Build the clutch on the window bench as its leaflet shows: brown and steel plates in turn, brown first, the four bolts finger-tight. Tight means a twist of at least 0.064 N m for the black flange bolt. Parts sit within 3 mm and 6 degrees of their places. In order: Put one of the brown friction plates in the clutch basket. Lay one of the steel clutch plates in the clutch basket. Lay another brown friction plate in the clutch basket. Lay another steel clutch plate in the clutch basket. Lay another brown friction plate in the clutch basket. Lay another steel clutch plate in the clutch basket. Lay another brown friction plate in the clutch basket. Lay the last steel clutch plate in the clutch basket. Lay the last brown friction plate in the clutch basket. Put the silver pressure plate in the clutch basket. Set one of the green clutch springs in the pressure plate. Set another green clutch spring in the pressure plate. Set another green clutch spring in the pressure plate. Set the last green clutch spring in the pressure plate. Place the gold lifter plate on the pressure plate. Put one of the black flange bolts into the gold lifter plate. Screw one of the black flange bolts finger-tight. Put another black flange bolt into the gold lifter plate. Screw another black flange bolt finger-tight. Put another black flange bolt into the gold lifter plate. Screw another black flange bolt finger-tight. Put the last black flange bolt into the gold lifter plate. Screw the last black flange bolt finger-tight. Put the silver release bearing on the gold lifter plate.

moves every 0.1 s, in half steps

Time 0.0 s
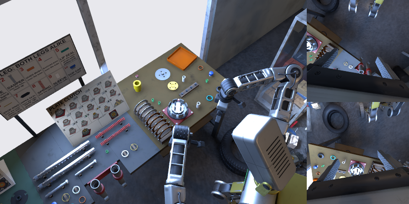C557 R566794424500600500460500409110e637740439 L509783362500600500460500409110e502740291

hold
B505500499
B516500497
B531500494
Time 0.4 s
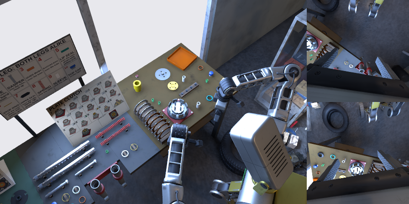C557 R563794425500600500459500409110e635740440 L506782364500600500459500409110e500740293

B544500492
B552499491
B555499490
B552500491
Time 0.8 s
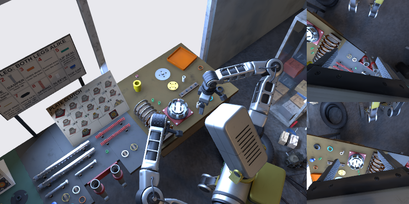C557 R545794437500600500456500410110e618740449 L486783377500600500456500410110e479740305

B544500492
B532500494
B517500497
B505500496
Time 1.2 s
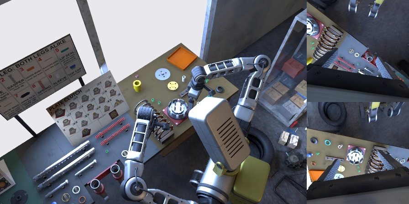C557 R535794443500600500455500411110e607740454 L475783384500600500455500411110e465740313

B501500488
B504500475
B508499462
R500502502 B511499450
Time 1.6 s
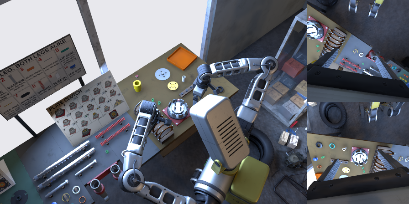C557 R543794446500600500447500415110e613740452 L478783393500600500447500415110e462740322

L502500502 B514499441
R502500500 B515500434
B516499430
B516499427
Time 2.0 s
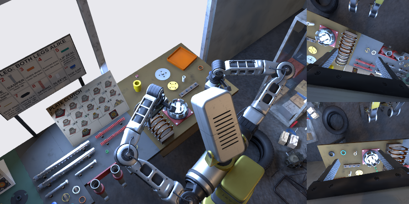C557 R561794452500600500431500428110e630740444 L486783414500600500431500428110e456740346

R502500500 B516499427
B516499430
L500500500 B515499435
B513499442
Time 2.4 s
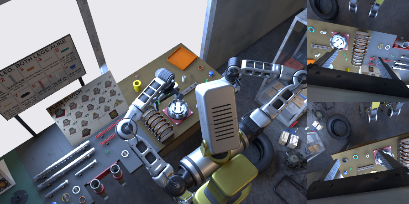C557 R579794454500600500417500444110e646741431 L498783433500600500417500444110e454740374

B510500451
B508500462
R498498500 B505500475
L498500500 B503500489
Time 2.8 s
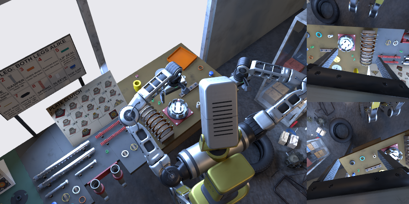C557 R588794454500600500412500453110e653740423 L506783441500600500412500453110e456740389

R498500500 L498500498
hold
hold
hold
hold
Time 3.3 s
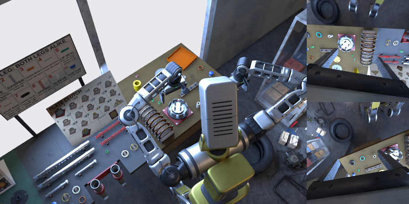C557 R588794454500600500412500453110e653740423 L505783441500600500412500453110e456740389

L504500501500500498500
L512502500499498494500
L523504497498496488500e498502500
L531506496498492482500e496502498
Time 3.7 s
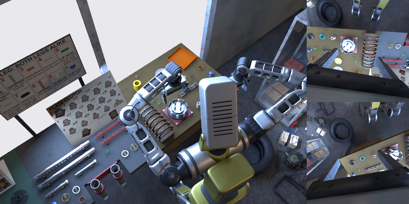C557 R588794454500600500412500453110e653740423 L509783440507600499413506451110e456740390

L541506493497490475500e494504497
L553504493496488471500e494506499
L562498492492484465500e492506499
L568492491489480458500e490508497
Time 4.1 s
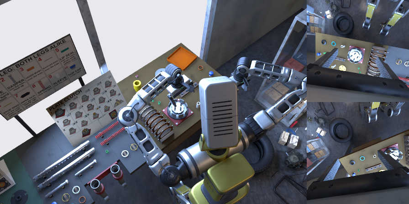C557 R588794454500600500412500453110e653740423 L521783439531595497423523441110e455741389

L574486489488476454500e490510497
L580478490482470451500e488512496
L582466492477466447500e488512498
L579454498471462444500e488514498
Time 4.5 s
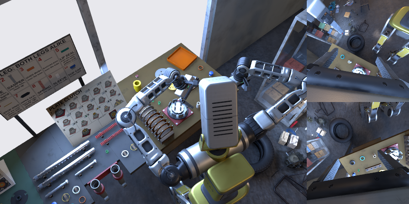C557 R588794454500600500412500453110e653740423 L539777437565576496452537421110e453743389

L572444505465458441500e486516496
L563436514460454438500e486516496
L551430527452450437500e486516496
L535428539445448438500e486518496
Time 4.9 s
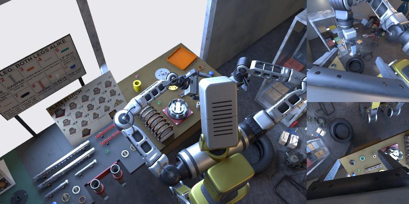C557 R588794454500600500412500453110e653740423 L552763441592538506499518402110e450746388

L517432553440446438500e485518494
L498442564433444439500e485518494
L480458576427442440500e485520494
L463478582425442442500e485522494
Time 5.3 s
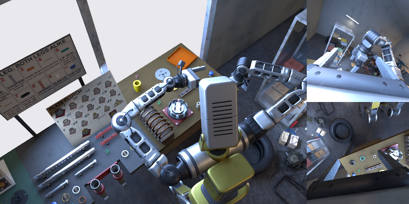C557 R588794454500600500412500453110e653740423 L550752456593505537536458417110e447750387

L447502584423440444500e487520494
L433528578418440447500
L425556569416440451500
L420580556417440453500
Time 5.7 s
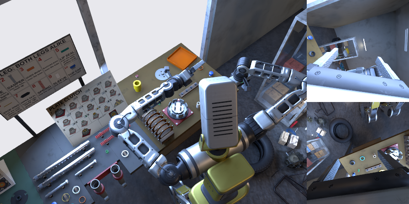C557 R588794454500600500412500453110e653740423 L535760473568508573533408480110e444754385

L418600538417440459500
L420616514416440463500
L423622490419442469500e489516493
L427628468422444476500
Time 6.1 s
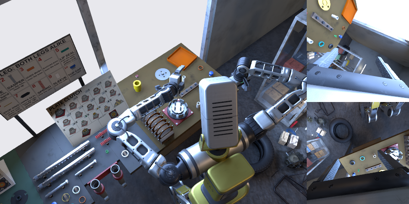C557 R588794454500600500412500453110e653740423 L518786474539544581500412548110e441758383

L436626447424446482500
L445616428427450487500
L450604417431454491500e491512493
L455590409436458496500e493516495
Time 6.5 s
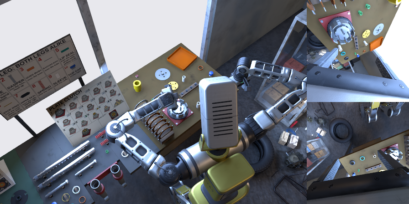C557 R588794454500600500412500453110e653740423 L506811457518580557467450580110e439761382

L462576404441462500500
L468560405445468503500
L473546410451472504500
L476534418457476505500e498508498
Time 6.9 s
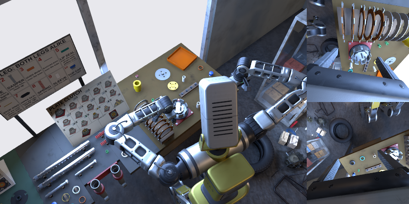C557 R588794454500600500412500453110e653740423 L499824436507597524447483583110e438762380

L481524429463482505500e496512498
L484516439471486506500e500510500
L488512452477488507500
L492508465483492504500
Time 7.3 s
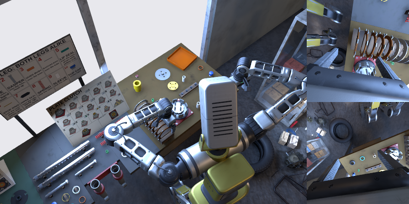C557 R588794454500600500412500453110e653740423 L496827424501600505439497579110e437764380

L495502479490496503500
L497500492494498501500
L500500498
hold
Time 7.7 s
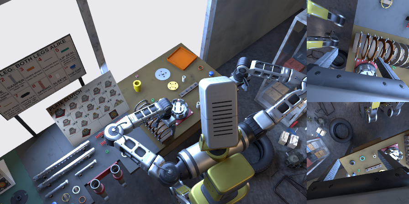C557 R588794454500600500412500453110e653740423 L495827421500600500437500578110e437764379

hold
R502502500500498500460 L500500502500500500460
R508510503500492500460 L500500502500500500460
R516522504498484500460 L500500500500500500460
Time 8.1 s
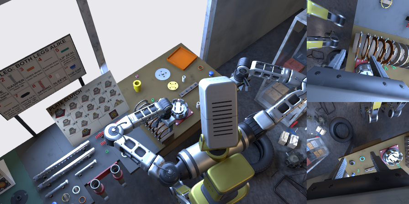C557 R589796454500600500414500449056e654741423 L495827422500600500437500578057e437764380

R531542508496470499475 L500500500500500500460
R543564514496456499500 L500500500500500500460
R542580516494440499500e522574501
R536588519492428501500e511536495
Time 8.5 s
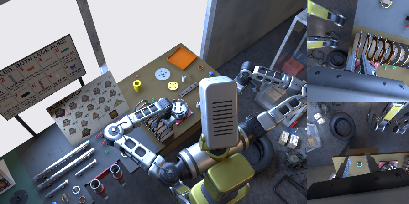C557 R598811457501600495439497421045e659758424 L495827422500600500437500578016e437764379

R522584519492420501500e503550510 L498508500
R504578519492414503500e494594531 L500520502
R484556516492422503500e479628540 L500526502
R466532516493432505500e462624543 L500530502
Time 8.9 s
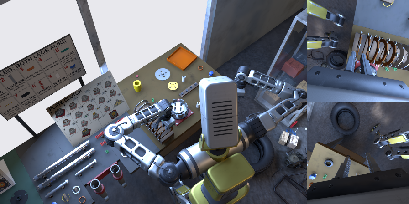C557 R597825461502599489495489401045e658776429 L495832422500600500437500578016e437766380

R452520514493434505500e449592548 L498532500
R428512513491428507500e430568561 L498528500502500500500
R403504514491424509500e412544573 L500520500
R388502512491426509500e403520576 L500512500
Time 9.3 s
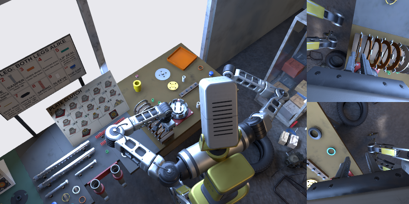C557 R579828464504599484549484415045e643793442 L495837422500600500437500578016e437769380

R382502511491432509500e400498572 L500504500500500500484
R380502509491438509500e401480564
R382500507493446511500e400468554 L500496500
R388500506493454511500e406464542 L500486500
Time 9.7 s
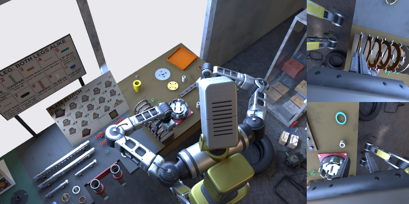C557 R553828466507598479583483447045e620789457 L495837422500600500437500578002e437769380

R397502505495460509500e409460533 L500470500
R409502502495468507500e419468522 L500448500
R417500501495472507500 L500426502
R423500502495476507500 L504408502
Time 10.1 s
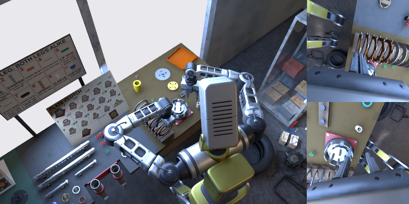C557 R533828467508597477594486471045e600783462 L495823422500600501437499578002e437764379

R425502502495476507500 L507400505500502500500
R427502503497478508500 L509406509505502505500
R431502501497480506500 L509426511513504508500
R447500501498484504500 L510464515526508514500e510464499
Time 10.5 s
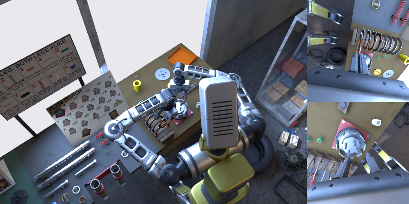C557 R517828467508597475599489487045e583783461 L497805424496600509440491579002e439754379

R466500502499490504500 L509498521538512519500
R486500500 L509516523545512524500
L509522523547512524500
L509526523545514524500
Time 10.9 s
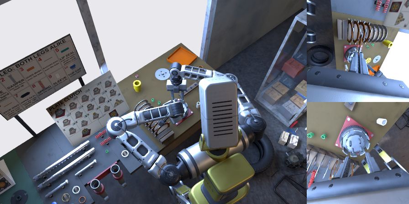C557 R514828467507597475599490490045e579783460 L499809429481589542452454575002e442750381

R500500502500500500500 L509528525545514524500
L509528527548514522500
R500500500 L509530527548514522500
L510532532545512524500e540526548
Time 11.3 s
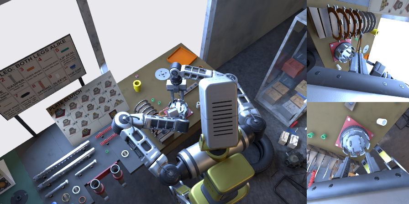C557 R514828467507597475599490490045e579783460 L500815434473567569468426560002e447754389

L517534539542512522500e556532554
L534536549536512519500
L549540557532510516500
L559546562528508514500
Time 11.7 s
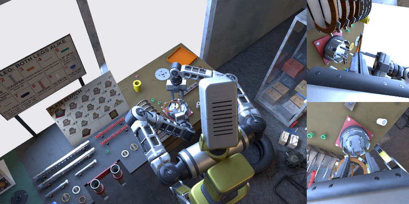C557 R514828467507597475599490490045e579783460 L509825447472538588486408535002e461763401

L559542560523508511500
L544532546517506508500e559538526
L528520530511504506500e542522516
L512510516
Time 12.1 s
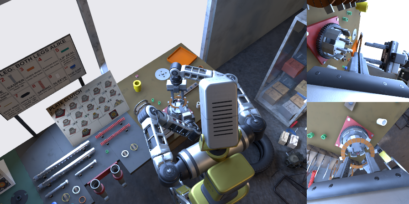C557 R514829467507597475599490490045e579783460 L518831455474526593493403525002e475772407

L503502504
hold
hold
R500506498
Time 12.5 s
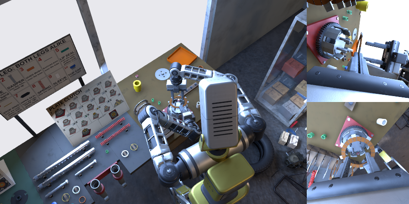C557 R514828467507597475599490490045e579783460 L518831456474526593493403525002e475773407

R502514496
R503524494498500500500
R503528494
R503524494
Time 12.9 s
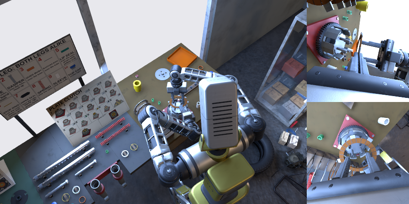C557 R515834466507596474599490490045e580785460 L518831456474526593493403525002e475773407

R502516496
R500508498
R500502500500500500521
R500500500
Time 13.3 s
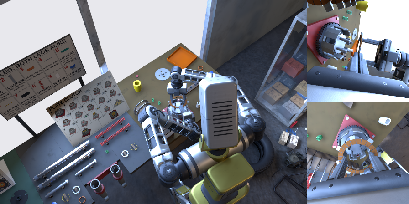C557 R515835466507596475599490490064e580787460 L518831456474526593493403525002e475773407

hold
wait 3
L500500500500500500514
hold
hold
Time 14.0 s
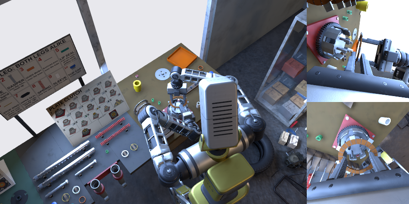C557 R515835466507596475599490490063e580787460 L518831456474526593493403525016e475773407

hold
hold
L501498492
L500496482500498500500
L492492467492496497500
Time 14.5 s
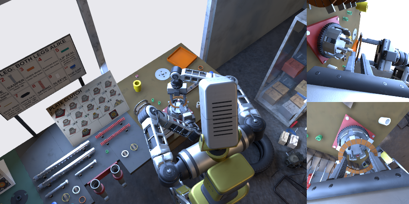C557 R515835466507596475599490490063e580787460 L518830454473526593493403525016e475773407

L478486453483494492500
R498504500504500501500 L453482443472492484500e431466471
R498508500510500503500 L433482441462490481500e405450453
R500514500517500506500 L426486452456488478500
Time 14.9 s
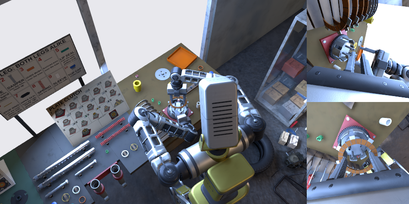C557 R515836466506597478599491490063e581787460 L508827442472547584481412543016e461766401

R500520500525500507500 L429492469454486478500
R500524500525500507500 L434502495454486478500
R500524502523500507500 L437508518455486476500
R500528502516500504500 L440510528455486476500
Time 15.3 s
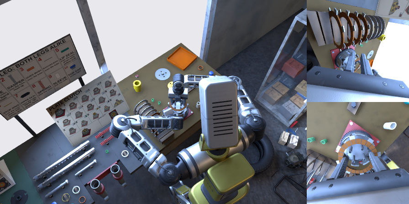C557 R515841466501600496599499489063e586788460 L493827440475577559462437567016e443759386

R500528500508500501500 L442510529455488476500
R500522500 L444510529455488476500
R500514500 L444508529455486476500
R500508500 L446506527456488478500
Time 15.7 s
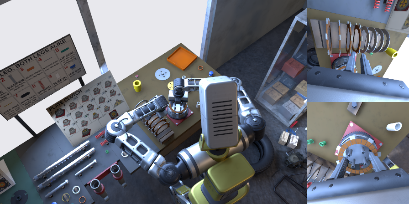C557 R515846466500600500599500489063e586790460 L480829447487596526445471579016e439759381

L450506526458490478500
L463504519468492484500
L476502513479494489500
L487502504491496495500
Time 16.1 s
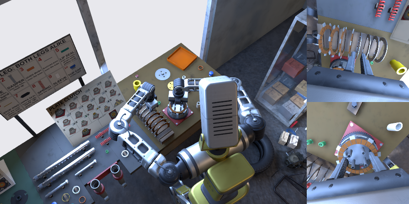C557 R515846466500600500599500489063e586791460 L472830451500600501438499579016e442763386

hold
L500500500
hold
L500500500
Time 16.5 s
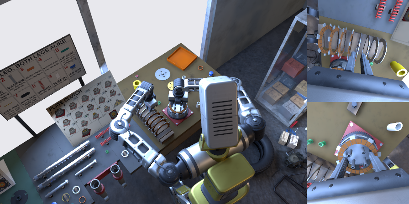C557 R515846466500600500599500489063e586791460 L472830451500600500438500578016e442763386

R500504500 L498506500
R502510502 L498514500
R502516502502498502500 L500526500
R500518500 L500532502
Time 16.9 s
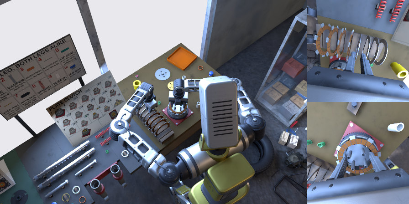C557 R515848466499600500599501489063e587791460 L471833451500600500438500578016e442765386

R500514500500500500500e500500502 L500526500e503506506
R500510500 L500518500
L500508500
R500500500500500500490 L500502500500500502484
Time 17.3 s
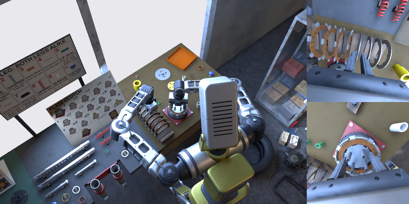C557 R515850466499600500599501489063e587792460 L471837451500600500438500578016e443766387

R500500500500500500490
R500500500500500500490
R500500500500500500492
hold
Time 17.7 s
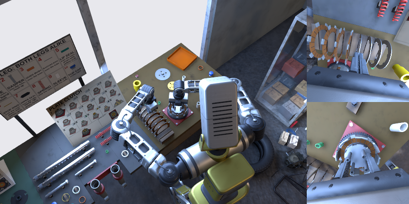C557 R515850466499600500599501489045e587792460 L471837451499600500438499578001e443766387

hold
R500498500 L498498500
R500490500 L498488500
R500478500 L500472500
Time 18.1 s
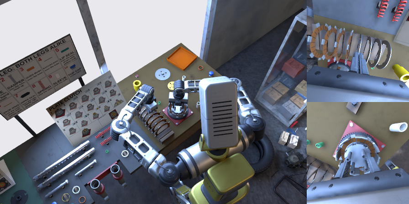C557 R515850466500600500599501490045e587791460 L471836451499600500438500578001e443766387

R500464500 L502448500
R500452500496500499500 L502428500500500500500
R500446502488500496500 L504410502
R499446504481500493500 L505400505e510450497
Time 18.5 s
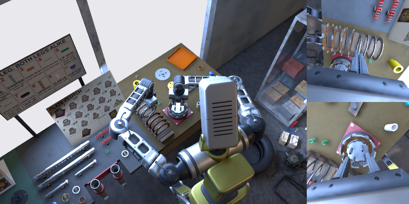C557 R515840466500600496599499489045e586787461 L472821451499600500438499578001e443759386

R498450504475500491500 L514406502506502503500e509448493
R498454504473500490500 L521422497513504508500e502456486
R498464504478500495500 L530458490524506513500e491466475
R500476502486500496500 L539494483538510519500
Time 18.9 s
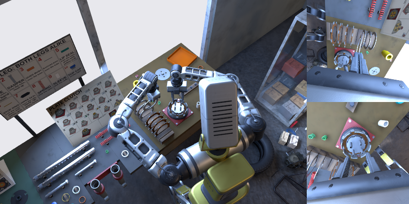C557 R514830467506597478599492490045e580783460 L476805451494599511440487579001e443749382

R500488500492500497500 L545516478544512522500
L547522476545514524500
L547526478545514524500
L547528478544514522500
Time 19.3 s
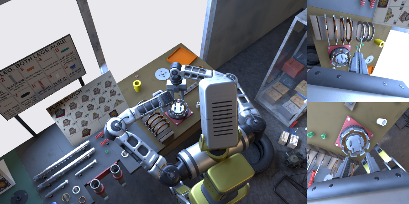C557 R514828467507597475599490491045e579782460 L486809446479587546454450574001e441747379

L545530478546514522500
L545530480545514524500
L546532488544514522500e549526561
L549534498544512520500
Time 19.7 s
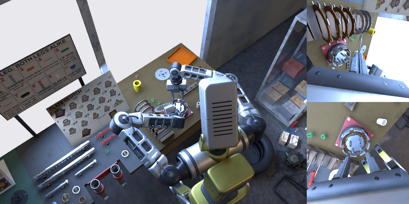C557 R514828467507597475599490491045e579782460 L496816442472562574473421555001e448751388

L556538519538510519500
L564542538532510516500
L566544551528508514500e589558560
L564542555525508511500
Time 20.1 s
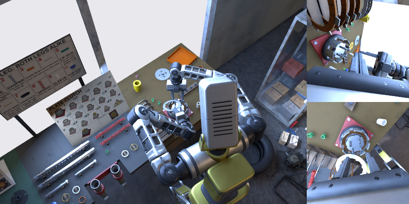C557 R514828467507597475599490491045e579782460 L510826449472536589487407534001e467764404

L551534545517506508500
L531522528511504507500e537542513
L514510514
hold
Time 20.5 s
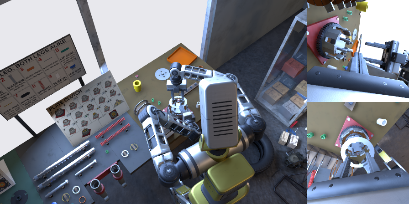C557 R514828467507597475599490491045e579783460 L518831456473526593493403525001e476772408

L500500502500500500500
hold
hold
R500506498
R502514496
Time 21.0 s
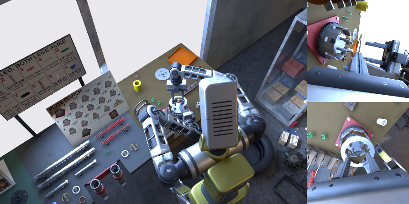C557 R514829467507597475599490491045e579783460 L518831456473526593493403525001e476772408

R502524496500502500500
R502528496
R503524494
R501518496
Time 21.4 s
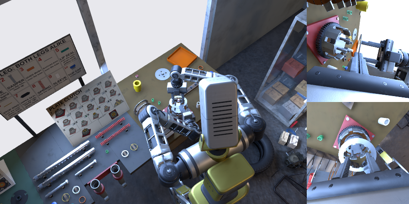C557 R515834466507597475599490490045e580786460 L518831456473526593493403525001e476772408

hold
R500502498500500500514
hold
R500500500
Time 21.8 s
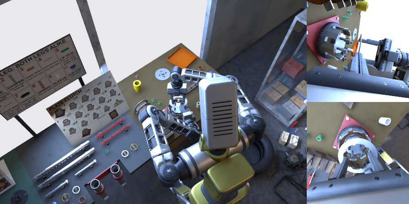C557 R515835466507597475599490490056e580786460 L518831456474526593493403525001e476772408

hold
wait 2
L498498500502500500515
hold
hold
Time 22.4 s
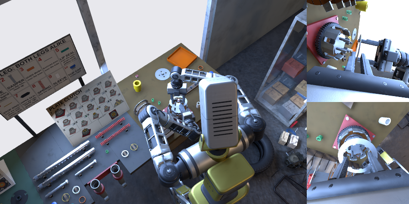C557 R515835466507597475599490489055e580786460 L518831456474525593493403524016e476772408

hold
L502500498
R500500500 L503500490
L502496482498498500500
L492490467491496495500
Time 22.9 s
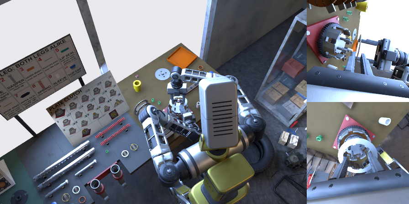C557 R515835466507597475599490490055e580786460 L518830454473526593493403525016e476772408

R500500500 L476486453483494492500
R500504500504500501500 L451484443472492486500
R500508500510500503500 L433482439460490481500e405454451
R498514500518500504500 L433486443457488476500e403452439
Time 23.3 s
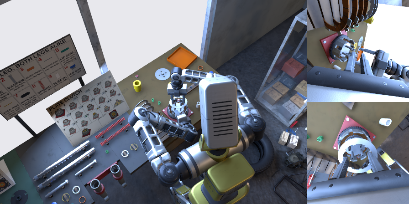C557 R515836466506597478599492489055e582787460 L508827442472548583481412544016e461766401

R500518500523500507500 L444492452455486476500
R500522500525498507500 L458500468454486478500
R500524500523498507500 L468508480454488478500
R500528500516500504500e512506500 L474512484455486476500
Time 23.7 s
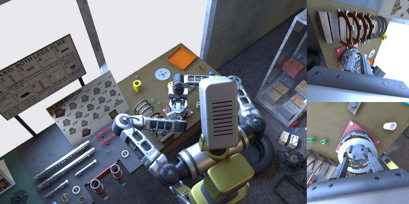C557 R515841466501600497599499489055e586788460 L498827434476577559462437567016e445760388

R500528500508500503500e504502501 L478510485455486476500
R500522500e504508499 L478510485455488476500
R500512500e500508498 L478510485455488476500
R500506500 L480508485456486478500
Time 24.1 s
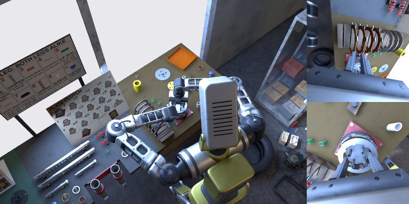C557 R515846466500600500599500489055e587790460 L493829430488596526446471579016e439760381

L484506486458488478500
L487504488468492484500
L491502491479494489500
L495502495491496495500
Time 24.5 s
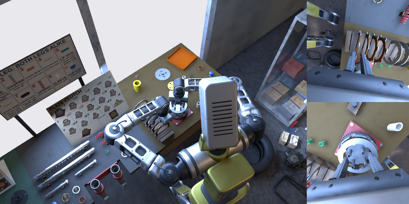C557 R515846466500600500599500489055e587790460 L490830428499600502438498579016e437763380

L498500500
L500500500500500500500
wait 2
R500504500 L500506500
R500510500 L500514500
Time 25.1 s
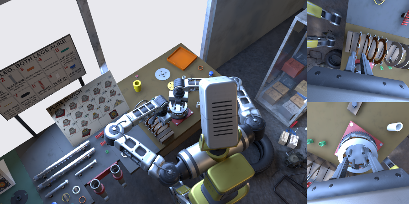C557 R515846466500600500599500489055e587790460 L490830428500600501438500578016e437763380

R498516500 L500526498
R498518500 L500532498498500500500
R500516500 L500526498
R500510500 L502516500
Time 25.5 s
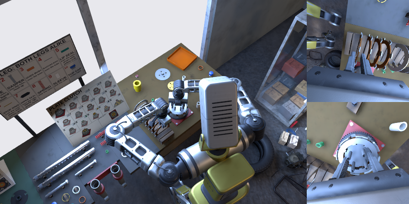C557 R515850466500600500599500489055e587791460 L490836428500600500438500578016e437766381

R500504500502500500500 L502510500
R500500500502500500490 L500504500500500502484
hold
hold
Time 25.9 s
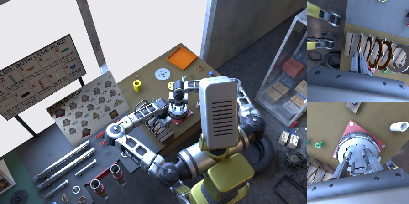C557 R515851466500600501599501489055e587792460 L490838428499600499438500578002e438767381

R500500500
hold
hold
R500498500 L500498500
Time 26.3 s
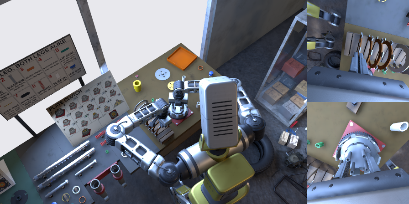C557 R515851466500600501599501489045e587792460 L490837428499600499438500578002e438767381

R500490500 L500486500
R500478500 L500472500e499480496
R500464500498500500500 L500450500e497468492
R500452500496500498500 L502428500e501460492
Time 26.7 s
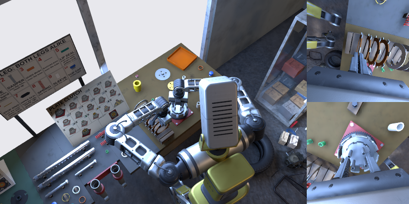C557 R515846466500600500599500489045e587790460 L490831428499600500438500578003e438763380

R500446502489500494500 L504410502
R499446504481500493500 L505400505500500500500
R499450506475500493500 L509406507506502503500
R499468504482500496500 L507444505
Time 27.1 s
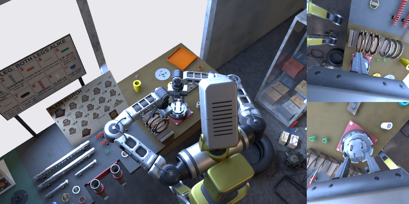C557 R515834467504599487599494490045e583785461 L491810429499600502438498579000e439753379

L504484501502500500500
hold
R500500500 L500500500500500500516
R500494500496500499500 L498504502498500500500
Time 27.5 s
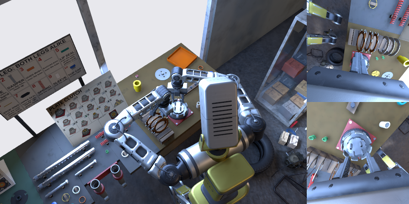C557 R514833467505599484599494490045e582784461 L492808429498600503438497579012e439752379

R500486502490500499500 L493514505495500495500
R498484502488500496500 L489530509489500491500
R498482502488500496500 L484542512485500488500
R498486502492500497500 L482550516482498486500
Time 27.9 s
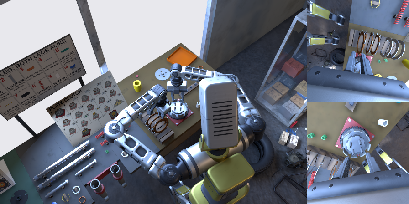C557 R514829467507597476599491490045e580783460 L490814430504600495438507579016e439757380

L480550516482498486500
L482542512485500488500
R502500500 L489530509489500493500
L493516505495500495500
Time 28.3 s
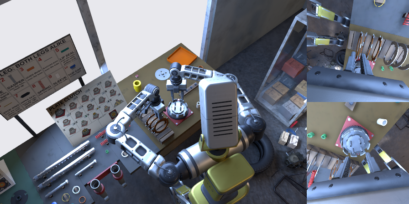C557 R514828467507597475599490491045e579783460 L486823433514598483439522576016e439765382

hold
L500500500
hold
hold
hold
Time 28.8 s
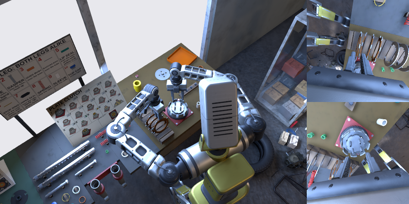C557 R514828467507597475599490490045e579783460 L486824433515597483439523576016e439765382

L502506500
L502514498
L502522496
L503528494
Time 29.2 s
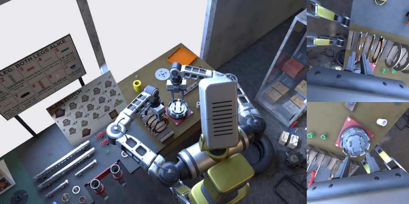C557 R514828467507597475599490490045e579783460 L486827433515597483439523576016e439767382

L503526494500498502500e502502502
L502516496
L502506500500500500500
L502502500500500500484
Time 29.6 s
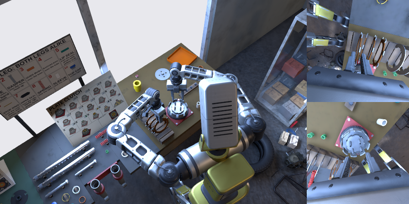C557 R514828467507597476599490490045e579783460 L487831432514597483439522576015e439767383

hold
L500500500
hold
L500498500
L498490502
L498476502
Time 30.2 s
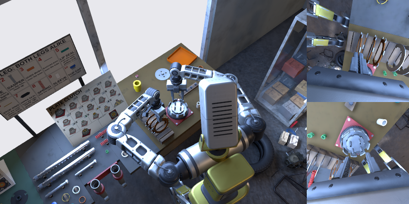C557 R514828467507597475599490490045e579783460 L487830432514598483439522576002e439767383

L502450500505500505500
L508424497513502510500
L515406492518502514500
L520406488524502519500e504434484
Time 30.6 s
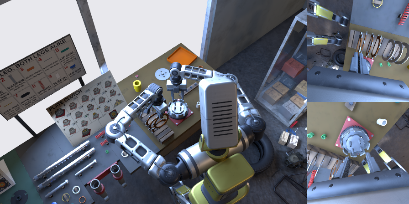C557 R514828467507597475599490490045e579783460 L488814432507599492438511578002e439758381

L523434493533504522500e506440485
L522468501539508523500
L521498509544512522500
L521516513547514524500
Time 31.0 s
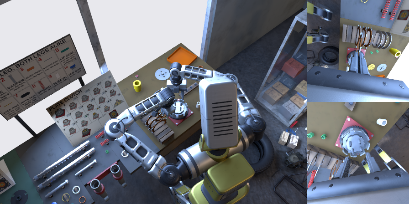C557 R514828467507597475599490490045e579783460 L493805431491598517442481580002e440749378

L518526514549514525500
L518528514549514525500
L516530516549514525500
L516530518549514525500
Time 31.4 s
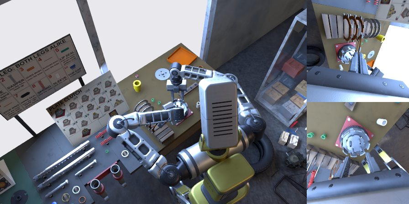C557 R514828467507597475599490490045e579783460 L497812435476579557460439568002e444749383

L518532520547514524500e544522552
L523534525545512524500
L538538537542512522500
L552542551536510519500
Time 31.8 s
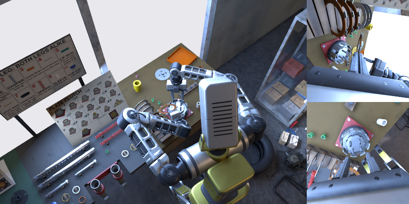C557 R514828467507597476599490490045e579783460 L503820441472550582479413546002e456757396

L561546560530510516500
L564546563526508514500e587560548
L552536551521506509500e575546532
L534524535513504506500
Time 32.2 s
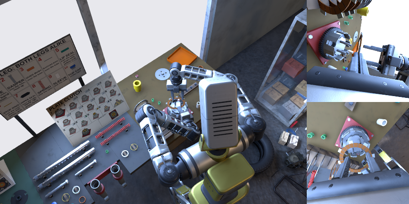C557 R514828467507597476599490490045e579783460 L516830453472529592491404527002e474770407

L516512516505502505500
hold
hold
L498498502
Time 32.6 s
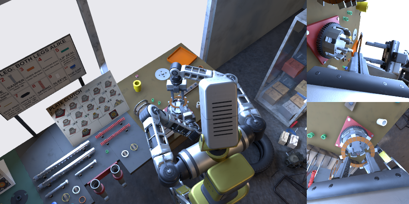C557 R514828467507597476599490490045e579783460 L518831455473526593493403525002e477772408

hold
R500506498
R502514496
R502524496498500500500
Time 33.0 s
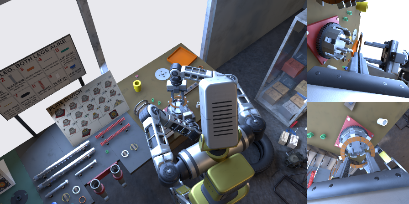C557 R514830467507597475599490490045e579784460 L518831456473526593493403525002e477771408

R503528494
R501526494
R502516496
R502508498
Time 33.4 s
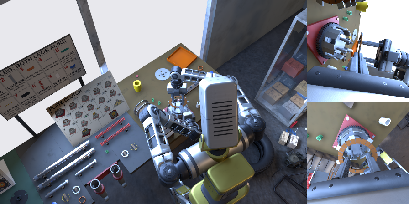C557 R515835466507596475599490491045e580786460 L518831456473526593493403525002e477771408

R500504500500502500521
hold
hold
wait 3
L500500500500500500514
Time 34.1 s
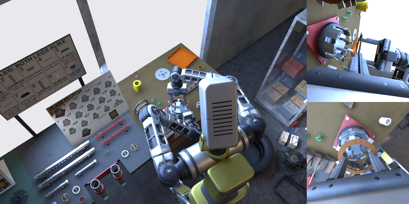C557 R515836466507596475599490490063e580787460 L518831456473526593493403525002e477771408

hold
hold
hold
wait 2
L500500498
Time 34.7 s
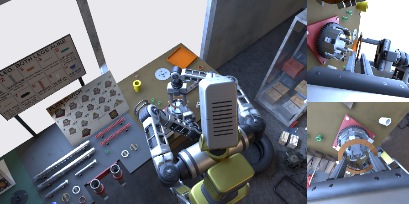C557 R515836466507596475599490490063e580787460 L518831456473526593493403525016e477771408

L501498492
L502496482
L492490467493498495500
L476486453483494490500
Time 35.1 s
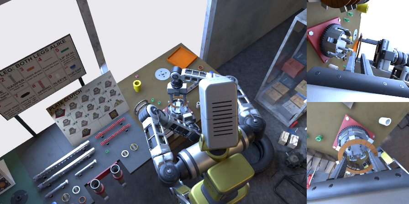C557 R515836466507596475599490490063e580787460 L517830451473529592491404527016e475771407

R500502498504500502500 L451484443472492486500e431466471
R500506500510498503500 L433484441460488481500e405450453
R498514500518498504500 L425486454456486478500
R498520500523500507500 L425492472454486478500
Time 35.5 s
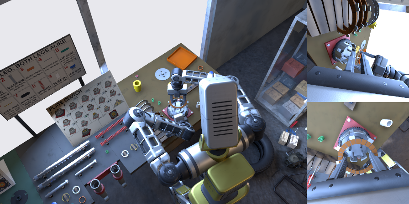C557 R515836466505598480599492490063e582787460 L506827440472552581478415547016e456762398

R500524500525500507500 L427502501455488476500
R500524502523500507500 L432506527455488476500
R500528502516500504500 L432510540455486476500
R500528500508500501500 L434510542455486476500
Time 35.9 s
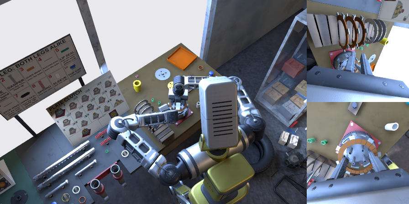C557 R515843466500600498599500489063e586789460 L488828443478583551457445572016e441757383

R500520500 L434510542455488476500
R500514500 L434508540457488476500
R500508500500500500500 L437506538456488478500
L441506535458488478500
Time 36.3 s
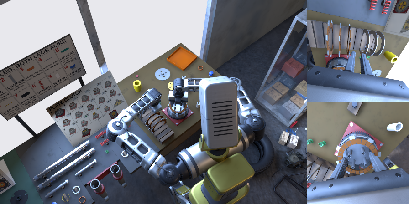C557 R515846466500600500599500489063e586791460 L474829453491598518442481579016e441760384

L456504527468492484500
L471504518479494489500
L485502508
hold
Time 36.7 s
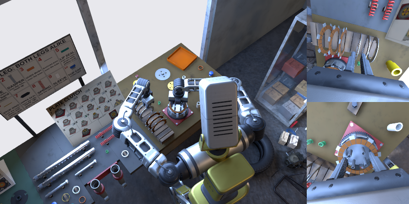C557 R515846466500600500599500489063e586791460 L467830457500600500438500578016e445764389

hold
L500500502500500500500
hold
L500500500
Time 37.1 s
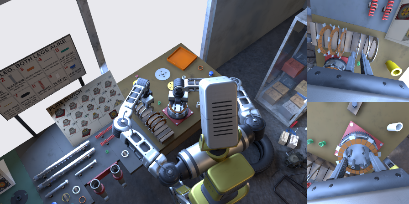C557 R515846466500600500599500489063e586791460 L467830457500600500438500578016e445764389

hold
R500504500 L500506500
R502510500500502500500 L500514500
R502516500 L500526500
R500518500 L500532500e503508504
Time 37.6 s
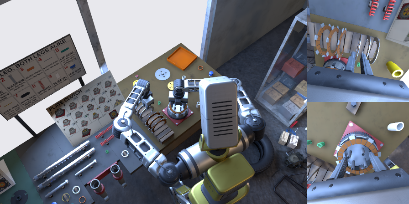C557 R515848466500600500599500488063e587792460 L467833457500600500438500578016e445766389

R500514500502500502500e504502501 L500528500
R500508500 L500518500
R500504500 L500508500500500502500
R500502500500500500490 L500504500500500502484
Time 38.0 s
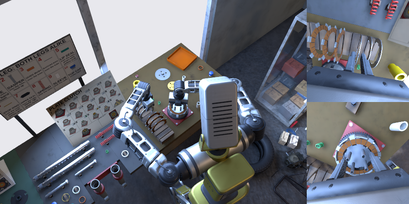C557 R515851466499600501599501488063e587792460 L467838457500600500438500578016e446767390

R500500500500500500490 L500500500
R500500500500500500492
hold
R500498500 L500498500
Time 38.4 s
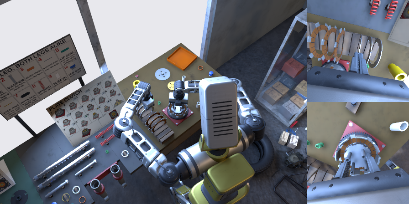C557 R515851466499600501599501488045e587792460 L467838457499600500438500578001e446766390

R500490500 L500488500
R500478500 L500472500
R500462500498500500500 L500448500
R500450502496500498500 L502428502
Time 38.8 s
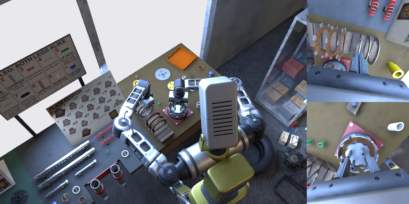C557 R515846466499600500599501488045e587790460 L467831457499600500438500578001e445764389

R500446502488500496500 L504410502
R498448504481500493500 L506400503e509452495
R497450506475500493500 L514404502506502503500e507448491
R498454504473498492500 L523422495513504506500e498454482
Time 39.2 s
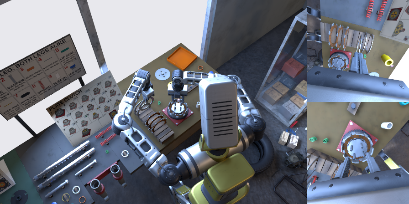C557 R514834467503599487599495489045e583785461 L468811457499600502438497578001e447754388

R500464502479498493500 L534458484524506513500
R498476502486500496500 L546494474536510521500
R500488500 L552514468543512524500
R500496500498500500500 L555522467546514522500
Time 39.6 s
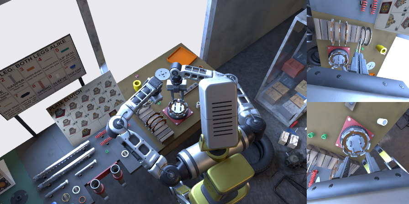C557 R514828467507597475599491490045e579783460 L478807452485595528446469578001e442747380

L555526465546514522500
L555528467545514524500
L554530469545514524500
L554530471546514522500
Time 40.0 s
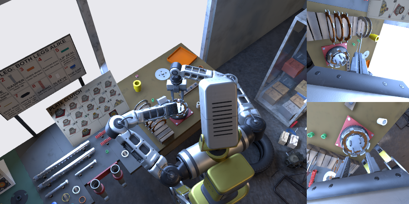C557 R514828467507597475599491490045e579783460 L490813445474575561463434566001e444746381

L553532477544514522500e548526563
L556534489542512522500e570538580
L561538514538512517500e581554579
L566542537532510514500e587562572
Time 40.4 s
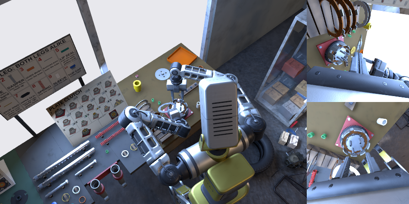C557 R514828467507597475599491490045e579783460 L502821443472548583481412544001e458755397

L566544551526508514500e591562560
L564542553524508513500
L549534543519506509500
R500502500 L532522530511504506500e535542513
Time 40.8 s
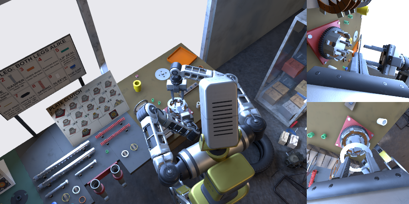C557 R514828467507597475599491490045e579783460 L516830454473529592491404527001e475768407

L514510514e512526504
L503502504
L498500502500500500500
hold
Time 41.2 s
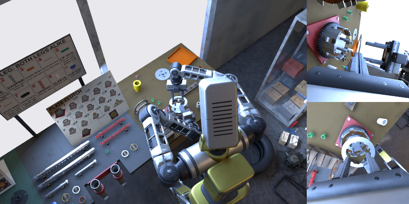C557 R514828467507597475599491490045e579783460 L518831456473526593492404525001e477771408

L500500500
R502506498500500498500
R502514498
R503522494
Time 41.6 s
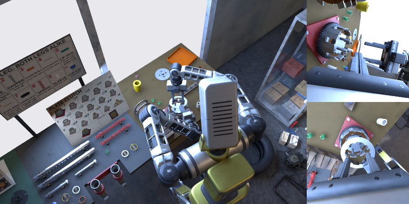C557 R514830467507597475599490490045e579784460 L518831456473526593492404525001e477771408

R503528492500500498500
R503524494
R501516496
R500508498
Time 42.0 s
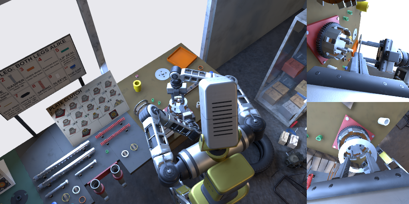C557 R515835466508597475599489490045e580786460 L518831456473526593492404525001e477771408

R502504498500500500514
hold
R500500500
hold
hold
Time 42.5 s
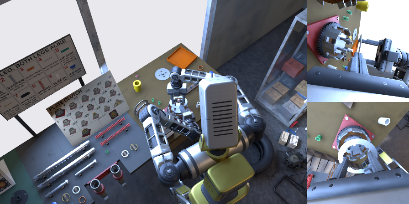C557 R515835465508597475599489490055e580787460 L518831456474526593492404525001e477771408

hold
L498500500502500500515
hold
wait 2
L502500498
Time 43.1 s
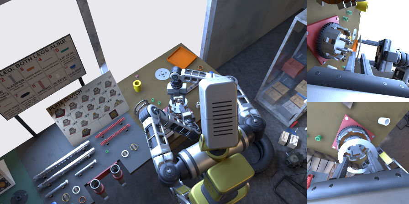C557 R515835465508597475599489490055e580787460 L518831456474526593493403524016e476771408

L503498492
L502494482498498500500
L492490467490496497500
L476486453483496492500
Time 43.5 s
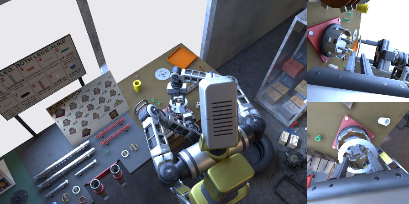C557 R515835466508597475599489490055e580787460 L518830453473527592492404526016e475770407

R500502500504500501500 L453484443472492484500e431466471
R498508500510500503500e512496504 L433482439460488481500e407452454
R498514502517500506500 L431486445456488478500e401450439
R498518502523500509500 L439492456454486478500e410460434
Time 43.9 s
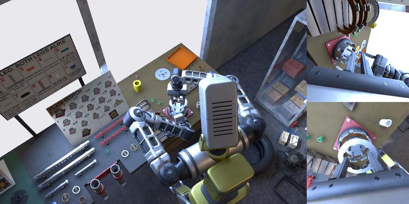C557 R515837466506598483599492489055e582786460 L505826439472556578476417550016e457761398

R500524500525500509500 L451502473454486478500e424474436
R500526500523500507500 L461508489455486476500e443482444
R500528502516500504500 L466510496455486476500
R500528502508500503500 L468510498455488476500
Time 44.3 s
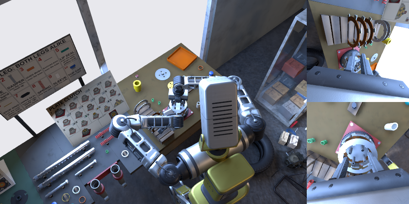C557 R515843466501600499599499489055e586788460 L495827435478583551457445571016e443757385

R500522500 L468510496455488476500
R500514498 L470508496455486476500
R500506500 L472508494456486478500
L474508495458488478500
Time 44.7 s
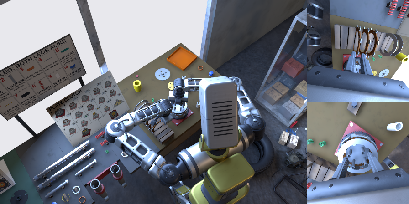C557 R515846466500600500599500489055e587790460 L489829434491598518442480579016e439759381

L480504495468492484500
L486502498479494489500
L494502497491498495500
hold
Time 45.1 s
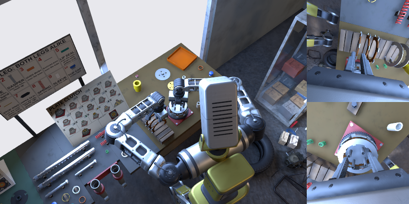C557 R515846466500600500599500489055e587790460 L486830434500600500438500578016e438761380

hold
hold
R500504500 L500506502
R500510500502498498500 L500514502
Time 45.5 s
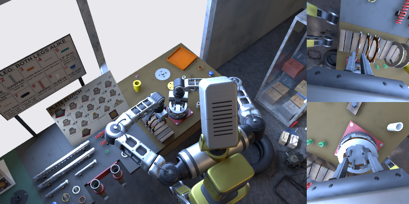C557 R515847466500600500599500489055e587790460 L485831434500600500438500578016e438762381

R500516500 L500524500
R500516500 L498532500500498500500e503510506
R500514500 L500528500
R500510500 L500518500
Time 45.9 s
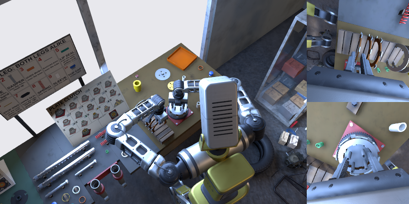C557 R515850466501600501599500490055e586791460 L485837434500600500437500578016e438764381

R500506500
R500500500500500500490 L500502500500500500484
R500500500
hold
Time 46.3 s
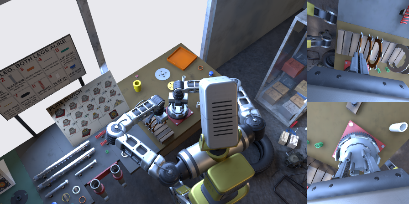C557 R515851466501600501599500490045e586792460 L485837434500600500437500578002e438764382

hold
R500498500 L500498500
R500490500 L500488500
R500478500 L500472500
R500462500498500500500 L500450500
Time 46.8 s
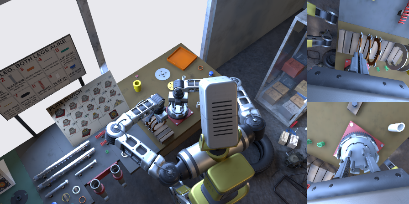C557 R515847466500600501599500490045e586791460 L485833434500600500437500578002e438763381

R500450502496500499500 L500428502
R500446502488500496500 L504408502e505456493
R499448504481502493500 L507400505e511450495
R498450504475502493500 L509406505503502504500e513450496
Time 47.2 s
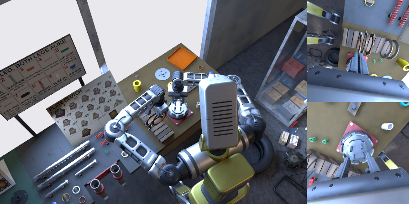C557 R514835467504599490599495489045e584786461 L486813434500600501437499578002e439754379

R498454504473500492500 L513422506513504508500e511456493
R499464504478500495500 L519458507526508514500e505468491
R500476502486500496500 L522494505536510519500e505478493
R500488500492500499500 L524516505544512522500e506484497
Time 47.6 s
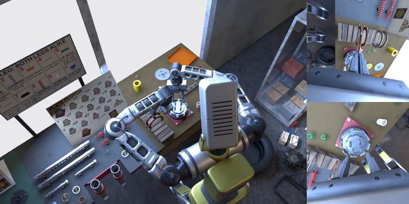C557 R514828467507597475599490490045e579783460 L491806436488596523444474579002e441746378

L524524505545514524500
L523526507545514524500
L523526507545514524500
L521528507546514522500
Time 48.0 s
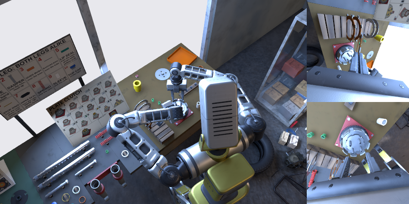C557 R514828467507596475599491490045e579783460 L496812437476579557461438568002e444745381

L521530509548514522500
L524532515546512522500
L529534522544512522500
L542538536538512519500e576548570
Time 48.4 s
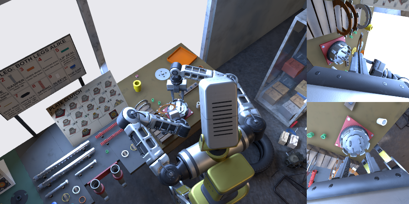C557 R514828467507597475599490490045e579783460 L502820441472551581479414546002e454753393

L556542548532510516500e586552568
L563544557526508514500e590562556
L561542556524508513500e581560543
L547532544519506511500
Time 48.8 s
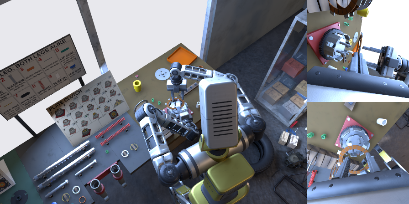C557 R514828467507597475599490490045e579783460 L513828452472532591489405530002e473765406

L532522530511504506500e535542513
L514510516506502503500e509524505
L503502504
hold
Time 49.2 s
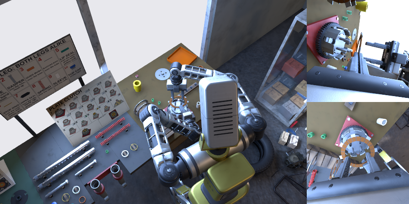C557 R514828467507597475599490490045e579782460 L518831455473526593493403524002e477771408

L500502500
hold
hold
R500506500
R500514498
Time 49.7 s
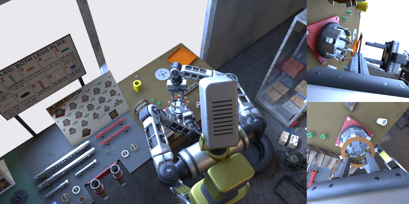C557 R514829467507597475599491490045e579782460 L518831456473526593493403525002e477771408

R502522496502500498500
R503528494
R503526494
R501516496
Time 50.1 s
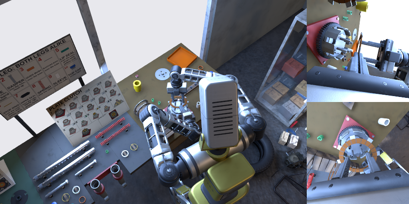C557 R515834466508597476599490490045e580785460 L518831456473526593493403525002e477771408

R500508498
R500504498500500500521
hold
hold
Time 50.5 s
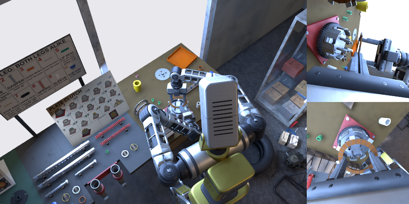C557 R515835466507597476599490490063e580785460 L518831456473526593493403525002e477771408

hold
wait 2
L500500500500500500514
hold
hold
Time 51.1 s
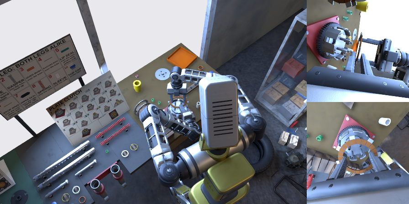C557 R515835466507597476599490490063e580785460 L518831456473526593493403525016e477771408

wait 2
L503498492
L502494482498500500500
L492490467492498497500
L474486452483494492500
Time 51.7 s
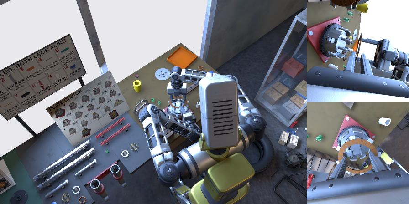C557 R515835466507597476599490490063e580785460 L517830451473529592491404527016e475770407

R500502500504500501500 L451484443470490484500
R500508500510500503500 L433484441460488481500e405454453
R498514500517500506500 L423486456456488478500e396446434
R498520500523500507500 L422492478456488478500e397450422
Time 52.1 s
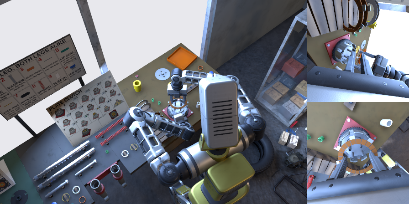C557 R515837466505598483599493489063e582786460 L504826440472556578476417551016e456761397

R500524500523500507500 L422502508455486476500e415462422
R500526500521500507500 L423508534455486476500
R502528502516500504500 L423510550455486476500
R500528500508500503500 L425510553455488476500
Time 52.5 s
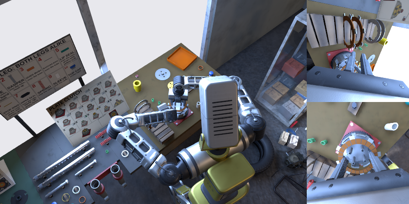C557 R515843466500600499599499489063e586788460 L487828446478583551457445571016e442755383

R500522500 L425510553455488476500
R500514502 L427508551456488478500
L434506546458488478500
L440506541462490481500
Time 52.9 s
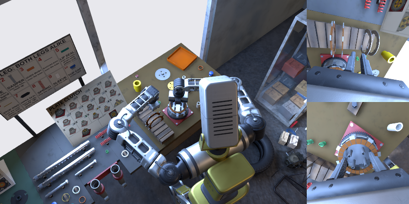C557 R515846466500600500599500489063e587790460 L471829457491598518442480579016e442759385

L449504534470492484500
L462502525479494489500
L478500515489496494500
L491500507
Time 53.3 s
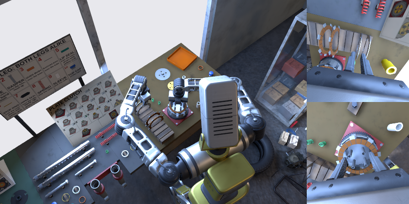C557 R515846466500600500599500489063e587790460 L462830463500600500438500578016e449764392

hold
L498500500500500500500
hold
L500500500
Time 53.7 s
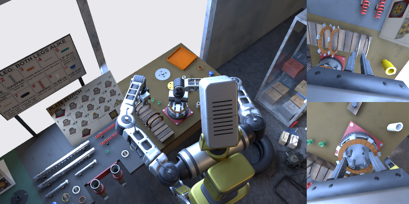C557 R515846466500600500599500489063e587790460 L462830463500600500438500578016e449764393

R500504498 L500504500
R500508500502500498500 L500512500
R502512500 L500522500
R502516500 L500530500
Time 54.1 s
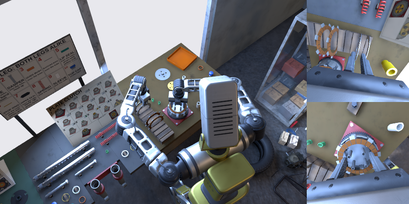C557 R515848466500600501599500489063e586790460 L462832463500600500438500578016e449766393

R500516500 L500528500
R500512500 L500522500500498502500
R500508500 L500514500
R500504500500500500482 L500504500500500500484
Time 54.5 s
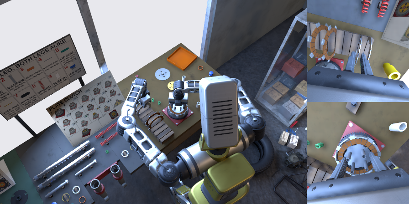C557 R515850466500600501599500489063e586792459 L462838463500600500437500578016e449768393

hold
hold
R500494500 L500492500e502490502
R500484500 L500480500e500482498
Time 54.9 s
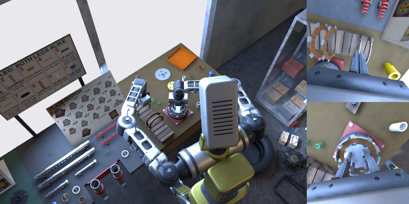C557 R515850466500600501599500489045e586792459 L462837463500600500437500578001e449768393

R500468500 L502458500e499476496
R500454500498500500500 L500436500e499470496
R500446502492500499500 L502416502e502460496
R499446504482500496500 L506402503e508452499
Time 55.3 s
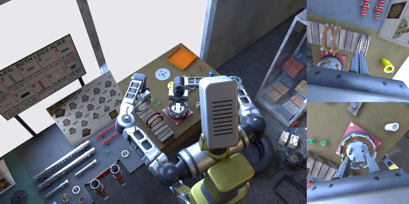C557 R515841466501600498599499489045e586788460 L462824463500600500437500578001e449761392

R497448506477500493500 L512402502504502502500e507450495
R498452504473500492500 L519412496509502505500e498452484
R500460502477500493500 L530442486517504508500e482458469
R498472502484500496500 L542480475528508516500
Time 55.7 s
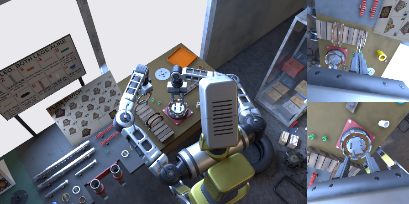C557 R514830467506598480599492490045e581783460 L467805462496600508439491579001e448750388

R498484502490500499500 L549504466536510519500
R500494500494500499500 L556516461540512521500
L562524458544514522500
L564528456546514522500
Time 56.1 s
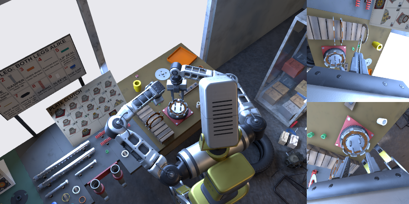C557 R514828467507597475599491490045e579782460 L479808454482590539450457576001e442745379

R500500500 L564528456543514524500
L564530458543514524500
L561532462546514522500
L560534470544514522500e554532567
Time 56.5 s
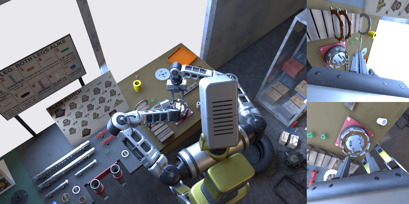C557 R514828467507597475599490490045e579782460 L492815444473567569469426560001e446747385

L562534486542512520500e572544580
L567538515536510517500e588558582
L568542537530510516500
L568544551526508514500
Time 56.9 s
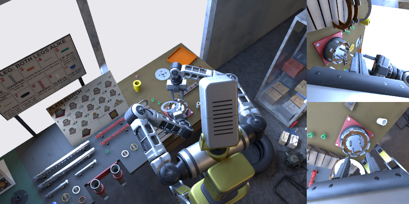C557 R514828467507597475599491490045e579782460 L507824446472541587485409538001e464758402

L562542552525506511500
L547532540517506508500
L529520526509504505500
L510508513
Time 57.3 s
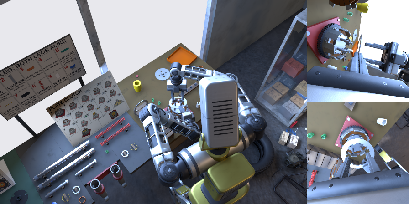C557 R514828467507597475599490490045e579782460 L518831455473527592492404526001e477769408

L501502504502500502500
hold
hold
R500506500
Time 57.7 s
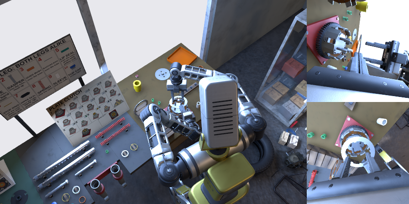C557 R514828467507597475599491490045e579782460 L518831456473526593493403525001e478770408

R502514498500500498500
R502524496
R503528494
R503524494
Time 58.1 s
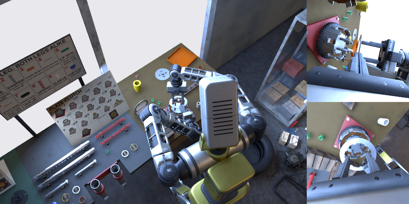C557 R515833466508597475599490490045e580785460 L518831456473526593493403525001e478770408

R502516496
hold
R500502500500498500514
hold
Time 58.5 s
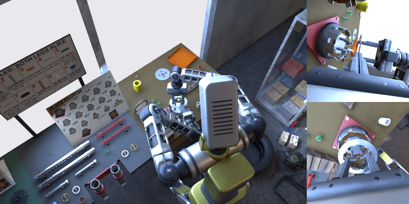C557 R515835466508597475599490491050e580786460 L518831456473526593493403525001e478770408

hold
hold
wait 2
L500500500500500500515
hold
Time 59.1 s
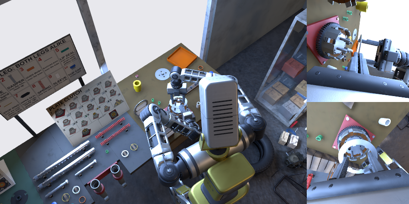C557 R515835466508597475599490491055e580786460 L518831456473526593493403525016e478770408

hold
hold
L500500498e492508499
L501498490e490510499
L502496482e488514496
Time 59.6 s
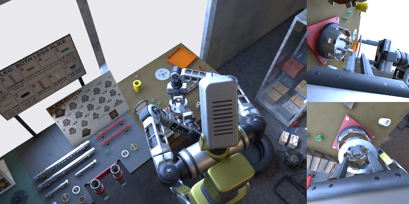C557 R515835466508597475599490491055e580786460 L518831455473526593493403525016e477771408

L492490469493498495500e469510490
R500502500502500500500 L476486453483494490500
R500504498506500501500 L453484441472492486500
R500508498510500503500 L433482439460490481500
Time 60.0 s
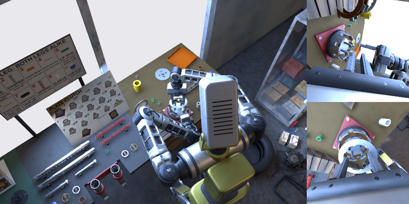C557 R515835466507597477599490491055e581786460 L512828445472540587485408537016e466770404

R498514500515500506500 L430486449456488478500
R498520500523502507500 L436492462454486478500e414458434
R500524500525502507500e524502503 L446502481455486476500e426464434
R500524500521500507500 L454508498455486476500
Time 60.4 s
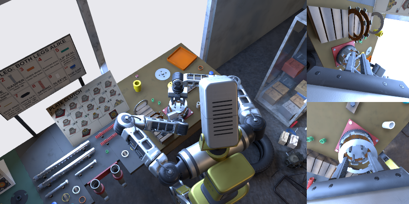C557 R515840466502600493599497489055e585787460 L498826436474571566466430563016e446761390

R500526502514500504500 L457510506455486476500
R500528500508500503500 L459510507455488476500
R500522500 L459510507455488476500
R500514500 L461508507454486478500
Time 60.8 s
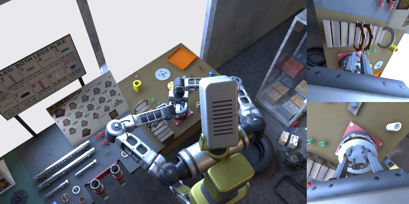C557 R515845466500600500599500489055e587789460 L489829438484593534449463577016e439760381

L463508505456486478500
R500502500 L467506506458488478500
L475504503468492482500
L486502502479496489500
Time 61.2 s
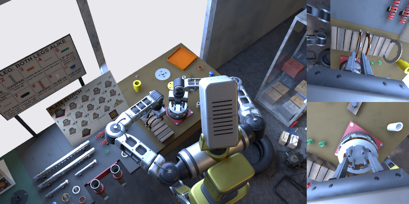C557 R515846466500600500599500489055e587789460 L482830439498600504438495579016e438763381

L492502501490498497500
hold
hold
R500504500 L500506498
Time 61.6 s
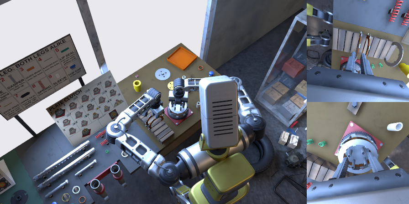C557 R515846466500600500599500489055e587789460 L481830439500600500438500578016e439763382

R500510502500498498500 L500514500
R502516502 L498526500
R502516500 L498532500500498500500e502508502
R500514500 L500528500
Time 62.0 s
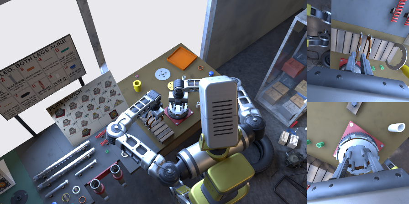C557 R515849466501600500599499490055e586791460 L481835439500600500437500578016e439765382

R500510500 L500516500
L500508500
R500500500502500500490 L500504500500500500484
hold
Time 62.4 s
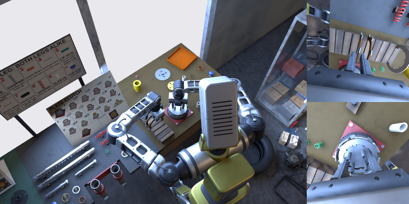C557 R515850466501600500599499490045e586792460 L481838439500600500437500578003e439766383

hold
hold
L500498498
R500490502 L500486498
R500478500 L500472500
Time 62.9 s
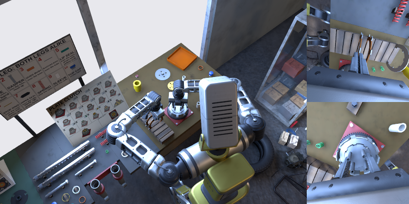C557 R515849466500600501599500490045e586791460 L481835439500600500437500578002e439766382

R500464500498500500500e499476504 L502450500
R500452500494500499500 L502430502
R500446502488500496500 L504410502
R499448504481502493500 L505400505500500500500
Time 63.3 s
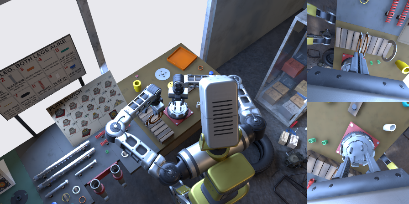C557 R515840466502600496599498490045e586786460 L481821439500600500437500578002e439759381

R498450504475500493500 L509404505506502503500
R498454504475500493500 L516422504513504508500
R498464502478500495500 L522458501526508514500e502464486
R498476500486500498500 L529494498538510519500
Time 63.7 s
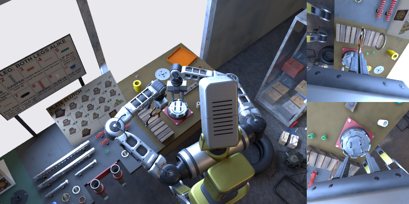C557 R514829467506597477599491490045e580782460 L485805440492598516441483579002e440750380

R500488500492500499500 L529514498544512522500
L529522498543514524500
L531526498545514524500
L533528498545514524500
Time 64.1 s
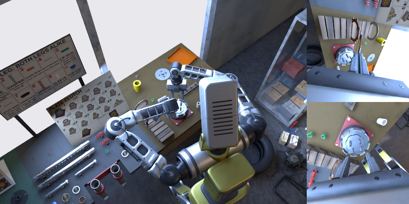C557 R514828467507596475599491490045e579782460 L492810440478584549456446572002e441748379

L531530498545514524500
L528530502546514522500
L529530506546512522500e545528556
L537534513544512522500
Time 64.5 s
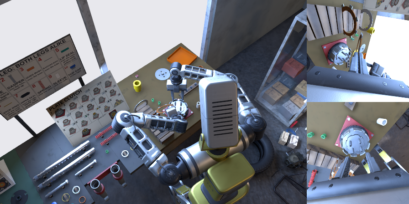C557 R514828467507597475599491490045e579782460 L499817440472558577474418552002e448753389

L548538530538512519500
L559542546532510516500
L564544553528508514500e586560555
L564542555524506513500e585550545
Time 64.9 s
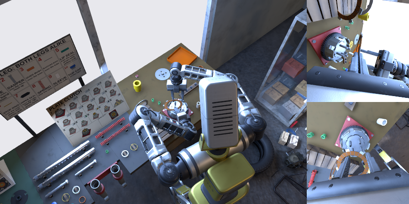C557 R514828467507596475599490490045e579782460 L512827450472534590488406532002e465766403

L549532545517506510500
L533522528511504506500
L514512514506502503500
hold
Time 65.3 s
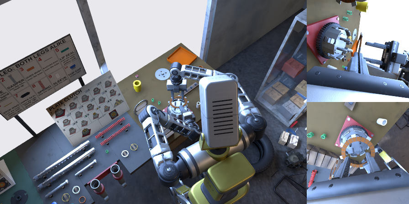C557 R514828467507596475599490490045e579781460 L518831456473526593493403525002e476773408

hold
L500500500
hold
R500506498
R501514496500500498500
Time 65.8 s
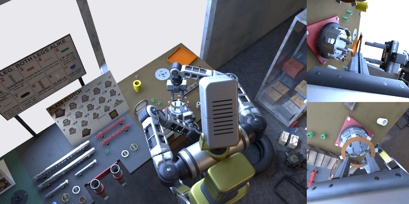C557 R514829467507596475599490490045e579782460 L518831456473526593493403525002e476772408

R503524494
R503528494
R503524494
R502516496
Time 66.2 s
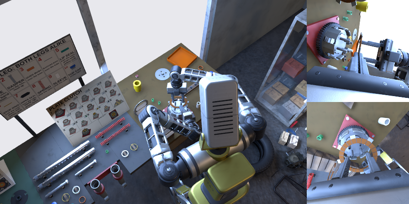C557 R515834466508596475599490490045e580784460 L518831456473526593493403525002e476772408

R502510498
R500504500500500500521
hold
hold
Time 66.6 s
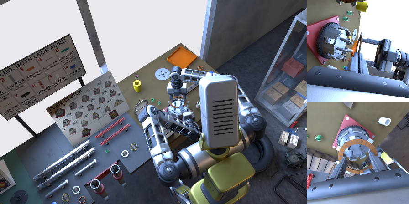C557 R515835466508596475599490490063e580785460 L518831456473526593493403525002e476772408

hold
hold
hold
L500500500500500500514
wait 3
L500500498
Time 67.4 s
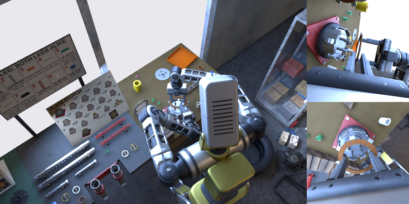C557 R515835466508596475599490490063e580785460 L518831456473526593493403525016e476772408

L503498492
L502494482
L490490466493498495500
L474486454483494490500
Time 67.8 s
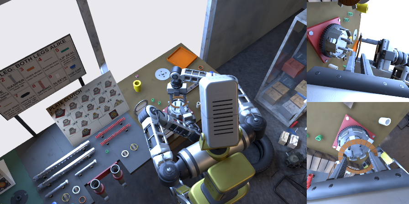C557 R515835466508596475599490490063e580785460 L517830451473529592491404527016e474772407

R500502498504500501500 L453484443472492486500
R500508498510500503500 L433482441460490481500e409450454
R500514500518500504500 L423486458456486478500
R498520502523500507500 L418492481454486478500
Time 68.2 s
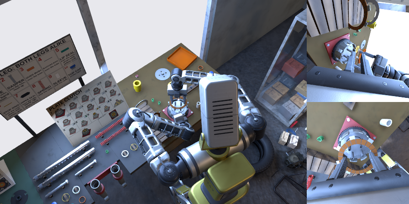C557 R515837465506598482599492490063e582785460 L504826440472556578476417550016e455763398

R498524502525500509500 L415502517455486476500
R498526500523500507500 L415508547455486476500
R500528502516500504500 L416510560455488476500
R500526502508500503500 L417508562455488476500
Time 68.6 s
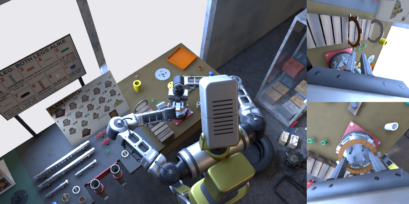C557 R515843466500600499599499489063e586788460 L485828448478583551457445572016e441757383

R502520500 L420508560457488476500
R502514500 L424508559458488478500
R500508500 L433506552464490481500
L442506543470492484500
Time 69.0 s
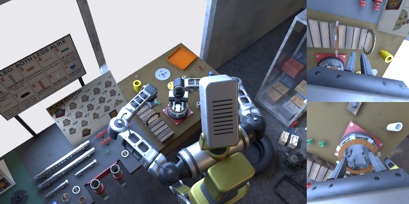C557 R515846466500600500599500489063e587789460 L468829461490597521443478579016e443760386

L447504537472492486500
L455502533475494489500
L464502528481494491500
L478502515491496495500
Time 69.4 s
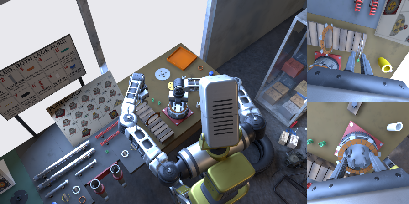C557 R515846466500600500599500489063e587789460 L459830468500600501438499579016e453766396

L491500505
L496498501
hold
hold
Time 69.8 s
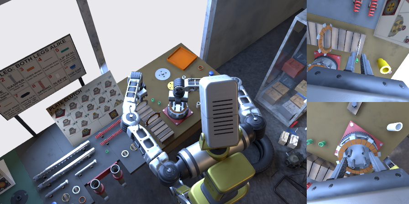C557 R515846466500600500599500489063e587789460 L457830469500600500438500578016e454767397

hold
R500504500502500500500 L498506500
R500510502 L500516500
R500516502 L500526500
R500518500502500500500 L500532500
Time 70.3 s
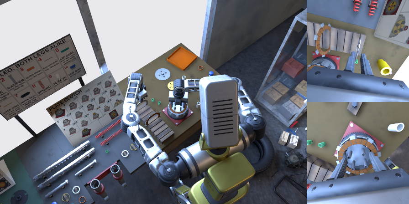C557 R515848466500600501599500489063e587790459 L457833469500600500438500578016e454769397

R500516500 L500528500
R500510500 L500518500500498502500
R500506500 L500510500
R500502500500500500490 L500504500500500500484
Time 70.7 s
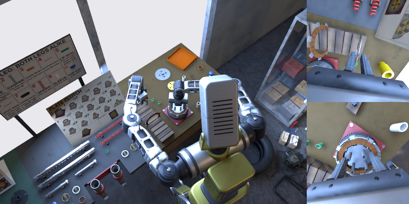C557 R515851466500600501599501489063e587791459 L457838469499600500437500578016e455771397

R500500500500500500490
R500498500500500500490
R500498500500500500492
R500500500
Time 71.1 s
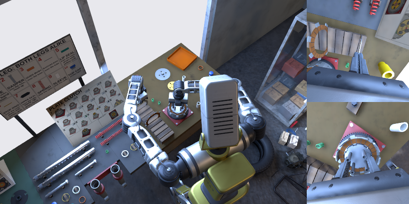C557 R515850466500600501599501489045e587791459 L457838469500600500437500578001e455771397

hold
R500498500 L500496500
R500490500 L500486500
R500478500e498496502 L500472500e502478500
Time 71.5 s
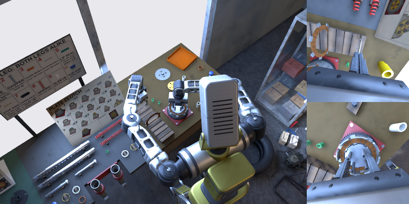C557 R515850466500600501599501489045e587791459 L457836469500600500437500578001e454770397

R500462500498500498500e499478506 L500450500
R500450500496500498500 L502428502
R500446502488500496500 L504410502
R499448504478500495500 L508400503
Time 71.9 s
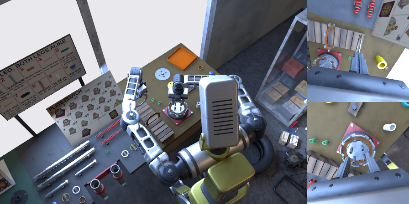C557 R515838466502600495599497489045e586786460 L458819469500600500437500578001e454762397

R499450504475500493500 L514404498506502503500
R498454504473500492500 L523422491511504507500e481448473
R498468502478500495500 L533458480519506511500e465454459
R498480502488500496500 L540490473524506513500
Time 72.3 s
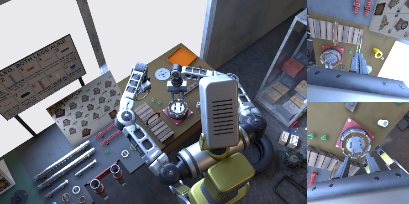C557 R514830467506597478599491490045e581782460 L464805466493599512440486579001e451751391

R500488500492500497500 L543504467526508514500
R500492500 L551512462532510516500
L560518455536510519500
R500500500 L567522450540512521500
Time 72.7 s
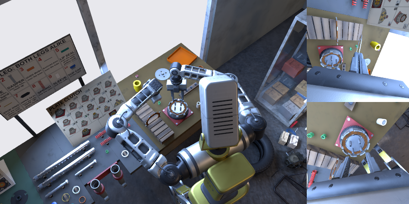C557 R514828467507597475599490490045e579782460 L476808457481591538450458576001e442747381

L569528446544514522500
L571530447544514522500
L569530448544514522500
L568532454544514522500
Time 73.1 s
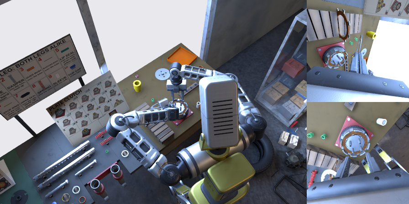C557 R514828467507597475599490490045e579782460 L491815446473568568468427560001e444747383

L569534465544514522500
L570536491540512519500
L570540521534510517500e593562579
L569544543530508514500e596558567
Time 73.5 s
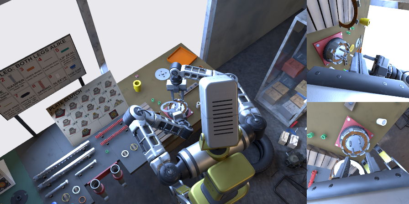C557 R514828467507597475599490490045e579782460 L506823446472542586484409538001e459759399

L568544553526508514500
L556538548521506511500
L540526535513504508500
Re500500500 L521514521507504505500e519530507
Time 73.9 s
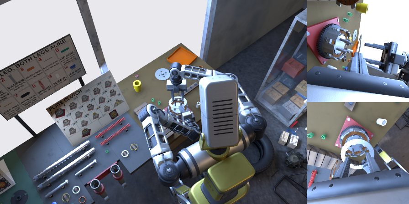C557 R514828467507597475599490490045e579782460 L518830455473527592492404525001e476770408

L507506507
hold
hold
R500506498
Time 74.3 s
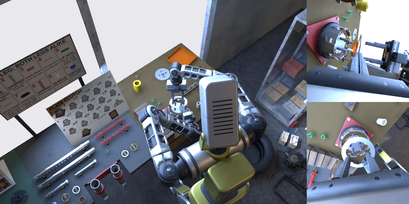C557 R514828467507597475599490490045e579782460 L518831456473526593493403525001e476772408

R502514498
R503524494
R503528492
R503524492
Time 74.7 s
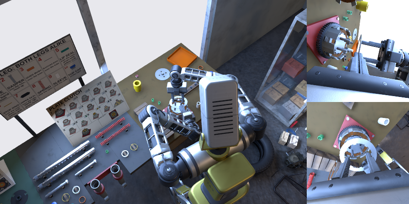C557 R515833466507597475599490490045e580784460 L518831456473526593493404525001e476772408

R502516496
R502508498
R500502500500500500514
hold
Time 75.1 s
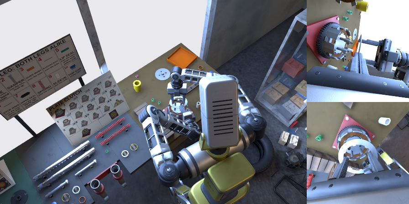C557 R515835466507597475599490490056e581785460 L518831456473526593493404525001e476772408

hold
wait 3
L500500500502500500515
hold
hold
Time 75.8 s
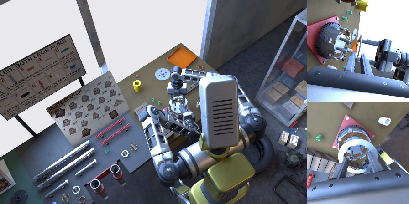C557 R515835466507597475599490490055e580785460 L518831456473525593493403524016e476772408

hold
hold
L501498492
L502496482498498500500
L492490467491496495500
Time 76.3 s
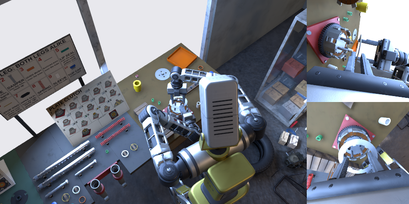C557 R515835466507597475599490490055e580785460 L518830453473527592492404526016e476772408

L476486453483496492500
R500504500504500502500e500500502 L451482443472492486500e431464473
R500508500510500503500e512498504 L433482441460488481500e407452456
R500514500518500504500 L428486450456486478500e395454438
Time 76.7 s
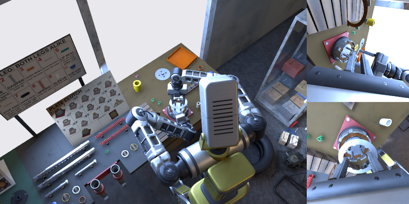C557 R515837466506598480599492490055e582785460 L506827440472552581478415547016e461765401

R498520500523500507500 L432492465455486476500e404458429
R498524502525500507500 L439502488455486476500e420464431
R500524502523500507500 L447508507455488476500
R500528502516500504500 L449510518455488476500
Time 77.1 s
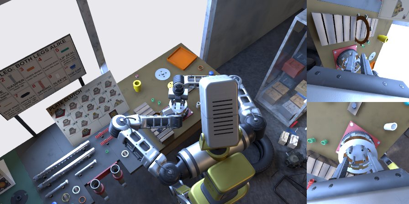C557 R515842466500600498599499489055e586786460 L493827439477581555459441570016e444758387

R500528500 L451510520454486478500
R500522500502500500500 L451510518454486478500
R500514500 L453508518457488476500
L454508516457488476500
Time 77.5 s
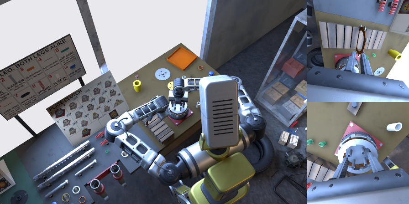C557 R515846466500600500599500489055e586789460 L482829443489597522444476579016e439758381

R500502500 L458506515458488478500
L468504510468492484500
L481502506479494489500
L490502503491496495500
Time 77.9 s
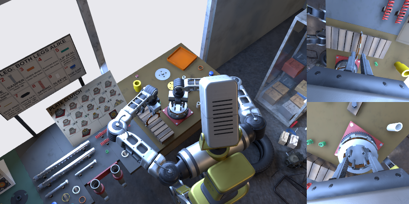C557 R515846466500600500599500489055e586789460 L476830445500600500437500578016e440761384

hold
L500500500
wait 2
R500504500 L500506500
R500510500502500502500 L500514500
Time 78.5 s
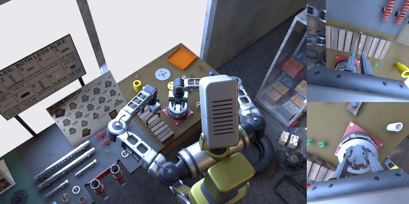C557 R515846466500600500599500489055e586789460 L476830445500600500437500578016e440762384

R500516500 L500526500e503504504
R502516502 L500532500
R500514502 L500524500500502500500
R500510500 L500516500
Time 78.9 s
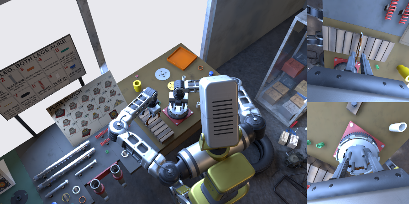C557 R515850466499600501599501489055e587791459 L476836445500600500438500578016e441764385

L500508500
R500500500500500500490 L500504500500500500484
R500500500
hold
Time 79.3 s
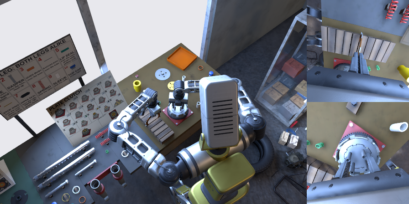C557 R515850466499600501599501489045e587791459 L476837445500600500438500578002e441764385

hold
R500498500 L500498500
R500490500 L500486500
R500478500 L500472500
R500462500498500500500 L500450500
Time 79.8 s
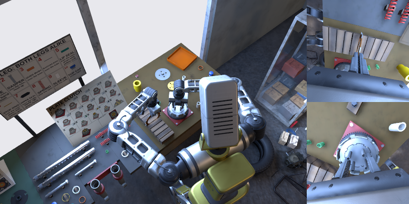C557 R515848466499600501599501489045e587790460 L476834445500600500438500578002e441763384

R500450502496500499500 L502428500
R500446502488500496500 L504410502
R499448504481500493500 L505400505e508452497
R498450504475500491500 L512406504506502503500e511446495
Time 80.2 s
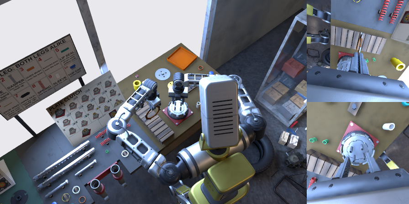C557 R515837467502600492599497489045e585785461 L477815446500600500438500578002e441754383

R498454504473500492500 L518422500513504508500
R498464502479500493500 L525458495524506515500
R498476502486500496500 L532494490536510521500
R500488502 L538516487544512522500
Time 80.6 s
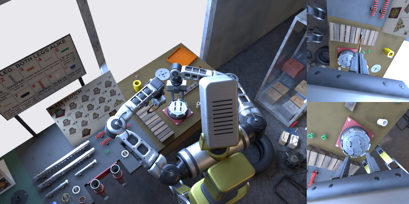C557 R514829467507597477599491490045e579782460 L481805445492599515442483580002e441747380

R500498500498500500500 L540522487546512522500
R500500500 L540526489546514522500
L538528489546514522500
L538530489545514524500
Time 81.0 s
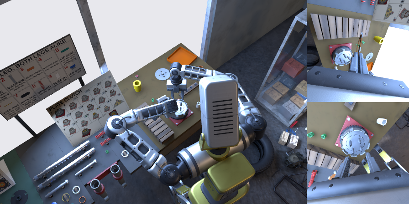C557 R514828467507597475599490490045e579782460 L490810442478584549456447572002e442746380

L538530491545514524500
L539532497546514522500e549530561
L542534505544512520500e562542569
L551538525538510519500e575556572
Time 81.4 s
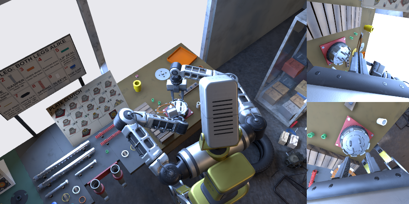C557 R514828467507597475599490490045e579782460 L500818441472554579477416549002e452753393

L559542542532508516500e586564568
L564544553528508514500e590564556
L564542553525508511500e585556543
L551534543517506508500e565548527
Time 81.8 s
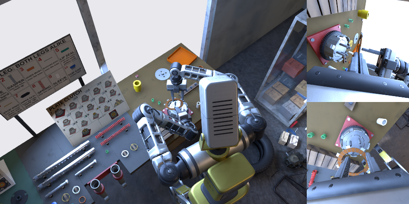C557 R514828467507597475599490490045e579782460 L513828452472532591489405530002e472766406

Re500500500 L533522528511504507500e533540512
R500502500 L514512516e512524504
Re498502500 Le500508500
hold
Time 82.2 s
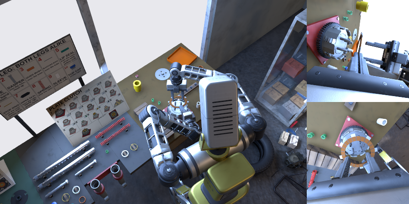C557 R514828467507597475599490490045e579782460 L518831456473526593493404525002e476772408

L498500500502500500500
hold
hold
R500506498e502498500
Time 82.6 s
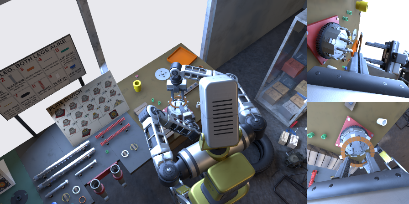C557 R514828467507597475599490490045e579782460 L518831456473526593493403524002e476772408

R502514498e500498502
R502522496
R503528494500498498500
R501526494 L500498500
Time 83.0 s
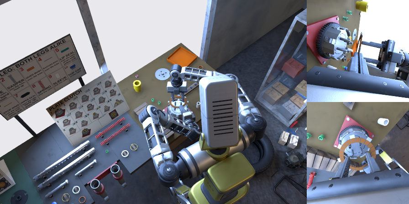C557 R515833466508597475599490491045e580783460 L518831456473526593493403525002e476772408

R501516496
R500508498
R500502500500500500521
R500500500
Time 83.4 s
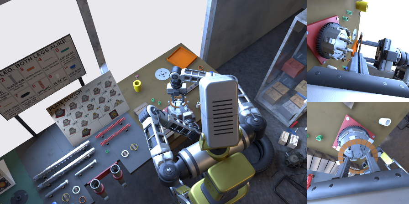C557 R515835466508597475599489491045e580784460 L518831456473526593493403525002e476772408

hold
hold
hold
hold
L500500500500500500514
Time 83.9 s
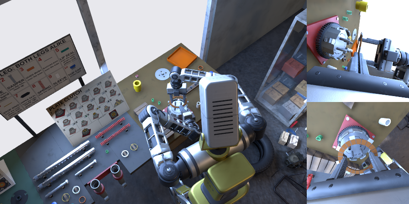C557 R515835466508597475599489491063e580784460 L518831456473526593493403525007e476772408

hold
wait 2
L500500498
L503498492
L502496482498500500500
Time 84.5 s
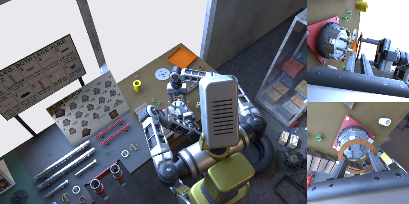C557 R515835466508597475599489491063e580784460 L518831455473526593493403525016e476772408

L489490464491498495500
L470484450481494489500
R498504500504500502500e500500502 L447480439468490484500e425460470
R500508500510500503500 L430478436458488480500e402450449
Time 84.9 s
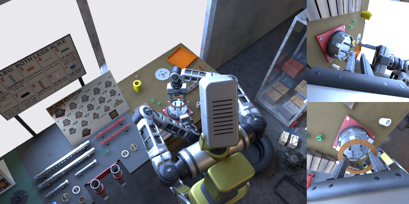C557 R515836466507597476599490491063e580784460 L512828444472541587484409538016e466767404

R500514500517500506500 L427480442454486478500e396448434
R500520500523500507500 L430484449453486476500e401452421
R500524500525502507500 L439488460453486476500e416458418
R498524500523502507500 L445490471453486476500
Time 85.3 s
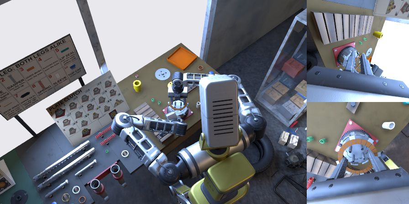C557 R515840466502600492599497489063e585786460 L496824433474573563465432564016e445757387

R500526500516500504500 L449490475453486476500
R500528500508500503500 L449490475453486476500
R500522500 L449490473453486474500
R500514500 L449488471453486476500
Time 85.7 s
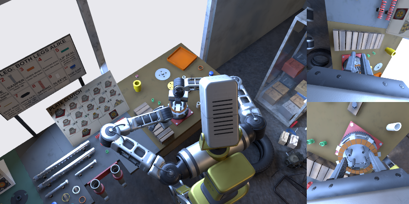C557 R515845466500600500599500489063e587788460 L485822427486594531447467578016e434753372

L448488469456488478500
R500502500 L442490464460490481500
L428496452474492486500
L413502442487496492500
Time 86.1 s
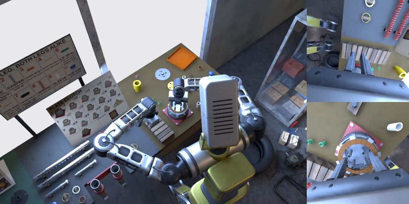C557 R515846466500600500599500489063e587788460 L474819421498600504439495579016e428756361

L404508435494498497500e472516402
L400510433e479518394
L400510435e488520394
L403510437
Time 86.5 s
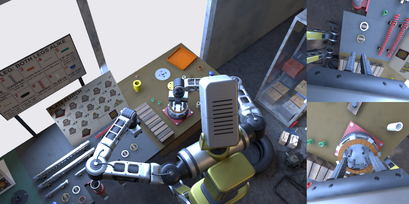C557 R515846466500600500599500489063e587789460 L449821404501600501438500578016e423760337

L426508450
L452504468
L476502485
hold
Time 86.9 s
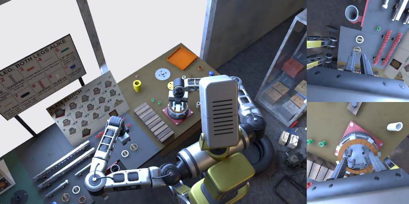C557 R515846466500600500599500489063e587789460 L438822396500600501438500578016e424763325

hold
hold
hold
R502504500
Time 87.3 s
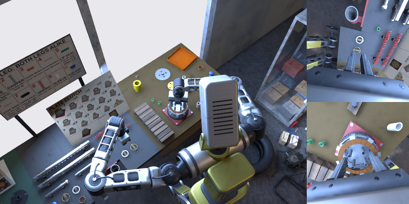C557 R515846466500600500599500489063e587789460 L438822396500600500437500578016e424763326

R502510500
R502516500500500498500
R500518500
R498516500
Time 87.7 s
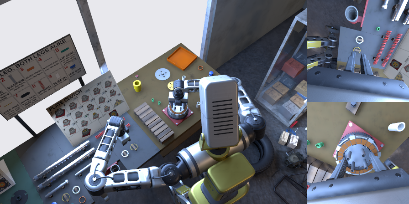C557 R515850466501600500599499489063e586790460 L438822396500600500437500578016e424763326

R500510500
R500504500
R500500500500500500490
R500500500500500500490
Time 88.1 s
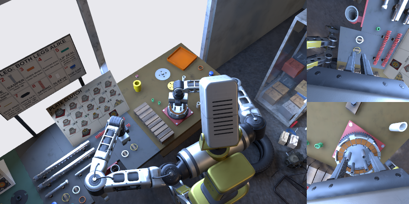C557 R515851466501600500599499489053e586791459 L438822396500600500437500578016e424763326

R500500500500500500490
R500500500500500500492
hold
hold
R500498500
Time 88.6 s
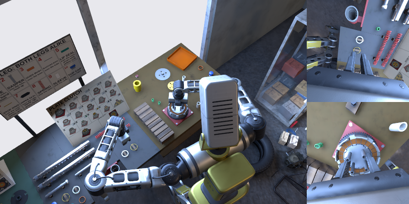C557 R515851466501600500599499489045e586791459 L438822396500600500437500578016e424763326

R500488500
R500472500
R500452502
R503438508500502500500
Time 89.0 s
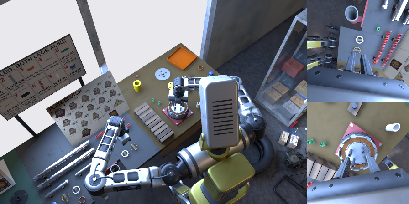C557 R515843466501600500599499489045e586788460 L438822396500600500437500578016e424763326

R513438526500510500500
R522442549500520500487
R534454577500528500500
R543466600500532500500
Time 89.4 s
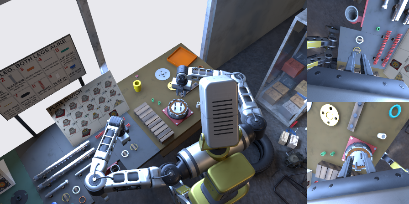C557 R521831480500600500596500472032e590782462 L438822396500600500437500578016e424763326

R548478609500534500500
R550488611500536500500e506478503
R549498607500536500500
R544508598502534500500
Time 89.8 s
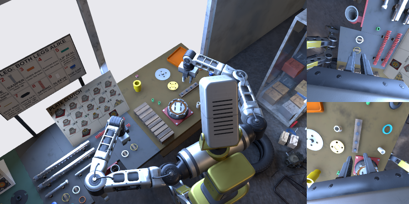C557 R531829501500600499587499450032e591778462 L438822396500600500437500578016e424763326

R529512570502526500500
R517514541502516500500
R506510517
R501504504
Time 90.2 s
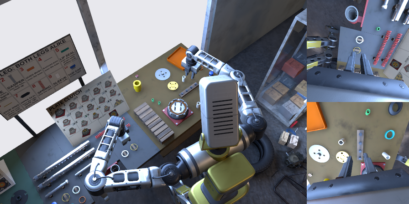C557 R535831512500600500579500439032e587778462 L438822396500600500437500578016e424763326

hold
hold
hold
B500500496
B500500489
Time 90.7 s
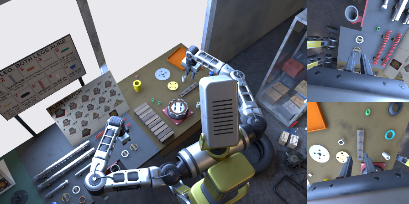C557 R536831512500600500579500438032e588778462 L438822397500600500438500578016e424763326

B500500481
B500500473
R502500500 L500500502 B500500465
B500500458
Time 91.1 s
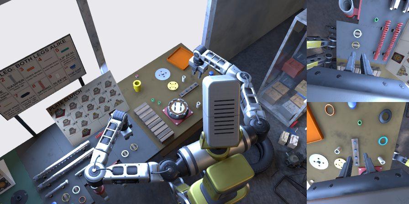C557 R549831512500600500574500432032e597778459 L442822406500600500444500583016e422763337

B500500452
R502500500 B500500446
R502500500500502500500 B500500440
B500500435
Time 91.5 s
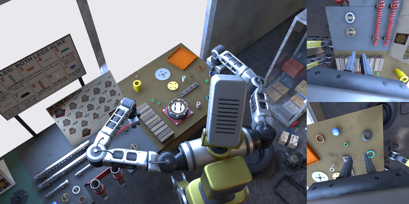C557 R576831511500600500561500421032e614778450 L452822424500600500459500591016e421763359

L502500500 B500500431
B500500427
B500500423
R502500500 B500500421
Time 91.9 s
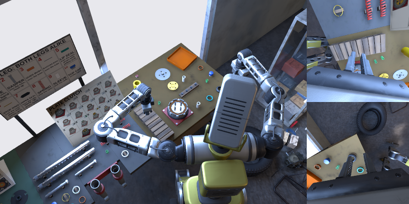C557 R611831501500600500541500409032e635778433 L472823444500600500480500598016e426763388

B500500420
L500500502 B500500420
L500500502500502500500 B500500419
B500500420
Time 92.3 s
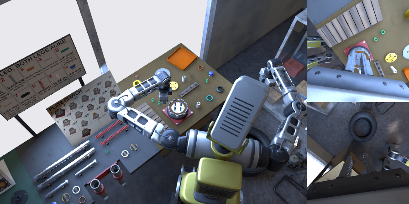C557 R647831482500600500517500402032e653778410 L497823462500600500506500600016e440763418

B500500422
B500500424
B500500427
B500500431
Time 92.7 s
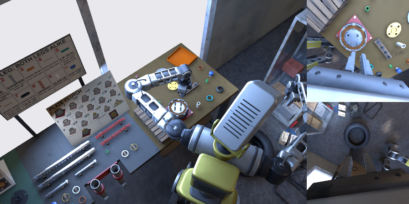C557 R675831456500600500494500400032e664778384 L525823471500600500530500596016e459763443

B500500436
R498500500 B500500441
B500500447
L498500500 B500500453
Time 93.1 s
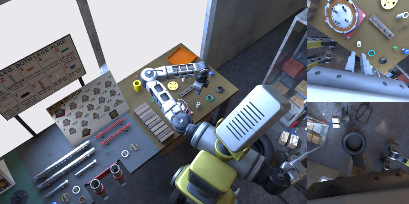C557 R692831431500600500475500403032e668778363 L548823474500600500547500588016e477763459

R500500502 B500500460
L498500500500498500500 B500500467
B500500474
B500500482
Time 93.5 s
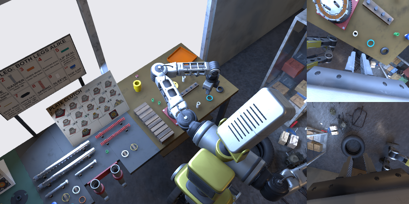C557 R700831416500600500465500406032e668778351 L561823474500600500555500583016e489763466

R498500502500498500500 L498500500 B500500490
B500500498
B501500505
B503500512
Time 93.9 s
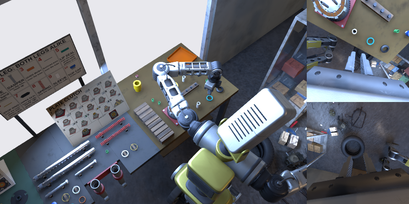C557 R701831415500600500465500406032e669778350 L562822474500600500556500583016e490763467

B504500518
B505500525
R500500502 L498500500 B507500531
B509500537
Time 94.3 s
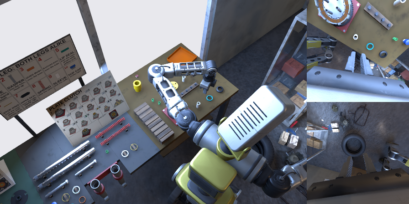C557 R697831427500600500472500404032e670778360 L554822476500600500550500587016e483763463

B510501543
R500498502 B511501549
R498498502 B512501555
B513500560
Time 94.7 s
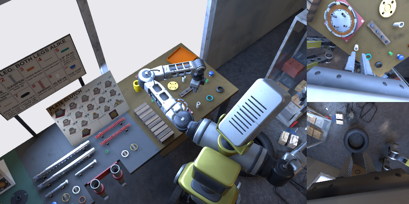C557 R687831452500600500487500401032e670778382 L538822479500600500536500593016e470763455

L498500500 B513500564
B514501568
B516502571
R498500502 B517501574
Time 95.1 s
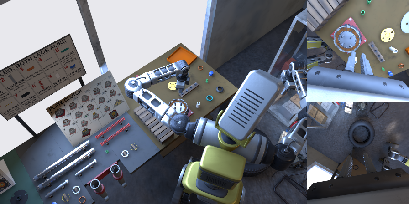C557 R667831483500600500507500400032e665778411 L516822478500600500516500599016e454763441

B517501577
B517501580
B517501581
B518501582
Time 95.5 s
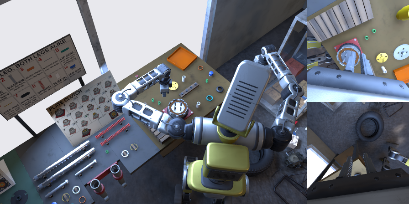C557 R636831513500600500532500405032e652778443 L491823471500600500491500600016e440763420

B518502582
B518502582
B518501581
B518501580
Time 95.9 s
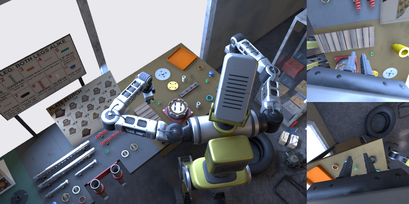C557 R602831533500600500552500415032e630778471 L470823460500600500470500595016e431763396

B517501578
B516501576
B516501574
B516501570
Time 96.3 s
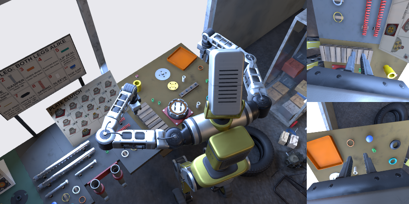C557 R557831547500600500573500432032e604778492 L449822441500600500445500584016e429763372

B515501566
B513501562
R502500500 B512501557
B511501552
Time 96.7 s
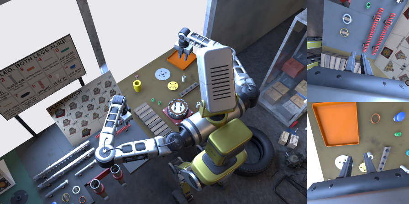C557 R523831549500600500585500447032e580778504 L438822424500600500430500571016e431763352

L500500502 B510500546
B509500541
B508500535
B507500528
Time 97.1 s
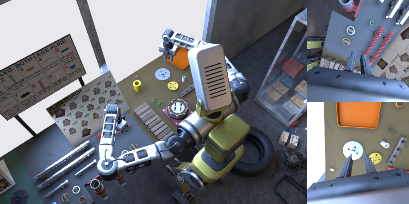C557 R500831546500600500591500458032e562778510 L432822412500600500421500562016e435763340

R502500500 B505500522
L502500502 B503500515
R502498500 B502500509
hold
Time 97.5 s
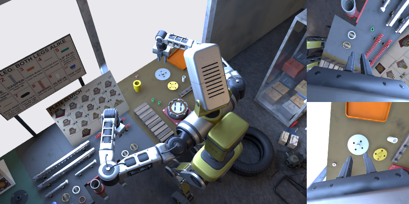C557 R492831545500600500593500463032e556778512 L430823407500600500418500558016e436763335

hold
hold
hold
hold
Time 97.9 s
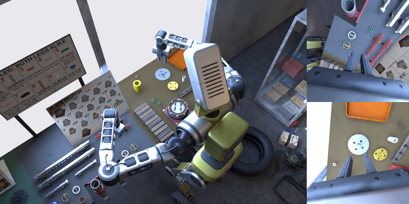C557 R492831545500600500593500463032e556778512 L430823407500600500418500558016e436763335

R500510500
R500526498
R500554498
R501578496
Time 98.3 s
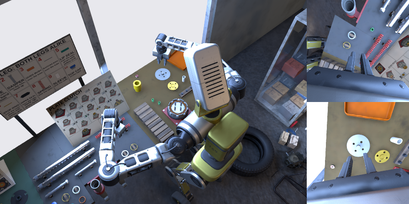C557 R492840545500600500593500463032e556781511 L430823407500600500418500558016e436763335

R501586496
R500580498
R502558500
R500534500
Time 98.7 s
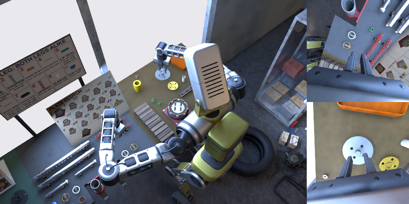C557 R492855544500600500593500463032e554789509 L430823407500600500418500558016e436763335

R500516500
hold
hold
hold
R500506500
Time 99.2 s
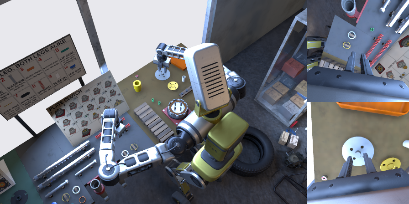C557 R492856544500600500593500463032e554790508 L430823407500600500418500558016e436763335

R500514500
R500524500
R500528500500502500500
R500524500
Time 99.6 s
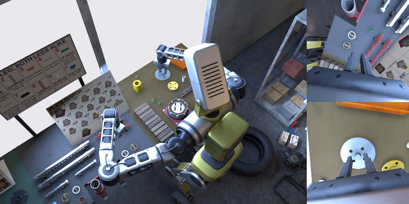C557 R492861544500600500593500462032e552792507 L430823407500600500418500558016e436763335

R500516500500500500497
R500508500
R500504500500500500471
hold
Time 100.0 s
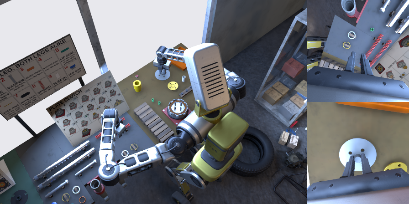C557 R492863544500600500593500462019e551793506 L430823407500600500418500558016e436763335

hold
hold
R500498498
R501488496
R501472494500498500500
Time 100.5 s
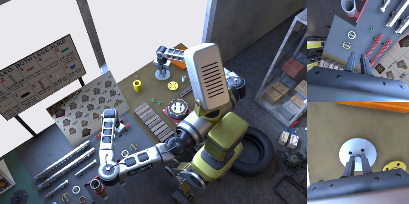C557 R492861543500600500593500463019e552793507 L430823407500600500418500558016e436763335

R504452482e531476522
R510436467500496500500
R518430442500492500500
R522430420500492500500
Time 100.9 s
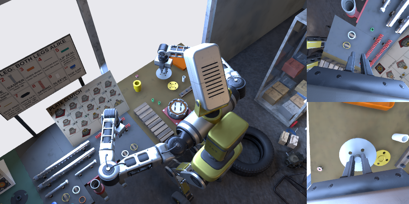C557 R495848534500600501594501467019e562788512 L430823407500600500418500558016e436763335

R529438403498492500500
R532444393498490500500
R533454387498488500500
R533462383498488498500
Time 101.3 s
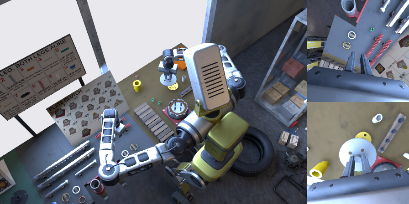C557 R502836510499600501597501474019e573785515 L430823407500600500418500558016e436763335

R534470379498490498500e512492504
R534478379498490500500
R534488377498488500500
R534496379498488500500
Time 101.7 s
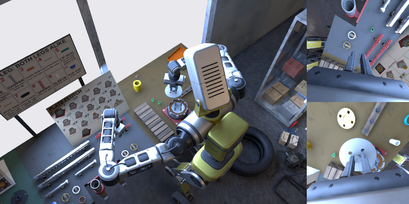C557 R510833483499600501598501483019e575785516 L430823407500600500418500558016e436763335

R530510391498490498500
R526522409498490498500
R516526440498492500500
R508522469
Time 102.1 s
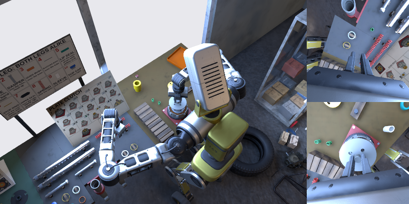C557 R514837467500600500599500489019e569790514 L430823407500600500418500558016e436763335

R504512486
hold
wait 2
R500502500
R500506500
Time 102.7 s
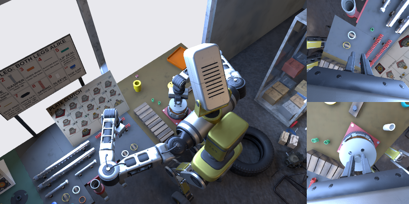C557 R515838466500600500599500489019e569791513 L430823407500600500418500558016e436763335

R500508502
R500510502
R500510500
R500510500
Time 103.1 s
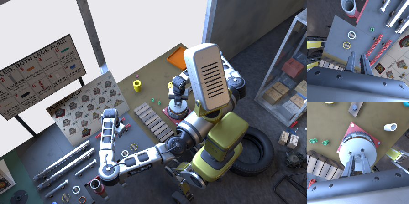C557 R515841466500600500599500489019e569792513 L430823407500600500418500558016e436763335

R500510500
R500510500
R500510500
R500512500
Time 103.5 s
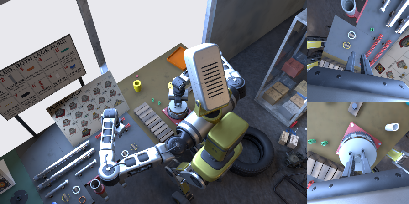C557 R515843466500600500599500489019e570793513 L430823407500600500418500558016e436763335

R500512500
R500510500
R500510500
R500510500
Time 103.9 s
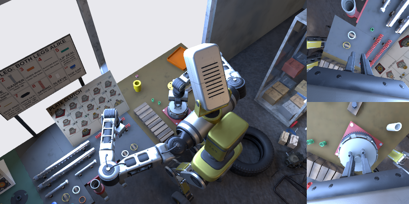C557 R515846466500600500599500489019e570794512 L430823407500600500418500558016e436763335

R500510500
R500510500
R500510500
R500510500
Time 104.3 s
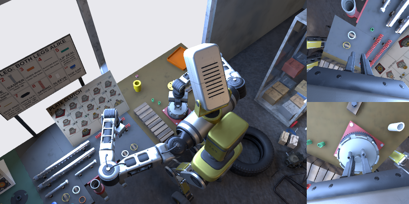C557 R515848466500600500599500489019e570795512 L430823407500600500418500558016e436763335

R500508500
R500500500
hold
hold
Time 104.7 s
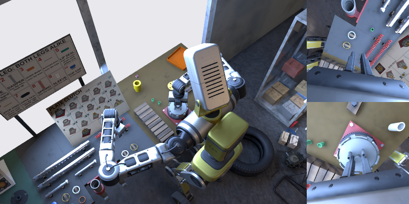C557 R515848466500600500599500489019e570796512 L430823407500600500418500558016e436763335

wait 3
R500500500500500500510
R500500500500500500507
hold
hold
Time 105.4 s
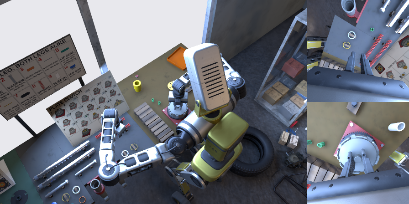C557 R515848466500600500599500489026e570796512 L430823407500600500418500558016e436763335

R500496500
R500484500
R500468500
R500450500
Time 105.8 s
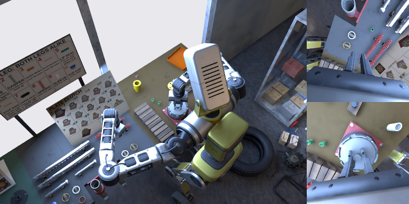C557 R515844466500600500599500489026e570794512 L430823407500600500418500558016e436763335

R500436500
R500430500
R491438505500504500500
R474458513500514500500
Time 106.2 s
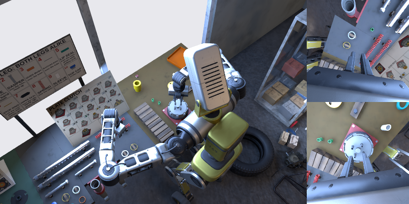C557 R514830466500600500599500487026e567787514 L430823407500600500418500558016e436763335

R454486526500524498504
R432524540500534498500
R419554546500540500500
R420574544500538502500
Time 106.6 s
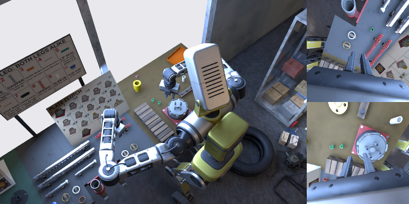C557 R500834474501600500593499464030e561788512 L430823407500600500418500558016e436763335

R428582541500534502500
R441582535502530500500
R458574525502524500500
R476554513502514502500
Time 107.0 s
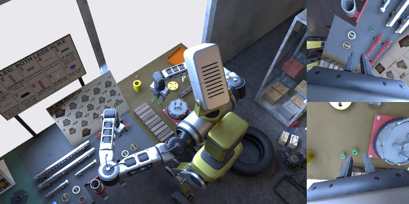C557 R487851482501600499583499444030e554796507 L430823407500600500418500558016e436763335

R489532505502506502500
R496514501
hold
hold
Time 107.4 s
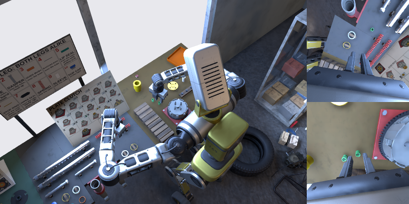C557 R486855482500600500581500441030e554798506 L430823407500600500418500558016e436763335

hold
R502504500
R500512500
R500520500498502500500
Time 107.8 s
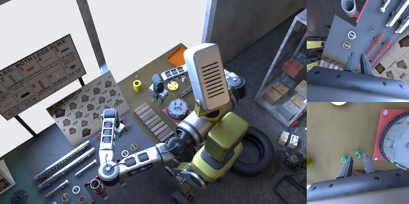C557 R486857482500600500581500441030e554798505 L430823407500600500418500558016e436763335

R500524500
R500520500
R500514500502500502495
R502508500
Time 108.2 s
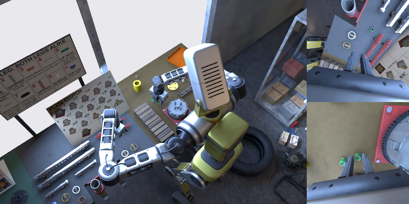C557 R486861482500600500580500441025e554800505 L430823407500600500418500558016e436763335

R502502500500500500475
R500500500
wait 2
R500498500
R500488498
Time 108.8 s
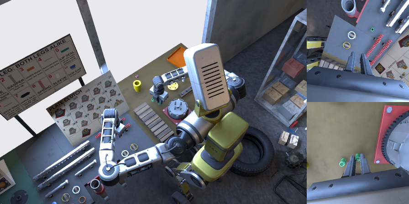C557 R486861482500600500580500441015e554800505 L430823407500600500418500558016e436763335

R502476496e501484508
R511454491
R520436484
R534424470
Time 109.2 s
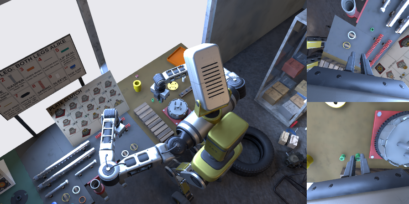C557 R488851480499600500580500441015e556796507 L430823407500600500418500558016e436764335

R548418460
R559424449
R568438444
R568466444
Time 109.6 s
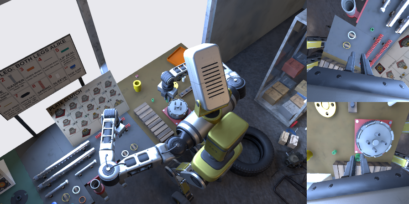C557 R501835470499600500580501441015e560791510 L430823407500600500418500558016e436764335

R559494451
R538512469
R518518482498498498500
hold
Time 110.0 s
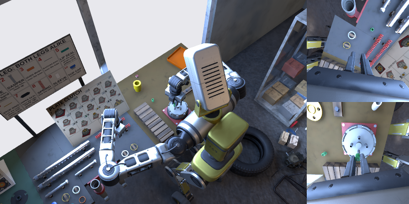C557 R510836462500600500581500441015e562793511 L430823407500600500418500558016e436764335

R501504496
hold
R500500500
hold
R500504502502502500500
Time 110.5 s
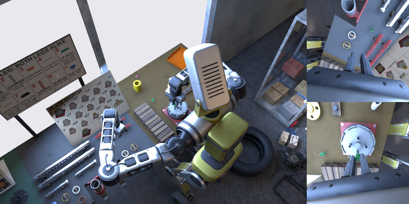C557 R510836462500600500581500441015e562794510 L430823407500600500418500558016e436764335

R500508502
R500510500
R500512500
R500512500
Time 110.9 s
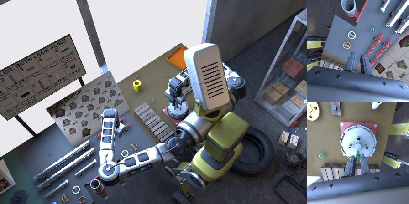C557 R510838462500600500580500441015e562795510 L430823407500600500418500558016e436764335

hold
R500502502
hold
hold
R500510500
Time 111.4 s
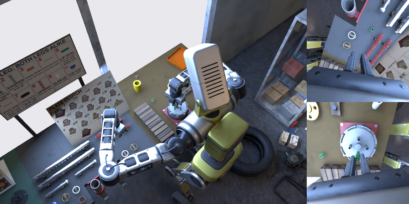C557 R510839462500600500581500441015e563795510 L430823407500600500418500558016e436764335

R500522500
R500526500
R500524500
R500514500
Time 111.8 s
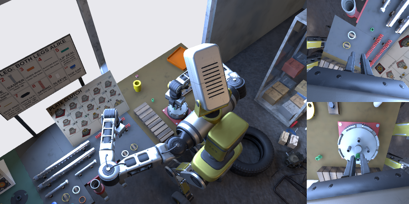C557 R510845462500600500580500441015e564797510 L430823407500600500418500558016e436764335

R500504500500500500510
R500500500500500500508
hold
hold
R500498500
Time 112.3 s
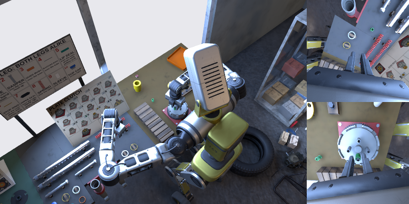C557 R510845462500600500580500441023e564798510 L430823407500600500418500558016e436764335

R500486500
R500472500
R500452500e491472507
R498438500e488450515
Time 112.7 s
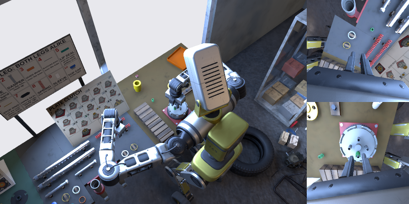C557 R510839462500600500580500441023e563794510 L430822407500600500418500558016e436763335

R494436503e482440512
R487444510500500500508e487454508
R462472529e486476500
R438504546
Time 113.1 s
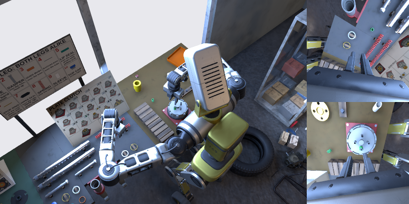C557 R506828465500600500580500441031e559785512 L430823407500600500418500558016e436764335

R422532558
R415554564
R415568564
R420574558500498500500
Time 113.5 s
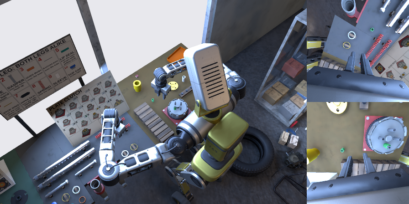C557 R487838479500600500580500440031e553787509 L430823407500600500418500558016e436763335

R433576550
R448574540
R469558524
R484538512
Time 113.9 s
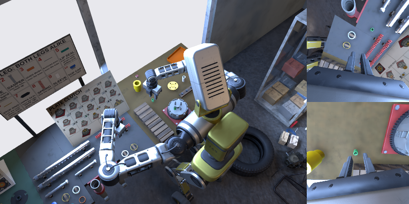C557 R476853487501600499581499441031e546793503 L430823407500600500418500558016e436763335

R493520505
hold
hold
hold
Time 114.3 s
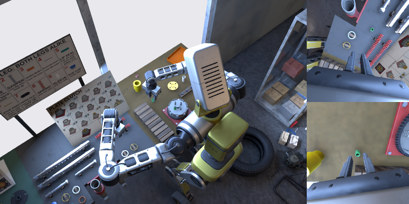C557 R475855488501600500581500441031e545794502 L430823407500600500418500558016e436763335

R500506500
R500512500
R500520500500500502500
R500524500500502502500
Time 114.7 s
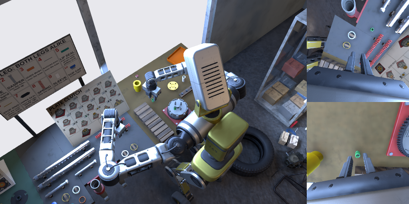C557 R475858488500600500581500441031e546795502 L430823407500600500418500558016e436763335

R500522502
R500514500500500500494
hold
R500502500500500500476
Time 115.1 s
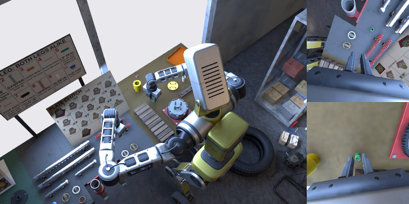C557 R475861488500600500580500441025e546797501 L430823407500600500418500558016e436763335

hold
hold
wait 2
R502490498500498500500
R504476497500494500500e505482511
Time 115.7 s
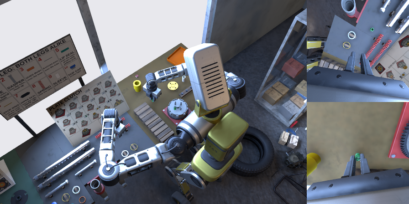C557 R475859488499600500581500442015e546796502 L430823407500600500418500558016e436763335

R513456494500486500500
R526440489500474500500
R543428481500462500500
R558426471500452500500
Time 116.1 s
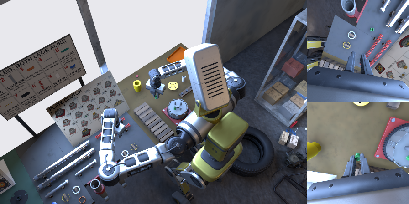C557 R481848485499600500591501458015e550790507 L430823407500600500418500558016e436764335

R571432465500444498500
R577440464500440498500
R580452462498438498500
R580468462498438498500
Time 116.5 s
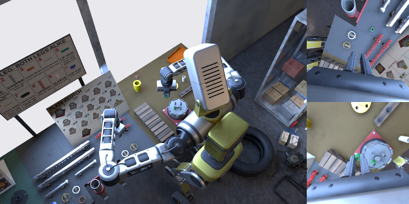C557 R500833476499600500600501507015e561784513 L430823407500600500418500558016e436764335

R569490467500442498500
R556510473500450498500
R537520481498466498500
R519520490498482498500
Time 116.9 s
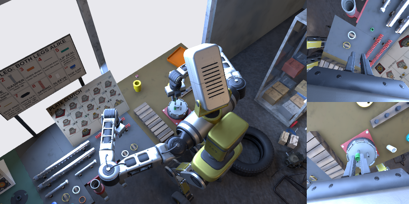C557 R510835471500600500592500539015e568785514 L430823407500600500418500558016e436764335

R506510497500492500500
hold
R500500500
hold
R500502500
R500504500e498494500
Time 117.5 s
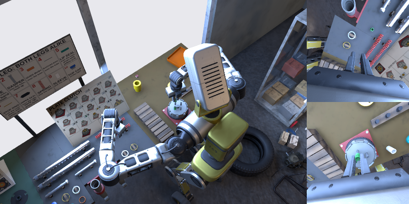C557 R511836471500600500591500541015e568785514 L430823407500600500418500558016e436764335

R498508500
R498510500500502500500
R500510500
R500510500
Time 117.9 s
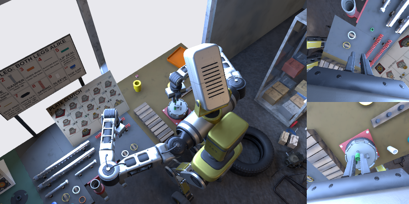C557 R511838471500600500592500540015e568785514 L430823407500600500418500558016e436764335

R500508500
R500504500
hold
hold
R500512500
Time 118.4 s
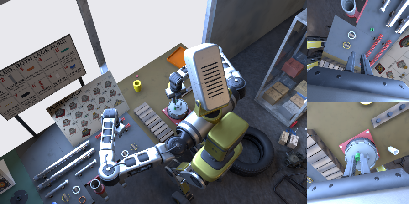C557 R511839471500600500592500540015e568786514 L430823407500600500418500558016e436764335

R500522500
R500526500
R500524500
R500514500
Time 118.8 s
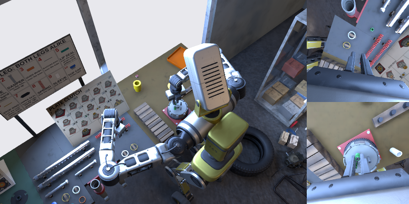C557 R511845471500600500592500540015e569789514 L430823407500600500418500558016e436764335

R500504500500500500510
R500502500500500500508
hold
hold
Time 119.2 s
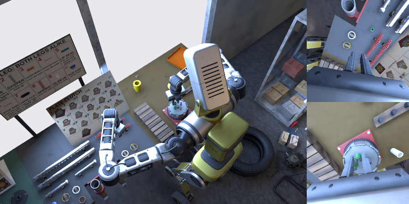C557 R511845471500600500592500540023e569789514 L430823407500600500418500558016e436764335

R500496500
R500486500
R500470500
R501452504500504500500
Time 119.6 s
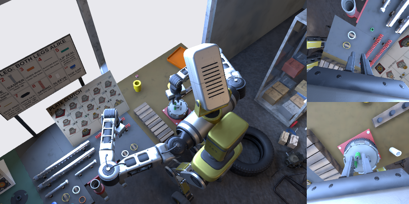C557 R511842471500600500592500540023e569787514 L430823407500600500418500558016e436764335

R509442509500510498500
R529454528500526500500
R552476549500546500508
R574500570500560500500
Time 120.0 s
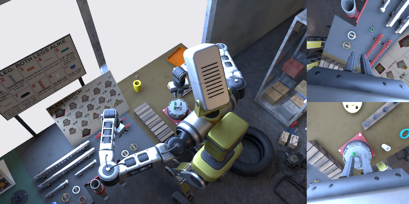C557 R517832477500600500598500520023e578782516 L430823407500600500418500558016e436764335

R584516582500566500500
R590524586500568500500
R592528587500566498500
R592532587500564498500
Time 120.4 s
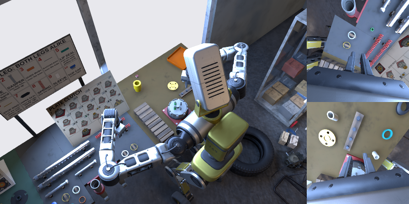C557 R537837496500600500595500469031e607781513 L430823407500600500418500558016e436764335

R590536586500564500500
R590540586500566500500
R586542584500564498500
R577546575500560498500
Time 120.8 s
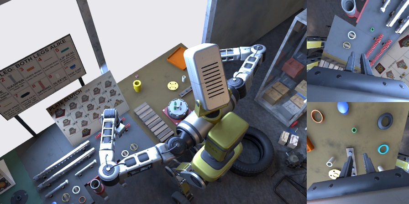C557 R554844513500600499573500431031e626776504 L430823407500600500418500558016e436764335

R566550563502556500500
R545540542502540500500
R523528523500524500500
R509514509500512500500
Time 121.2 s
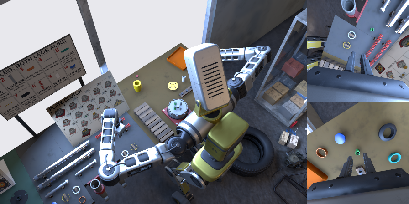C557 R567854525500600500542500409031e630775501 L430823407500600500418500558016e436764335

hold
R500500500
hold
hold
R500504500
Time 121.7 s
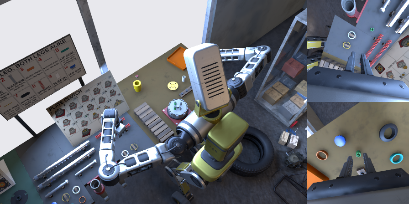C557 R567855525500600500540500409031e630775501 L430823407500600500418500558016e436764335

R500512498
R500520498
R500524498
R500520500
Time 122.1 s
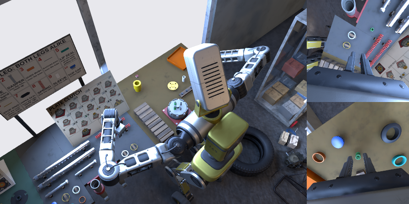C557 R567860525500600500540500409031e630776502 L430823407500600500418500558016e436764335

R500514498500500498494
R500508498
hold
hold
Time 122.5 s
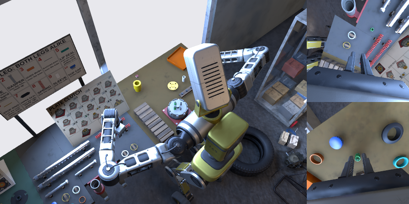C557 R567861525501600500540500409025e629777502 L430823407500600500418500558016e436764335

R500500500500500502476
hold
hold
hold
R498496500
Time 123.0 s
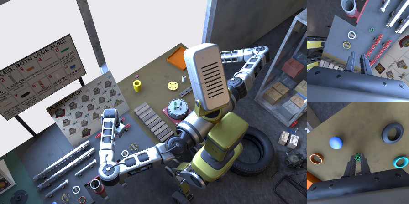C557 R567861525500600500540500409014e629777502 L430823407500600500418500558016e436764335

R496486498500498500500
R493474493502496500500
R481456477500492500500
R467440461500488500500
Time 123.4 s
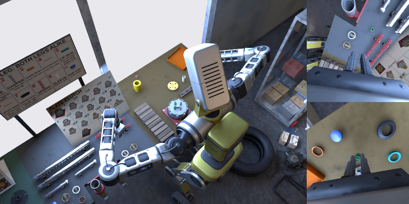C557 R564853521500600500545500411014e630775502 L430823407500600500418500558016e436764335

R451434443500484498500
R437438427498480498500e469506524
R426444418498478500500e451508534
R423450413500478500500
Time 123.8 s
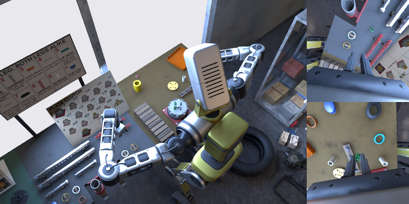C557 R550840505500600501558500418016e623776506 L430823407500600500418500558016e436763335

R423458409500478500500
R421464409498478500500
R419472407498476500500
R419482407498476500500e371516528
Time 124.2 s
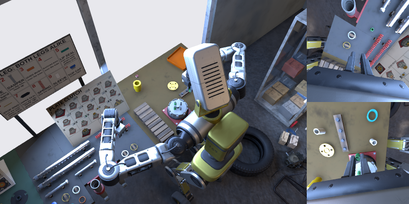C557 R532832484501600500572500430014e600781515 L430823407500600500418500558016e436763335

R426498416500478502500e375514512
R437514427500480502500
R458520450498484502500
R477520475498490500500
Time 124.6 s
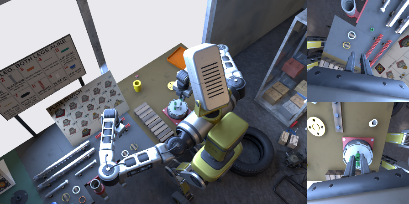C557 R520835470500600500580500440014e577785516 L430823407500600500418500558016e436764335

R491514491
hold
hold
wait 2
R502504500
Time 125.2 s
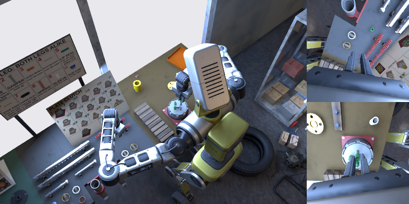C557 R520836470500600500581500441014e575786515 L430823407500600500418500558016e436764335

R502510500502502502500
R500512500
R500510500500500500500
R500508502
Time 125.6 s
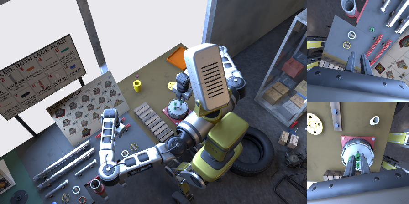C557 R520838470500600500580501441014e576787515 L430823407500600500418500558016e436764335

hold
hold
R502510500 L490510497500500500514
R502522500 L477522491
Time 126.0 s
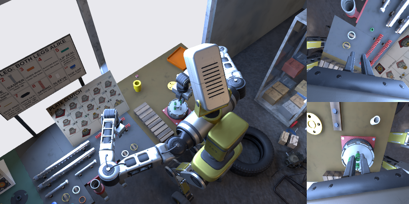C557 R520840470499600500580501441014e576788515 L429823407500600500418500558031e436764335

R500526500 L456544484500502500500
R500524500 L438564478
R500516500 L433580475
R502506500500500500510 L436586478500502500500
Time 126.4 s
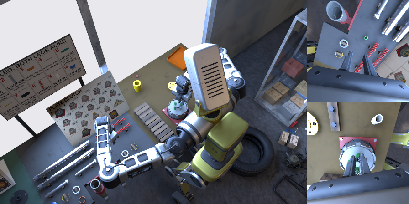C557 R520845470500600500580500441014e577790515 L417837402500600500419500558030e436767335

R502500500500500500509 L450584483
R500498500 L463576487e489512519
R500488502 L479556491e494508513
R501476504 L490534497e495504509
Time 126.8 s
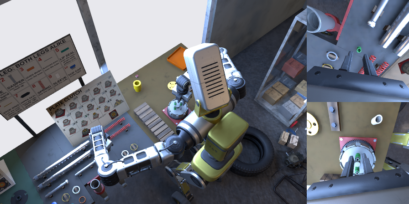C557 R520844470500600500580500441023e577790515 L409853399501600500419501559030e435770338

R508460515 L498516500
R514448530 L500502502
R527448554
R539452576
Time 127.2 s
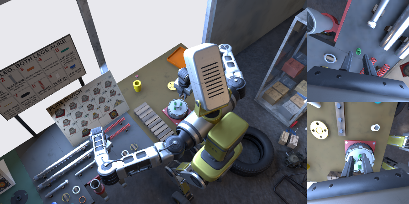C557 R523833477500600500580501441023e584784516 L408855399500600500419500559030e434771339

R547460589
R548468595
R550474599
R551478601
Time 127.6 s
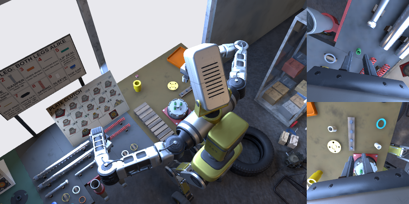C557 R534826498499600500580500441023e604777514 L408855399500600500419500559030e434771339

R550482597
R545488587500500498500
R532492563
R519496537
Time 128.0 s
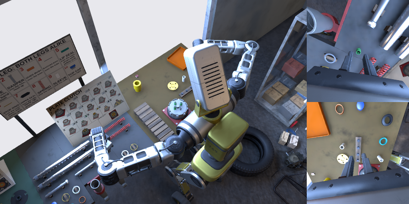C557 R544823516500600499580500441023e615775511 L408855399500600500419500559030e434771339

R508498517
hold
hold
hold
L500506500
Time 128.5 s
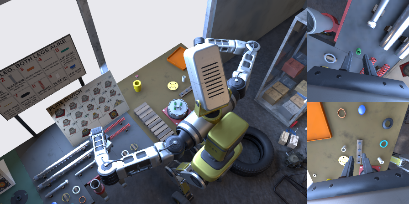C557 R545822519500600500580500441023e616775510 L408855399500600500419500559030e434771339

L498512500
L496520499
L498526500
L498522500
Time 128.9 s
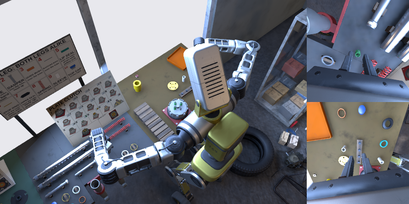C557 R545822519500600500580500441023e616775510 L408859399500600500419500559030e434772340

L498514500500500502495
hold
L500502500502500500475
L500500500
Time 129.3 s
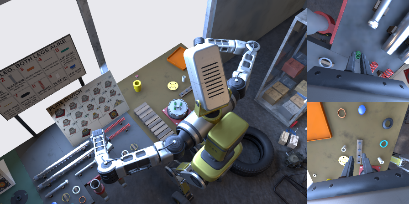C557 R545822519500600500580500441023e616775510 L408861399500600500419500559015e434773341

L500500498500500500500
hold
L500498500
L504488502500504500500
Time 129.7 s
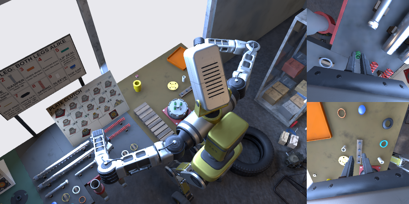C557 R545822519500600500580500441023e616775510 L408861399500600500420500560015e434772341

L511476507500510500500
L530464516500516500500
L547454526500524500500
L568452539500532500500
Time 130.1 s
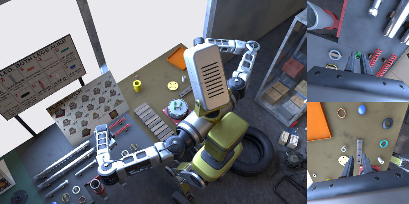C557 R545822519500600500580500441023e616775510 L416852404499600501430499571016e434771339

L586454550498536500500
L598458555498538500500e489482535
Re502494500 L601462558500540498500e486480545
L606466556500540498500e485482555
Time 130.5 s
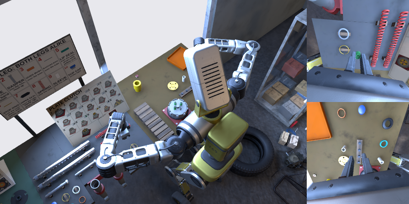C557 R545822519500600500580500441023e616774510 L438843416499600500454500589015e432767346

L605470558500540498500e485484569
L605474560500538498500e489484587
L607474558500538500500
L607474558500540500500
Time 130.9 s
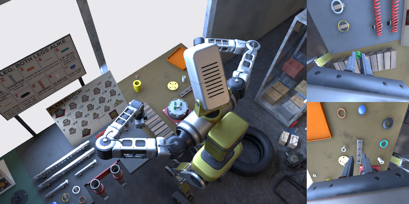C557 R545822519500600500580500441023e616774510 L461836429499600500483500598015e430763364

L607480558500540498500
L607482560500540498500e523486620
L607484560500538498500e533486619
L607486560500540498500e545490617
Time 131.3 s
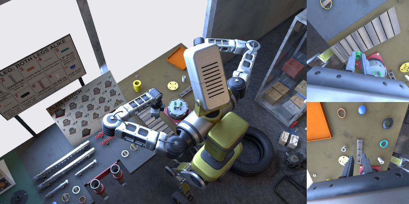C557 R545822519500600500580500441023e616773510 L485833442500600500513500599015e434760390

L609490561500540498500
L607494560502542500500
L605500558502542500500
L592510552500540498500
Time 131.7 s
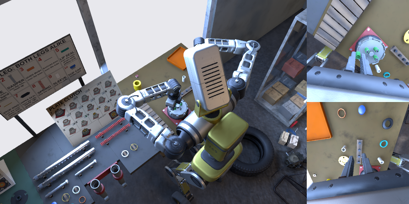C557 R545822519500600500580500441023e616774510 L509832455499600499544501590015e448761415

L575518544500536498500
L549522529502526498500
L526520516502516500500
L509512507
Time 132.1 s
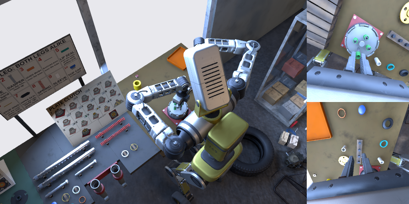C557 R545822519500600500580500441023e616774510 L519836461500600500559500581015e458765425

hold
hold
hold
L500502500
L498506500
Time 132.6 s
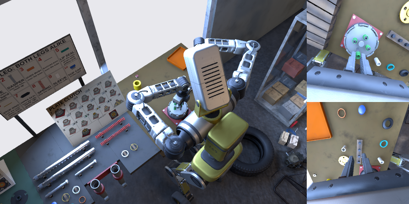C557 R545822519500600500580500441023e616774510 L519837461500600500559500581015e459766425

L498508500500500498500
L498510500e496498498
L498512500
L500508500
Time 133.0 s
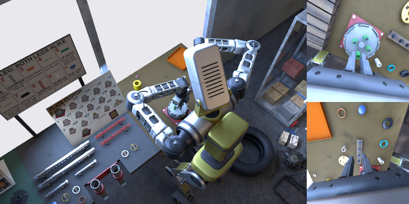C557 R545822519500600500580500441023e616773510 L518839461501600500559500581015e458766425

L500504500
hold
hold
R488508500500500500540 L500510500
R472516498500498500540 L500522500
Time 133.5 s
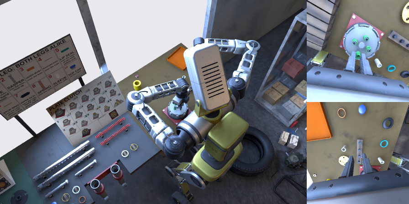C557 R544823519500600500580500441025e615774511 L518840461501600500559500581015e458767425

R448532497500498500540 L500526500
R426546496500498500528 L500524500
R414558497500496500500 L500514500
R412566497 L500504500500500500510
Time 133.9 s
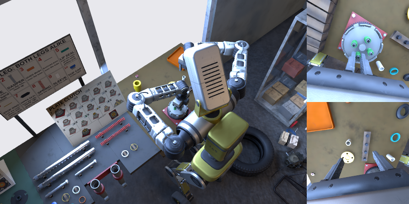C557 R529833518501600500582499443084e601779515 L519845461501600500559500581015e459769425

R416572497500498502500 L500500500500500500508
R424576496500496502500 L498498500
R440574496 L498488500
R456568498 L498474500
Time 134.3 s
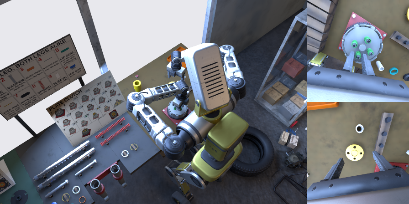C557 R512849517501600499583499444084e584787516 L518844461501600500559500581023e459769425

R476550499 L496456498
R490532501 L493440495500498500500
R496514501 L485434490500496500500
R500504500502498500500 L474434484500494502500
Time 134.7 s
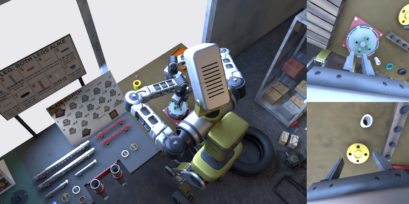C557 R509857517500600499583499444084e580791515 L516832460501600500558499582023e456763422

L457434474500492500500e467454459
R500500500500500500500 L440436464500490500500e453458441
L423444454500486500500e443472424
L412454446498484500500e437480407
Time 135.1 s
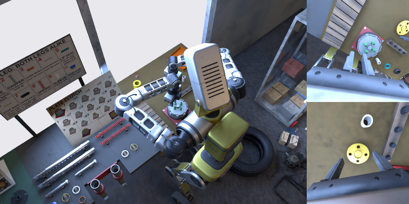C557 R509857517500600500583500445084e580791515 L504818452500600501551499586023e445754409

L405466441498484500500e441488396
L401476441498486500500e448496388
L397486438498486502500e457502383
L397496438500484502500
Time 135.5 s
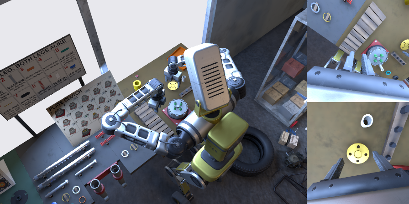C557 R509857517500600500583500445084e580791515 L482812439501600500540500591023e434753384

L397502438500484500500
L397508438498484500500
L397512438498484502500
L399516439498484502500
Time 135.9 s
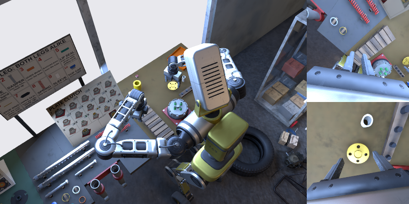C557 R509857517500600500583500445084e580791515 L459813425500600501529499596023e431759358

L399522439498484502500e514520407
Re500492502 L401526441500484502500
L412528448500484500500
L425530454500486500500
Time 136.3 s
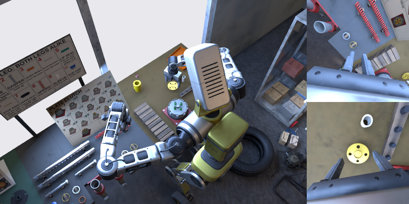C557 R509857517500600500583500445084e580790515 L438818412501600500516500599023e434764340

R500500500 L448526469500490502500
L472518484500494502500
L489510494
hold
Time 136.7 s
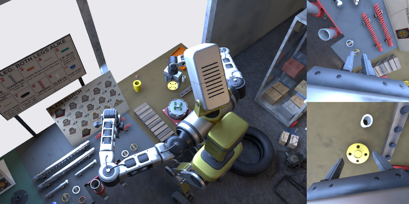C557 R509857517500600500583500445084e580790515 L430823407500600500511500599023e436766335

L500500500
hold
hold
R500506500
R500514500
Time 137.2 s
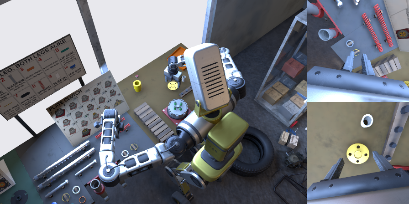C557 R509858517500600500583500445084e580790515 L430823407500600500511500599023e436766335

R500524500
R500530500
R502526500500502500500
R502516500500502500496
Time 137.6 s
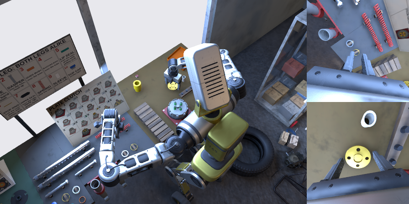C557 R509863517500600500583500444084e579793514 L430823407500600500511500599023e436766335

R500508500
hold
hold
R500500500500500500460
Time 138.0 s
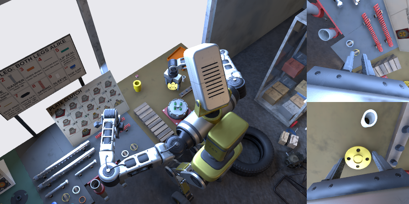C557 R509864517500600500583500444071e579793514 L430822407500600500511500599023e436766335

R500500500500500500460
R500500500502500500490
R500500500502500500490
R500498500500500500490
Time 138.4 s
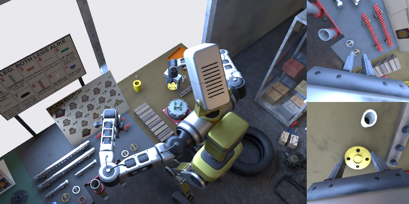C557 R509864517500600500583500444071e579793514 L430823407500600500511500599023e436766335

R500488498500496500500
R501472494500490502500
R502450482500480500500
R504430468500468500500
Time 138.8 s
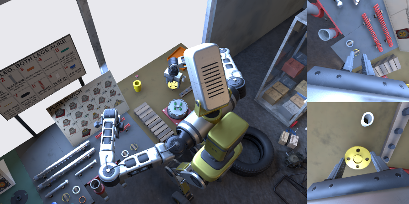C557 R509856514500600501589500454071e580791515 L430823407500600500511500599023e436766335

R504416450498454500500
R507412434498444500500
R508416422500438500500
R509422416500434498500e487464506
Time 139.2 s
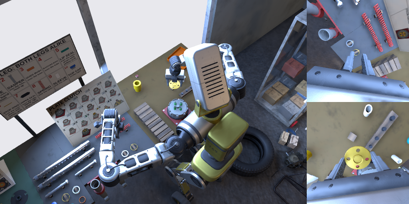C557 R511837499499600500600501496071e582784516 L430823407500600500511500599023e436766335

R509432414498432498500
R509444412498430498500
R509462412500432500500
R509480414500432500500
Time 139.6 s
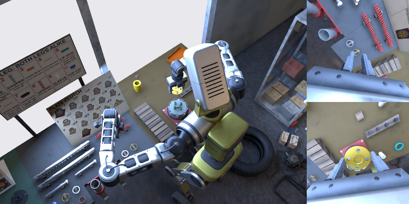C557 R513827482500600501591500541071e576779517 L430823407500600500511500599023e436766335

R510506423498436500500
R508530435498444500500
R504550452498458500500
R502560470500472500500
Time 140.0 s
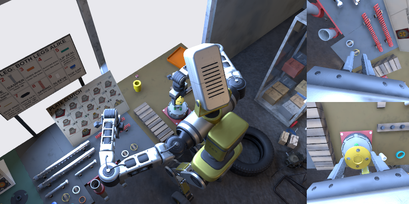C557 R515835467500600500564500577071e569783515 L430822407500600500511500599023e436766335

R502550486500484500500
R501532496500492500500
R500516500500496500500
hold
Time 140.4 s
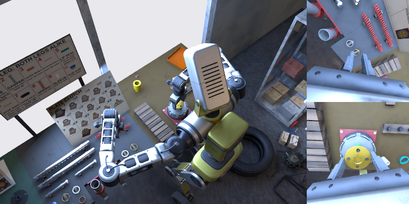C557 R515841466500600500559500581071e568787514 L430822407500600500512500599023e436766335

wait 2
R500502500
R500506498502502500500
R500508498
R500508500
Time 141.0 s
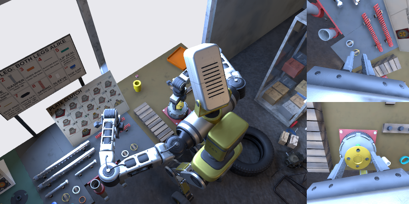C557 R515842466500600501559499580071e568787514 L430823407500600500511500599023e436766335

R500510500
R500512500
R500510500
R500506500
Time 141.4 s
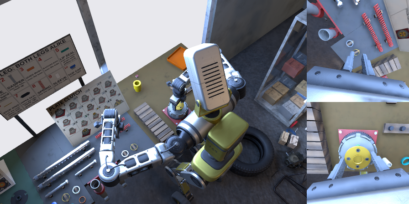C557 R515844466500600501560499580071e568788514 L430822407500600500511500599023e436766335

R500500500
hold
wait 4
R500500500500500500510
R500500500500500500508
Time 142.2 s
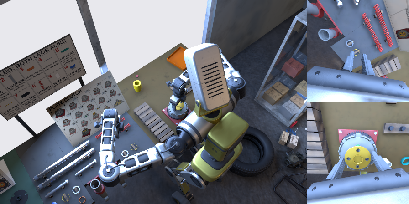C557 R515844466500600501559499580081e568788514 L430823407500600500511500599023e436766335

hold
hold
R500492500
R500480500
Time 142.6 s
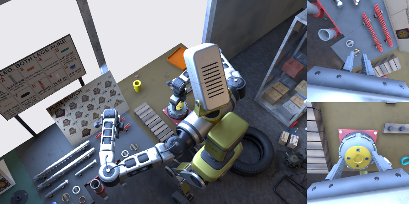C557 R515843466500600501559499580079e568788514 L430823407500600500511500599023e436766335

R500460500
R500440500
R501436506500502500500
R506444519500506500500
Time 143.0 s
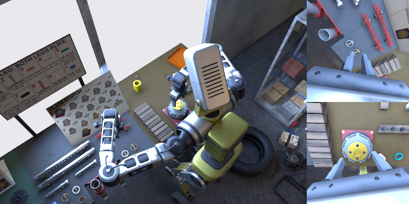C557 R515830467500600501560499580079e568782515 L430823407500600500511500599023e436766335

R512472544500510500460
R520514575498516500460
R526550592498520500460
R528572596500520500474
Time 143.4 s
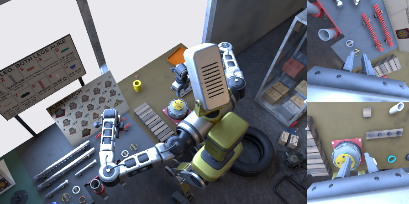C557 R520835484500600500570500571039e582782517 L430822407500600500511500599023e436766335

R523582588500518500500
R519586573500516500500
R516574550500512500500
R509552527502508500500
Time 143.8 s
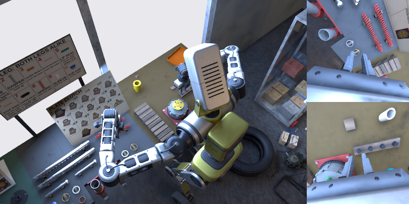C557 R524852498500600499578500563024e593787515 L430822407500600500511500599023e436766335

R503528510
R500512502
hold
hold
hold
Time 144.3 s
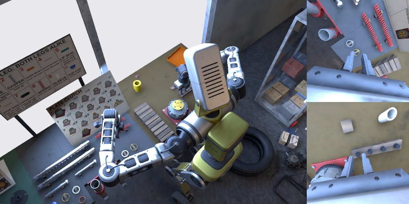C557 R524855499500600500578500563024e593788515 L430823407500600500511500599023e436766335

R500508500
R498520500500500502500
R498524500
R500522500498500500497
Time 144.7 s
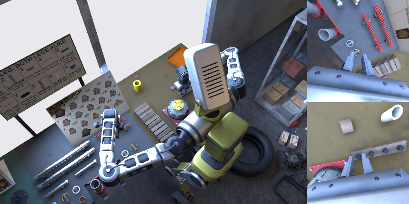C557 R524859499500600500578500563024e593790514 L430823407500600500511500599023e436766335

R500514500
R500504500500500500480
hold
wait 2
R500498500
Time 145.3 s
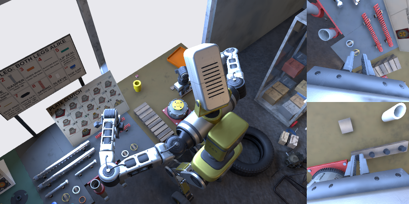C557 R524860499500600500578500563011e593791514 L430823407500600500511500599023e436766335

R500488500
R498474498500498500500
R495456489500490500500e497474508
R490438481500482500500e491472509
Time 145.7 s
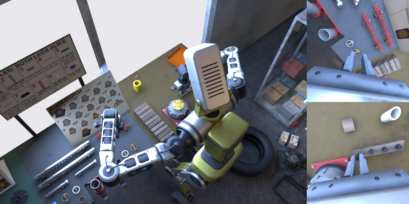C557 R523854498499600500576501565011e593788515 L430822407500600500511500599023e436766335

R485424464500470500500e477476507
R475420446500456500500e461474509
R467426429500446500500
R464440419500440498500
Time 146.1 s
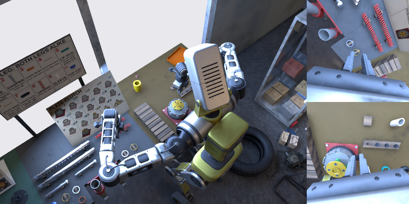C557 R518838486499600500552501586011e584782517 L430823407500600500511500599023e436766335

R464466421500440498500
R467494431500444500500
R478512455500462500500
R491520477498480500500
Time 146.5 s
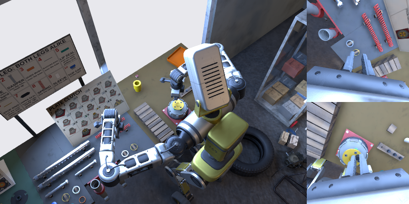C557 R511834472500600501515499599011e569782515 L430823407500600500511500599023e436766335

R497514492
hold
hold
hold
R500502500
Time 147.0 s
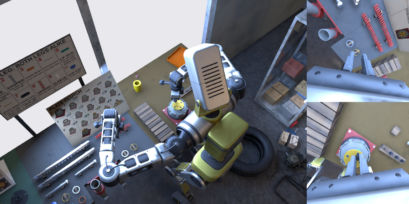C557 R511836471500600500511500599011e568783515 L430822407500600500511500599023e436766335

R500506500
R500510500500498500500
R498510500
R500510500
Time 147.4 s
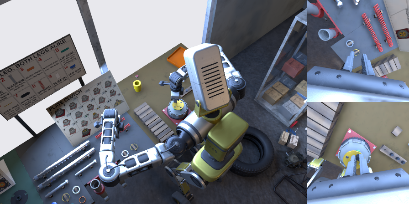C557 R511838471500600500511500599011e568784515 L430823407500600500511500599023e436766335

R500510500
R500512500
R500510500
R500500500
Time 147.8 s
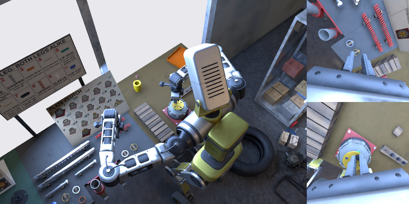C557 R511839471500600500511500599011e568785515 L430822407500600500511500599023e436766335

hold
hold
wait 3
R500500502502548500500
R500500502502594498500
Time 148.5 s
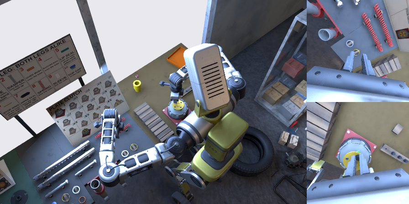C557 R511839471500600500525500597011e568785514 L430823407500600500511500599023e436766335

R500500502500608500500
R500500502500608500500
R500500502502610500500
R500500502502610500500
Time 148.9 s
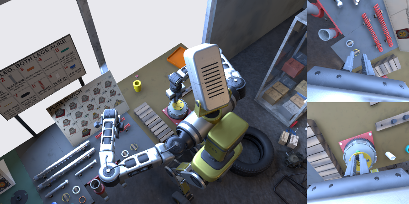C557 R511839471500600500589500546011e569789514 L430822407500600500511500599023e436766335

R500500502500610500500
R500502502500610500500
R500500502502610500500e500508498
R500500500502608500500
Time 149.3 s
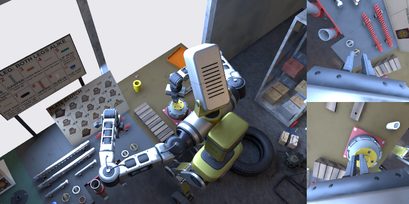C557 R511839471500600500594500465011e569792513 L430822407500600500511500599023e436766335

R500500500502608500500
R500500502500610502500
R500502502500610502500
R500502502502610500500
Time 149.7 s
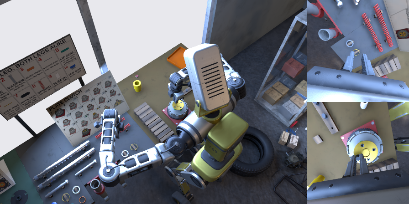C557 R511840471499600500536500407011e570796512 L430822407500600500511500599023e436766335

R500500502502608500500e496500499
R500500502502608500500e496492501
R498500502502610500500
R498500502502610502500e498494502
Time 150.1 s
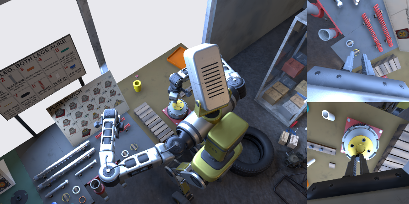C557 R511840471500600501455501411011e569797511 L430822407500600500511500599023e436766335

R498502502502610502500e499490504
R500502502500610502500
R500502502500610502500e502494502
R498500502502610500500
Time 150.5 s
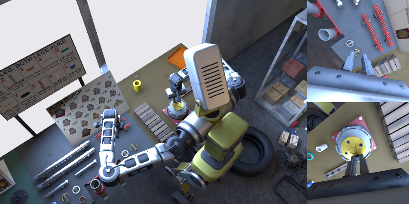C557 R511840471500600501403500474011e569795512 L430823407500600500511500599023e436766335

R498500502502610500500
R500500502502602502500e502512496
R500500502502562502500
R500500502500512500510
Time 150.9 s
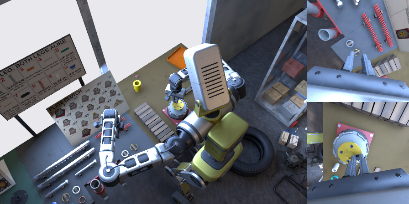C557 R511840471500600501409500541011e569797511 L430823407500600500511500599023e436766335

R500500502500454500508
R500500502498406500500
R500500500498386500500
R500500500500384500500
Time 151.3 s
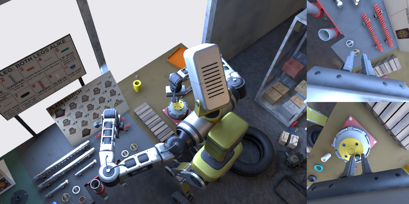C557 R511840471500600500401500484019e569795512 L430822407500600500511500599023e436766335

R500500498500384500500
R500500498498382500500e499474508
R500500500500382498500
R500500502500384500500
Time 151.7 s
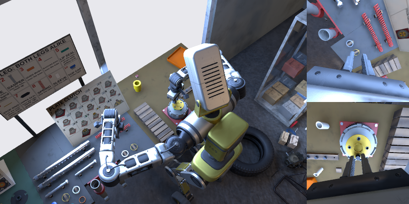C557 R511840471500600501451501413019e568790513 L430822407500600500511500599023e436766335

R500500500498384500500
R500500500500384498500
R500500500500384500500
R500498500500382500500
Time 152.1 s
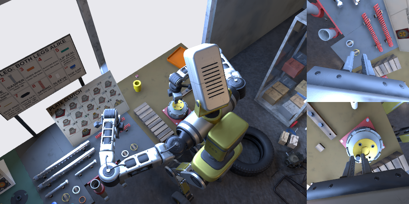C557 R511840471500600500537500407019e568788514 L430823407500600500511500599023e436766335

R500500500500382500500
R500500500500384500500e498478504
R500500500500384498500
R500500500500384498500
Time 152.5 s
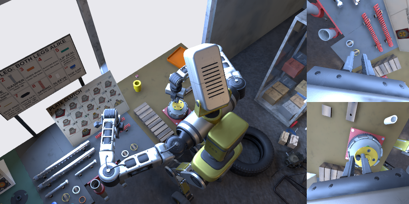C557 R511840471501600501596500471019e568784515 L430822407500600500511500599023e436766335

R500500500498384500500
R500498500498384500500
R500500500500382500500
R500500500500382500500
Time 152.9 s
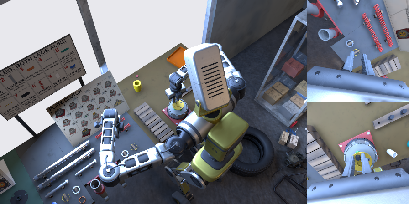C557 R511840471501600500582499557019e567782515 L430823407500600500511500599023e436766335

R500500500500384500500
R500500500500384500500e498484502
R500500500500384500500
R500500500498392500500
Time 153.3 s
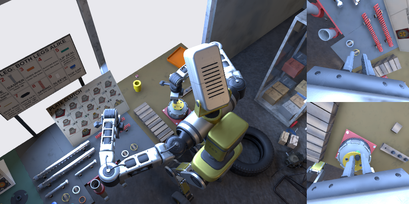C557 R511840471500600501508499600019e567779515 L430823407500600500511500599023e436766335

R500500500498432500500
R500500500500476500500
hold
hold
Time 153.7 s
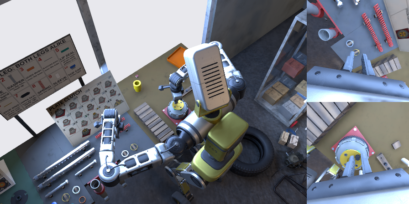C557 R511840471500600500477500597019e567778515 L430822407500600500511500599023e436766335

R500500500500550500481
R500500500500600500500
R500500502500616500500e502504500
R500500502502616500500
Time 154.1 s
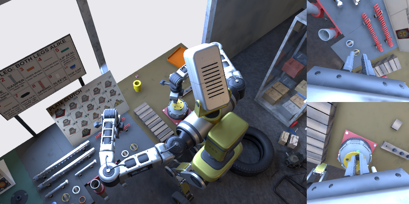C557 R511840471500600500525500597011e567779515 L430823407500600500511500599023e436766335

R500500502502618500500
R500500502500618500500
R500500502500616500500
R500500502502616500500
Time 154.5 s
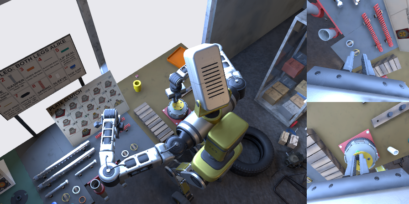C557 R511840471500600500595500531011e568782515 L430822407500600500511500599023e436766335

R500500502502616500500
R500500502502616500500
R500500502502616500500e500510498
R500500502502616500500
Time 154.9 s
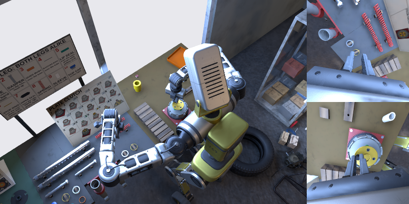C557 R511840471500600500584500445011e568785514 L430822407500600500511500599023e436766335

R500500502500618500500
R500500502500618500500
R500500502502616500500e500508498
R500500502502616500500
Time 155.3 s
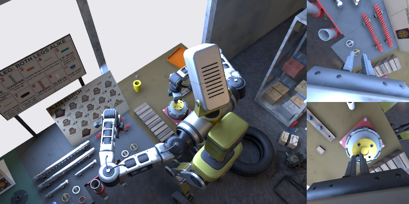C557 R511840471501600500509500400011e568788514 L430822407500600500511500599023e436766335

R500500502502616500500
R500500502502616500500
R500500502502616500500
R500500502502616500500
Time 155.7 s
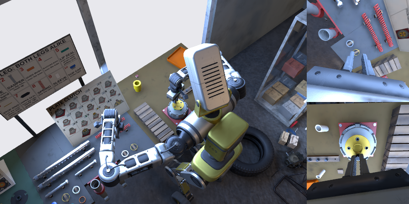C557 R511840471501600500428501430011e569792513 L430823407500600500511500599023e436766335

R500500502502616500500e501512496
R500500502502616500500
R500500502502618500500
R500500502502610500500
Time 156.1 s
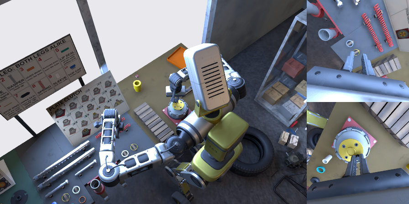C557 R511840471501600500401501512011e569796511 L430823407500600500511500599023e436766335

R500500502502566500500
R500500502502514500510
R500500502500454500508
R500500500500406500500e499478510
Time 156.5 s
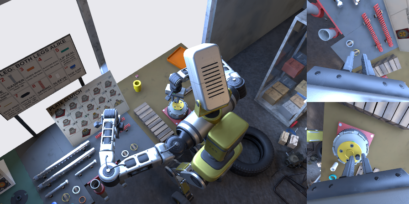C557 R511840471501600500403501526019e569797511 L430823407500600500511500599023e436766335

R500500500500386500500
R500500500500382500500
R500500498498382500500
R500500498500384498500
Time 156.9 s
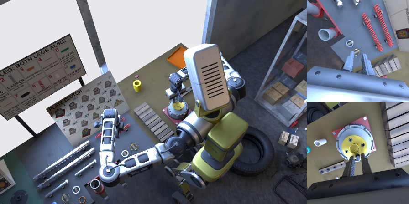C557 R511840471500600500419500441019e569793513 L430822407500600500511500599023e436766335

R500500500500384500500
R498498500498384500500e499478506
R500500500500384498500
R500500500500382500500
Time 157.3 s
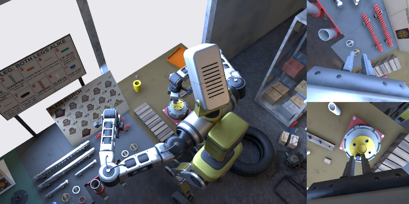C557 R511840471500600501495501400019e568789514 L430822407500600500511500599023e436766335

R500500500500382500500
R500500500500384500500
R500500500500384498500
R500500500500384498500e496480503
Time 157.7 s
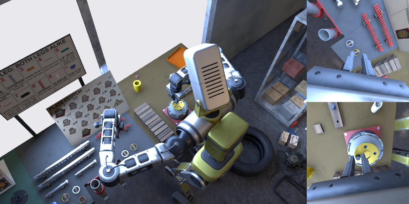C557 R511840471500600501575500434019e568786514 L430823407500600500511500599023e436766335

R500500500498384500500
R500500500498384500500
R500500500500382500500
R500500500500382500500
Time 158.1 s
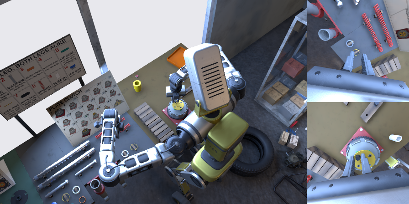C557 R511840471500600500599500517019e568783515 L430823407500600500511500599023e436766335

R500500500500384500500
R500500500500384500500e496480501
R500500500500384500500
R500498500500384500500
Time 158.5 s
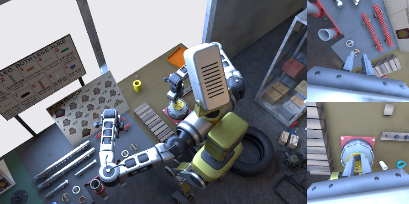C557 R511840471500600501549499587019e567779515 L430823407500600500511500599023e436766335

R500500500498382500500
R500500500500390498500
R500500500500434500500
R500500500500478500500
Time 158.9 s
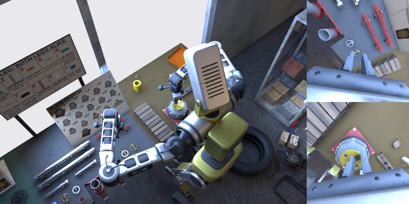C557 R511840471500600501477500597019e567778515 L430823407500600500511500599023e436766335

hold
hold
R500500500500550500481
R500500500500600500500
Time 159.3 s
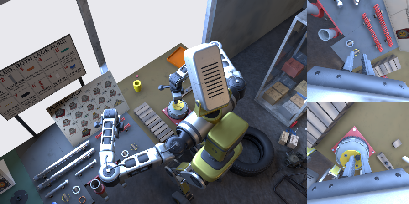C557 R511840471500600500491500600011e567778515 L430823407500600500511500599023e436766335

R500500502500616500500
R500500502500616500500e502504500
R500500502502616500500
R500500500502618500500
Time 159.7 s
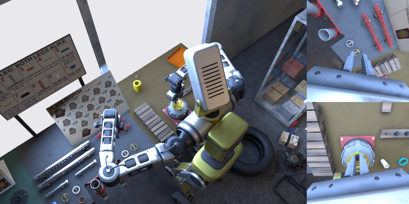C557 R511840471501600500571499570011e567780515 L430823407500600500511500599023e436766335

R500500500502618502500
R500500500502616502500
R500500500500616500500
R500500500500616500500
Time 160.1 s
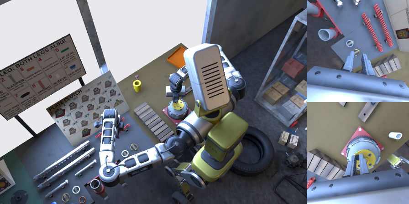C557 R511840471500600500599500488011e568784515 L430822407500600500511500599023e436766335

R500500500500616500500e500508498
R500500500500616500500
R498500500500616500500
R498500502502618500500
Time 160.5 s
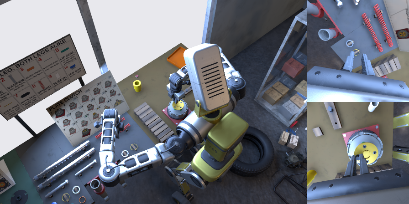C557 R511840471501600500553500415011e568787514 L430822407500600500511500599023e436766335

R498500502502618502500
R498500502502616502500
R498500502502616502500e502510498
R498500502502616500500
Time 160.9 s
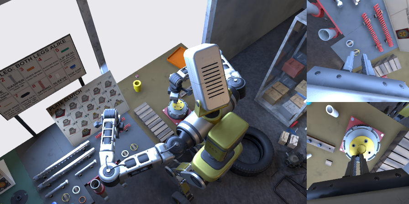C557 R511840471501600500467501406011e568790513 L430822407500600500511500599023e436766335

R498500502500616500500
R498500502502618502500
R498500502502618502500
R500500502502616500500e502514496
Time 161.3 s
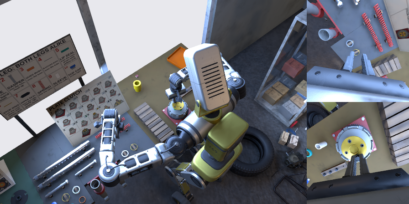C557 R511840471501600500406501467011e569794512 L430822407500600500511500599023e436766335

R500500502502616500500
R500500502502610500500
R500500502502568500500
R500500502500514500510
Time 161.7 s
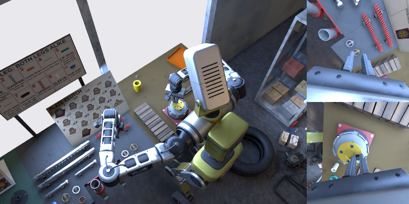C557 R511840471501600500408501539011e569798511 L430822407500600500511500599023e436766335

R500500502500454500508
R500500502500406500500
R500500500500386500500e497476508
R500500500500384500500
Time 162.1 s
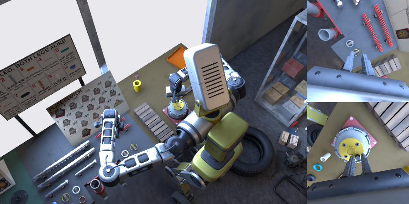C557 R511840471501600500400501493019e569795512 L430823407500600500511500599023e436766335

R500500500500384500500
R500500498500382500500
R500500498498382500500
R500500500500384498500
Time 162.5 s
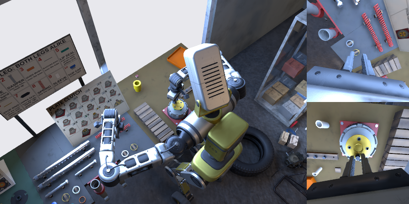C557 R511840471500600500453500412019e569791513 L430823407500600500511500599023e436766335

R500500500500384498500e495478505
R500500500500384500500
R500500500500384500500
R500500500498382500500
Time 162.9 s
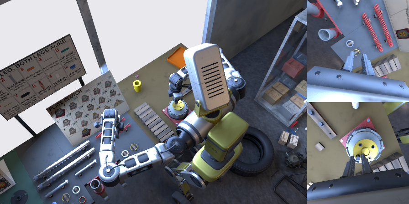C557 R511840471500600501539501408019e568787514 L430822407500600500511500599023e436766335

R500500500498382498500
R500500500500384500500
R500500500500384500500e498482504
R500500500500384500500
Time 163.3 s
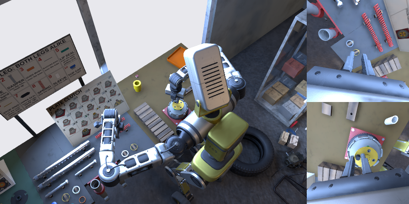C557 R511840471500600500596500473019e568784515 L430823407500600500511500599023e436766335

R500498500500384500500
R500498500500382500500
R500500500500382500500
R500500500500384500500
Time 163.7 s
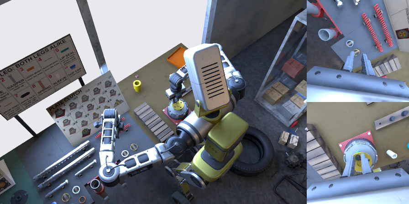C557 R511840471500600501587500549019e567782515 L430822407500600500511500599023e436766335

R500500500500384500500e498482502
R500500500500384498500
R500500500500384498500
R500500500498392500500
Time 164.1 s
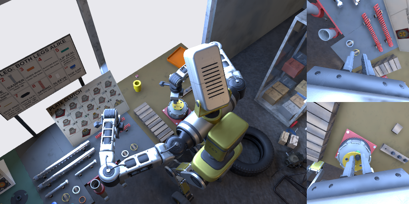C557 R511840471501600501505499600019e567778515 L430823407500600500511500599023e436766335

R500500500498432500500
R500500500500476500500
hold
hold
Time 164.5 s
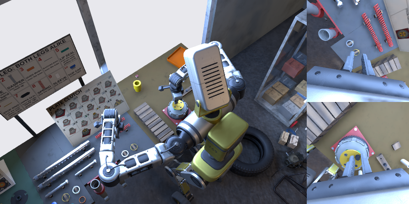C557 R511840471500600500475500597019e567778515 L430823407500600500511500599023e436766335

R500500500500550500481
R500500500500600500500
R500500502500616500500e504506501
R500500502500618500500
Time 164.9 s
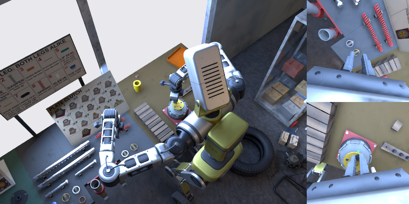C557 R511840471501600500523500597011e567779515 L430823407500600500511500599023e436766335

R500500502502618500500
R500500500502616500500
R500500500502616500500
R500500500500618500500
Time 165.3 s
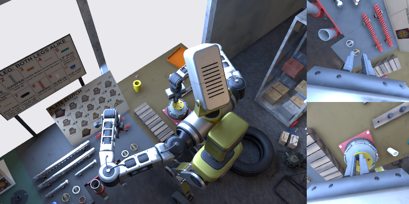C557 R511840471501600500595499532011e567782515 L430823407500600500511500599023e436766335

R500500500500618502500e502508498
R500500500502616502500
R500500500502616500500
R498500500500616500500
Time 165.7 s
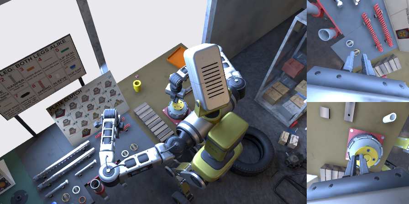C557 R511840471500600501590500456011e568785514 L430823407500600500511500599023e436766335

R498500500500616500500
R498500500500618502500
R498500502502618502500e502510498
R498500502502616500500
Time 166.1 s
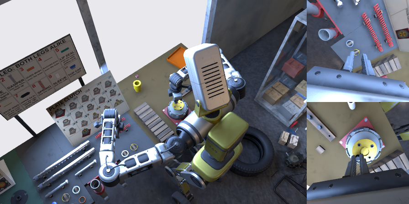C557 R511840471500600500511500401011e568788514 L430822407500600500511500599023e436766335

R498500502500616500500
R498500502500616502500
R498500502502618502500
R498500502502618500500e499512496
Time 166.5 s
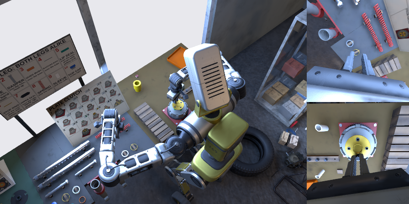C557 R511840471501600500429500429011e569793513 L430822407500600500511500599023e436766335

R498500502502616500500
R498500502502616502500
R500500502502618502500
R500500502502610500500
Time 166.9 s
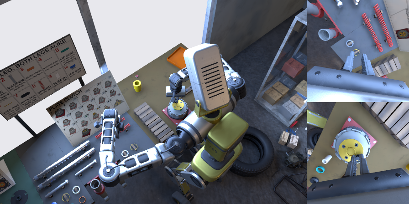C557 R511840471500600500400500500011e569796511 L430822407500600500511500599023e436766335

R500500502502566500500
R500500502500514500510
R500500502500454500508e501484506
R500500502500406500500
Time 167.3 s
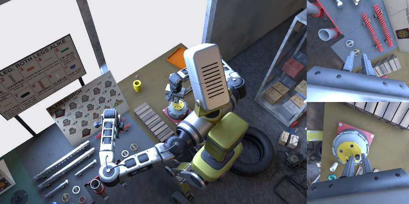C557 R511840471500600500403500525019e569797511 L430822407500600500511500599023e436766335

R500500500500386500500
R500500500500384500500
R500500498500384500500
R500500500500384500500
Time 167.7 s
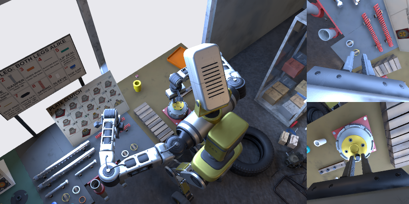C557 R511840471500600501419500441019e569793513 L430823407500600500511500599023e436766335

R500500500498382498500e499478508
R500500500500382498500
R500500500500384500500
R500500498498384500500
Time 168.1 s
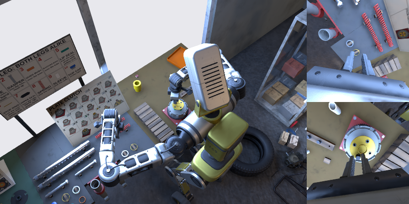C557 R511840471500600501496501400019e568789514 L430823407500600500511500599023e436766335

R500500500500384500500
R500500500500384500500
R500500500500382498500e496482503
R500500502500382500500
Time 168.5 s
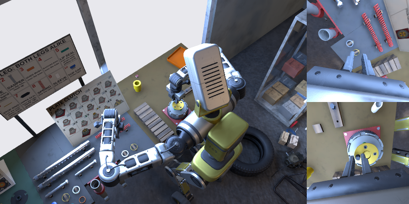C557 R511840471500600500575500434019e568786514 L430822407500600500511500599023e436766335

R500500500500384500500
R500500500500384500500
R500500500500384500500
R500500500500384498500e496478503
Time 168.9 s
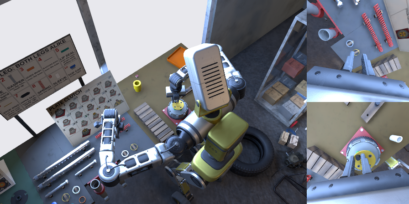C557 R511840471500600500598500517019e568783515 L430823407500600500511500599023e436766335

R500500500500382498500
R500498500498382500500
R500500500498384500500
R500500500500384500500
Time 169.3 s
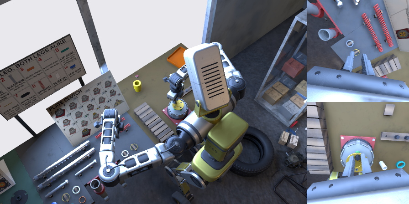C557 R511840471501600500548500588019e567780515 L430822407500600500511500599023e436766335

R500500500500384500500
R500500500500392500500
R500500500500432500500
hold
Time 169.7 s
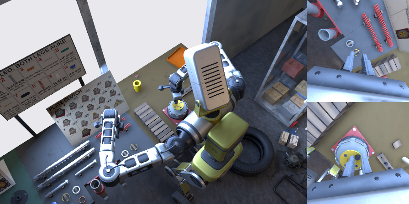C557 R511840471500600501476499597019e567778515 L430822407500600500511500599023e436766335

hold
hold
R500500500500550500481
R500500500500600500500e500502500
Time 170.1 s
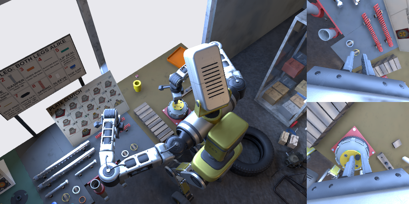C557 R511840471500600500490500600011e567779515 L430822407500600500511500599023e436766335

R500500502500616500500
R500500502500616500500
R500500502502616500500
R500500502502618500500
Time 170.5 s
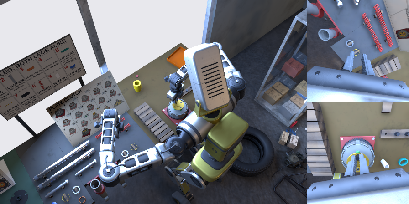C557 R511840471501600500571499570011e567781515 L430823407500600500511500599023e436766335

R500500502502618500500
R500500502502616500500
R500500502502616500500e500510498
R500500502502616502500
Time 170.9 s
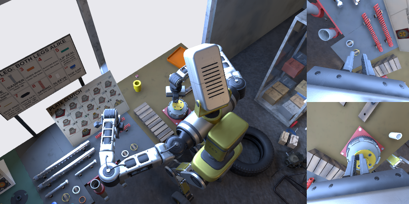C557 R511840471501600500599499488011e568784515 L430822407500600500511500599023e436766335

R500500502502616502500
R500500502500618500500e500508498
R500500502500618500500
R500500502502616500500
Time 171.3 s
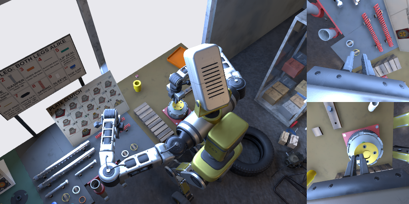C557 R511840471500600500553500415011e568786514 L430823407500600500511500599023e436766335

R500500502502616500500
R500500502502618500500
R500500502502618500500
R500500502502616500500
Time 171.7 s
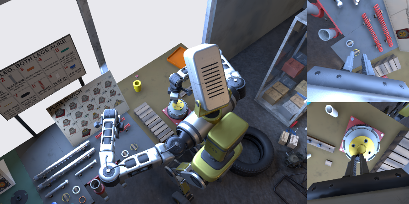C557 R511840471500600500466500406011e569790513 L430822407500600500511500599023e436766335

R500500502502616500500e501512496
R500500502502612500500
R500500502502584500500
R500500502500556500500
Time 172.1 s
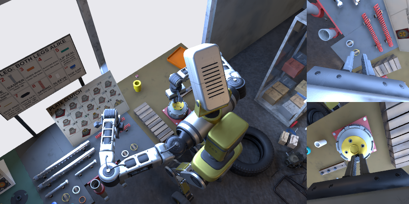C557 R511840471501600500410501457011e569794512 L430823407500600500511500599023e436766335

R500500502500544500500
R500500502502540500500
R500500500502524500500
R500500500500508500500
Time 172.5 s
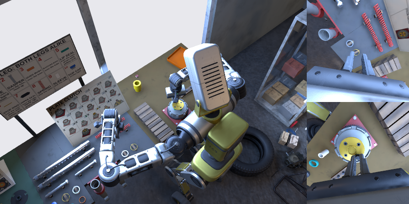C557 R511840471500600501402500482012e569795512 L430823407500600500511500599023e436766335

hold
hold
R500500500500502500510
R500500500500502500507
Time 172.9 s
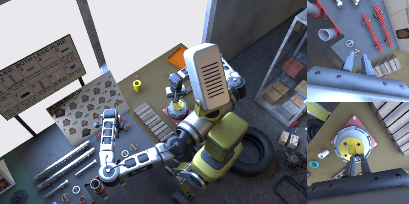C557 R511840471500600500401500483022e569795512 L430823407500600500511500599023e436766335

hold
hold
R500494500
R500480500
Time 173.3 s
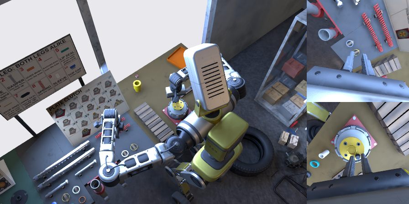C557 R511839471500600500401500483019e569795512 L430823407500600500511500599023e436766335

R500460498e491476507
R500442498e488450513
R503438504500490500500e494442513
R508446515500474500500e510450513
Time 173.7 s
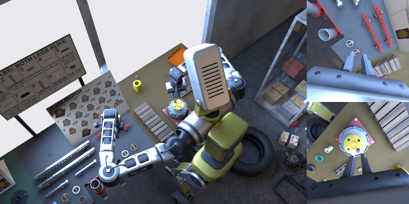C557 R511827472500600501403500477019e568786514 L430823407500600500511500599023e436766335

R520470533500452498505e534464515
R533502555500428498500
R541530570500414500500
R547548575498408500500
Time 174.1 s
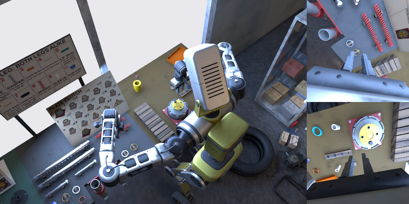C557 R519829484500600500429500429024e580782517 L430823407500600500511500599023e436766335

R549562577500406498500
R547570577500406500500
R543576570500412500500
R537580559500422500500e548504490
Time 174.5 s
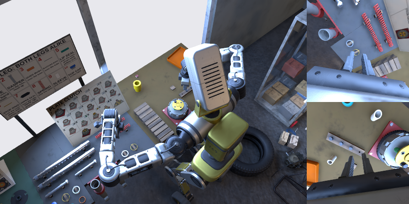C557 R529845500500600500490500401024e598785515 L430822407500600500511500599023e436766335

R527568542502440500500
R513546524502462500500
R505526511500482500500
R502512502500494500500
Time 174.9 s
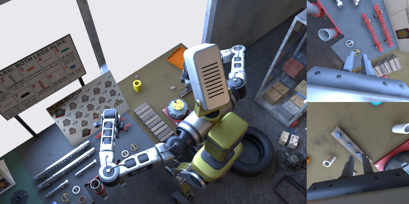C557 R532855505500600500515500401024e602786514 L430823407500600500511500599023e436766335

hold
hold
R500498500
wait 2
R500498500
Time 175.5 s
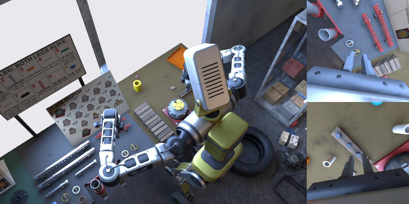C557 R532854505500600500515500401024e602786514 L430823407500600500511500599023e436766335

hold
hold
hold
R498506500
R498512500
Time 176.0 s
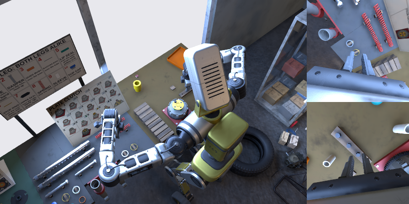C557 R531855505500600500515500401024e602786514 L430823407500600500511500599023e436766335

R500520500
R500524500
R500522498
R500514500500500500497
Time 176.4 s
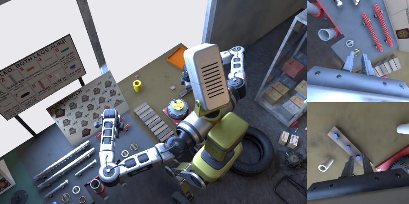C557 R532860505500600500515500401024e601788514 L430823407500600500511500599023e436766335

R498506500
R498502500500500500480
hold
R500500500
hold
R500498500
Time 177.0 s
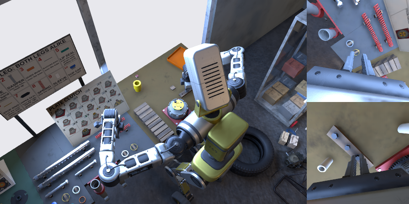C557 R531860505500600500515500401011e601788514 L430823407500600500511500599023e436766335

R500488500500498500500
R500474498500494500500
R497456494500482500500
R494442487500466500500
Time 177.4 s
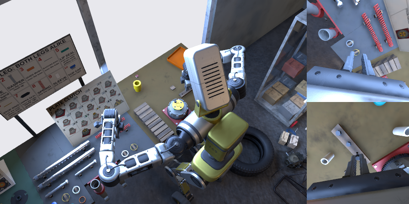C557 R531853504500600500525500403011e601786514 L430822407500600500511500599023e436766335

R489438476498446500500
R484438468498432500500
R479444459500422500500
R476452454500416498500e462480511
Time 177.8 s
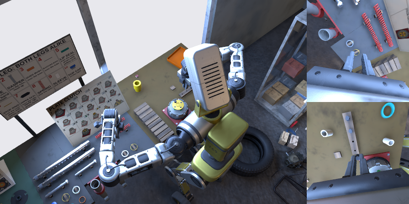C557 R527840496500600500572500430011e598782515 L430822407500600500511500599023e436766335

R476460454500414498500
R476468453500414500500
R476474451500414500500
R474476450500414500500
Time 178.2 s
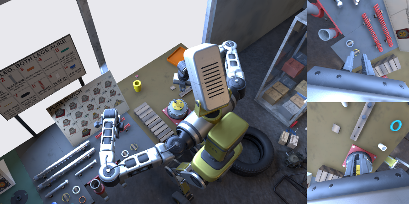C557 R522833485500600501599500490011e587779517 L430822407500600500511500599023e436766335

R474480450498414500500
R474484450498414500500
R476490453500414500500e446488497
R476494453500414500500e446488495
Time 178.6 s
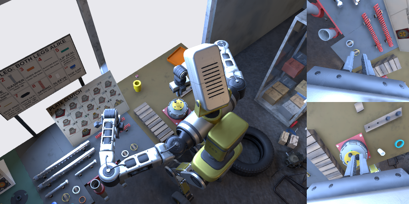C557 R516830474501600501584499554011e575778517 L430823407500600500511500599023e436766335

R476500453500414500500
R476506454498414500500
R479516459498416500500
R482526465500424500500
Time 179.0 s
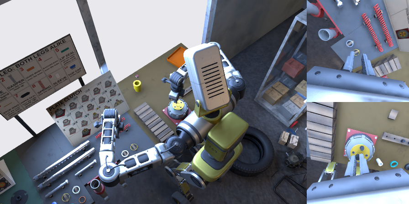C557 R511832465501600500535499594011e564779515 L430822407500600500511500599023e436766335

R489526476500444502500
R494522487500464502500
R497512494500482500500
hold
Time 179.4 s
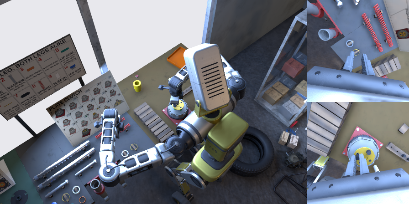C557 R510836462500600501511499599011e560781513 L430822407500600500512500599023e436766335

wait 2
R502502500
R502506500498498500500
R502510500
R502510500
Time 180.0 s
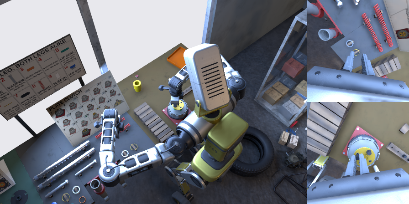C557 R510837462501600500511500599011e561782513 L430823407500600500511500599023e436766335

R500510500
R500512500
R500512500
R500510500
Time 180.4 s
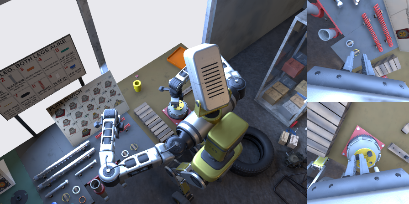C557 R510839462500600500511500599011e561783513 L430823407500600500511500599023e436766335

R502508500
R500500500
hold
hold
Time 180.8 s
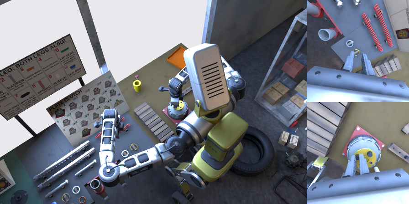C557 R510839462500600500511500599011e561783513 L430823407500600500511500599023e436766335

hold
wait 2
R502502500500550500500
R502504500500600500500
R502504500498614500500
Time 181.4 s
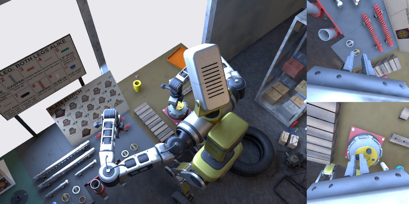C557 R510839462500600500546500589011e561785513 L430822407500600500511500599023e436766335

R502504500498616500500
R502504500500618498500
R502504500500616498500
R502504500498616498500
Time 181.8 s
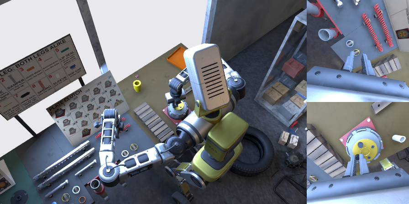C557 R510839462499600499598501520011e562789512 L430823407500600500511500599023e436766335

R502504500498618498500
R502504502500618498500e502514496
R502504502500616498500
R502504502498616498500
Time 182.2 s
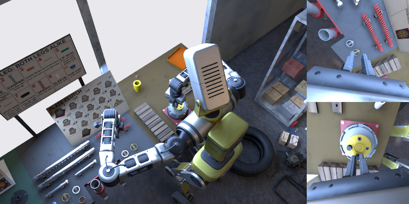C557 R510839462499600499577500437011e563792511 L430822407500600500511500599023e436766335

R502504502498618498500
R502504502500618498500
R502504502500616498500
R502504502498616498500e502502500
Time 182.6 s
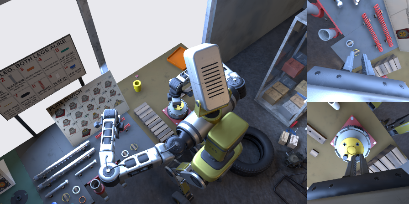C557 R510840462499600500499500400011e563797510 L430823407500600500511500599023e436766335

R502504502498618498500e501492504
R502504502500618498500
R502504502500616498500e502500502
R504504502500616498500e502496502
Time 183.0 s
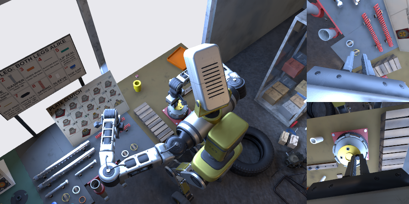C557 R510840462499600500422499438011e563796510 L430823407500600500511500599023e436766335

R504504502500618498500
R504504502500618498500e502498502
R504504501500608500500
R502504500500566500500
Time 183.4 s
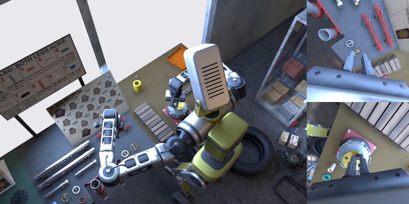C557 R510840462499600500402499520011e563797510 L430823407500600500511500599023e436766335

R502504500500516498510
R502502500500454498508e499484506
R500498500500406500500
R500496500500386500500
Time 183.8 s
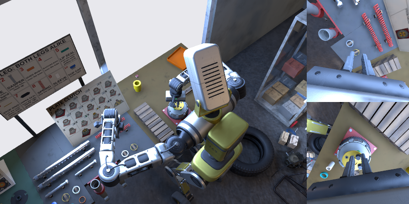C557 R510840462500600500400500493019e563794511 L430822407500600500511500599023e436766335

R500498498500384500500
R500500500500384500500
R500500500500384500500
R500500500500382500500e495476505
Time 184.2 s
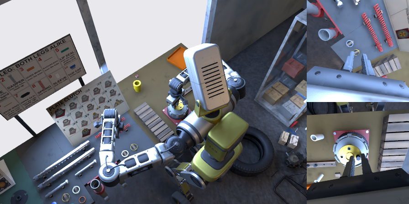C557 R510840462500600500443500418019e563791512 L430822407500600500511500599023e436766335

R498500500500382500500
R500500500500384500500
R500500500500384500500
R500500500500384500500
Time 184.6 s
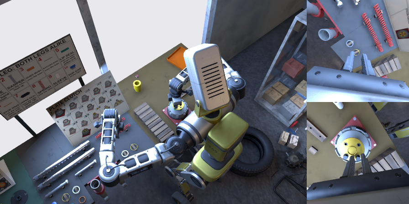C557 R510840462500600500529500404019e562787513 L430822407500600500511500599023e436766335

R500500500500384500500
R500500500500382500500e498480504
R500500500502382500500
R500500500502384500500
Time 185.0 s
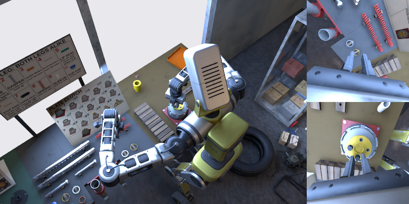C557 R510840462500600500593500463019e561783513 L430822407500600500511500599023e436766335

R500500500500384500500
R500500500500384500500
R500500500500384500500
R500500500500382500500e498482502
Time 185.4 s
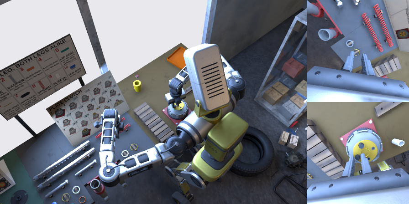C557 R510840462500600500587500549019e561780513 L430822407500600500511500599023e436766335

R500500500500384500500
R500498500500384500500
R500500500500382500500
R500500500500384500500
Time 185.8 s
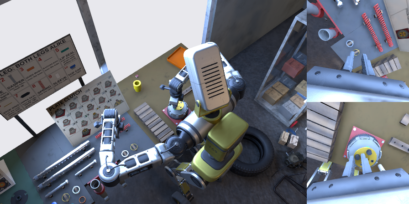C557 R510840462500600500516500599019e560777514 L430822407500600500511500599023e436766335

R500500500500392500500
R500500500500432500500
hold
hold
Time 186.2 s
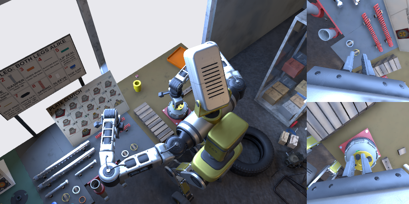C557 R510840462500600500464500593019e560776514 L430822407500600500511500599023e436766335

R500500500500500500500
hold
R500500500500508500481
R500500500500550500500e500500500
R500500500500594500500
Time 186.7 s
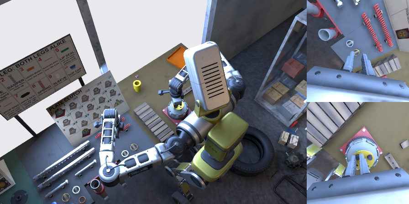C557 R510840462500600500490500600011e560776514 L430822407500600500511500599023e436766335

R500500500500612500500
R500500500500616500500
R500500502500616500500e502506500
R500500502500616500500
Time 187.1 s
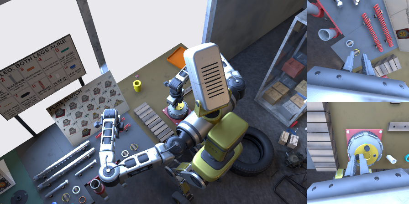C557 R510840462500600500570500571011e560779513 L430823407500600500511500599023e436766335

R500500502500618500500
R502500502500618500500
R502500502500616500500
R502500502500616498500
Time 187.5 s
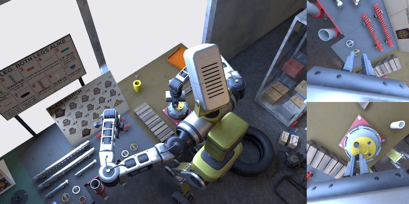C557 R510840462499600500599501489011e561782513 L430823407500600500511500599023e436766335

R502500502500616498500
R502500502500616500500e502510498
R504500502500616500500
R504500502500616498500
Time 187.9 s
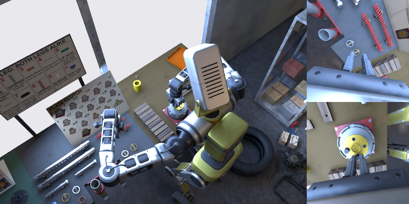C557 R510840462499600500554500416011e562785513 L430823407500600500511500599023e436766335

R504500502500616498500
R504500502500618498500
R504500501500618498500e502512498
R504500501500616498500
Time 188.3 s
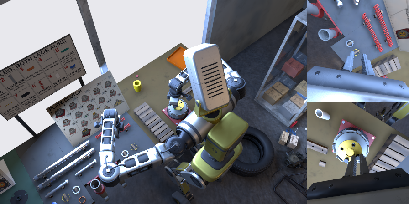C557 R510840462499600500479500402011e562789512 L430823407500600500511500599023e436766335

R504500501500616500500
R504500501500616500500
R504500501498616500500
R504500499498616500500e504516497
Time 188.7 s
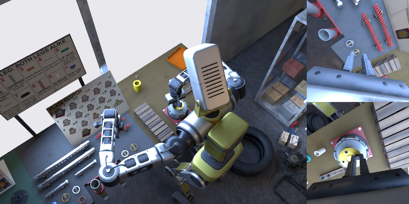C557 R510840462499600500406499465011e563793511 L430823407500600500511500599023e436766335

R502500498500616500500
R502500498500608498500
R502500498498566500500
R502500498500514500510
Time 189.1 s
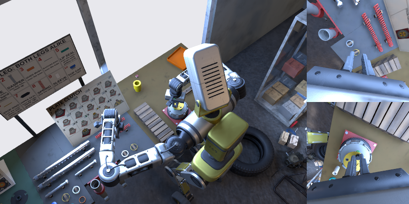C557 R510840462499600500404499527011e563797510 L430823407500600500511500599023e436766335

R502500498500454500508
R500500500500404500500
R500500500500386500500e497474508
R500500500500384500500
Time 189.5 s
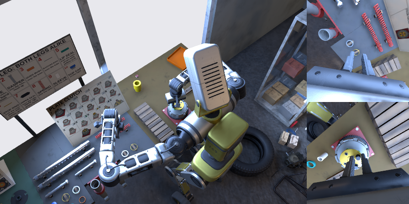C557 R510840462499600500409500458019e563793511 L430822407500600500511500599023e436766335

R500500500500384498500
R500500500500384498500
R500498500500382500500
R500500500500382500500
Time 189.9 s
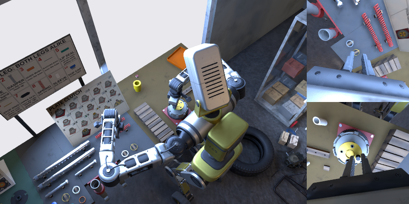C557 R510840462500600500476500403019e562789512 L430823407500600500511500599023e436766335

R500500500500384500500e496478503
R500500500500384500500
R500500502500384500500
R500500500500384500500
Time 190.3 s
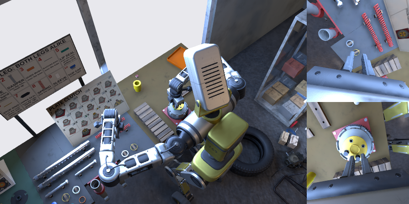C557 R510840462500600500560500420019e562785513 L430823407500600500511500599023e436766335

R500500500500384500500
R500500500500382498500
R500500500500382500500e496480501
R500500500500384500500
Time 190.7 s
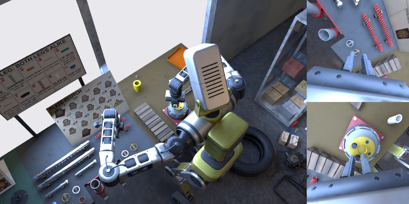C557 R510840462500600500600500498019e561782513 L430822407500600500511500599023e436766335

R500500500500384500500
R500500500500384500500
R500500500500384500500
R500498500500382500500
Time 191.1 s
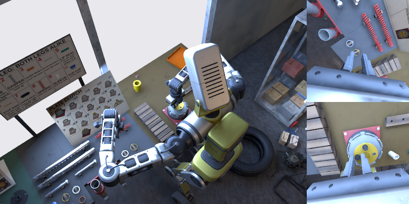C557 R510840462500600500564500576019e560779513 L430823407500600500511500599023e436766335

R500500500500382500500
R500500500500384500500e498482502
R500500500500384500500
R500500500500392500500
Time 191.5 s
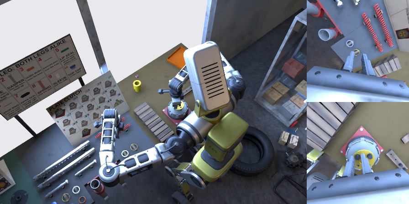C557 R510840462500600500481500598019e560776513 L430823407500600500511500599023e436766335

R500500500500432500500
hold
hold
hold
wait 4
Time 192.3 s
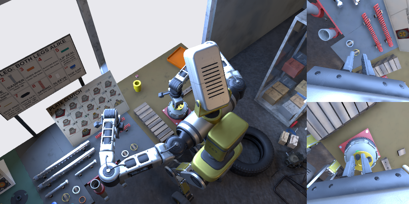C557 R510840462500600500463500593019e560775513 L430823407500600500511500599023e436766335

R500502500500548500481
R500502500500598500500
R500500500500616500500
R500500500500618500500e502508500
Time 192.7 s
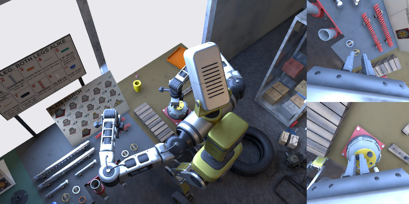C557 R510840462500600500521500598011e560778513 L430823407500600500511500599023e436766335

R500500502500618502500
R500500502500616500500
R500500502500616500500
R502500502500616500500
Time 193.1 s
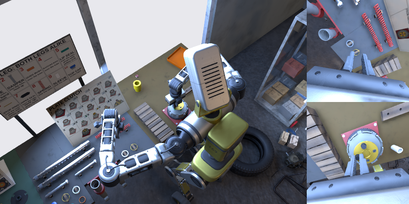C557 R510840462500600500589500545011e561781513 L430823407500600500511500599023e436766335

R502500502500616500500e504506501
R502500502500618498500
R502500502500618498500
R504500502500616498500
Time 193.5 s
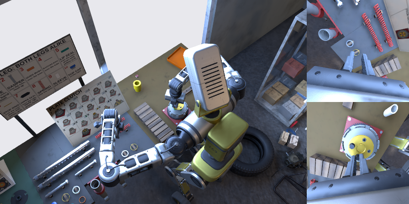C557 R510840462500600500591500458011e561783513 L430823407500600500511500599023e436766335

R504500502500616498500
R504500502500618498500
R504500502500618498500
R504500502500616498500
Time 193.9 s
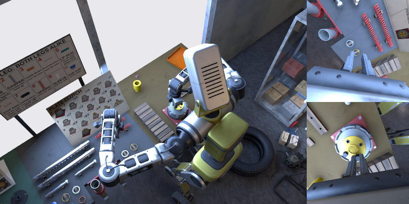C557 R510840462499600500524500403011e562787512 L430823407500600500511500599023e436766335

R504500501500616498500e502512498
R504500501500616498500
R504500501500616500500
R504500501500616500500
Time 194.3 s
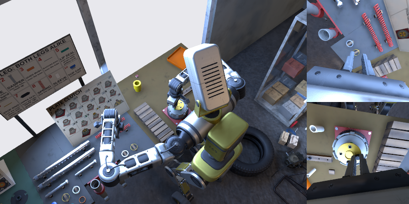C557 R510840462499600500440500420011e562791512 L430823407500600500511500599023e436766335

R504500499498616500500
R504500499498618500500
R504500499498616500500e503516494
R502500498500608498500
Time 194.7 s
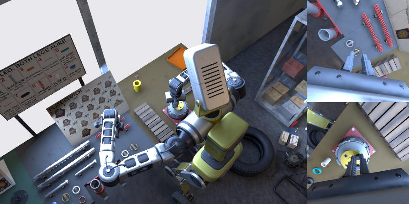C557 R510840462499600500400499497011e563795510 L430823407500600500511500599023e436766335

R502500498500566498500
R502500498500514500510
R502500498500454500508
R502500500498406500500
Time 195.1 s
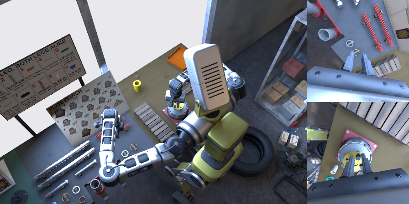C557 R510840462500600501402500520021e563796510 L430823407500600500511500599023e436766335

R500500500498386500500
R498500500500384500500e495474507
R500500500502384500500
R500500500500384500500
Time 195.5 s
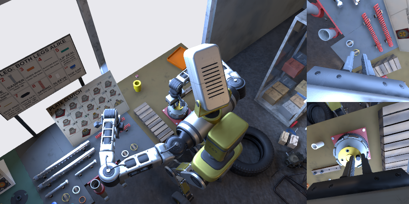C557 R510840462500600500428500431019e562791511 L430823407500600500511500599023e436766335

R500500500500382500500
R500500500500382500500
R500498500500384500500
R500500500500384498500e494478503
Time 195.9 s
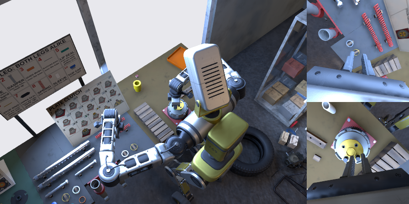C557 R510840462500600500510500400019e562788512 L430823407500600500511500599023e436766335

R500500502500384500500
R500500500500384500500
R500500500500384500500
R500500500500382500500
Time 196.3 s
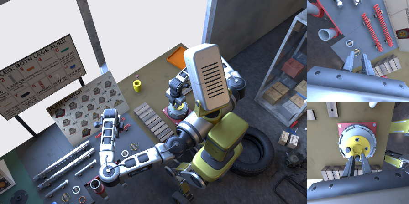C557 R510840462500600500584500445019e561784513 L430822407500600500511500599023e436766335

R500500500500382500500
R500500500500384500500e496480501
R500500500500384500500
R500500500500384500500
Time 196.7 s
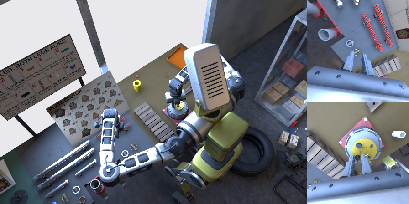C557 R510840462500600500598500520019e561780513 L430822407500600500511500599023e436766335

R500500500500384500500
R500498500500382500500
R500500500500382500500
R500500500500384500500e498482502
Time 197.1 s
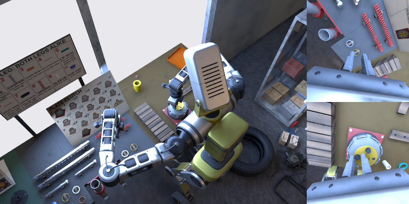C557 R510840462500600500535500594019e560778513 L430823407500600500511500599023e436766335

R500500500500384500500
R500500500500392500500
R500500500500432500500
hold
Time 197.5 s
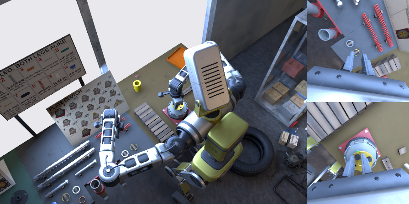C557 R510840462500600501463499593019e560775513 L430823407500600500511500599023e436766335

hold
hold
R500500500498550500481
R500500500498600500500
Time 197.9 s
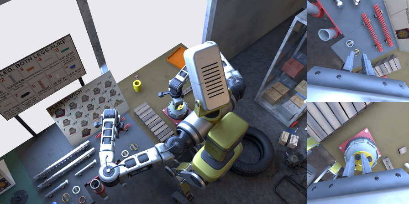C557 R510840462500600500477500597014e560776513 L430823407500600500511500599023e436766335

R500500500500616500500
R500500500502616500500e500506500
R500500502500616500500
R500500502500616500500
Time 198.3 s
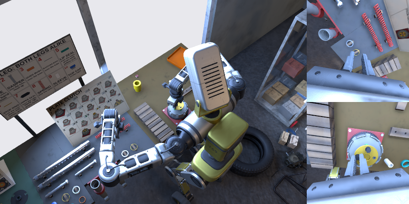C557 R510840462500600500560500580011e560778513 L430823407500600500511500599023e436766335

R500500502500618500500
R500500502502618500500
R501500504502618500500
R501500504500616500500e506510501
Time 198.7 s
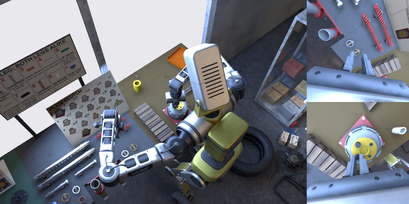C557 R510840462499600500600501502011e561782513 L430823407500600500511500599023e436766335

R501500504500616498500
R503500504500618498500
R504500502500618498500
R504500502500616498500
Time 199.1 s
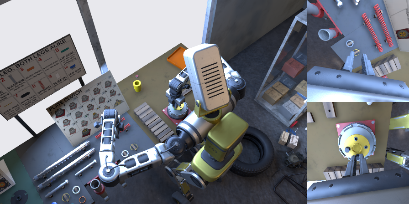C557 R510840462499600500564500423011e562786513 L430823407500600500511500599023e436766335

R504500502500616498500e502510498
R506500503500618498500
R506500501500618498500
R506500501500616498500
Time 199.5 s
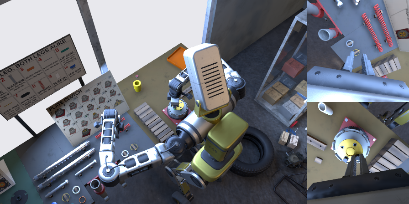C557 R510840462499600500480500402011e562789512 L430823407500600500511500599023e436766335

R506500501500616498500
R504500501500616498500e501516496
R504500499498616500500
R504500499498616500500
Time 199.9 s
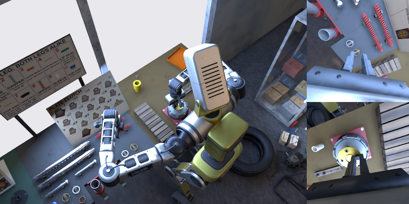C557 R510840462499600500411500454011e563793511 L430823407500600500511500599023e436766335

R504500499500616500500
R504500499500608500500e503516494
R502500498498568500500
R502500498498516498510
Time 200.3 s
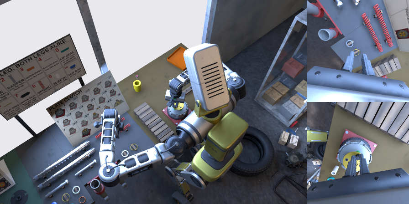C557 R510840462499600500403499526011e563797510 L430822407500600500511500599023e436766335

R502500498500454498508
R502500498500404500500
R500498500500386500500
R500500500500384500500
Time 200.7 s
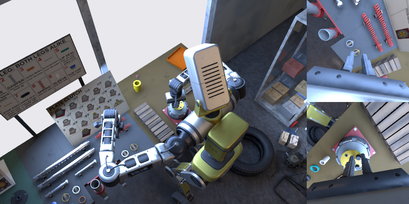C557 R510840462500600500405500469019e563794511 L430823407500600500511500599023e436766335

R500500500500382500500e499476508
R500500500500382500500
R500500500500384500500
R500500500500384500500
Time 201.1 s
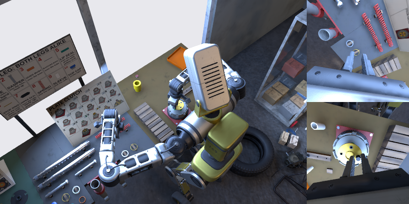C557 R510840462500600500465500406019e562790512 L430823407500600500511500599023e436766335

R500498500500384500500
R500500500500384498500
R500500500500382498500e494478503
R500500500500382500500
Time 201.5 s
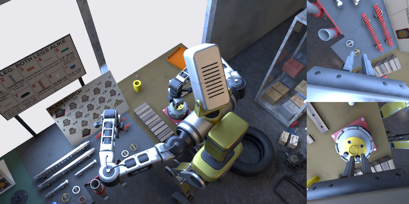C557 R510840462500600500542500409019e561786513 L430823407500600500511500599023e436766335

R500500500500384500500
R500500500500384500500
R498500500500384500500
R500500500500384500500
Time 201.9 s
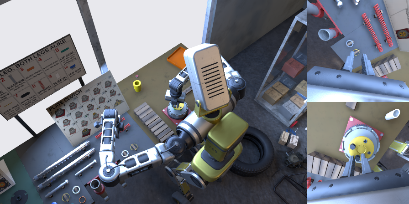C557 R510840462500600500599500487019e561783513 L430823407500600500511500599023e436766335

R500500500500382500500e496480501
R500500500500382500500
R500500500500384500500
R500500500500384500500
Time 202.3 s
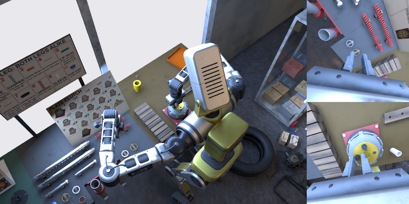C557 R510840462500600500579500561019e560779513 L430823407500600500511500599023e436766335

R500500500500384500500
R500498500500384500500
R500498500500384500500e496482499
R500500500500390500500
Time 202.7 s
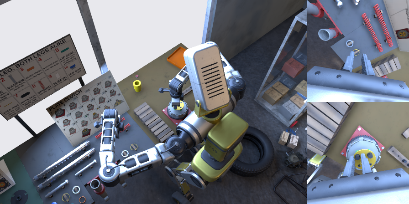C557 R510840462500600500491500600019e560776513 L430822407500600500511500599023e436766335

R500500500500432500500
hold
hold
R500500500500500500500
hold
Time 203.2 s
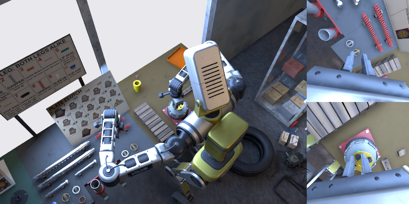C557 R510840462500600500462500592019e560775513 L430823407500600500511500599023e436766335

R500500500500508500481
R500500500500546500500
R500500500500588500500
R500500500500606500500
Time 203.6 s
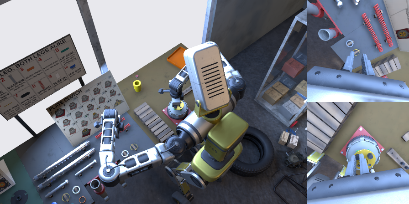C557 R510840462500600500496500600011e560776513 L430823407500600500511500599023e436766335

R500500500500610500500
R500500502500610500500e502506500
R500500502500610500500
R500500502500610500500
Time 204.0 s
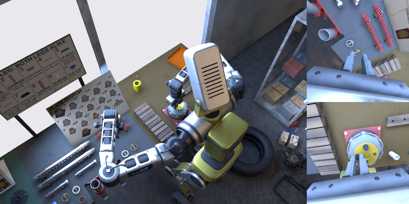C557 R510840462500600500572500570011e560779513 L430823407500600500511500599023e436766335

R500500502500610500500
R501500504502608500500
R501500504500608500500
R501500504500610498500e500508498
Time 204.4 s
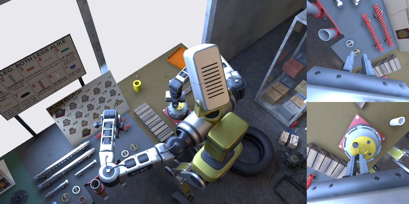C557 R510840462499600499599501483011e561782513 L430823407500600500511500599023e436766335

R501500504500610498500
R503500504502610498500
R503500504502610498500
R504500502500610498500
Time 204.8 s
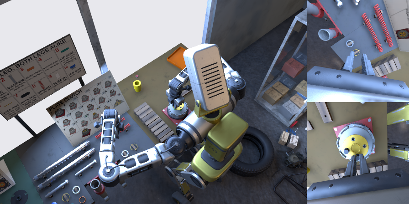C557 R510840462499600500562500421011e561785513 L430823407500600500511500599023e436766335

R506500503500610498500
R506500503500610498500
R506500501500608498500e502510498
R506500501500608498500
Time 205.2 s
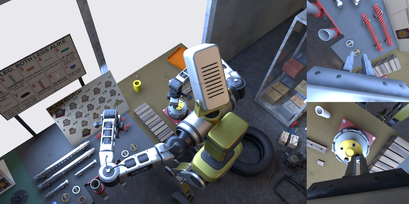C557 R510840462499600500473500404011e562789512 L430823407500600500511500599023e436766335

R506500501500610498500
R506500501498610498500
R504500499498604500500
R504500499500580500500
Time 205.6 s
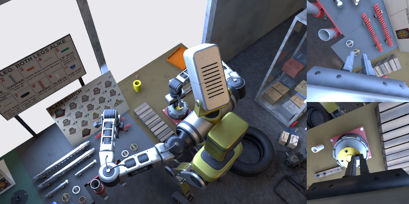C557 R510840462499600500412499452011e563793511 L430823407500600500511500599023e436766335

R504500499500554498500
R504500499500542498500e500502500
R504500499500538500500
R502500500498524500500
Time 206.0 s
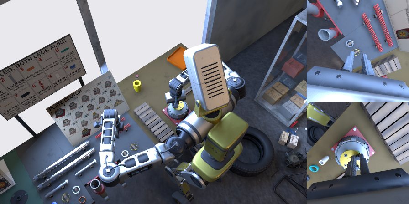C557 R510840462499600500402499481012e563794511 L430823407500600500511500599023e436766335

R502500500498510498500
hold
hold
R502500500500500500510
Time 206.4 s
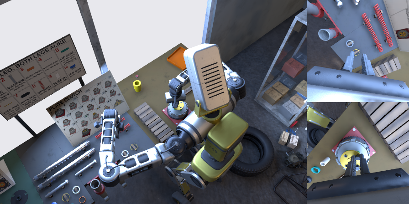C557 R510840462500600500401500483014e563794511 L430823407500600500511500599023e436766335

R502500500500500500507
R502498500
R500488500
R500474500
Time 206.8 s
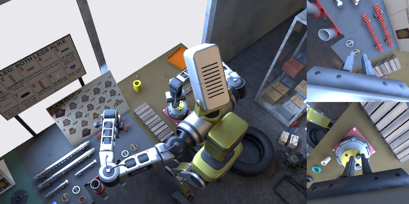C557 R510839462500600500401500483019e563794511 L430823407500600500511500599023e436766335

R500456500e487468504
R500440500500498500500e488444513
R505440509500488500500e500442514
R513450522500476500505e519464512
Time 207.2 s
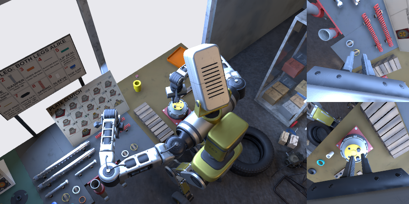C557 R511828463500600500402500479019e562784513 L430823407500600500511500599023e436766335

R530478548500454500500e553484515
R543506572500432500500e588492520
R553528590500422500500
R556542594500420500500
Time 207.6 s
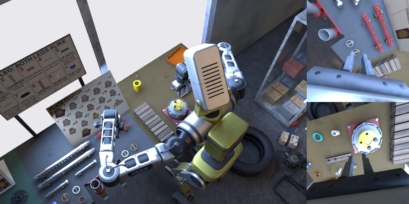C557 R521829480499600500427499432024e580782517 L430823407500600500511500599023e436766335

R556550594500420498500
R556554594502420498500
R555558590502424500500
R550564583500426500500
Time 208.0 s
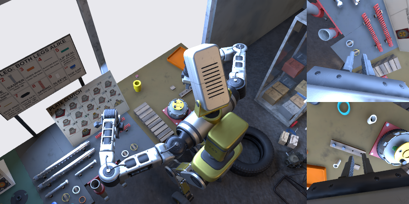C557 R533841500500600500477500403024e602783514 L430822407500600500511500599023e436766335

R541566570500434500500
R533564555502446500500
R522550535502462500500
R510532517500478500500
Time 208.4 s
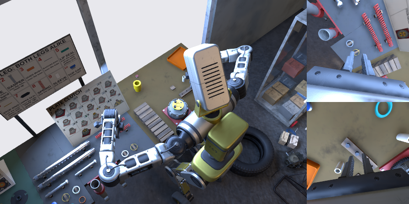C557 R540854511500600500513500401024e610784512 L430822407500600500511500599023e436766335

R501514506
R500504500502498500500
hold
R500500498500500500500
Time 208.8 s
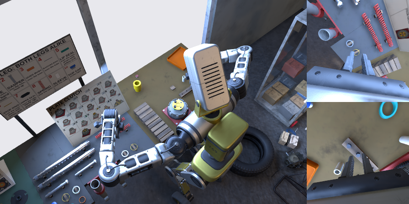C557 R540855511500600500515500401024e610784511 L430823407500600500511500599023e436766335

hold
R500510500
R500520500
R498522498
R498520498500500500497
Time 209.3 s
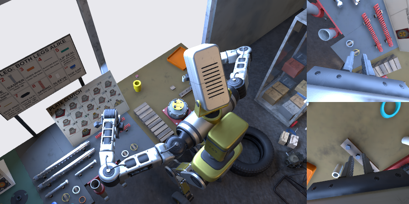C557 R539858511500600500515500401024e609786511 L430823407500600500511500599023e436766335

R500514500
hold
R500500500500500500479
hold
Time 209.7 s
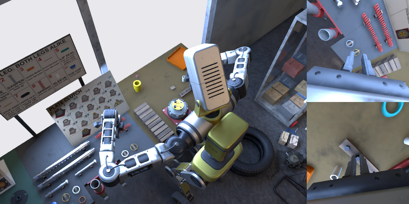C557 R539860511500600500515500401011e609786511 L430823407500600500511500599023e436766335

hold
R498496500
R498486500500496500500
R498474498500488500500e502486502
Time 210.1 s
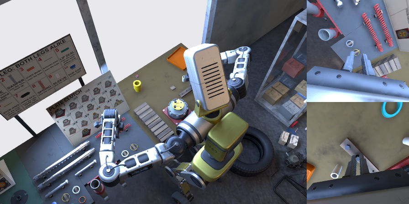C557 R539858511500600500517500402011e609786512 L430822407500600500511500599023e436766335

R494456487500466502500e499478504
R487444476500444500500
R484448466500426498500
R481456459498414500500
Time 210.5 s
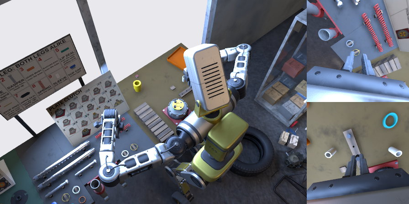C557 R536847505500600500560500420011e608782513 L430823407500600500511500599023e436766335

R478462455498410500500
R476468453500410500500
R476472451500410500500
R476476451500410500500e462490511
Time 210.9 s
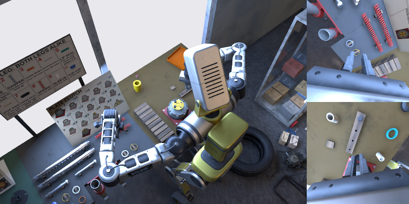C557 R531840494500600500597500478011e601782515 L430822407500600500511500599023e436766335

R476480451500410500500
R476482451500410500500
R476484451498408500500
R476486451498408500500
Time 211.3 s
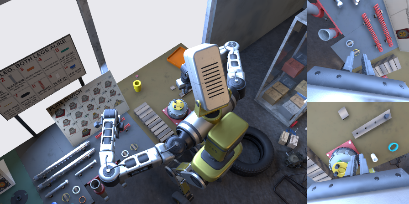C557 R527836485500600500592500538011e591780517 L430823407500600500511500599023e436766335

R478488451500410502500
R478492453500410502500
R479498457500412500500
R483504463500416500500e454498496
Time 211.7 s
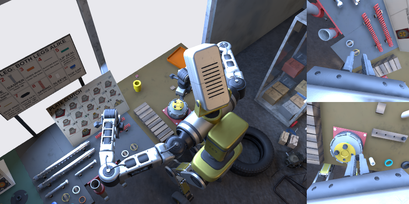C557 R521835473500600500539500592011e580781517 L430823407500600500511500599023e436766335

R487506474500434500500e468496498
R492508483500456500500
R495506491498478500500
hold
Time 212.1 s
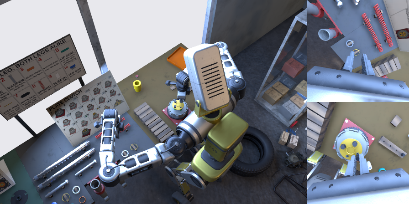C557 R520836470500600500511500599011e575781516 L430823407500600500511500599023e436766335

hold
hold
R500502500502500500500
R498504500
R498508500
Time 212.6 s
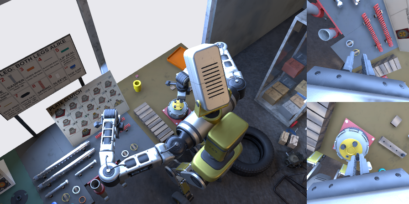C557 R520837470500600500511500599011e574781516 L430822407500600500511500599023e436766335

R500510500
R500512500500498500500
R500512500
R500510500
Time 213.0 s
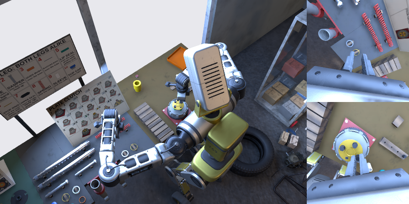C557 R519839470500600500510500599011e574782516 L430823407500600500511500599023e436766335

R500508500
R500500500
hold
hold
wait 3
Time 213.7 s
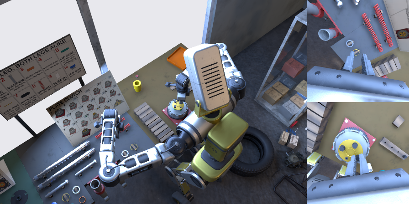C557 R520840470500600500510500599011e575782516 L430823407500600500511500599023e436766335

R500498502500548500500
R500498502502594500500
R500498502502606500500
R500498502500608500500
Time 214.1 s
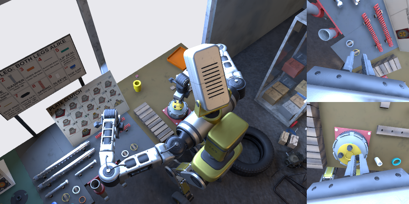C557 R520840470500600500561499579011e575784516 L430823407500600500511500599023e436766335

R500498502500608500500
R500498502502608500500
R500498502502608502500
R500498502500608502500e504506499
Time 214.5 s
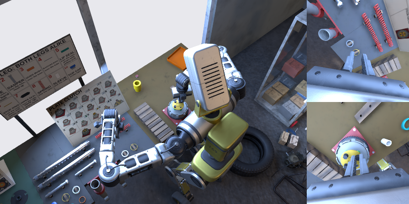C557 R520840470500600500600500508011e576788515 L430822407500600500511500599023e436766335

R500498502500610500500
R500498502500610500500
R500498500500608502500
R500498500500608502500
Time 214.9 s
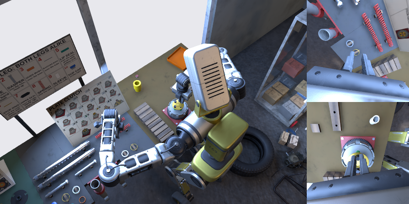C557 R520840470500600500579500439011e576790515 L430823407500600500511500599023e436766335

R500498500500608500500
R500498500500608500500
R500498500500608502500
R498498500500608502500e500508498
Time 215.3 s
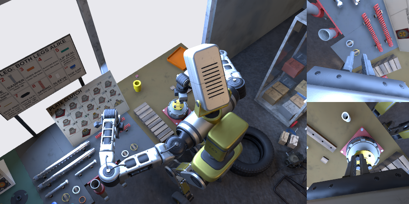C557 R520840470499600500509500400011e577794513 L430822407500600500511500599023e436766335

R498498500500608500500
R498498500500608500500
R498498500500608502500
R498498500502608502500e500496502
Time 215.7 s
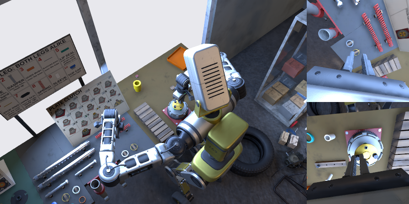C557 R520840470500600501425500434011e576797512 L430822407500600500511500599023e436766335

R498498500502608502500
R498498500500608502500e500506498
R498498502500608502500
R498498502500602502500
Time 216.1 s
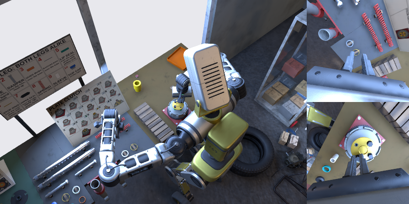C557 R520840470500600501401500510011e576798512 L430823407500600500511500599023e436766335

R498498502500564502500
R498498502500514502510
R498498502500452500508
R500500500500404498500
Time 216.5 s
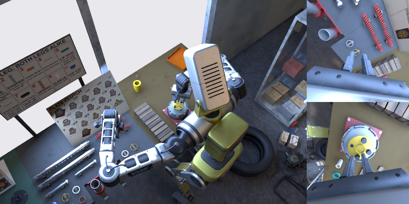C557 R519839470500600501403500522019e576799512 L430822407500600500511500599023e436766335

R502500500498386500500
R502500500498384500500e505474511
R502500500500384500500
R500500500500384500500
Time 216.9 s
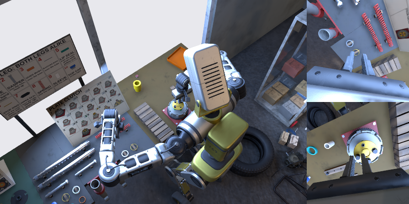C557 R519839470500600500421500439019e576794513 L430823407500600500511500599023e436766335

R500500498500382498500
R500500500500382498500
R500500500500384500500
R500500500500384500500
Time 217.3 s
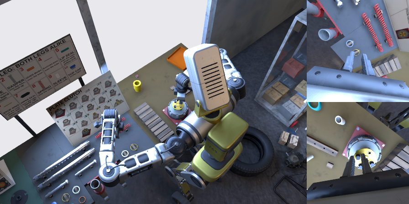C557 R519840470500600500498500400019e576791514 L430823407500600500511500599023e436766335

R500500500500384500500
R498500500500384500500e499480506
R500500500500384498500
R500500500500384498500
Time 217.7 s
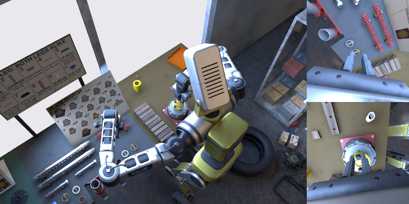C557 R519840470500600500577500436019e575787515 L430822407500600500511500599023e436766335

R500500500500382500500
R500500500500382500500
R500500500500384500500
R500500500500384500500
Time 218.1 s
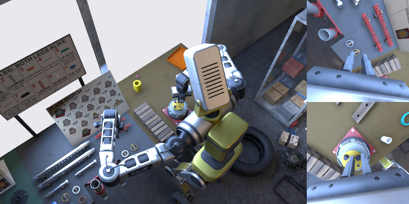C557 R519840470500600500598500520019e575785516 L430823407500600500511500599023e436766335

R502500500500384500500e499478504
R500498500500384500500
R500498500500382500500
R500500500500382500500
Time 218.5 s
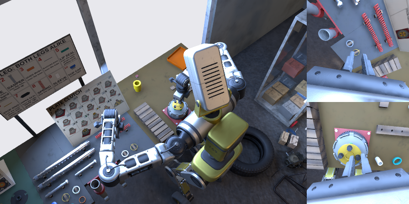C557 R519839470500600500545500589019e574781516 L430823407500600500511500599023e436766335

R500500500500384500500
R500500500500392498500
R500500500500432498500
hold
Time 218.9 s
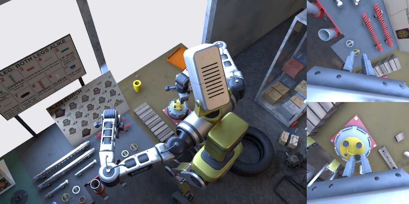C557 R519839470500600501474499597019e574779516 L430823407500600500511500599023e436766335

hold
hold
R500500500500550502481
R500500500500600502500
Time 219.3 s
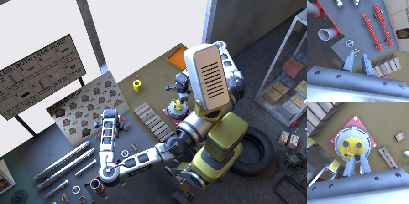C557 R519839470500600500488500599011e574780516 L430823407500600500511500599023e436766335

R500502502500616500500
R500500502500616500500e500508498
R500500500500616500500
R500502500500616500500
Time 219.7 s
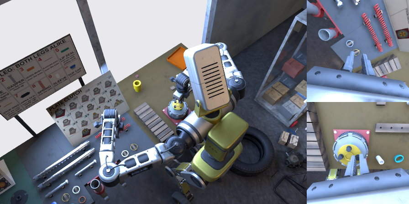C557 R519839470500600500569500572011e575782516 L430822407500600500511500599023e436766335

R500502500500616500500
R500502500500616500500
R500502500500616500500e500508498
R498502500500616500500
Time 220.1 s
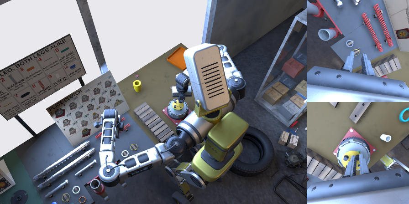C557 R520839470500600500600500491011e575785516 L430822407500600500511500599023e436766335

R498502500500618500500
R498502500500618502500
R498502500502616502500
R498502500500616500500
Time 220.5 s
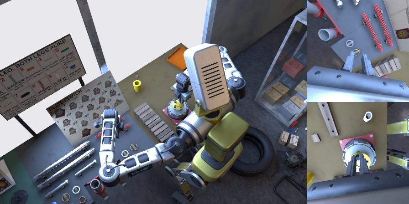C557 R520840470500600500555500417011e576789515 L430822407500600500511500599023e436766335

R498502500500616500500
R498502502500616502500e501510496
R498502502500616502500
R498500502500616500500
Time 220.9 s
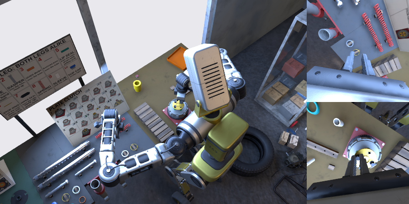C557 R520840470500600500470500405011e576792514 L430823407500600500511500599023e436766335

R498500502502618500500
R498502502502618500500
R498502502502616502500
R498502502502616502500e501514494
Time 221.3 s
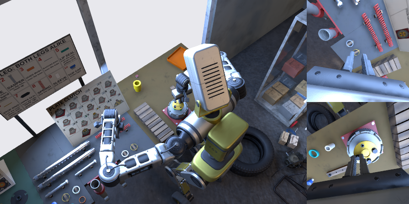C557 R520840470500600500407500464011e576796513 L430822407500600500511500599023e436766335

R498500502500616500500
R498500504500608500500
R500500502502568500500
R500500502502516500510
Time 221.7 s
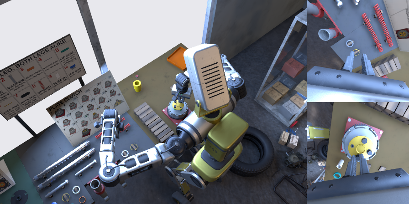C557 R520840470500600500406500535011e576799511 L430822407500600500511500599023e436766335

R500500502500454500508
R500500502500406500500
R500500502500386500500
R500500502500382500500e501476510
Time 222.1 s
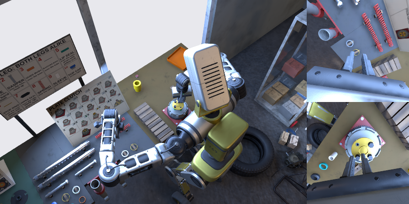C557 R520840470500600500402500479019e576797512 L430823407500600500511500599023e436766335

R500500500500382500500
R500500500500382500500
R500500500500382500500
R500500500500384500500
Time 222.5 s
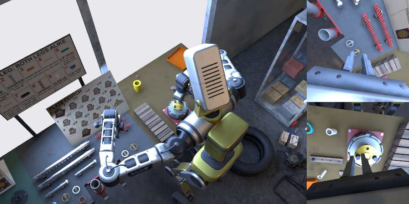C557 R520840470500600500456500410019e576793514 L430823407500600500511500599023e436766335

R500500500500384500500
R500500500500384500500e497478506
R500500500500384500500
R500500500500382500500
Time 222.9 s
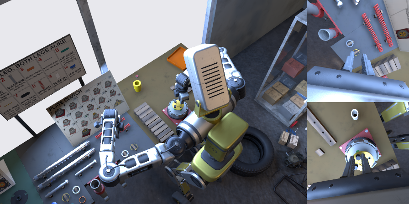C557 R519840470500600500532500405019e576789515 L430823407500600500511500599023e436766335

R500500500500382498500
R500500500500384498500
R498500500500384500500
R500500500500384500500
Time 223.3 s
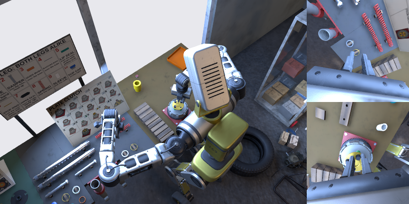C557 R519840470500600500597500477019e575786516 L430822407500600500511500599023e436766335

R500500500500384500500e498480504
R500500500500382500500
R500500500500382500500
R500500500500384500500
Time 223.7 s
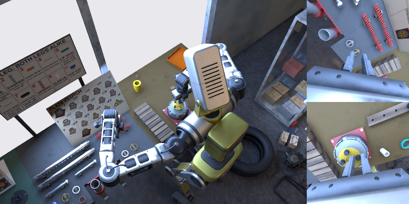C557 R519840470500600500579500562019e574783516 L430822407500600500511500599023e436766335

R500500500500384500500
R500500500500384500500
R500500500500384500500
R500498500500392500500
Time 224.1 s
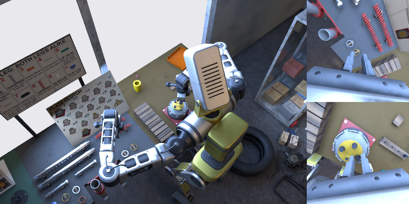C557 R519840470500600501501499600019e574781516 L430823407500600500511500599023e436766335

R500500500500432500500
hold
hold
hold
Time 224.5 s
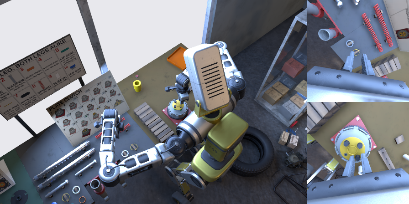C557 R519840470500600501472499596019e574780516 L430823407500600500511500599023e436766335

R500500500500550500481e498496500
R500500500500600500500
R500500500500614500500
R500500502500616500500
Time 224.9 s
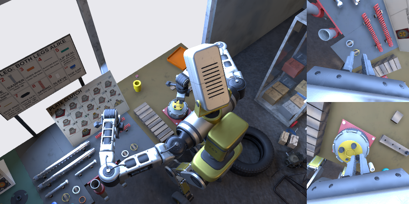C557 R519840470500600500530500595012e574781516 L430822407500600500511500599023e436766335

R500500502500618500500
R500500500500618500500
R500500500500616500500
R500500500500616500500
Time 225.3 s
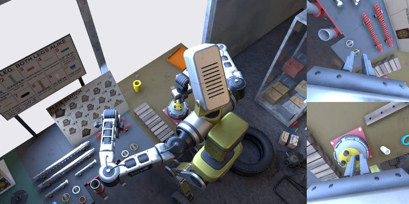C557 R520840470500600500593500536012e575784516 L430823407500600500511500599023e436766335

R498500500500616502500e502508498
R498500500502616502500
R498500500500618500500
R498500500500618500500
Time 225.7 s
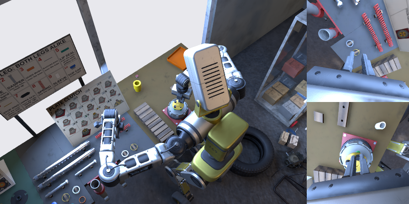C557 R520840470501600500586500449012e575787515 L430822407500600500511500599023e436766335

R498500500500616502500
R498500500500616502500
R498500502500616500500e502510498
R498500502502616500500
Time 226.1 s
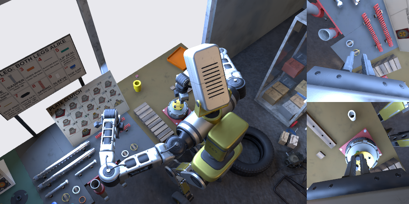C557 R520840470501600500515500401012e576790515 L430822407500600500511500599023e436766335

R498500502502618500500
R498500502502618502500
R498500502502616502500
R498500502500616500500e501512496
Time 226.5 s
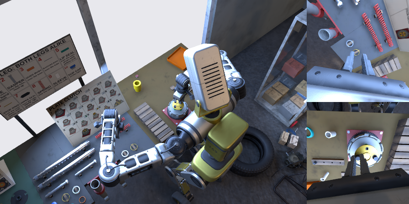C557 R520840470500600500432500427012e576794513 L430822407500600500511500599023e436766335

R498500502500618500500
R498500502502618502500
R498500502502616502500
R498500502502608500500
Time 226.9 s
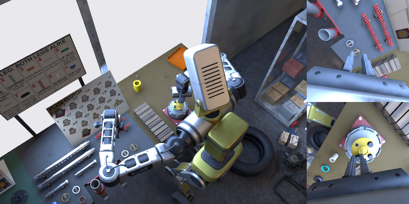C557 R520840470500600500400500507012e576798512 L430822407500600500511500599023e436766335

R498500502500568500500
R500500502500514500510
R500500502500454500507
R500500502502406500500e499476510
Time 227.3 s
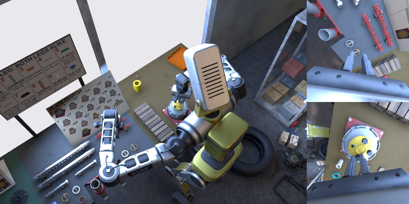C557 R520840470500600500402501522012e576799511 L430822407500600500511500599023e436766335

R500500502500384500500
R498500502500380500500
R498500502500380500500
R500500500500382500500
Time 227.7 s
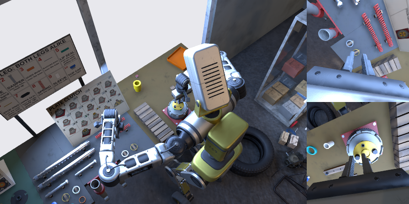C557 R519840470500600500422500438019e576795513 L430823407500600500511500599023e436766335

R502500500500384500500
R502498500500382500500
R500500500500382500500e497478506
R500500500500384500500
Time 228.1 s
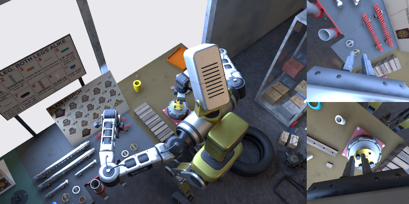C557 R519840470500600500500500400019e576791514 L430823407500600500511500599023e436766335

R500500500500384498500
R500500500500384498500
R498500500500384500500
R500500500500382500500
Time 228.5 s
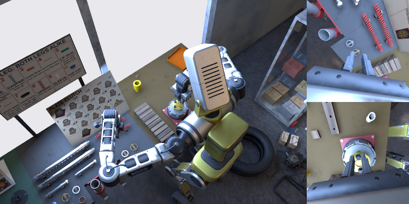C557 R519840470500600500578500437019e575788515 L430823407500600500511500599023e436766335

R500500500500382500500
R500500500500384500500e498480504
R500500500500384500500
R502500500500384500500
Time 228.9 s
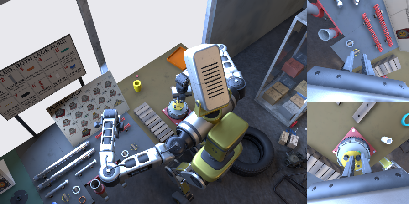C557 R519840470500600500598500521019e575784516 L430823407500600500511500599023e436766335

R500500500500384500500
R500500500500384500500
R500498500500382500500
R500498500500382500500
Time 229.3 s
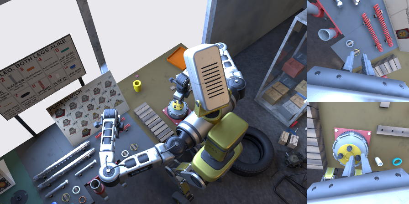C557 R519840470500600500544500590019e575782516 L430823407500600500511500599023e436766335

R500500500500384500500e498484502
R500500500500392500500
R500500500500432500500
hold
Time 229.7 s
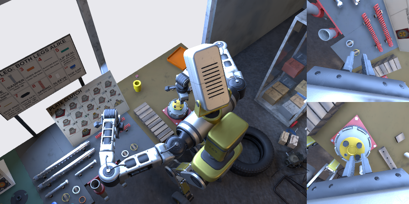C557 R519840470500600500473500596019e574779517 L430822407500600500511500599023e436766335

hold
hold
R500500500500550500481
R500500500500600500500
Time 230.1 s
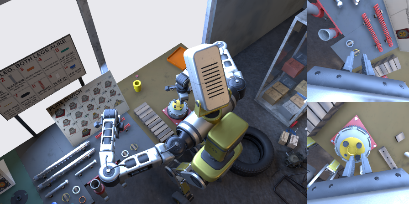C557 R519840470500600500487500599015e574780516 L430823407500600500511500599023e436766335

R500500500500616500500
R500500502500616500500e500508498
R500500502500616500500
R500500500500618500500
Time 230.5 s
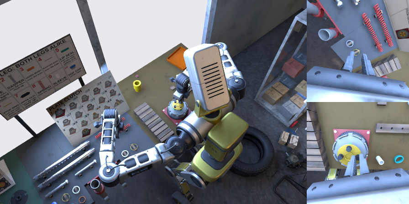C557 R520840470500600500568500573011e575782516 L430823407500600500511500599023e436766335

R500500500500618500500
R500500500500616500500
R498502500500616500500
R498502500500616500500e498508498
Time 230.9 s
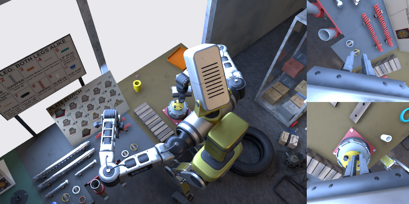C557 R520840470500600500600500492011e575786516 L430822407500600500511500599023e436766335

R498500500500616500500
R498500500500618500500
R498500500500618500500
R498500500502616502500
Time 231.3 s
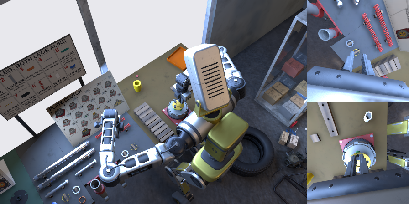C557 R520840470500600500556500417011e576788515 L430822407500600500511500599023e436766335

R498500502502616502500
R498502502500616500500
R498500502500616500500e501512496
R498500502500618502500
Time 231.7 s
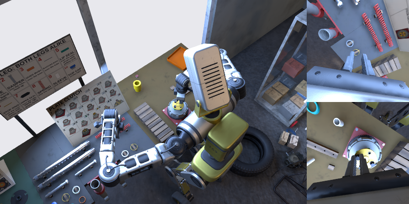C557 R520840470501600500471500404011e576792514 L430822407500600500511500599023e436766335

R498500502502618502500
R498500502502616500500
R498500502500616500500
R498502502500618502500e504512497
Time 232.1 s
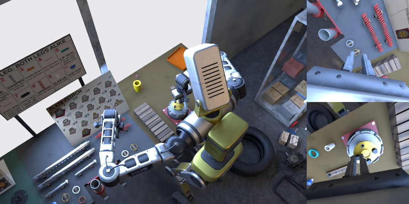C557 R520840470501600500407500463011e576796513 L430823407500600500511500599023e436766335

R498502502502618502500
R498502502502608500500
R498502502500566500500
R500500502500514500510
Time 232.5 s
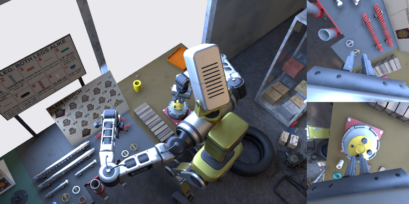C557 R520840470500600500406500535011e576799512 L430822407500600500511500599023e436766335

R500500502502454500508
R500502502500406500500
R500500500500386500500
R500500500500384500500
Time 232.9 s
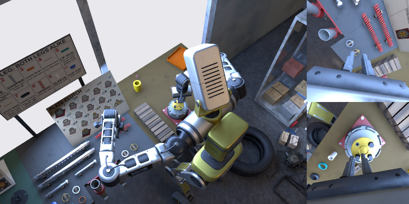C557 R519840470500600500401500489019e576797513 L430823407500600500511500599023e436766335

R500500498500384500500
R500500500500384500500e497476508
R500500500500382498500
R500500500500382498500
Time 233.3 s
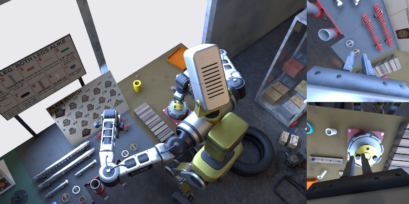C557 R519840470500600501456501410019e576792514 L430823407500600500511500599023e436766335

R500500498498384500500
R500500500500384500500
R500498500500384500500
R500500500500382500500
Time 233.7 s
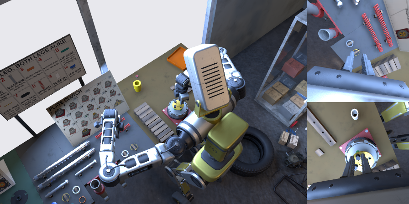C557 R519840470500600500543500410019e576789515 L430822407500600500511500599023e436766335

R500500502500382500500e498478504
R500500500500384498500
R500500500500384500500
R500500500500384500500
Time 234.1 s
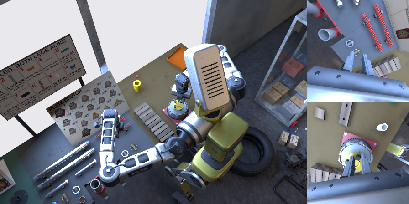C557 R519840470500600500597500477019e575786516 L430823407500600500511500599023e436766335

R500500500500384500500
R500500500500384500500
R500500500500384500500
R500500500500382500500e499482504
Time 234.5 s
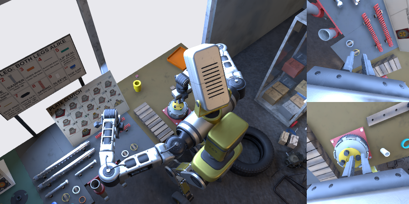C557 R519840470500600500579500561019e575783516 L430823407500600500511500599023e436766335

R500500500500382500500
R500498500500384500500
R500500500500384500500
R500500500500392500500
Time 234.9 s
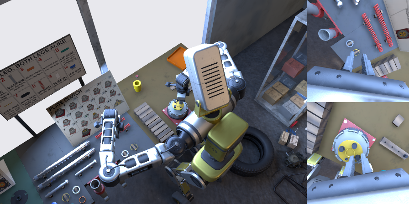C557 R519840470500600500501500600019e574780516 L430823407500600500511500599023e436766335

R500500500500432500500
hold
hold
hold
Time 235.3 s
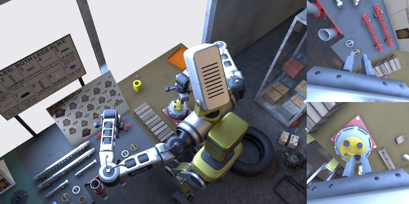C557 R519840470500600500471500596019e574779517 L430822407500600500511500599023e436766335

R500500500500546500481
R500500500500592500500e502506500
R500500502500606500500
R500500502500606500500
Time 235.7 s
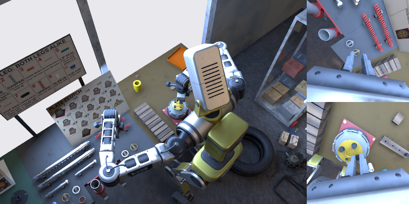C557 R520840470500600500526500597011e574781516 L430822407500600500511500599023e436766335

R500500502500606500500
R500500500500608500500
R500500500500608500500e500508498
R500500500500606500500
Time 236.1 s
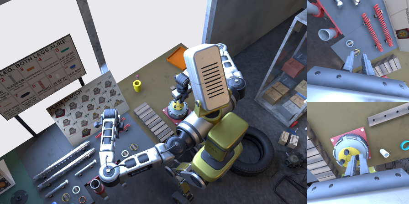C557 R520840470500600500588500547011e575783516 L430822407500600500511500599023e436766335

R500500500500606500500
R498500500500608500500
R498500500500608500500
R498500500502606500500
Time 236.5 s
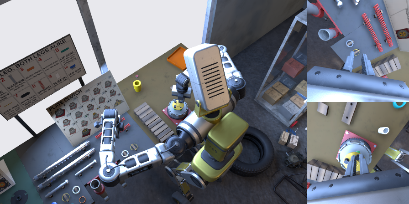C557 R520840470500600500594500467011e575787515 L430822407500600500511500599023e436766335

R498500500502606502500e500508498
R498500500500606502500
R498500502500606502500
R498500502500608500500
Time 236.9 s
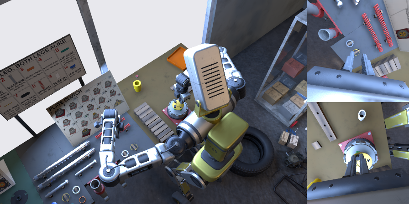C557 R520840470500600500550500413011e576789515 L430822407500600500511500599023e436766335

R498500502500608500500
R498500502502606502500
R498500502502606502500e502508498
R498500502500608500500
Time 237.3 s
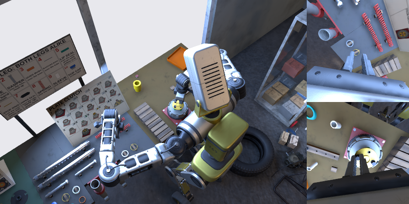C557 R520840470500600500461500408011e576792514 L430822407500600500511500599023e436766335

R498500502500608500500
R498500502502602500500
R498500502502578500500
R498500502502554502500
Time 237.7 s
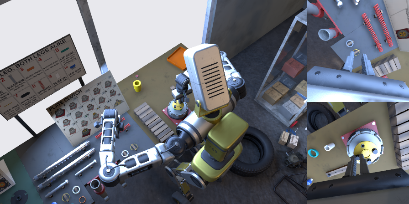C557 R520840470501600500410501457011e576796513 L430822407500600500511500599023e436766335

R498500502502544502500
R498500502500538500500
R498500502500522500500
hold
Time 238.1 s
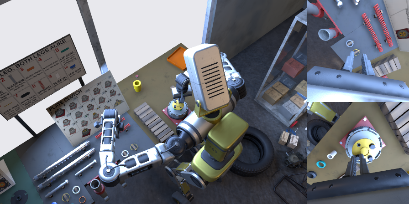C557 R520840470500600500401500483011e576797512 L430822407500600500511500599023e436766335

hold
R498500502502524500500
R498500502502550500500
R498500502500558502500
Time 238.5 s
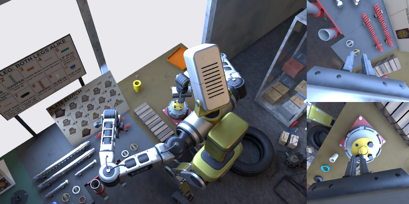C557 R520840470501600500400501502011e576798512 L430822407500600500511500599023e436766335

R498500502500554502500e502502498
R500500502502534500500
R500500502502504500510
R500500502500458500508
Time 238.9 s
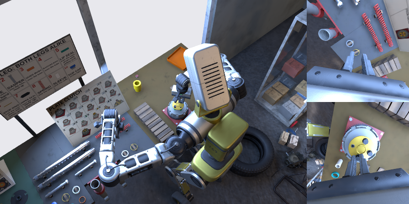C557 R520840470500600500403500526021e576799512 L430823407500600500511500599023e436766335

R500500502500416500500
R500500500500400500500
R500500498500398500500
R500500500500396500500
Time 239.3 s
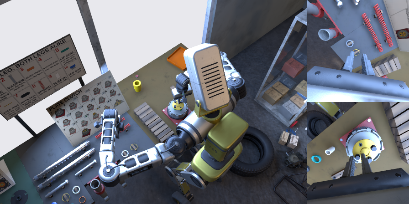C557 R520840470500600500409500458019e576796513 L430823407500600500511500599023e436766335

R500500500500404500500
R500500500500440500500
hold
hold
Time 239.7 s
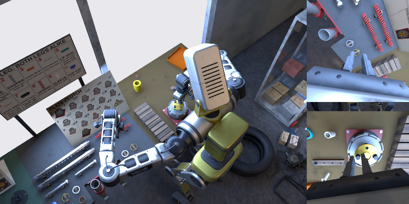C557 R519840470500600500438500421019e577794513 L430823407500600500511500599023e436766335

hold
R500500500500546500481e498500500
R500500500500588500500
R500500500500580500500
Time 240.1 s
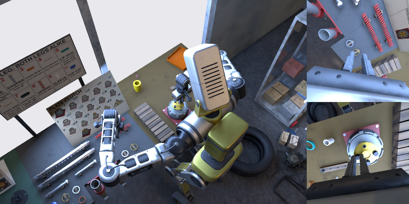C557 R519840470500600501416500446011e576795513 L430823407500600500511500599023e436766335

R500500500500554500500
R500500500500544500500
R500500500500540500500
R500500500500524500500
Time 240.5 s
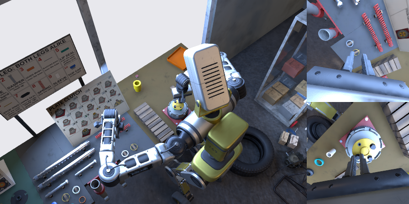C557 R520840470500600501402500480012e576797513 L430822407500600500511500599023e436766335

R498500498500508500500
hold
hold
R500500500500500500500
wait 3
R500500500500500500510
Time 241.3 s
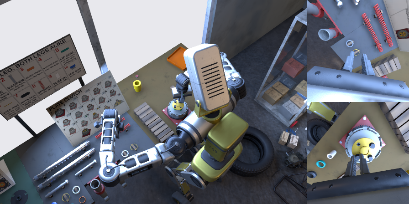C557 R520840470500600501402500483012e576797513 L430822407500600500511500599023e436766335

R500500500500500500507
hold
hold
R500496500
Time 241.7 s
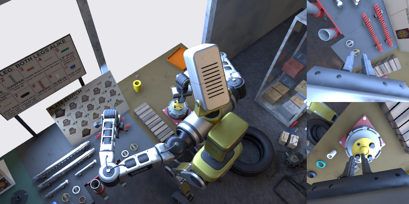C557 R520840470500600501402500483019e576797513 L430823407500600500511500599023e436766335

R500486498
R498470498
R498450500e488452515
R501440504500498500500e491428519
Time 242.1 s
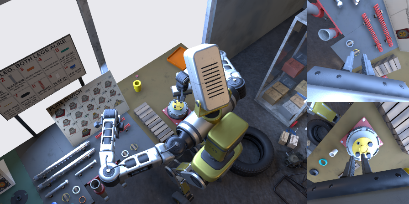C557 R519834470500600501402500482019e575792514 L430823407500600500511500599023e436766335

R507442511500488500500e506434517
R517456526498470500505e529462510
R532484552498448500500e566482507
R543512574500430500500
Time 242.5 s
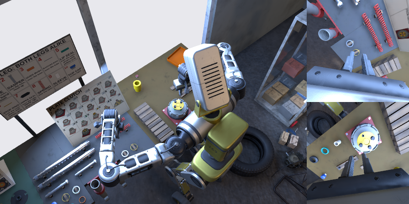C557 R523825476500600500408500460024e582782517 L430823407500600500511500599023e436766335

R551530587500420500500
R554542594500418498500
R554552594502420498500
R553558590502420500500
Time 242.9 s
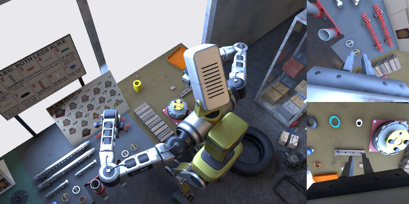C557 R535833496500600500447500415024e605782514 L430822407500600500511500599023e436766335

R551562587500422500500
R546566579500428500500
R538568563502436500500
R528560548502450500500
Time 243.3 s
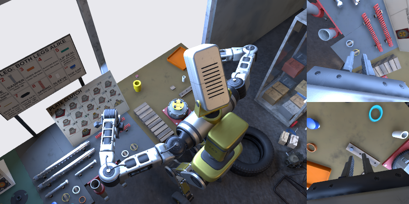C557 R545848514500600500499500400024e616782509 L430822407500600500511500599023e436766335

R517542526500468500500
R506524513500484500500
R501510504502494500500
hold
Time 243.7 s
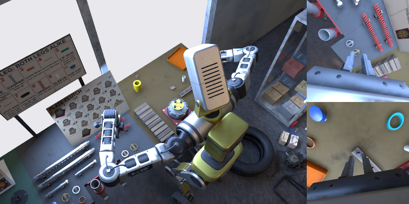C557 R547855518500600500515500401024e617783509 L430823407500600500511500599023e436766335

hold
R500500500
R500502500
R500506500
R500514498
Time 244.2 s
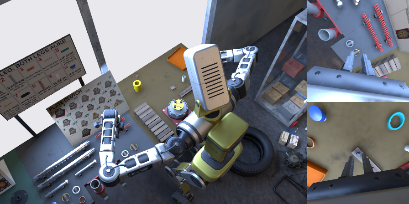C557 R547855518500600501515501401024e617783509 L430823407500600500511500599023e436766335

R500522498498500498500
R500524498
R498518498
R498510500500500500497
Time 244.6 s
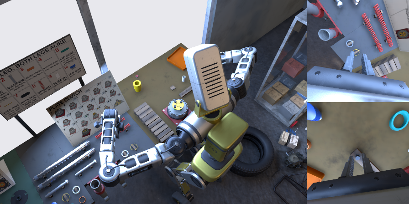C557 R547860517501600500515500401024e616785509 L430823407500600500511500599023e436766335

hold
R500502500500500500480
hold
hold
hold
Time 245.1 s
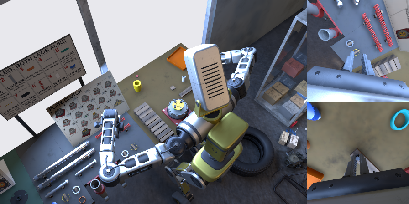C557 R547860517501600500515500401011e616785509 L430823407500600500511500599023e436766335

R500496500500498500500
R500482500500496500500e504488501
R499466496500488500500e506482501
R494448487500470500500
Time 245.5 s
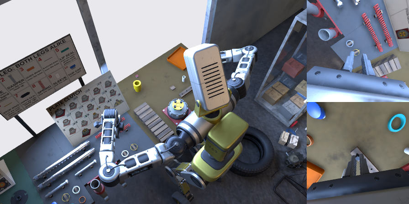C557 R547855516501600500522500403011e616783509 L430822407500600500511500599023e436766335

R487436476500452500500
R481436463500434500500
R476442453500420500500
R471450444498412500500
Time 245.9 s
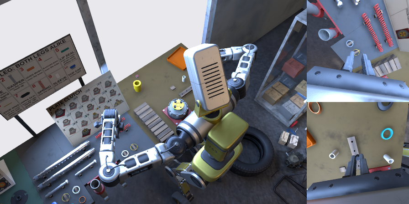C557 R543843509500600500563500422011e615780510 L430823407500600500511500599023e436766335

R469456442498408500500
R468464439500408500500e459494517
R468470437500408500500
R468476437500408500500
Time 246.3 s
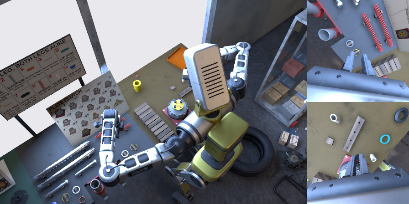C557 R535833494500600500600500491011e606779514 L430822407500600500511500599023e436766335

R468480437498408500500
R468482437498410500500
R468486437500410500500
R468492437500408500500e427502507
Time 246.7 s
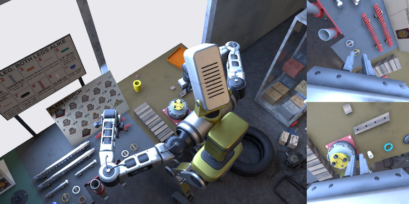C557 R528830480501600501581499558011e591781517 L430823407500600500511500599023e436766335

R468496439500408500500e429500505
R470500440498408502500e428502497
R471508442498408500500e432506495
R472520448500412500500
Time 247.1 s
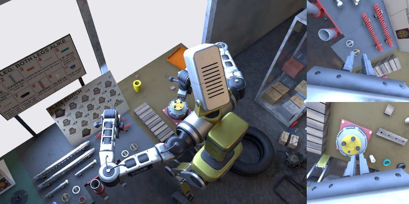C557 R521831467500600501523499597011e575781516 L430822407500600500511500599023e436766335

R477526459500422500500
R485526472498442500500
R492520485498466502500
R497510494500486502500
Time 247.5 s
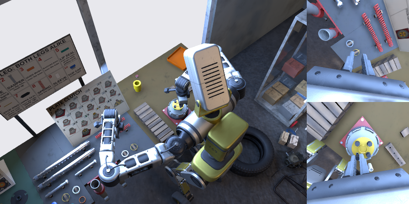C557 R519836461500600500486500599011e567784514 L430823407500600500512500599023e436766335

R500502498
hold
R500500502500500500500
hold
R500500500
hold
R500504498
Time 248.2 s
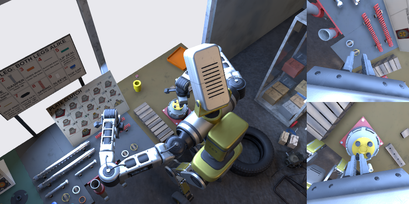C557 R519836461500600500485500599011e567784514 L430823407500600500511500599023e436766335

R500508498500500498500
R500512498
R500512500
R500510500
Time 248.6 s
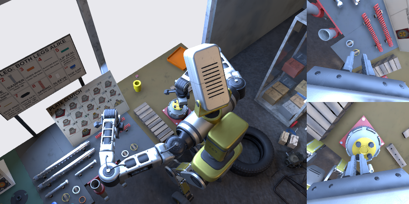C557 R519838461501600501485500599011e567786514 L430823407500600500511500599023e436766335

R500510500
R500510500
R500508500
R500500500
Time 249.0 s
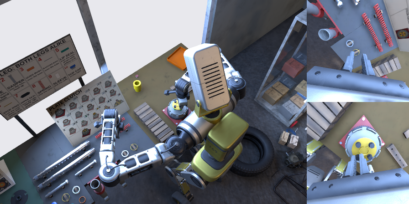C557 R519839461500600501485499599011e567786514 L430822407500600500511500599023e436766335

hold
hold
hold
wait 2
R500500500500548500500
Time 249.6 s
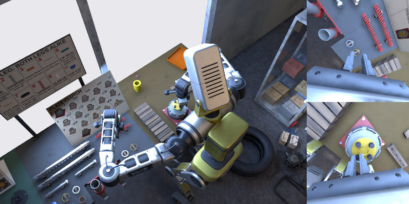C557 R519839461501600500485500599011e567786514 L430823407500600500511500599023e436766335

R500500498498596500500
R500500498498610500500
R500500498500610500500
R500500498500610500500
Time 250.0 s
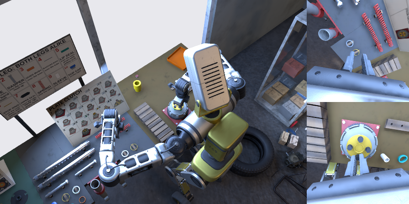C557 R519839461500600500559500580011e568790513 L430822407500600500511500599023e436766335

R500500498500610500500
R500500498500610500500
R500500498500610500500
R500500498500612500500
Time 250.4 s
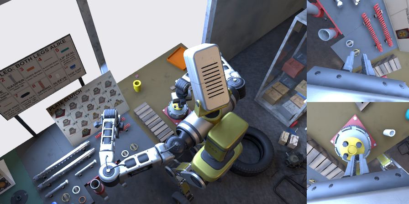C557 R519840461500600500600500509011e569794512 L430823407500600500511500599023e436766335

R500500498498612500500
R500500498498610500500e504512497
R500500498500610498500e496494501
R500500498500610498500
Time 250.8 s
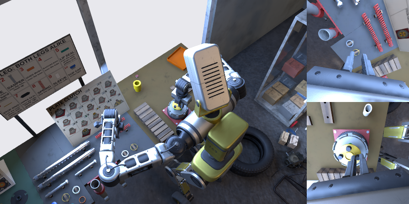C557 R519840461500600500572500431011e569796512 L430822407500600500511500599023e436766335

R500500498498612500500e502508496
R500500498498612500500e502494502
R500500498498610500500
R500500498498610500500e502508498
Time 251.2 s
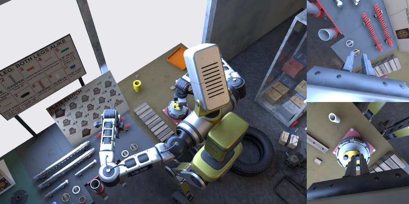C557 R519840461500600500506500400011e569797511 L430822407500600500511500599023e436766335

R500500498498612500500e500494502
R500500498498612498500
R500500498498610500500e501506496
R500500498500610500500e499492504
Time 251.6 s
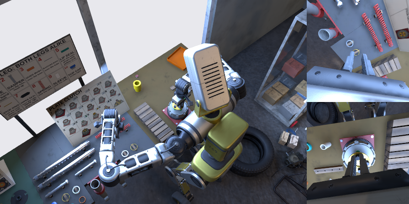C557 R519840461500600500422500438011e569797511 L430822407500600500511500599023e436766335

R500500498500612500500
R500500498498612500500e502510496
R500500498498602500500
R500500498500564500500
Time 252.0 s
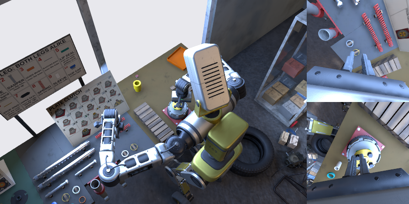C557 R519840461500600500401500516011e569798511 L430822407500600500511500599023e436766335

R500500498500514500510
R500500498498452500508
R500500498500404500500
R500498502500388500500
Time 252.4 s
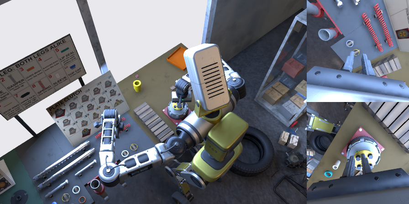C557 R519840461500600500401500488019e569797511 L430823407500600500511500599023e436766335

R500498500500384500500
R500500502500384500500e497474508
R500500500500384500500
R500500500500382500500
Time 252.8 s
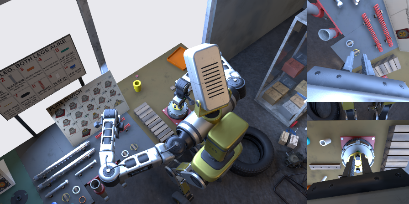C557 R519839461500600500438500422019e568792513 L430822407500600500511500599023e436766335

R500500500500382500500
R500500500500384500500
R500500500500384500500
R500500500500384500500e497478506
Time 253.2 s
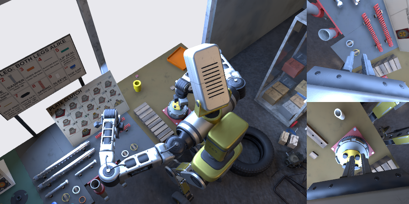C557 R519840461500600500533500406019e568789514 L430823407500600500511500599023e436766335

R500500500500384500500
R500500500500382500500
R500500500500382502500
R500500500500384502500
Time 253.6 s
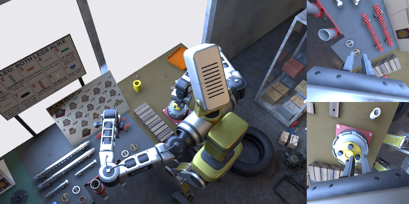C557 R519840461500600500594500467019e567785514 L430823407500600500511500599023e436766335

R500500500500384500500
R500500500502384500500
R500500500500384500500e494478501
R500498500500382500500
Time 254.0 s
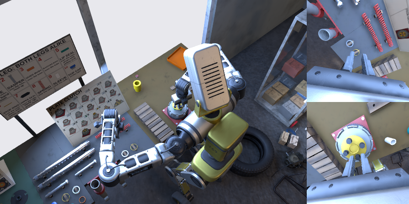C557 R519840461500600500585500553019e566781515 L430822407500600500511500599023e436766335

R500498500500382500500
R500500500500384500500
R500500500500384502500
R500500500500384502500
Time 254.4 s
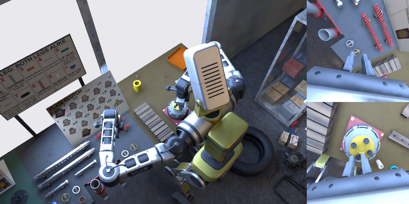C557 R519839461500600500511500599019e566778515 L430823407500600500511500599023e436766335

R500500500500392500500
R500500500500432500500
hold
hold
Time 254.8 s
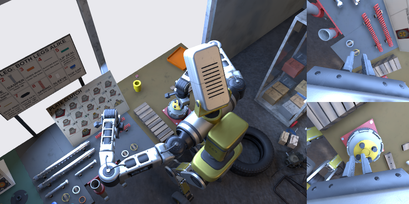C557 R519839461500600500460500592019e566776515 L430823407500600500511500599023e436766335

hold
R500500500500550500481
R500500500500598500500e502508500
R500500498498614500500
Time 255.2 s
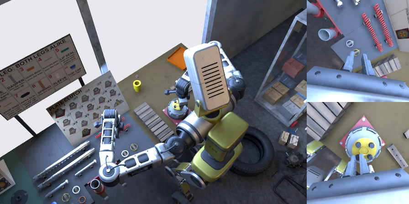C557 R519839461499600500496500600011e566777515 L430823407500600500511500599023e436766335

R500500498500616498500
R500500498500616498500
R500500498500616500500e502510500
R500500498500616500500
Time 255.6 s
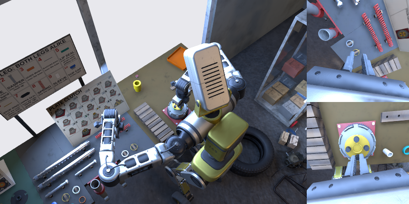C557 R519839461500600500575500566011e566780515 L430823407500600500511500599023e436766335

R500500498498616500500
R500500498498616500500
R500500498500616500500
R500500498500616500500
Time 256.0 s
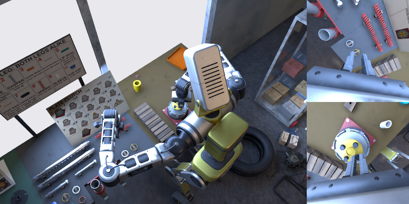C557 R519840461500600500599500483011e567784514 L430823407500600500511500599023e436766335

R500500498498616500500e504512499
R500500498498616500500
R500500498500616500500
R500500498500616500500
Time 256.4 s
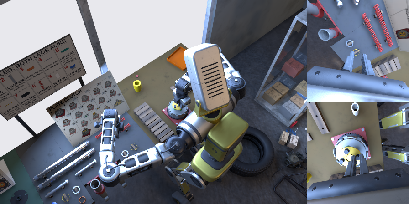C557 R519840461500600500549500413011e568787514 L430822407500600500511500599023e436766335

R500500498498616500500
R500500498498616500500
R500500498500616500500e501514496
R500500498500616500500
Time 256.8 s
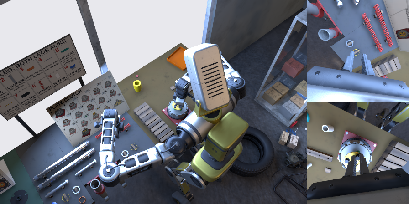C557 R519840461500600500463500407011e568791513 L430823407500600500511500599023e436766335

R500500498498616500500
R500500498498616500500
R500500498500616500500
R500500498500616500500e503518494
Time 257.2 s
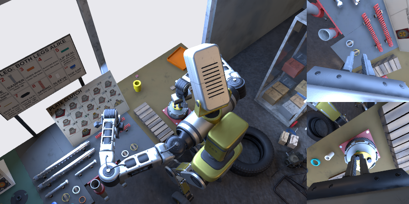C557 R519840461500600500404500471011e569796511 L430823407500600500511500599023e436766335

R500500498500608500500
R500500498500566500500
R500500498500514500510
R500500498500454500508
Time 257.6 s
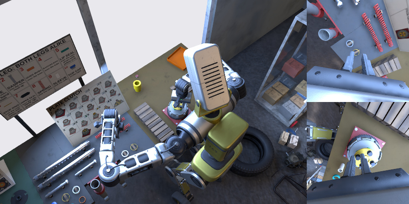C557 R519840461500600500402500520021e569798511 L430822407500600500511500599023e436766335

R500500500500406500500
R500500502500388500500
R500500500498384500500e501474510
R500500500500382500500
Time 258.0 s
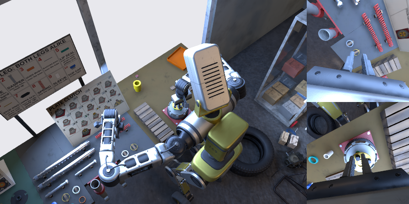C557 R519840461500600500417500444019e569794512 L430822407500600500511500599023e436766335

R500500502500384500500
R500500500500384500500
R500500500500384500500
R500500500500382500500
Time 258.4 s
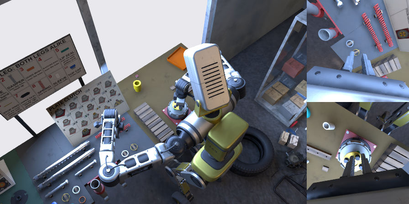C557 R519840461500600500492500400019e568790513 L430823407500600500511500599023e436766335

R500500500500382500500
R500500500500384500500e497478506
R500500500500384500500
R500500500500384500500
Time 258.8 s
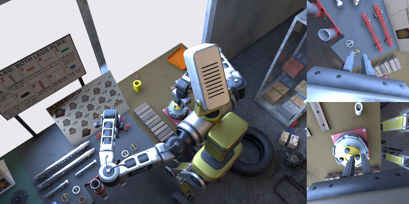C557 R519840461500600500573500431019e567786514 L430823407500600500511500599023e436766335

R500500500500384500500
R500500500500382500500
R500500500500382500500
R500500500500384500500
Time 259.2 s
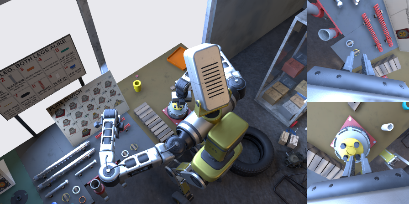C557 R519840461500600500599500514019e567783515 L430823407500600500511500599023e436766335

R500498500500384502500e499476504
R500500500500384502500
R500500500500384500500
R500500500500382500500
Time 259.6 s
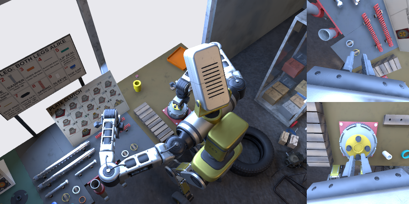C557 R519840461500600500551500586019e566779515 L430823407500600500511500599023e436766335

R500500500500382500500
R500500500500384500500
R500500500500392500500
R500500500500434500500
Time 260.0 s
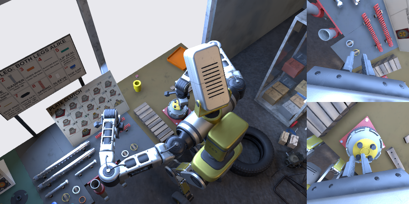C557 R519840461500600500467500594019e565776515 L430822407500600500511500599023e436766335

R500500500500478500500
hold
hold
R500500500500550500481
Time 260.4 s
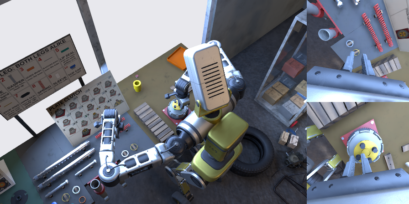C557 R519840461500600500457500591019e565776515 L430822407500600500511500599023e436766335

R500500500500600500500
R500500500500616500500e502506500
R502500498500616500500
R502500498500616500500
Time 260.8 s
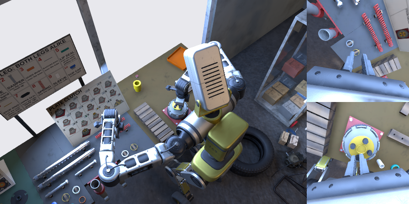C557 R519840461500600500527500596011e566778515 L430822407500600500511500599023e436766335

R500500498500616500500
R500500498500616500500
R500500498498616500500
R500500498498618500500
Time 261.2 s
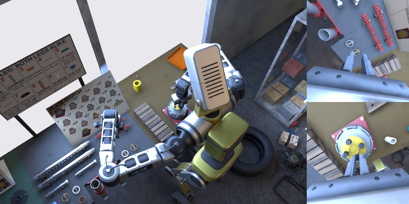C557 R519840461500600500596500529011e567782515 L430823407500600500511500599023e436766335

R500500498500618500500e500512498
R500500498500616500500
R500500498498616500500
R500500498498616500500
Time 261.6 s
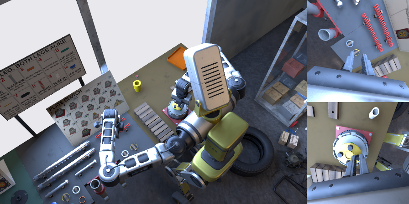C557 R519840461500600500582500443011e568785514 L430823407500600500511500599023e436766335

R500500498500616500500
R500500498500618500500e502514498
R500500498498618500500
R500500498498616500500
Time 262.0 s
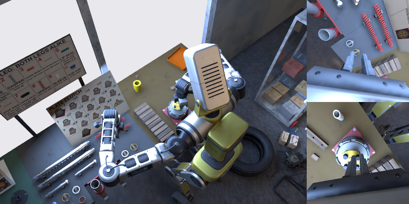C557 R519840461500600500507500400011e568789514 L430823407500600500511500599023e436766335

R500500498500616500500
R500500498500616500500
R500500498498616500500e504516497
R500500500498616500500
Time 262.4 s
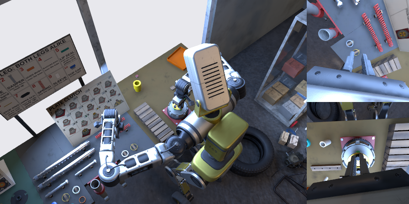C557 R519840461500600500427500432011e569793512 L430823407500600500511500599023e436766335

R500500500500618500500
R500500500500618500500
R500500500500608500500
R500500500500566500500
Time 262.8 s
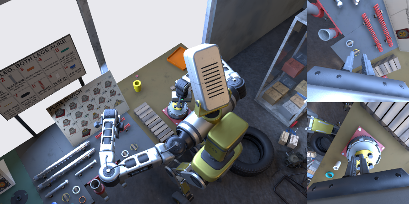C557 R519840461500600500401500512011e569798511 L430822407500600500511500599023e436766335

R500500500500514500510
R500500500500454500508
R500500500500406500500e499476510
R500500500500388500500
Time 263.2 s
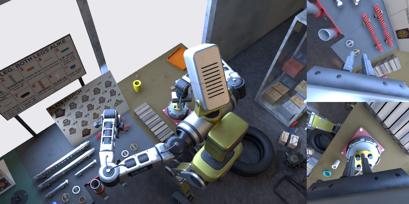C557 R519840461500600500401500485019e569797511 L430822407500600500511500599023e436766335

R500500500500384500500
R500500500500382500500
R500498500500384500500
R500500500500384500500
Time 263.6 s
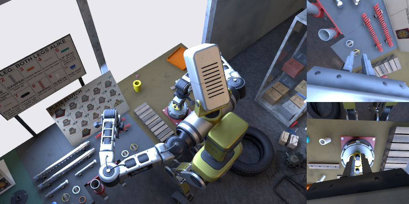C557 R519840461500600500450500414019e568792513 L430823407500600500511500599023e436766335

R500500500500384500500e495476505
R500500500500384500500
R500498500500382500500
R500500500500382500500
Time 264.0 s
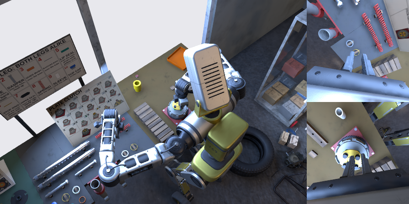C557 R519840461500600500525500403019e568788514 L430823407500600500511500599023e436766335

R500500500500384500500
R500500500500384500500
R500500500500384500500
R500500500500384500500e499478506
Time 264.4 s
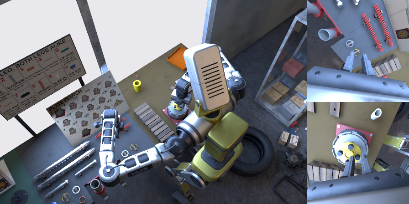C557 R519840461500600500591500459019e567785514 L430823407500600500511500599023e436766335

R500500500500382500500
R500500500500382500500
R500500500500384500500
R500500500500384502500
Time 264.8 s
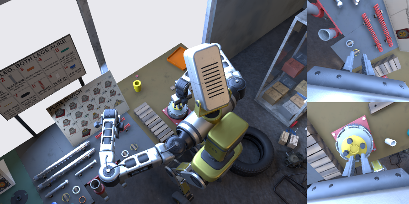C557 R519840461500600500583500556019e566781515 L430823407500600500511500599023e436766335

R500500500500384500500
R500500500500384500500
R500498500500382500500e496480501
R500500500500382500500
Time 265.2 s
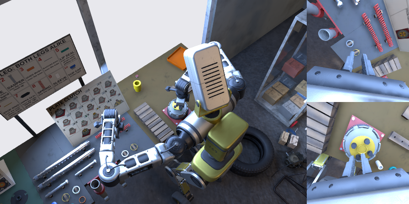C557 R519840461500600500508500600019e566777515 L430823407500600500511500599023e436766335

R500500500500392500500
R500500500500434500500
hold
R500500500500496500500
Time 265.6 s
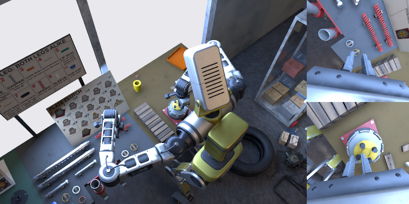C557 R519840461500600500458500591019e565776515 L430822407500600500511500599023e436766335

hold
hold
R500500500500552500481
R500500500500600500500
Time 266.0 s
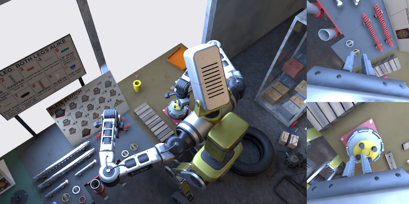C557 R519840461500600500472500596019e565776515 L430822407500600500511500599023e436766335

R500500500500616500500
R500500500500616500500e504510501
R500500498500616500500
R500500498500616500500
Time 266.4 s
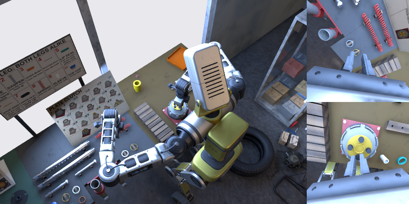C557 R519840461500600500557500582012e566779515 L430822407500600500511500599023e436766335

R500500498500616500500
R500500498500618500500
R500500498500618500500e504512501
R500500498500616500500
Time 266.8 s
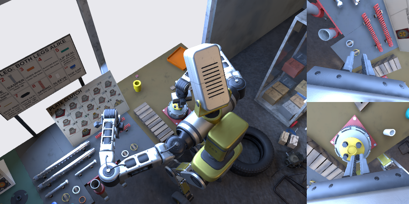C557 R519840461500600500600500506012e567783515 L430822407500600500511500599023e436766335

R500500498498616500500
R500500498498616500500
R500500498500616500500
R500500498500616500500e502514498
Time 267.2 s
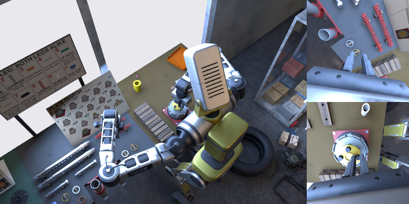C557 R519840461500600500568500426012e567787514 L430823407500600500511500599023e436766335

R500500498498616500500
R500500498498616500500
R500500498500618500500
R500500498500618500500
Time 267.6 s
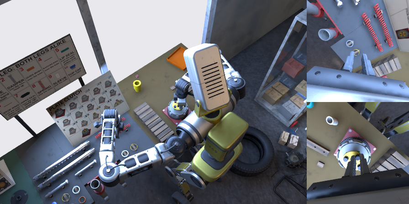C557 R519840461500600500485500401012e568791513 L430823407500600500511500599023e436766335

R500500498498616500500e502514496
R500500498498616500500
R500500498500616500500
R500500498500616500500
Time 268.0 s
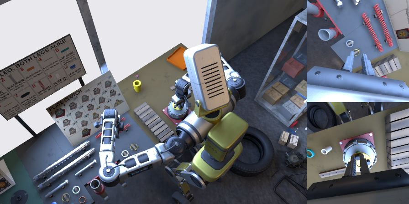C557 R519840461500600500420500441012e569794512 L430823407500600500511500599023e436766335

R500500498498616500500
R500500498498610500500
R500500498500568500500
R500500498500514500510
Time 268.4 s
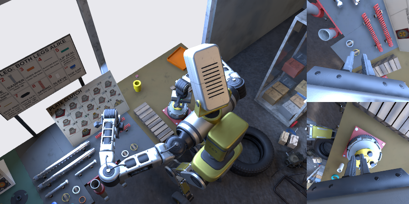C557 R519840461500600500402500521012e569799510 L430822407500600500511500599023e436766335

R500500498500454500507e499484506
R500500500500406500500
R500500502500386500500
R500500500500384500500
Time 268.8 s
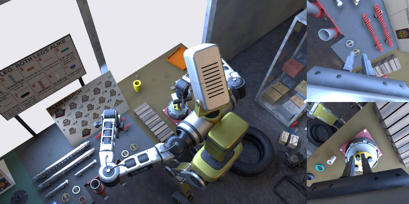C557 R519840461500600500407500464019e569795512 L430823407500600500511500599023e436766335

R500500500500384500500
R500500500500382500500
R500500500500382500500
R500500502500384500500
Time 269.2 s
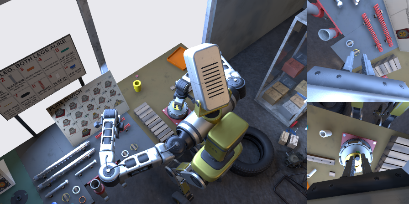C557 R519840461499600500470500405019e568791513 L430823407500600500511500599023e436766335

R500500500500384500500e495476505
R500500500500384500500
R500500500500382500500
R500500500500382500500
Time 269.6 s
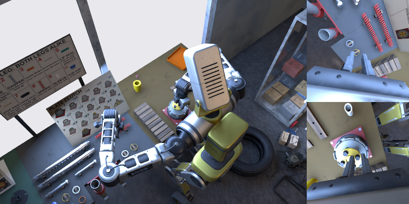C557 R519840461500600500556500417019e568787514 L430823407500600500511500599023e436766335

R500498500500384500500
R500500500500384500500
R500500500500384500500e496478503
R500500500500384500500
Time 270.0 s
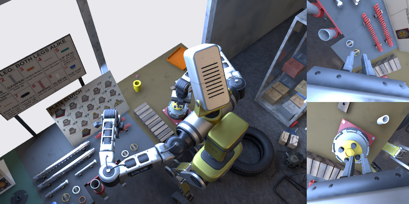C557 R519840461500600499600500492019e567783515 L430823407500600500511500599023e436766335

R500500500500382502500
R500500500500382502500
R500498500502384500500
R500500500500384500500
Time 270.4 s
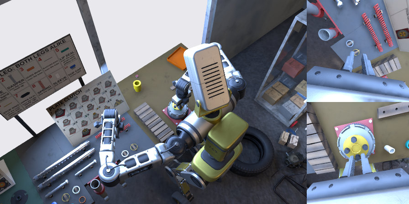C557 R519840461500600500569500573019e566780515 L430822407500600500511500599023e436766335

R500500500500384500500
R500500500500384500500e496480501
R500500500500382500500
R500500500500392500500
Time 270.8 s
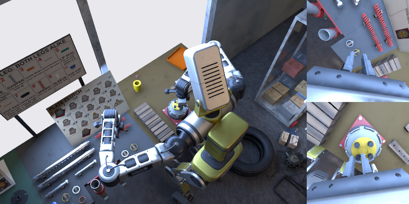C557 R519840461500600500486500599019e565776515 L430822407500600500511500599023e436766335

R500500500500434500500
hold
R500500500500496500500
hold
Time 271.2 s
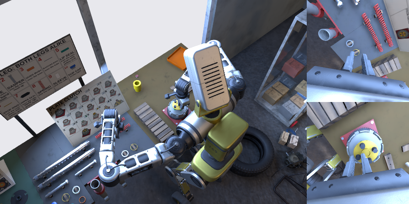C557 R519840461500600500458500591019e565775515 L430823407500600500511500599023e436766335

hold
R500500500500550500481
R500500500500600500500
R500500498500614500500
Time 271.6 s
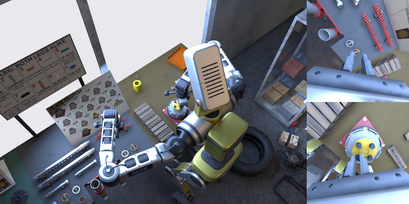C557 R519840461500600500493500600012e565777515 L430823407500600500511500599023e436766335

R500500498500614500500
R500500498500614500500e504506502
R500500498500616500500
R500500498500616500500
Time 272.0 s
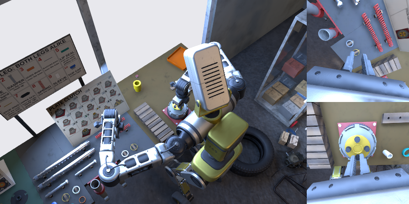C557 R519840461500600500573500569012e566779515 L430823407500600500511500599023e436766335

R500500498500614500500
R500500498500614500500
R500500498498614500500
R500500498498614500500
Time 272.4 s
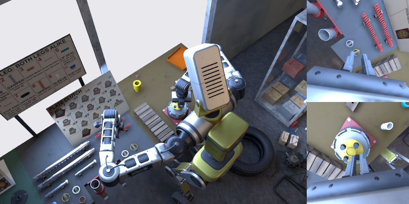C557 R519840461500600500599500488012e567783515 L430823407500600500511500599023e436766335

R500500498500616500500
R500500498500616500500
R500500498500614500500e502512498
R500500498500614500500
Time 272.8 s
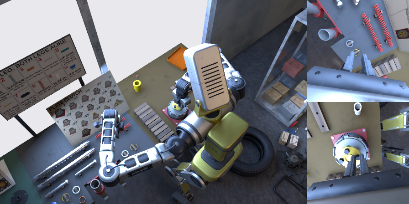C557 R519840461500600500554500416012e568787514 L430822407500600500511500599023e436766335

R500500498498616500500
R500500498498616500500
R500500498500614500500
R500500498500614500500e501514496
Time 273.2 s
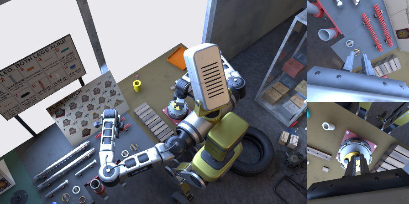C557 R519840461500600500469500405012e568791513 L430823407500600500511500599023e436766335

R500500498498610500500
R500500498500584500500
R500500498500556500500
R500500498498542500500
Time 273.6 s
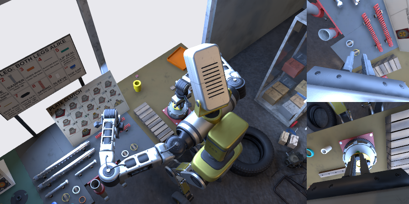C557 R519840461500600500418500443012e569794512 L430823407500600500511500599023e436766335

R500500498498538500500
R500500498500524500500
hold
hold
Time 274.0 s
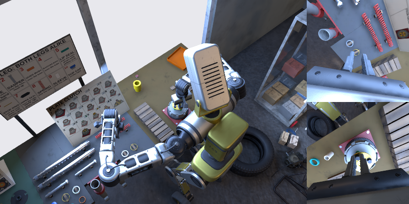C557 R519840461500600500409500459012e569795512 L430823407500600500511500599023e436766335

R500500498498500500510 L492500497500488500512
R500498500498500500507 L483500494500472500500
R502488502 L467502490500450500500
R503476508 L454502484500432500500
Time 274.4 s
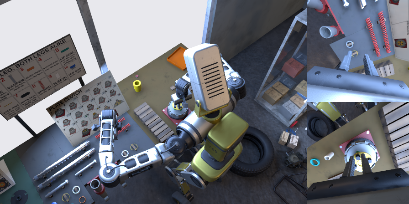C557 R519839461500600499409500459019e569795512 L426823406500600500490500599035e436767334

R511462526 L446502481500424500500
R522452549 L442502480500420500500
R535454575 L444502483500422500500
R544462594 L450504483500428500500
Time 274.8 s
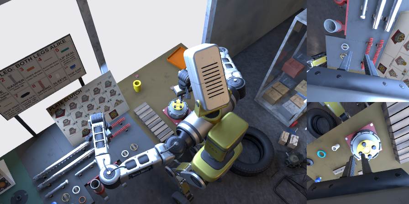C557 R523830471500600499409500459019e580788515 L413823402500600500435500576035e437767333

R549472605 L463504487500444500500
R550478609 L479502493500464500500
R550484611 L490500497500484502500
R550488611 L498500500500496502500
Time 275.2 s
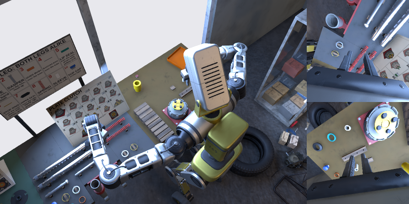C557 R535824495500600499409499459019e604781514 L408824400500600500415500553035e437768333

R549490607 L500500500
R546492597
R533496571
R519498543
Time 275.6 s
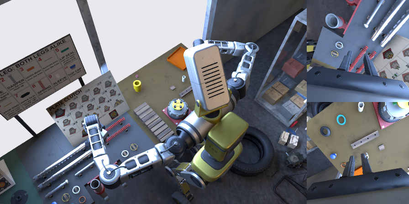C557 R544823516500600499409499459019e615778510 L408824400500600501415499553035e437768333

R508500519
hold
hold
hold
hold
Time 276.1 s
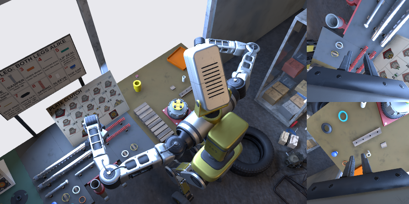C557 R545823519500600499409500459019e616777510 L408824400500600500415499553035e437768333

hold
B500500496
B499500490
B498500483
B497500476
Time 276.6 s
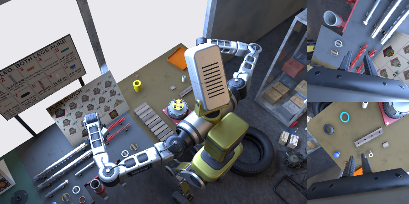C557 R549823518500600499408500462019e620777508 L408824404500600501417499556035e435768336

R502500500 L500500502 B497500470
B497500463
B496500457
B495500451
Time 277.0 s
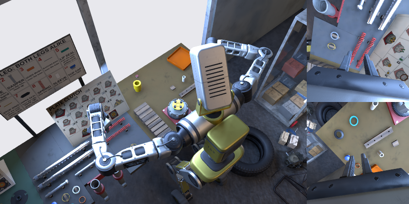C557 R564823517500600499404500472019e633777498 L411824419500600501424500565035e430768349

L502500500 B494500446
R502500500 B494501441
B494501436
B494500432
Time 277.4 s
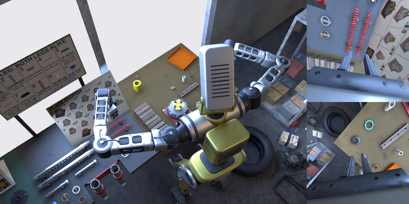C557 R587823511500600500401500490019e652777480 L419824442500600501437500577035e426768370

B493500428
B492501425
L500500500 B492501423
B493501421
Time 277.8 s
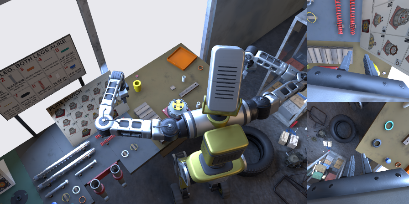C557 R612823499500600500401500510019e671777452 L433824466500600500454500589035e425768397

B493500419
B492500418
L500498500e502492502 B491501418
B492501418
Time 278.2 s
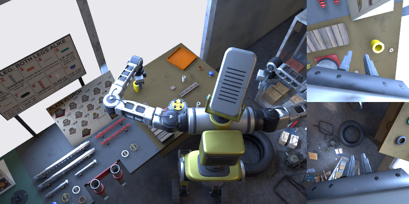C557 R641823475499600500407500538019e683777417 L460824493500600500480500598035e432767427

B492501419
B492500421
B493500423
B493500426
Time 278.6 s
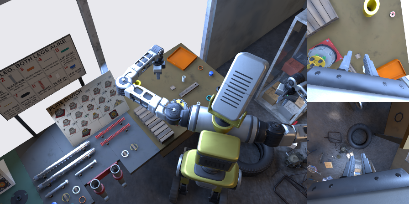C557 R660823448499600500419500559019e687777382 L489824510500600500505500600035e446767453

R500500500 B493501429
B493501432
B494500436
B494500442
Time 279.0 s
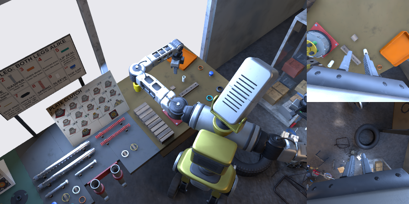C557 R669823425499600500432500573019e683777351 L514824518500600500524500597035e462767472

R500500502 B495500447
L498500500 B495500452
B496500458
B497501464
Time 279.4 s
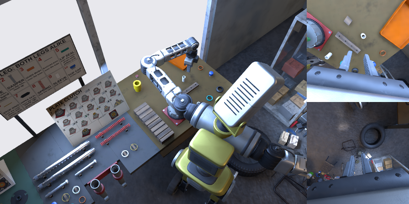C557 R674823402499600500446500584019e676777331 L537824521500600500540500592035e476767483

L498500500 B497501471
R500500502 B498500477
B498499484
L500500500 B499500491
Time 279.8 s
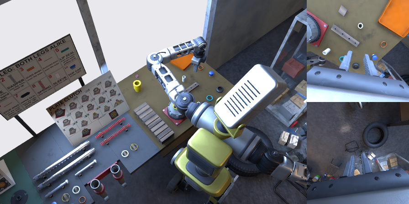C557 R675823393499600500452500588019e672777321 L547824521500600500547500588035e483767487

R500500502 B498500495
B493500489
B483500475
R499500494 B473501459
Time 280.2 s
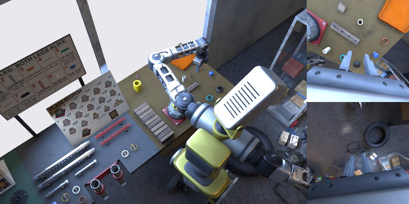C557 R674823385499600500456500590019e667777314 L551824519500600500551500586035e485767487

L500498498500500500500 B465502446
B459502438
B456503433
R500498498 L500500498 B455503431
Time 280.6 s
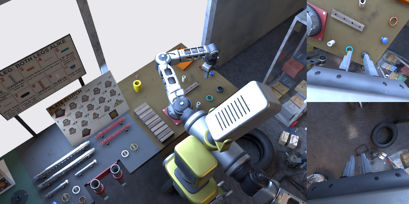C557 R660823350499600500473500596019e640777282 L564824505500600500566500575035e494767486

B456503432
L500500500 B459502437
B465502446
B473502457
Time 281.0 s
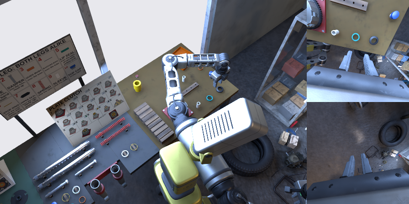C557 R639822317500600501493499600019e607777254 L575824487500600500579500561035e503767483

R501502504 B482501471
R501502504 L500502502 B491500486
L498502502 B499500501
R502500502 B504500513
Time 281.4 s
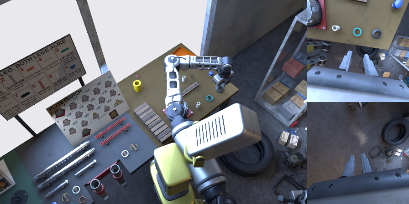C557 R633823310500600501498499600019e597777248 L577824483500600500582500557035e505767482

B507500523
L500500502 B509500533
B511500543
R500500502 B513500551
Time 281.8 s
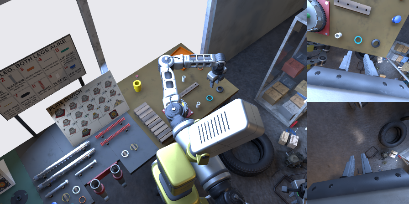C557 R640823323499600500488500599019e611777258 L568824490500600500576500565035e496767482

B515501558
R502500502 L498500500 B517501565
B519501571
R500500502500498498500 B520502574
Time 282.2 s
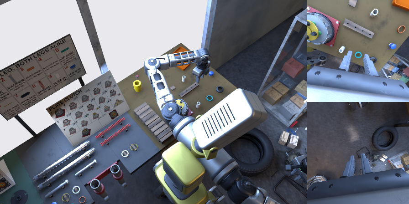C557 R650823352499600500469500595019e634777282 L546824500500600500562500579035e477767478

B521502576
R498500500500500500500 B521501577
R500500500 B520501576
L500500500 B519502574
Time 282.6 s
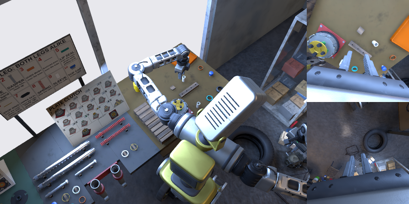C557 R654823388500600500447500585019e655777316 L518824507500600500542500591035e456767470

B519502570
B518501565
B516500558
R500500498 B513500550
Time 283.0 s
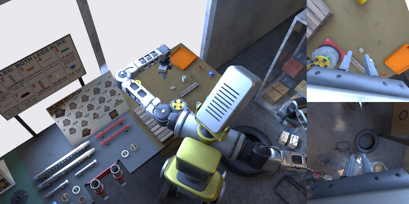C557 R651823419500600500431500572019e667778349 L493824508500600500522500598035e440767459

B511501542
R500500498 L502500500 B509501533
B506500522
R502500498 B503500511
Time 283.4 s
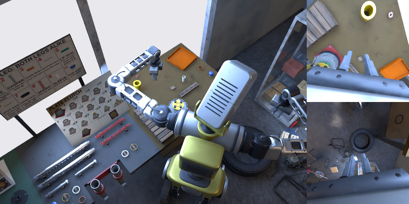C557 R647823434500600500423500564019e670777366 L481824507500600500512500599035e433767452

R502500496 L502498500
hold
hold
hold
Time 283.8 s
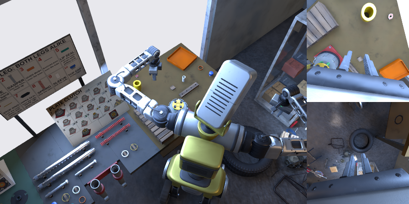C557 R647823434500600500423500564019e670777367 L480824507500600500511500599035e433767452

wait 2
R500498500 L500498500
Re500510502 Le500510500
Re499518504 Le500518500
Re501520504 Le500520500
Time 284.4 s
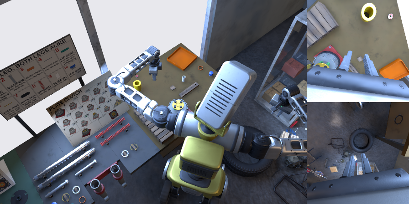C557 R647823434500600500423500564019e670779367 L480824507500600500511500599035e433769452

Re501520506 Le500522500
Re501526506 Le502526500
Re501528508 Le502526502
Re501530510 Le502530502
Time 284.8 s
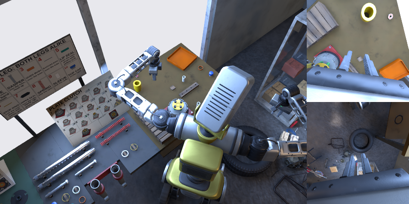C557 R647822434500600500423500564019e670785368 L480824507500600500511500599035e433774452

Re501532510 Le504532502
Re500534512 Le504532502
Re500532512 Le505532505
Re500532514 Le505530505
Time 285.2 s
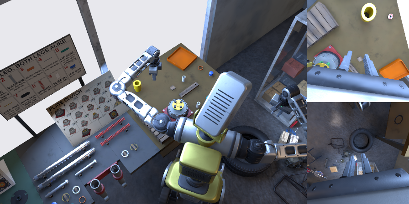C557 R647822434500600500423500564019e670792370 L480824507500600500511500599035e434782452

Re500530514 Le505528505
Re498528512 Le505526505
Re498524512 Le505524505
Re499516508 Le505522505
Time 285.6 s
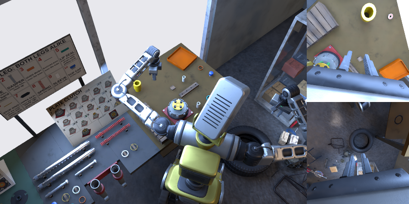C557 R647822434500600500423500564019e670798373 L480823507500600500511500599035e435788453

R500502500e499508504 L500502500e505518505
Le504512502
hold
L500502500
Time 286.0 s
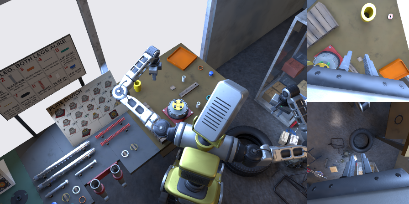C557 R647823434500600500423500564019e670800374 L480824507500600500511500599035e436790454

hold
hold
hold
L489508511
L474516527
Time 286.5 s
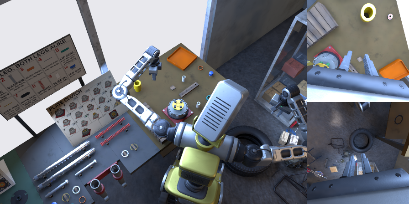C557 R647823434500600500423500564019e670800374 L479824508500600500511500599035e436791454

L453532548
L435546566
L423556577
L423560579
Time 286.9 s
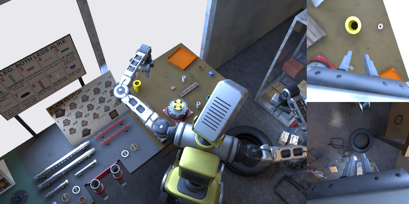C557 R647823434500600500423500564019e670800374 L466834521501600500511500599035e438793456

L425568577
L428574573
L439576563
L453572548
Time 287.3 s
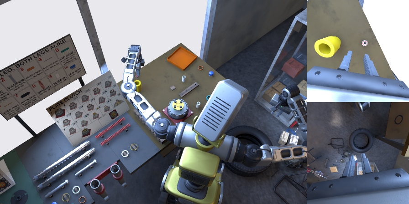C557 R647823434500600500423500564019e670800374 L451849536501600499511501599035e447797465

L472556531
L488538515
L497518506
hold
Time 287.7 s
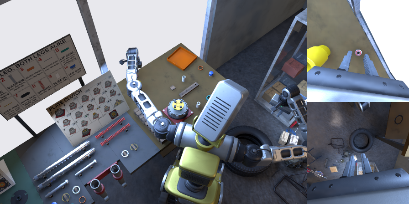C557 R647823434500600500423500564019e670800374 L447858540500600500511500599035e452801468

hold
hold
L498510502
L498520502500498500500
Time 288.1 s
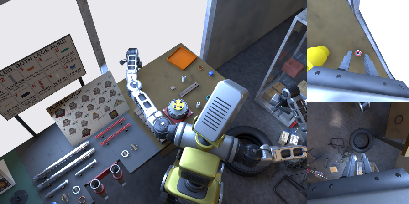C557 R647823434500600500423500564019e670800374 L447859541500600500511500599035e452801469

L500524500
L500522500500500502496
L500514500
L500504500500500500470
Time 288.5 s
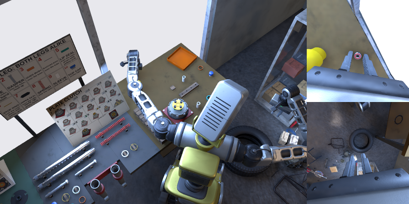C557 R647823434500600500423500564019e670800374 L447863541499600500511500599020e453803469

L500500500
hold
hold
L500498500
L500488498500502500500
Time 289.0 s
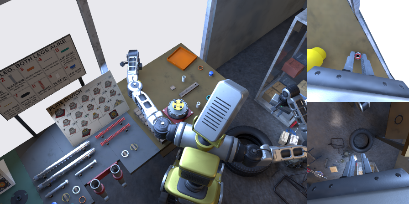C557 R647823434500600500423500564019e670800374 L447863541500600500511500599021e453803469

L505474495500506500500
L512456487500512500500
L519442480500518500500
L531432466498524500500e464468469
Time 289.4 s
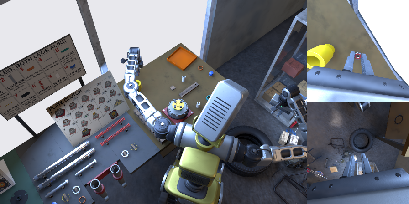C557 R647823434500600500423500564019e670800374 L450852537499600500522500598021e448800466

Re498492498 L545428451498530500500
L557428437498538500500
L564430430498542498500
L568436424498544498500
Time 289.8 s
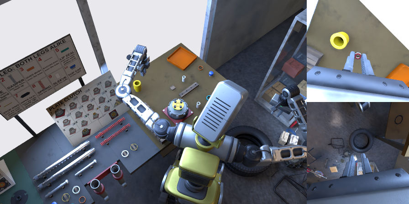C557 R647823434500600500423500564019e670799374 L463837523500600501549500587021e439795457

L573442419498544500500
L575448417498546500500e484490482
L578452415498546500500e490488487
L578460415498546498500e497486494
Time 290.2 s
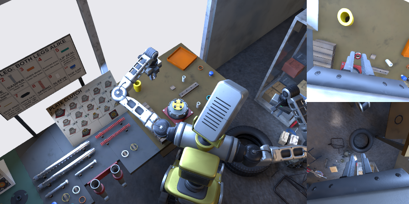C557 R647823434500600500423500564019e670798373 L479825505499600501576500565021e435793453

L580466414498548498500
L582472412498550500500
L584482410498550500500
L584494410496550499500
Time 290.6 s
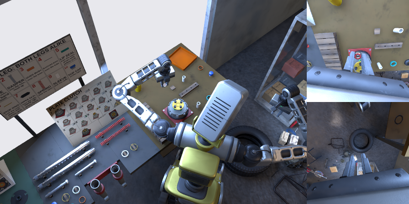C557 R647823434500600500423500564019e670799373 L497820485499600501595500532021e436790454

L580508412496550498500e525484521
L573526421498548498500e525486521
L563542434498542498500e525496523
L547554452498532500500e520504521
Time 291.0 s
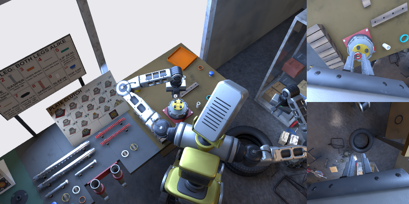C557 R647823434500600500423500564019e670799373 L512827469500600501600500499021e441788459

L528558469498524500500
L516548484498514498500
L509534493498508498500
L504518497
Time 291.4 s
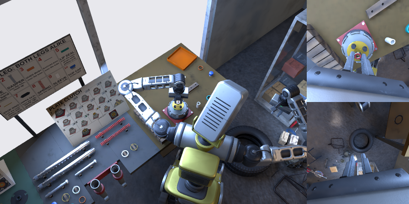C557 R647823434500600500423500564019e670799373 L515836466500600500599500489021e443790461

hold
L500500500
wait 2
L500504502
L500508502498500500500
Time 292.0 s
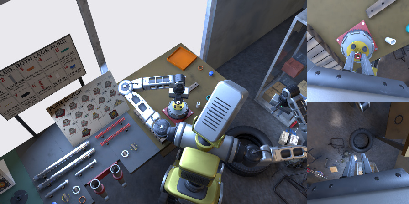C557 R647823434500600500423500564019e670799373 L515837466500600500599500489021e443791461

L500510502
L500510502
L500510500
L500512500
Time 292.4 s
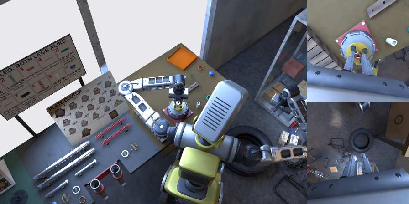C557 R647823434500600500423500564019e670799373 L515839466500600499599499489021e443792461

L500514500
L498510500
L500498500
hold
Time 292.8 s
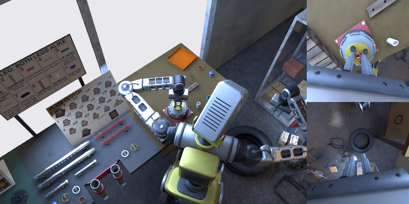C557 R647823434500600500423500564019e670799373 L515840466500600499599499489021e443792461

hold
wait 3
L500500500500500500510
L500500500500500500508
hold
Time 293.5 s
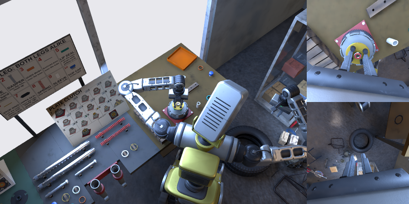C557 R647823434500600500423500564019e670799373 L515840466500600499599499489029e443792461

hold
L500494500
L500486500
L500468500
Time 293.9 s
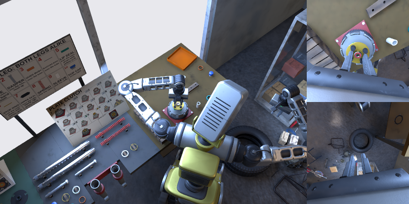C557 R647823434500600500423500564019e670799373 L515839466500600499599500489029e443792461

L500440500
L500418500
L500406500
L500414500e514462500
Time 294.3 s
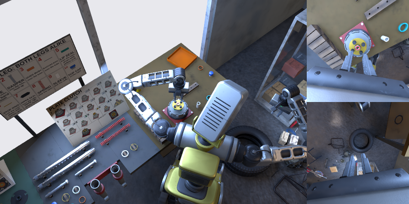C557 R647823434500600500423500564019e670799373 L515822466501600499599499489029e445786461

L500438500
L500464500
L502486500
hold
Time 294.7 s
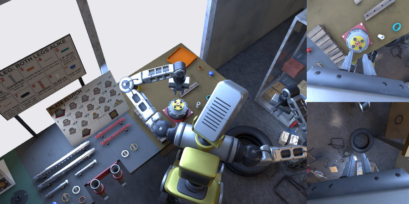C557 R647823434500600500423500564019e670799373 L515812466501600499599499489029e447782461

hold
hold
hold
hold
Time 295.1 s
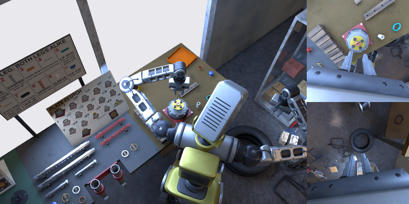C557 R647823434500600500423500564019e670799373 L515813466500600499599499489029e447782461

hold
hold
hold
hold
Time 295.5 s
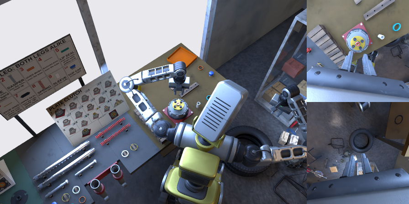C557 R647823434500600500423500564019e670799373 L515813466500600499599499489029e447782461

done
